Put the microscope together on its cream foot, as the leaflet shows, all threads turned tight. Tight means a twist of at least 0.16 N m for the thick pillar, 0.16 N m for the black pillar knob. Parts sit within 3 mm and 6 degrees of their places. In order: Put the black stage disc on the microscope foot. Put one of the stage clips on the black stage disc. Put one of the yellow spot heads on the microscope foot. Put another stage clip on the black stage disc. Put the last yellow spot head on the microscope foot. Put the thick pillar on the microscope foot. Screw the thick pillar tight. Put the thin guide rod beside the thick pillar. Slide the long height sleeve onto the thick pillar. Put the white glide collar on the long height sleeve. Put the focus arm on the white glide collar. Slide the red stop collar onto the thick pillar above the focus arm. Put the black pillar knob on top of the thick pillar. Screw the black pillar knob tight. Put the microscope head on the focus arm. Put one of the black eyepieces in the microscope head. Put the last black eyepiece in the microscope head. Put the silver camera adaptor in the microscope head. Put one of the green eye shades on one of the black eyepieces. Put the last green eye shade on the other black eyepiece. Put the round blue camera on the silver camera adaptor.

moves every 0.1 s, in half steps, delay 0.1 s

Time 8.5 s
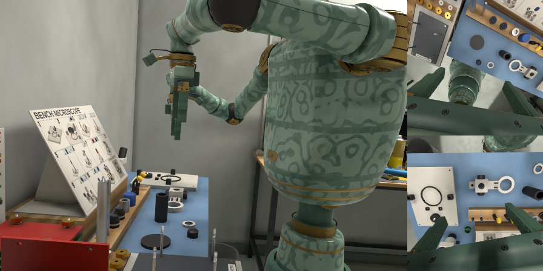C507 R474543552500600500523500403110e531518587 L485518459500600500479500598110e512462391

hold
L508492477
L514482441
L519472415
L524468404
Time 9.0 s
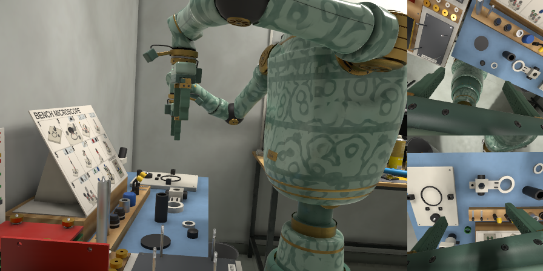C507 R474543552500600500523500403110e530518587 L488515448500600500479500598110e516459380

R503498499 L525468400e553488416
L523468401e557492422
L523468399e565490423
L524468397e569490429
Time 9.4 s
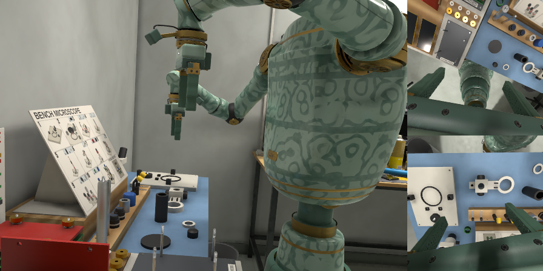C507 R474543552500600500523500403110e531518587 L493508425499600501479499598110e530457362

L524472397e570494438
L524478397e572502444
L524484397
L525492395
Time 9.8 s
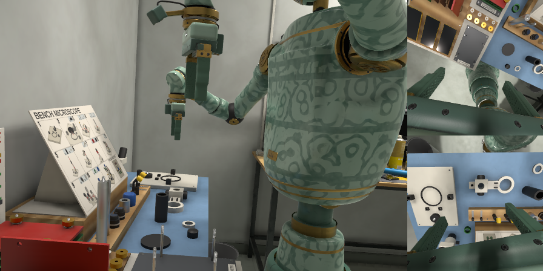C507 R474543552500600500523500403110e531518587 L498503403500600501479499598110e546457349

L522498403
L519504419
L512504446
L505500478
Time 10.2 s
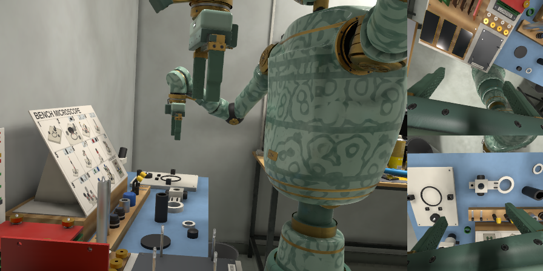C507 R474543552500600500523500403110e531518587 L501503385500600500479499598110e559460342

hold
hold
hold
hold
R496500498502496501500
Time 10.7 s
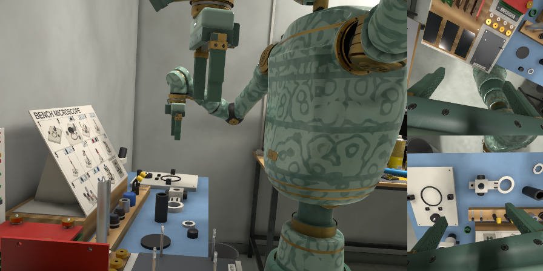C507 R474543552500600500523500403110e531518587 L501503385500600500479500598110e559460342

R493500497505492504500
R488500493506488507500
R483500488509484510500
R477498484512478512500e483508484
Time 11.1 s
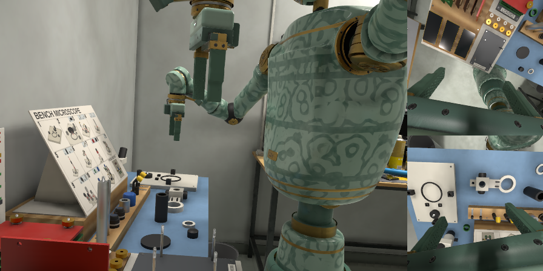C507 R472543551497600503530504405110e529519585 L501503385500600500479500598110e559460342

R472496479516472513500e478510480
R467492475519468517500e477508477
R461486468524464521500e474506474
R457478464527460523500e469504471
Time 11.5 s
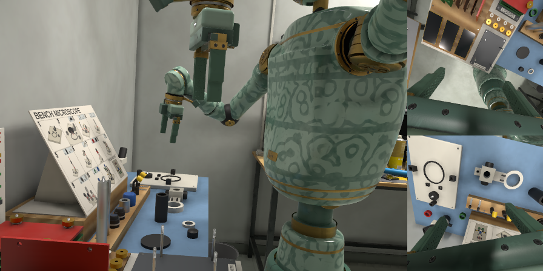C507 R465542546483597515549521415110e523520580 L501503385500600500479500598110e559460342

R455470457530456526500e466504468
R451458451536452528500e465502465
R448446448541452532500e463498460
R448434449545458537500e463496460
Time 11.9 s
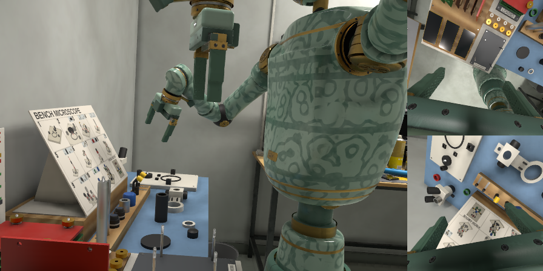C507 R454534536456585528566552446110e515520573 L501503385500600500479500598110e559460342

R452426460549466538500e467496464
R456420477550478541500e475496472
R463414491550488545500e480498476
R474408495552496546500e484498480
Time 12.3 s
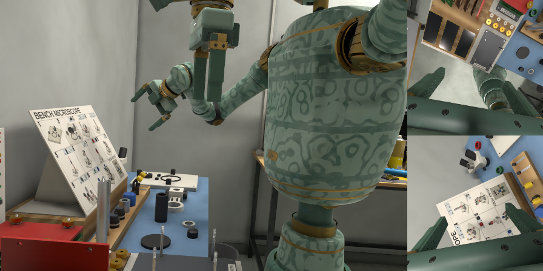C507 R444518529427554542553583486110e508518566 L501503385500600500479500598110e559460342

R485400494553502549500e484496480
R500392489554504551500e486494483
R517386481555508554500e486496483
R536382472556510557500e486494483
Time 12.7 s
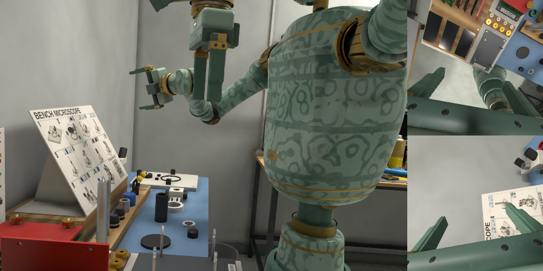C507 R442495526416503555519595524110e505517562 L501503385500600500479500598110e559460342

R558384460556514558500e485492485
R582390450555518560500e484490482
R602402444551520563500e486490483
R622416437548522566500e485490485
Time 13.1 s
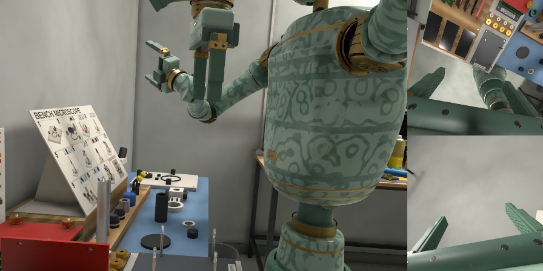C507 R456470516434445552484578561110e501515557 L501503385500600500479500598110e559460342

R641434434544526571500e485488485
R650454433541534576500e482484486
R653474432538546584500e481480490
R645500425536560594500e477472492
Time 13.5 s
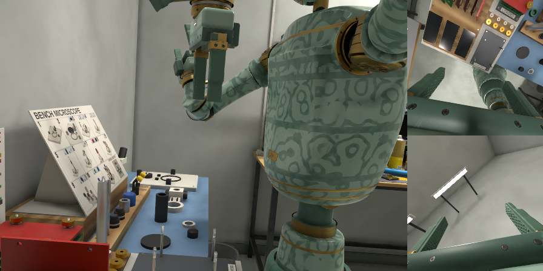C507 R488457502487408536469538587110e497512554 L502503385500600500479500598110e559460342

R626528414532568603500e474462495
R605554412524564606500e470454494
R591570424514548606500e468446489
R583578442504526602500e468442482
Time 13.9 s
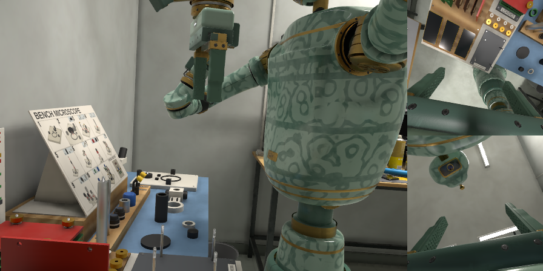C507 R515465484566425506498506600110e491503551 L501503385500600500479500598110e559460342

R570586458502510598500e470440479
R550592469501504596500
R523594477499500593500
R500596480498498591500
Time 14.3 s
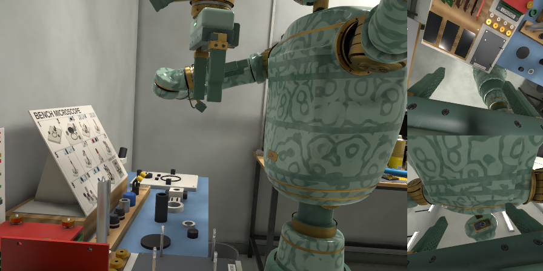C507 R529485475599489500501506600110e485490546 L501503385500600500479500598110e559460342

R477590482496498585500
R458580482495498583500e487444484
R442568484495496578500e490448483
R430556485495496574500e493448482
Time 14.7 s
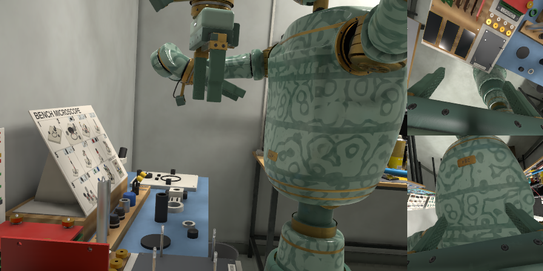C507 R522504471586551501494508599110e482477542 L501503385500600500479500598110e559460342

R424542485496496570500e495450485
R419528485497496564500e497452486
R421516486496494559500e498456488
R425506488497494553500e500460489
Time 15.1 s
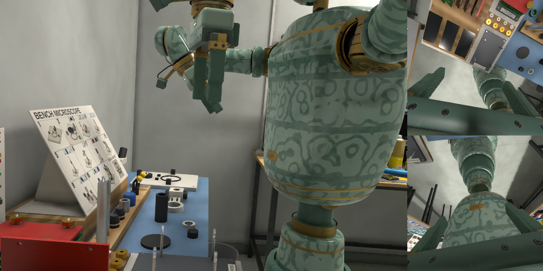C507 R505513468551586502486506599110e481467539 L501503385500600500479500598110e559460342

R429498487495496548500e501466492
R436492488495496542500e502470494
R445488492498496536500e502474494
R455486494498498530500e502478494
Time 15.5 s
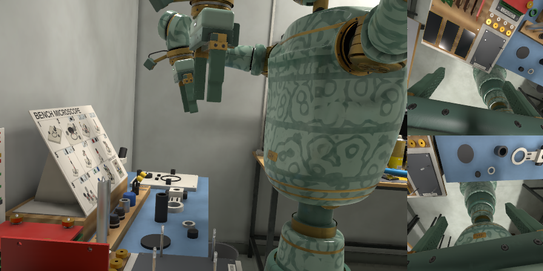C507 R489512465518598501480503598110e482460537 L501503385500600500479500598110e559460342

R466488494499498523500e502486496
R474490495498498519500
R484492497499500513500
R494496499
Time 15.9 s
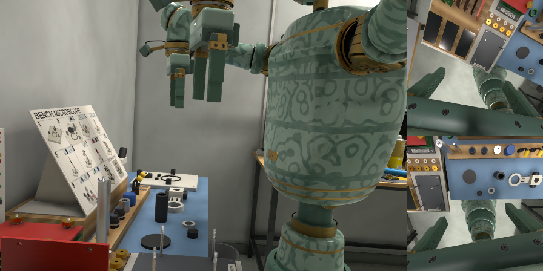C507 R482510464501600500478500598110e482457537 L501503385500600500479500598110e559460342

hold
R500500500
hold
hold
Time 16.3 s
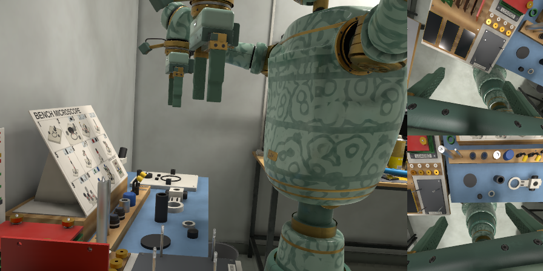C507 R481510464500600500479500598110e482457537 L501503385500600500479500598110e559460342

hold
R502498501
hold
R502498501
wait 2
R502500501
R502506501 L500506500
R500518500e496512500 L500518500e499516497
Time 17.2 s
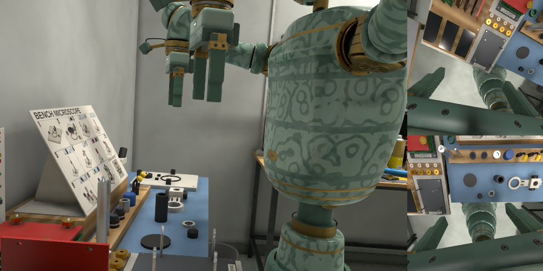C507 R481510464500600500479500598110e482457537 L501504385500600500479500598110e559460342

R500530500e494524499 L500532500e497528497
R500542500e491534501 L498542499501500498500e497534497
R498546499e489538500 L497546501e497536497
R500546500e489542500 L502546501e496542494
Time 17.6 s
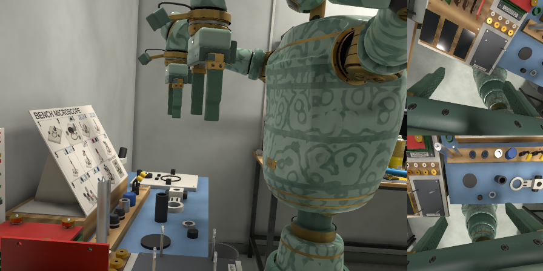C507 R481520464500600500479500598110e480465536 L501513385501600500479500598110e559468341

R500536500e489538500 L502536501e498538495
R502534501e489536500 L500534500e495536496
R502538501e489538500 L500538500e494538493
R500540500e487538499 L500540500e496540494
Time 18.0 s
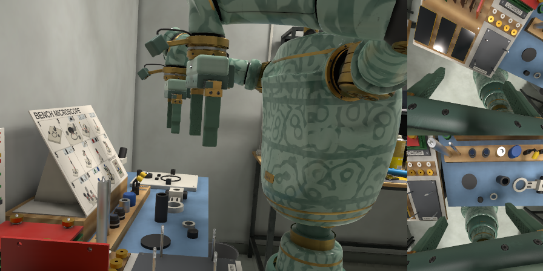C507 R481528464500600500479500598110e478473536 L501522385501600500479500598110e558476340

R500540500e487540499 L500540500e496542494
R502538501e487540499 L502538501e496540494
R502534501e487536499 L501534503e495536496
R502536501e487538499 L502536501e495538496
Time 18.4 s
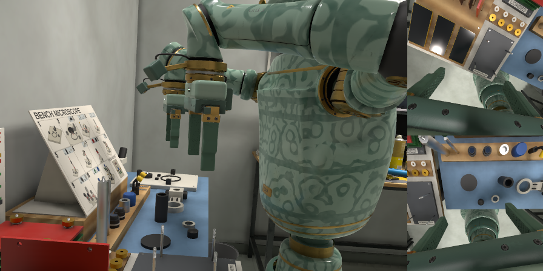C507 R481537464500600500479500598110e475482536 L501531385501600500479500598110e557485339

R500534500e487536499 L502534501e496536494
R500534500e487534499 L502534501e496538494
R502534501e487534499 L502534501e496540494
R502530501e487532499 L502530501e496536494
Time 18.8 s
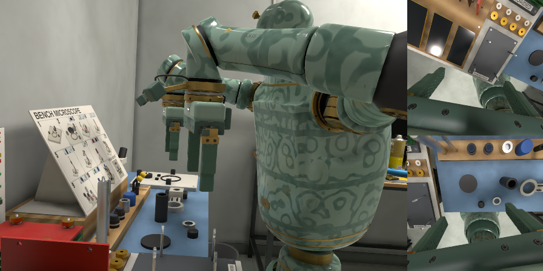C507 R481545464500600500479500598110e472490536 L501539385501600500479500598110e556494338

R504524502e487530499 L502524501e496532494
R504512502e490520498 L502514501e497524497
L502504501499500502500
L502498501
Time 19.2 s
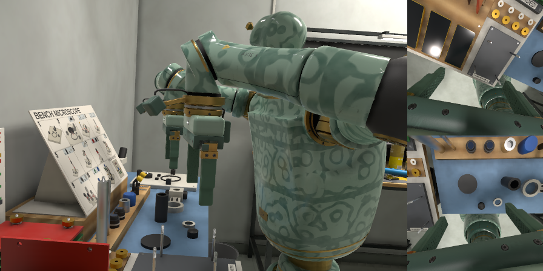C507 R481548464500600500479500598110e470494536 L501542385500600500479500598110e555499337

hold
hold
L500502500
R499510497500498500497
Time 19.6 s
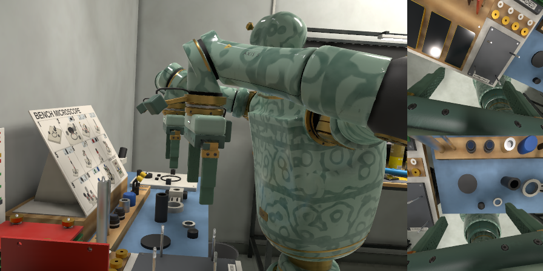C507 R481548464500600500479500598110e470494536 L501542385500600500479500598110e555499337

R497534492
R492560488500500500494
R488578486
R489586485499500502490
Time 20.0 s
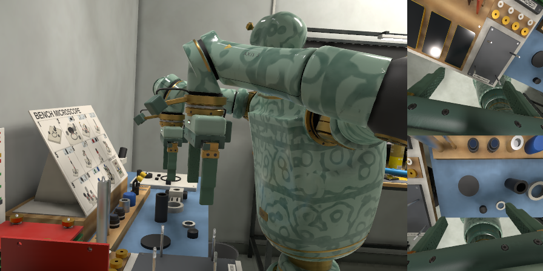C507 R479561462501600500478500598104e469501533 L501542385500600500479500598110e555499337

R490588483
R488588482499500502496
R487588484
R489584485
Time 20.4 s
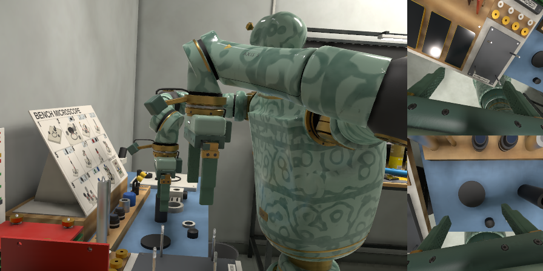C507 R477580458500600500478500598096e469513529 L501542385500600500479500598110e555499337

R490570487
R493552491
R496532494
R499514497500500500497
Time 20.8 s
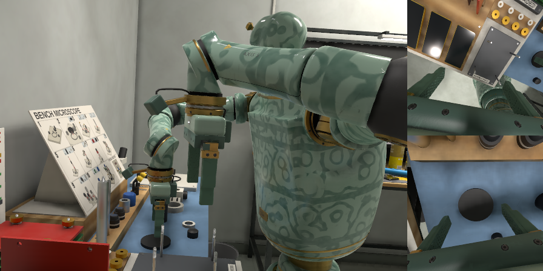C507 R475592456500600500478500598096e470520526 L501542385500600500479500598110e555499337

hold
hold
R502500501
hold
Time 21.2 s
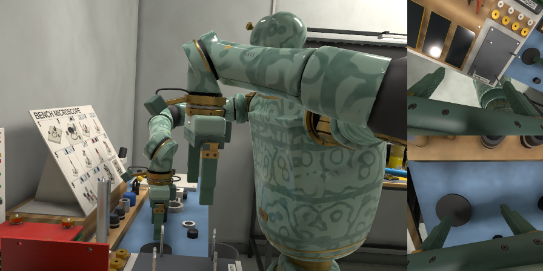C507 R475593456500600500478500598093e470521526 L501542385500600500479500598110e555499337

hold
R503496488500488500500
R505494478500476500500
R505494472500470500500
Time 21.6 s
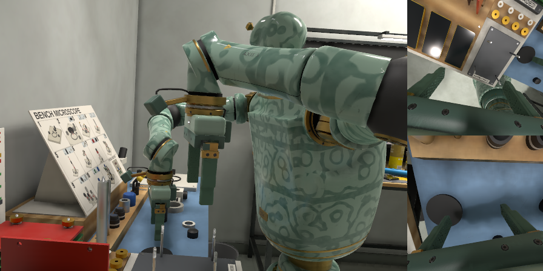C507 R475593453500600500469500595093e470520523 L501542385500600500479500598110e555499337

R507494468500466500500
R507492468500464500500
R507494468500464500500
R508496466498464499500
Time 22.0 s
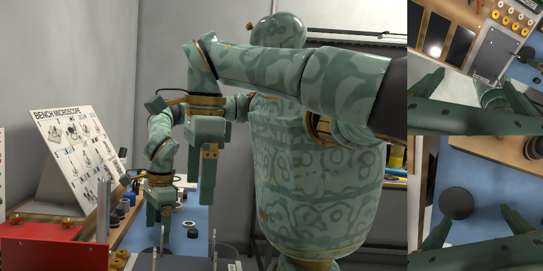C507 R477591446500600501445500583093e471518515 L501542385500600500479500598110e555499337

R507500468497464501500
R505504472499466502500
R506506475500470500500
R506504481500478500500
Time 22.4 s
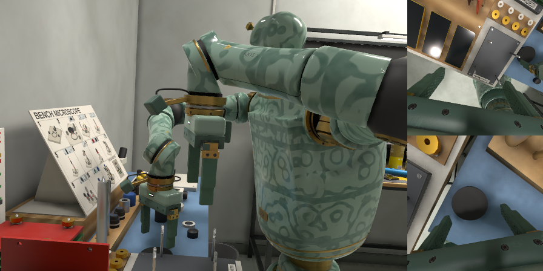C507 R478592439500600500425500566093e472517509 L501542385500600500479500598110e555499337

R502504490500488500500
R500502496500494500500
hold
hold
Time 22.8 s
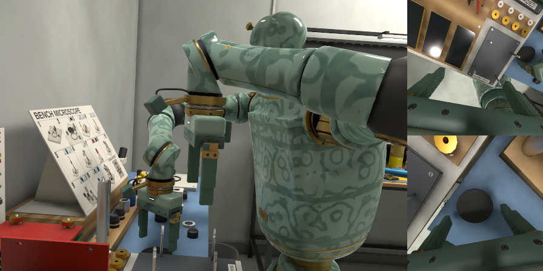C507 R478593438500600500421500561093e473518507 L501542385500600500479500598110e555499337

hold
R501516498497498501500
R501534498
R500532500
R500524500
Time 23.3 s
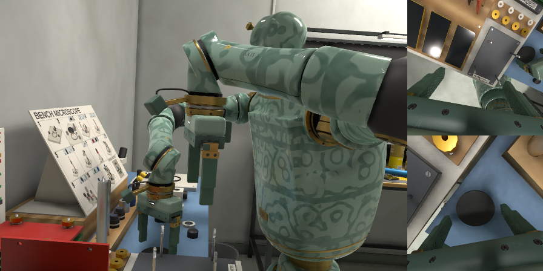C507 R478598438500600499420501560093e473521507 L501542385500600500479500598110e555499337

R502516501
R502512501
hold
hold
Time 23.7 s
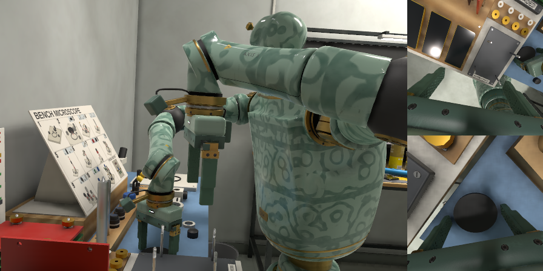C507 R478601438500600499420500560093e474523506 L501542385500600500479500598110e555499337

R500498500500500500460
R500498500500500500460
R502500501500500500460
R502500501500500500490
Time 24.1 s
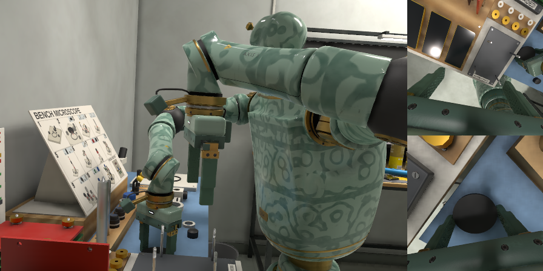C507 R478601437500600499420500560078e474523506 L501542385500600500479500598110e555499337

R500496504500500500490
R501474518500502500490
R500452537500504500500
R499444563500504500500
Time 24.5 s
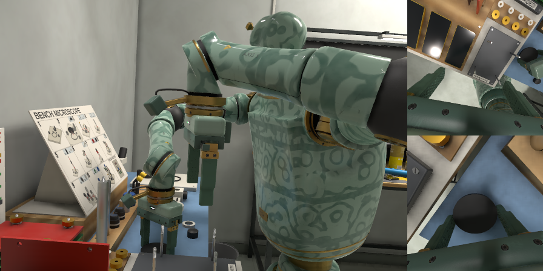C507 R478596442500600499421500561078e472519511 L501542385500600500479500598110e555499337

R499446584500506500500
R499446593502506501500
R499448593503506499500
R499448595503508499500
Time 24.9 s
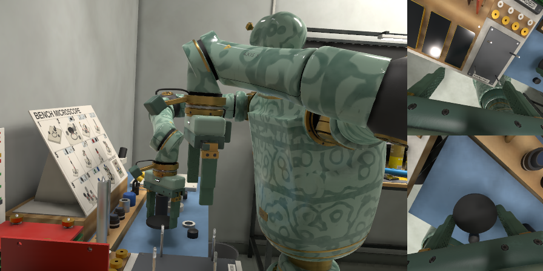C507 R478584461499600499424500565078e469510531 L501542385500600500479500598110e555499337

R499452595501508498500
R499456600501506498500
R498464601503506499500
R495472604503508499500
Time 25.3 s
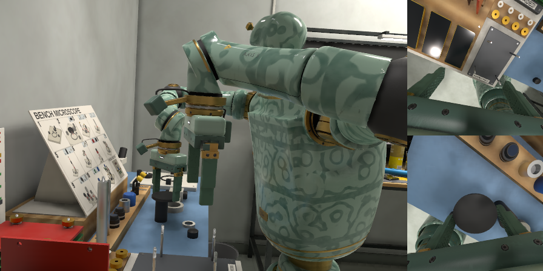C507 R477575482499600499427500569078e472503553 L501542385500600500479500598110e555499337

R494480606503508499500
R495488609502508501500
R494496611502508501500
R492504610503508499500
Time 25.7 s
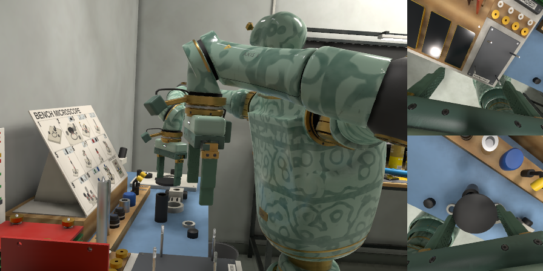C507 R476572506499600499432500573078e484502577 L501542385500600500479500598110e555499337

R491510607503508499500
R491512607502508501500
R492514610502510501500
R492514610503508499500
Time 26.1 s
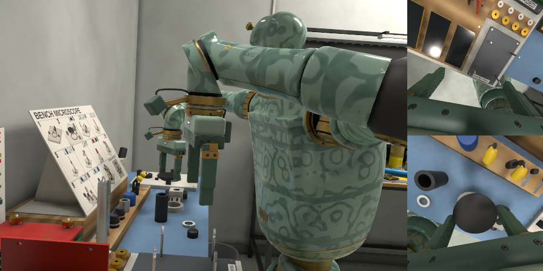C507 R474574529500600499437501577078e503505595 L501542385500600500479500598110e555499337

R491512609503508499500
R492512610502508501500
R492514610502508501500
R492514610503510499500
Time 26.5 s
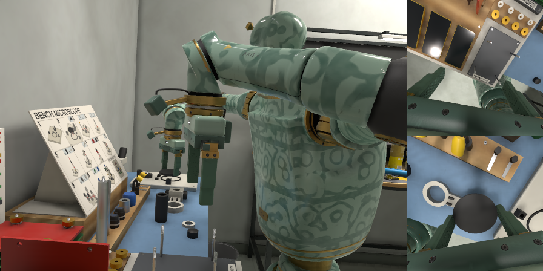C507 R472577552499600499441501581078e522509605 L501542385500600500479500598110e555499337

R493514608503510499500
R493514608502508501500e558518512
R492516610502508501500e549516508
R491524607503508499500e533512503
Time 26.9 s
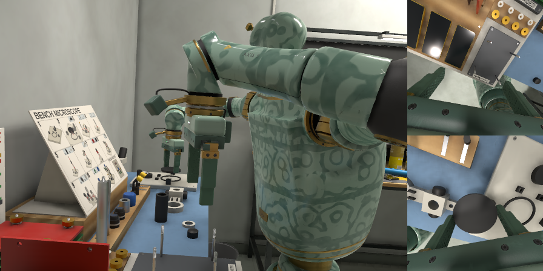C507 R470581576500600499447501585078e534513608 L501542385500600500479500598110e555499337

R491530603503506499500e521508502
R492538595502504501500
R492540581
R495532557
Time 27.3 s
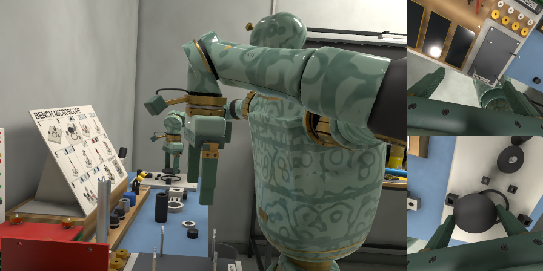C507 R468589596500600499450501586078e537514608 L501542385500600500479500598110e555499337

R498522536
R498512519
R499504508
hold
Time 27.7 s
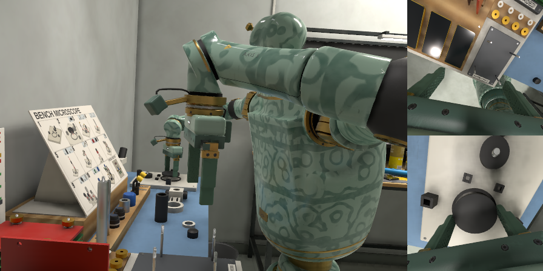C507 R467592601499600500450500586078e536514608 L501542385500600500479500598110e555499337

hold
hold
R503506499498500499500
R504514495
R502512496
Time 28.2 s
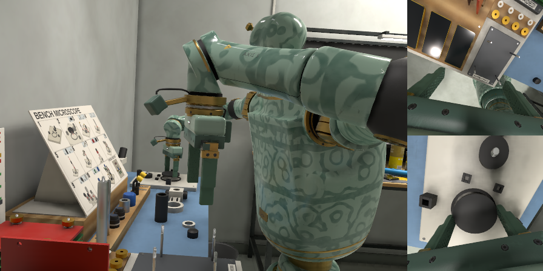C507 R467593601500600499450501586078e535514608 L501542385500600500479500598110e555499337

R501508498
R500506500
R500506500
R502508501
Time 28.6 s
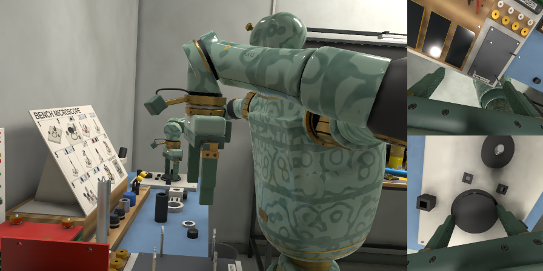C507 R467595600500600499450501586078e535514608 L501542385500600500479500598110e555499337

R502508501
hold
R500506500
hold
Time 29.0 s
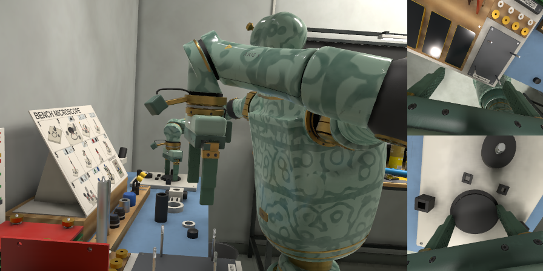C507 R468596600500600499450501586078e534513608 L502542385500600500479500598110e555499337

R500506500500500500500
R500506500500500500512
hold
hold
hold
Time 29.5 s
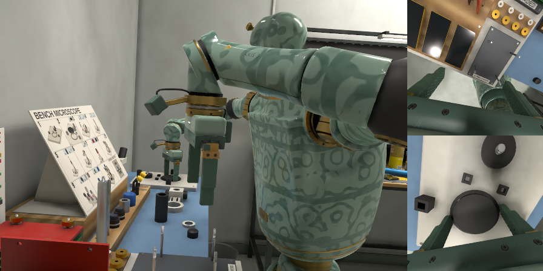C507 R467596600500600499450501586090e534513608 L502542385500600500479500598110e555499337

R502500501500500500496
R502476501499502502500
R497448497499506506484
R484440476500516511500
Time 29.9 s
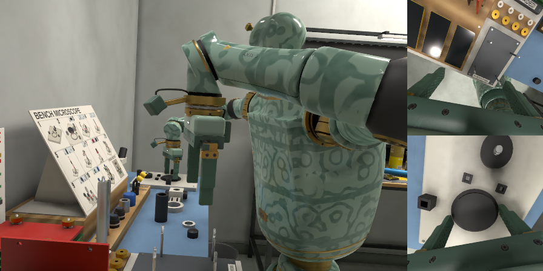C507 R467591600498600499451500587070e537514608 L501542385500600500479500598110e555499337

R472452453500524515485
R456474434498526519500
R449490420496524520485
R448496413496524520500
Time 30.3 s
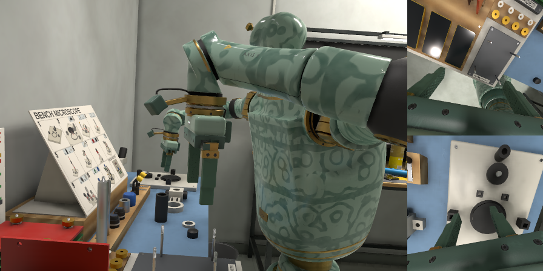C507 R459584586485599499469496595040e534513608 L501542385500600500479500598110e555499337

R448498413494524519487
R448500413494524519500
R448502413494524519500
R454506420493522517500
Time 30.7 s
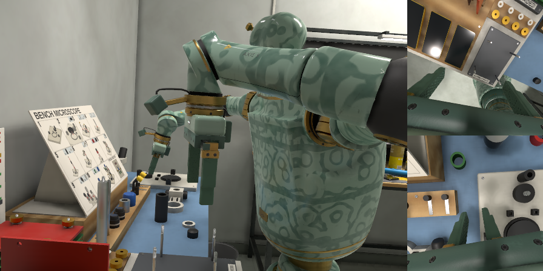C507 R447584567471596500488496599027e521510604 L501542385500600500479500598110e555499337

R460508431492518514500e442486478
R473506451493512510500e460486483
R483502473497506507500
R493502486498504506500
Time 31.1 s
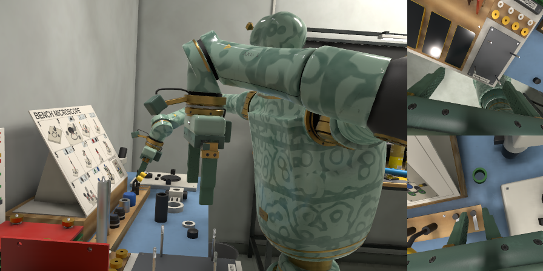C507 R440586556464593500499500600027e511508600 L501542385500600500479500598110e555499337

R496500494
hold
hold
hold
R502522501498498499500
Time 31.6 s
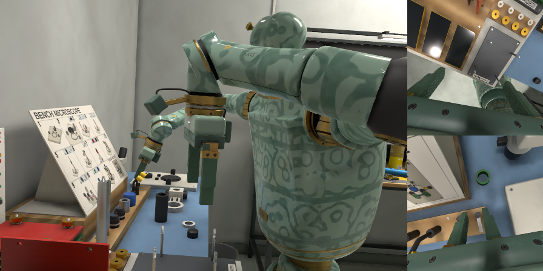C507 R440586555463593500500500600027e511508600 L501542385500600500479500598110e555499337

R503542503495496496500
R503536503
R502520501
R501508498
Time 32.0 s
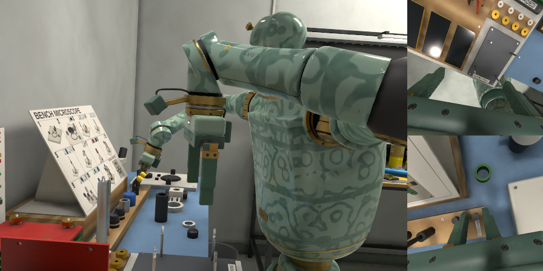C507 R440593555465594497498502600027e509510599 L501542385500600500479500598110e555499337

hold
hold
R502500501500500500473
hold
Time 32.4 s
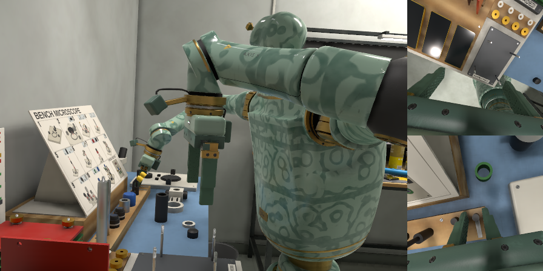C507 R440593555465594497498502600027e509510599 L501542385500600500479500598110e555499337

hold
hold
R501494503
R503478514
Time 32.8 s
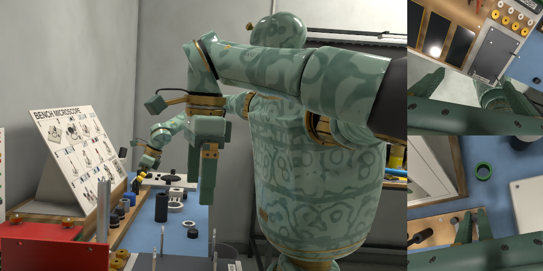C507 R440593556465594497498502600012e509510599 L501542385500600500479500598110e555499337

R506462531
R517468568504502502500
R523482594
R523490603
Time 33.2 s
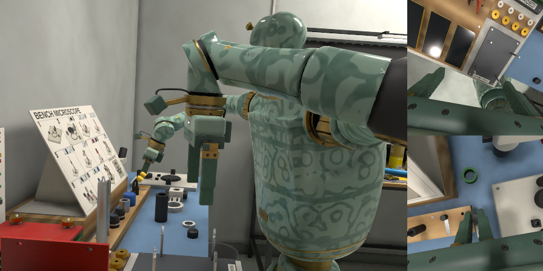C507 R443587569464593498498502600012e522511605 L501542385500600500479500598110e555499337

R524490606502502501500
R526494607504502502500
R525498604
R523502599502502501500e544512504
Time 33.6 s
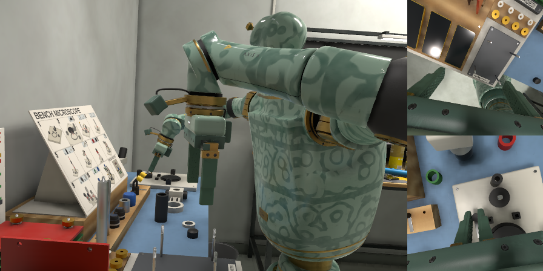C507 R448586592463593499499501600012e536513608 L501542385500600500479500598110e555499337

R521504589e536514502
R516504564
R510504537502500501500
R507504520
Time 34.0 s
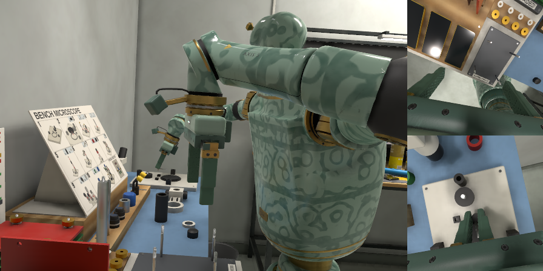C507 R452587607463593500500500600012e542515608 L501542385500600500479500598110e555499337

R502502510
hold
hold
hold
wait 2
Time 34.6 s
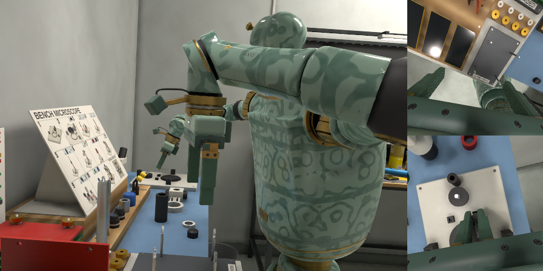C507 R452587608463593500500500600012e542515608 L501542385500600500479500598110e555499337

hold
R499498497
hold
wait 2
R502510501500496496500
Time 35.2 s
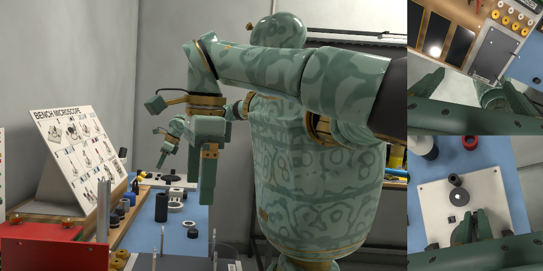C507 R452587607463593500500500600012e542515608 L501542385500600500479500598110e555499337

R502520501499494493500
R502518501500494496500
R502510501501496498500
R503508499
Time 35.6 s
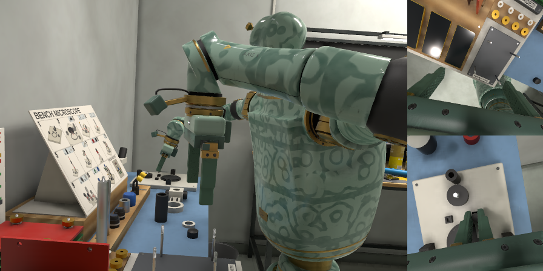C507 R452591608466594498496500600012e539514608 L501542385500600500479500598110e555499337

R501508498
R500508500
R502506501
R502504501
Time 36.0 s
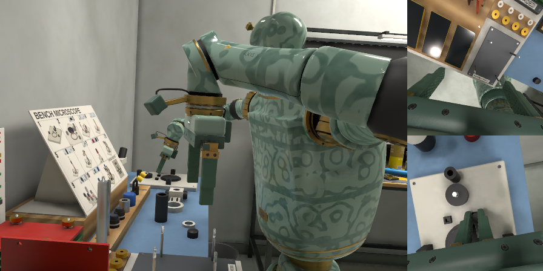C507 R452593608466594498495500600012e538514608 L501542385500600500479500598110e555499337

hold
hold
hold
R500504500
R500508500500500500511
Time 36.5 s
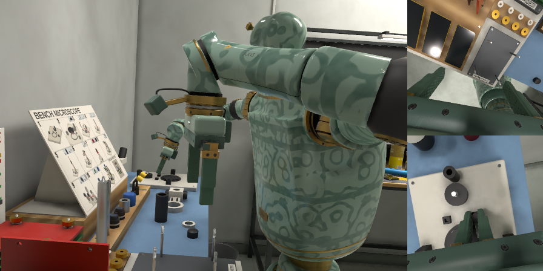C507 R452594608466594498496500600012e538514608 L501542385500600500479500598110e555499337

R500506500
hold
hold
R501494498
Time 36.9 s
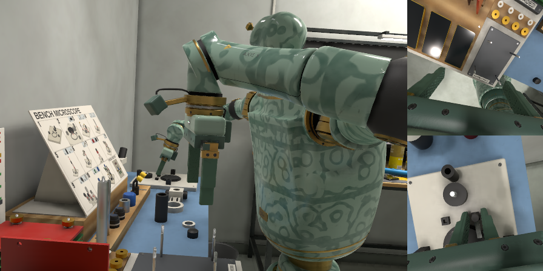C507 R452594608466594498496500600023e537514608 L501542385500600500479500598110e555499337

R501472494
R499452482499500497500
R495454450499502491500
R491468418500502489503
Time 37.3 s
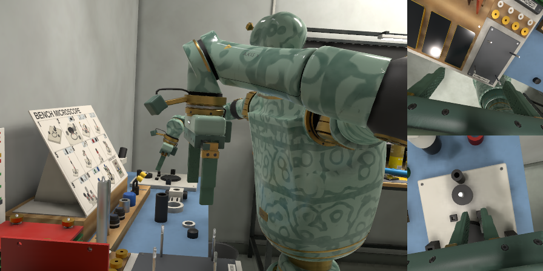C507 R452586602469595498496501600023e538513608 L502542385500600500479500598110e555499337

R489474402501502487500
R491472398499502487500
R492472401499502487500
R490472400501500487503
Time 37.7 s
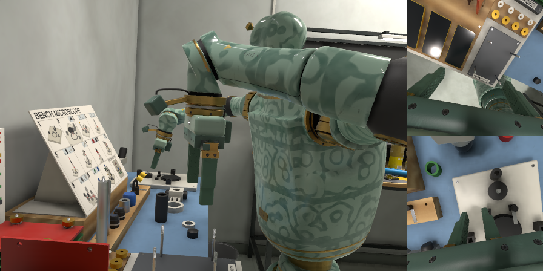C507 R449580580478598499498501600026e527511606 L501542385500600500479500598110e555499337

R490472400501500487500
R490472400499502487500
R490472400499502487500e423476467
R490470400498502488500e425472462
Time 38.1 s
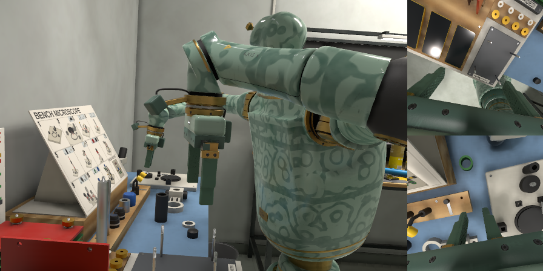C507 R447575558488599500499500600029e512507600 L501542385500600500479500598110e555499337

R489468402498502488500e427472456
R491474403499500487503
R494484413500500489500
R495494426499502491500
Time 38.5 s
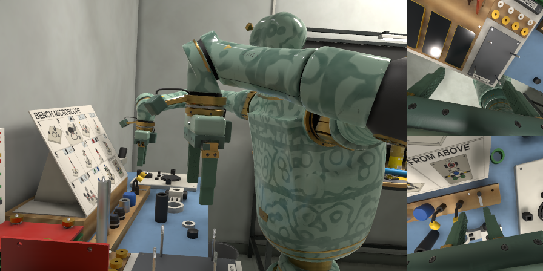C507 R445569537497600501500499600032e496502589 L501542385500600500479500598110e555499337

R497502451499502493500
R499506476
R501504492
hold
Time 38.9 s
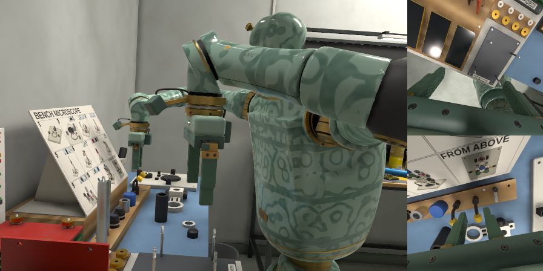C507 R445570530500600500501500600032e491502585 L501542385500600500479500598110e555499337

hold
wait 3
R501498503
hold
hold
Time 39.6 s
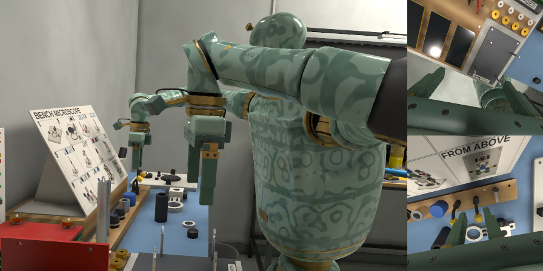C507 R445570530500600500501500600032e491502585 L501542385500600500479500598110e555499337

hold
R501526503501500498500
R503554503501502498500
R501566503
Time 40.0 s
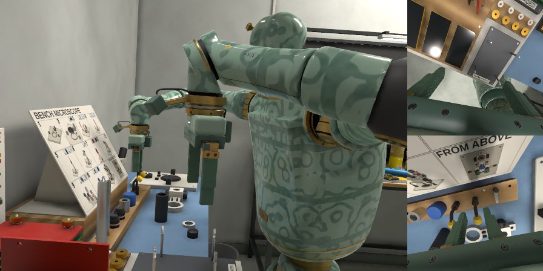C507 R445576531501600501501499600032e490504584 L501542385500600500479500598110e555499337

R502566501
R503564499
R502556501
R502540501
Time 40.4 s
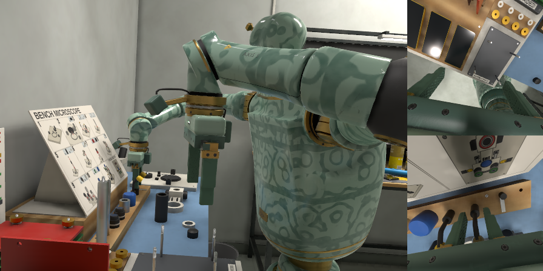C507 R445590531501600501502499600032e489510583 L501542385500600500479500598110e555499337

R500522500
R500508500
hold
hold
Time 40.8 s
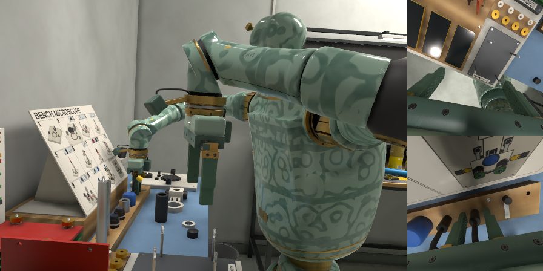C507 R445593531501600500502499600032e488512582 L501542385500600500479500598110e555499337

R502500501500500500468
hold
hold
hold
R502494501
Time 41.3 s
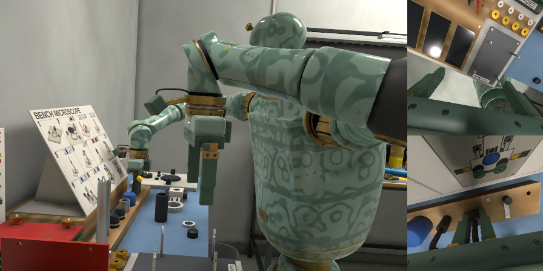C507 R445593531501600500502500600017e488512582 L501542385500600500479500598110e555499337

R501468503
R502444510500502500500
R508446532500514500500
R512460553500528500500
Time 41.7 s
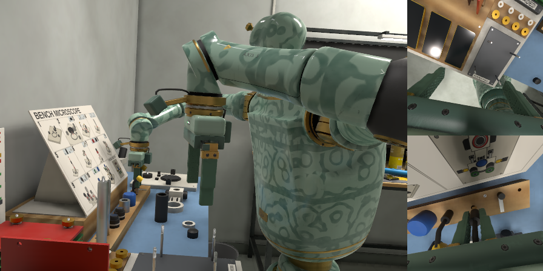C507 R446584534501600500506500600017e492508586 L501542385500600500479500598110e555499337

R516470565500534500500e543486538
R519476569500536500500
R520480570501536498500
R519484573501536498500
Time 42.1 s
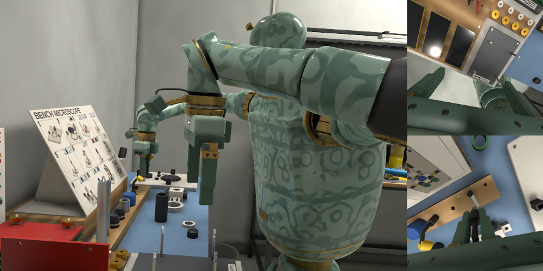C507 R450579549501600500533500594017e503507595 L501542385500600500479500598110e555499337

R517488572502536501500
R517492572502536501500
R519496573502536501500
R521500574500536500500
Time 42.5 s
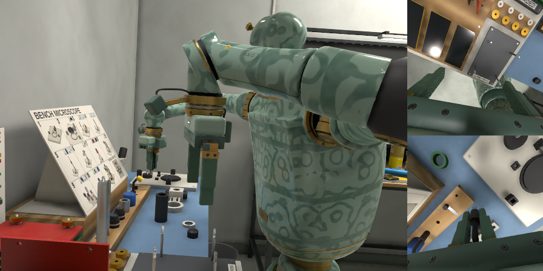C507 R453577565500600500558500582017e514508602 L501542385500600500479500598110e555499337

R520502576501536498500
R518502575503536499500
R519502573502534501500
R519502573500534500500
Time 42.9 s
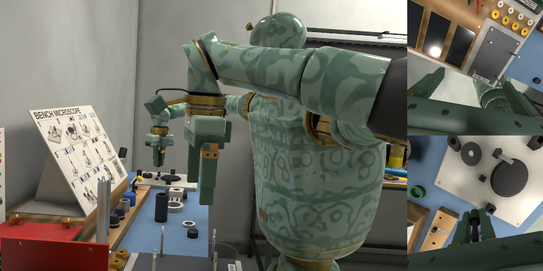C507 R457578582501600500578499563017e525510605 L501542385500600500479500598110e555499337

R521504574500536500500
R521504574502536501500
R519504573502536501500
R519504573500536500500
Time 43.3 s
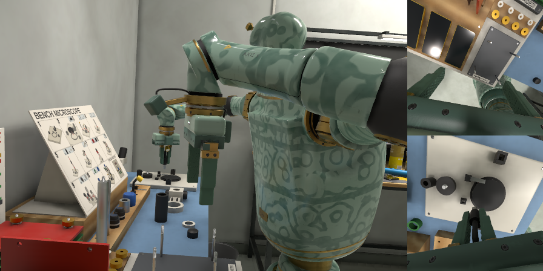C507 R462579598500600500592500539017e532511607 L501542385500600500479500598110e555499337

R519504573500536500500e523510503
R519504573502536501500e521512502 Le500504500
R519504569502532501500
R517504562502530501500
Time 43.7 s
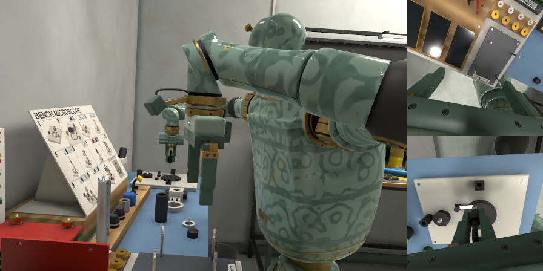C507 R465580614500600500599500513017e537513608 L501542385500600500479500598110e555499337

R514504545501522498500
R506502527500512500500
R503500512502506501500
R502500505
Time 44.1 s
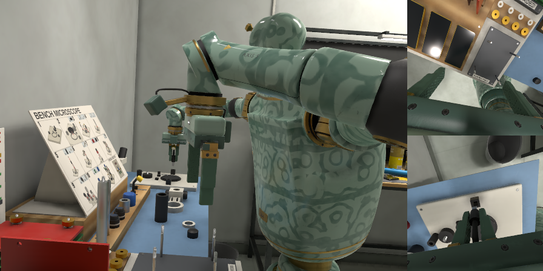C507 R467581621500600500600500501017e537513608 L501542385500600500479500598110e555499337

R501498503500502500500
hold
hold
hold
R500512500
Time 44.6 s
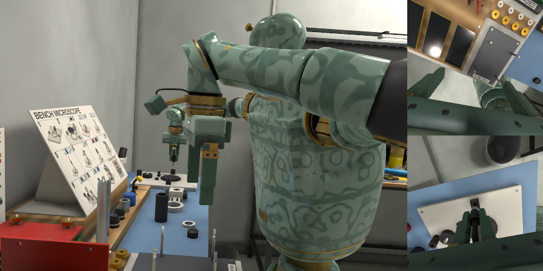C507 R467581622501600500600499500017e537513608 L501542385500600500479500598110e555499337

R500522500497498501500
R500518500
R503510499
R503508499
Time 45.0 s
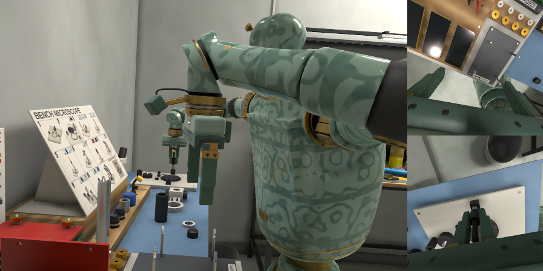C507 R467585622500600499600500501017e536513608 L501542385500600500479500598110e555499337

R500510500
R500516500
R500522500
R500522500
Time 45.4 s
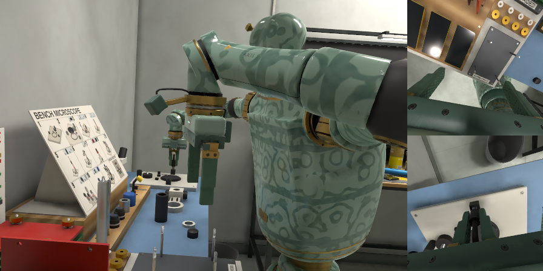C507 R467588621500600499600500500017e535513608 L501542385500600500479500598110e555499337

R500516500
hold
hold
hold
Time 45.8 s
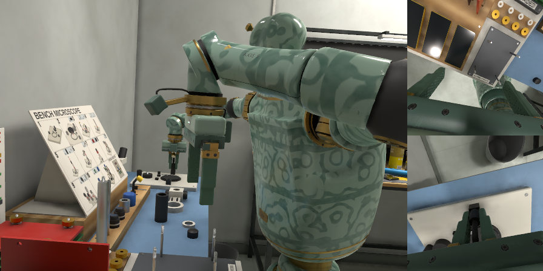C507 R467590621500600499600500500017e535513608 L501542385500600500479500598110e555499337

R500502500500500500511
hold
hold
hold
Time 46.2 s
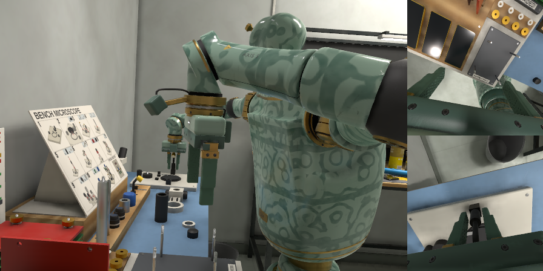C507 R467591621500600499600500500028e534513608 L501542385500600500479500598110e555499337

R502482501
R502452501
R502426501
R503416499e516502503 Le502500501
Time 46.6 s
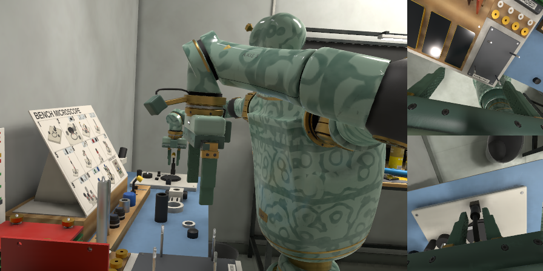C507 R467581622500600499600500500028e537512608 L501542385500600500479500598110e555499337

R501412498499496502500
R499410497501488503500
R493434480505480504500
R480474446508472508500
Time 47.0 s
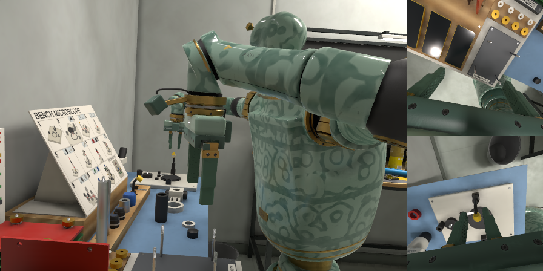C507 R467564620497600501600503509028e540511608 L501542385500600500479500598110e555499337

R470506422509466510500
R468522411509464510500
R467528403509466508500
R466530401509466508500
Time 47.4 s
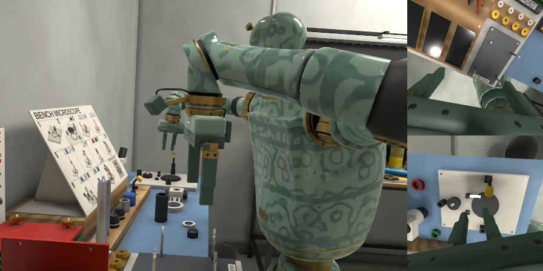C507 R460567601489599506593508535028e537511608 L501542385500600500479500598110e555499337

R465530403509464508500
R467530403511464509500
R467530403511466509500
R466528401512466507500
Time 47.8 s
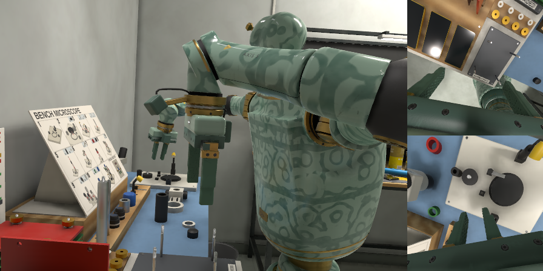C507 R452574579480597511580509559028e527510606 L501542385500600500479500598110e555499337

R465528403513466505500
R467528403515466506500e418494467
R470528407515468506500e417488460
R470526411515470506500e419492455
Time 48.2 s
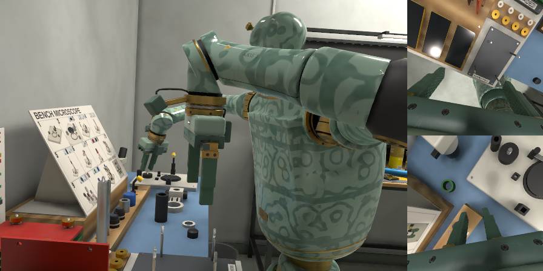C507 R445581558473595517562504578028e509508599 L501542385500600500479500598110e555499337

R476526429511476505500
R485518454507484503500
R492510477504490502500
R498506488
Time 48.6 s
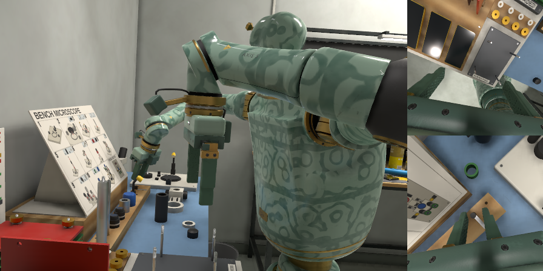C507 R441585547468593519551500586028e498509592 L501542385500600500479500598110e555499337

R500502496499498502500
hold
hold
R498520499501502498500
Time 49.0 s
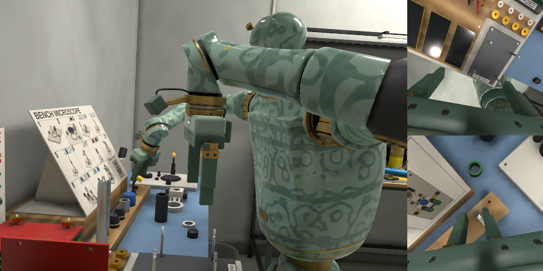C507 R441585546467593519550500587028e498509592 L501542385500600500479500598110e555499337

R496540498501504498500
R496536498
R500522500
hold
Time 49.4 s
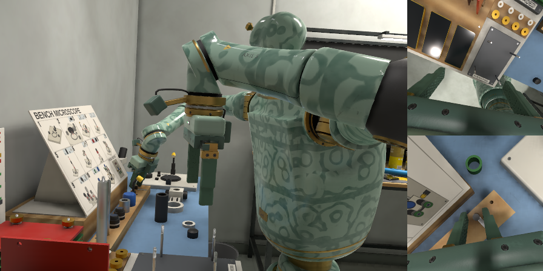C507 R440593546469593520551499586028e495512589 L501542385500600500479500598110e555499337

hold
hold
R502500501500500500472
hold
hold
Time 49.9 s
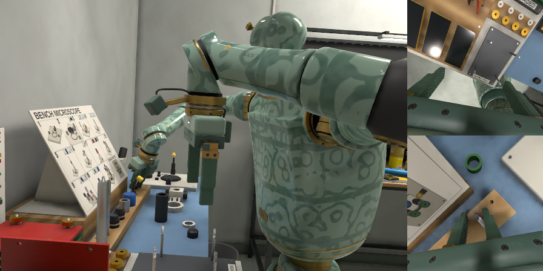C507 R440593546468593520551499586012e496512589 L501542385500600500479500598110e555499337

hold
R502484505
R504458517
R511446541
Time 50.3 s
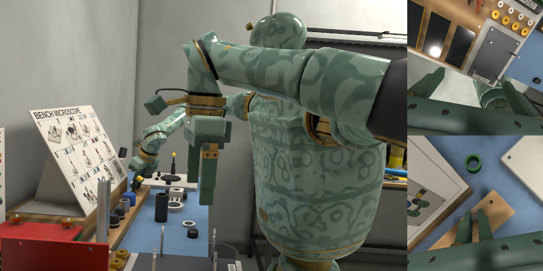C507 R440591547468593519551500586012e498511591 L501542385500600500479500598110e555499337

R520450570
R523468590
R524490597
R525504600502498501500
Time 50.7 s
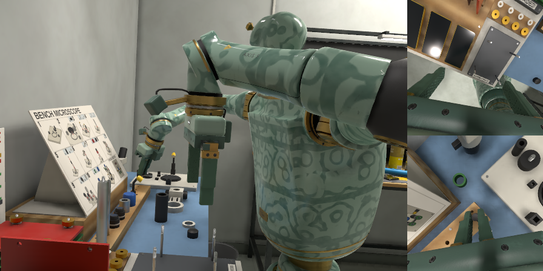C507 R445582563468593519551500586012e514510602 L501542385500600500479500598110e555499337

R525508600
R525512595
R524514586
R519514569
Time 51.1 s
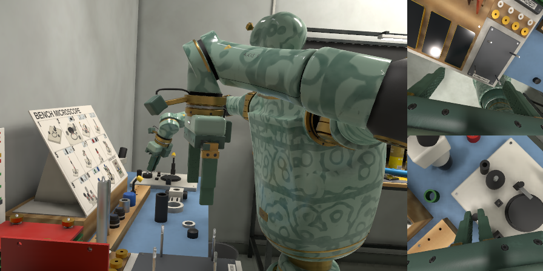C507 R450584584468593519550500587012e530511607 L501542385500600500479500598110e555499337

R512514542
R507512520
R502506510e507506499
R502502505e505508498
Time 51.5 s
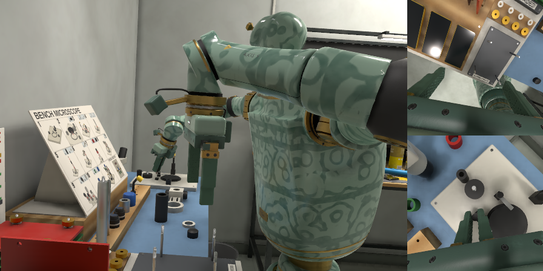C507 R452587593468593519550500586012e533512607 L501542385500600500479500598110e555499337

hold
hold
hold
hold
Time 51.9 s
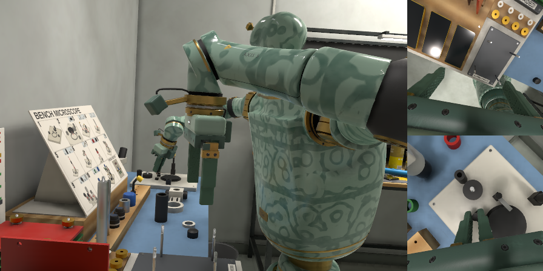C507 R452588593468593519550500586012e533512607 L501542385500600500479500598110e555499337

R502510501
R504520500498498499500
R503518499
R500512500
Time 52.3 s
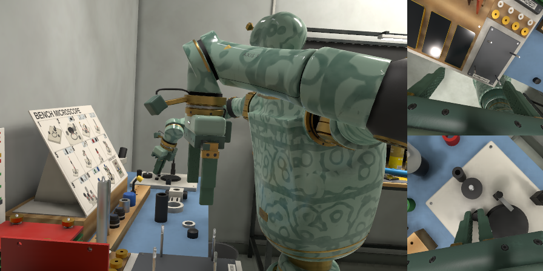C507 R452591593468593518550500587012e533512607 L501542385500600500479500598110e555499337

R500510500
R502508501
R502506501
R500502500
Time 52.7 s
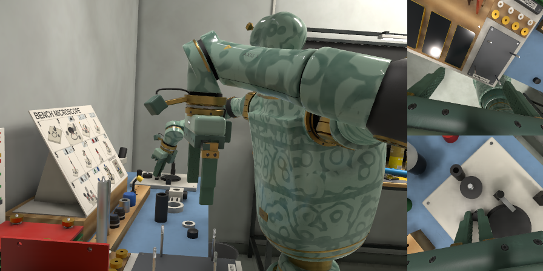C507 R452593593468593518550500587012e532512607 L501542385500600500479500598110e555499337

hold
hold
R501504498
R501508498499500502511
R501506498
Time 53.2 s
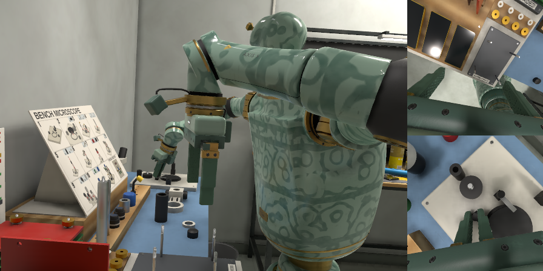C507 R452594593468593518550500587020e532512607 L501542385500600500479500598110e555499337

R500502500500500500500
hold
R502494501
R502474496
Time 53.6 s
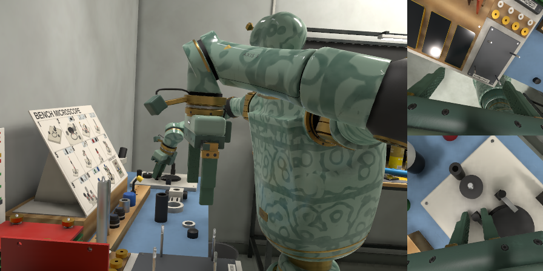C507 R452594593468593518550500587023e532512607 L501542385500600500479500598110e555499337

R498452484499500497500
R495454450499496493500
R490466417496494490500
R487472403495494487500
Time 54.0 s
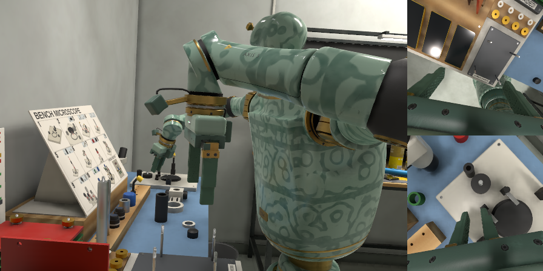C507 R451585583471594516547500588023e528511606 L501542385500600500479500598110e555499337

R488472401495494487503
R489472402493494486500
R488472401493494486500
R488472401495494487500e426478464
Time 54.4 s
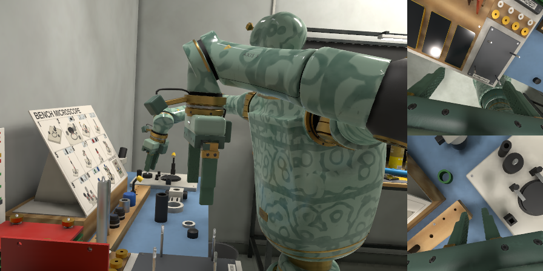C507 R448579561481598511543499590026e513509601 L501542385500600500479500598110e555499337

R489470402493494486500
R489468402493494486500
R489472402493494486500
R489472402492492488500
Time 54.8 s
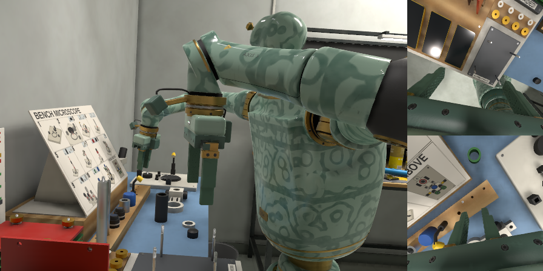C507 R446572539491599506539498592026e497504591 L501542385500600500479500598110e555499337

R491472405492492488500
R491482414494494489500
R491494429495496491500e459490452
R494502454495498496500
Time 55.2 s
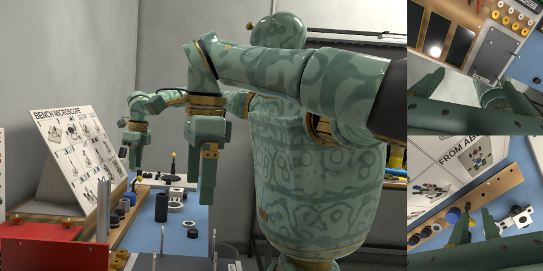C507 R444568520499600501535499594026e485502578 L501542385500600500479500598110e555499337

R499504478497498497500
R501504492
hold
hold
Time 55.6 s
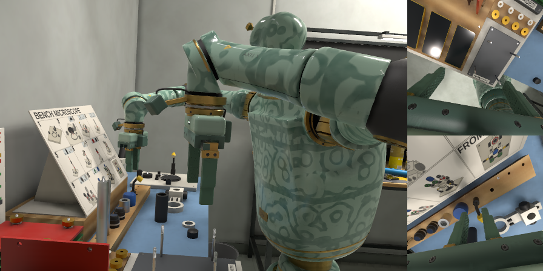C507 R443569517501600500534499594026e483502576 L501542385500600500479500598110e555499337

hold
R500526504
R500554504499498502500
R501568503
R502568501
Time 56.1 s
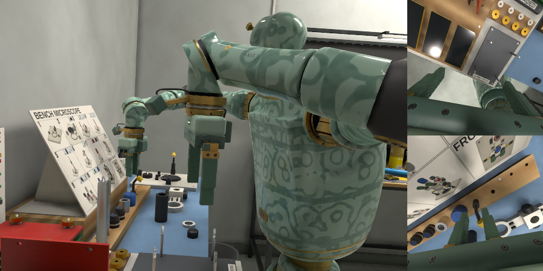C507 R443577518500600500533500594026e483507576 L501542385500600500479500598110e555499337

R502564501
R502558501
R502542501
R500524500
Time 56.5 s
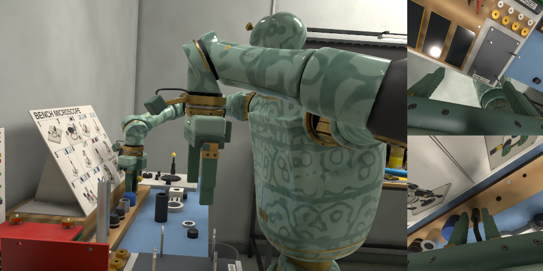C507 R443591518500600500533500594026e482513574 L501542385500600500479500598110e555499337

hold
R502502501
R502500501500500500474
hold
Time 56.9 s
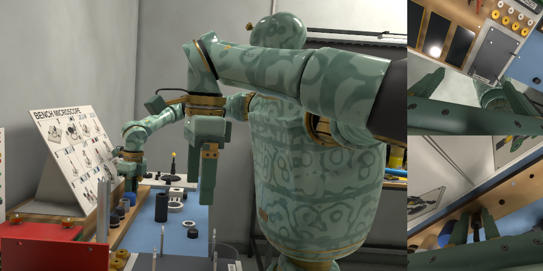C507 R443593518500600500533500594026e482514574 L501542385500600500479500598110e555499337

R500498500
hold
R502492501
R503468503
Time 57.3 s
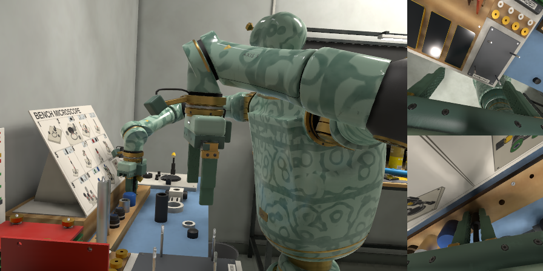C507 R443593518500600500533500594017e482514574 L501542385500600500479500598110e555499337

R503444508500498500500
R508448521500486500500
R515462532500472500500
R516472539501466498500
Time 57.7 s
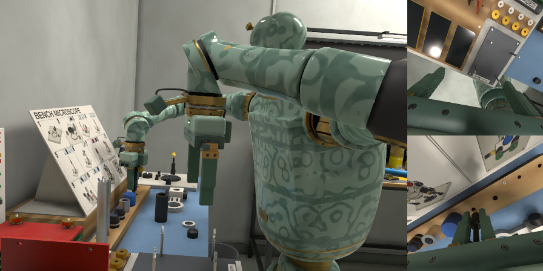C507 R445583521499600500525501597017e486509579 L501542385500600500479500598110e555499337

R517476542501464498500
R521480544500464500500
R522484546500464500500
R519490547502464501500
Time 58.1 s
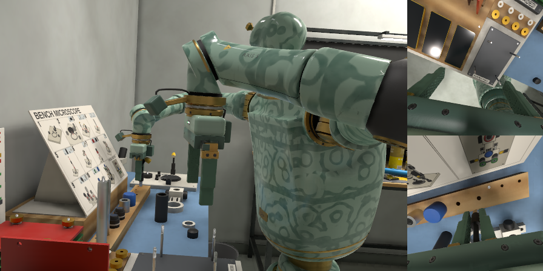C507 R449578530500600499498501600017e493506587 L501542385500600500479500598110e555499337

R519494547502466501500
R520496550500466500500
R520500550501464498500
R520502550503464499500
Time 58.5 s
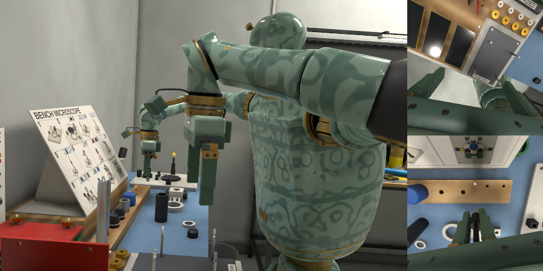C507 R453578541500600499471501596017e502506594 L501542385500600500479500598110e555499337

R520504550502464501500
R520504550500464500500
R521502548500466500500
R521502548500466500500
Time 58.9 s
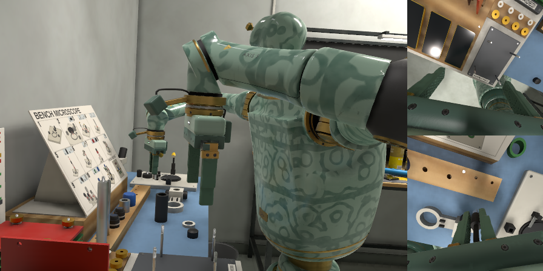C507 R457578552500600499445500584017e511508600 L501542385500600500479500598110e555499337

R520504550502464501500
R520506550503464499500
R523506549501464498500
R522506551500464500500
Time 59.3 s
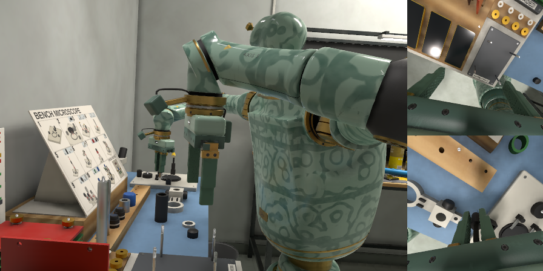C507 R461580563500600499424500565017e521510604 L501542385500600500479500598110e555499337

R520506550502464501500
R520506545502466501500
R518504540500472500500
R512502529501480498500
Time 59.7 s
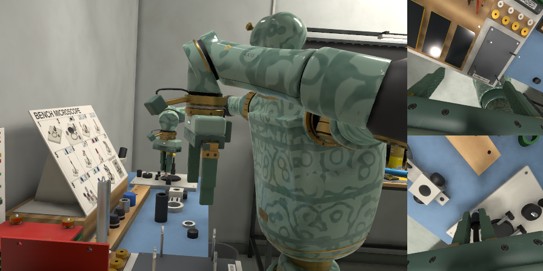C507 R466581573499600499410500543017e530511607 L501542385500600500479500598110e555499337

R507502518503486499500
R504502510502492501500
Re507506499
hold
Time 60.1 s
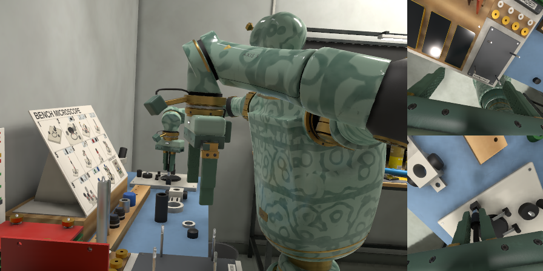C507 R467582577500600500406500534017e532512607 L501542385500600500479500598110e555499337

R500498500
hold
hold
R500508500498498499500
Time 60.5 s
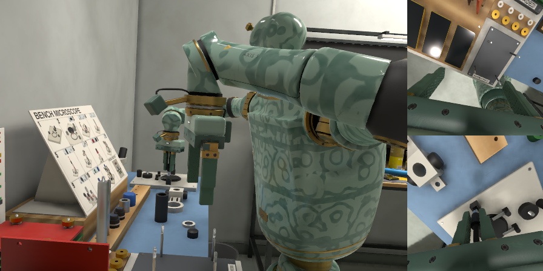C507 R467582577499600500406500535017e532512607 L501542385500600500479500598110e555499337

R501518498499498497500
R501516498
R502508501
R502506501
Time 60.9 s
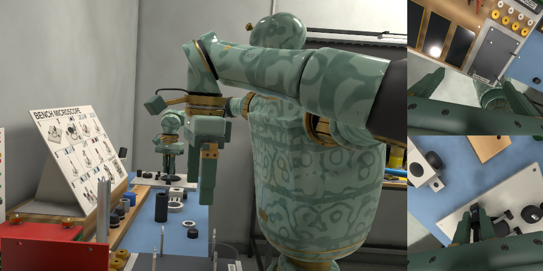C507 R467585577501600500406501534017e531512607 L501542385500600500479500598110e555499337

R502510501
R500516500
R500522500
R500520500
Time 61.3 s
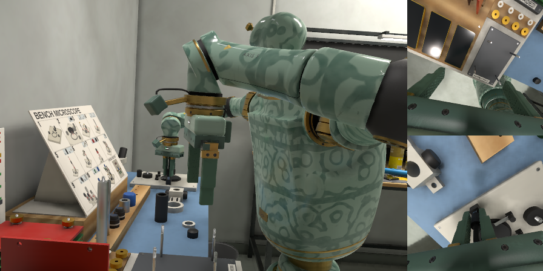C507 R467589577501600500406501534017e529512607 L501542385500600500479500598110e555499337

R500514500
R502506501
hold
hold
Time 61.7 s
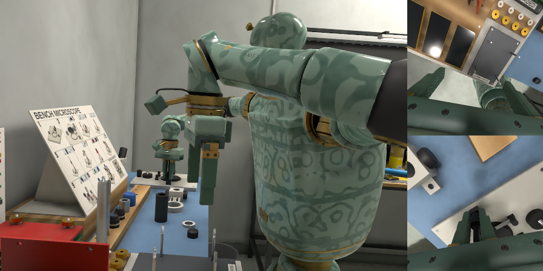C507 R467590577501600500406501534017e529512607 L501542385500600500479500598110e555499337

R502504501500500500511
hold
hold
hold
R501480498
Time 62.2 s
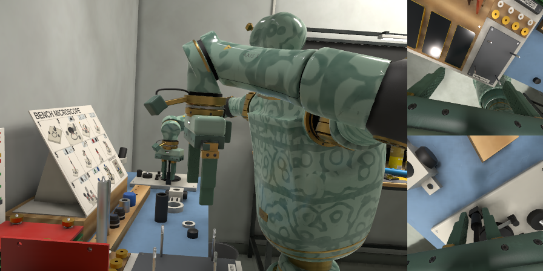C507 R467591577501600500406501534028e529512607 L501542385500600500479500598110e555499337

R500452500
R500430500
R500420500
R499424487
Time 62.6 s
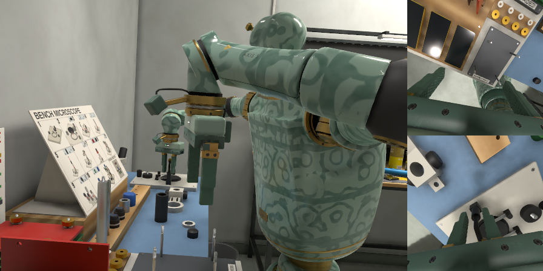C507 R467580577500600499406500534028e532512607 L501542385500600500479500598110e555499337

R495440461
R489458434501498498500
R486474411500496500500
R486482401498496499503
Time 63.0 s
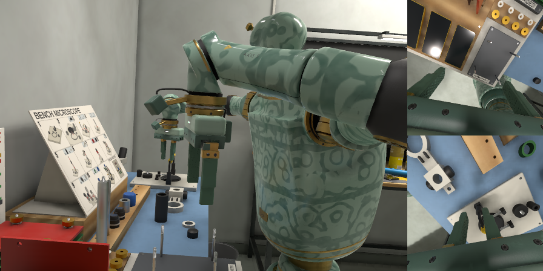C507 R465568567500600500406500533028e524509605 L501542385500600500479500598110e555499337

R485482398498496499500e423474472
R485482398e423468467
R486482396499496502500e422468458
R485482398
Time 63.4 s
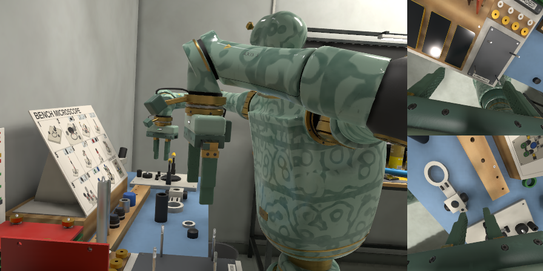C507 R462564544500600500405500530031e507503597 L502542385500600500479500598110e555499337

R485480398498498499500
R485482398498496499503
R484482395
R484482395497496501500
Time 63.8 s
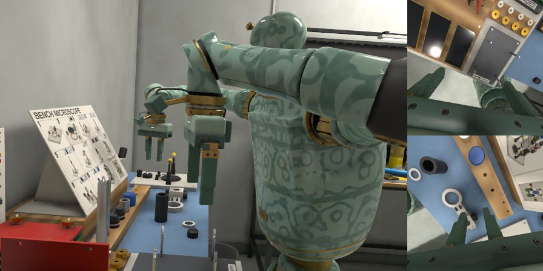C507 R459560521501600501404501528034e490498583 L501542385500600500479500598110e555499337

R485482398
R485482398497498501500
R485482398498496499500
R485482398e460480409
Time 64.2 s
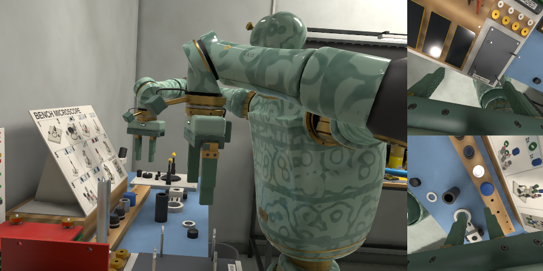C507 R455556499501600500403501526034e477496564 L501542385500600500479500598110e555499337

R485482398497498501503e467482408
R485482398499496502500e473490406
R484482400
R483480397497498501500
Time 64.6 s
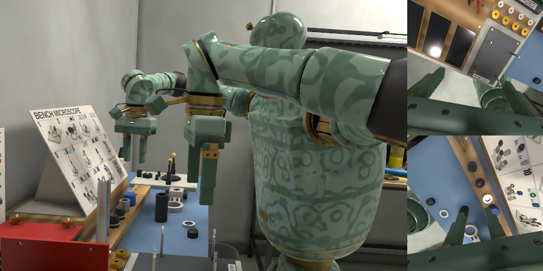C507 R452553476501600501403501523037e471492542 L501542385500600500479500598110e555499337

R483480397497496501500
R484484400
R482484399499496502503
R484490404
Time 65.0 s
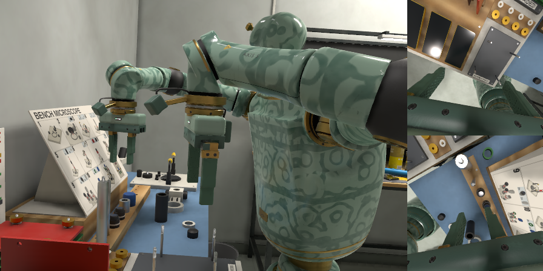C507 R448549453501600501402501521037e471491518 L501542385500600500479500598110e555499337

R486500416497498501500
R490506437497498501500
R493506465
R495504485
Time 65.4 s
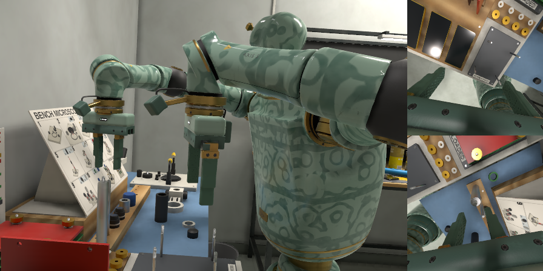C507 R446549437501600500402501519040e475493502 L501542385500600500479500598110e555499337

hold
hold
hold
R500498500
hold
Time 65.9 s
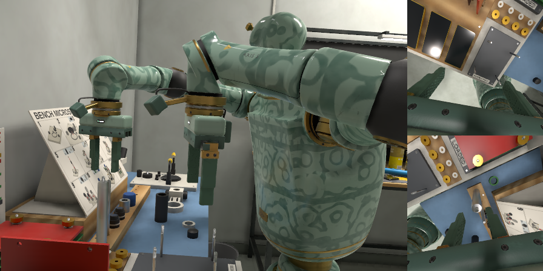C507 R445549436500600500402500519040e476493502 L501542385500600500479500598110e555499337

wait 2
R498520504502500501500
R496544505
R497554503501500503500
R499552502
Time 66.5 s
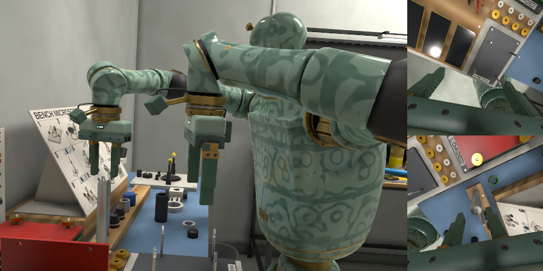C507 R444556436500600501402500519040e475498502 L501542385500600500479500598110e555499337

R502546501
R502538501
R500526500
R500516500
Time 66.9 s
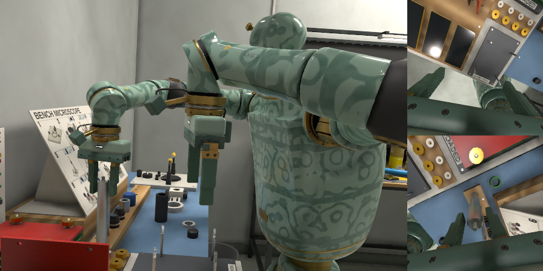C507 R445565436499600501402499519040e474503502 L501542385500600500479500598110e555499337

hold
R502500501
R502498501500500500460
hold
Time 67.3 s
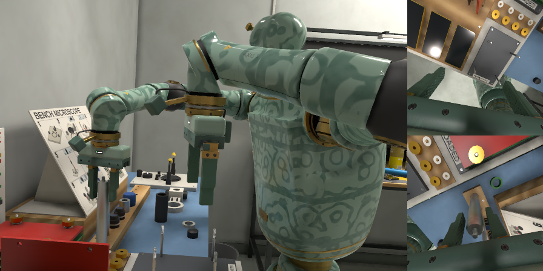C507 R444567436499600501402499519040e474503502 L501542385500600500479500598110e555499337

hold
hold
R500494500
R501466503
R509436508
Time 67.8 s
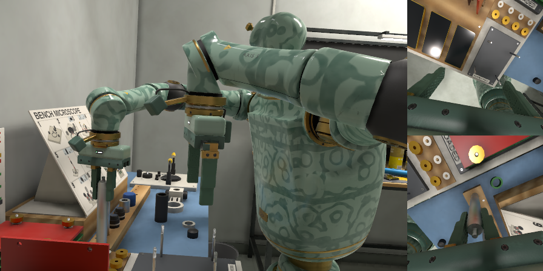C507 R444566436500600501402499519024e474502502 L501542385500600500479500598110e555499337

R532430527
R555438549
R562448568
R559458582
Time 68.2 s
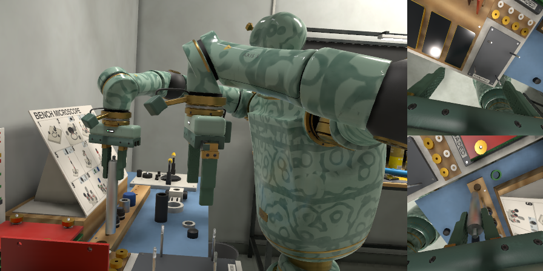C507 R453552444498600500402498519024e472491516 L501542385500600500479500598110e555499337

R540470595501498498500e493488603
R517480603501496498500e499494604
R500490608501496498500
R490494611501496498500
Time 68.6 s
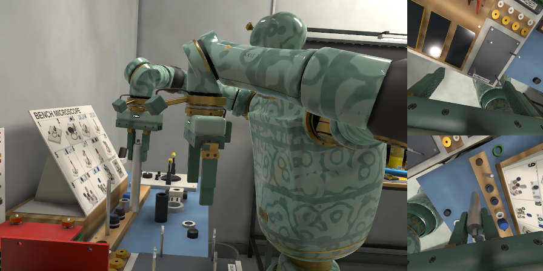C507 R459546465499600500402499517024e472489540 L501542385500600500479500598110e555499337

R485496611501494498500
R485496611503494499500
R486496609503496499500
R485496611500496500500
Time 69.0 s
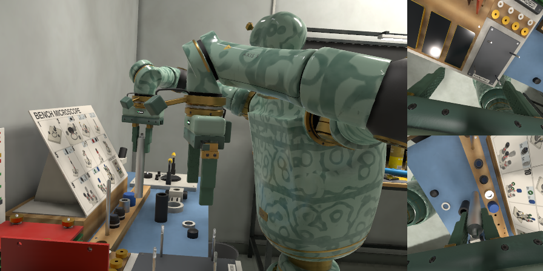C507 R456546489499600500401499513024e478489561 L501542385500600500479500598110e555499337

R485496611500496500500
R485496611503496499500
R485496611503496499500
R485496611502496501500
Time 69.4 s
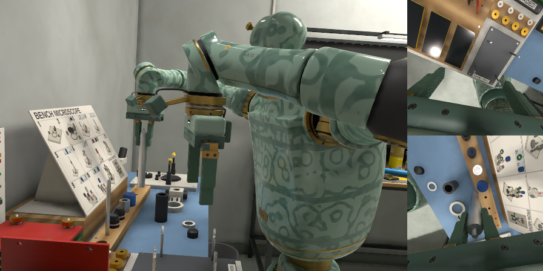C507 R453545513500600500401500510024e489491579 L501542385500600500479500598110e555499337

R485496611502496501500
R485496611502494501500
R485496611501494498500
R485498611501496498500
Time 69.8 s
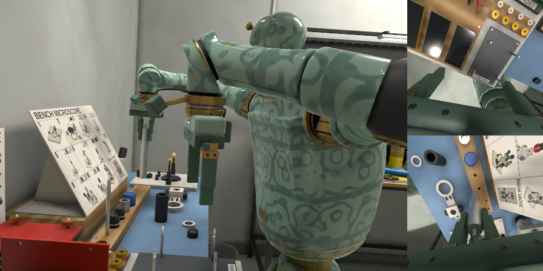C507 R450545538499600500400499506024e500494592 L501542385500600500479500598110e555499337

R485498611502496501500
R485500611502496501500
R487502612501496498500
R487504612501496498500
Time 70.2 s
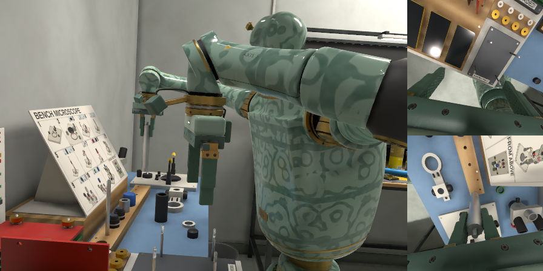C507 R446545562500600500400500503024e509498598 L501542385500600500479500598110e555499337

R487506612502496501500
R489508613
R490510606502498501500
R491510598503496499500
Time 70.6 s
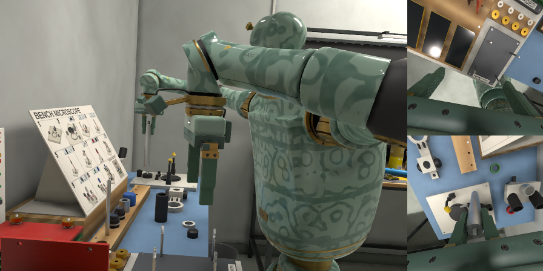C507 R443546586500600499400500500024e514501601 L501542385500600500479500598110e555499337

R493508573
R496504546
R498502525
R499500513
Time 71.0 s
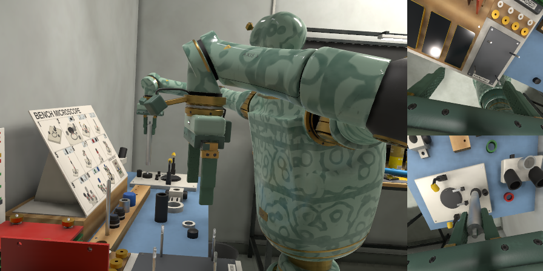C507 R441548599500600500400500499024e514501601 L501542385500600500479500598110e555499337

hold
R502498501
hold
hold
R501508498
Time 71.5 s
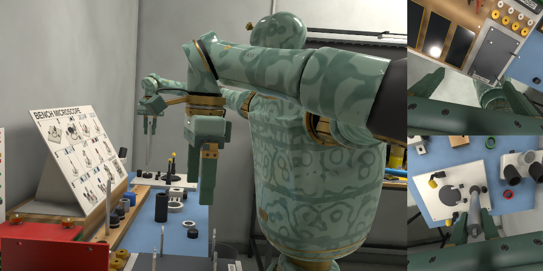C507 R441549600500600501400500498024e513501601 L501542385500600500479500598110e555499337

R501522498500498500500
R502526501
R502524501
R502516501
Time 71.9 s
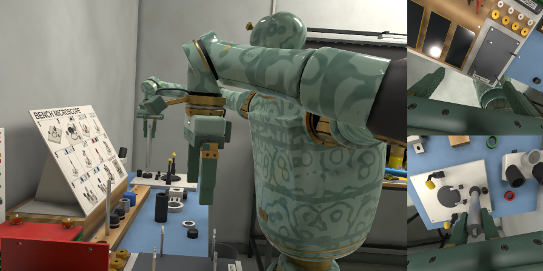C507 R441554600500600501400500498024e514503601 L501542385500600500479500598110e555499337

R502508501
R501506498
R501506498
R502508501
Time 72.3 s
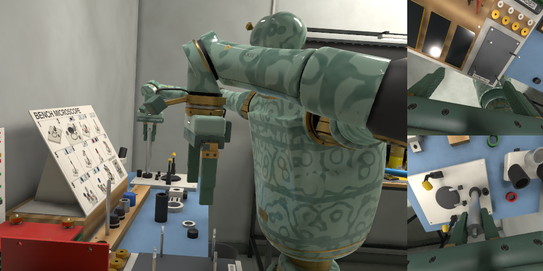C507 R441556600500600501400500498024e514503601 L501542385500600500479500598110e555499337

R502510501500500500500
hold
hold
hold
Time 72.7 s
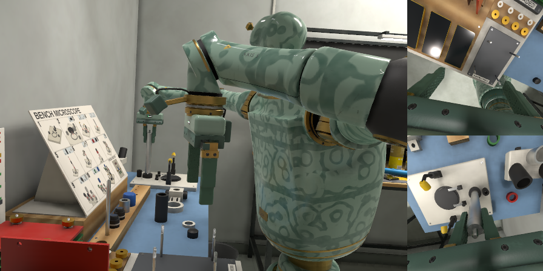C507 R441558601500600501400500498024e514504601 L501542385500600500479500598110e555499337

R502502496500546500500
R502502496500592500500e499498502
R502502496499606502500
R502502496501606503500
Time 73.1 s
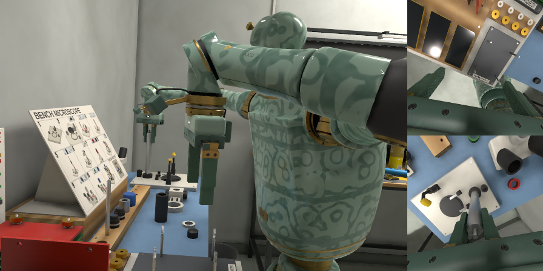C507 R441558601501600501414500550024e513503601 L501542385500600500479500598110e555499337

R501502498501606503500
R501502498501608503500
R501502498501608503500
R501502498501608503500e503500503
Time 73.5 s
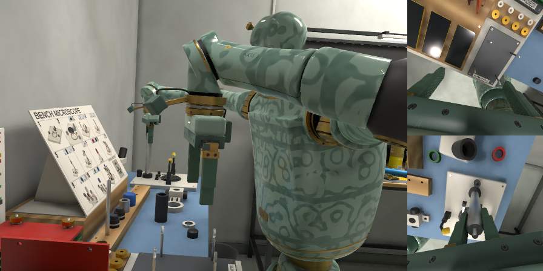C507 R442558600501600500478500597024e513504601 L501542385500600500479500598110e555499337

R501502498503608503500
R501502498503606503500
R501502498503608503500
R501502498502608501500
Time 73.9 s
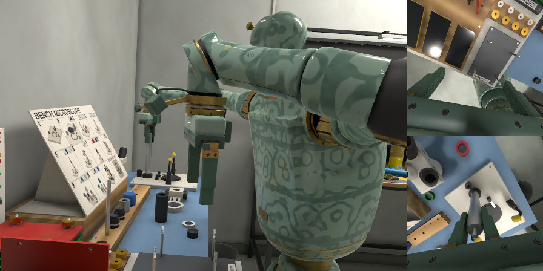C507 R441558600500600500556500583024e514504601 L501542385500600500479500598110e555499337

R501502498502608501500
R501502498502608501500
R500502500502608501500e501498503
R502502501502608501500
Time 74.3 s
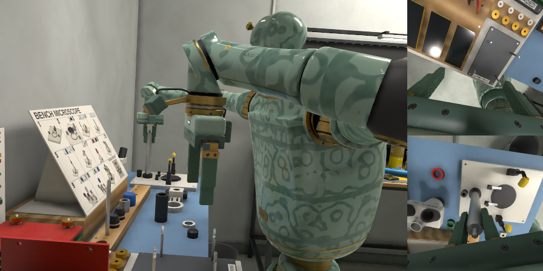C507 R441558600500600500599500515024e514505601 L501542385500600500479500598110e555499337

R502502501502608501500
R503502499501608503500
R503502499501608503500
R503502499501608503500
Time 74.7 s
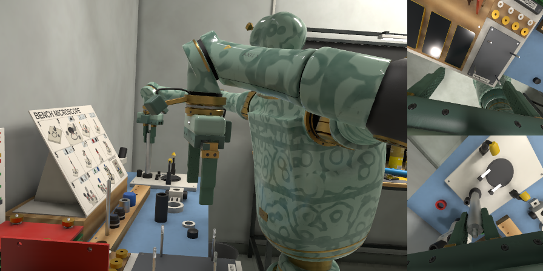C507 R441558600501600501578500437024e513505601 L501542385500600500479500598110e555499337

R503502499501608503500
R503502499501608503500e503498503
R503502499501608503500
R503502499501600503500
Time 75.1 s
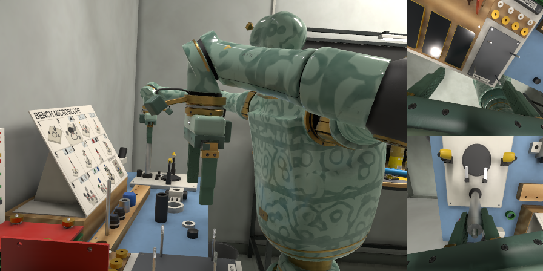C507 R441558600501600500507500400024e513505601 L501542385500600500479500598110e555499337

R503502499501562503500
R503502499502520501500
hold
R503502499502500501500
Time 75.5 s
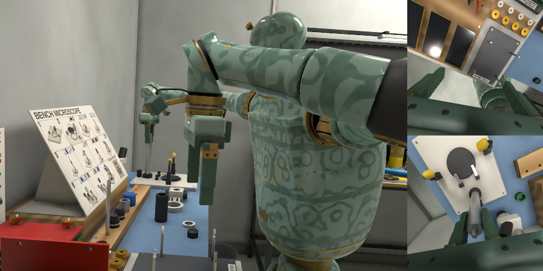C507 R441558600500600500479500402024e513505601 L501542385500600500479500598110e555499337

hold
R503504499502500501512
hold
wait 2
R502498501502492501500
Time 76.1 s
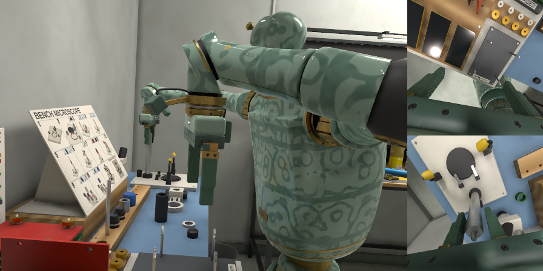C507 R441559600500600501479501402036e514506601 L501542385500600500479500598110e555499337

R502498501502454501500
R500498500501416498500
R500498500501400498500
R501500498501396498500
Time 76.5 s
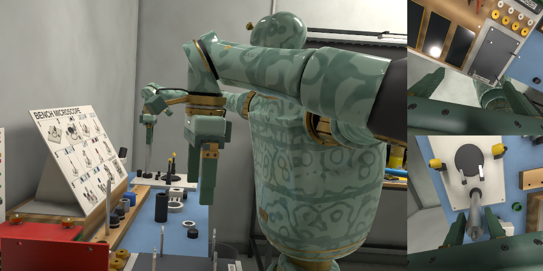C507 R441559600500600501523501403036e514506601 L501542385500600500479500598110e555499337

R502500501501394498500
R500498500499394497500e500492500
R500498500499396497500
R500498500501396498500
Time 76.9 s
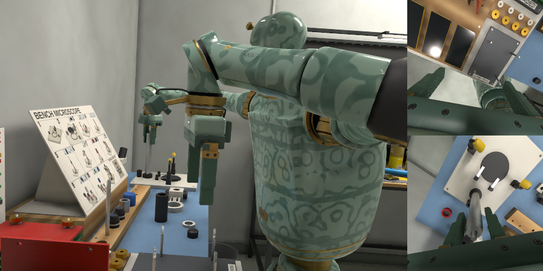C507 R441558600500600501586500450036e513505601 L501542385500600500479500598110e555499337

R502500501501396498500
R500500500500396500500
R502500501500396500500
R502498501501394498500
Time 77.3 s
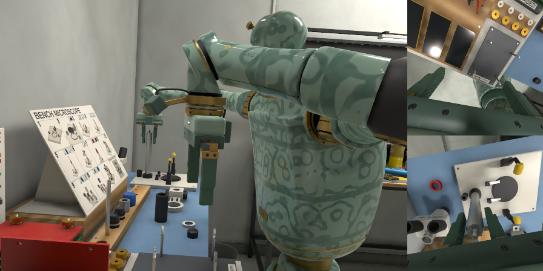C507 R441559600500600501596500528036e514505601 L501542385500600500479500598110e555499337

R500498500501396498500
R500498500501396498500
R500498500500396500500
R500500500498394499500e500492500 Le498500499
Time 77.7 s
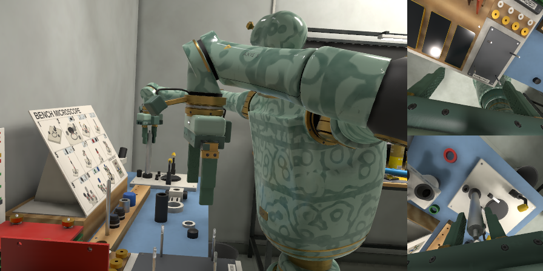C507 R441558600500600502547498588036e514505601 L501542385500600500479500598110e555499337

R502500501501394498500
R500498500501396498500
R502500501501398498500
R500500500501396498500
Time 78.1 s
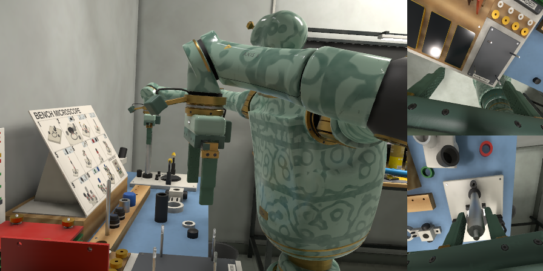C507 R441559600500600501468499595036e514504601 L501542385500600500479500598110e555499337

R502498501499396497500
R502498501499396497500
R500498500500396500500
R500500500500394500500
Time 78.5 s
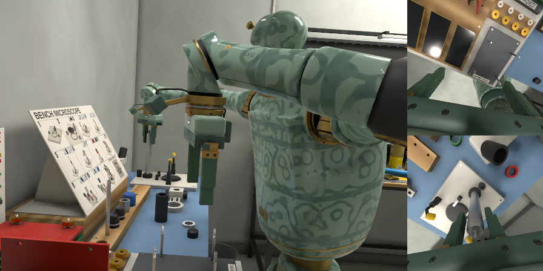C507 R441559600500600501409500542036e514504601 L501542385500600500479500598110e555499337

R500500500501394498500e498492499 Le498500499
R500498500501396498500
R500498500499396497500
R502500501499402497500
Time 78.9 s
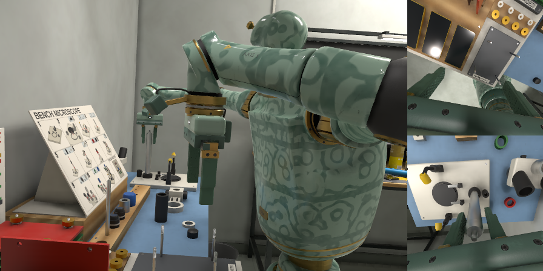C507 R441558600500600501407500464036e513503601 L501542385500600500479500598110e555499337

R502498501500440500500
hold
hold
R500500500500500500464
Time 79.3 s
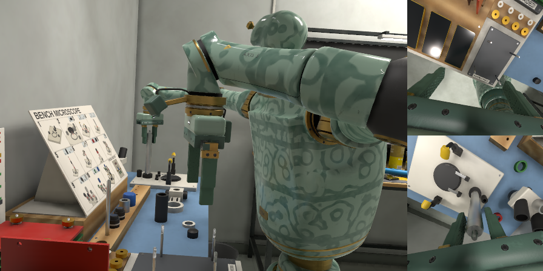C507 R441558600500600501426500432036e514503601 L501542385500600500479500598110e555499337

hold
hold
hold
R501500498500508500500
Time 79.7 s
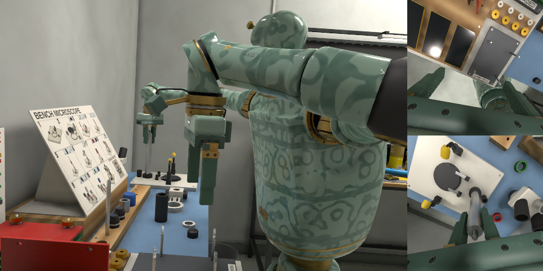C507 R441559601500600501427500432025e514503601 L501542385500600500479500598110e555499337

R501500498500546500500
R500500500500586500500
R500500500500602500500
R501500498501606503500
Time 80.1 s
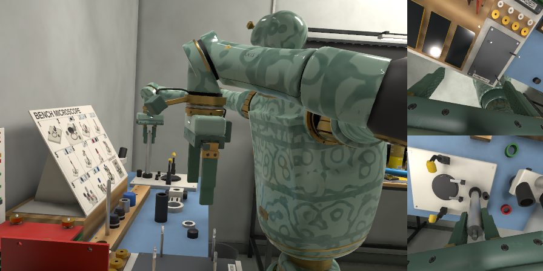C507 R441559601501600501402501480025e513503601 L501542385500600500479500598110e555499337

R501500498501606503500
R498500499499604502500
R498500499501604503500e501498503
R498500499500606504500
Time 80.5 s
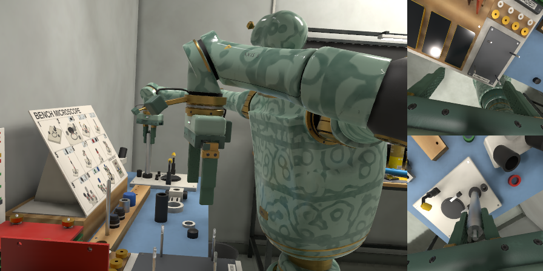C507 R441559601501600501418500557025e513503601 L502542385500600500479500598110e555499337

R498500499500606504500
R498500499500604504500
R498500499503604503500
R498500499503606503500
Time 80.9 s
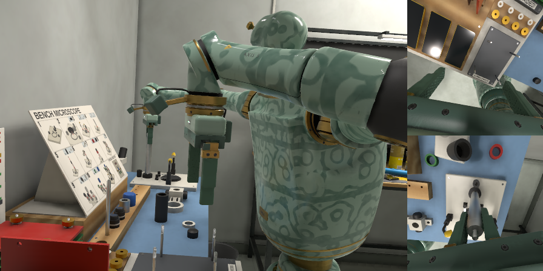C507 R441559600501600500486500599025e513504601 L501542385500600500479500598110e555499337

R498500499503606503500
R498500499503604503500
R498500499503604503500e504496502 Le498500499
R500500500503606503500
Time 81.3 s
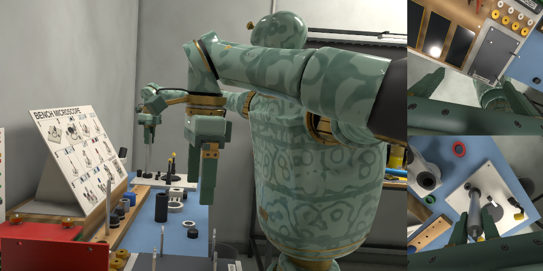C507 R441559600501600500562500579025e513504601 L501542385500600500479500598110e555499337

R500500500504606502500
R500500500502606501500
R500500500502606501500
R500500500502604501500
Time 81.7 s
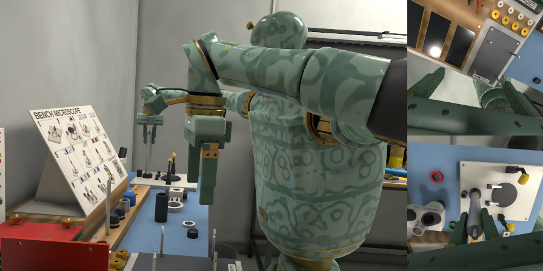C507 R441559600501600500600499508025e513505601 L501542385500600500479500598110e555499337

R500500500501604503500
R500500500501606503500
R500500500501604503500
R500500500501606503500
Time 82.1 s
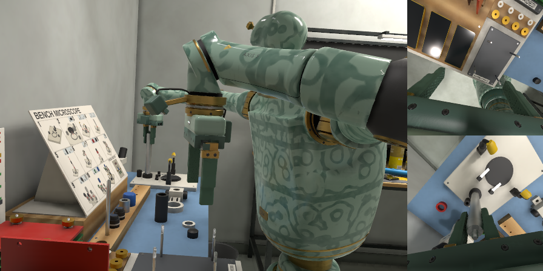C507 R441559600501600500575500434025e513505601 L501542385500600500479500598110e555499337

R500500500501606503500
R500500500503604503500e502494501 Le498500499
R500500500503604503500
R500500500503598503500
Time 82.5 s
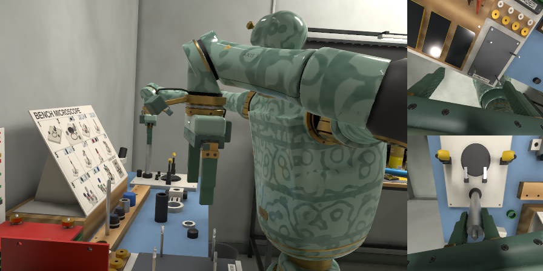C507 R441559600501600500503500400025e513505601 L501542385500600500479500598110e555499337

R500500500504560502500
R500500500502520501500
hold
hold
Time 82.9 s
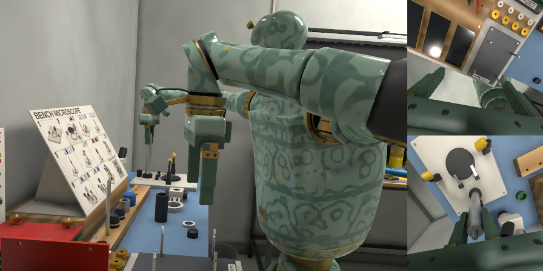C507 R441559600501600500477500403025e513505601 L501542385500600500479500598110e555499337

R500500500502500501511
hold
hold
hold
R502498501502476501500
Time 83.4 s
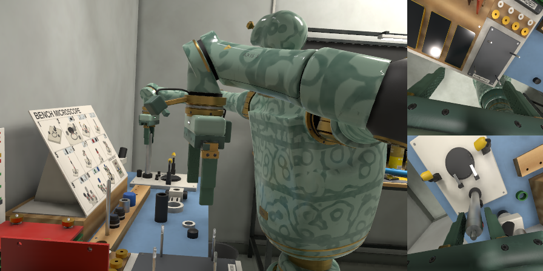C507 R441559600501600501477501403036e513505601 L501542385500600500479500598110e555499337

R502498501500432500500
R500498500500404500500
R500500500501396498500
R502500501501394498500
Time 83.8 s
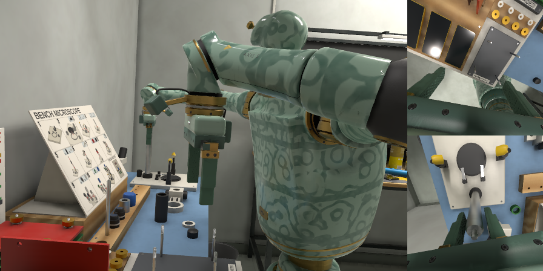C507 R441559600500600501530501405036e513505601 L501542385500600500479500598110e555499337

R502498501501394498500
R500498500501394498500
R500498500501394498500
R500500500501396498500
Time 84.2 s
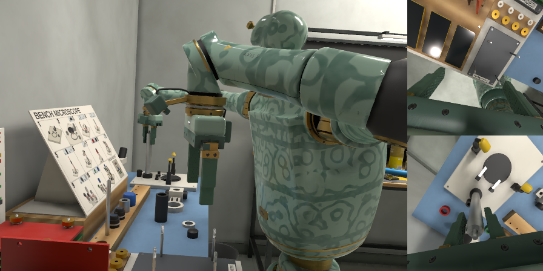C507 R441559600500600501590500457036e513505601 L501542385500600500479500598110e555499337

R503500499501396498500
R503498499500394500500
R500498500498394499500
R500498500499396497500e498490499 Le498500499
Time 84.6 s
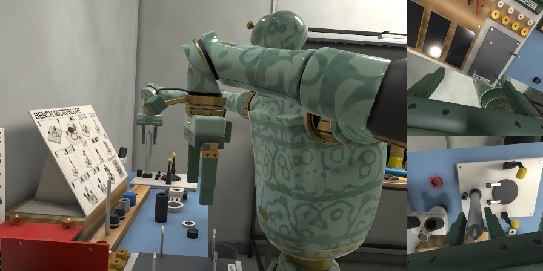C507 R441559600500600501593500536036e514505601 L501542385500600500479500598110e555499337

R500500500501396498500
R500498500500394500500
R502500501501394498500
R502498501501396498500
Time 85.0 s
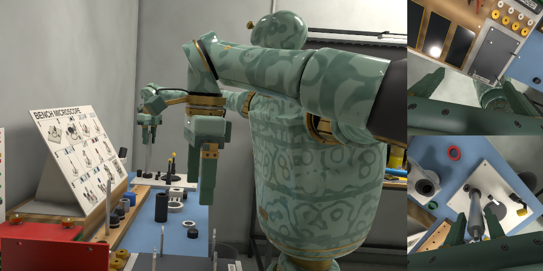C507 R441559600500600501537499593036e513504601 L501542385500600500479500598110e555499337

R500498500500396500500
R500498500500394500500
R502500501501394498500
R502500501501396498500
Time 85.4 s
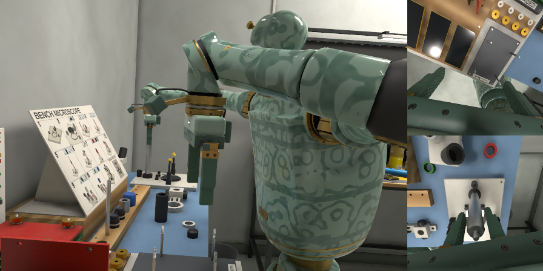C507 R441559600500600501458499591036e514504601 L501542385500600500479500598110e555499337

R500498500501396498500e500492500 Le498500499
R500498500499396497500
R500498500499394497500
R502500501501394498500
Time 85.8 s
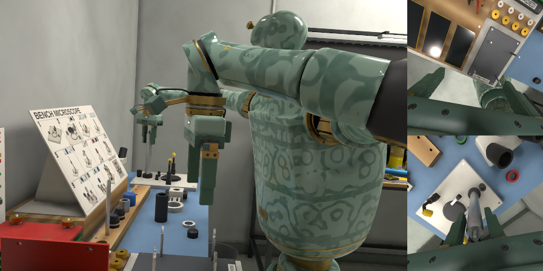C507 R441559600500600501405500533036e513503601 L501542385500600500479500598110e555499337

R502498501500394500500
R501498498500396500500
R501500498501394498500
R502500501501418498500
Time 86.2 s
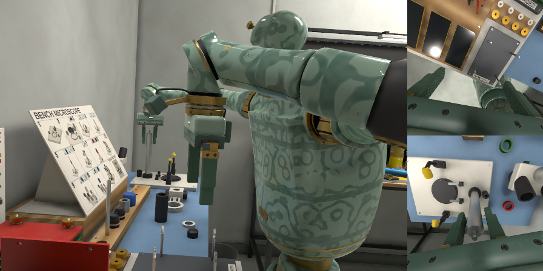C507 R441559600500600501411500454036e514503601 L501542385500600500479500598110e555499337

R502498501501462498500
R500498500
hold
R500500500500502500465
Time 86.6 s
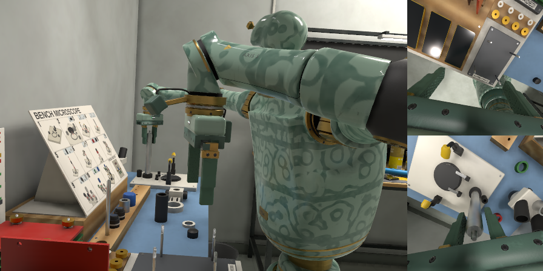C507 R441559600500600502427501431036e513503601 L501542385500600500479500598110e555499337

hold
hold
hold
R500498500500524500500
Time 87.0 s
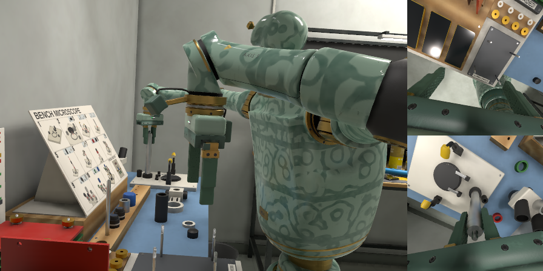C507 R441559601500600501427501432024e514503601 L501542385500600500479500598110e555499337

R500498500500566500500
R501498498500596500500e498494499 Le498500499
R501498498499606502500
R501498498499606502500
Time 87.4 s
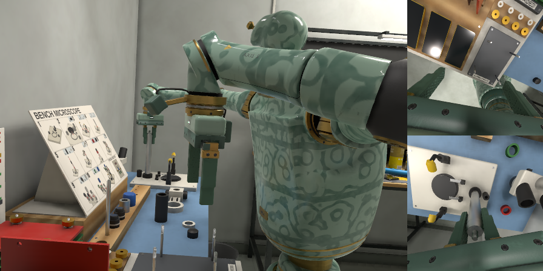C507 R441559601500600501402501479024e514503601 L501542385500600500479500598110e555499337

R500498500499606502500
R498498499501604503500
R498498499501604503500
R498500499500606504500
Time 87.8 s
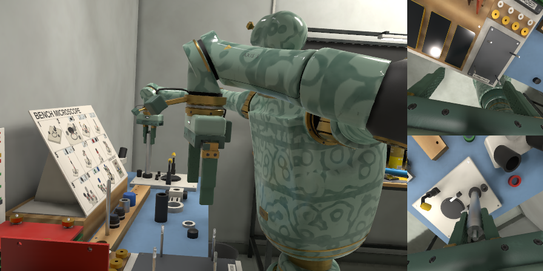C507 R441559601501600501417501557024e513504601 L501542385500600500479500598110e555499337

R498500499500606504500
R498498499503604503500
R498500499503604503500
R498500499503604503500e505498504
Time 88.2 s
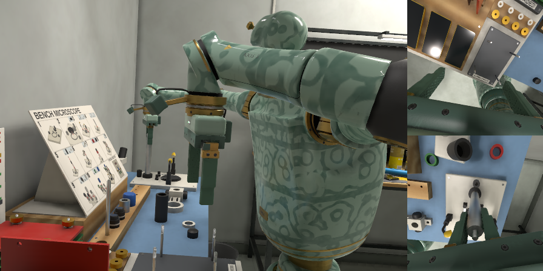C507 R441559600501600500485500599024e513504601 L501542385500600500479500598110e555499337

R498500499503606503500
R498498499503606503500
R500500500503606503500
R500500500504604502500
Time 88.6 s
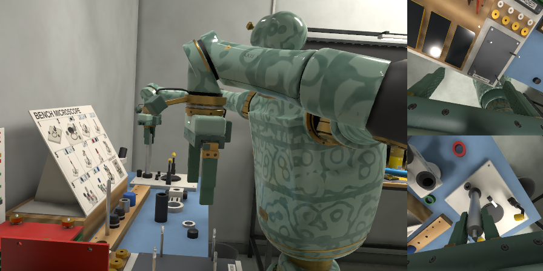C507 R441559600501600500561500579024e514505601 L501542385500600500479500598110e555499337

R500500500504604502500
R500500500504604502500
R500500500502604501500
R500500500501606503500e500496500 Le498500499
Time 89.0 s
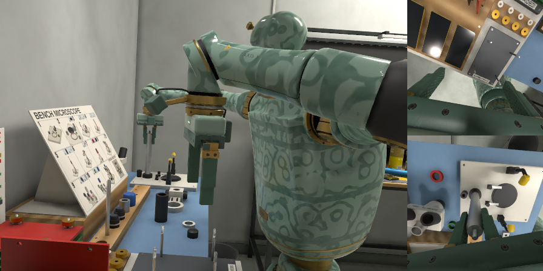C507 R441559600500600501599500510024e513505601 L501542385500600500479500598110e555499337

R500500500501606503500
R500498500501606503500
R500498500501604503500
R500498500501604503500
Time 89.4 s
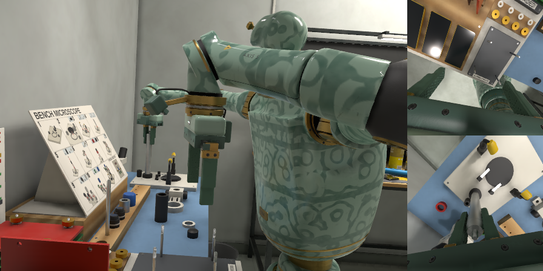C507 R441559600501600501575500434024e513505601 L501542385500600500479500598110e555499337

R500500500503604503500
R500500500503606503500
R500500500503606503500
R500498500503580503500
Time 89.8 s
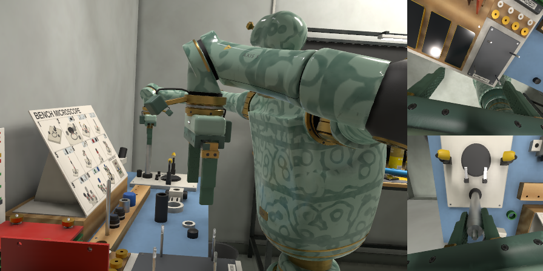C507 R441559600501600500504500400024e513506601 L501542385500600500479500598110e555499337

R500498500503536503500
hold
hold
R500498500502500501512
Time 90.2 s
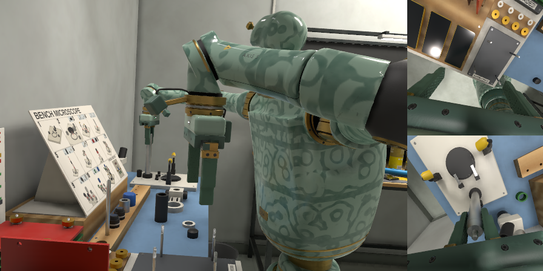C507 R441559600500600500478500402024e513506601 L501542385500600500479500598110e555499337

hold
hold
R500500500502500501500
R502500501502494501500
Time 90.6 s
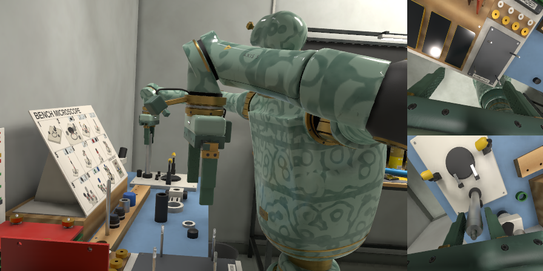C507 R441559600500600501478501402036e513506601 L501542385500600500479500598110e555499337

R502500501500456500500
R502498501501414498500
R500498500501398498500
R500498500501396498500
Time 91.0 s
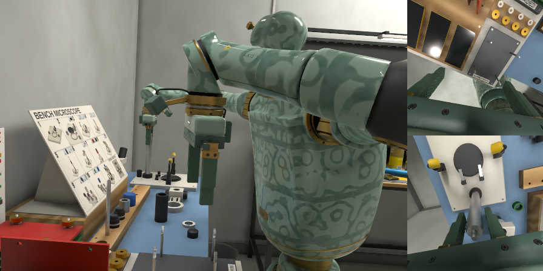C507 R441559600500600501522501402036e513506601 L501542385500600500479500598110e555499337

R500500500501394498500
R500500500501394498500
R502498501501394498500
R502498501501394498500
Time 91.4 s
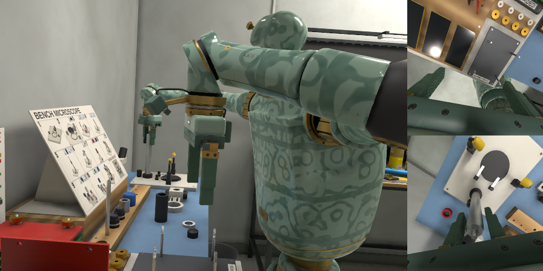C507 R441559600500600501586500449036e513506601 L501542385500600500479500598110e555499337

R500500500500396500500
R500500500499396497500
R502498501501396498500
R500498500500394500500e501494503
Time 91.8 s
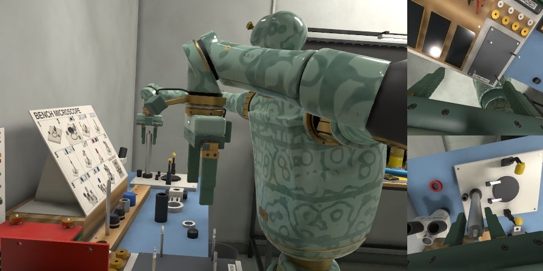C507 R441559600501600501596499527036e513506601 L501542385500600500479500598110e555499337

R502498501501394498500
R502498501501396498500
R500500500501396498500
R500500500501394498500
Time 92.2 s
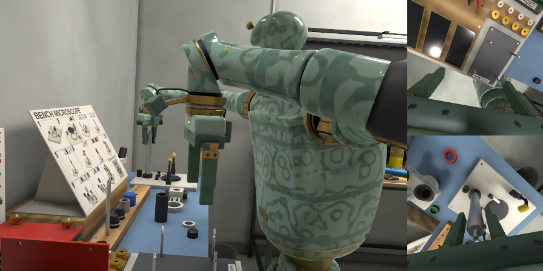C507 R441559600500600501547499588036e513505601 L501542385500600500479500598110e555499337

R502500501501394498500
R502500501499396497500
R500498500499396497500
R501498498500394500500e501494503
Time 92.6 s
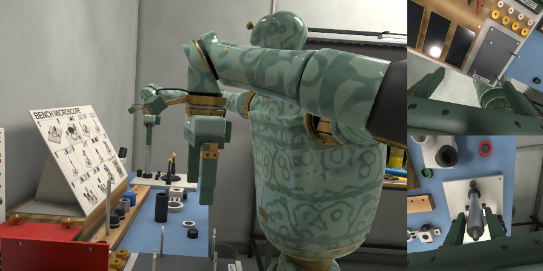C507 R441559601501600501468499595036e513505601 L501542385500600500479500598110e555499337

R503498499500394500500
R502498501501394498500
R500500500499396497500
R500500500499396497500
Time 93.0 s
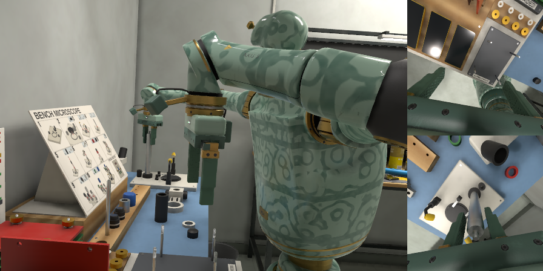C507 R441559600500600502409499542036e513504601 L501542385500600500479500598110e555499337

R502498501501394498500
R502498501501396498500
R500498500501396498500
R500500500501402498500
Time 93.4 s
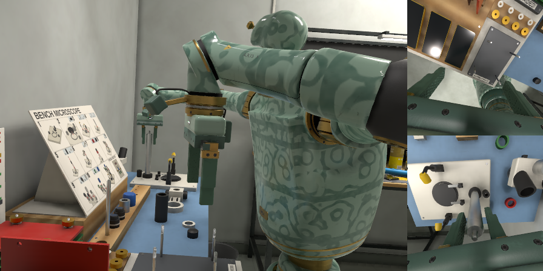C507 R441559600500600501407501463036e513504601 L501542385500600500479500598110e555499337

R501500498500440500500
R503498499498480499500
R502498501
R500500500500500500464
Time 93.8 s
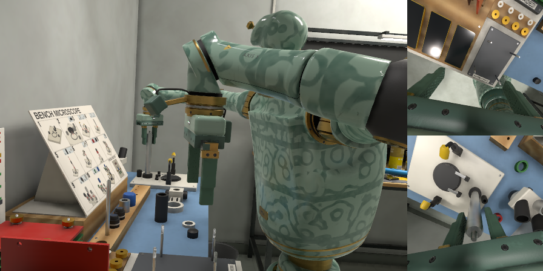C507 R441559600500600501427501432036e513504601 L501542385500600500479500598110e555499337

R500500500
hold
hold
R500498500500508500500
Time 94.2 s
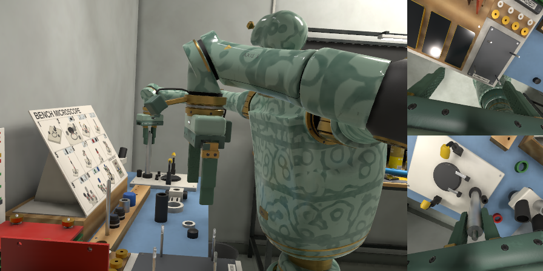C507 R441559601500600501427501432025e514505601 L501542385500600500479500598110e555499337

R500498500500546500500e500494500
R501498498500586500500
R501498498501602503500
R500498500501604503500
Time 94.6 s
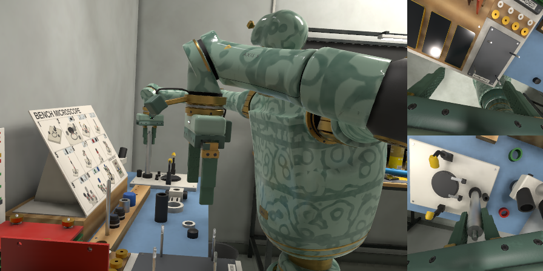C507 R441559601500600501405501470025e514504601 L501542385500600500479500598110e555499337

R500498500499604502500
R500498500501606503500
R498498499501606503500
R498498499501606503500
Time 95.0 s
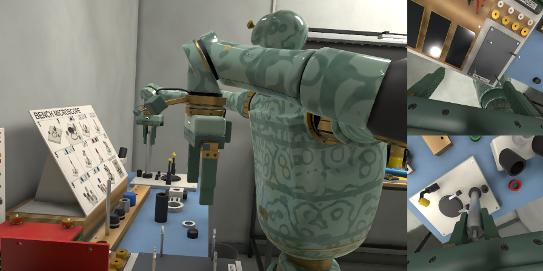C507 R441559601501600501412501548025e513505601 L501542385500600500479500598110e555499337

R498498499500606504500
R498498499502604505500
R498498499503604503500e503496503
R498498499503606503500
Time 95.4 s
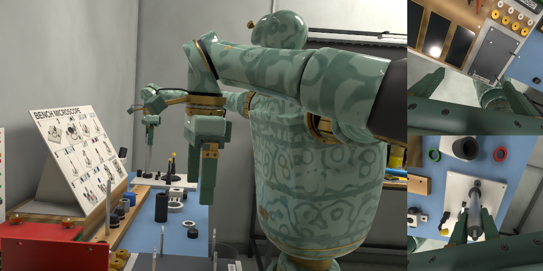C507 R441559600501600500475500597025e513505601 L501542385500600500479500598110e555499337

R498498499503606503500
R498498499503606503500
R499498502503606503500
R499498502503604503500
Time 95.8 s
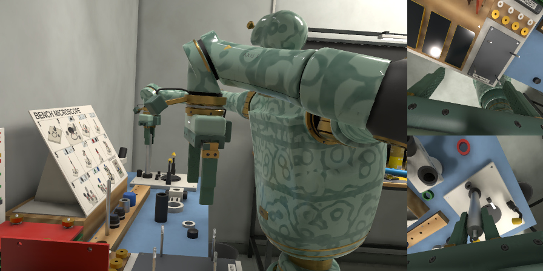C507 R441560600501600500554500584025e513505601 L501542385500600500479500598110e555499337

R500498500504604502500
R498498499504606502500
R498498499502606501500
R500498500501606503500
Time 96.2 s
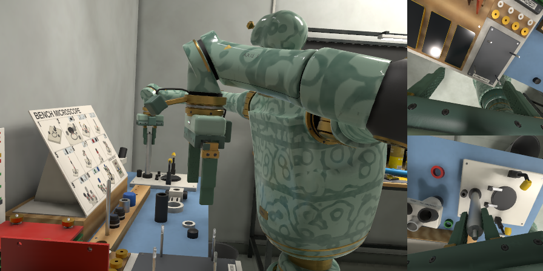C507 R441560600500600500598499519025e513506601 L501542385500600500479500598110e555499337

R500498500501606503500e501496503
R500498500501604503500
R500498500501604503500
R500498500501604503500
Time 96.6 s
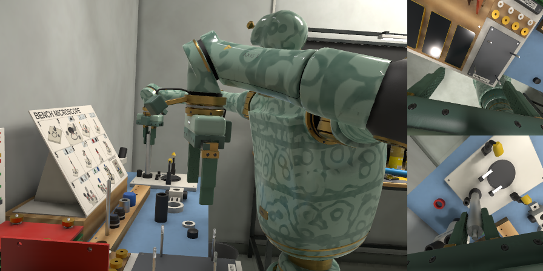C507 R441560600501600500582500442025e513506601 L501542385500600500479500598110e555499337

R500498500501606503500
R500498500503606503500
R500498500503604503500
R500498500503596503500
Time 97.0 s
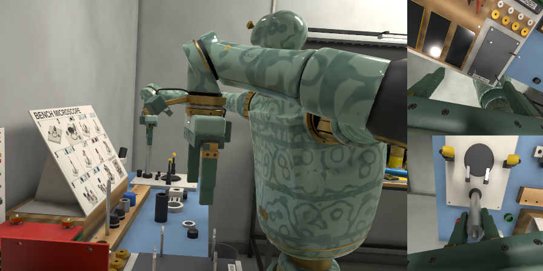C507 R441560600501600500514500401025e513506601 L501542385500600500479500598110e555499337

R500498500503560503500
hold
R500498500502504501500
hold
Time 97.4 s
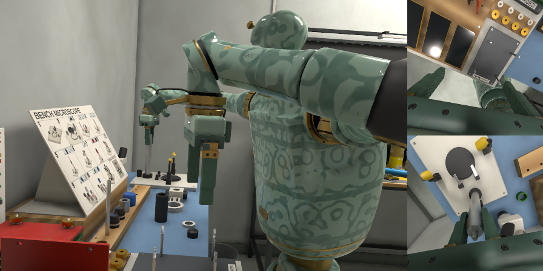C507 R441560600501600500477500403025e513507601 L501542385500600500479500598110e555499337

hold
R500498500502498501511
hold
R500498500502500501500
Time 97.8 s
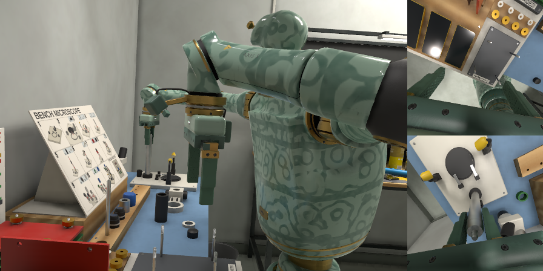C507 R441560600500600500478500403036e513507601 L501542385500600500479500598110e555499337

R502500501
R502500501500494500500
R502500501500456500500
R500498500501416498500
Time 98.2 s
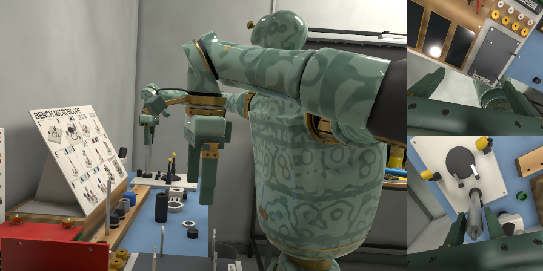C507 R441560600500600501484501401036e514507601 L501542385500600500479500598110e555499337

R500498500501400498500
R500500500501398498500
R502500501501396498500
R502498501501396498500
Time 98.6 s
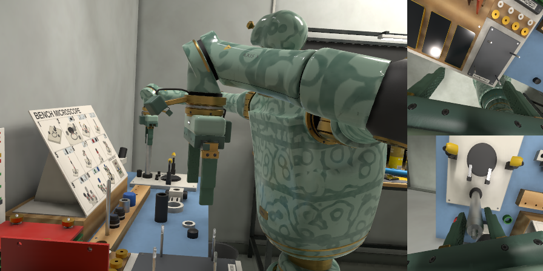C507 R441560600500600501557501418036e513507601 L501542385500600500479500598110e555499337

R502498501500398500500
R501500498500398500500
R501500498501396498500
R500498500501398498500
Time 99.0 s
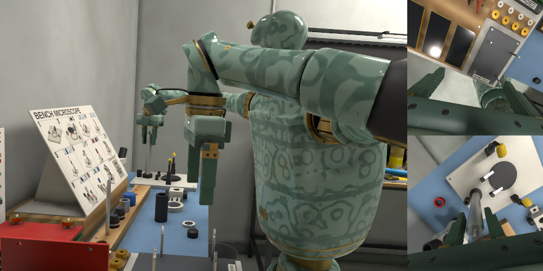C507 R441560600500600501599500483036e514507601 L501542385500600500479500598110e555499337

R500498500501398498500
R502498501501396498500
R502498501501398498500
R502500501501398498500e501492503
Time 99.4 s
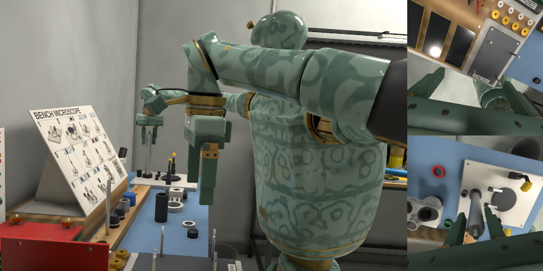C507 R441560600500600501581499559036e513507601 L501542385500600500479500598110e555499337

R500500500499396497500
R500498500498398499500
R502500501500398500500
R502498501501396498500
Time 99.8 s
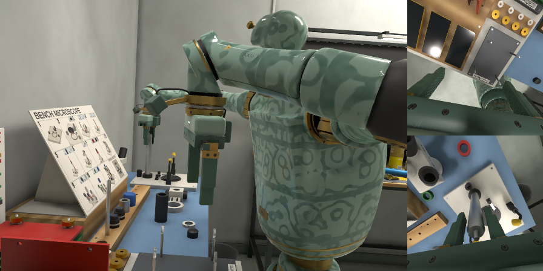C507 R441560600500600501515499599036e514506601 L501542385500600500479500598110e555499337

R500498500501396498500
R500498500501398498500
R502498501501398498500
R500498500498398499500
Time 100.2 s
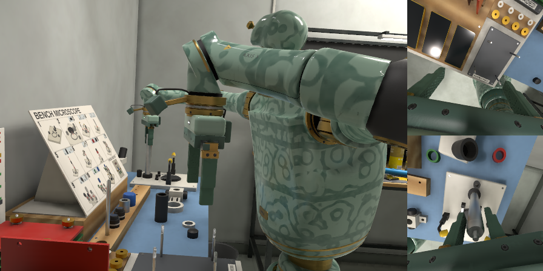C507 R441560600500600502440499580036e513506601 L501542385500600500479500598110e555499337

R500500500499398497500
R501500498501396498500
R503500499501396498500
R502498501501404498500
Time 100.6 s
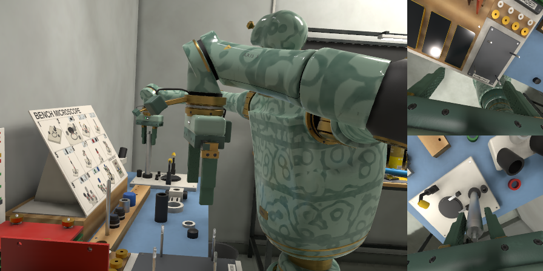C507 R441560600500600501401500513036e513506601 L501542385500600500479500598110e555499337

R500498500500440500500
hold
hold
R502498501500500500465
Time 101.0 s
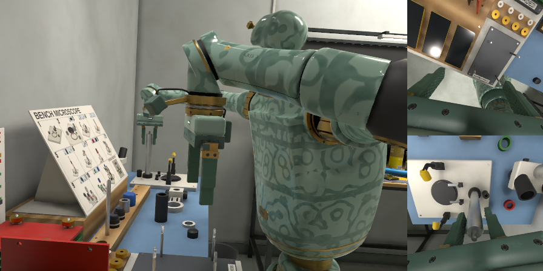C507 R441560600500600501403500476036e514506601 L501542385500600500479500598110e555499337

hold
hold
hold
R500500500500508500500
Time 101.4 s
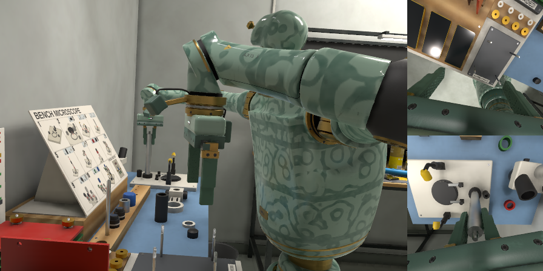C507 R441560600500600501403500476025e514506601 L501542385500600500479500598110e555499337

R500500500500544500500e497492501
R500500500499582502500
R500500500499600502500
R500500500499602502500
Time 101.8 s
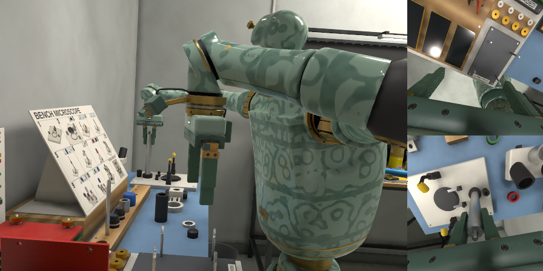C507 R441560600501600501402500519024e513505601 L501542385500600500479500598110e555499337

R500500500498602504500
R500500500500602504500
R500500500500602504500
R500500500500602504500
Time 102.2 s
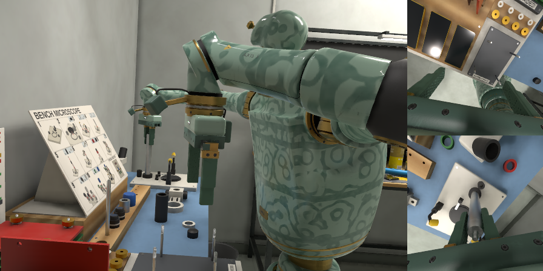C507 R441560600501600501445500583025e513506601 L501542385500600500479500598110e555499337

R500500500503602503500
R500500500503602503500
R500500500503602503500
R500500500503602503500
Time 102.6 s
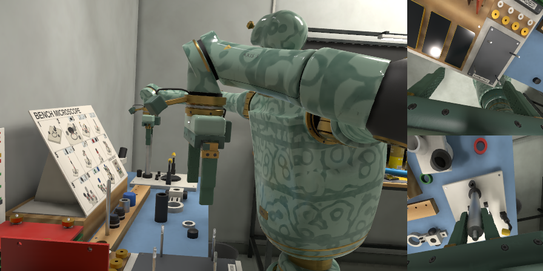C507 R441560600501600500520500598025e513506601 L501542385500600500479500598110e555499337

R500500500503602503500
R500498500503602503500
R500498500502602501500e504496502
R500498500502602501500
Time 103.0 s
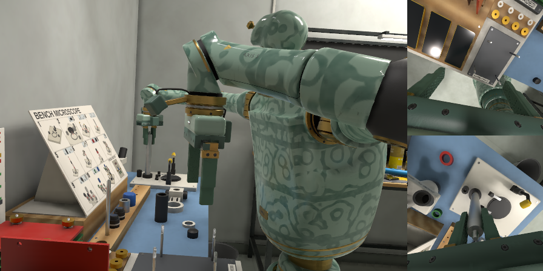C507 R441560601500600500584500555025e513506601 L501542385500600500479500598110e555499337

R501498498502602501500
R501498498501596503500
R500500500500562500500
hold
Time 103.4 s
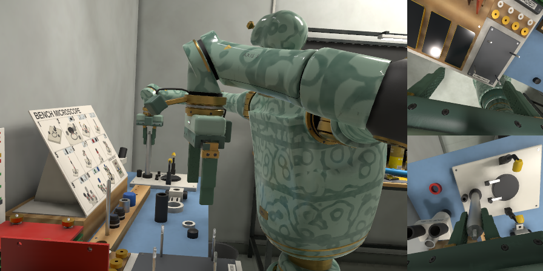C507 R441560600501600502599500487025e513507601 L501542385500600500479500598110e555499337

hold
hold
R500500500501502503510
hold
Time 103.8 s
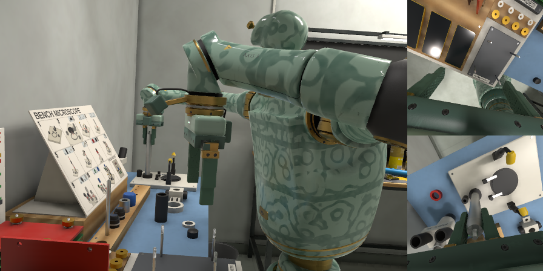C507 R441560600500600501599500483030e514507601 L501542385500600500479500598110e555499337

R500500500500502500500
R500498500
R500482500
R502452501
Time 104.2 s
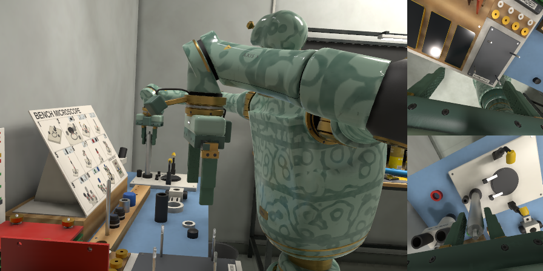C507 R441558600500600501598500482035e513506601 L501542385500600500479500598110e555499337

R502434494500498500500
R501434483500496500500
R501454457500490500500
R502482423500480500500
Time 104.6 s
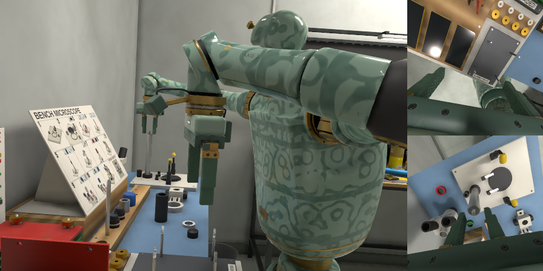C507 R441546596500600501599500486035e512504601 L501542385500600500479500598110e555499337

R503498401500474500500
R503504397498472499500e480490491
R503506395499472497497
R502504394498472499500
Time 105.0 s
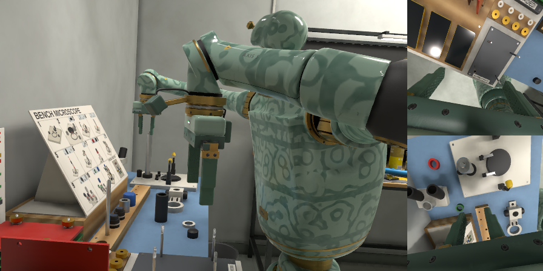C507 R442546573500600502600500507032e508502598 L501542385500600500479500598110e555499337

R503506395498472499500
R503504395498472499500
R504504393498472499500
R504504393498472499500
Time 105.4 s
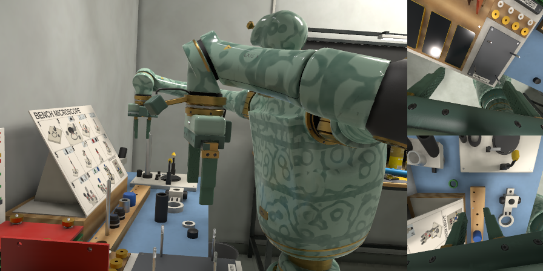C507 R442547550500600501596499528032e500502592 L501542385500600500479500598110e555499337

R503504395497472501497
R502504394497474501497
R503504397498474499500
R503504397498472499500
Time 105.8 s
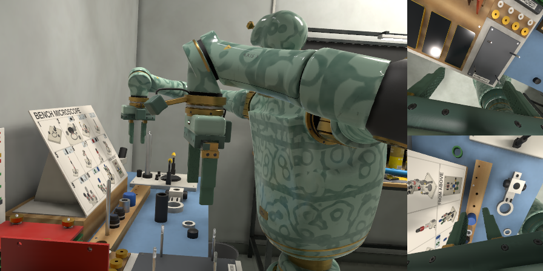C507 R443548527500600501588499548029e488501582 L501542385500600500479500598110e555499337

R503504395497472501500
R503504395499472502500
R503504395500472500500
R503506395498474499500
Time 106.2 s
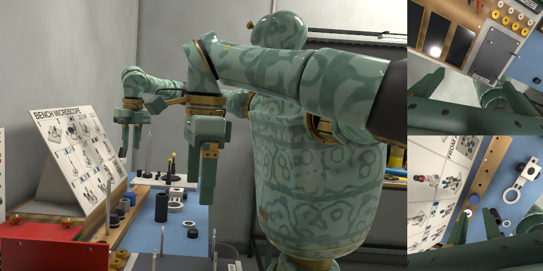C507 R444549503500600501575499566029e478501566 L501542385500600500479500598110e555499337

R503506395498474499497
R504502398497472501500
R504502398497472501500
R503504397499472502500
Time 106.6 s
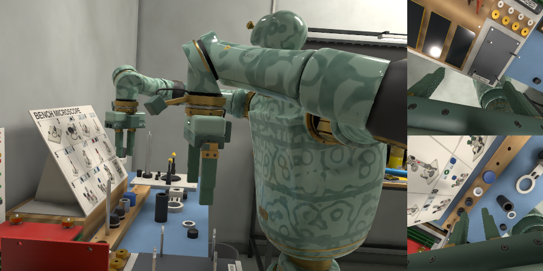C507 R444550480500600500560499580026e471501547 L501542385500600500479500598110e555499337

R503506395499472502500
R503506395498474499500
R502508403498474499500
R503512416499478502500
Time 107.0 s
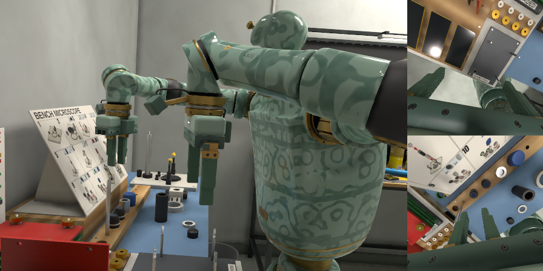C507 R445552457501600501542499591026e469501525 L501542385500600500479500598110e555499337

R502512438499484502500
R500508465497490501500
R498504484497494501500
R500500496
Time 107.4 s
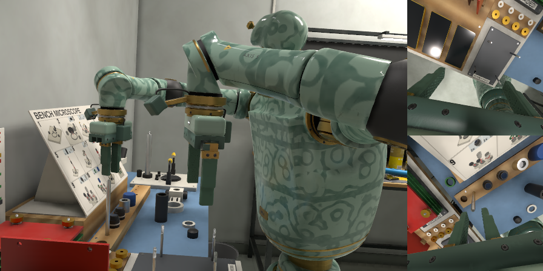C507 R445554447501600500534500594026e471501515 L501542385500600500479500598110e555499337

hold
hold
hold
R499520502501502503500
R498542499
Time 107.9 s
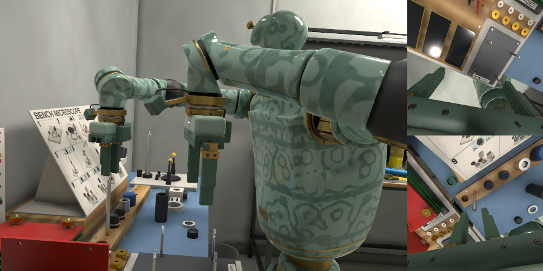C507 R445555447500600500534500594026e471503515 L501542385500600500479500598110e555499337

R498544499
R499536502
R499524502
R502514501
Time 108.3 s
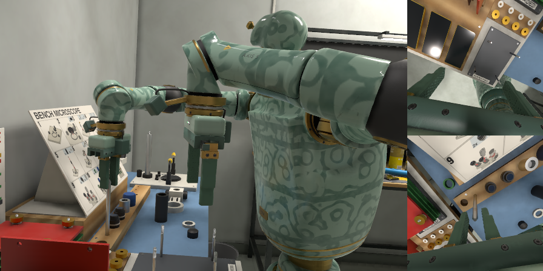C507 R445564447499600500534500594026e470508515 L501542385500600500479500598110e555499337

R503506499
hold
hold
R500498500500500500474
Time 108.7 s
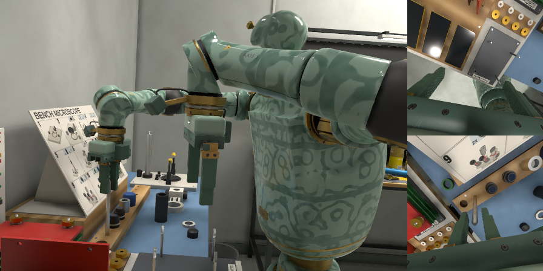C507 R445565447499600500534500594026e471508515 L501542385500600500479500598110e555499337

hold
hold
hold
R502494501
R501468503
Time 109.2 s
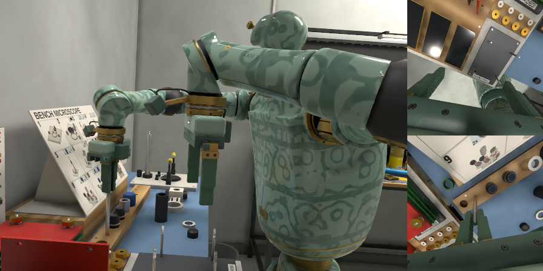C507 R445565447499600501534500594009e471508515 L501542385500600500479500598110e555499337

R501436507
R500418526
R499418549
R497438575
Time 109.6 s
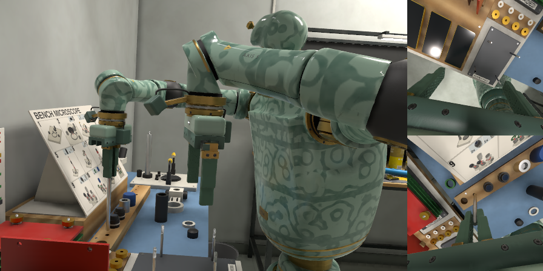C507 R444552451499600500534500594009e470498521 L501542385500600500479500598110e555499337

R492464595
R491482607
R490490611
R490492611
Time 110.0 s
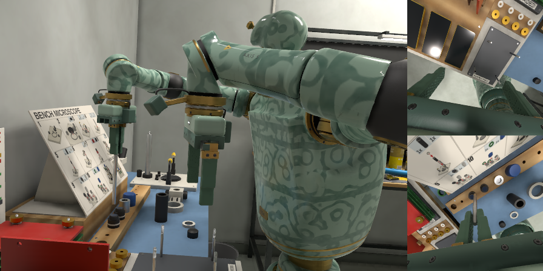C507 R443544472499600500534500594009e471495542 L501542385500600500479500598110e555499337

R491494609
R491494609
R491494609
R492494612
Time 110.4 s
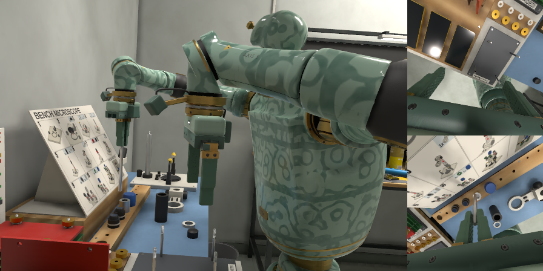C507 R440543496499600500534500594009e477494562 L501542385500600500479500598110e555499337

R490494611
R491494609
R491494609
R490494611
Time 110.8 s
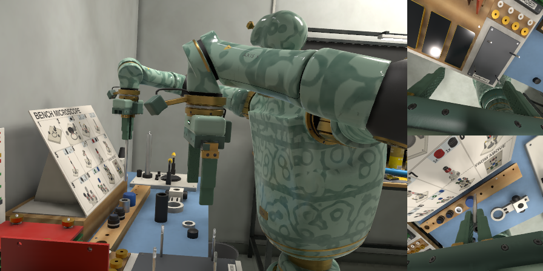C507 R438542520500600500534500594009e486494577 L501542385500600500479500598110e555499337

R491496609
R492496610
R492496610
R492498610
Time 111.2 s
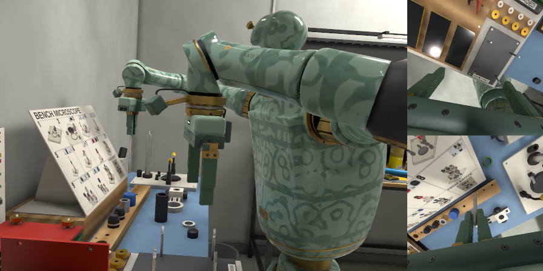C507 R436541544500600499534501594009e495495588 L501542385500600500479500598110e555499337

R492500610
R492502610
R494506611
R497510610
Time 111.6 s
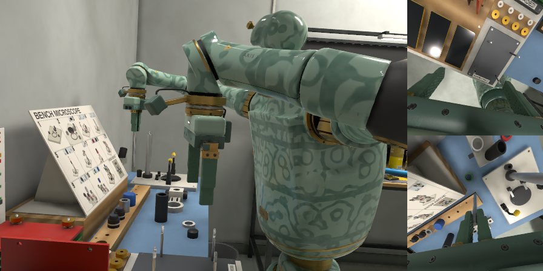C507 R434542568500600499534501594009e502497594 L501542385500600500479500598110e555499337

R498510608
R497512603
R499512595
R499510569
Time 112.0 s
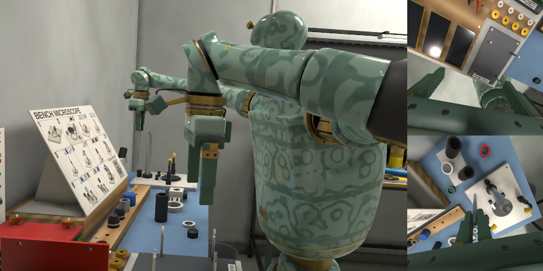C507 R433544592500600499534501594009e505499596 L501542385500600500479500598110e555499337

R499504543
R501500524
R500500511
R500500504
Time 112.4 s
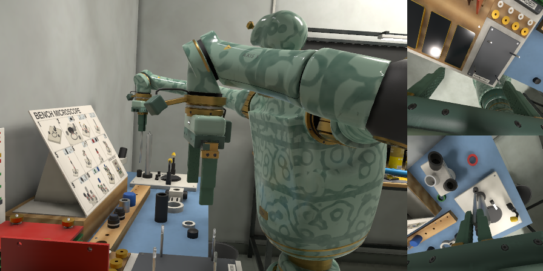C507 R433545600500600500534501594009e505499596 L501542385500600500479500598110e555499337

hold
hold
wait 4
R501506498
R499516497
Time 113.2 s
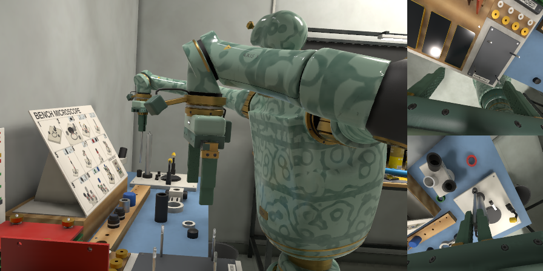C507 R433546600500600500534500594009e505499596 L501542385500600500479500598110e555499337

R498522499502500501500
R498522499
R500520500
R500518500
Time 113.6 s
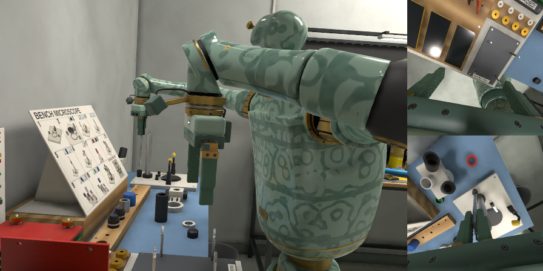C507 R432551600499600501534500594009e505501596 L501542385500600500479500598110e555499337

R500514500
R502510501
R502508501
R502508501
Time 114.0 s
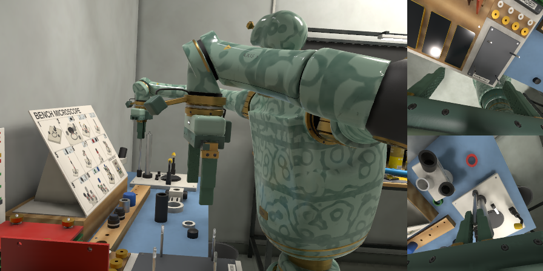C507 R432554600499600500534500594009e505502596 L501542385500600500479500598110e555499337

hold
hold
hold
R500518500
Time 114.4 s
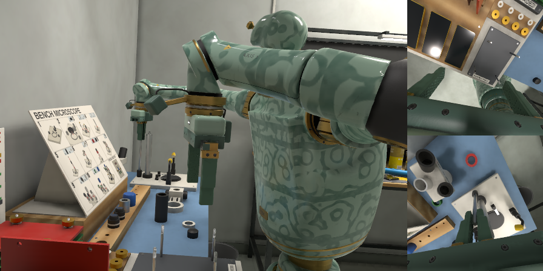C507 R432555600499600500534500594009e505502596 L501542385500600500479500598110e555499337

R500536500
R502532501
R502518501500500500511
R503506499
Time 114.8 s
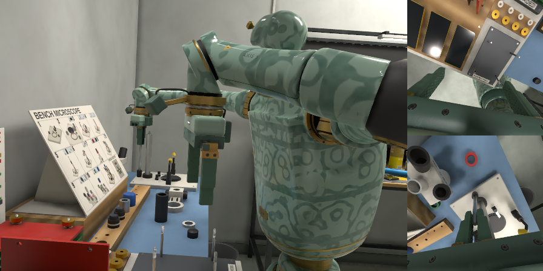C507 R432561600499600500534500594010e505504596 L501542385500600500479500598110e555499337

hold
hold
R500494500
R501468498
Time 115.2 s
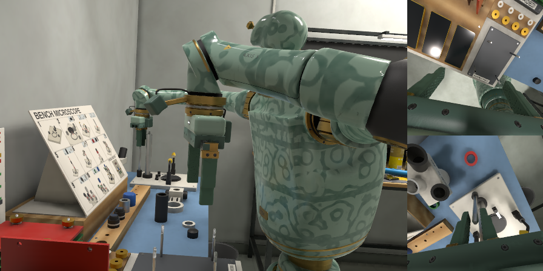C507 R432562600500600501534500594020e505504596 L501542385500600500479500598110e555499337

R499440493500500500503
R494428473
R491430449500502500505e485468489
R503456425504504502500
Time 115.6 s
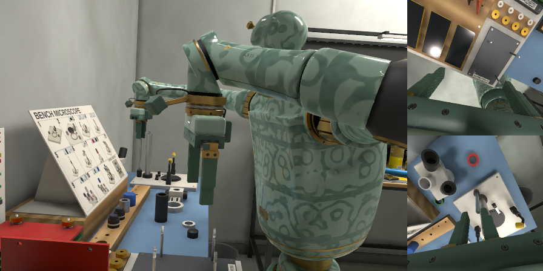C507 R431549596499600500534500594028e504499595 L501542385500600500479500598110e555499337

R522484414508506506505
R538508412509508508500
R544520412509510510504
R546524413507510509500
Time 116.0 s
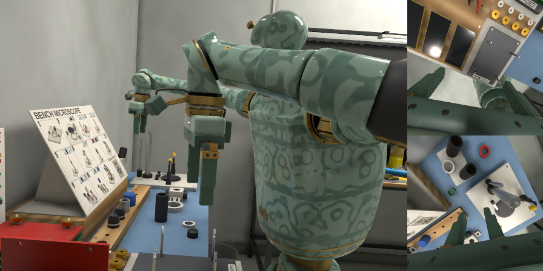C507 R437547577494600507539496592037e508500598 L501542385500600500479500598110e555499337

R546526411507510509504
R546526411509510510500
R546526411509510510505
R546526411507508509500
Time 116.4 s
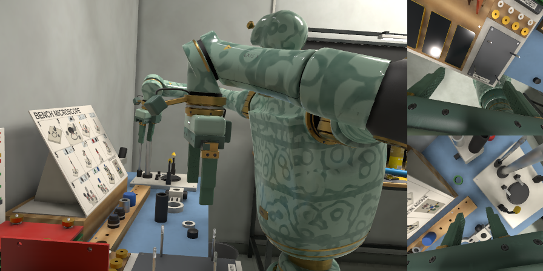C507 R447553558487598515547493588046e507502597 L501542385500600500479500598110e555499337

R546526411507508509504e463494475
R547528409506510511500e453492467
R543528410506510511504
R541530409507508509500
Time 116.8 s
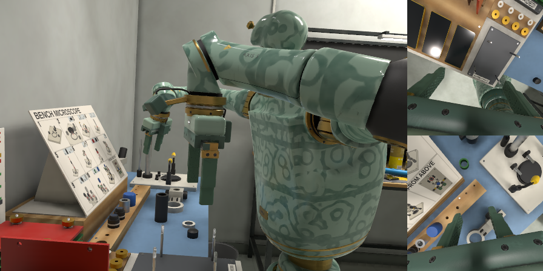C507 R457558538480595523554492584054e496501590 L501542385500600500479500598110e555499337

R539530408508510512500
R537530409510514517500
R534532410510514522500e421488375
R530532409511516524500e427474349
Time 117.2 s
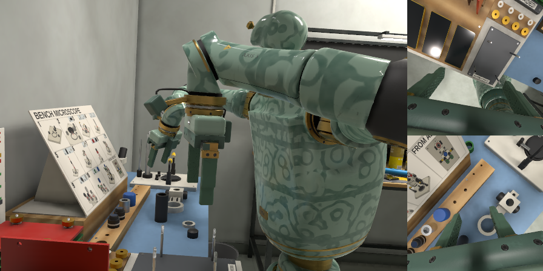C507 R465565518471590533562492578054e478500567 L501542385500600500479500598110e555499337

R527530411511516524500e443476337
R524530417510514522500e463486341
R521524431509512519500e484492365
R515514454505508513500e496494412
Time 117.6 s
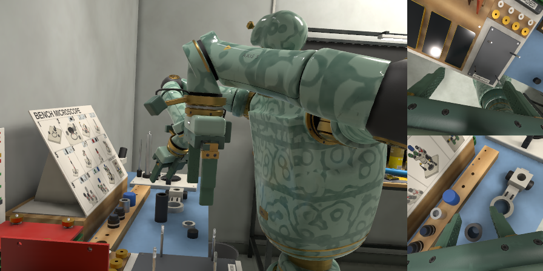C507 R470572500459579545572497569054e470496533 L501542385500600500479500598110e555499337

R510508476e502496455
R503504493499500502500
hold
R500498500500500500500
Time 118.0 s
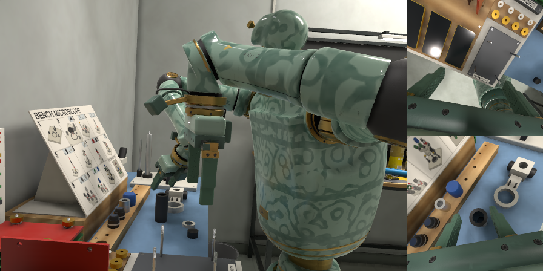C507 R471574495457576548574500567054e470496527 L501542385500600500479500598110e555499337

hold
R502502501
R499522506
R498540510
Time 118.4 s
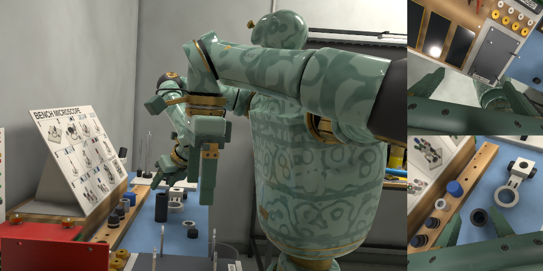C507 R471575495457576548574500567054e470497527 L501542385500600500479500598110e555499337

R499544508
R500538504
R501526503
R502516501
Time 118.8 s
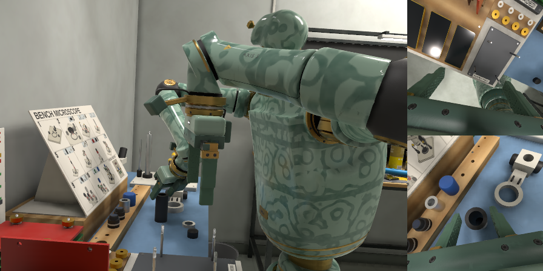C507 R471584497457576548574499567054e469503526 L501542385500600500479500598110e555499337

R500508500
hold
hold
R502498501500500500460
R502498501500500500460
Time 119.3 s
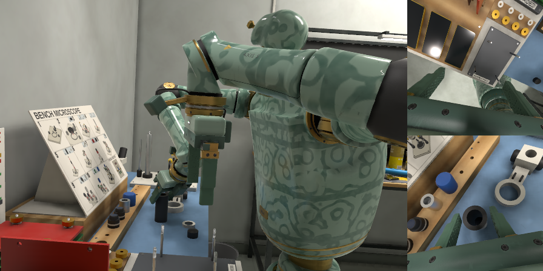C507 R471585497457576548574500567054e469504526 L501542385500600500479500598110e555499337

R500500500500500500460
R500500500500500500490
R499496502500500500490
R494472515500498500490
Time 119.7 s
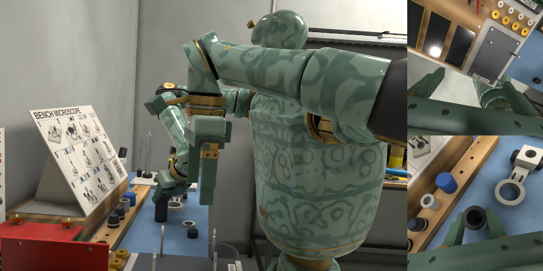C507 R471585497457576548574499567038e469504526 L501542385500600500479500598110e555499337

R487448531498496499500
R477436553498494499500
R469434574500492500500
R464434580502490501500
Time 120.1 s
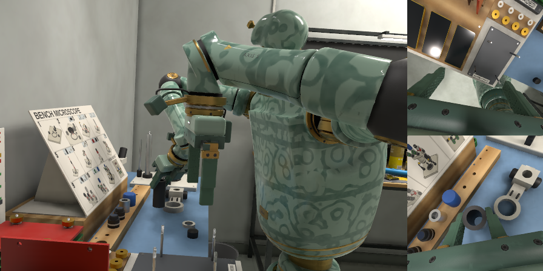C507 R466572508455578544570500571038e472492543 L501542385500600500479500598110e555499337

R464436580502490501500
R465436578500492500500
R466434579500492500500
R466434581502492501500
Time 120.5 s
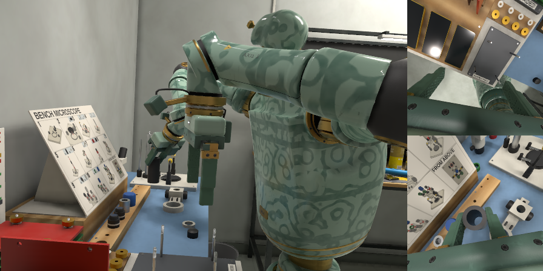C507 R458558526453578540565500576038e483482568 L501542385500600500479500598110e555499337

R465434583502492501500
R467436582502490501500
R470438585502490501500e585534592
R475442589502490501500e584564588
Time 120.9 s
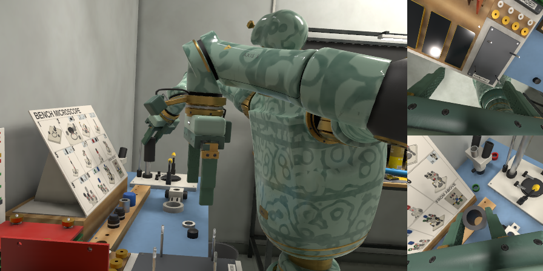C507 R451544543450579536559500581038e502483590 L501542385500600500479500598110e555499337

R478444593504490502500e581578576
R483446595504488502500e575582558 L502498501500500500500
R487450597502486501500e576580545
R492454601502484501500e573574533
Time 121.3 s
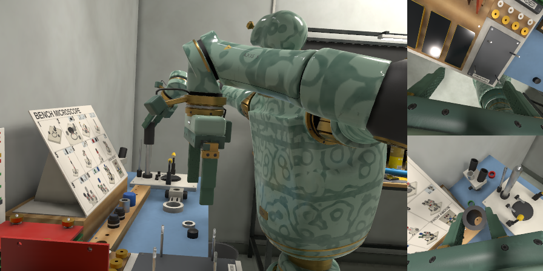C507 R447533564446579530549500587038e520501604 L502542385500600500479500598110e555499337

R496458602503484503500e566564524
R497460603503484503500e558550516
R494464602504486502500e547530511
R483478597504490502500
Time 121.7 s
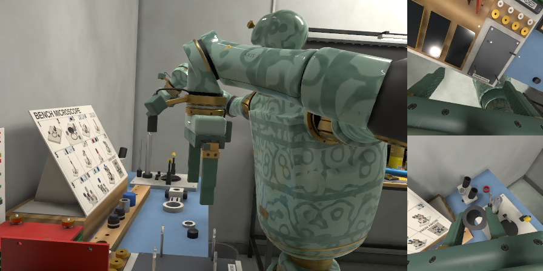C507 R445525586441578523537500593038e533513607 L502542385500600500479500598110e555499337

R474490587502492501500
R478498562
R484502537
R490502518
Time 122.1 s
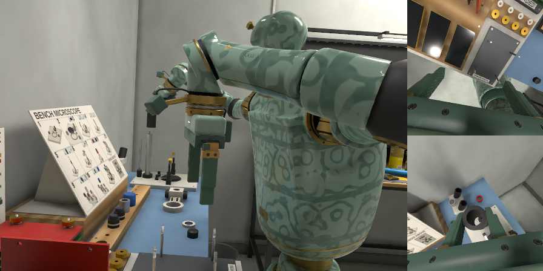C507 R440524600440577521534500594038e535514608 L502542385500600500479500598110e555499337

R494500508
hold
hold
hold
R501512498501500503500
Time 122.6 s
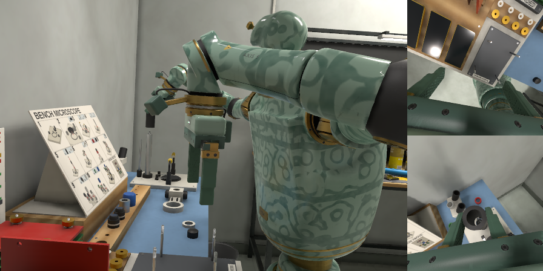C507 R439524601440577522534500594038e535513608 L502542385500600500479500598110e555499337

R502524496
R501528498499500502500
R502526501
R502522501
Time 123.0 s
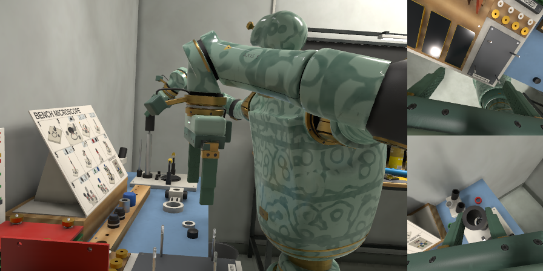C507 R439530601439576522534500594038e537515608 L502542385500600500479500598110e555499337

R501518498e501510498
R501528498e507518499
R502542501
R500556500
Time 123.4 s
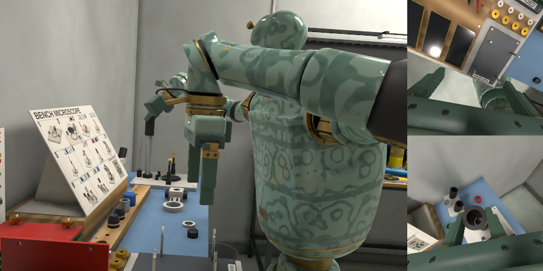C507 R439536600439576522534500594038e539518608 L502542385500600500479500598110e555499337

R500562500
R502566501
R500566500
R500564500e508496501
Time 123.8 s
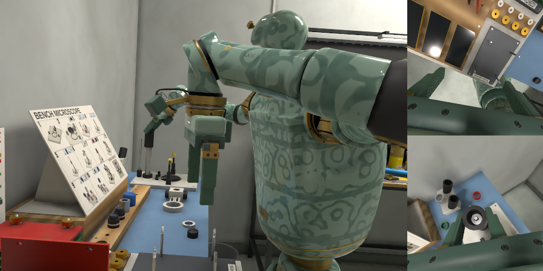C507 R439550601439576522534500594038e542521608 L502542385500600500479500598110e555499337

R500564500e506488502
R500564500e501482503
R500562500e495480502
R500562500e488480502
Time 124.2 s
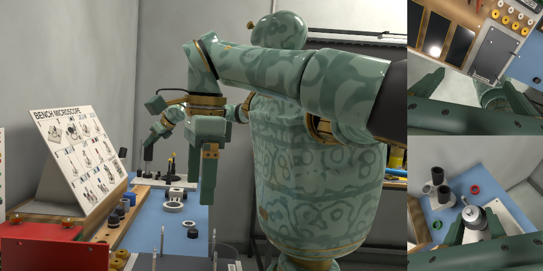C507 R439565601439576522535501594038e542517608 L502542385500600500479500598110e555499337

R500558500e487484501
R500542500e487488501
R500524500
R500510500
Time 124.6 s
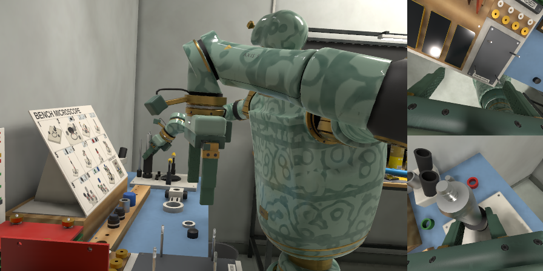C507 R439576601439576522535501594038e540514608 L502542385500600500479500598110e555499337

R501502498
hold
hold
R500500500500498500512
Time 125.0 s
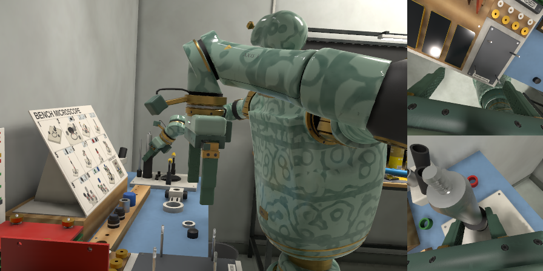C507 R439577601439576522535501594038e539514608 L502542385500600500479500598110e555499337

hold
hold
hold
R500494500
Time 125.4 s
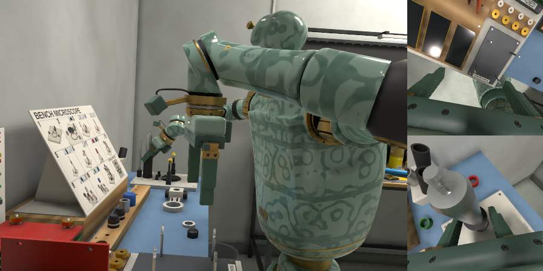C507 R439577601439576521534501594050e540514608 L502542385500600500479500598110e555499337

R502466501
R505436498500502500500
R517418492
R527408488500504500500e528504501
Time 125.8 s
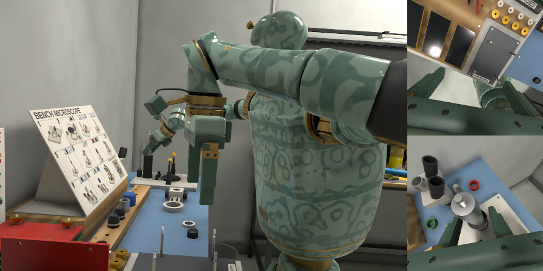C507 R441565600439576522534501594050e543514608 L502542385500600500479500598110e555499337

R536404483501506498500e527504503
R541404476e519502502
R540414458498506499500
R534432436498510499500
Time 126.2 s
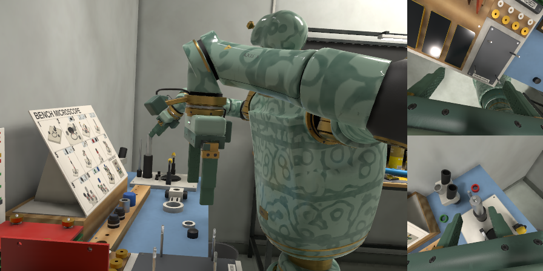C507 R449545594440577524538501593050e548514609 L502542385500600500479500598110e555499337

R523462414499514497500
R514490400497518497500
R506510394497518497500
R503520397499516497503
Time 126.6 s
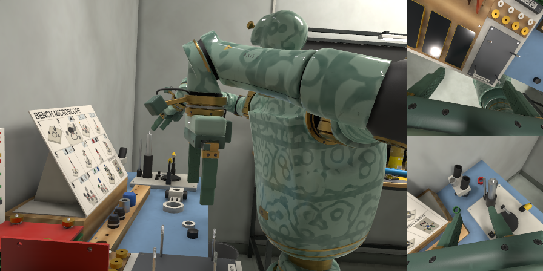C507 R453541573445578530549501587050e534509608 L502542385500600500479500598110e555499337

R502520418498512499500
R501514442498508499500
R502510455498506499500e445476481
R502510455501506498500e448466478
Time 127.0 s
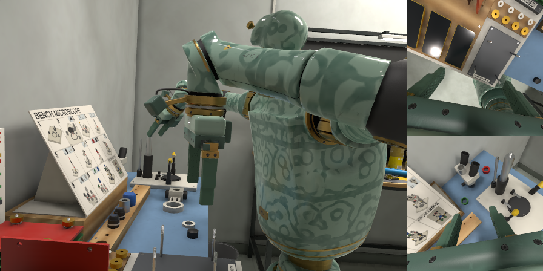C507 R453545559448579534555501583053e518505603 L501542385500600500479500598110e555499337

R501508446500508500500e435460468
R503518421498512499500e411456445
R503522401498514499500e393452420
R502524394499514497500e390448397
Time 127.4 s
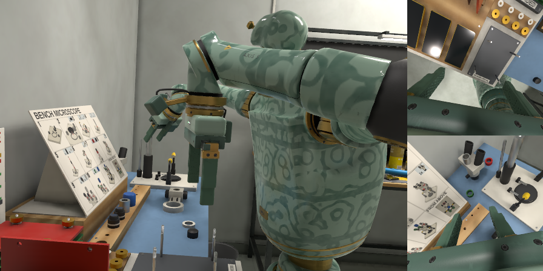C507 R454548542451578539563501578053e499495590 L501542385500600500479500598110e555499337

R503524395499514497500e403454387
R503522395500514500500e416464375
R506524394500516500500e428476372 L500498500
R510526395498516499500e444494372
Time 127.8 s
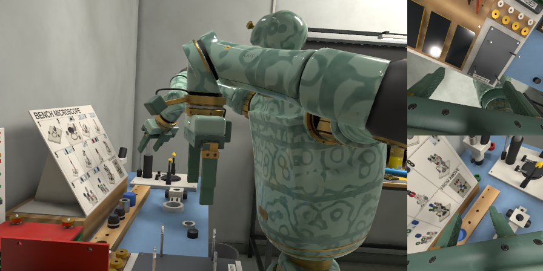C507 R454553519456578546572500570053e479486562 L501542385500600500479500598110e555499337

R515532398498516499500e455512376
R525540404500516500500e467516379
R540550417499516502500e477526390
R555560432499512502500
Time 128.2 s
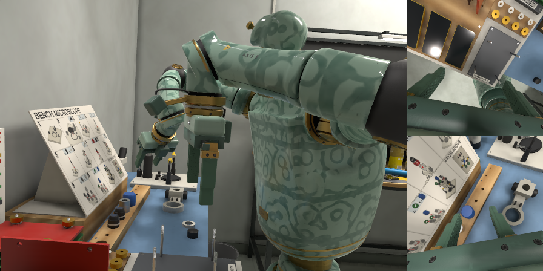C507 R460562499462577552580500559053e471489535 L501542385500600500479500598110e555499337

R566566452498506499500
R575570471498502499500e496548438
R581570484498502499500e500550444
R583570490498504499500
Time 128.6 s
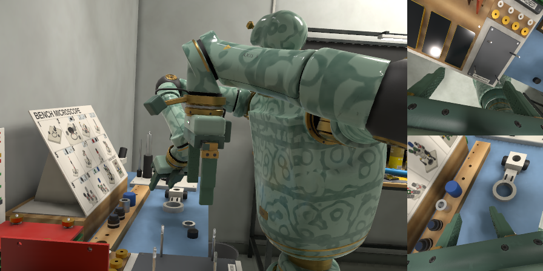C507 R476578491463576553582500557053e470501520 L501542385500600500479500598110e555499337

R580568495501504498500
R573564496501504498500
R558550496
R538530499500502500500
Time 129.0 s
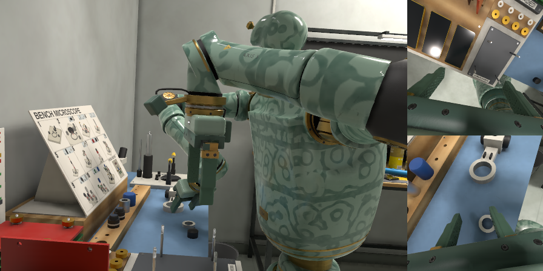C507 R491591490465576555584500554053e472515510 L501542385500600500479500598110e555499337

R520516500
hold
hold
hold
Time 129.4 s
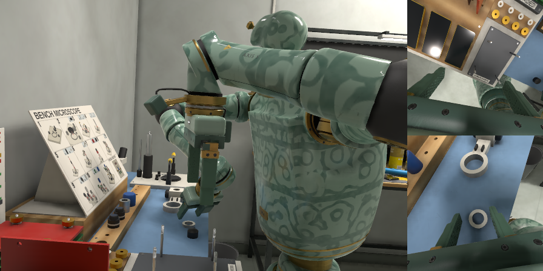C507 R494593490465576555584500554053e473518509 L501542385500600500479500598110e555499337

hold
R500518504498500499500
R499536508
R499532506498500499500
R502520501
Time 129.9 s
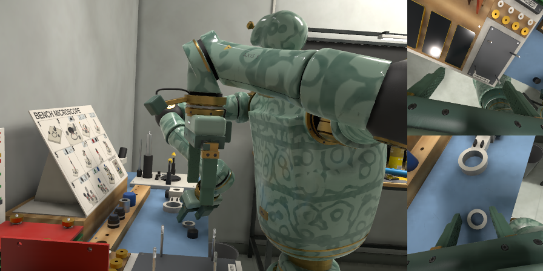C507 R493598491465577554584500554053e473522510 L501542385500600500479500598110e555499337

R500508500
hold
R502502501500500500460
R502502501500500500460
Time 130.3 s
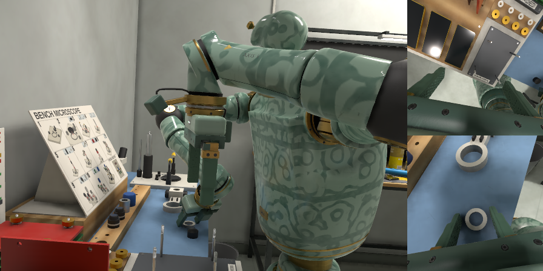C507 R493600491466577554584500554053e473522510 L502542385500600500479500598110e555499337

R500502500500500500460
R497502501498500499490
R491488505498500499490
R481462514500500500490
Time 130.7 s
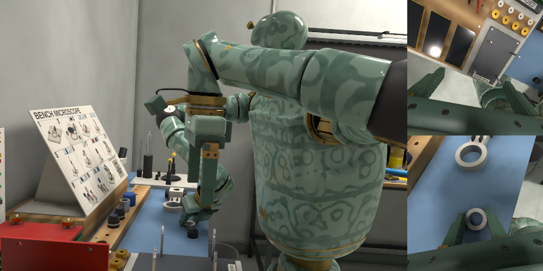C507 R493600491466577554584500554038e473522511 L502542385500600500479500598110e555499337

R465442526
R449436539
R441436551499498502500
R444436559499492502500
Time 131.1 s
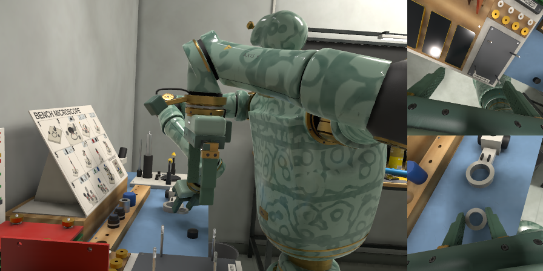C507 R484588498466577553584500554038e469508524 L501542385500600500479500598110e555499337

R448434565500486500500
R454434567502484501500
R458434569502484501500
R459436572500484500500
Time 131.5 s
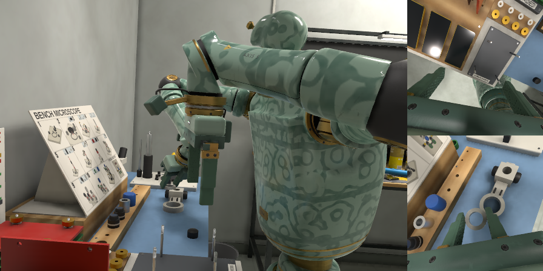C507 R473573512461578549578500562038e472491546 L501542385500600500479500598110e555499337

R459434572500484500500
R459434572502484501500
R459434572504484502500
R459434572503484503500
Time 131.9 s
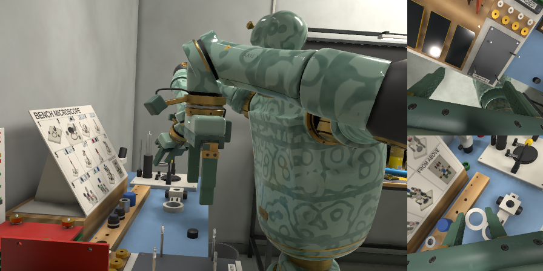C507 R464559528456579543569500572038e486480571 L501542385500600500479500598110e555499337

R459434572501484503500
R459436572502484501500e586518595
R459440576503484503500e583556592
R460446583505484504500e580578582
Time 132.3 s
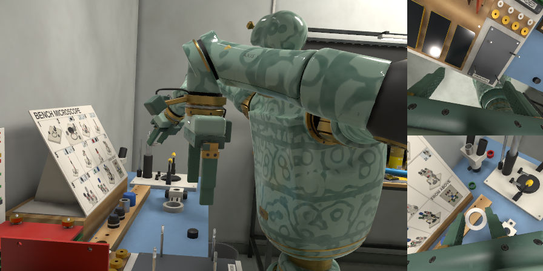C507 R455545543450579536559501581038e505485593 L501542385500600500479500598110e555499337

R463456591505486504500e577588565
R466466596504490502500e569584551
R470478600504494502500
R473490604
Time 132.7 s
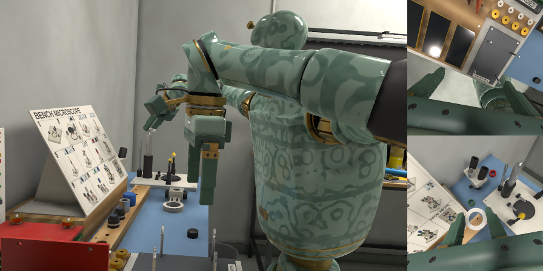C507 R447536563445578531550501587038e521504604 L501542385500600500479500598110e555499337

R479502606502502501500
R483510606e548540514
R485516602
R487518597
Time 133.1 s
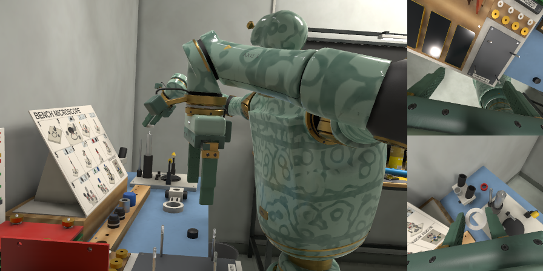C507 R442538585445577531550501587038e532513607 L501542385500600500479500598110e555499337

R489514578
R493508551
R496504529
R497502516
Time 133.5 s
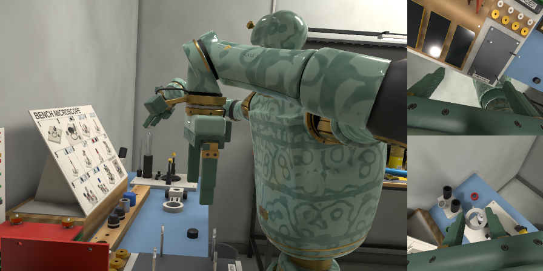C507 R440540599444577531550501587038e536516608 L501542385500600500479500598110e555499337

R499500508
hold
hold
R502516501
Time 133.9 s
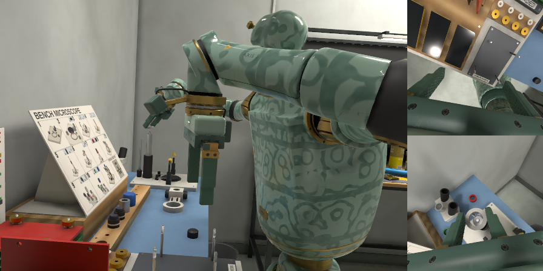C507 R439540601444577532550500587038e536516608 L501542385500600500479500598110e555499337

R502530501501500498500
R502528501
R501520498
R501516498
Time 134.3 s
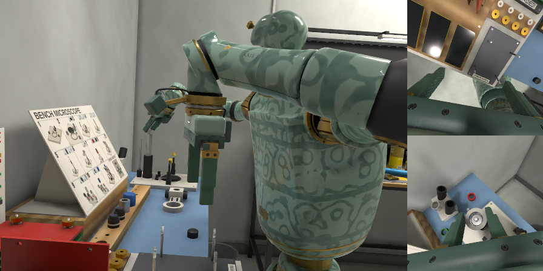C507 R439546601445577532550500586038e537517608 L501542385500600500479500598110e555499337

R502518501
R502532501
R500550500e506492502
R500560500e506488502
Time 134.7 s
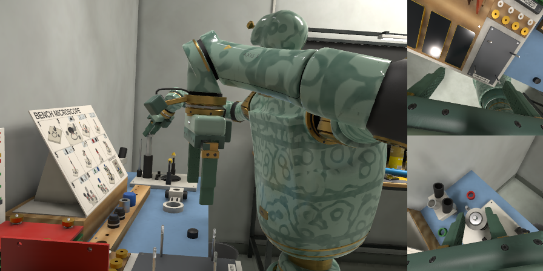C507 R439552601445577532550500586038e538516608 L501542385500600500479500598110e555499337

R500562500e504492502
R500562500e497492501
R502558501e496492500
R502542501e497494501
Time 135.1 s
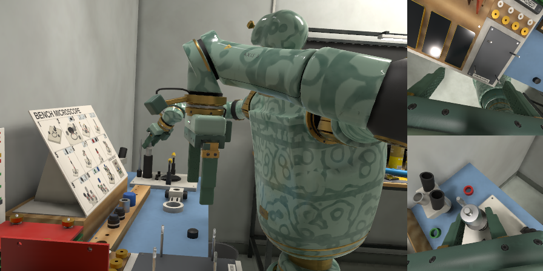C507 R440567601445577532550500586038e537514608 L502542385500600500479500598110e555499337

R501524498e496494500
Re497494501
R502506501
hold
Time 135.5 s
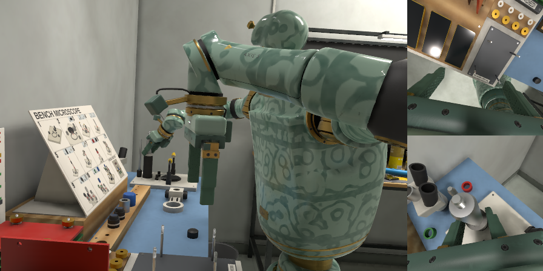C507 R440571601445577532550500586038e536513608 L502542385500600500479500598110e555499337

hold
R502506501501500498512
hold
hold
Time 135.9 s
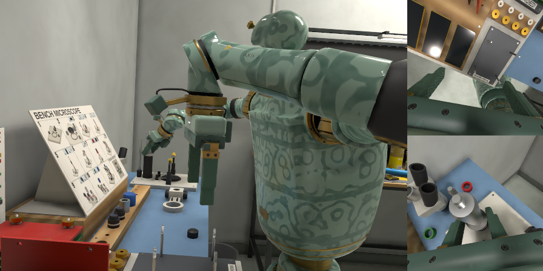C507 R440572601445577532550500586050e536513608 L502542385500600500479500598110e555499337

hold
R500480500498500499503
R498450499496504500500
R504436486492512499509
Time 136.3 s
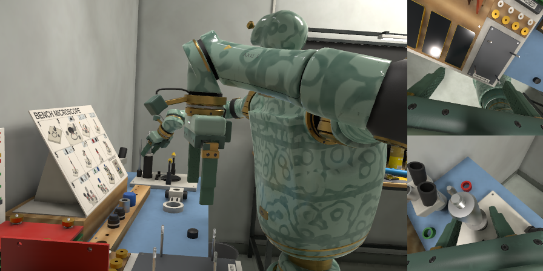C507 R439569601446578532551500586053e537513608 L501542385500600500479500598110e555499337

R513442464487520495500
R524460443482526492509
R535480428480530491500
R541492420482532490508
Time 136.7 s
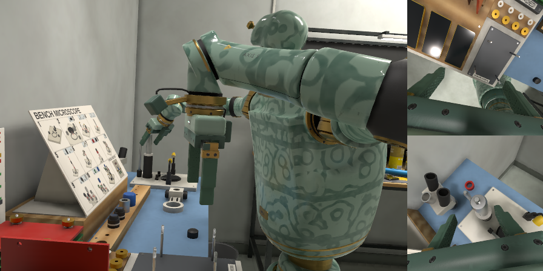C507 R443558592454583531564507576071e533511607 L501542385500600500479500598110e555499337

R542494416484532491500
R544498417484532491508
R544504421485534489500
R546512428485534489509
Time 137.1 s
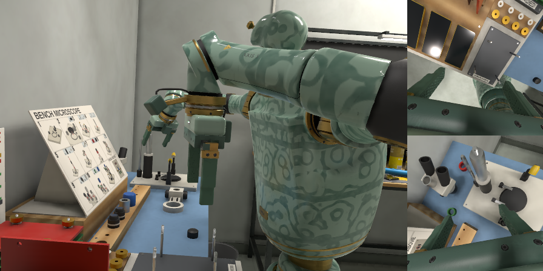C507 R453557574467589531581510557087e524508605 L501542385500600500479500598110e555499337

R546518433485534489500
R547530435487534490500
R553544438489534489500e457488484
R557558444491534490500
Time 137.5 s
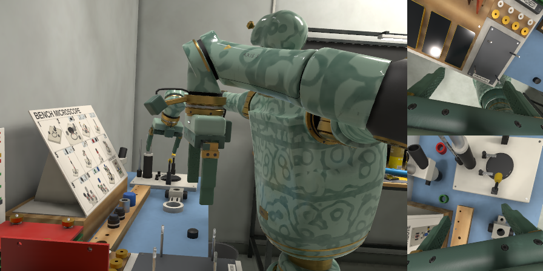C507 R463562559481594529594508533096e515505602 L501542385500600500479500598110e555499337

R557570453491534490500
R555578463493532491500
R547576472495528491500
R536560481496520494500
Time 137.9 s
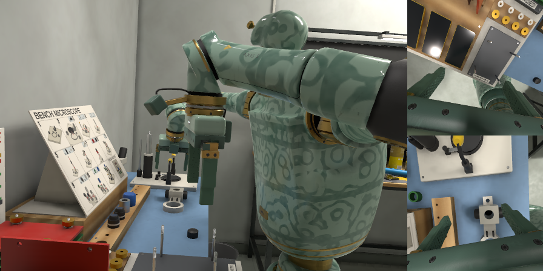C507 R475578550495596528600503508096e507508598 L501542385500600500479500598110e555499337

R522534490497510497500
R510514496497504497500
R504504500
hold
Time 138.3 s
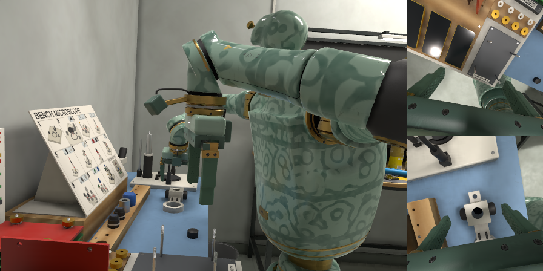C507 R479585548500597526600499501096e506510597 L501542385500600500479500598110e555499337

R500500500500500500500
hold
R503512499
R503532497
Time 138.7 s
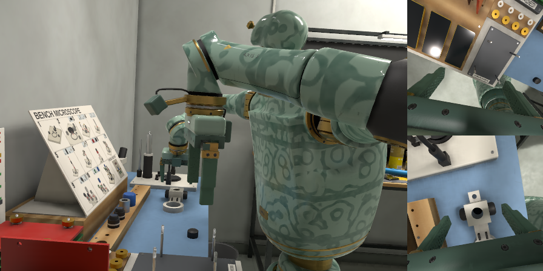C507 R479586548501597526600499500096e506510597 L501542385500600500479500598110e555499337

R503544497499502502500
R503542499
R501532498
R500520500
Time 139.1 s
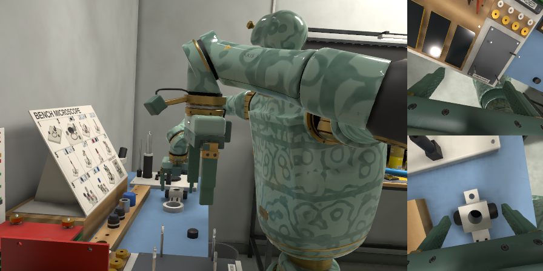C507 R480595547500597526600500500096e503513595 L501542385500600500479500598110e555499337

R500510500
R502504501
hold
hold
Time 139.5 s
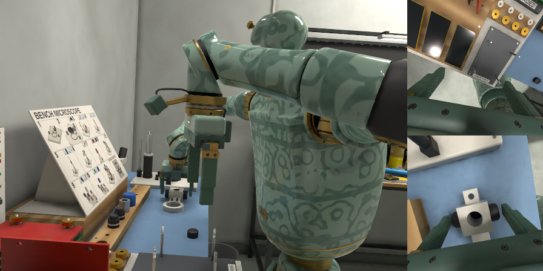C507 R480597547500597526600500500096e503514595 L501542385500600500479500598110e555499337

R500498500500500500460
R500498500500500500460
R500498500500500500460
R501498498500500500490
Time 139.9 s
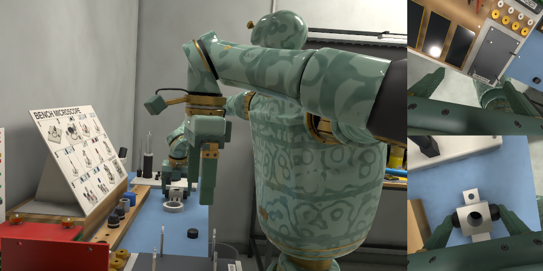C507 R480597547500597526600500500084e503514595 L501542385500600500479500598110e555499337

R499484502500496500490
R495460507498490499490
R489440515496482498500
R483428525496474498500
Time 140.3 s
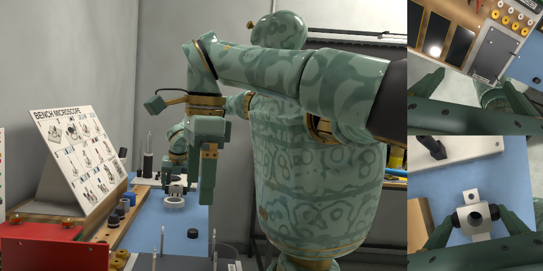C507 R478589549499597524600499508084e507511598 L501542385500600500479500598110e555499337

R479426530496468498500
R478428532496466498500
R478430532498466499500
R478430532498466499500
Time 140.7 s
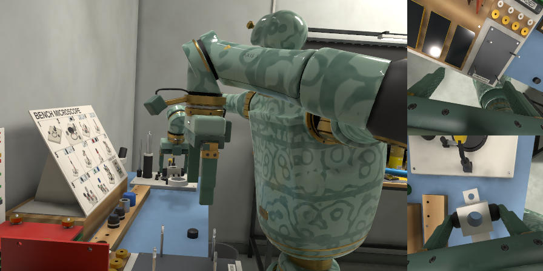C507 R473573556494598520594499534084e518508603 L501542385500600500479500598110e555499337

R477432534498466499500
R474434537498466499500
R473434538498466499500
R472434540498466499500
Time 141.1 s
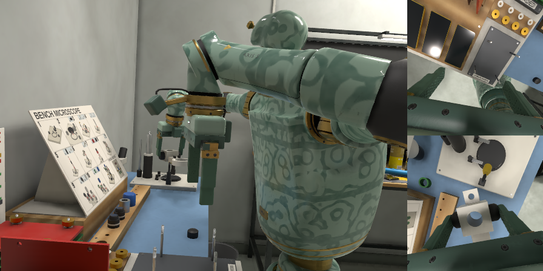C507 R467559564490598516582499558084e525507606 L501542385500600500479500598110e555499337

R470436539499466502500
R469438541499466502500
R469440543499468502500
R469440543501466503500
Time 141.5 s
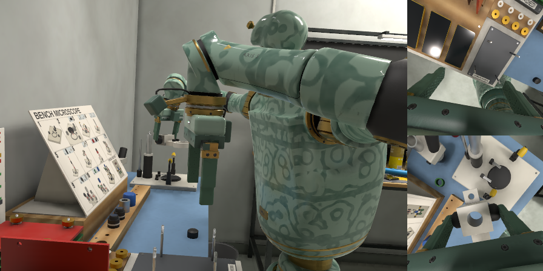C507 R461545573486598511564501577084e527507606 L501542385500600500479500598110e555499337

R469442543501466503500
R468448545501466503500
R467458547501466503500
R467470547503466503500
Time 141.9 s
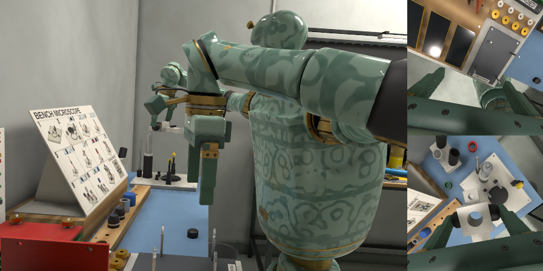C507 R453535583481598507540502591084e526506606 L501542385500600500479500598110e555499337

R465482546502466505500
R464492548502466505500
R466502549502466505500
R467512547505468504500
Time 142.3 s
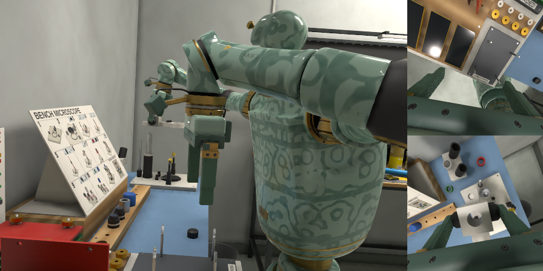C507 R445533594476597502515502599084e525505606 L501542385500600500479500598110e555499337

R474514537505476504500
R484510523503486503500
R492506514501492503500
R497502507500496500500
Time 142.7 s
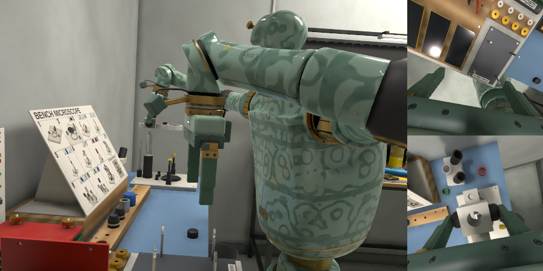C507 R441536600474596500501500600084e524505605 L501542385500600500479500598110e555499337

R499500502
hold
hold
hold
R500510500501498498500
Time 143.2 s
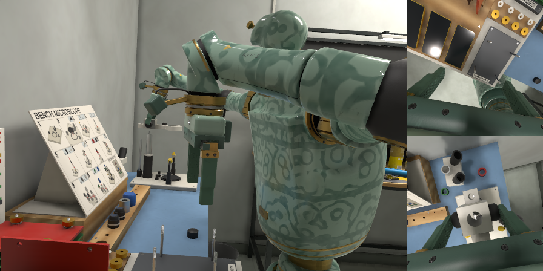C507 R441536600474597500501500600084e524505605 L501542385500600500479500598110e555499337

R500524500
R503526499
R503520499
R503514499
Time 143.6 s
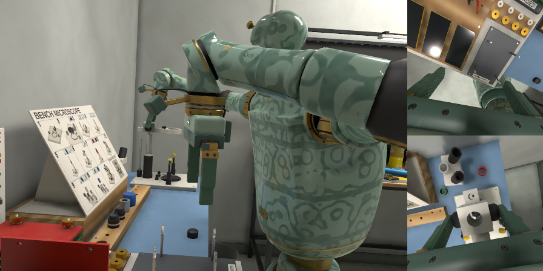C507 R440541600475597500500500600084e525506605 L501542385500600500479500598110e555499337

R502512501
R502516501
R502522501
R503520499
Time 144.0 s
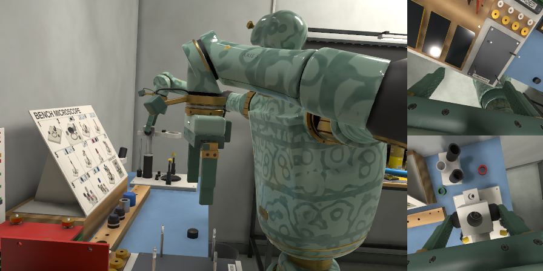C507 R440546600475597500500500600084e525506606 L501542385500600500479500598110e555499337

R503514499
R503510499
R503514499
R500532500
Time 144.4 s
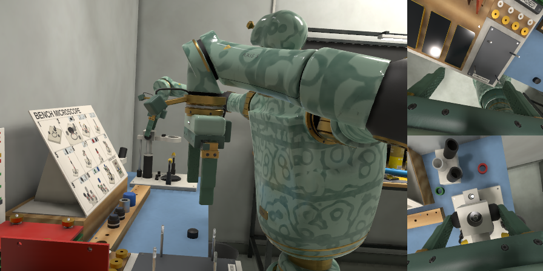C507 R440550600475597500500500600084e526507606 L501542385500600500479500598110e555499337

R500548500
R503552499
R503548499
R503536499
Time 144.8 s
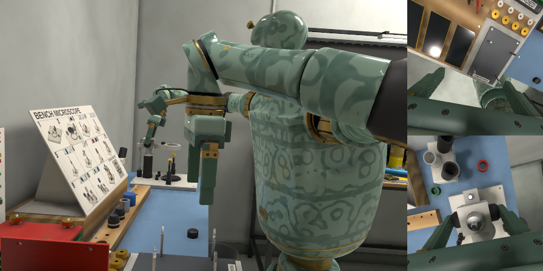C507 R440561600475597500500500600084e527508606 L501542385500600500479500598110e555499337

R503518499
R503506499
hold
hold
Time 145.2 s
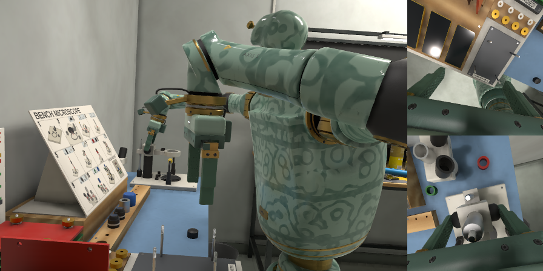C507 R440565600474597500500500600084e527508606 L501542385500600500479500598110e555499337

R500502500501498498510
hold
R502500501500500500500
hold
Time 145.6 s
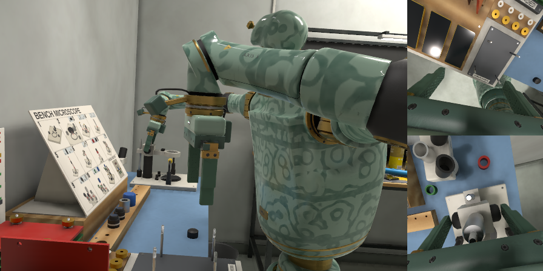C507 R440565600475597500499500600094e526508606 L501542385500600500479500598110e555499337

R500486500
R494464499
R475458502500492500482
R448468504500480500500
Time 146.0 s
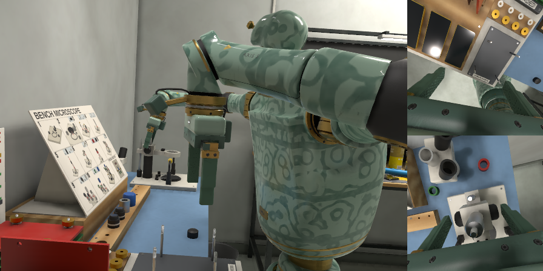C507 R438559600475597499497500600094e524507605 L502542385500600500479500598110e555499337

R429482513500476500465
R425492527499476502500
R440502533499480502495
R461510531501484503500
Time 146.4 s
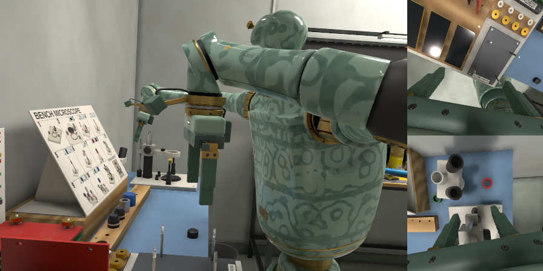C507 R423557605475597493480501598054e509506599 L501542385500600500479500598110e555499337

R478510521501490503500
R492506509
Re498492499
hold
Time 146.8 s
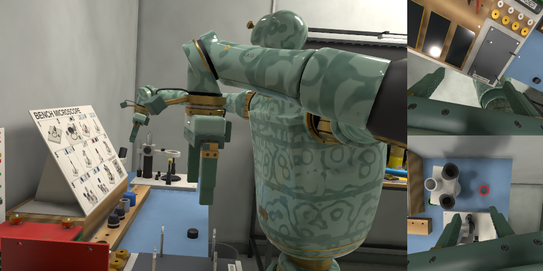C507 R420559608475596493475501597054e505506596 L501542385500600500479500598110e555499337

hold
hold
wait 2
R503498499 B500499500
R504498495 B501497501
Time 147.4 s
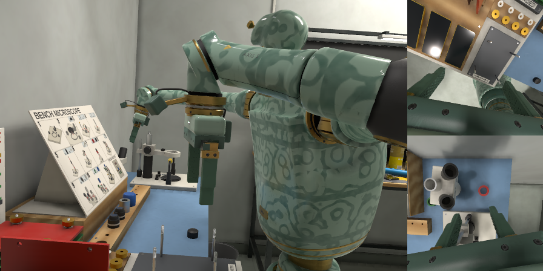C507 R420559608474596493475501597054e505506597 L501542385500600500479500598110e555499337

R507498494 B501496501
R508500492 B501494501
R511498489 B501492502
R514498488 B502490503
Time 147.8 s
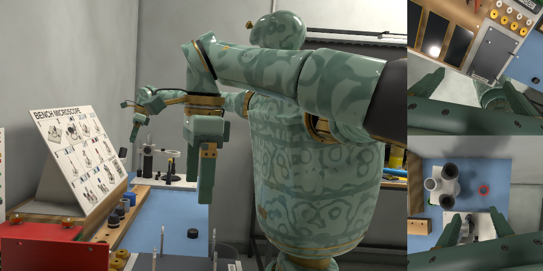C507 R420559608474596493475500597054e506506600 L501542387500600500479500598110e555499339

R514498487500502500500 B502489503
R515500485 B502488503
R519498482 B503487503
R519498482 B503486503
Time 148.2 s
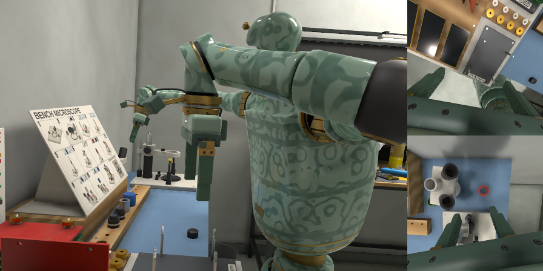C507 R420559608474596493475500597054e507506607 L500542391500600500478500597110e554499344

R517500481500502500500 B503485503
R519500480 B503484504
R521500481 B503485504
R521498481498502499500 B503485504
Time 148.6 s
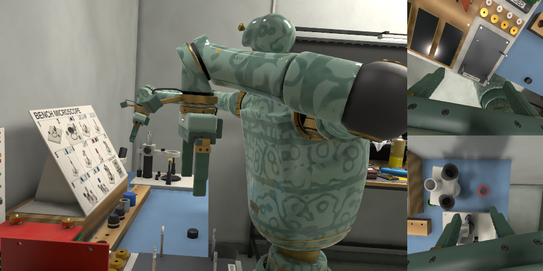C507 R420559608474596493475500597054e507506614 L498542396500600500477500597110e553499350

R520498478 B503485503
R519500482 B503485503
R518500484 B503486503
R516500483500502500500 B502487503
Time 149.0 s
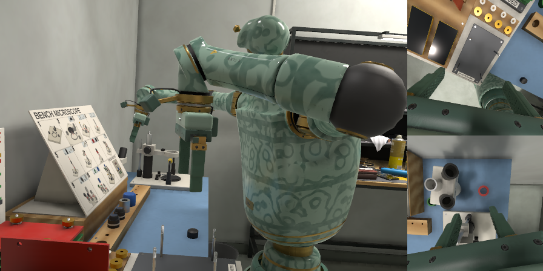C507 R420559608474596493475501597054e506507621 L496542401500600500476500597110e551499356

R516498483 B502488503
R514498487 B502490503
R511498489 B502492502
R508498491 B502493502
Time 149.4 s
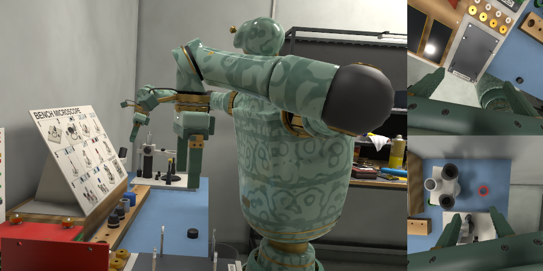C507 R420559608474596493475500597054e506507626 L495542405500600500475500597110e550499360

R508498492 B501494502
R504500495 B500496501
R503498497500502500500
hold
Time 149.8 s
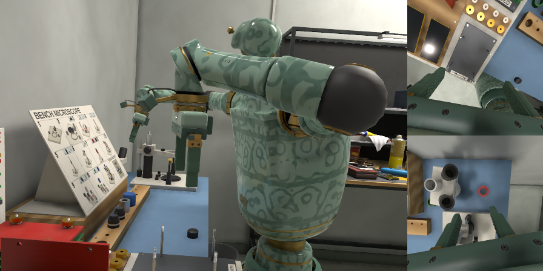C507 R420559608474596493475501597054e505507628 L494542407500600500474500597110e550499361

hold
hold
R485520511500494500500
R467542521499488502500
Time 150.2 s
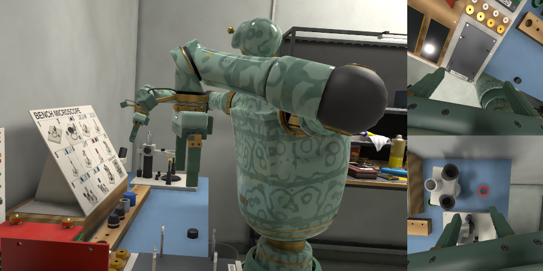C507 R419559608474596493475501597054e504507627 L494542407500600500474500597110e550499361

R457558525499480502500
R452570525499474502500
R459580520498474504500
R471586512499476506500
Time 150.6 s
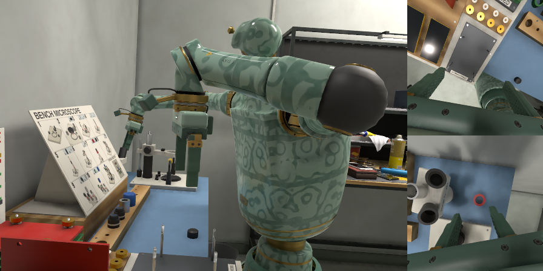C507 R410573613475596487459501591054e494510622 L494542407500600500474500597110e550499361

R484578502500480504500
R493564495500486504500
R500542496500490504500
R501520498
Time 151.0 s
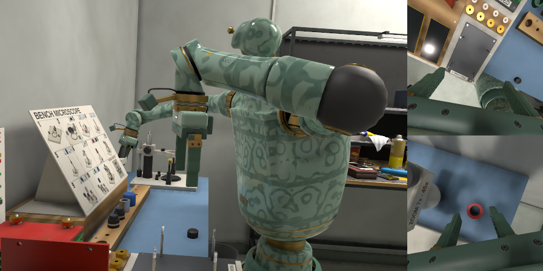C507 R407589613474595484447500585054e490514619 L494542407500600500474500597110e550499361

R501506498
R501500498500500500500
R502500501
hold
hold
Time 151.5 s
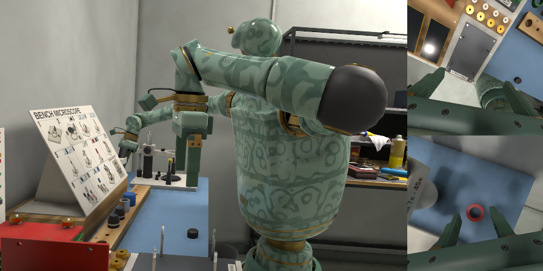C507 R407591613474595483446500584054e489514619 L494542407500600500474500597110e550499361

hold
R501518498
R500538496
R500538496
R501528498
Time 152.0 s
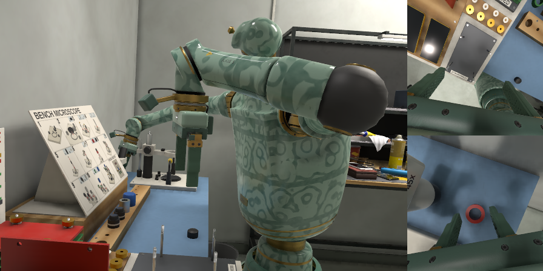C507 R407596613474595483446500584054e488517617 L494542407500600500474500597110e550499361

R503520499
R502514501
hold
hold
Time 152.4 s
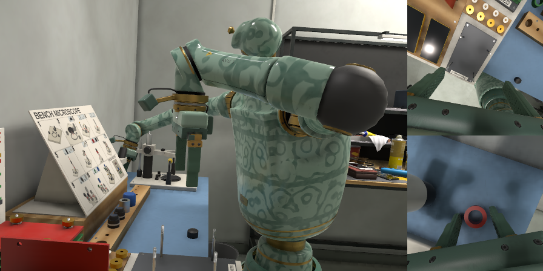C507 R407600612474595483446500584054e487518617 L494542407500600500474500597110e550499361

R502500501500500500460
R502500501500500500460
R500498500500500500460
R500498500500500500490
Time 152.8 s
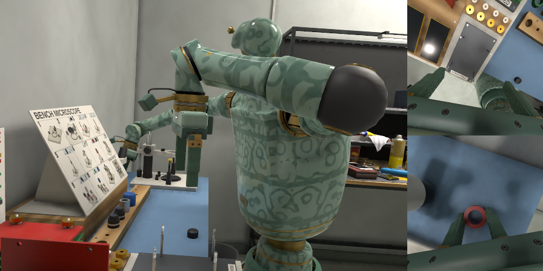C507 R407601613474595483446500584038e487518617 L494542407500600500474500597110e550499361

R500494500500500500490
R504468502500500500490
R507436505
R509412510500502500500
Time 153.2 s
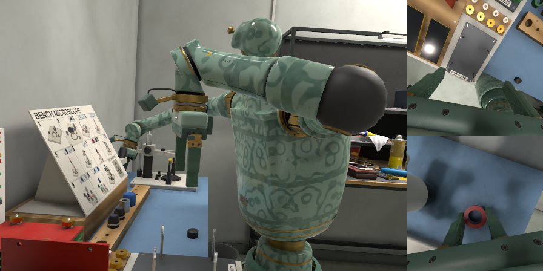C507 R407596613474595484446500584038e489515619 L494542407500600500474500597110e550499361

R513402514
R520400509500502500500
R529400499
R540404489499502497500
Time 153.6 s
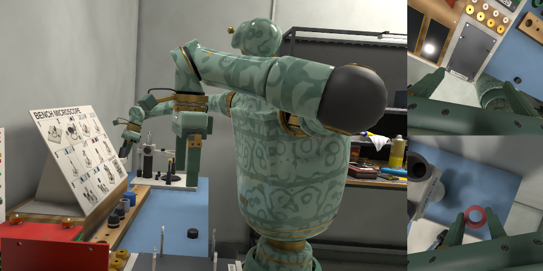C507 R411574615473595484448499585038e498509624 L494542407500600500474500597110e550499361

R548410479499502497500
R552412474500502500500
R556414471
R556416470
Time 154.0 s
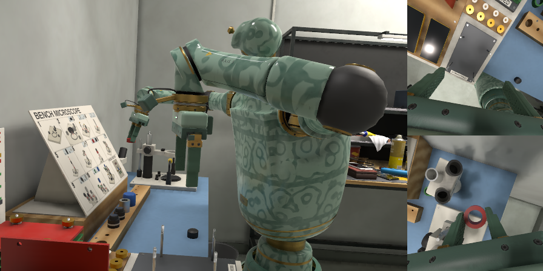C507 R421555610472595485449499586038e509506629 L494542407500600500474500597110e550499361

R556420470499502497500
R561442465e531506509
R563466464e535510510
R549486471e525508506
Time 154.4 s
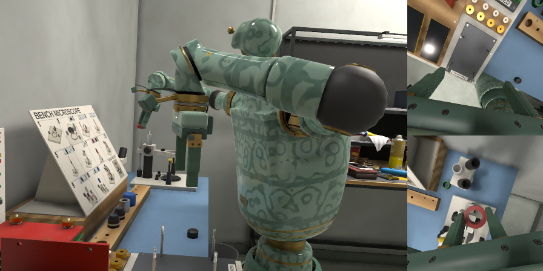C507 R434540603473595485450499587038e517507631 L494542407500600500475500597110e550499361

R532498481
R517506490
R507502494
hold
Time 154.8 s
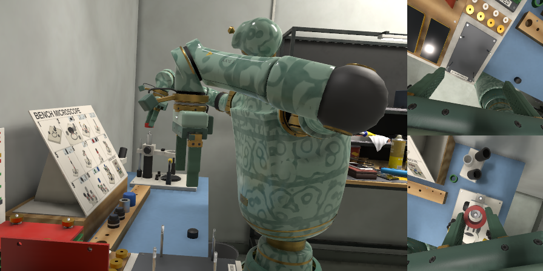C507 R440540600474595485450500586038e520508632 L494542407500600500474500597110e550499361

hold
hold
R500500500
R500502500
R502512501499500502500
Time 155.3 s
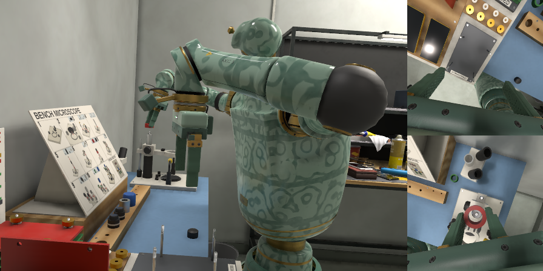C507 R440540599474595485450500586038e520508632 L494542407500600500474500597110e550499361

R504522502
R504526502497500501500
R502526501
R502518501
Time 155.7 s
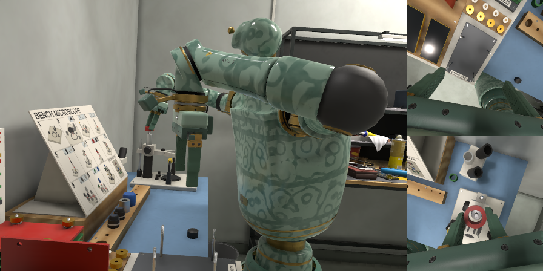C507 R441545600473595484450501587038e522509632 L494542407500600500474500597110e550499361

R502514501
R500522500
R500532500
R502542501
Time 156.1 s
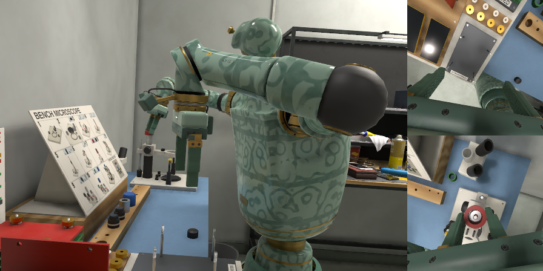C507 R441550600473595484450501587038e523509632 L494542407500600500474500597110e550499361

R500546500
R500536500
R500520500
hold
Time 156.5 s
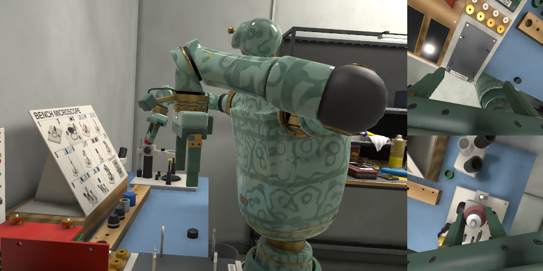C507 R441558600473595483450501587038e524509632 L494542407500600500474500597110e550499361

hold
hold
R500502500500500500512
hold
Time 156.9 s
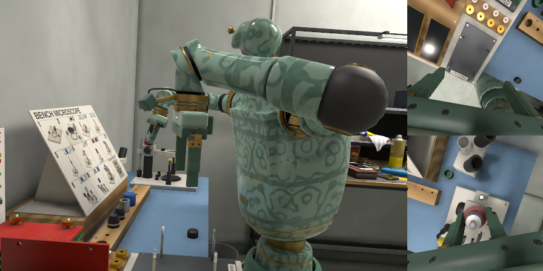C507 R441559600472595483450501587050e524509632 L494542407500600500474500597110e550499361

hold
hold
R502480501502498501500
R502448501
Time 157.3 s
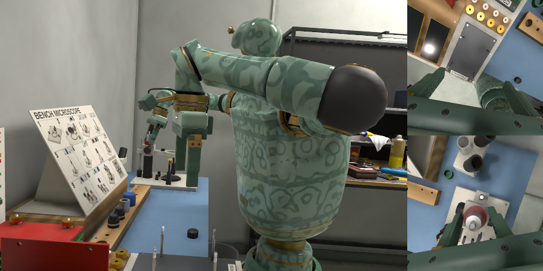C507 R441557600472595484449500586050e524509632 L494542407500600500474500597110e550499361

R508426492503492497500e487498499
R516414477508482497500e477496497
R527428453510480498500
R535462423508482497500
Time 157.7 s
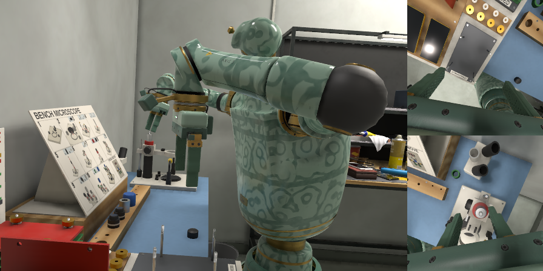C507 R444541594475596486441497580050e521508632 L494542407500600500474500597110e550499361

R539486404506484496500
R540494395506486496500
R542496396506486496500
R542496396504486495500
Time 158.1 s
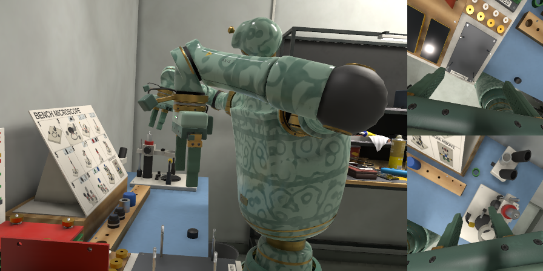C507 R453539573479597489432494573050e512505630 L494542407500600500474500597110e550499361

R543496394504486495497
R542494396503484497500
R542494396503484497500
R542496396504486495500e403472441
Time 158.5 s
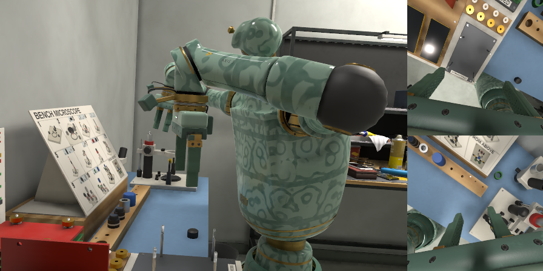C507 R462537550482598490424492565047e494502622 L494542407500600500474500597110e550499361

R543498394502486494500e403470426
R543498394502484496500e406474414
R546506396502484496500e410478399
R546516398504484495500
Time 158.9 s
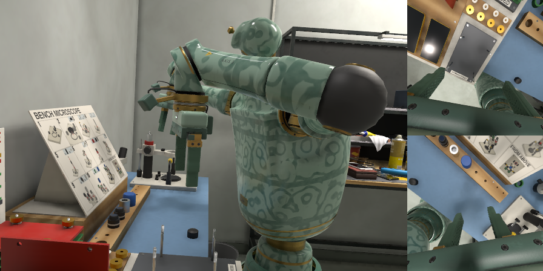C507 R471538528485599492417492556047e473496603 L494542407500600500474500597110e550499361

R544530401504482495500
R542542407502482494500
R541554413502482494500
R540564417502482494500
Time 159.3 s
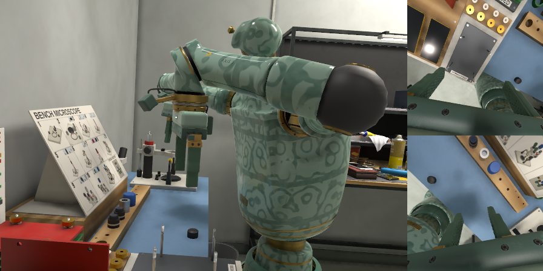C507 R480547507490599495411493544047e459498577 L494542407500600500474500597110e550499361

R539572423502482494500
R537578429502482494500
R535582432502484496500
R537582433502484496500
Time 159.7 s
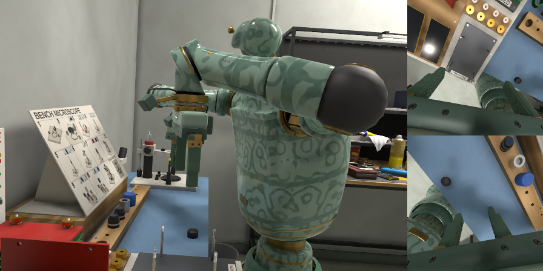C507 R488563492494600497405495532047e455507556 L494542407500600500474500597110e550499361

R537582433502482494500
R535580432502482494500
R534576436502484496500
R531572442502484496500
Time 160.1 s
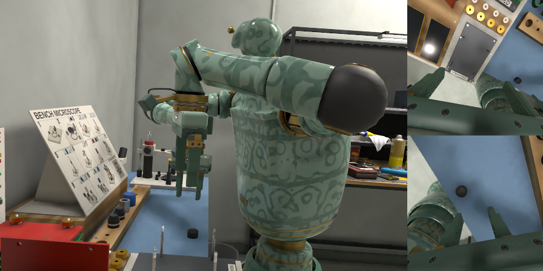C507 R495581477498600500402498520047e458518538 L494542407500600500474500597110e550499361

R526556454502488496500
R516534472499492497500
R508518486
hold
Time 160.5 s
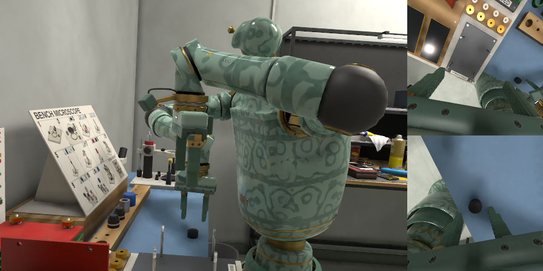C507 R499590470500600500401500513047e461524530 L494542407500600500474500597110e550499361

hold
hold
R500522504
R499542506
R499544506
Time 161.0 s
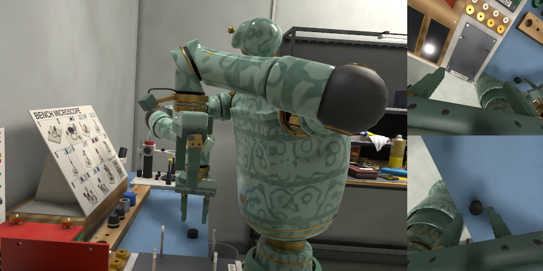C507 R499593470500600500401500513047e461527531 L494542407500600500474500597110e550499361

R500536504
R501526503
R500516500
hold
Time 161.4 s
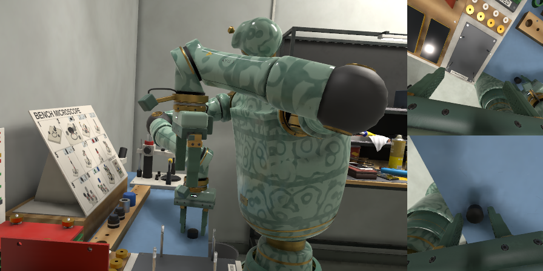C507 R499601471500600500401500513047e462531532 L494542407500600500474500597110e550499361

hold
R502500501500500500460
R502500501500500500460
R500498500500500500462
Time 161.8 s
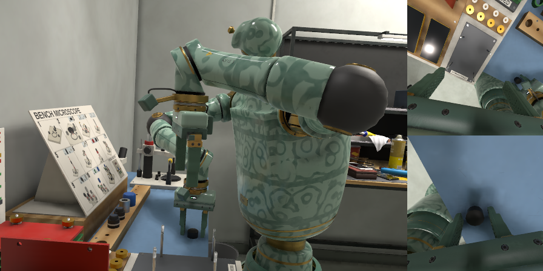C507 R499601471500600500401500513030e462531532 L494542407500600500474500597110e550499361

R500498500
R498496504
R494476519
R484456537
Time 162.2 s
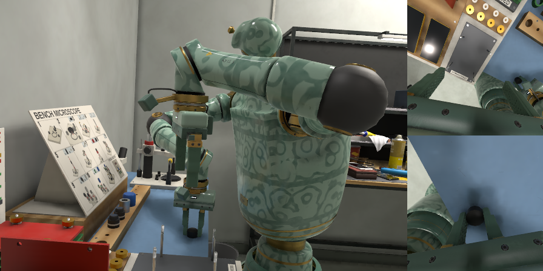C507 R498599473500600500401500513030e461529533 L494542406500600500474500597110e550499361

R474452561500498500500e475468563
R466454581502496501500e476466588
R459456591502496501500
R459456591
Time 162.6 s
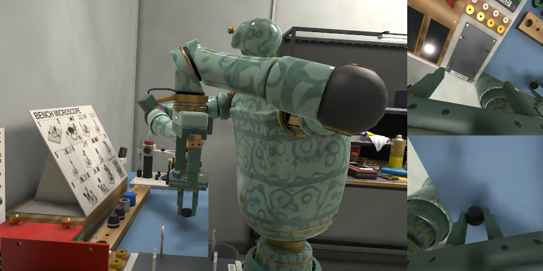C507 R491589489500600499401500511030e456521551 L494542407500600500474500597110e550499361

R461456592502498501500
R460456594502496501500
R460456594
R460454594502498501500
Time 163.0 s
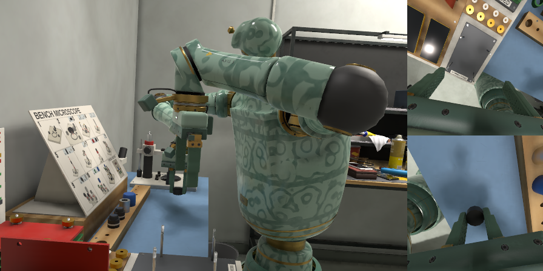C507 R482579509500600499400500509030e458511577 L494542407500600500474500597110e550499361

R458454593
R458456593503496499500
R460456594
R461456592502498501500
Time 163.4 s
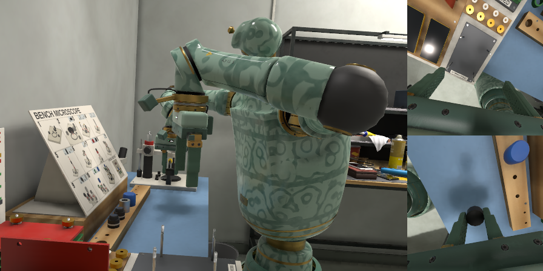C507 R473569529500600499400500507030e471503601 L494542407500600500474500597110e550499361

R460456594502498501500
R459456596503498499500
R460454594503498499500
R460454594504498502500
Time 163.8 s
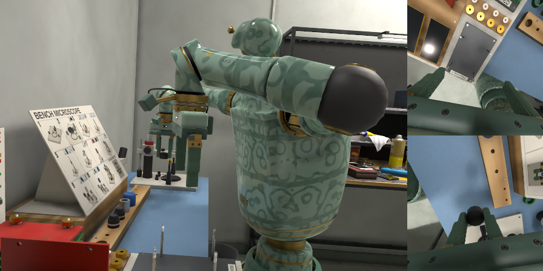C507 R464559550500600499400500505030e488502618 L494542407500600500474500597110e550499361

R458456593504496502500
R460456594
R460454594503498499500
R460454594503498499500
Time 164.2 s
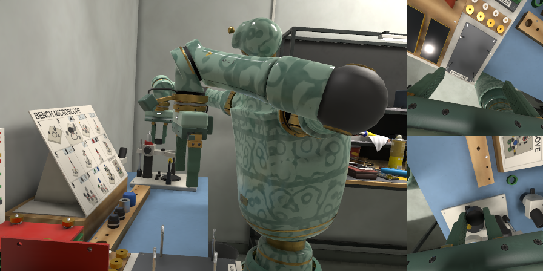C507 R455549570500600499400500503030e501504626 L494542407500600500474500597110e550499361

R460454594
R460458594502498501500
R460468589502496501500
R464480585
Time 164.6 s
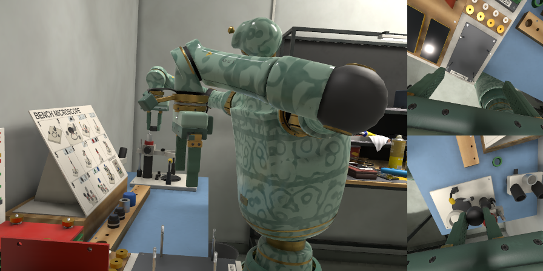C507 R446540590500600499400500501030e505505628 L494542407500600500474500597110e550499361

R473492563
R484502539
R491504520
R495502511
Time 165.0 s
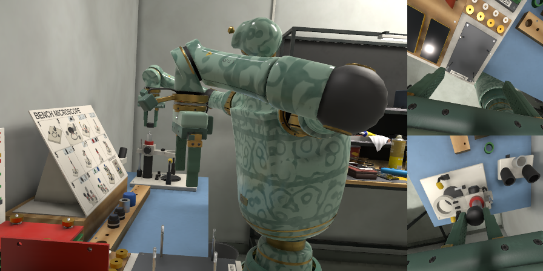C507 R442540599500600500400500501030e506505628 L494542407500600500474500597110e550499361

hold
R499498502500498500500
hold
hold
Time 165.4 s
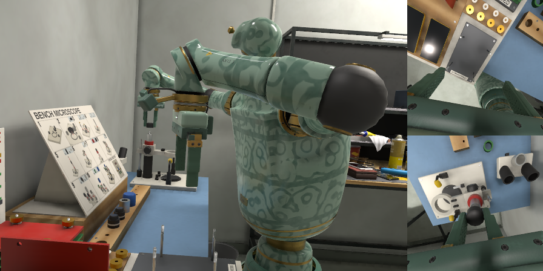C507 R441540600500600500400500500030e506505628 L494542407500600500474500597110e550499361

R502510501501500498500
R501520503
R501518503
R502510501
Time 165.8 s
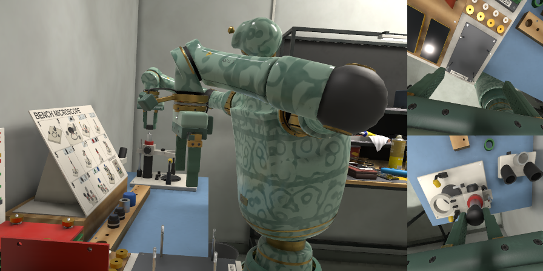C507 R441543601501600500400501500030e506505628 L494542407500600500474500597110e550499361

R501508498
R500510500
R502510501
R502510501
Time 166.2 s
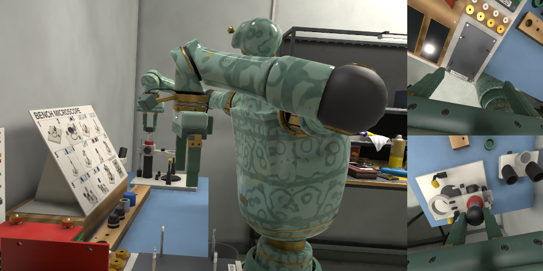C507 R441546600501600500400501500030e506506628 L494542407500600500474500597110e550499361

hold
hold
R503502499500544500500
R502502501500588500500
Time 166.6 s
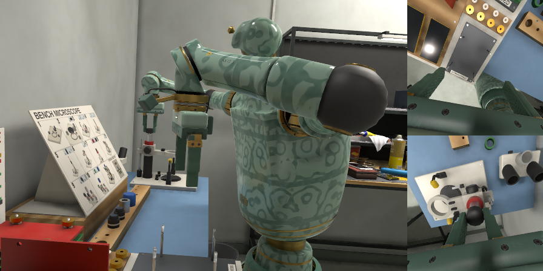C507 R441546600501600500401501514030e507506628 L494542407500600500474500597110e550499361

R500502500500600500500
R500502500500602500500
R502502501500604500500
R502502501500604500500
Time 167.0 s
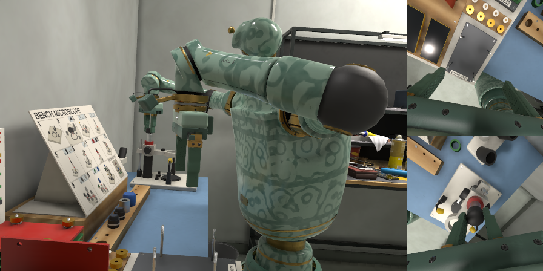C507 R441546600501600500439501579030e507506628 L494542407500600500474500597110e550499361

R500502500500602500500
R500502500500602500500
R500502500502602501500
R502502501502602501500
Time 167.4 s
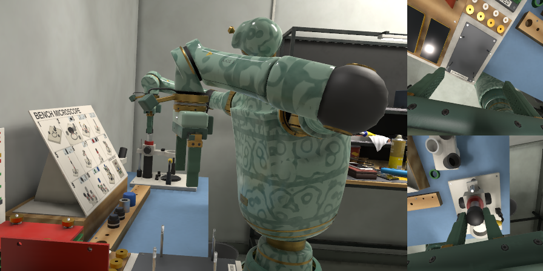C507 R441546600501600500512500599030e507506628 L494542407500600500474500597110e550499361

R502502501500602500500
R500502500500604500500
R500502500500604500500
R502502501500602500500
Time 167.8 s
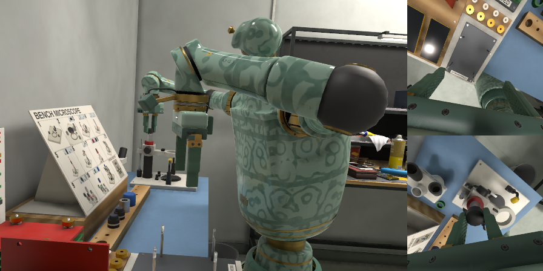C507 R441546600500600500579500562030e507506628 L494542407500600500474500597110e550499361

R502502501500604500500
R502502501501602498500
R502502501501602498500
R502502501500604500500
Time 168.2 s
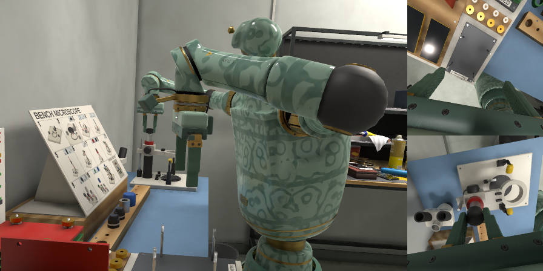C507 R441546600500600500599499488030e507506628 L494542407500600500474500597110e550499361

R502502501500602500500
R502502501501602498500
R502502501500604500500
R502502501500602500500
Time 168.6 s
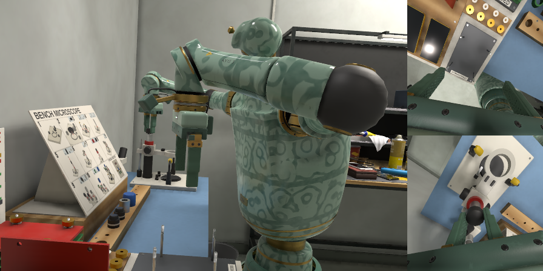C507 R441546600500600500561500421030e507506628 L494542407500600500474500597110e550499361

R502502501500602500500
R502502501500596500500
R502502501500560500500
hold
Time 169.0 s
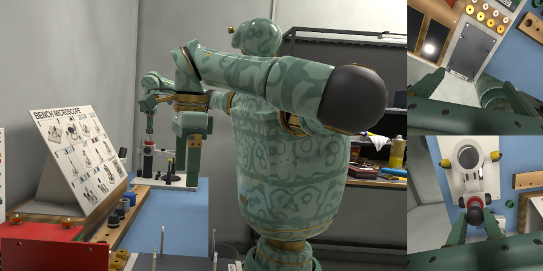C507 R441546600500600500502500400030e507506628 L494542407500600500474500597110e550499361

hold
hold
R502502501501500498513
hold
hold
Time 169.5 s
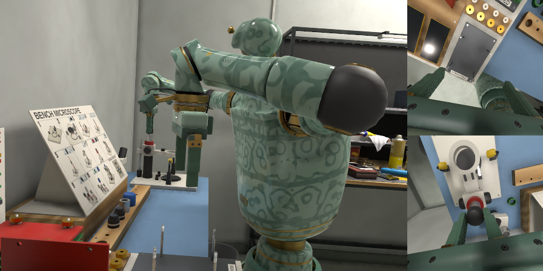C507 R441547600501600500501500400043e506506628 L494542407500600500474500597110e550499361

hold
R500498500500476500500
R500498500500434500500
R502498501500404500500
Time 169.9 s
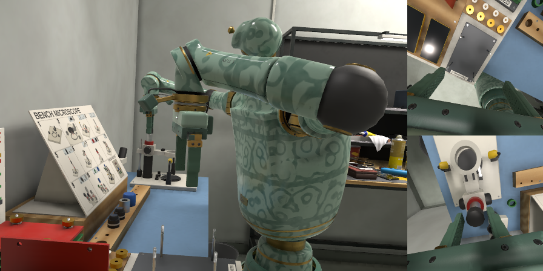C507 R441547600501600500515500401043e506506628 L494542407500600500474500597110e550499361

R502500501500396500500
R500500500500394500500
R500498500498394499500
R503498499498396499500
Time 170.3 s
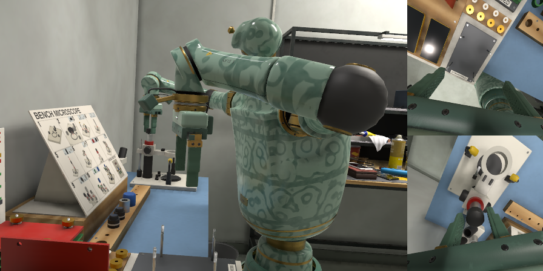C507 R441547600501600500582499443043e506506628 L494542407500600500474500597110e550499361

R501498498500396500500
R500500500500394500500
R500500500500394500500
R502500501500396500500
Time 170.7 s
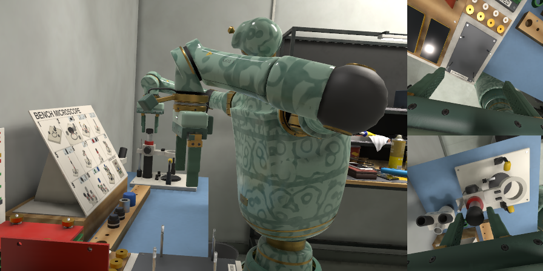C507 R441547600501600500598499520043e506506628 L494542407500600500474500597110e550499361

R502500501500394500500
R500498500500394500500
R500498500500394500500
R502500501500396500500
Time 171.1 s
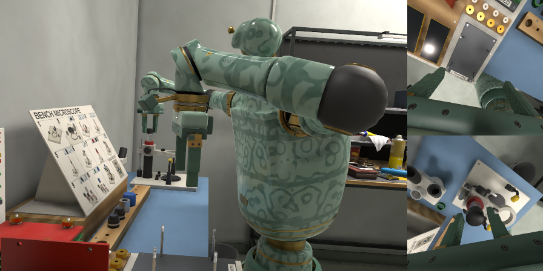C507 R441547600501600500553499585043e506506628 L494542407500600500474500597110e550499361

R502498501498394499500
R502498501498394499500
R500500500500396500500
R500500500500396500500
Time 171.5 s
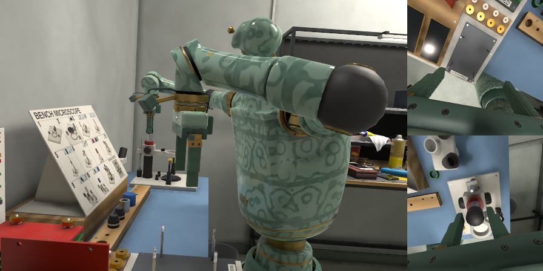C507 R442547600501600500474500597043e506505628 L494542407500600500474500597110e550499361

R500500500500396500500
R500498500498394499500
R502498501498394499500
R502500501500396500500
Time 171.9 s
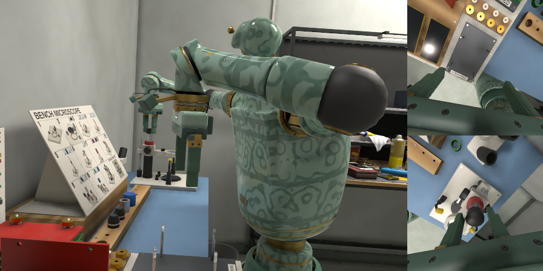C507 R441547600501600500412501548043e506505628 L494542407500600500474500597110e550499361

R500498500500396500500
R500498500500396500500
R502500501500394500500
R502500501498394499500
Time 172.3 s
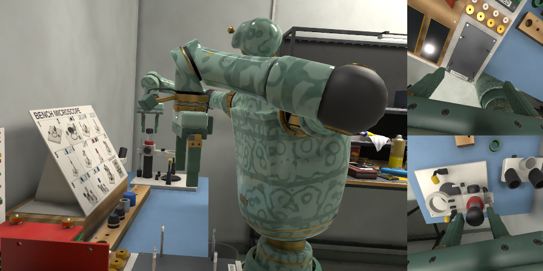C507 R441547600501600500405501469043e507505628 L494542407500600500474500597110e550499361

R502500501498394499500
R501498498500420500500
R501498498500464500500
hold
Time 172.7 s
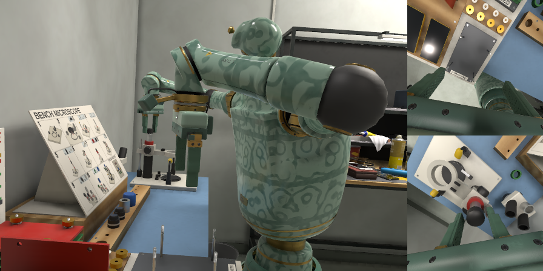C507 R441547600501600500444500417043e507505628 L494542407500600500474500597110e550499361

hold
R502500501500500500460
R502498501500500500460
R502498501500500500469
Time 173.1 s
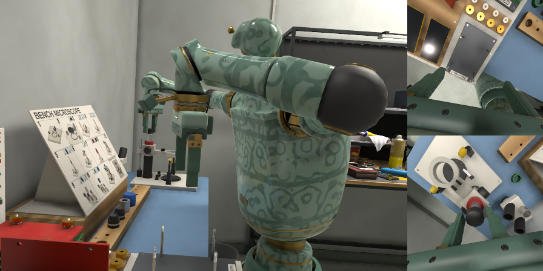C507 R441547600501600500445500416031e507505628 L494542407500600500474500597110e550499361

hold
R502498501500524500500
R500498500500568500500
R500498500502596501500
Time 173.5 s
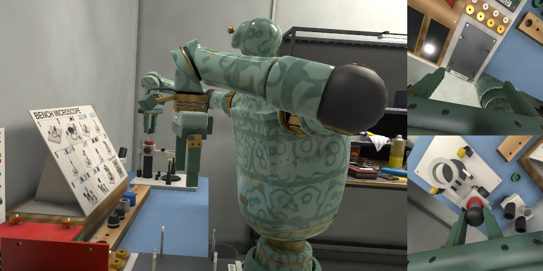C507 R441547600501600499434500425031e507505628 L494542407500600500474500597110e550499361

R502498501502604501500
R502498501500606500500
R502498501500606500500
R502498501500604500500
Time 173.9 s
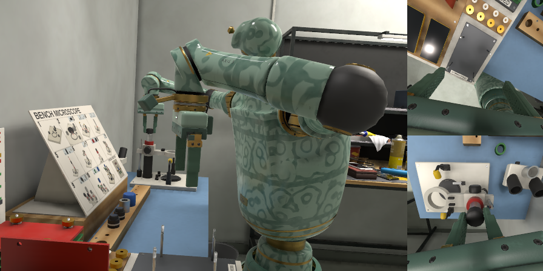C507 R441547600501600500400501496031e507505628 L494542407500600500474500597110e550499361

R502498501500606500500
R502498501500606500500
R502498501500606500500
R502498501500604500500
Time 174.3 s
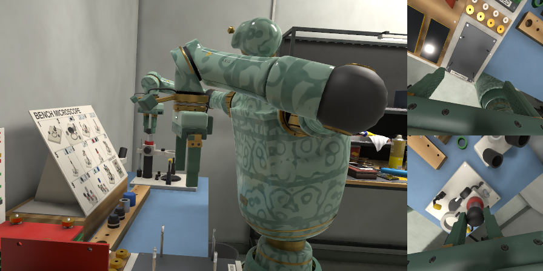C507 R441547600501600500429501570031e507505628 L494542407500600500474500597110e550499361

R502498501502604501500
R502498501502606501500
R502498501500606500500
R502498501500604500500
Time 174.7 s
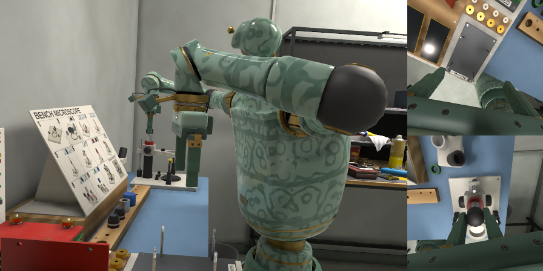C507 R441547600501600500502500600031e507505628 L494542407500600500474500597110e550499361

R502498501502604501500
R502498501502606501500
R502498501500606500500
R503498499500604500500
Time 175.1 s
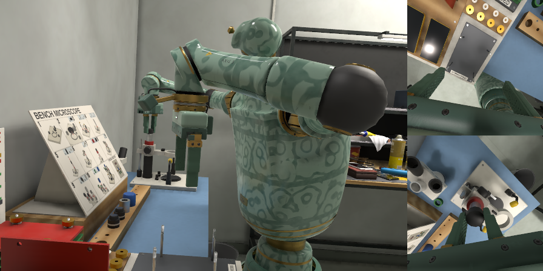C507 R441547600500600500574500567031e507505628 L494542407500600500474500597110e550499361

R503498499500604500500
R502498501500606500500
R502498501500606500500
R503498499500604500500
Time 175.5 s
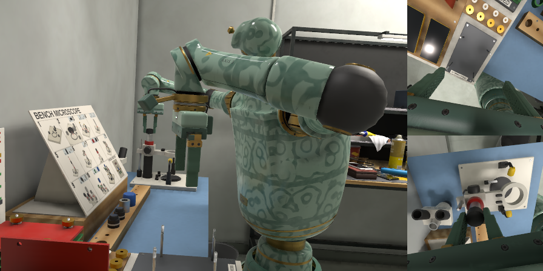C507 R441547600501600500600499493031e507505628 L494542407500600500474500597110e550499361

R502498501500604500500
R500498500500606500500
R500498500500604500500
R502498501500606500500
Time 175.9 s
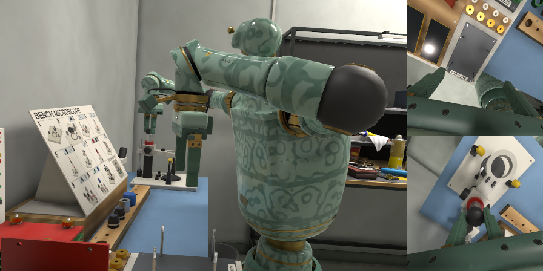C507 R441547600501600500564499423031e507505628 L494542407500600500474500597110e550499361

R502498501500606500500
R502498501500582500500
R502498501500538500500
hold
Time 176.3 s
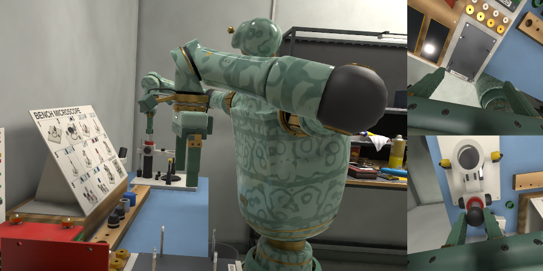C507 R441547600501600500502499400031e507505628 L494542407500600500474500597110e550499361

hold
R500498500500500500512
hold
hold
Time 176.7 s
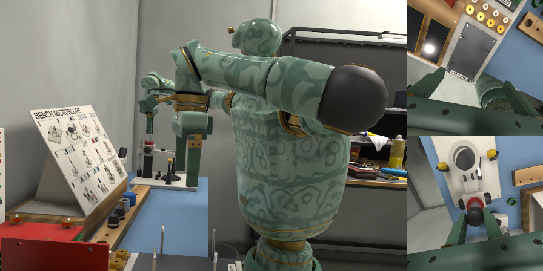C507 R441547600501600500501500400043e507505628 L494542407500600500474500597110e550499361

hold
R503500499500492500500
R503500499500454500500
R502500501500414500500
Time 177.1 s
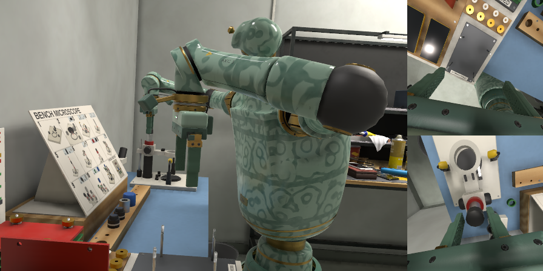C507 R442547600501600500516499401043e507505628 L494542407500600500474500597110e550499361

R500498500500398500500
R500498500500394500500
R500500500500394500500
R502500501500394500500
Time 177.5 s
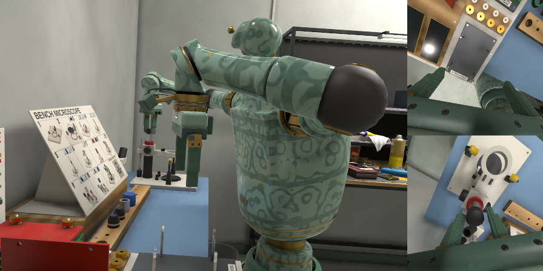C507 R441547600501600499582499443043e507505628 L494542407500600500474500597110e550499361

R502498501500394500500
R502498501500396500500
R500500500500394500500
R500500500500394500500
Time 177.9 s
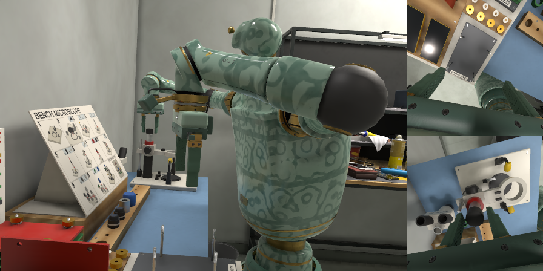C507 R442547600501600500598499521043e507505628 L494542407500600500474500597110e550499361

R500498500500394500500
R502498501500394500500
R503500499500394500500
R501498498500394500500
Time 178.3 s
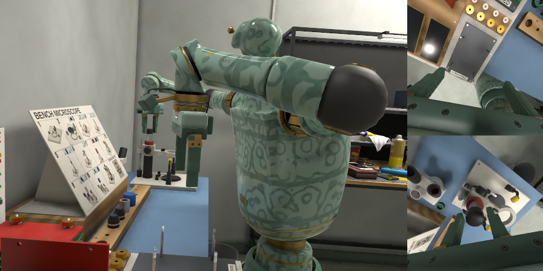C507 R442547600501600500552499586043e507505628 L494542407500600500474500597110e550499361

R500498500500394500500
R500500500500394500500
R502500501498396499500
R502498501498396499500
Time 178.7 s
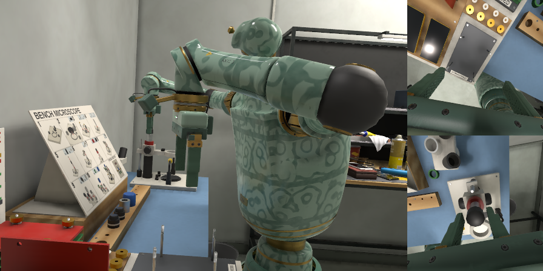C507 R442547600501600500473500596043e507505628 L494542407500600500474500597110e550499361

R500498500500394500500
R500498500500394500500
R502500501500394500500
R502500501500394500500
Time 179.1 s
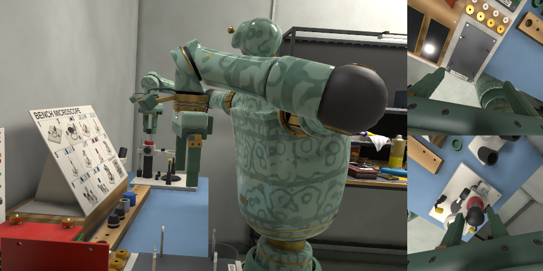C507 R442547600501600500411501546043e507505628 L494542407500600500474500597110e550499361

R500498500498396499500
R500498500498396499500
R500500500500394500500
R502500501500394500500
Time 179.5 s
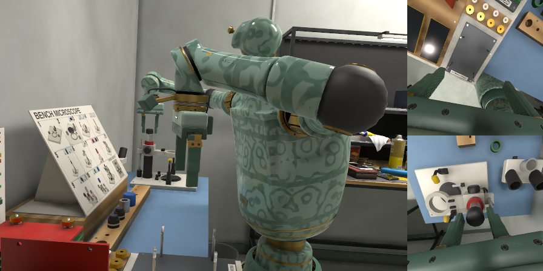C507 R441547600501600500406501467043e507505628 L494542407500600500474500597110e550499361

R502498501500394500500
R500498500500402500500
R500500500500440500500
hold
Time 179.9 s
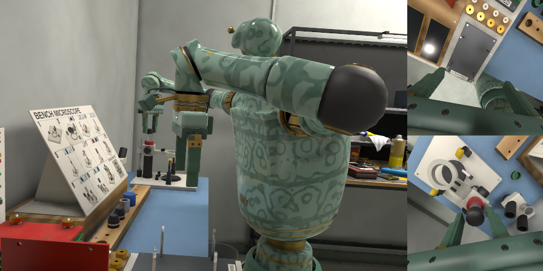C507 R441547600501600500446500416043e507505628 L494542407500600500474500597110e550499361

hold
R502498501500500500460
R502498501500500500460
R500498500500502500469
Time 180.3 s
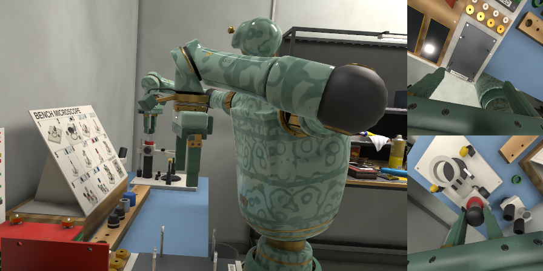C507 R441547600501600500447500415031e507505628 L494542407500600500474500597110e550499361

hold
R502498501500508500500
R502498501500544500500
R502498501500584500500
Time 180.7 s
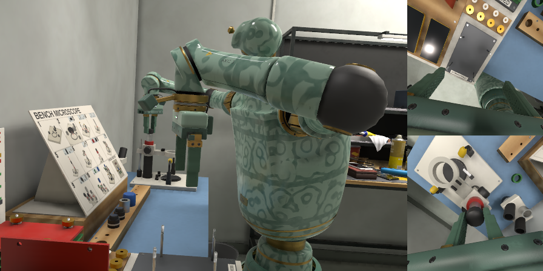C507 R441547600501600500435500424031e507505628 L494542407500600500474500597110e550499361

R502498501500602500500
R502498501500604500500
R502498501500606500500
R502498501502606501500
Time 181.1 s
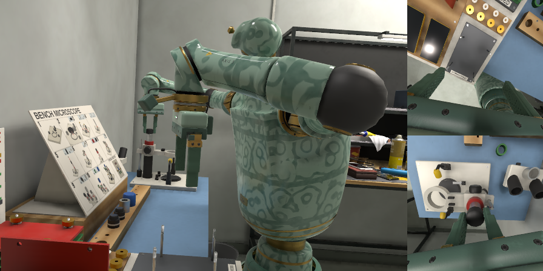C507 R441547600501600500400501494031e507505628 L494542407500600500474500597110e550499361

R502498501502606501500
R502498501500604500500
R502498501500606500500
R502498501502606501500
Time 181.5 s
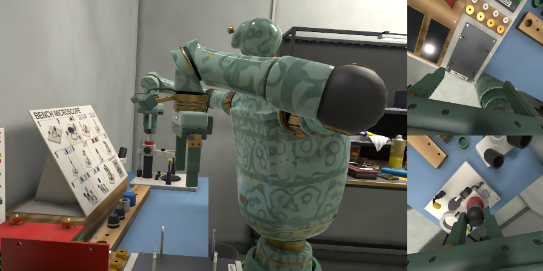C507 R441547600501600500427501569031e507505628 L494542407500600500474500597110e550499361

R502498501502604501500
R502498501502604501500
R502498501502606501500
R502498501502606501500
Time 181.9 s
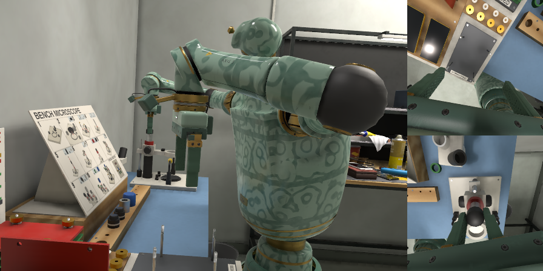C507 R441547600501600499500501600031e507505628 L494542407500600500474500597110e550499361

R502498501502604501500
R502498501502606501500
R502498501502606501500
R502498501501606498500
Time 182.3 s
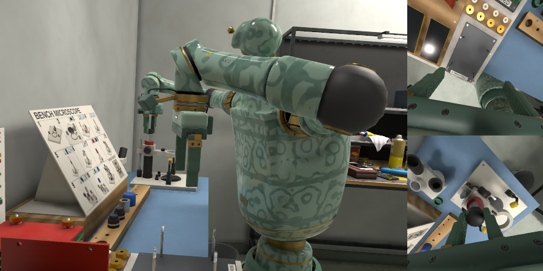C507 R441547600500600500572500569031e507504628 L494542407500600500474500597110e550499361

R502498501501604498500
R503498499500604500500
R502498501500606500500
R502498501501606498500
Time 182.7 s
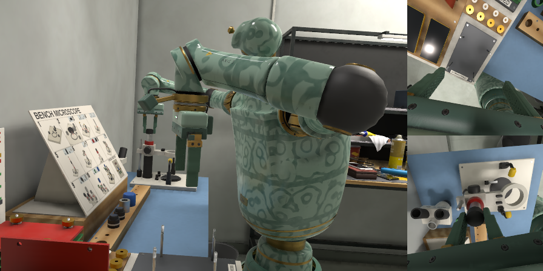C507 R441547600501600499600499495031e507504628 L494542407500600500474500597110e550499361

R503498499500606500500
R503498499500606500500
R502500501500604500500
R502500501500604500500
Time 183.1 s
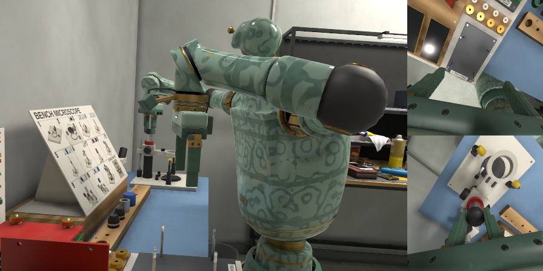C507 R441547600501600500565499424031e507504628 L494542407500600500474500597110e550499361

R502498501500604500500
R500498500500598500500
R500498500500560500500
R502498501500520500500
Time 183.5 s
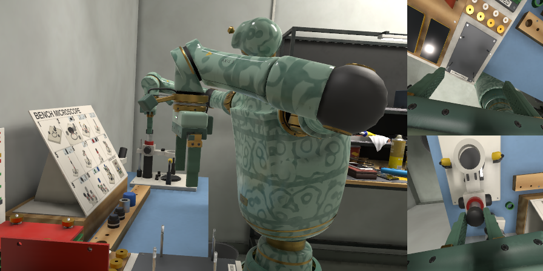C507 R441547600501600500505500400031e507504628 L494542407500600500474500597110e550499361

hold
hold
R502498501500500500512
hold
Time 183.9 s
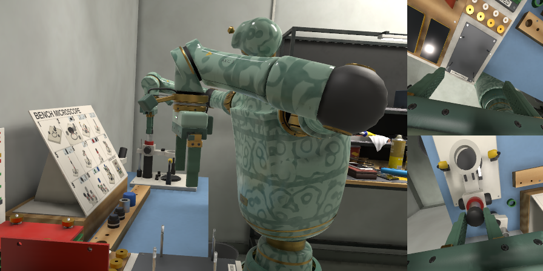C507 R441547600501600500503500400043e507504628 L494542407500600500474500597110e550499361

R501500498500492500500
R501500498500456500500
R500500500501416498500
R502498501500398500500
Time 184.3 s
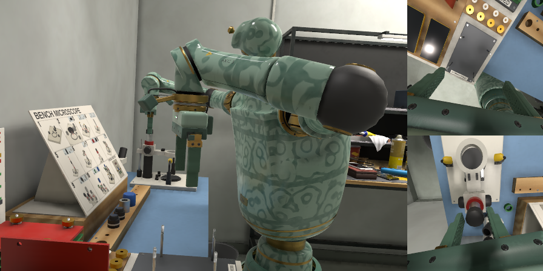C507 R442547600501600500536499407043e507505628 L494542407500600500474500597110e550499361

R500498500500394500500
R502498501500394500500
R500500500500394500500
R500500500500394500500
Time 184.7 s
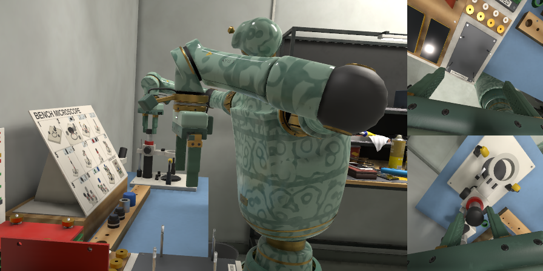C507 R441547600501600500593499463043e507505628 L494542407500600500474500597110e550499361

R502500501500394500500
R502498501500396500500
R500498500500396500500
R500500500500394500500
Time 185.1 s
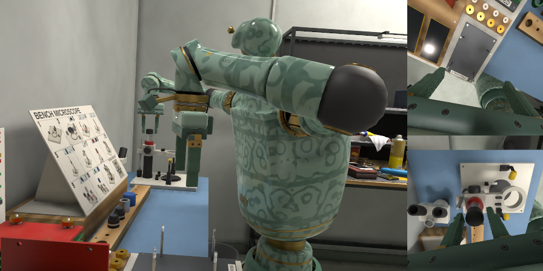C507 R442547600501600500591499542043e507505628 L494542407500600500474500597110e550499361

R500500500500394500500
R502498501500396500500
R502498501500396500500
R500498500498394499500
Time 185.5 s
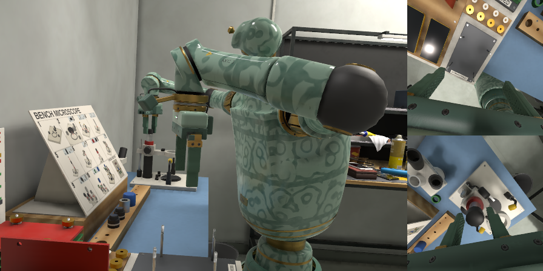C507 R442547600501600500532499595043e507504628 L494542407500600500474500597110e550499361

R500500500498394499500
R500500500500396500500
R502498501500396500500
R503498499500394500500
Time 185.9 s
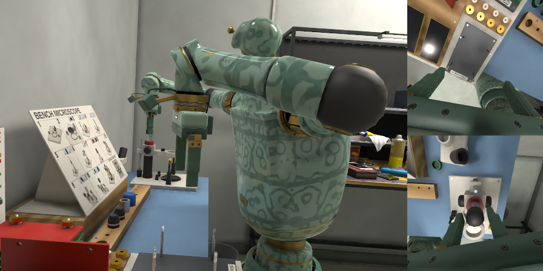C507 R442547600501600500453500588043e507504628 L494542407500600500474500597110e550499361

R500498500500394500500
R500498500498394499500
R500500500498396499500
R502500501500396500500
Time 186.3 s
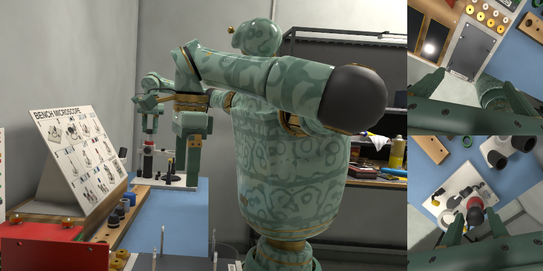C507 R441547600501600500404501527043e507504628 L494542407500600500474500597110e550499361

R502498501500394500500
R500498500500394500500
R500500500500396500500
R500500500500396500500
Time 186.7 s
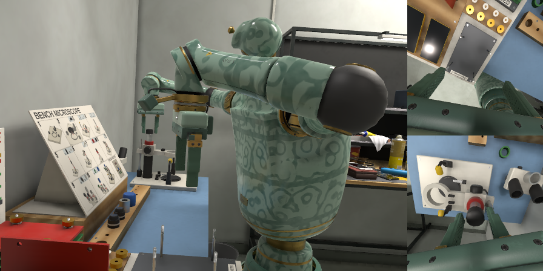C507 R441547600501600500414500448043e507503628 L494542407500600500474500597110e550499361

R502500501501402498500
R502498501500440500500
R500498500500480500500
hold
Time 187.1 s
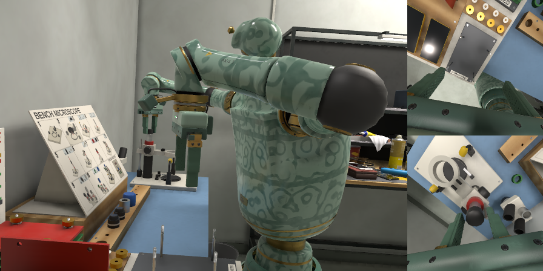C507 R441547600501600500448500415043e507503628 L494542407500600500474500597110e550499361

R502500501500500500460
R503500499500500500460
R502500501500502500460
hold
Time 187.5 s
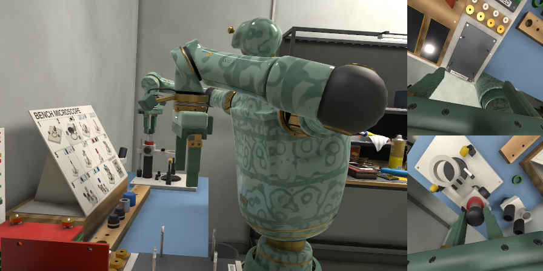C507 R441547600501600500448500415031e507503628 L494542407500600500474500597110e550499361

R502498501500508500500
R500500500500544500500
R500500500500584500500
R502500501500602500500
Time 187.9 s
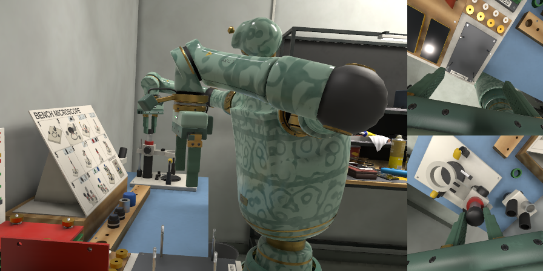C507 R441547600501600500422501437031e507504628 L494542407500600500474500597110e550499361

R502500501500604500500
R502500501500606500500
R502500501500606500500
R500500500502606501500
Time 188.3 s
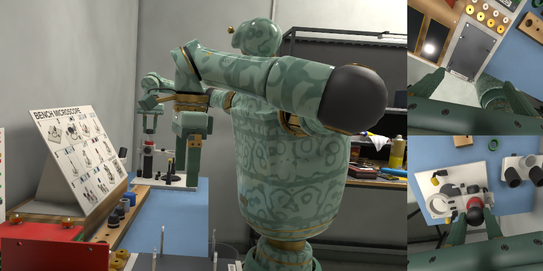C507 R441547600501600500401501513031e507503628 L494542407500600500474500597110e550499361

R500500500502606501500
R502500501502604501500
R502500501502606501500
R502500501502606501500
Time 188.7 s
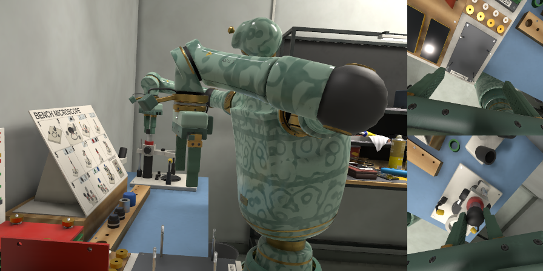C507 R441547600501600500442501581031e507504628 L494542407500600500474500597110e550499361

R502500501502604501500
R502500501502604501500
R502500501502606501500
R502500501502606501500
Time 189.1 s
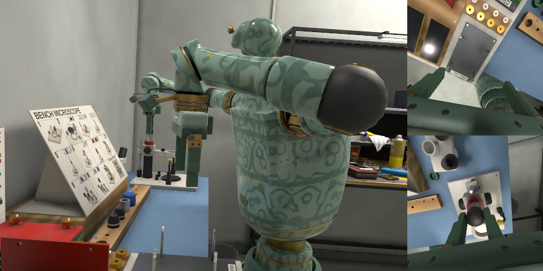C507 R441547600501600499519501598031e507503628 L494542407500600500474500597110e550499361

R502500501502606501500
R502500501503606499500
R502500501503606499500
R502500501502604501500
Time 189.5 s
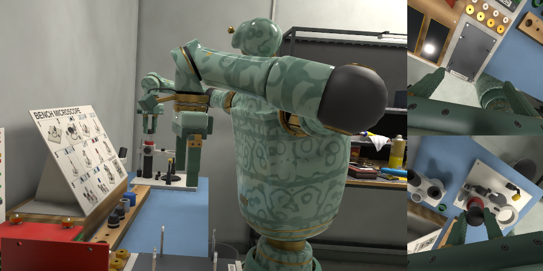C507 R441547600501600500584500554031e507504628 L494542407500600500474500597110e550499361

R502500501500604500500
R502500501500604500500
R502500501500606500500
R502500501500606500500
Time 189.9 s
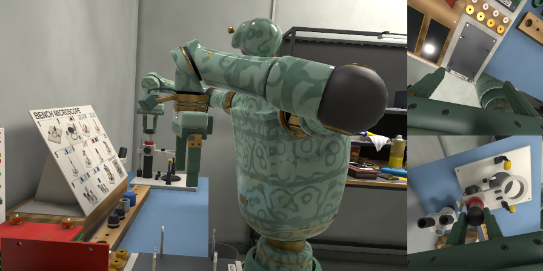C507 R441548600500600500597500476031e507503628 L494542407500600500474500597110e550499361

R502500501500606500500
R502500501500606500500
R502500501500606500500
R500500500500604500500
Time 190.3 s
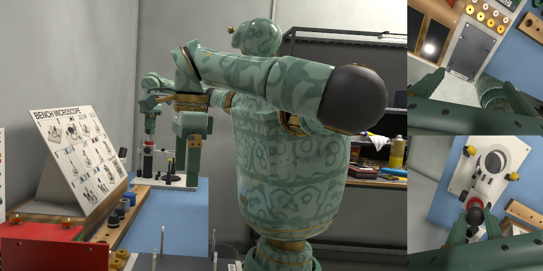C507 R441548600501600500549500413031e507503628 L494542407500600500474500597110e550499361

R500500500500598500500
R502500501500560500500
R502498501500520500500
hold
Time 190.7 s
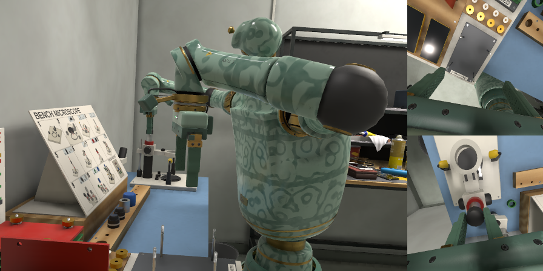C507 R441548600501600500504500400031e507504628 L494542407500600500474500597110e550499361

hold
R502498501500500500512
hold
hold
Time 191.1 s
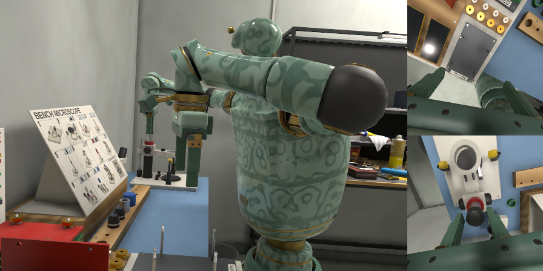C507 R442547601501600500504500400043e507504628 L494542407500600500474500597110e550499361

R500500500
R500500500500476500500
R501500498500434500500
R503500499500408500500
R502500501500402500500
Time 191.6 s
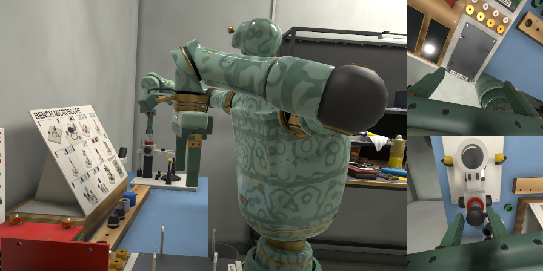C507 R441548600501600500536499407043e507504628 L494542407500600500474500597110e550499361

R500498500500400500500
R500498500500400500500
R502500501500400500500
R502500501500400500500
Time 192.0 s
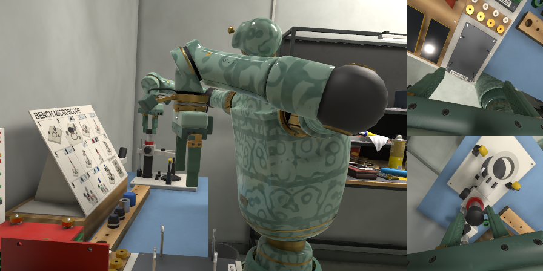C507 R441548600501600500591499458043e507503628 L494542407500600500474500597110e550499361

R500498500500400500500
R500498500500400500500
R502498501500398500500
R502498501500400500500
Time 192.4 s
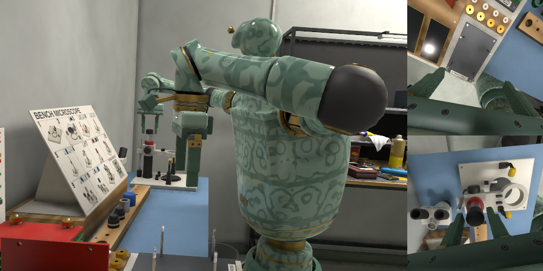C507 R441548600501600500594499534043e507503628 L494542407500600500474500597110e550499361

R500500500500400500500
R500500500500400500500
R500498500500400500500
R500498500500400500500e497508501
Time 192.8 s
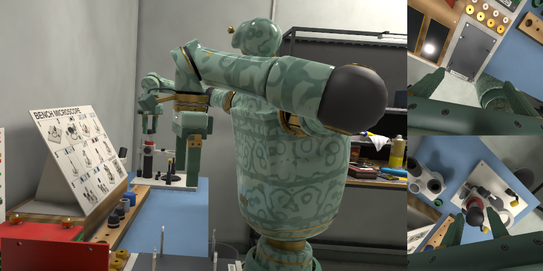C507 R442548600501600500544500590043e507502628 L494542407500600500474500597110e550499361

R500500500500400500500
R500500500500400500500
R502500501500398500500
R503498499498400499500
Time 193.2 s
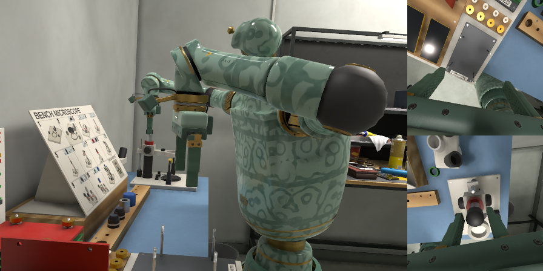C507 R441548600501600500468500595043e507503628 L494542407500600500474500597110e550499361

R501498498498400499500
R500498500500400500500
R502498501500400500500
R502498501500400500500
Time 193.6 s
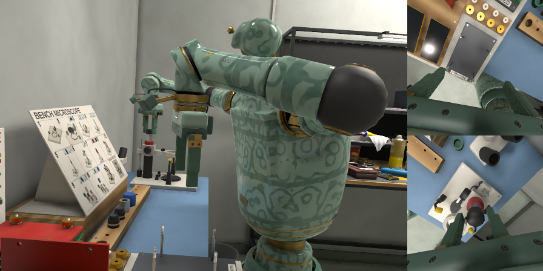C507 R442548600501600500411501545043e507502628 L494542407500600500474500597110e550499361

R500500500500402500500e500500500
R500500500500400500500
R500500500500400500500
R502498501500400500500e500498500
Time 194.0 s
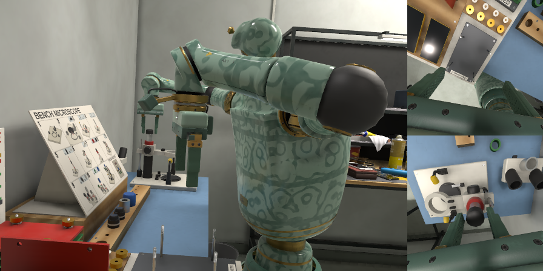C507 R441548600501600500405501470043e508500628 L494542407500600500474500597110e550499361

R502498501498422499500
R500500500500464500500
hold
hold
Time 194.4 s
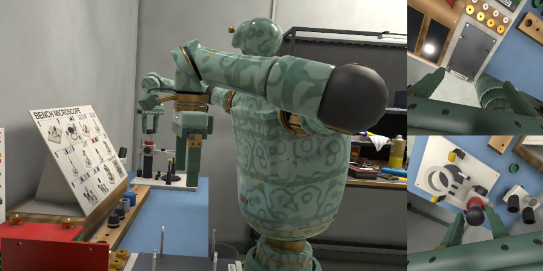C507 R441548600500600500428500431043e508501628 L494542407500600500474500597110e550499361

R502498501500502500460
R502498501500500500460
R502498501500500500470
hold
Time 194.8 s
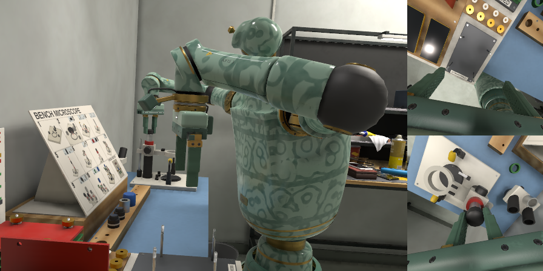C507 R441548600500600500428500431030e508500628 L494542407500600500474500597110e550499361

R500498500500524500500
R500498500500564500500
R502498501500588500500
R502498501500596500500
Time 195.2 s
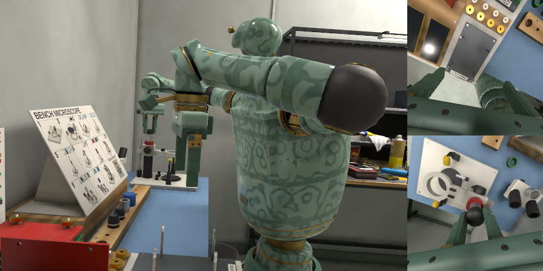C507 R441548600501600500409501458030e507502628 L494542407500600500474500597110e550499361

R502498501500598500500
R502498501500598500500
R502498501500598500500
R502498501500598500500
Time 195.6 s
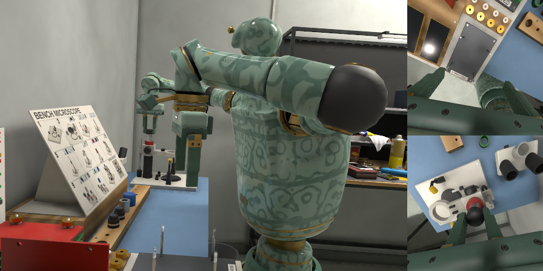C507 R441548600501600500405501531030e507502628 L494542407500600500474500597110e550499361

R502498501500598500500
R502498501502600501500
R502498501502600501500
R502498501500598500500
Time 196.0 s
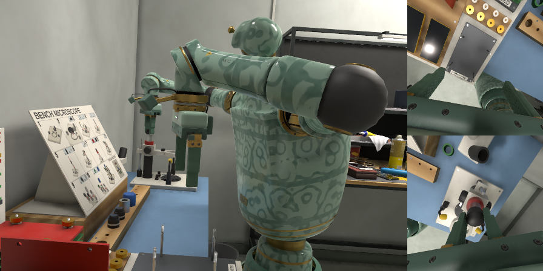C507 R441548600501600500453501588030e507503628 L494542407500600500474500597110e550499361

R502498501502598501500
R502498501502598501500
R502498501502598501500
R502498501502598501500
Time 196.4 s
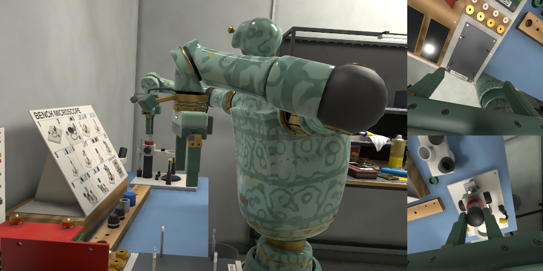C507 R441548600501600499526500596030e507503628 L494542407500600500474500597110e550499361

R502498501502598501500
R502498501502598501500
R502498501502598501500
R502498501500600500500
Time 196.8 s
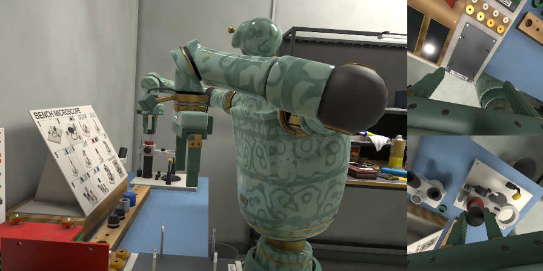C507 R441548600501600500585500553031e507503628 L494542407500600500474500597110e550499361

R503498499500578500500
R502500501500538500500
hold
hold
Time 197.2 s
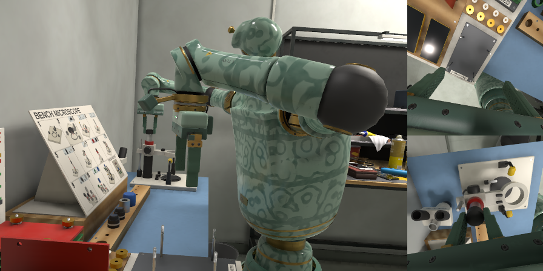C507 R441548600500600500599500511031e507503628 L494542407500600500474500597110e550499361

R502500501501544498500
R502500501500588500500
R502500501500604500500
R502500501500604500500
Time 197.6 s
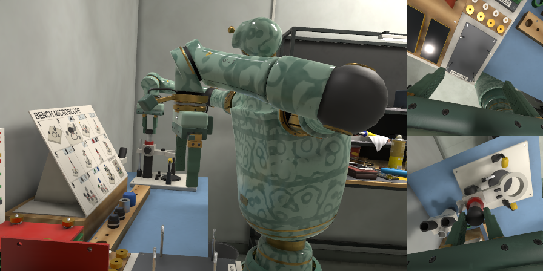C507 R442548601500600500595499470031e507503628 L494542407500600500474500597110e550499361

R501498498500604500500
R501498498500604500500
R500498500500604500500
R502498501500596500500
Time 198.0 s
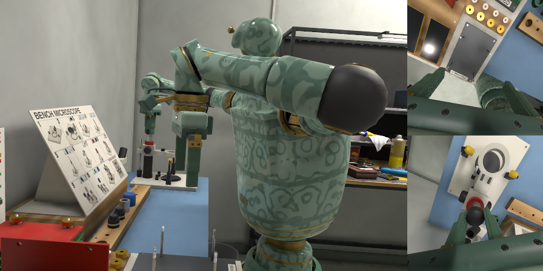C507 R441548600501600500546500411031e507504628 L494542407500600500474500597110e550499361

R500498500500562500500
R500500500
hold
hold
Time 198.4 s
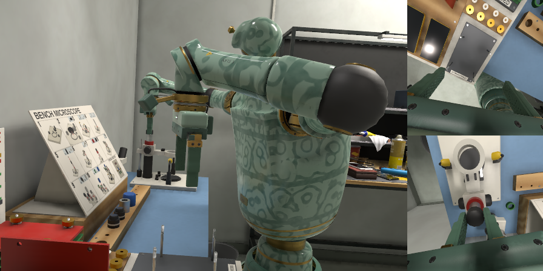C507 R442548600501600500511500401030e507504628 L494542407500600500474500597110e550499361

hold
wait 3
R500500500500500500513
hold
R502500501
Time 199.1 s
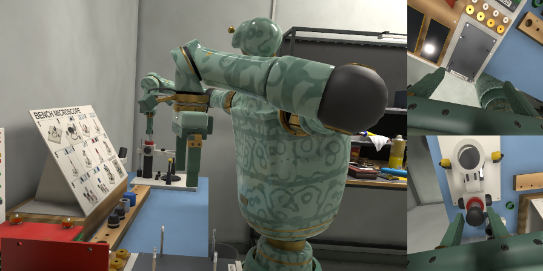C507 R441548600501600500511500401043e507504628 L494542407500600500474500597110e550499361

hold
R502498501500478500500
R500500500500436500500
R500500500500408500500
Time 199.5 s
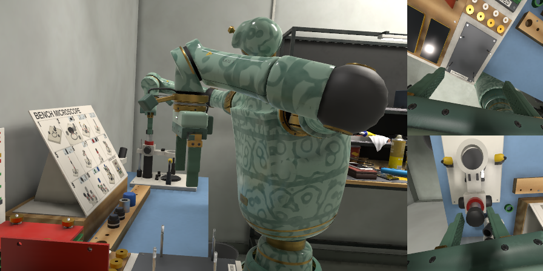C507 R442548600501600500533499406043e507504628 L494542407500600500474500597110e550499361

R500498500500398500500
R502498501500398500500
R502500501500400500500
R502500501500400500500
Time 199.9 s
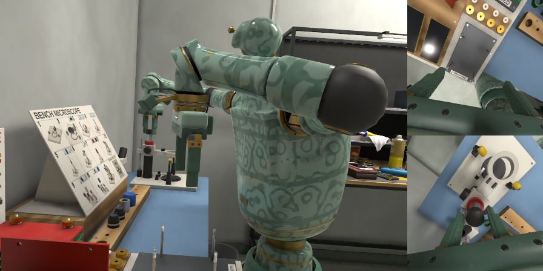C507 R442548601501600500590499457043e507503628 L494542407500600500474500597110e550499361

R502498501500400500500
R500498500500398500500e499504502
R500498500500398500500
R500500500498398499500
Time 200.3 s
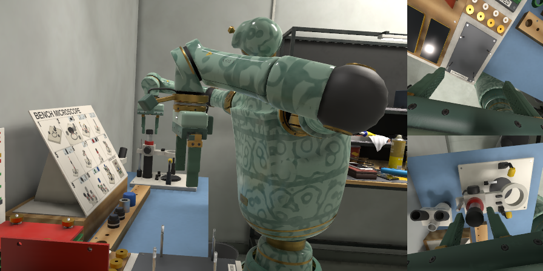C507 R441548601501600500594499533043e507503628 L494542407500600500474500597110e550499361

R503500499500400500500
R503498499500400500500
R502498501500398500500
R500500500500398500500
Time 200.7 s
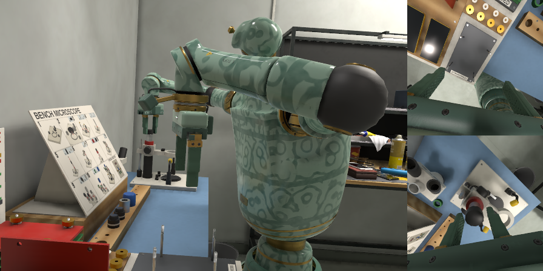C507 R442548600501600500544500590043e508502628 L494542407500600500474500597110e550499361

R500500500500400500500
R500498500500422500500
R500498500500464500500
R502500501500492500500
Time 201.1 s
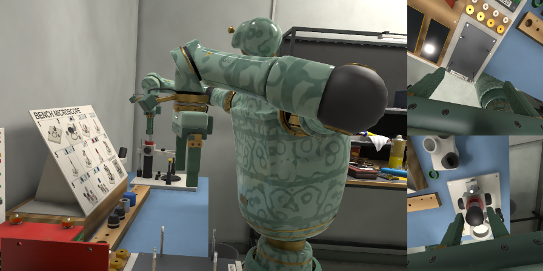C507 R442548600501600500490500600043e508502628 L494542407500600500474500597110e550499361

R502500501
R500498500500500500460
R500498500500500500460
R500500500500500500465
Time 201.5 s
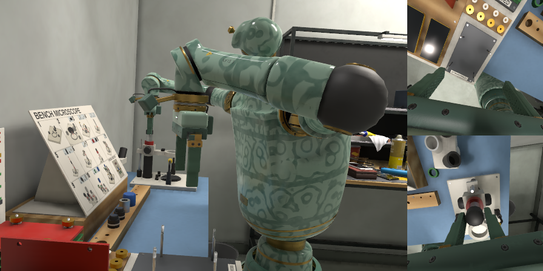C507 R442548600501600500490500599030e508502628 L494542407500600500474500597110e550499361

hold
R502500501500524500500
R502500501500566500500
R500500500500594500500
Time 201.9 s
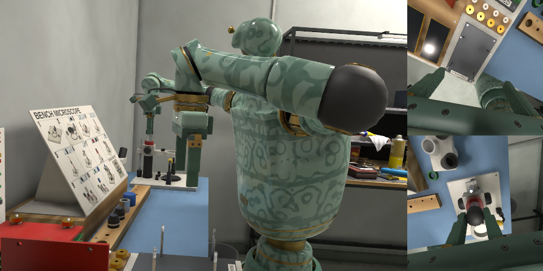C507 R442548600501600500512500599032e508502628 L494542407500600500474500597110e550499361

R499500502502604501500
R502500501502606501500
R502500501502602501500
R501498503502604501500
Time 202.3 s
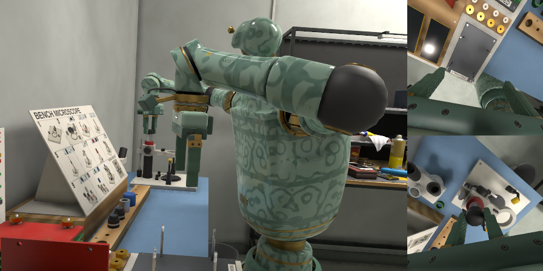C507 R442548600501600500578500562031e507502628 L494542407500600500474500597110e550499361

R501498503500604500500
R504498502500580500500
R502500501501540498500
hold
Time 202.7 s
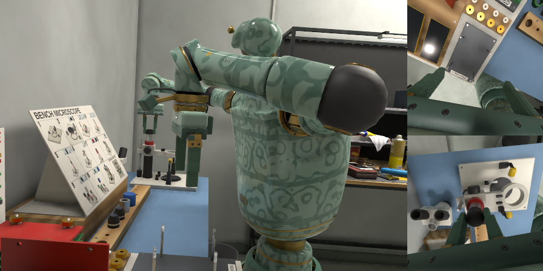C507 R441548600501600500599499510031e507503628 L494542406500600500474500597110e550499361

hold
R502500501500544500500
R504500502500586500500
R504500502502602501500
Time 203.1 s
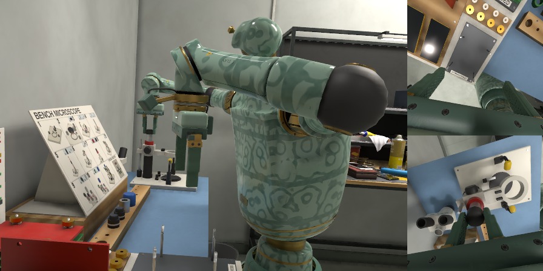C507 R441548601501600499598499479031e508502628 L494542407500600500474500597110e550499361

R503498499501606498500
R503498499500604500500
R502500501500604500500
R502500501500604500500
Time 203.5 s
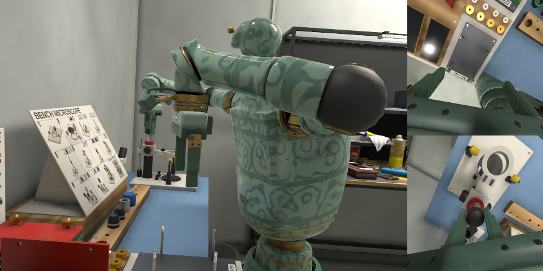C507 R442548601501600500554499416030e507503628 L494542407500600500474500597110e550499361

R500498500500596500500
R500498500500560500500
hold
R500498500501504503500
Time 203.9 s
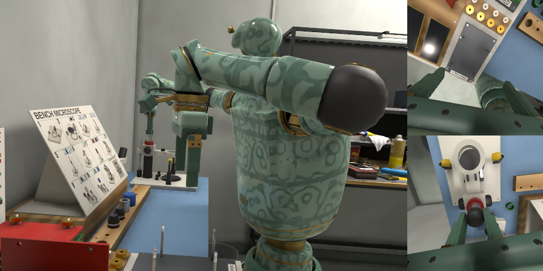C507 R442548600502600500511499401030e507503628 L494542407500600500474500597110e550499361

hold
hold
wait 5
R500496500500500500513
hold
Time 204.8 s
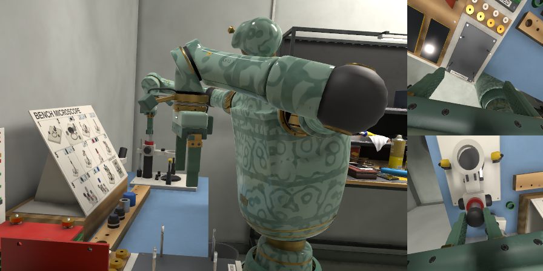C507 R442548600501600500510499401036e507503628 L494542407500600500474500597110e550499361

hold
R502500501
R502500501500484500500
R500500500500444500500
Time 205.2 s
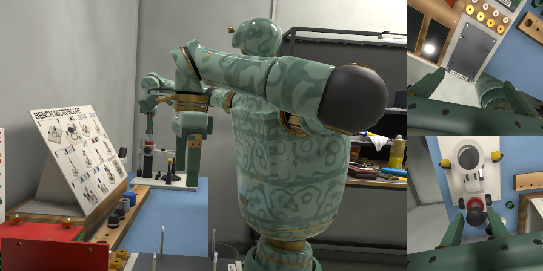C507 R442548600501600500515499401043e507503628 L494542407500600500474500597110e550499361

R500500500500410500500
R502500501500398500500
R502498501500396500500
R500498500500394500500e497506501
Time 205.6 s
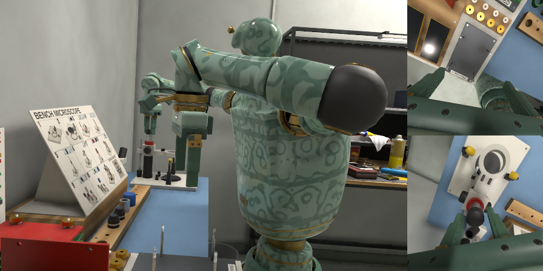C507 R442548601501600500578499438043e507503628 L494542407500600500474500597110e550499361

R500500500500396500500
R500498500500398500500
R502498501500398500500
R502500501500396500500
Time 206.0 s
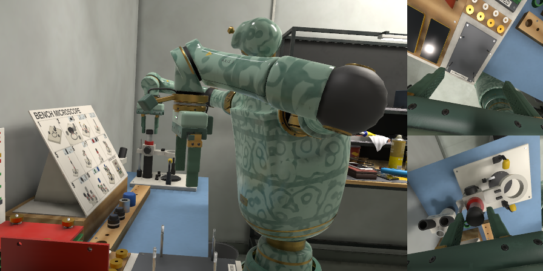C507 R442548601501600500599499513043e507503628 L494542407500600500474500597110e550499361

R502500501500396500500
R500498500500396500500
R500498500500396500500e497506501
R500500500500396500500
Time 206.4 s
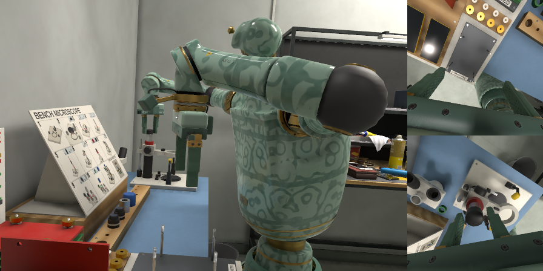C507 R442548601501600500559499580043e507503628 L494542407500600500474500597110e550499361

R500498500500396500500
R503500499500396500500
R501500498498396499500
R500498500498396499500
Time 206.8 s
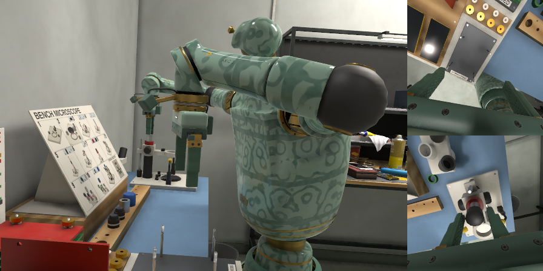C507 R442548600501600500483500599043e507503628 L494542407500600500474500597110e550499361

R500498500500398500500
R502498501500398500500
R502498501500396500500
R500500500500396500500e500500500
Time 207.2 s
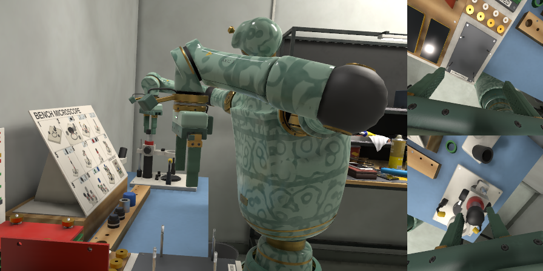C507 R442548601501600500418501557043e508501628 L494542407500600500474500597110e550499361

R500500500498396499500
R500500500498396499500
R502498501500396500500e500500500
R502498501500396500500
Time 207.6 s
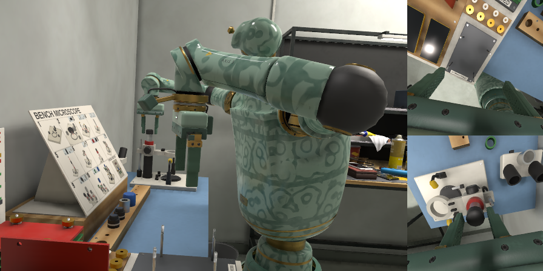C507 R442548601501600500402501480043e508501628 L494542407500600500474500597110e550499361

R500500500500398500500
R500500500500398500500
R500498500500412500500
R502498501500452500500
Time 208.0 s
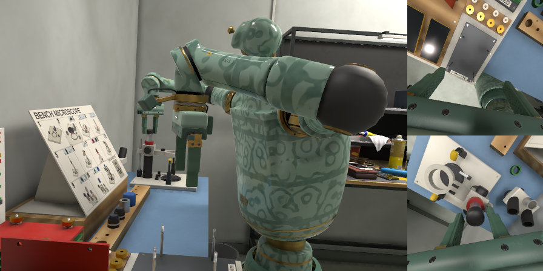C507 R441548601501600500442500419043e508499628 L494542407500600500474500597110e550499361

hold
hold
R500500500500502500460
R500498500500502500460
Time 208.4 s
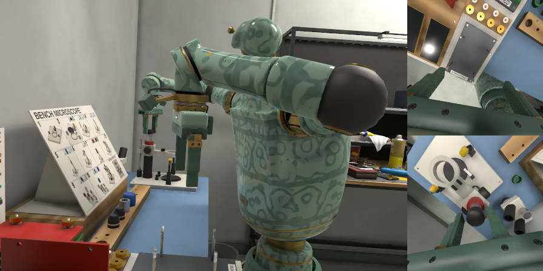C507 R442548601501600500447500415041e508499628 L494542407500600500474500597110e550499361

R502498501500500500460
R502498501
R502498501500518500500
R502498501500560500500
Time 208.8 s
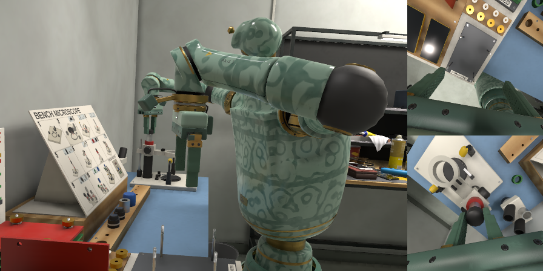C507 R442548600501600500443500418031e508499628 L494542407500600500474500597110e550499361

R502498501500594500500
R502500501500608500500
R502500501500608500500
R502500501503610499500
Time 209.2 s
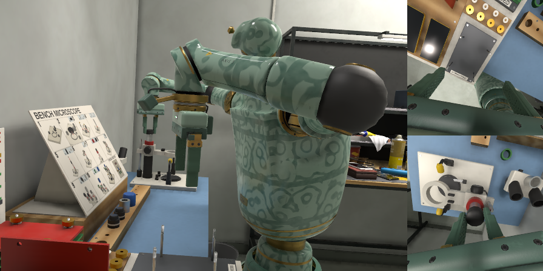C507 R441548600501600499402500480031e508500628 L494542407500600500474500597110e550499361

R502500501501610498500
R502500501500610500500
R502500501500610500500
R503500499502608501500
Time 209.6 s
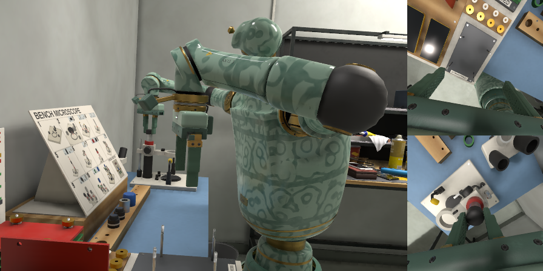C507 R442548601501600500419501559032e507502628 L494542407500600500474500597110e550499361

R502500501500610500500
R502500501500610500500
R502500501502592501500
R500500500500552500500
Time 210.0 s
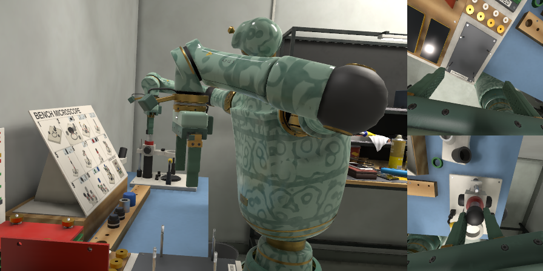C507 R442548600501600500483500599032e507502628 L494542407500600500474500597110e550499361

hold
hold
hold
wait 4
R500500500500544500500
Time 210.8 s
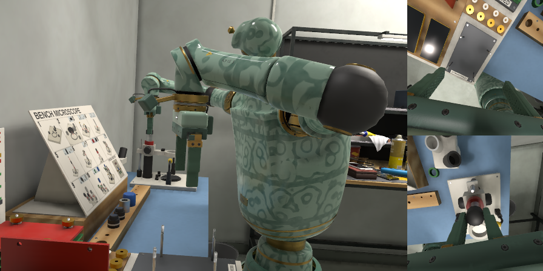C507 R442548600501600500490500599030e507502628 L494542407500600500474500597110e550499361

R500500500502588501500
R502500501502604501500
R502500501500604500500
R501500503502604501500
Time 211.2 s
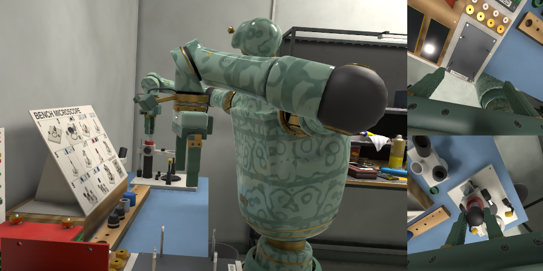C507 R442548600501600500549500587031e507503628 L494542407500600500474500597110e550499361

R501500503502604501500
R502500501502604501500
R502500501500596500500
R502500501500562500500
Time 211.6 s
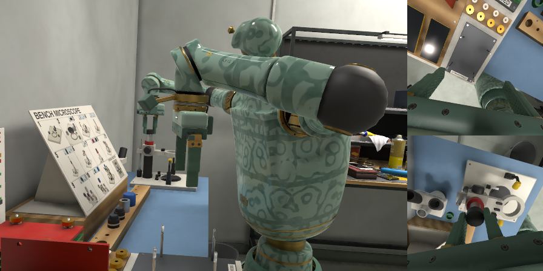C507 R441548600500600500596500528031e508503628 L494542407500600500474500597110e550499361

hold
hold
hold
R502500501501544498500
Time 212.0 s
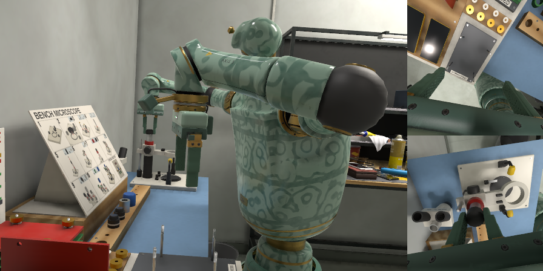C507 R441548600500600500599500510030e508503628 L494542407500600500474500597110e550499361

R502500501500588500500
R502500501500604500500
R502500501500604500500
R502500501500604500500
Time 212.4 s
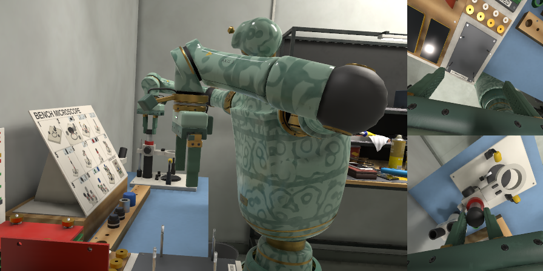C507 R442548601501600500587499451031e507503628 L494542407500600500474500597110e550499361

R502500501500606500500
R500500500500604500500
R500498500500596500500
R500498500499562502500
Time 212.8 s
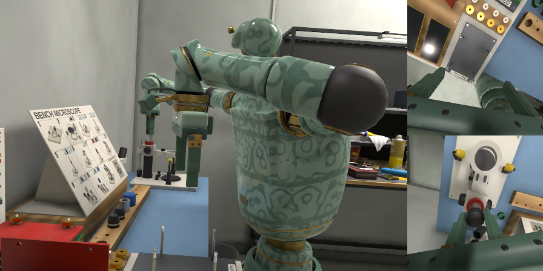C507 R442548600502600500528499404032e507504628 L494542407500600500474500597110e550499361

R500498500499522502500
hold
hold
hold
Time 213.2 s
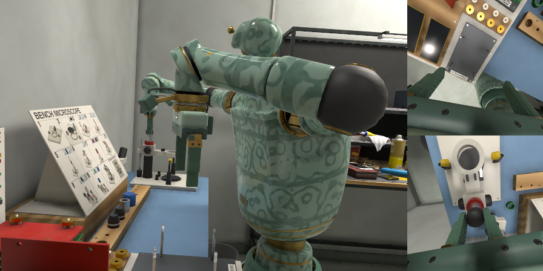C507 R442548600501600499510499401030e507503628 L494542407500600500474500597110e550499361

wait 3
R502498501500502500513
hold
hold
R500498500
R500498500500486500500
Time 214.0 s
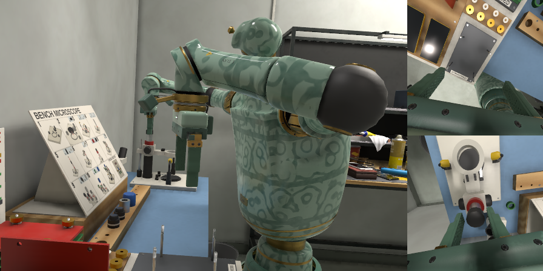C507 R442548601501600500510499400043e507503628 L494542407500600500474500597110e550499361

R500500500500460500500
R502500501500444500500
R502498501500442500500
R501498498500454500500
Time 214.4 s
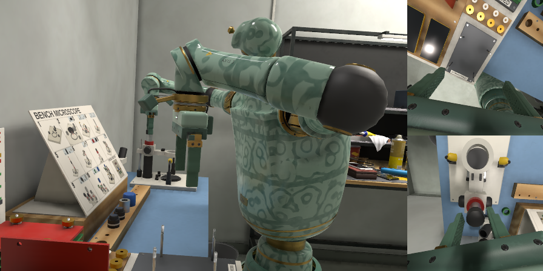C507 R442548601501600500540499408043e508503628 L494542407500600500474500597110e550499361

R500500500
R502500501500496500500
hold
R500498500502500501460
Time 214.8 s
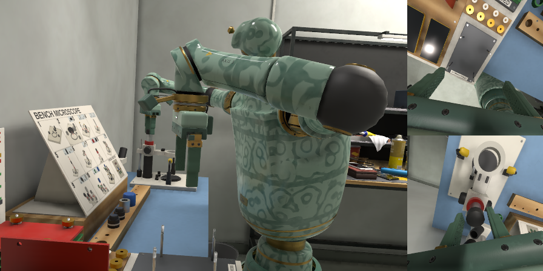C507 R442548601501600500553499415043e508503628 L494542407500600500474500597110e550499361

R500498500500500500460
R500500500500500500470
hold
R500500500500506500500
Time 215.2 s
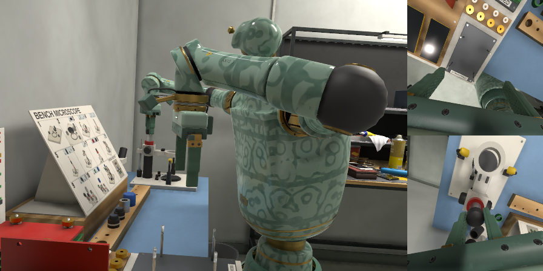C507 R442548601501600500553500415030e507503628 L494542407500600500474500597110e550499361

R500500500500518500500
R500500500500528500500
R502500501500528500500
R502500501500522500500
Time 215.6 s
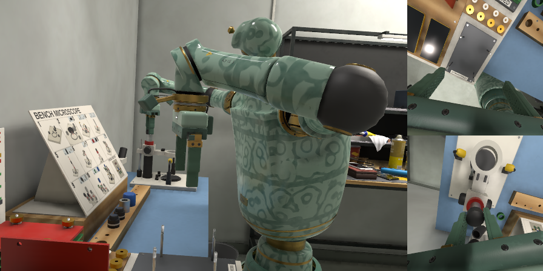C507 R442548600501600500543500410031e507503628 L494542407500600500474500597110e550499361

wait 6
R500502500
hold
hold
R500502500500502500511
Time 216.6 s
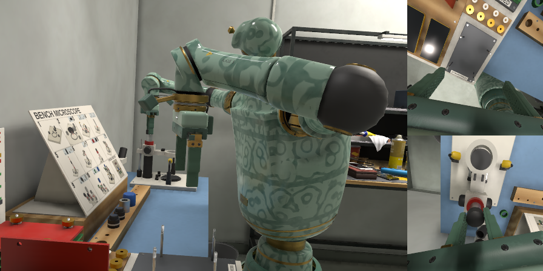C507 R442548601501600500537500407031e507503628 L494542407500600500474500597110e550499361

hold
hold
hold
R500482500
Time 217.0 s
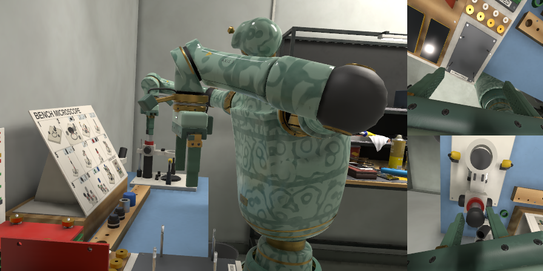C507 R442548601501600500536500407042e507503628 L494542407500600500474500597110e550499361

R496456498500498500500
R493450497500490500503
R491466496500476500500e473522491
R487480495500464500503
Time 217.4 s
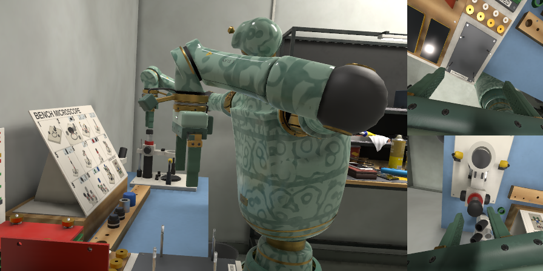C507 R440540600501600500545500411045e503509626 L494542407500600500474500597110e550499361

R486484492500462500500
R485486494500462500500e478498491
R483486493500462500500e482490492
R483486493500462500505e481494490
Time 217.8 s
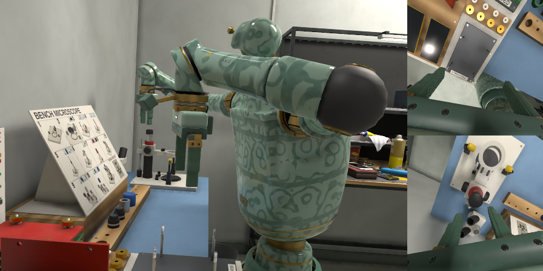C507 R436536598501600500569499428048e498509624 L494542407500600500474500597110e550499361

R483490493500462500500e481496490
R483494493500464500500e485488494
R483498493500464500500e486490492
R482500492499462502505e488494493
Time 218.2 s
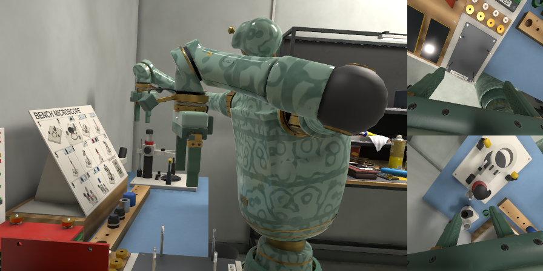C507 R432535597501600500587499451053e494507622 L494542407500600500474500597110e550499361

R483504493499462502500e489488495
R483506493500464500503
R482508492500464500500
R483510493502462501500
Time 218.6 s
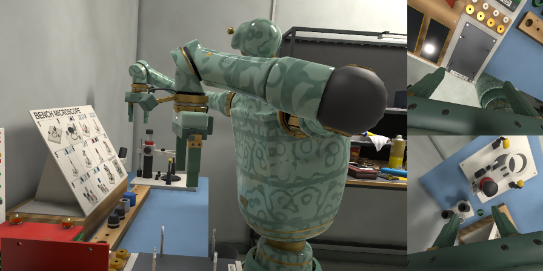C507 R428536595501600500598499478061e491506620 L494542407500600500475500597110e550499361

R484512496501462503500
R482512492499464502505
R482514492500464500500
R483514493500462500503
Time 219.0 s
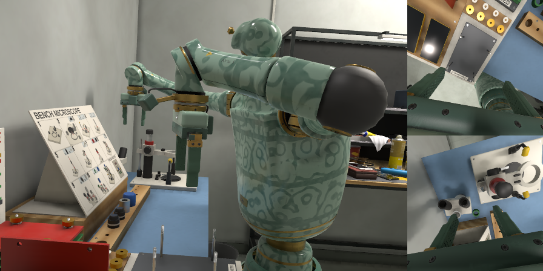C507 R424540593501600500600499507066e488506619 L494542407500600500474500597110e550499361

R483512493500462500500
R483512493500464500500
R483512493499464502500
R483514493499462502505
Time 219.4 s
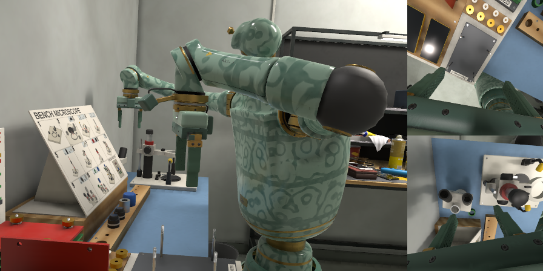C507 R420543592501600500593499536069e485507616 L494542407500600500474500597110e550499361

R483514495500462500500
R483512495500464500500
R483512493500464500500
R485514494501462503500
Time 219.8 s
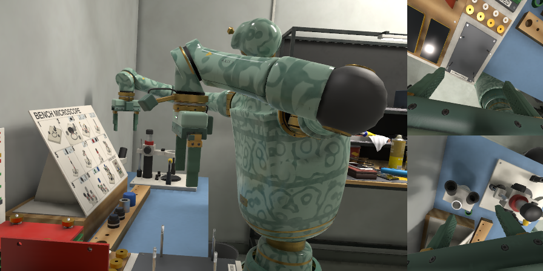C507 R416546590501600500579499561074e482507614 L494542407500600500474500597110e550499361

R483514493499462502500
R483514493500464500503
R485516494500464500500
R485516494500462500500
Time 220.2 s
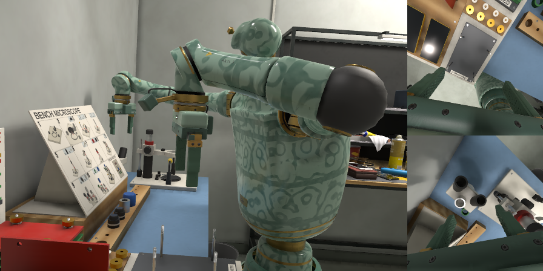C507 R412550589501600500558499581077e480508612 L494542407500600500474500597110e550499361

R485514494500462500500
R485514494499462502500
R485516494501464503500
R487516495502466501500
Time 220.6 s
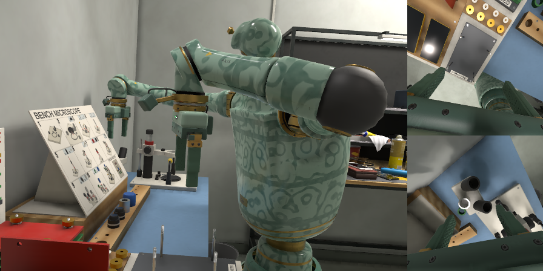C507 R409553587500600500532499595077e477508609 L494542407500600500474500597110e550499361

R487514495500468500500
R491510496500474500500
R494506498500484500500
hold
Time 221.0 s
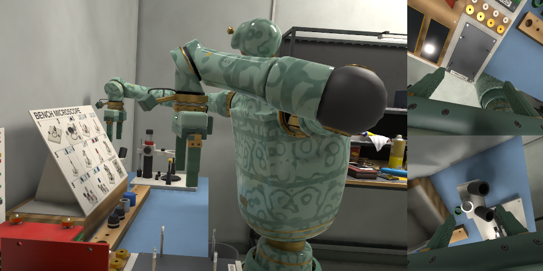C507 R407556587501600501513499599077e475509607 L494542407500600500474500597110e550499361

R500500500499498502500
hold
R502498501500500500500
hold
hold
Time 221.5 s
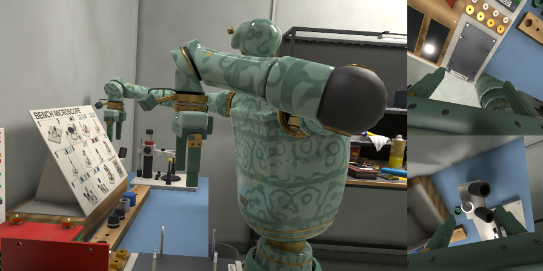C507 R407556587500600500512500599077e475509607 L494542407500600500474500597110e550499361

R502526496
R502552494
R502564496498500499500
R501566498
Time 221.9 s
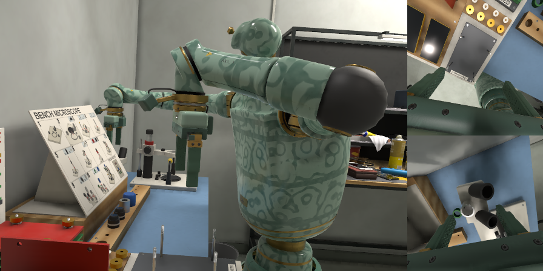C507 R407566586501600500512500599077e476513607 L494542407500600500474500597110e550499361

R503562499
R502554501
R502538501
R502522501
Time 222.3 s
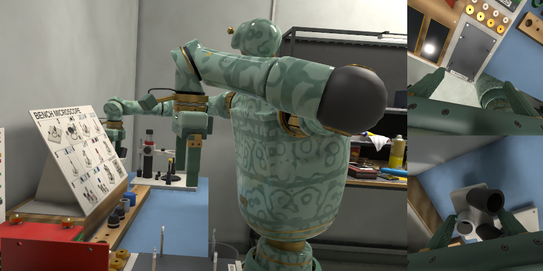C507 R407578586501600500512500599077e476518607 L494542407500600500474500597110e550499361

R502508501
hold
R500498500
R500498500500500500460
R500498500500500500460
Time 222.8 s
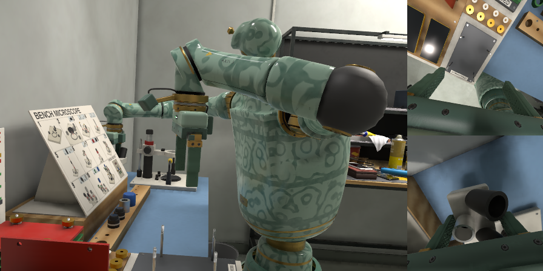C507 R407579586501600500512500599077e476519607 L494542407500600500474500597110e550499361

R500500500500500500460
R502500501500500500490
R502494501500502500490
R509472499500506500490
R519442497501512503500
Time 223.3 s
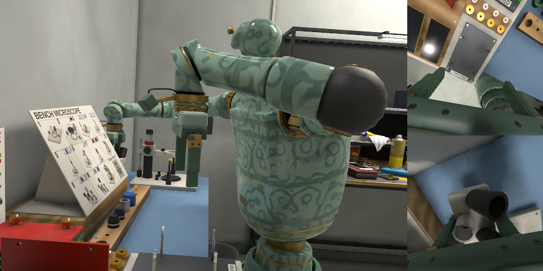C507 R407578586501600500513500599062e476518607 L494542407500600500474500597110e550499361

R534420493501522503500
R546410489499532502500
R550410489497536501500
R553412488498536499500
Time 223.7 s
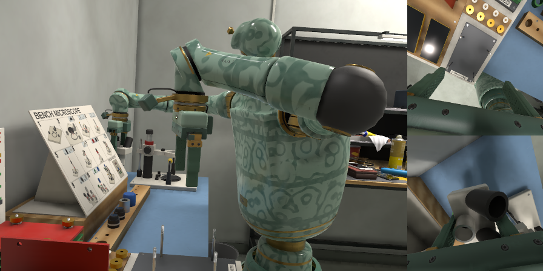C507 R415562584499600500532500595062e483512614 L494542407500600500474500597110e550499361

R553412488500536500500
R551414487499536502500
R553420492497534501500
R558428496498534499500
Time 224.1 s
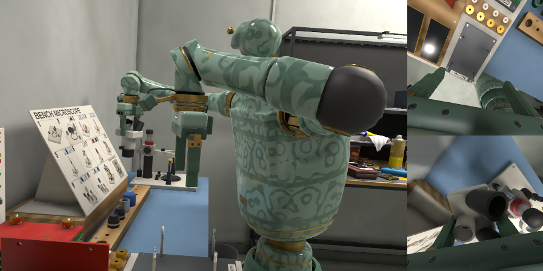C507 R426544582499600500556501583062e488506619 L494542407500600500474500597110e550499361

R561442500500536500500
R563454505500536500500
R565464510497536501500
R565474515497536501500
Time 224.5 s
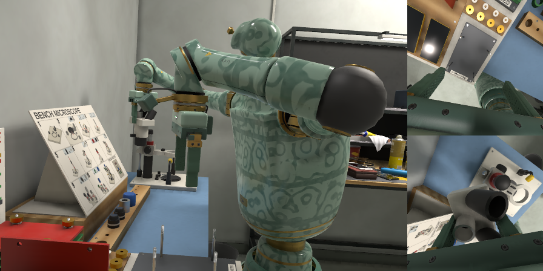C507 R440533583498600500577501564062e496504624 L494542407500600500474500597110e550499361

R566484519500536500500
R567490522500534500500
R565498526498534499500
R558504531498536499500
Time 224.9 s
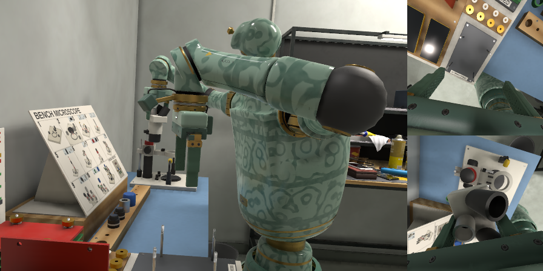C507 R454531587498600500591502541062e510504629 L494542407500600500474500597110e550499361

R551510535500536500500
R545516537499536502500
R538520538499532502500
R532520537500528500500
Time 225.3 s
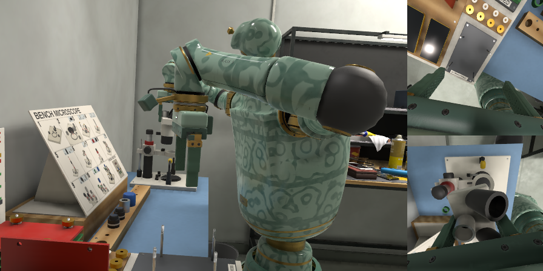C507 R464535595497600500599503515062e525506632 L494542407500600500474500597110e550499361

R521516526500520500500
R511510515500512500500
R505502509500506500500
R505498504500504500500
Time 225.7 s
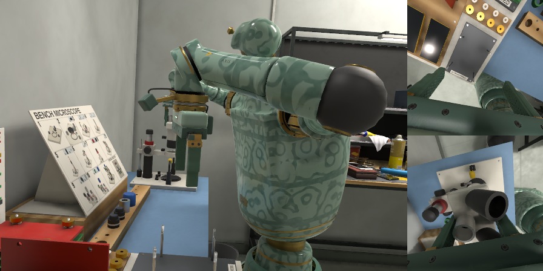C507 R468539600497600500600503502062e531506633 L494542407500600500474500597110e550499361

R504496502
hold
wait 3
R501494498
hold
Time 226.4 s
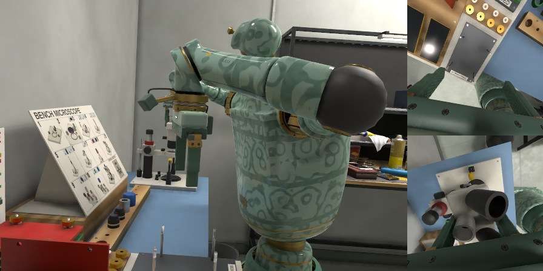C507 R468539601497600500600503500062e531506633 L494542407500600500474500597110e550499361

hold
hold
R502506501498498499500
R503516499
R503514499498498499500
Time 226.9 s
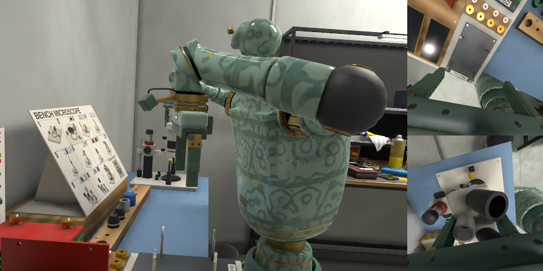C507 R468541601497600499600503501062e532507633 L494542407500600500474500597110e550499361

R502506501
R500502500
R501504498
R503512499
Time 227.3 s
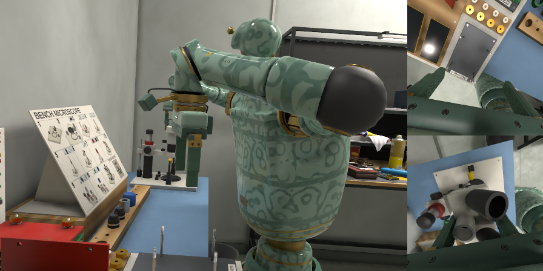C507 R468543601497600499600503502062e532507633 L494542407500600500474500597110e550499361

R502518501
R500526500
R500532500
R502524501
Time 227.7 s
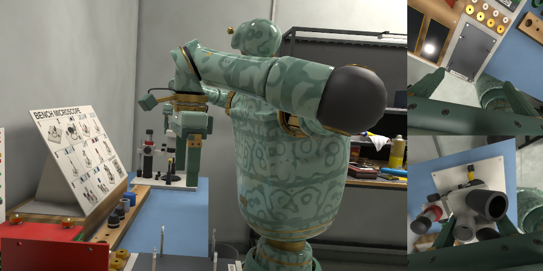C507 R468549601497600498600503502062e534508633 L494542407500600500474500597110e550499361

R503512499
hold
hold
R500500500
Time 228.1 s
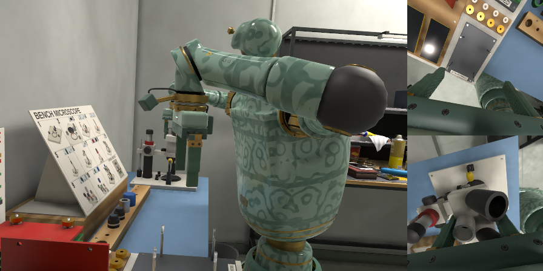C507 R468552600497600499600503502062e534508633 L494542407500600500474500597110e550499361

hold
R500502500501500498510
hold
hold
hold
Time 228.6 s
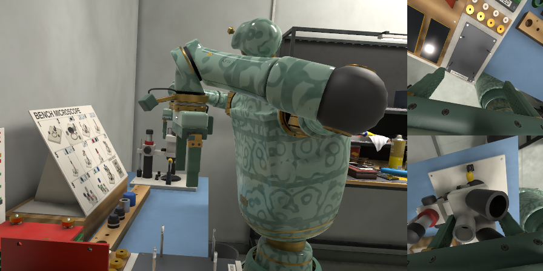C507 R468553600498600499600502502072e534508633 L494542407500600500474500597110e550499361

R502494501
R502468501
R503438499
R505422498
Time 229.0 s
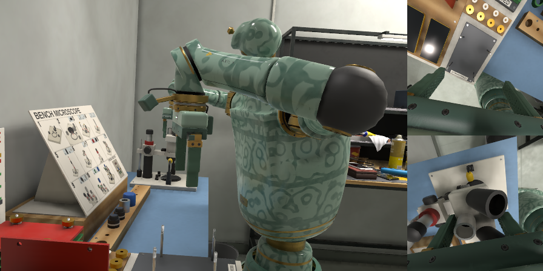C507 R468548601498600499600502502072e533507633 L494542407500600500474500597110e550499361

R507420490498500499497e480488500
R508436460496500500500e466496499
R508460430494500499497
R498490408494500498500
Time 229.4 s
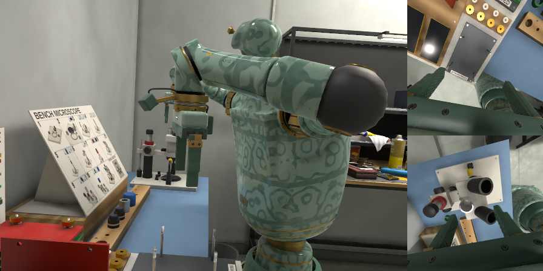C507 R470533595497600497600503502066e526505632 L494542407500600500474500597110e550499361

R485514398493500497497
R477524395492500499500
R478526393491500501496
R481526392491500501500
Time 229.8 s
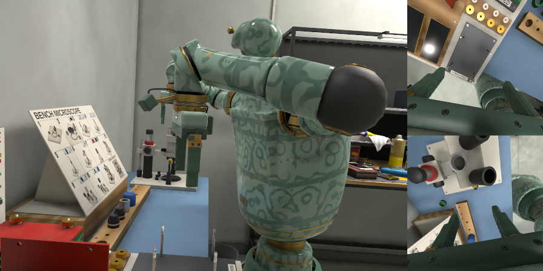C507 R466536573498600493600502501059e508505629 L494542407500600500474500597110e550499361

R480524394491500501497
R478524393491500501500e414494457
R478526393490500498497e415496449
R480524394492500499500
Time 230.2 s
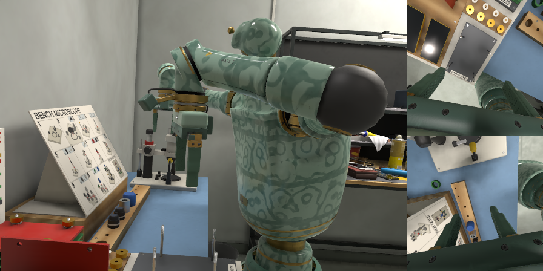C507 R461541549499599488600502501053e489503619 L494542407500600500474500597110e550499361

R480526394491500501497
R479528396491500501500
R479530396491500501497
R481534396491502501500
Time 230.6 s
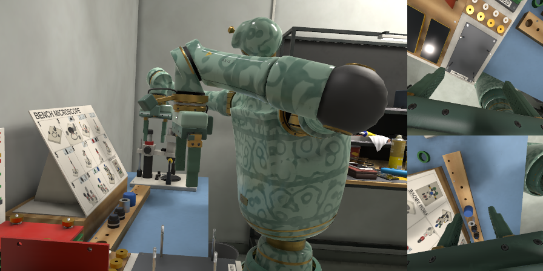C507 R457547526500599483600501501047e472507603 L494542407500600500474500597110e550499361

R480540398491502501500
R479548402491500501500e457528427
R481554407491500501500
R481558412491500501500
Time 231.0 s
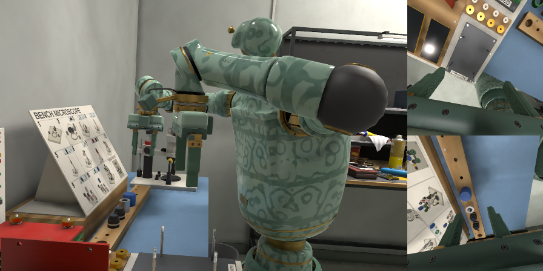C507 R452557505500598478600500500047e462513586 L494542407500600500474500597110e550499361

R481564416491500501500
R481568418491502501500
R481572422491502501500
R484568430
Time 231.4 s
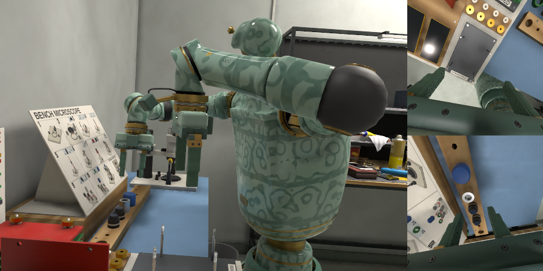C507 R448571486500596473600500500047e458523571 L494542407500600500474500597110e550499361

R486558440496500500500
R491538459496500500500
R496522479
R498508490
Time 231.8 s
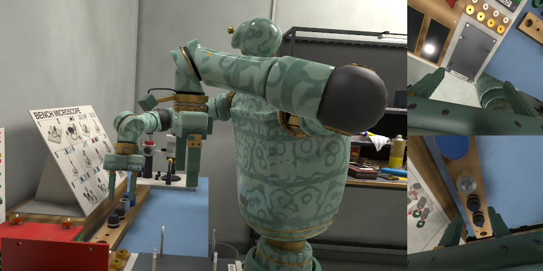C507 R445582475501595470600499500047e458529562 L494542406500600500474500597110e550499361

R499502497497500501500
hold
hold
R503520499
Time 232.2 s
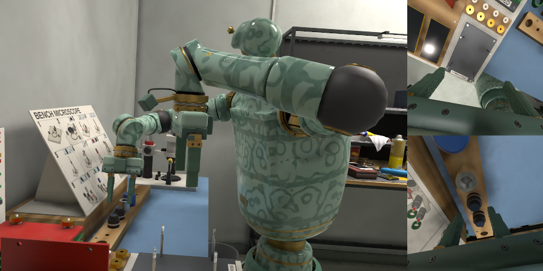C507 R445583474501595469600499500047e459530562 L494542407500600500474500597110e550499361

R503538497501500503500
R503538499
R502530501
R500522500
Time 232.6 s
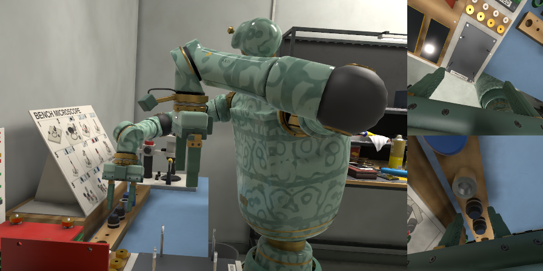C507 R445590474500595469600500500047e460534562 L494542407500600500474500597110e550499361

R500514500
R502506501
hold
hold
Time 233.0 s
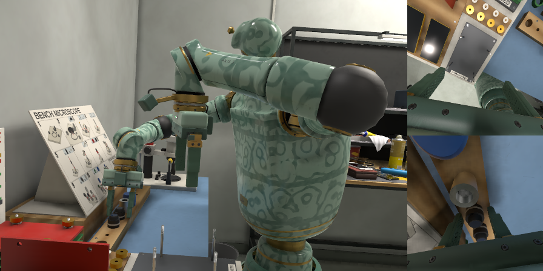C507 R445593474500595469600500500047e460535561 L494542407500600500474500597110e550499361

R500498500500500500460
R500498500500500500460
R502498501500500500460
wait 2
R500500500500500500465
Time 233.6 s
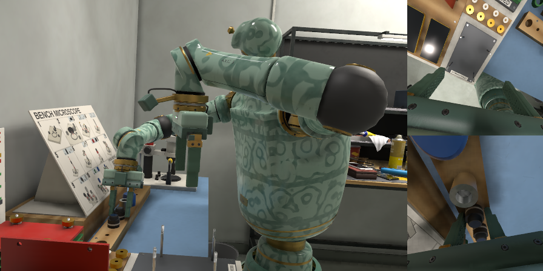C507 R445593474500595469600500500031e460535561 L494542407500600500474500597110e550499361

R500494500
R502468501
R505438504
R512420518499498502500
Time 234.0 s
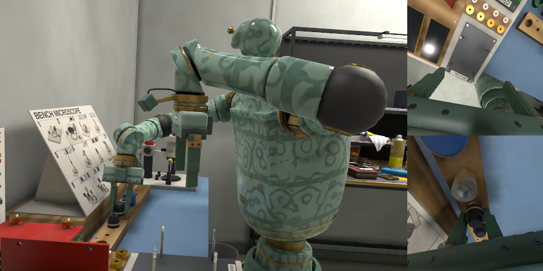C507 R445586474499595469600500500031e459532562 L494542407500600500474500597110e550499361

R520414539500494504500
R525426565503486508500
R526442583505478509500e507450575
R527448590506476511500
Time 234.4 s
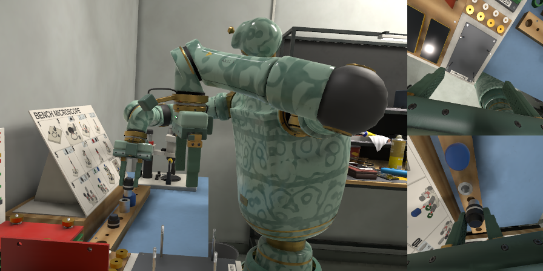C507 R450570487497595470599506510031e459521576 L494542407500600500474500597110e550499361

R528448592508476512500
R525450593508476512500
R525450593507476509500
R527448594507476509500
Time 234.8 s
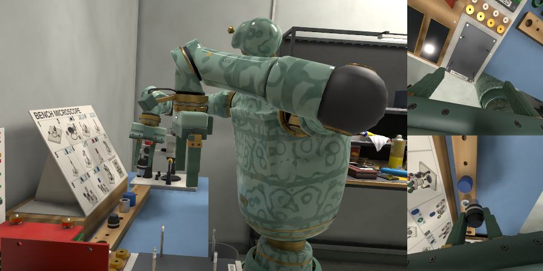C507 R456558508493596473595515528031e466512594 L494542407500600500474500597110e550499361

R527448594508476512500
R527448594508476512500
R527448594509476510500
R527448594509476508500
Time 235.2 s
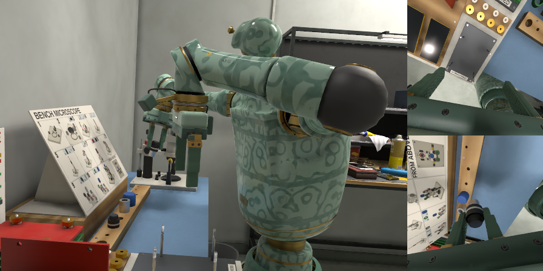C507 R462547528489596476587521545031e480505612 L494542407500600500474500597110e550499361

R528448592509476508500
R526448592509476510500
R525448593509476510500
R527448594511476509500
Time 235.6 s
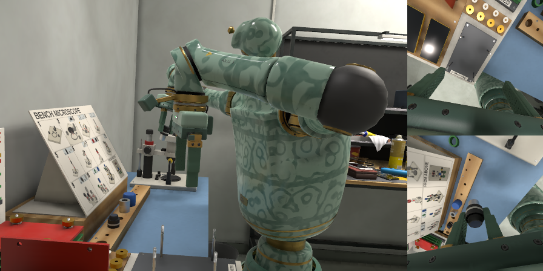C507 R467536548485597479575525562031e500503625 L494542407500600500474500597110e550499361

R527450594511476509500
R528456597511476509500
R529464601511476509500e594526525
R530474604511474509500
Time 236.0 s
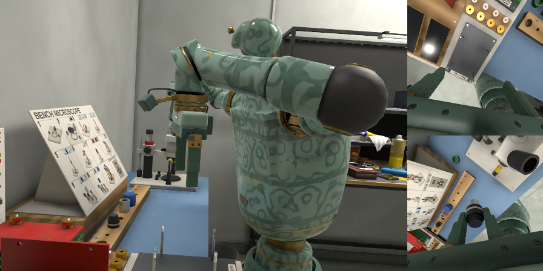C507 R473526570481597483560525576031e520506632 L494542407500600500474500597110e550499361

R529486606511474509500
R529498606512476507500
R529506606514476508500
R527514601514476508500e602508485
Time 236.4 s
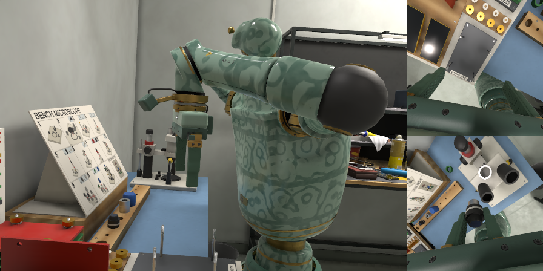C507 R479525592477596486542522588031e545510632 L494542407500600500474500597110e550499361

R526520592512478507500e585508480
R519518569508484506500
R512512544506492502500
R506506522504496502500
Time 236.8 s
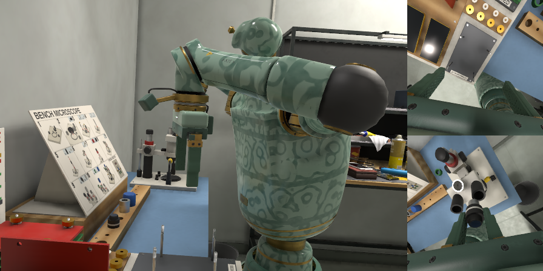C507 R483529607475596489530519594031e559511628 L494542407500600500474500597110e550499361

R502502510
R502500505502498501500
hold
hold
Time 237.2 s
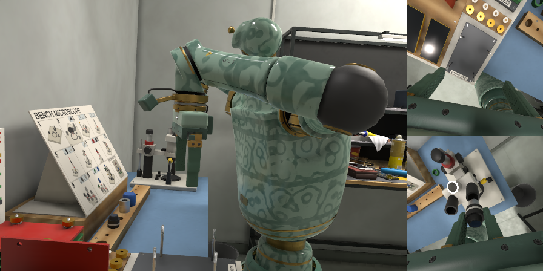C507 R484530609474596490528518594031e560511628 L494542407500600500474500597110e550499361

hold
R493508501498500499500
R488516502496498498500
R490514502
R494508499
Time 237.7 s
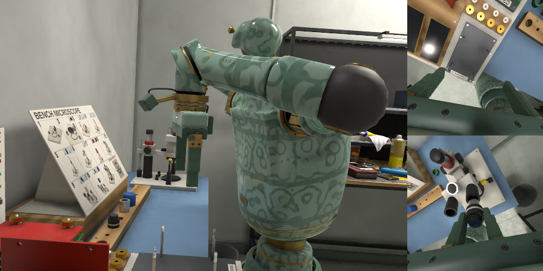C507 R482532609475596488528519594031e559512628 L494542407500600500474500597110e550499361

R496506498
R494508499
R489516500
R487522501
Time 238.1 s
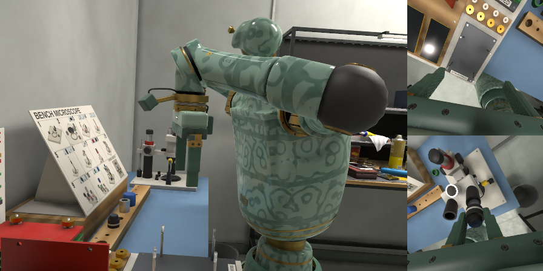C507 R480534609475596488528519594031e558512628 L494542407500600500474500597110e550499361

R489518500
R494512499
R496506500
hold
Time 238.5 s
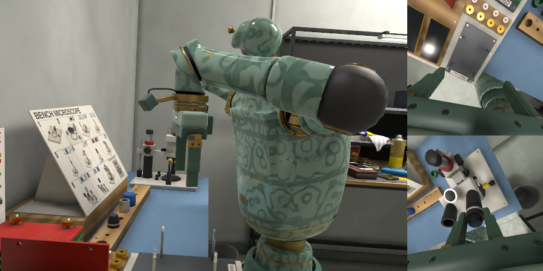C507 R478538609475596488528519594031e557513629 L494542407500600500474500597110e550499361

hold
hold
R500502500500500500511
hold
hold
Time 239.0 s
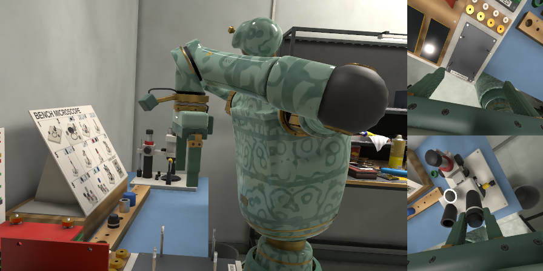C507 R478538609475596487527519594042e557513629 L494542407500600500474500597110e550499361

hold
R508486501
R522464500e505496498
R534458491500498500503
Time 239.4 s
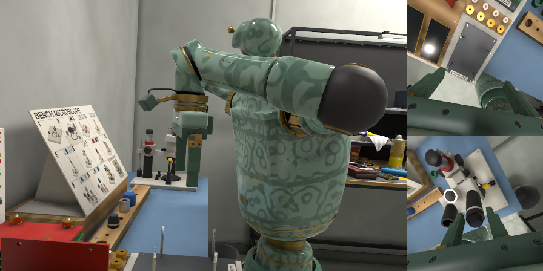C507 R479536609475596488528519594042e558513628 L494542407500600500474500597110e550499361

R542466472502494501500
R541482461503492499500
R534504462503492497500
R521512472503494499500
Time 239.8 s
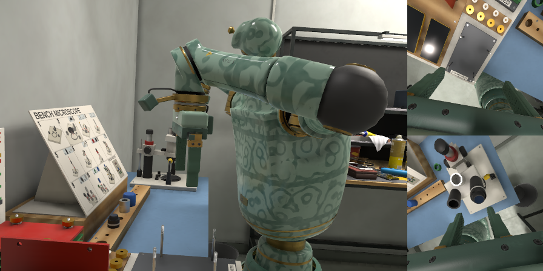C507 R488530603475596488523517596045e563512627 L494542407500600500474500597110e550499361

hold
R503502499500498500500
hold
hold
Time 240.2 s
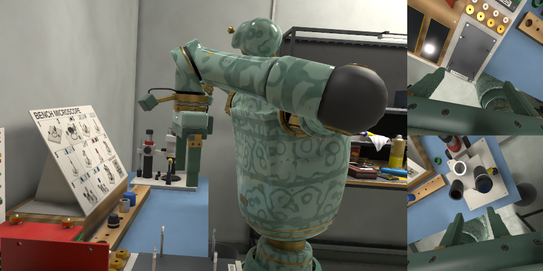C507 R490532600476596489521516596045e564513626 L494542407500600500474500597110e550499361

hold
R500498504 B500501501
R501498509 B500502502
R502498510500502500500 B499504503
R503500514 B499505504
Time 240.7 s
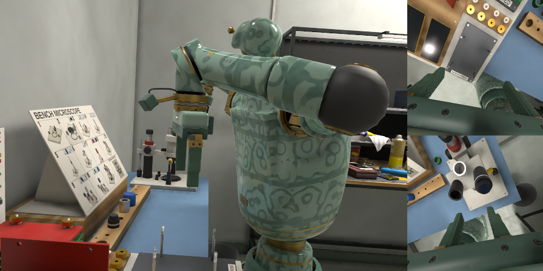C507 R489531601476596489521517596045e564513625 L495542406500600500474500597110e551499360

R504498517500502500500 B499506505
R502500520500504500500 B498508506
R502500525e506502496 B498509507
R504498526500502500500 B498509508
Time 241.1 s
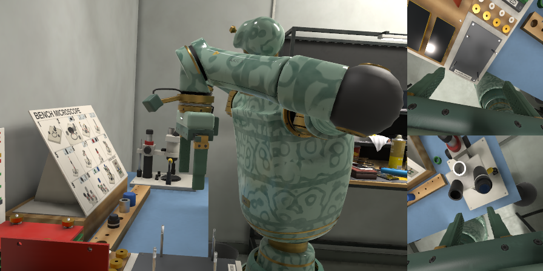C507 R490532601476596489522517596045e565512621 L498542402500600500472500596110e555499357

R503500529500504500500 B498510509
R504500532 B498512510
R505498535500504500500 B498513510
R507498535502506501500 B498513511
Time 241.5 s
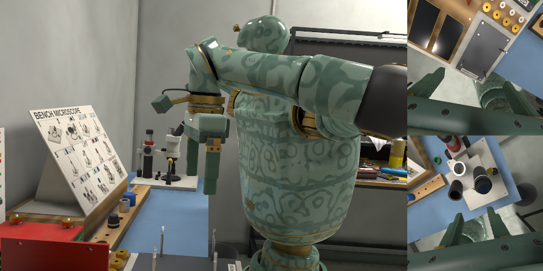C507 R489532600476596488521517596045e567511615 L503542395500600500470500595110e562499352

R504500541502506501500 B497514512
R504498541500504500500 B497514512
R506498542501504498500e503496499 B497515512
R504500543501506498500e507500499 B497516512
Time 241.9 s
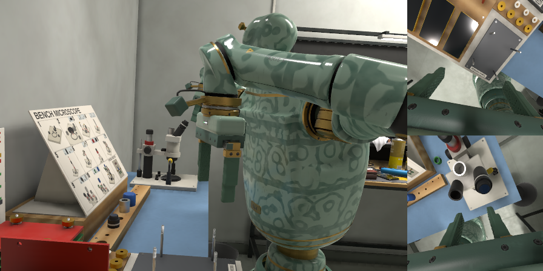C507 R490531601476596488521517596045e568510608 L510542387500600500466500594110e571499346

R504498543502506501500 B497516513
R506498546502504501500 B497516514
R506500546500506500500 B497516513
R505500545500506500500 B497516513
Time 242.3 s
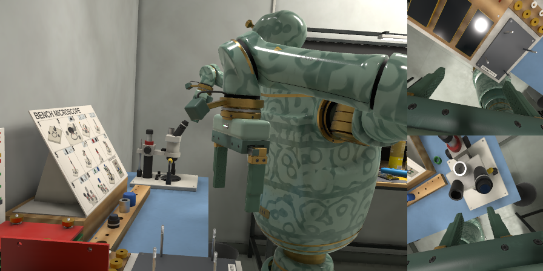C507 R489531601476596488521517596045e568508600 L518542378500600500462500593110e580499339

R505498544502504501500 B497516513
R505500544502506501500 B497516513
R505500544500506500500 B497516513
R504498543500504500500e497496501 B497515513
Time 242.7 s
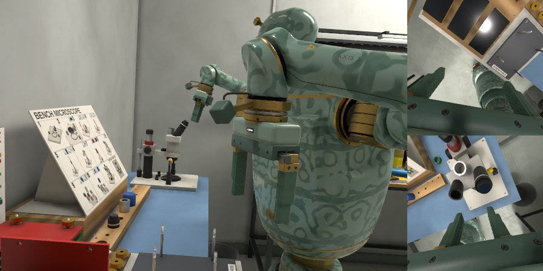C507 R489532600476596489521517596045e568505593 L526542369500600500459500591110e590499333

R504498541500504500500e495498502 B497515512
R504500541500506500500 B497514512
R504500536502506501500 B497513511
R502500536502504501500 B498513511
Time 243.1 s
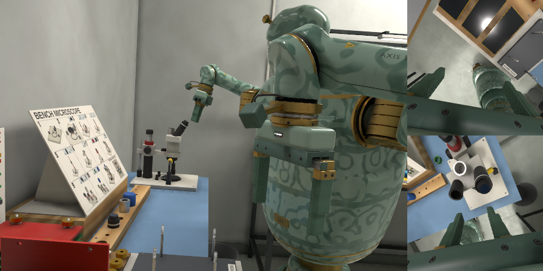C507 R489531601476596488521517596045e567505588 L534542361500600500455500589110e600499328

R503500534500504500500 B498512510
R503498529501504498500 B498511509
R505500530 B498511508
R502500525502502501500 B498509507
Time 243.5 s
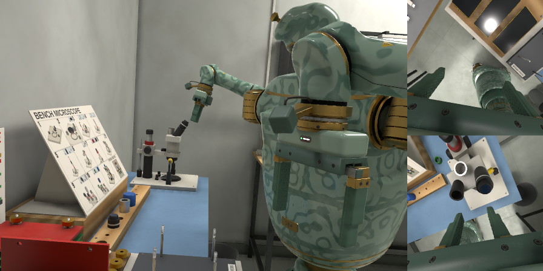C507 R489531600476596488521517596045e566502583 L541542355500600500453500588110e607499324

R501500522500504500500 B499508507
R502500520 B499507506
R503500514 B499506505
R503498512502502501500 B499504504
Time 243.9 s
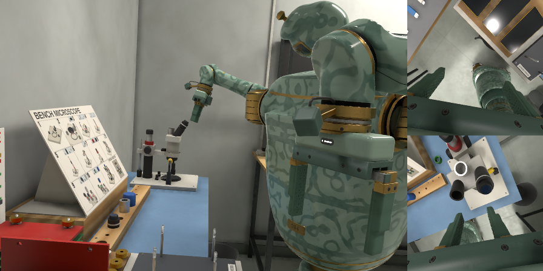C507 R489532600476596488521517596045e565501580 L545542352500600500451500587110e611499322

R501498509 B499503502
R499500508
R501500503
hold
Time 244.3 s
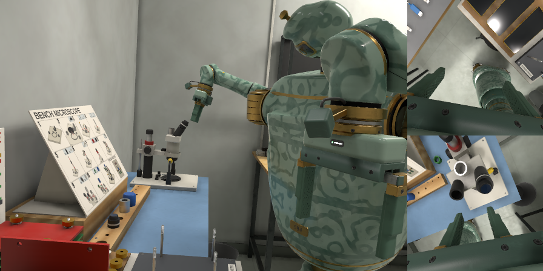C507 R489532600476596489521516596045e565501579 L547542351500600500450500587110e613499321

hold
R500500496500498500500
R494506469504490500500
R487512438509482499500
R481516418513474499500
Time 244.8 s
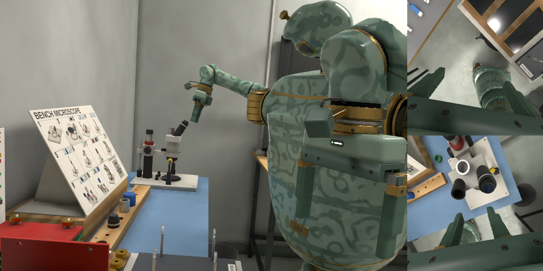C507 R488533596477597490516514598045e566502579 L547542351500600500450500587110e613499321

R477518406514470497500e492514503
R475520400514470497500e478514506
R476524403512470497500e471508507
R473526404512468497500e462502508
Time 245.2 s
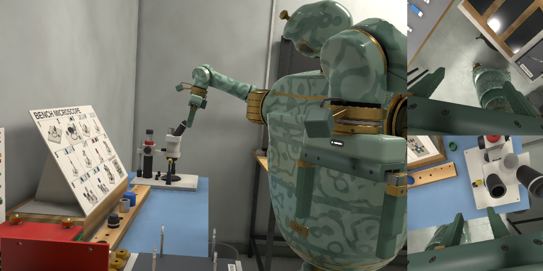C507 R483537575480598497494502600045e562505580 L547542351500600500450500587110e613499321

R473528406512466497500e447504508
R473532406513466495500
R472532408513466495500
R472534408511466494500
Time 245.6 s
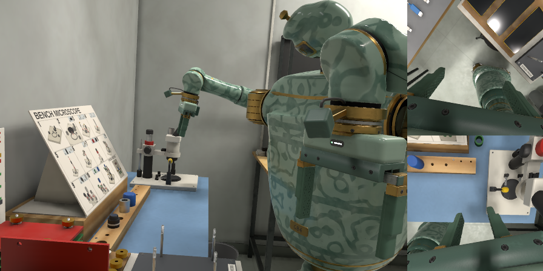C507 R477544554483599503469492595045e549504582 L547542351500600500450500587110e613499321

R471536409511468494500
R471538409511468494500
R471538409511466494500e390506477
R471536409512466492500
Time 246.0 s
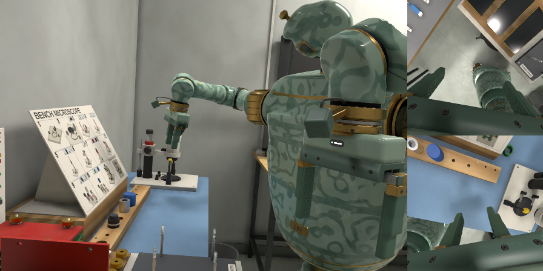C507 R471552534487599509446486583045e526503579 L547542351500600500450500587110e613499321

R471536409510466491500
R471538409510468491500
R471536409510468491500
R470536411508468491500
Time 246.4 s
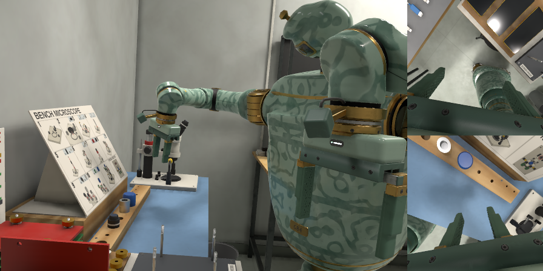C507 R464560514491598515425483564045e501507567 L547542351500600500450500587110e613499321

R470538411508466491500
R470538411509466489500
R470536413509468489500
R469536415508468491500
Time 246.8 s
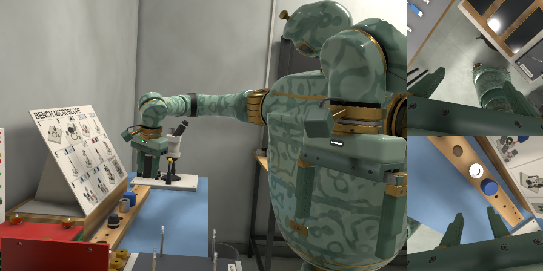C507 R458569494495598521410487542045e482514548 L547542351500600500450500587110e613499321

R467536414508468491500e446512403
R467536414507468488500
R467534414507468488500
R469532424507470488500
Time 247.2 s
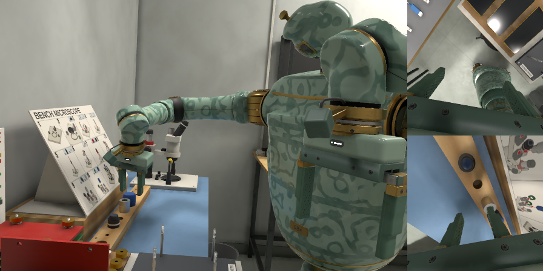C507 R450578475499596527402494518045e472517525 L547542350500600500450500587110e613499321

R475526437505474489500
R483518458502484494500
R490508478501492498500
R494502493
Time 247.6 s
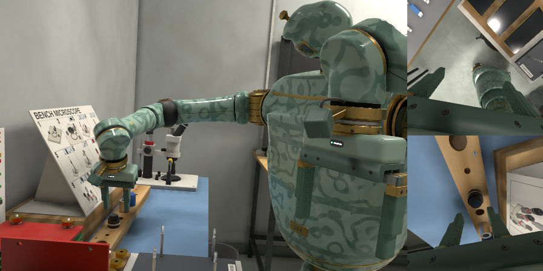C507 R446583462501595532400500501045e469518512 L547542350500600500450500587110e613499321

hold
hold
hold
hold
R499518502
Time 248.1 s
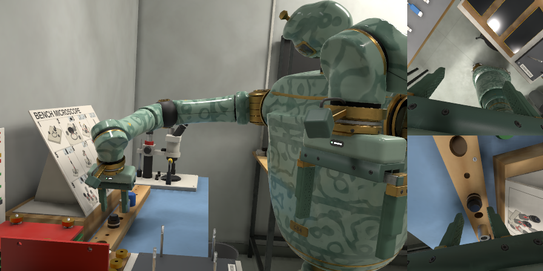C507 R445583462500595531400500501045e469518512 L547542351500600500450500587110e613499321

R498538504
R500538504
R501528503
R500518500
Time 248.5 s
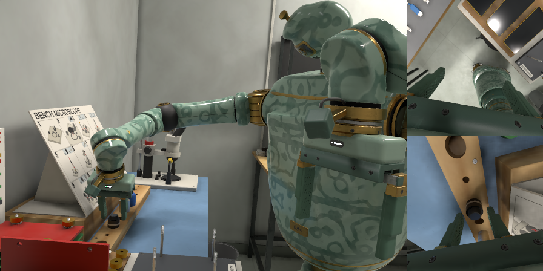C507 R445590462501595531400500501045e470522511 L547542351500600500450500587110e613499321

R500512500
R500506500
hold
hold
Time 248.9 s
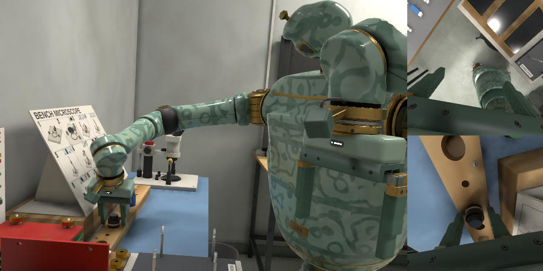C507 R445593462500595531400500501045e470523511 L547542351500600500450500587110e613499321

R502498501498498499460
R502498501498498499460
R502500501500500500469
hold
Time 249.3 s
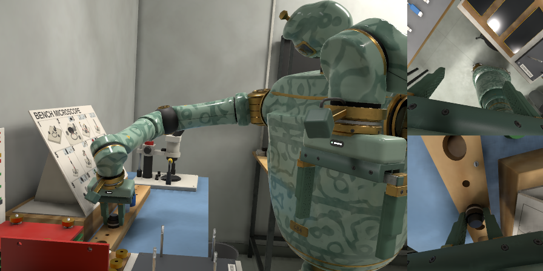C507 R445593462500595530400501500031e470523511 L547542351500600500450500587110e613499321

R500494500
R500468504
R503442512499502502500
R512438538497514507500
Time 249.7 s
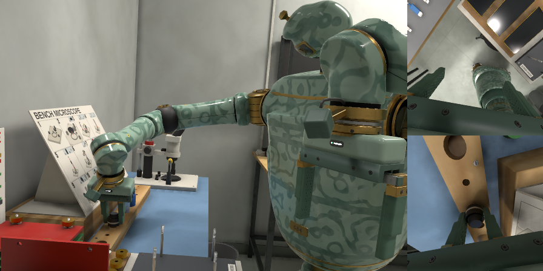C507 R445588462500595530400500500031e470519513 L547542350500600500450500587110e613499321

R520444565495526511500
R522448581493530512500
R526452587493532512500
R528454588493532512500
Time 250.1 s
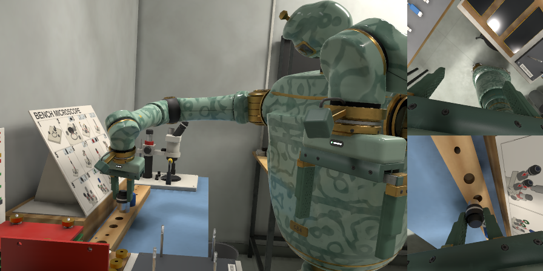C507 R449576477497597526402492519031e475514534 L547542351500600500450500587110e613499321

R527454590493534512500
R527454590493534512500
R527456590491532511500
R528458592492532509500
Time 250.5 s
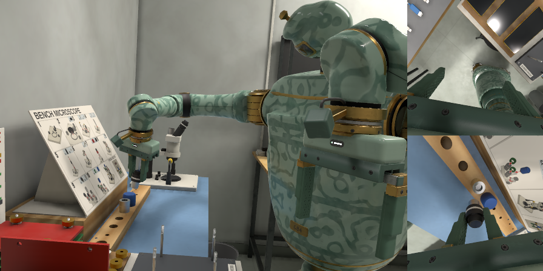C507 R455566496493598520411484543031e488510555 L547542351500600500450500587110e613499321

R528458592492534509500
R528458592492534509500
R528460592492534509500
R528460592489534511500
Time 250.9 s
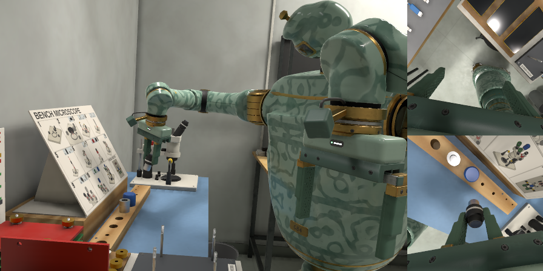C507 R461557516490598515426482565031e507506571 L547542351500600500450500587110e613499321

R530460593490534509500
R528460592490532509500
R528460592488532508500
R528460592488534508500
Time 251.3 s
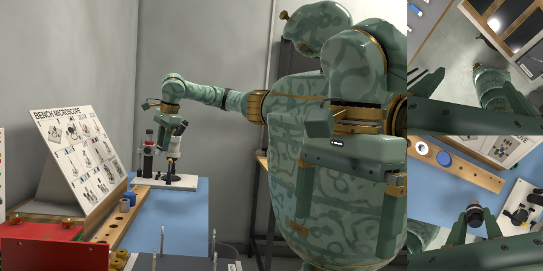C507 R467549536486599509446484583031e531504580 L547542351500600500450500587110e613499321

R528460592489534506500e586508513
R529460591489532506500
R529462591489532506500
R529460591489532506500
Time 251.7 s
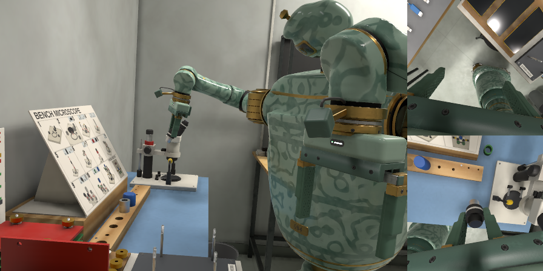C507 R473540557482598504470491595031e549505582 L547542351500600500450500587110e613499321

R527460590487532505500
R527460590487532505500e539496495
R528462588488532503500e530496495
R527474585488530503500
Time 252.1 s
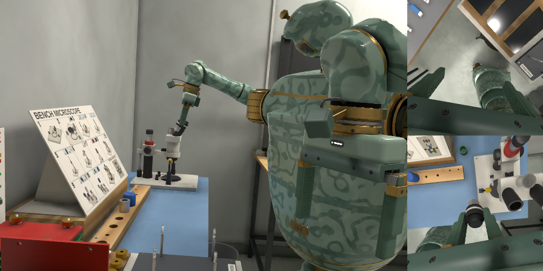C507 R479531577478598498494501600031e559504581 L547542351500600500450500587110e613499321

R524488576488528502500
R517500553493520501500
R508504532497512501500
R504504517
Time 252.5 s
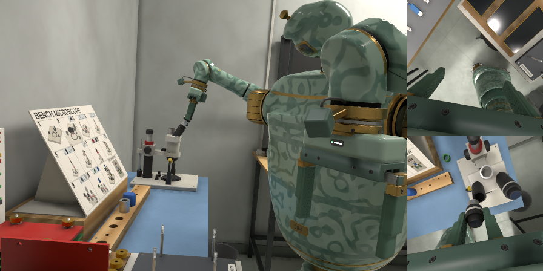C507 R483529591476597494512509599031e562503580 L547542351500600500450500587110e613499321

R501502507500502500500
R501500503
hold
hold
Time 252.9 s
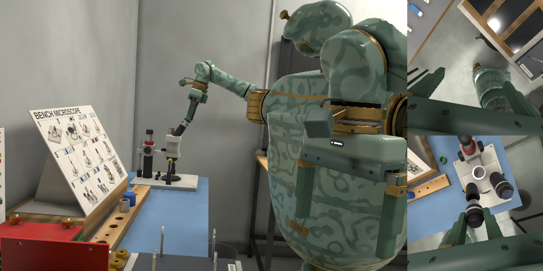C507 R484530593476597495514509599031e562504580 L547542351500600500450500587110e613499321

R494510499496498498500
R488518502
R490514502498498499500
R496508500
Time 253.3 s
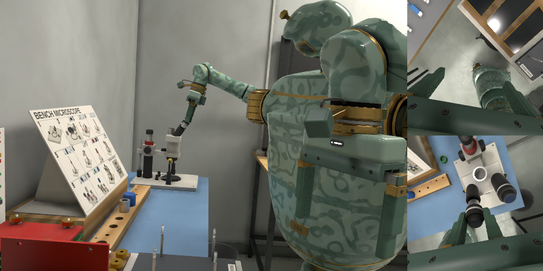C507 R482533593477597492513511599031e561504581 L547542351500600500450500587110e613499321

R496506498499500502500
R494508499
R489516500
R487522501e488516502
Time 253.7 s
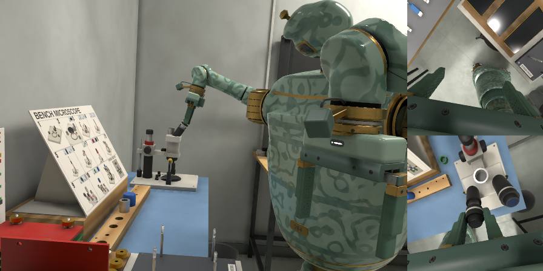C507 R480535593476597492513511599031e560506581 L547542351500600500450500587110e613499321

R489518500e488516502
R492512499
R496506500
hold
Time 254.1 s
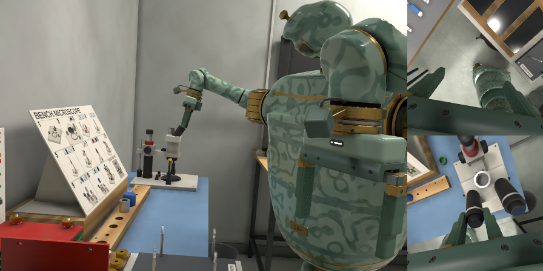C507 R478538593476597492513511599031e558508581 L547542351500600500450500587110e613499321

hold
R500502500500500500511
hold
hold
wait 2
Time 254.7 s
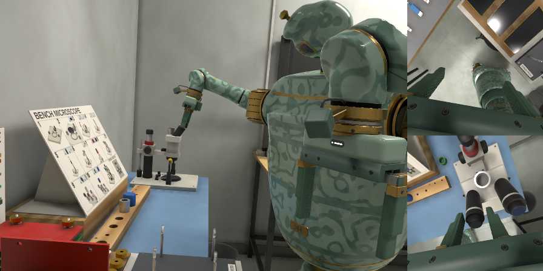C507 R478538593476597492513511599042e558508581 L547542351500600500450500587110e613499321

hold
R504494502
R519474502
R536458496499502497500
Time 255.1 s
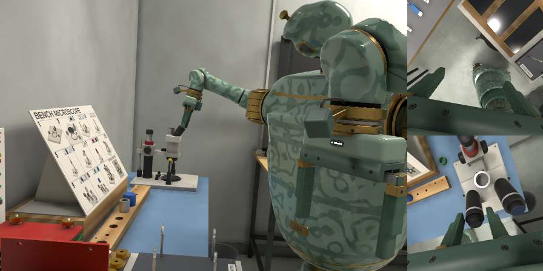C507 R480536593476597492513511599042e559507581 L547542351500600500450500587110e613499321

R548478475498512495500
R546510452498524490500e538516492
R518532432496526490500
R482542419496524490500
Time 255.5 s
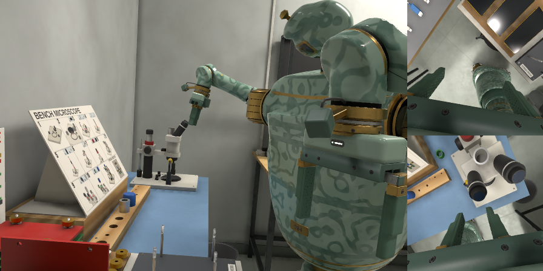C507 R488536583481598494527512595042e565509579 L547542351500600500450500587110e613499321

R466546412498524490500
R460544409498522490503e442532508
R461542414499522493500
R461544414499522493500
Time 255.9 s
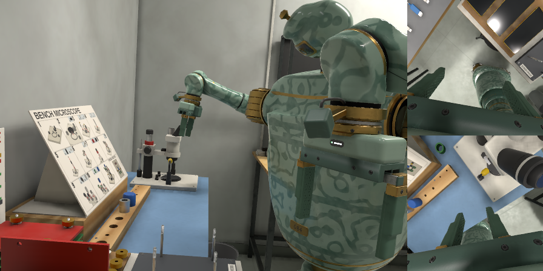C507 R480546564487599496545509589045e554515581 L547542351500600500450500587110e613499321

R461544412499522493500
R461542412499524493500
R461542412499524493500e414514492
R461542412499522493500e410512486 Le500504500
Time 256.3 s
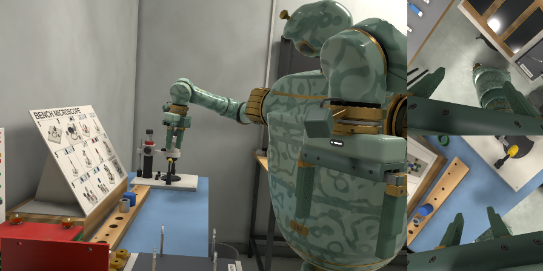C507 R471556544493600498561506579045e536518580 L547542351500600500450500587110e613499321

R460542411499522493500e410500481
R460540411499522493500e408484476
R460542411501522494500e407478469
R458540410500518496500
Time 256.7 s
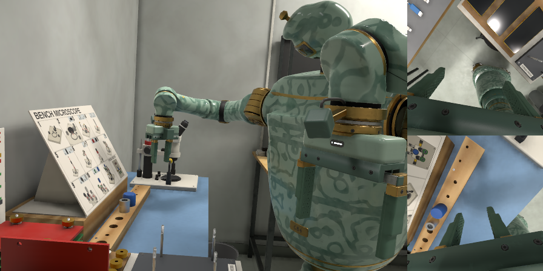C507 R462566524499600500574501568045e515515575 L547542351500600500450500587110e612500321

R457540412499510497500
R457538412
R456540410
R455538411
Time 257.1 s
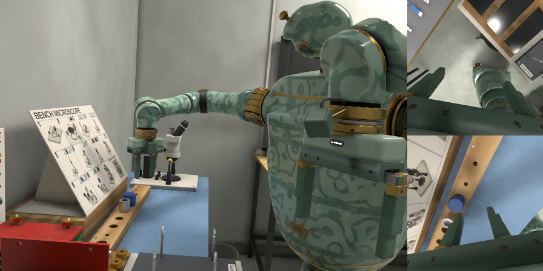C507 R453575505501600501577499564045e494505562 L547542351500600500450500587110e612500321

R458534419
R466528431
R476520453
R487510475
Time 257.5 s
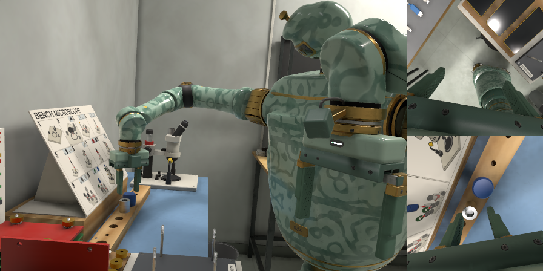C507 R445581490500600501577499564045e482502548 L547542350500600500450500587110e612500321

R495502491497500501500
hold
hold
hold
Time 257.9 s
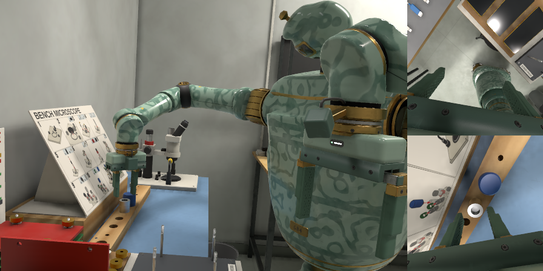C507 R445581489500600500577500564045e481502547 L547542351500600500450500587110e612500321

R500520500498500499500
R500538500
R503538499
R502528501
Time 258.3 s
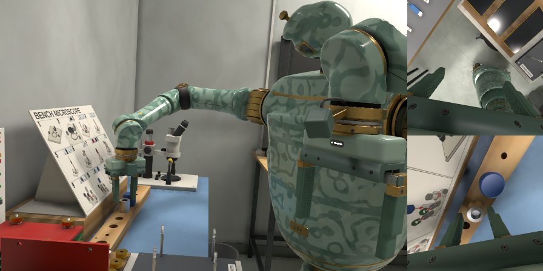C507 R445588489501600499577500564045e480505545 L547542351500600500450500587110e612500321

R502520501
R500512500
R500506500
hold
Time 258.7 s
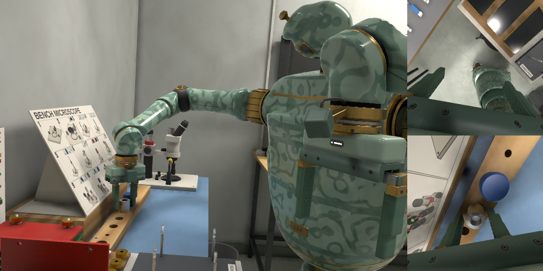C507 R445591489501600499577500564045e480506545 L547542351500600500450500587110e612500321

hold
R500498500500500500460
R500498500500500500460
R500498500500500500467
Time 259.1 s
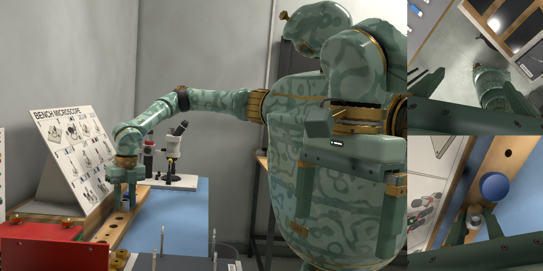C507 R445591489501600499577500564031e480506545 L547542351500600500450500587110e612500321

hold
R500494500
R502468501
R501438503
R503420514500506500500
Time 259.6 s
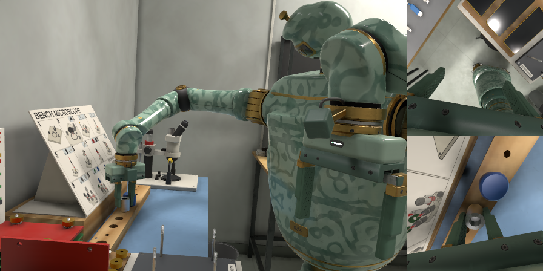C507 R445586489500600499577500564031e481504547 L547542351500600500450500587110e612500321

R506416531500512500500
R511430561500516500500
R515448587500516500500
R518456597502516501500
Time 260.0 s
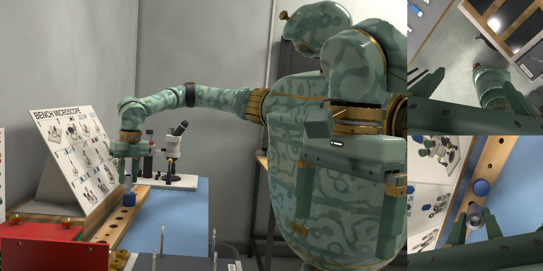C507 R446570499499600499582501557031e491503559 L547542350500600500450500587110e612500321

R519458597503516499500
R519458597503518499500
R519456597502518501500
R519456599502516501500
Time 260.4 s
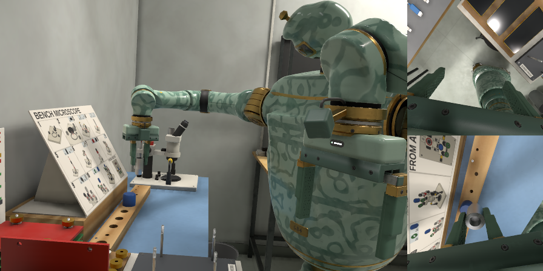C507 R450561520499600499589502546031e506510571 L547542351500600500450500587110e612500321

R519458597501516498500
R518458597501516498500e546524520
R519456597503518499500e544512519
R519456597503518499500e542490518 Le500498500
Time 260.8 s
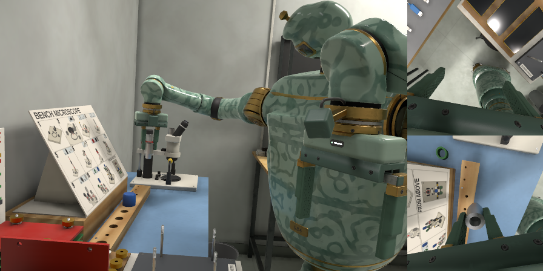C507 R454551541498600498594502535031e518515576 L547542351500600500450500587110e613499321

R519458597503516499500e542474518 Le500498500
R518456597502516501500e541464515 Le500498500
R518456597502516501500e540458513
R519456597500516500500e537450509
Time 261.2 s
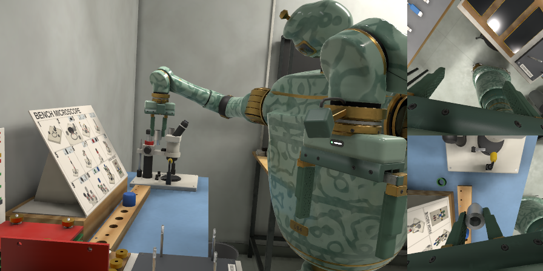C507 R458542562498600499597503523031e527508579 L547542351500600500450500587110e612499321

R519454597500516500500e534448506
R518454597502516501500e525452502
R517456594502516501500
R517466592502516501500
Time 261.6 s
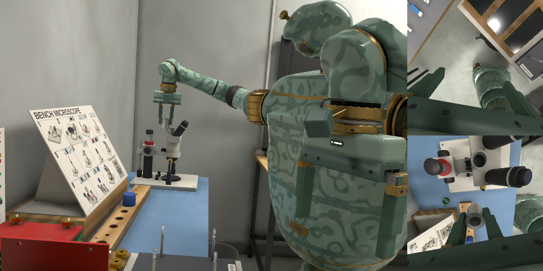C507 R462532583497600498599503511031e532498580 L547542351500600500450500587110e613499321

R516478585502514501500
R513492562502510501500e503480497
R508502538502506501500
R504504521502504501500
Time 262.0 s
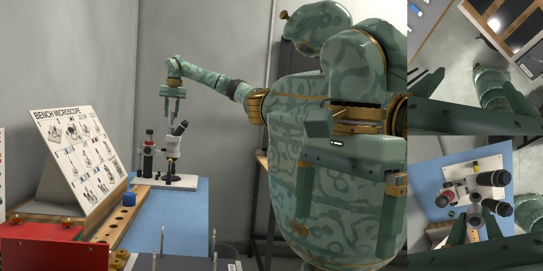C507 R464528599497600499600503502031e533494579 L547542351500600500450500587110e613499321

R502502512
hold
hold
hold
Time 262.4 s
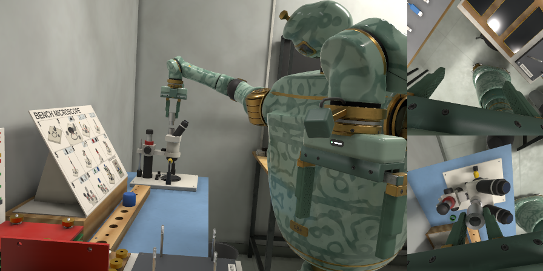C507 R465529601497600500600503501031e533494579 L547542351500600500450500587110e613499321

R502510501498500499500
R504518502496500500500
R502514501
R502508501
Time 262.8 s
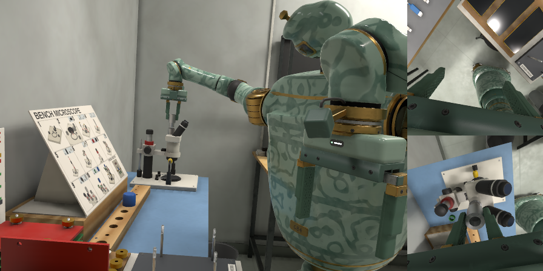C507 R465532601496600498600504501031e533495580 L547542351500600500450500587110e613499321

R503506499
R500508500
R500516500
R500524500
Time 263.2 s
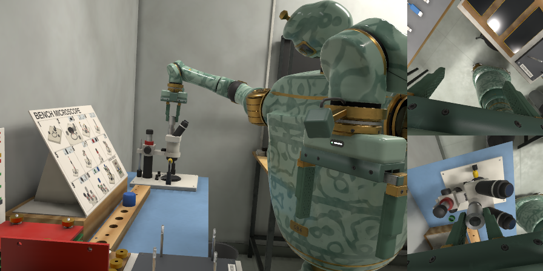C507 R465534601497600498600503501031e534497580 L547542351500600500450500587110e613499321

R500520500
R500514500
hold
hold
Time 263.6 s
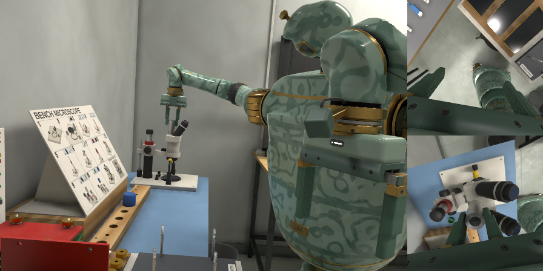C507 R465537601496600498600504501031e534498580 L547542350500600500450500587110e613499321

hold
R502504501500500500511
hold
hold
hold
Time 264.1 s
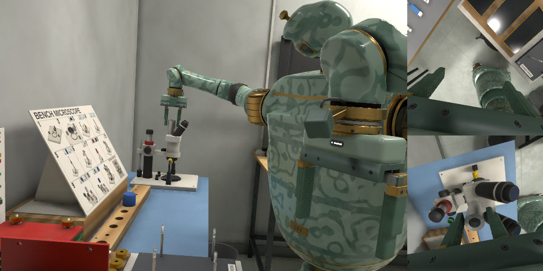C507 R465538601496600498600504501042e534498580 L547542351500600500450500587110e613499321

R500482496
R501454492
R499450467
R495474426e504502502
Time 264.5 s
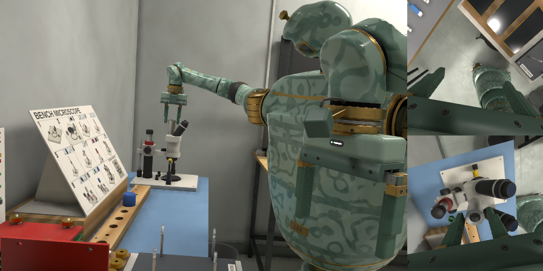C507 R465532599496600498600504501042e534495580 L547542351500600500450500587110e612499321

R490498400e503518503
R489508393e493518501
R490510391e489520500
R490508389e479518498
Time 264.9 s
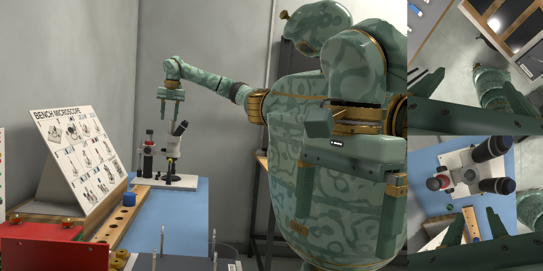C507 R463531578496600499600504501042e533499580 L547542351500600500450500587110e612499321

R490508389e469518496
R489508389e457520493
R490510391
R490510391
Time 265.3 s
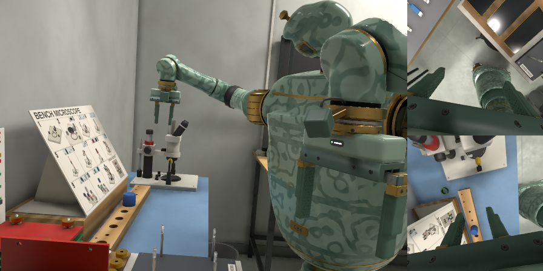C507 R460533554496600499600504501042e525502579 L547542351500600500450500587110e613499321

R489512389
R487514388
R485518392497502501500
R484522393
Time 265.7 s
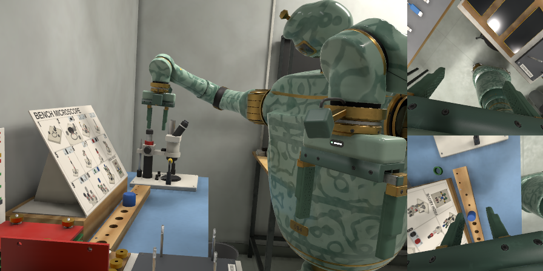C507 R458536529496600499600504501042e511504573 L547542351500600500450500587110e613499321

R484528393498504499500
R484534395498508499500
R480536398498510499503
R480540398498510499500
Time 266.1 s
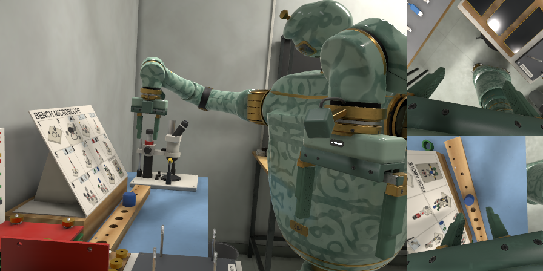C507 R454542507497600499600503496044e495506562 L547542351500600500450500587110e613499321

R479544400498508499500
R479544402498508499500
R477544401498510499500
R479546400498510499500
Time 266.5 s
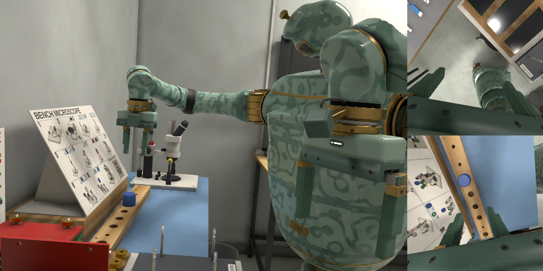C507 R450552485498600499599502489045e481510547 L547542351500600500450500587110e613499321

R479546400498510499500e455520418
R479546402500510500500
R479544402500510500500
R479544402498510499500
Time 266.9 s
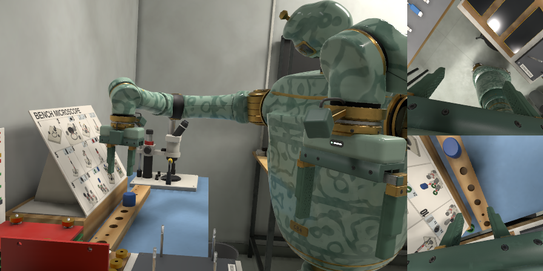C507 R445562463500600500598500481045e472515527 L547542351500600500450500587110e612499321

R478546404500510500500
R476550403500510500500
R469556415499510502500
R457566432499508502500
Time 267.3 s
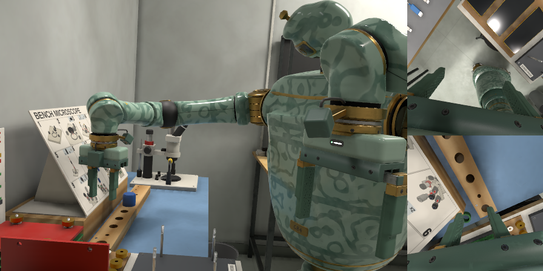C507 R440573442501600500596499474045e469521505 L547542350500600500450500587110e612499321

R447570456499506502500
R442566482
R454552500
R471532507
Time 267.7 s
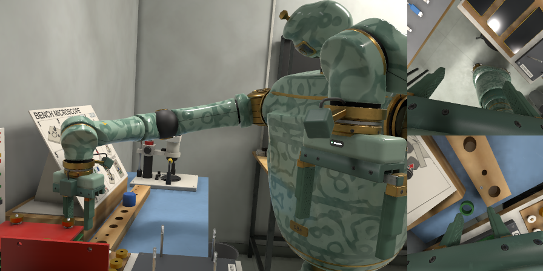C507 R428587434501600500595499470045e472527491 L547542350500600500450500587110e612499321

R486514507499500502500
R494504504
hold
hold
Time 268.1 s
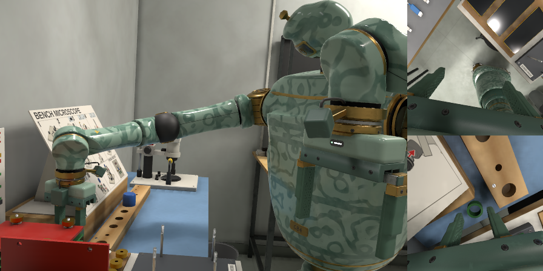C507 R426590435501600500595499470045e472527489 L547542350500600500450500587110e613499321

hold
R498520499
R498542499499500502500
R499542497
R500532500
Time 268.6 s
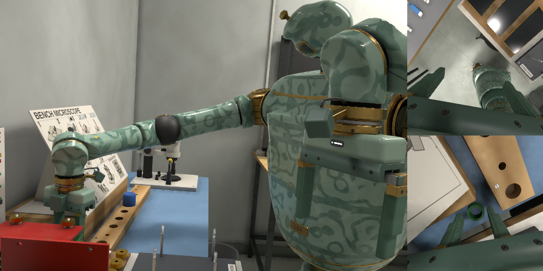C507 R425596434500600500595500470045e474531487 L547542350500600500450500587110e613499321

R500522500
R502514501
R502506501
hold
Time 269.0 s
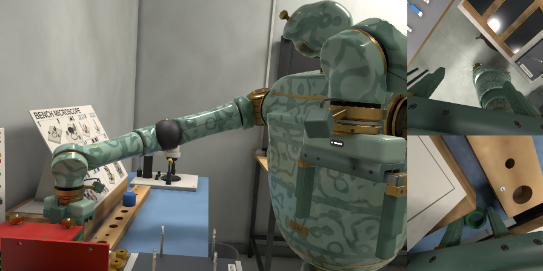C507 R425601434500600500595500470045e474532486 L547542350500600500450500587110e613499321

hold
R500500500500500500460
R500500500500500500460
R500498500500500500460
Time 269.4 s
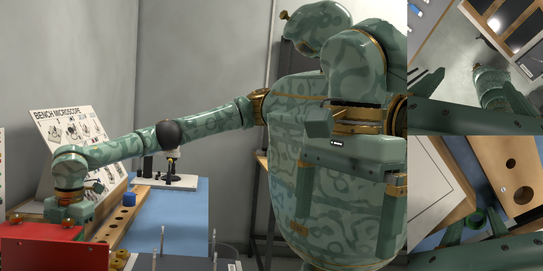C507 R425601434500600500595500470045e475532486 L547542350500600500450500587110e613499321

hold
R502498501500500500466
hold
R502494501
R507468499499498502500
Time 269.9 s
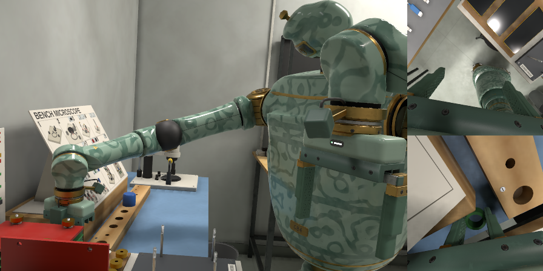C507 R425601434500600500595500470034e474532486 L547542351500600500450500587110e613499321

R516438494
R531418489501496503500
R541408489500494504500
R547410507500494504500
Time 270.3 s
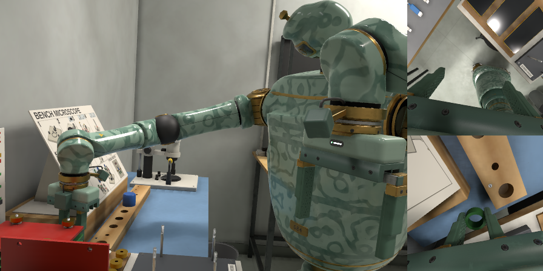C507 R430587432497600500596503472034e471525495 L547542351500600500450500587110e613499321

R546414530500492504500
R540432558502490505500
R535448582501490507500
R530460593501490507500
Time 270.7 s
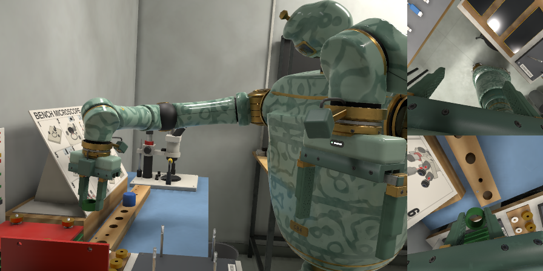C507 R439571441491600499597508479034e470518513 L547542350500600500450500587110e613499321

R528466597501490507500
R528468599503490508500
R528468599503490508500
R528468599503490508500
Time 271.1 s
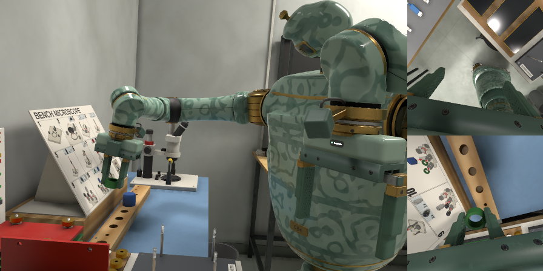C507 R445563463485599499598515486034e475514535 L547542351500600500450500587110e613499321

R527468601503490508500
R528466599503490508500
R528466599503490508500
R528468599505490509500
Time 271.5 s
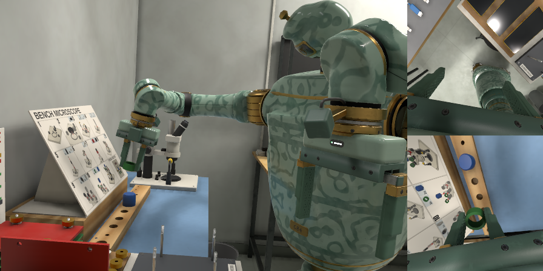C507 R451556484478598499597522494034e488509556 L547542351500600500450500587110e613499321

R528468599505490509500
R528466599505490509500
R528468599504490506500
R527468601503490508500
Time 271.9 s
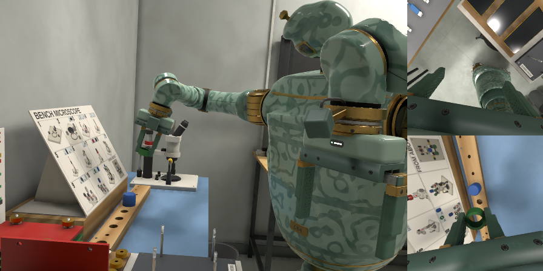C507 R457549506471596500596529503034e509504572 L547542351500600500450500587110e613499321

R528468599505490509500
R528466599505490509500e614494538
R528466597505490509500e613500526
R528468597505490509500e610500516
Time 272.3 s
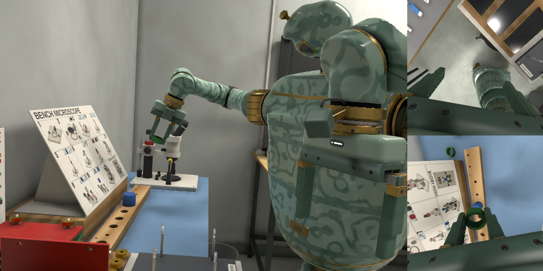C507 R463542527465594499593535511034e535502581 L547542351500600500450500587110e613499321

R527468596505492509500e603500507
R528468597506492507500e596502499
R528468597506490507500
R528468599505490509500
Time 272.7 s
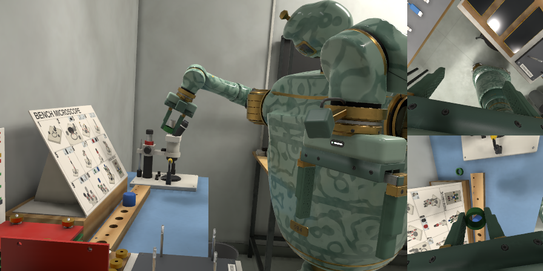C507 R469535549459591499589540519034e557503581 L547542351500600500450500587110e612499321

R528468597505492509500
R528468597507492509500
R527468596507492509500e547504487
R526472598505492509500e537506490
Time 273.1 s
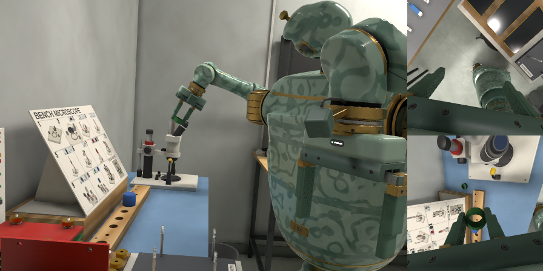C507 R475528570453588499585546527034e570503578 L547542351500600500450500587110e613499321

R525480600506492507500e528502490
R524492602506492507500e518502493
R520500602505494504500e508502497
R518508597504498502500
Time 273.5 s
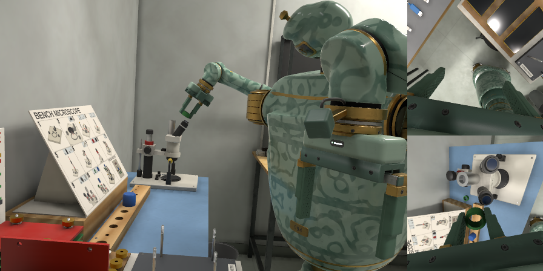C507 R480525593447585499580550534034e574504577 L547542351500600500450500587110e613499321

R514514584
R507514560
R504510536
R501506518
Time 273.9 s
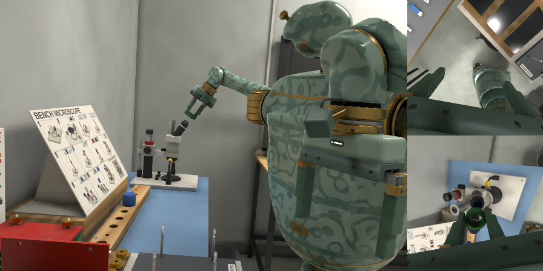C507 R483527609447585499579550535034e573503577 L547542351500600500450500587110e613499321

R501504509
hold
hold
hold
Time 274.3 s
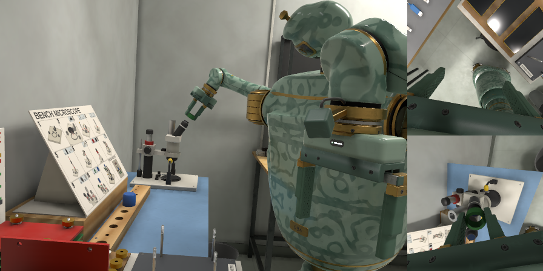C507 R483528611447585500580550535034e572503577 L547542351500600500450500587110e613499321

R495504496501500503500
R491510492
R492512494
R492512499
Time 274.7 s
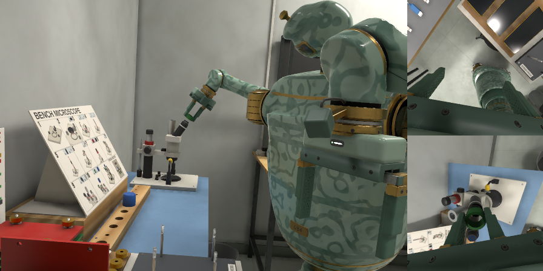C507 R481530610446584500579550535034e572505577 L547542351500600500450500587110e613499321

R494510499
R496508500
R496506500
R494508499
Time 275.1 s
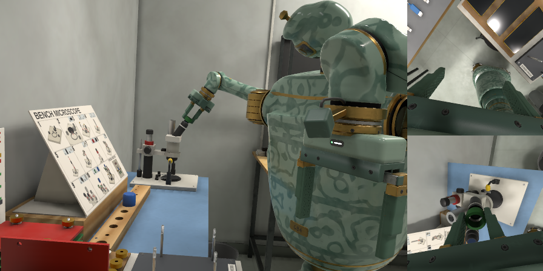C507 R480532610446584500579550535034e571506578 L547542351500600500450500587110e612499321

R494510499
R494510499
R496506500
hold
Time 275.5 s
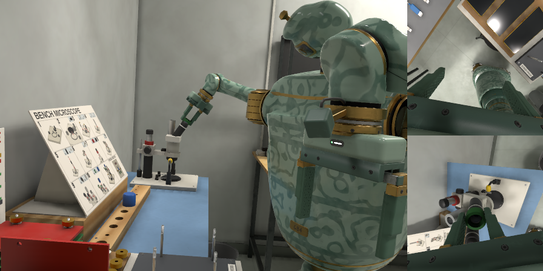C507 R479534610446584500579550535034e570507578 L547542351500600500450500587110e612499321

hold
R500500500500502500512
hold
hold
hold
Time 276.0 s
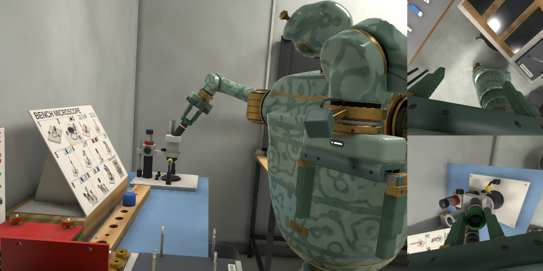C507 R479534610446584500579550534034e571507578 L547542351500600500450500587110e613499321

hold
hold
hold
hold
R507486499
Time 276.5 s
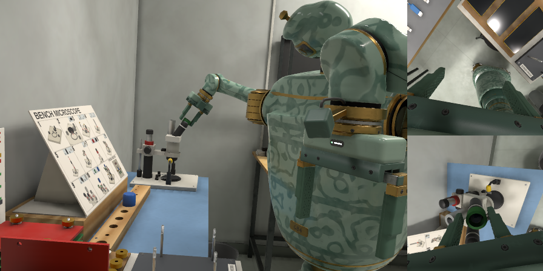C507 R479534610446584500579550534046e571507578 L547542351500600500450500587110e613499321

R517462496e510488496
R508446482494506498500
R479442458484516496500
R451448442480524491500
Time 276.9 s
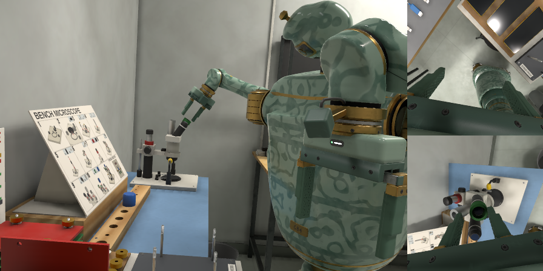C507 R480525607447585500581551529046e569501578 L547542351500600500450500587110e613499321

R441458440478526491500
R435474442478526491503e434478511
R429498446478524491500e428494511
R425522451480524491500e426504510
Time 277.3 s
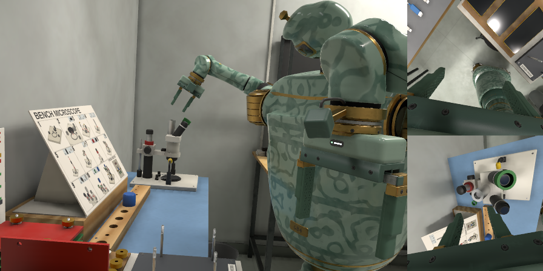C507 R466518594454588495588547504049e555496580 L547542351500600500450500587110e612499321

R423542456482524490500e428512506
R425552462482526490500e428516502
R426556464482526490500e427520497
R430562466484524491500
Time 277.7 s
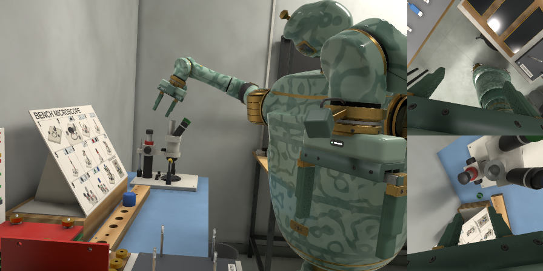C507 R449527584460591491590538481049e538499581 L547542351500600500450500587110e613499321

R434568466484524491500
R442572467485524489500
R448578469487524490500
R454584470487524490500
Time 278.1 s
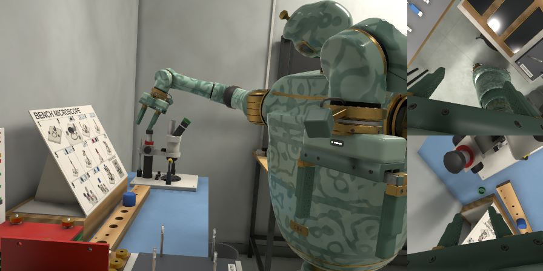C507 R435543576466593487588527460049e524503578 L547542351500600500450500587110e613499321

R460588472487522490500
R467590475489520491500
R471592477489522491500
R473594476489522491500
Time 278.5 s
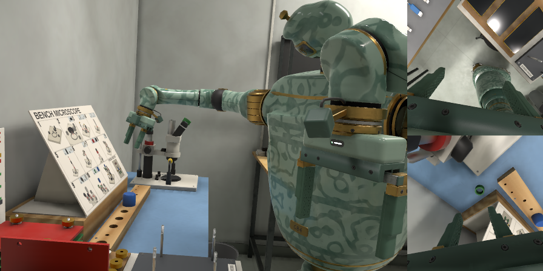C507 R426563570471594483581515443049e513506574 L547542351500600500450500587110e613499321

R473596476489522491500
R474588478491520492500
R477578482492518492500
R484558487494512493500
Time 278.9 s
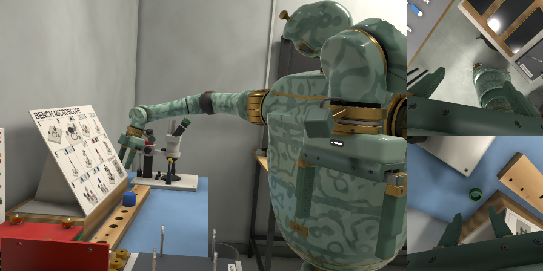C507 R420583564476595480571503430049e501510567 L547542351500600500450500587110e613499321

R492534494497508497500
R496514498
hold
R500500500
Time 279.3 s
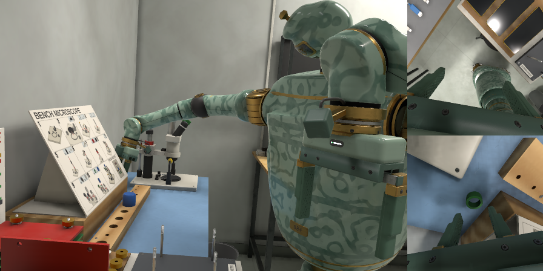C507 R418590563477595479568500426049e498512565 L547542351500600500450500587110e613499321

hold
hold
R501520498
R501540498498500499500
R501542498
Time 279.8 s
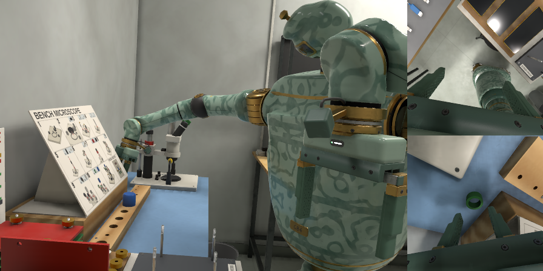C507 R418593562477595479568500426049e496513563 L547542351500600500450500587110e613499321

R501532498
R502522501
R502514501
R500508500
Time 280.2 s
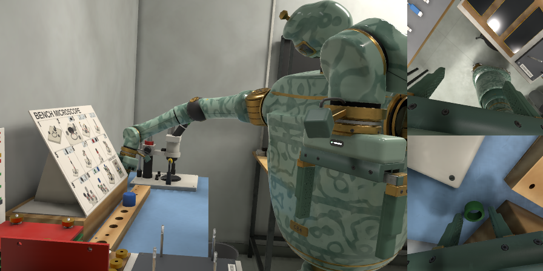C507 R418600562477595479568499426049e494515561 L547542351500600500450500587110e613499321

hold
hold
R502498501500500500460
R502498501500500500460
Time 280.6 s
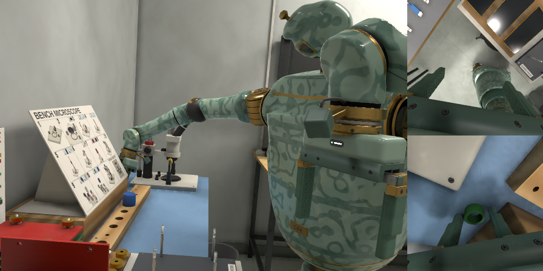C507 R418601562477595479568500426049e494516561 L547542351500600500450500587110e613499321

R500498500500500500460
R500498500500500500490
R500494500500500500490
R502468501500500500490
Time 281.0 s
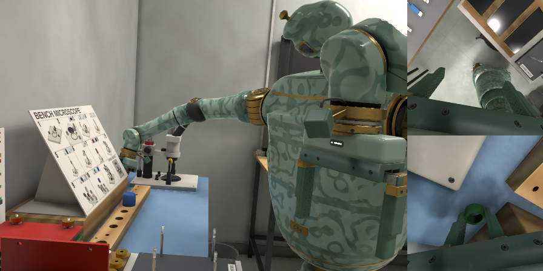C507 R418601562478595479568500426034e494516561 L547542351500600500450500587110e613499321

R502438501
R504420502
R507414503499498502500
R519410512502486505500
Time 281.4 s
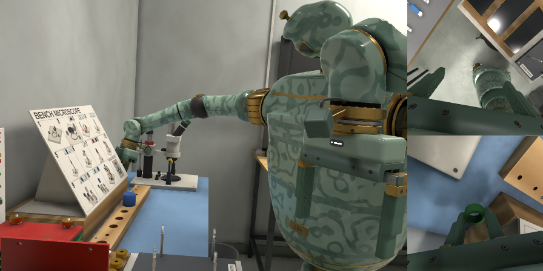C507 R419587562477595479568500427034e500510567 L547542351500600500450500587110e613499321

R531406520505472509500
R536404522505468513500e561492535 Le499500502
R539404521505466513500
R541406522506466511500
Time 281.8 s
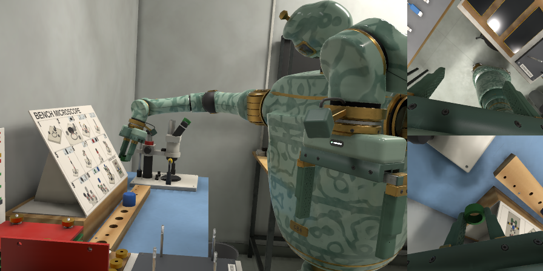C507 R425566566473594477580509441034e513507574 L547542351500600500450500587110e612499321

R544406525508466512500
R548412525507466514500
R553418523507466514500e549494517
R562424524508468512500
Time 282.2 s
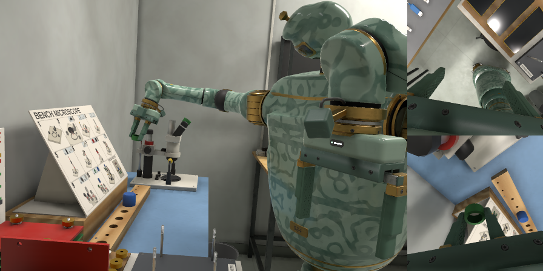C507 R435546572469592476591521464034e525505579 L547542351500600500450500587110e613499321

R568432524508468512500
R576440526509466515500
R584446527509466515500
R590454528510466513500e578492505
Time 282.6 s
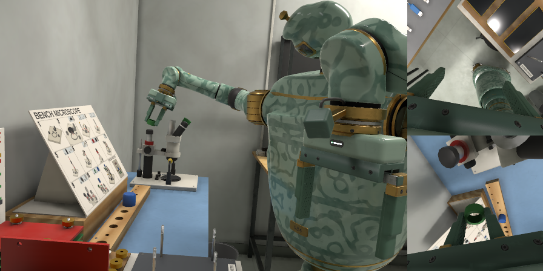C507 R451531578465590474594533489034e541502581 L547542351500600500450500587110e613499321

R593460527510466513500
R591470530509468515500
R588482533509468515500
R577500535510468513500
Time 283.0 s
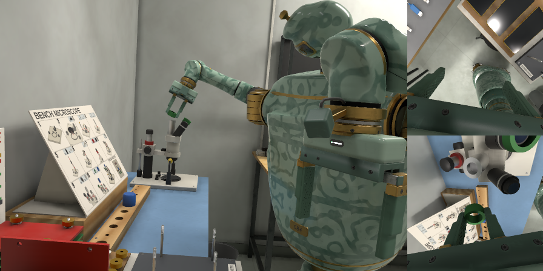C507 R471524584461588472589544514034e559501580 L547542351500600500450500587110e613499321

R563516536511472511500e552512490
R543520527508482508500
R524518519504488506500
R511510509
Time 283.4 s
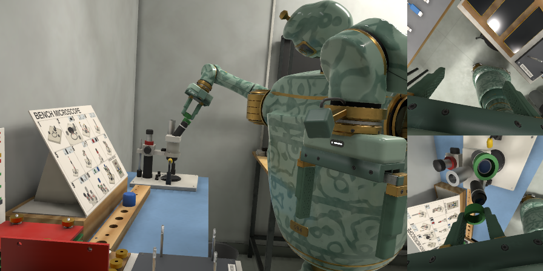C507 R483527591459586471581549532034e568503579 L547542351500600500450500587110e613499321

R505504504502498501500
hold
R501500503
hold
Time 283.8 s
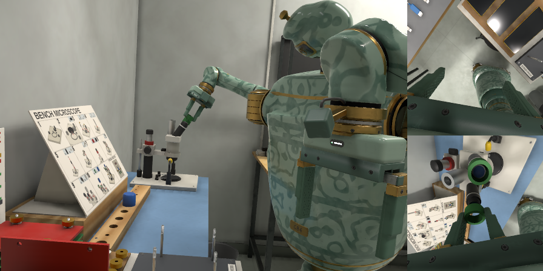C507 R484528592459586471580550535034e568503579 L547542351500600500450500587110e613499321

hold
R496508500499500502500
R489516500
R491514501497498501500
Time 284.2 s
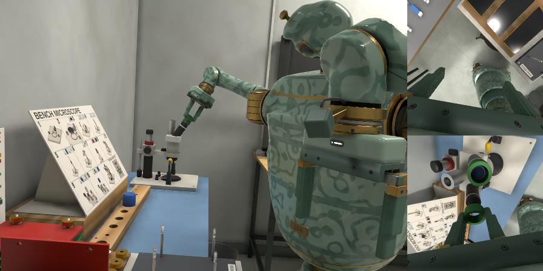C507 R483529592458586470579550534034e568505579 L547542351500600500450500587110e613499321

R496510500
R496508500500500500500
R494510499
R494512499
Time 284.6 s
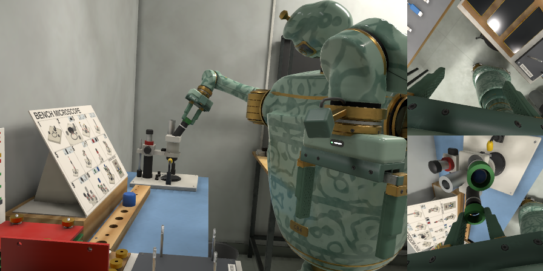C507 R481532592458586469579551534034e567506579 L547542351500600500450500587110e613499321

R494510499
R496506500
hold
hold
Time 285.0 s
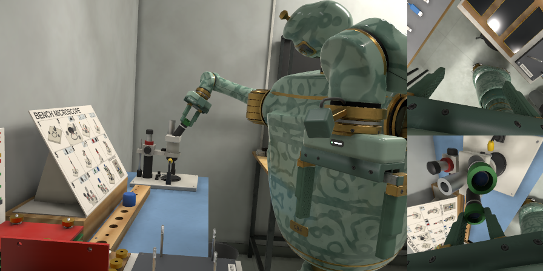C507 R480533592458586469579551534034e566506579 L547542350500600500450500587110e613499321

R499500502500500500512
hold
R500500500
hold
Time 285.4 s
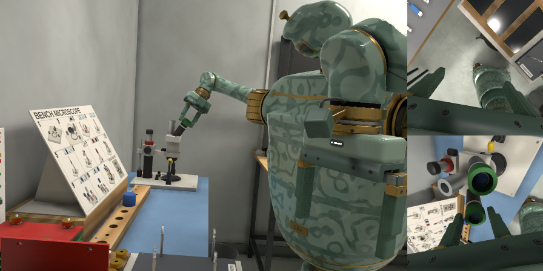C507 R480534592459586469579551534046e566506579 L547542351500600500450500587110e613499321

R512486498
R527464494
R526468474503498499503
R512498442505494498500e520512493
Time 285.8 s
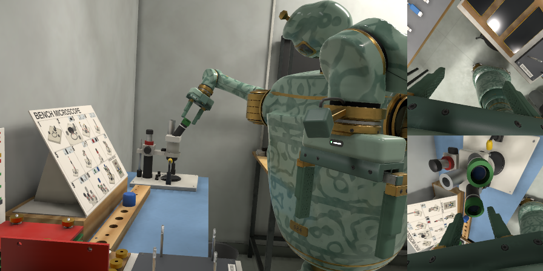C507 R484529589459586470579550535047e570504578 L547542351500600500450500587110e613499321

R490528422510490496500e507526499
R474544419514488493500e490522504
R466548421512486492500
R464550422512486492500
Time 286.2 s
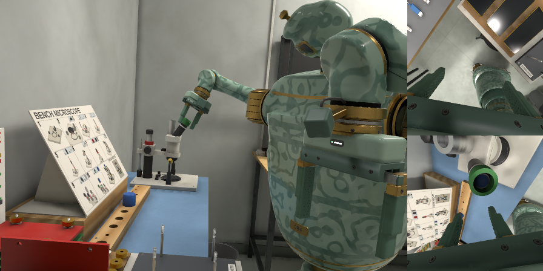C507 R480537572465590475578543547049e568508579 L547542351500600500450500587110e613499321

R462550421512486492504
R463550419512484492500e445506511
R462550421512484492500e433506510
R461550423512486492500e427500508
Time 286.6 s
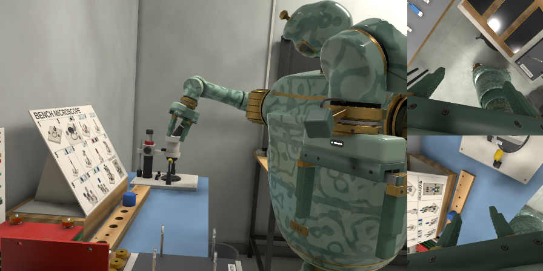C507 R471549554474595481574532559053e555509581 L547542351500600500450500587110e613499321

R462550421512484492503e418496504
R462548421512484492500e409496498
R461548423510484491500
R461548423510484491500
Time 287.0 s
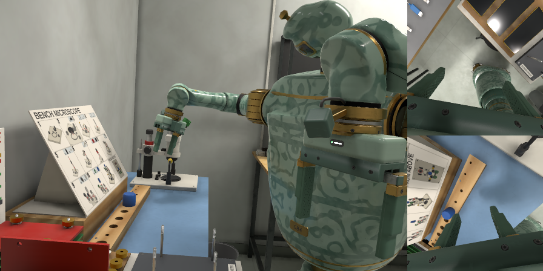C507 R463560536483598487568521570056e534508581 L547542351500600500450500587110e613499321

R459548422510484491500
R459550422510484491500
R460550424509484489500
R459548424509484489500
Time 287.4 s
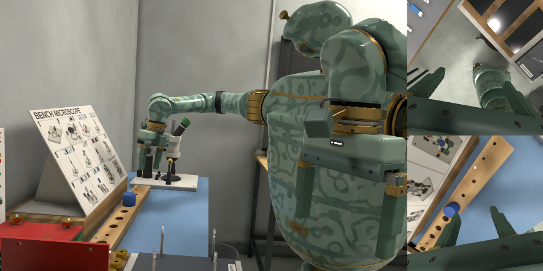C507 R454571519492599494560510580056e510507573 L547542351500600500450500587110e613499321

R461544427508484491500
R466540436508486492500
R475530452505490493500
R484516471502494496500
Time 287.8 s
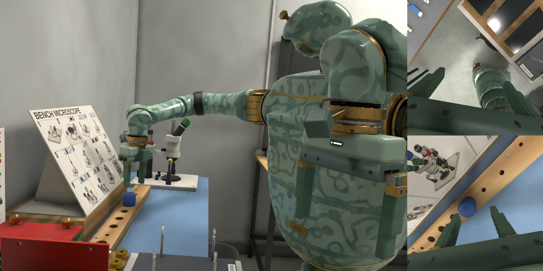C507 R446580505500600500551500586056e492510560 L547542350500600500450500587110e613499321

R492506488
hold
hold
hold
R500518500
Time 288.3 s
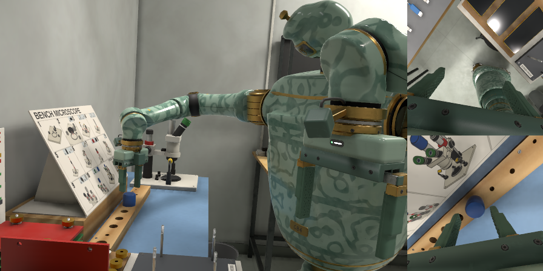C507 R445581503500600499550500586056e491510558 L547542351500600500450500587110e613499321

R500538500502500501500
R500540500
R500532500
R502522501
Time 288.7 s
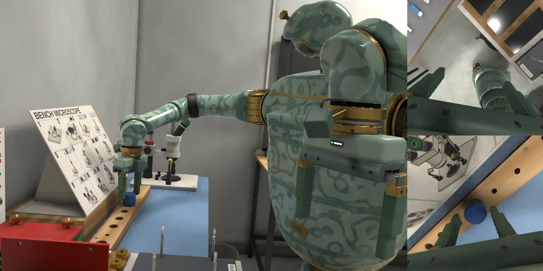C507 R445589503500600500550500586056e489512556 L547542351500600500450500587110e613499321

R502514501
hold
hold
R500498500500498500460
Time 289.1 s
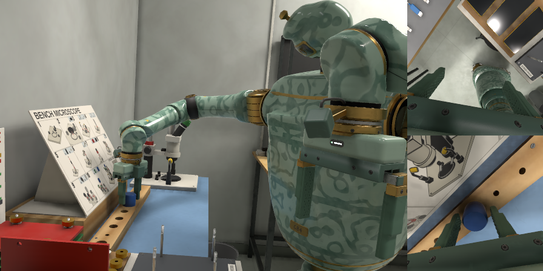C507 R445591503500600500550500586056e489513556 L547542351500600500450500587110e613499321

R500500500500498500460
R500500500500500500460
hold
R501494503
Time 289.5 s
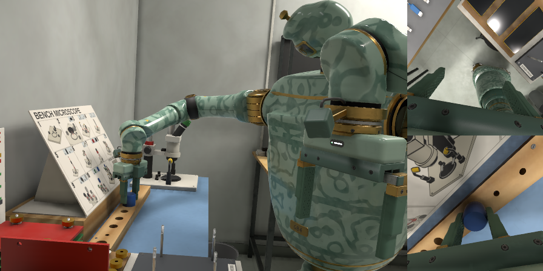C507 R445591503500600500550500587040e489513556 L547542351500600500450500587110e613499321

R503470508
R504444517
R510436548
R516436574
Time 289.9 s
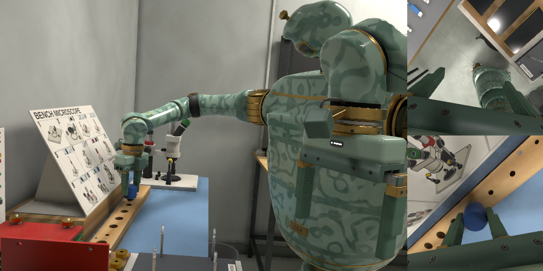C507 R446582509500600500550500587040e494510561 L547542350500600500450500587110e613499321

R517438583500500500500
R519440584
R519438584
R519438584502500501500e559498536
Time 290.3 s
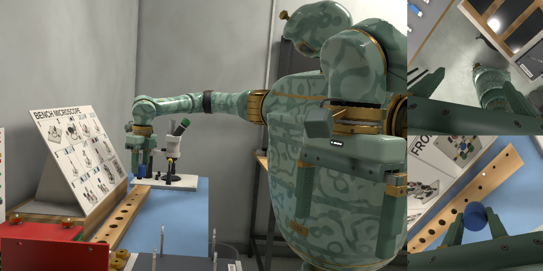C507 R450568527499600500550501587040e507507571 L547542351500600500450500587110e613499321

R519440584e555502528
R519440584e553502525
R518440586e546496520
R519440584
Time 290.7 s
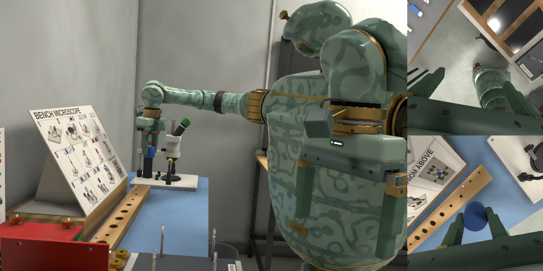C507 R454555545498600500550501587040e519507577 L547542351500600500450500587110e613498321

R519440584
R519440584502500501500
R518438586
R518438586
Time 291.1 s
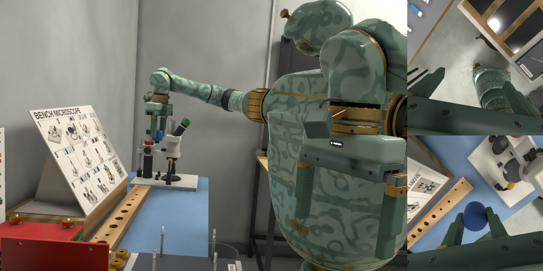C507 R457542564498600500549501587040e528503579 L547542351500600500450500587110e613498321

R519438584
R517440583
R517440583
R519442584502500501500
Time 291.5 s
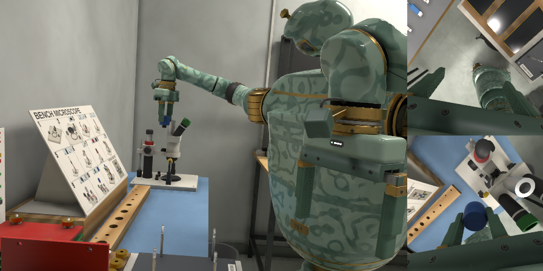C507 R461528582498600500549501587040e531495580 L547542351500600500450500587110e613498321

R518452580
R514464573
R511482555
R509498534501500503500
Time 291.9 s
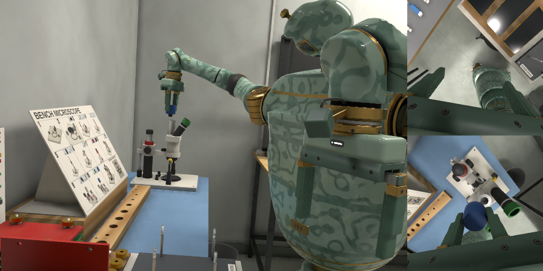C507 R464521598497600500550501587040e532489578 L547542351500600500450500587110e613498321

R505504519
R502502510
hold
R500500500
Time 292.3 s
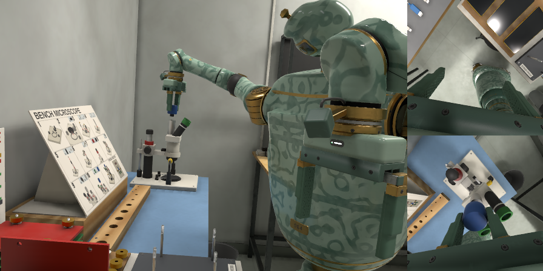C507 R465521600496600500549501587040e532489579 L547542351500600500450500587110e613498321

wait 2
R503506503498500499500
R505514504
R503516503
R501510503
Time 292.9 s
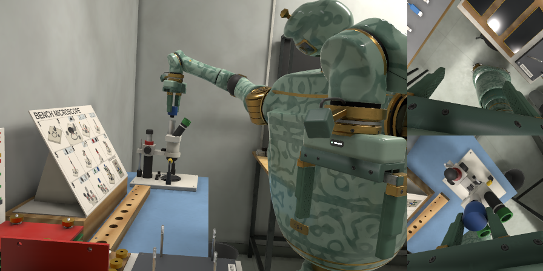C507 R465524601497600499549502587040e533490579 L547542351500600500450500587110e613498321

R500508500
R501508498
R500510500
R502512501
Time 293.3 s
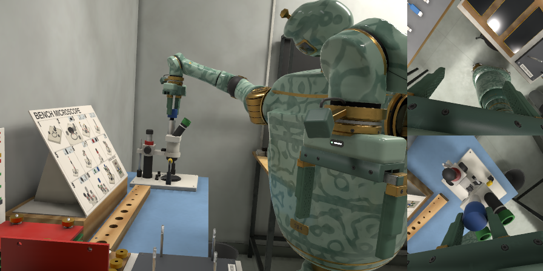C507 R465526601497600500549502587040e533492579 L547542351500600500450500587110e613498321

R500512500
R500510500
R500506500
hold
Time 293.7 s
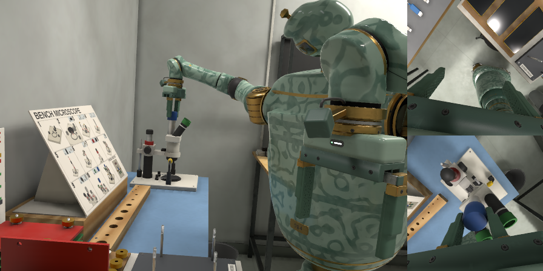C507 R465528601497600500549502587040e533493580 L547542351500600500450500587110e613498321

hold
R502502501498500499512
hold
R500502500500500500500
R500500500
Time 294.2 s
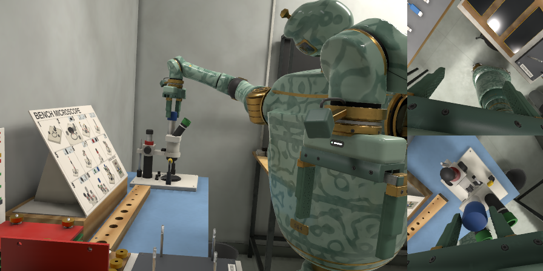C507 R465529601497600499549503587052e533493580 L547542351500600500450500587110e613498321

R502482501
R502452501
R518434508
R543432522
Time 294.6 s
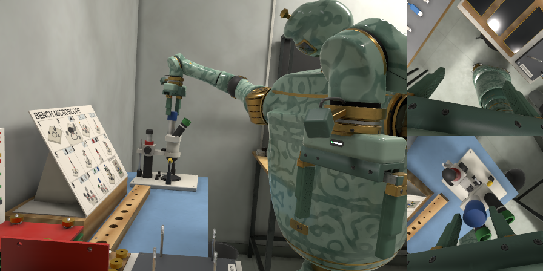C507 R466522601497600499549502587052e533487578 L547542351500600500450500587110e613498321

R563436536
R573444542e540464489
R572462541
R561486535
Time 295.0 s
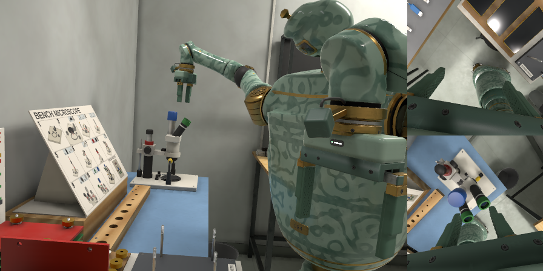C507 R480509610496600499550503587052e542479576 L547542351500600500450500587110e613499321

R544500525
R521502513
hold
hold
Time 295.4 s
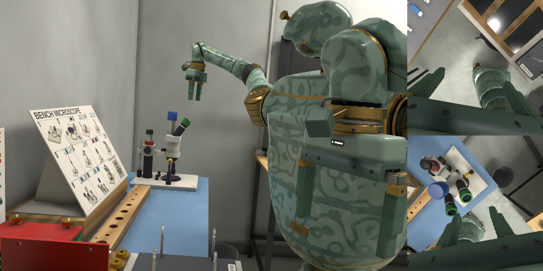C507 R487509614496600499550503587052e545479576 L547542351500600500450500587110e613499321

R500500500
hold
hold
hold
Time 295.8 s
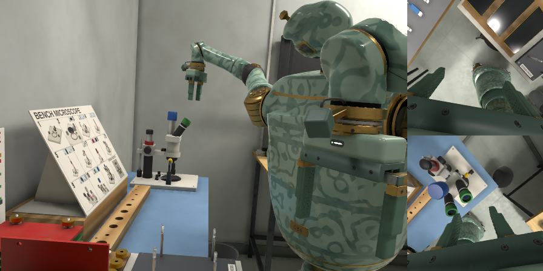C507 R487509614496600499550503587052e545479576 L547542351500600500450500587110e613499321

hold
hold
hold
hold
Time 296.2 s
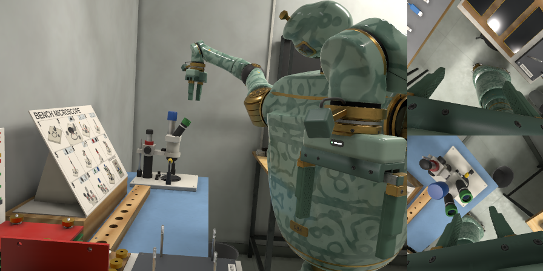C507 R487509614496600499550503587052e545479576 L547542351500600500450500587110e613499321

done
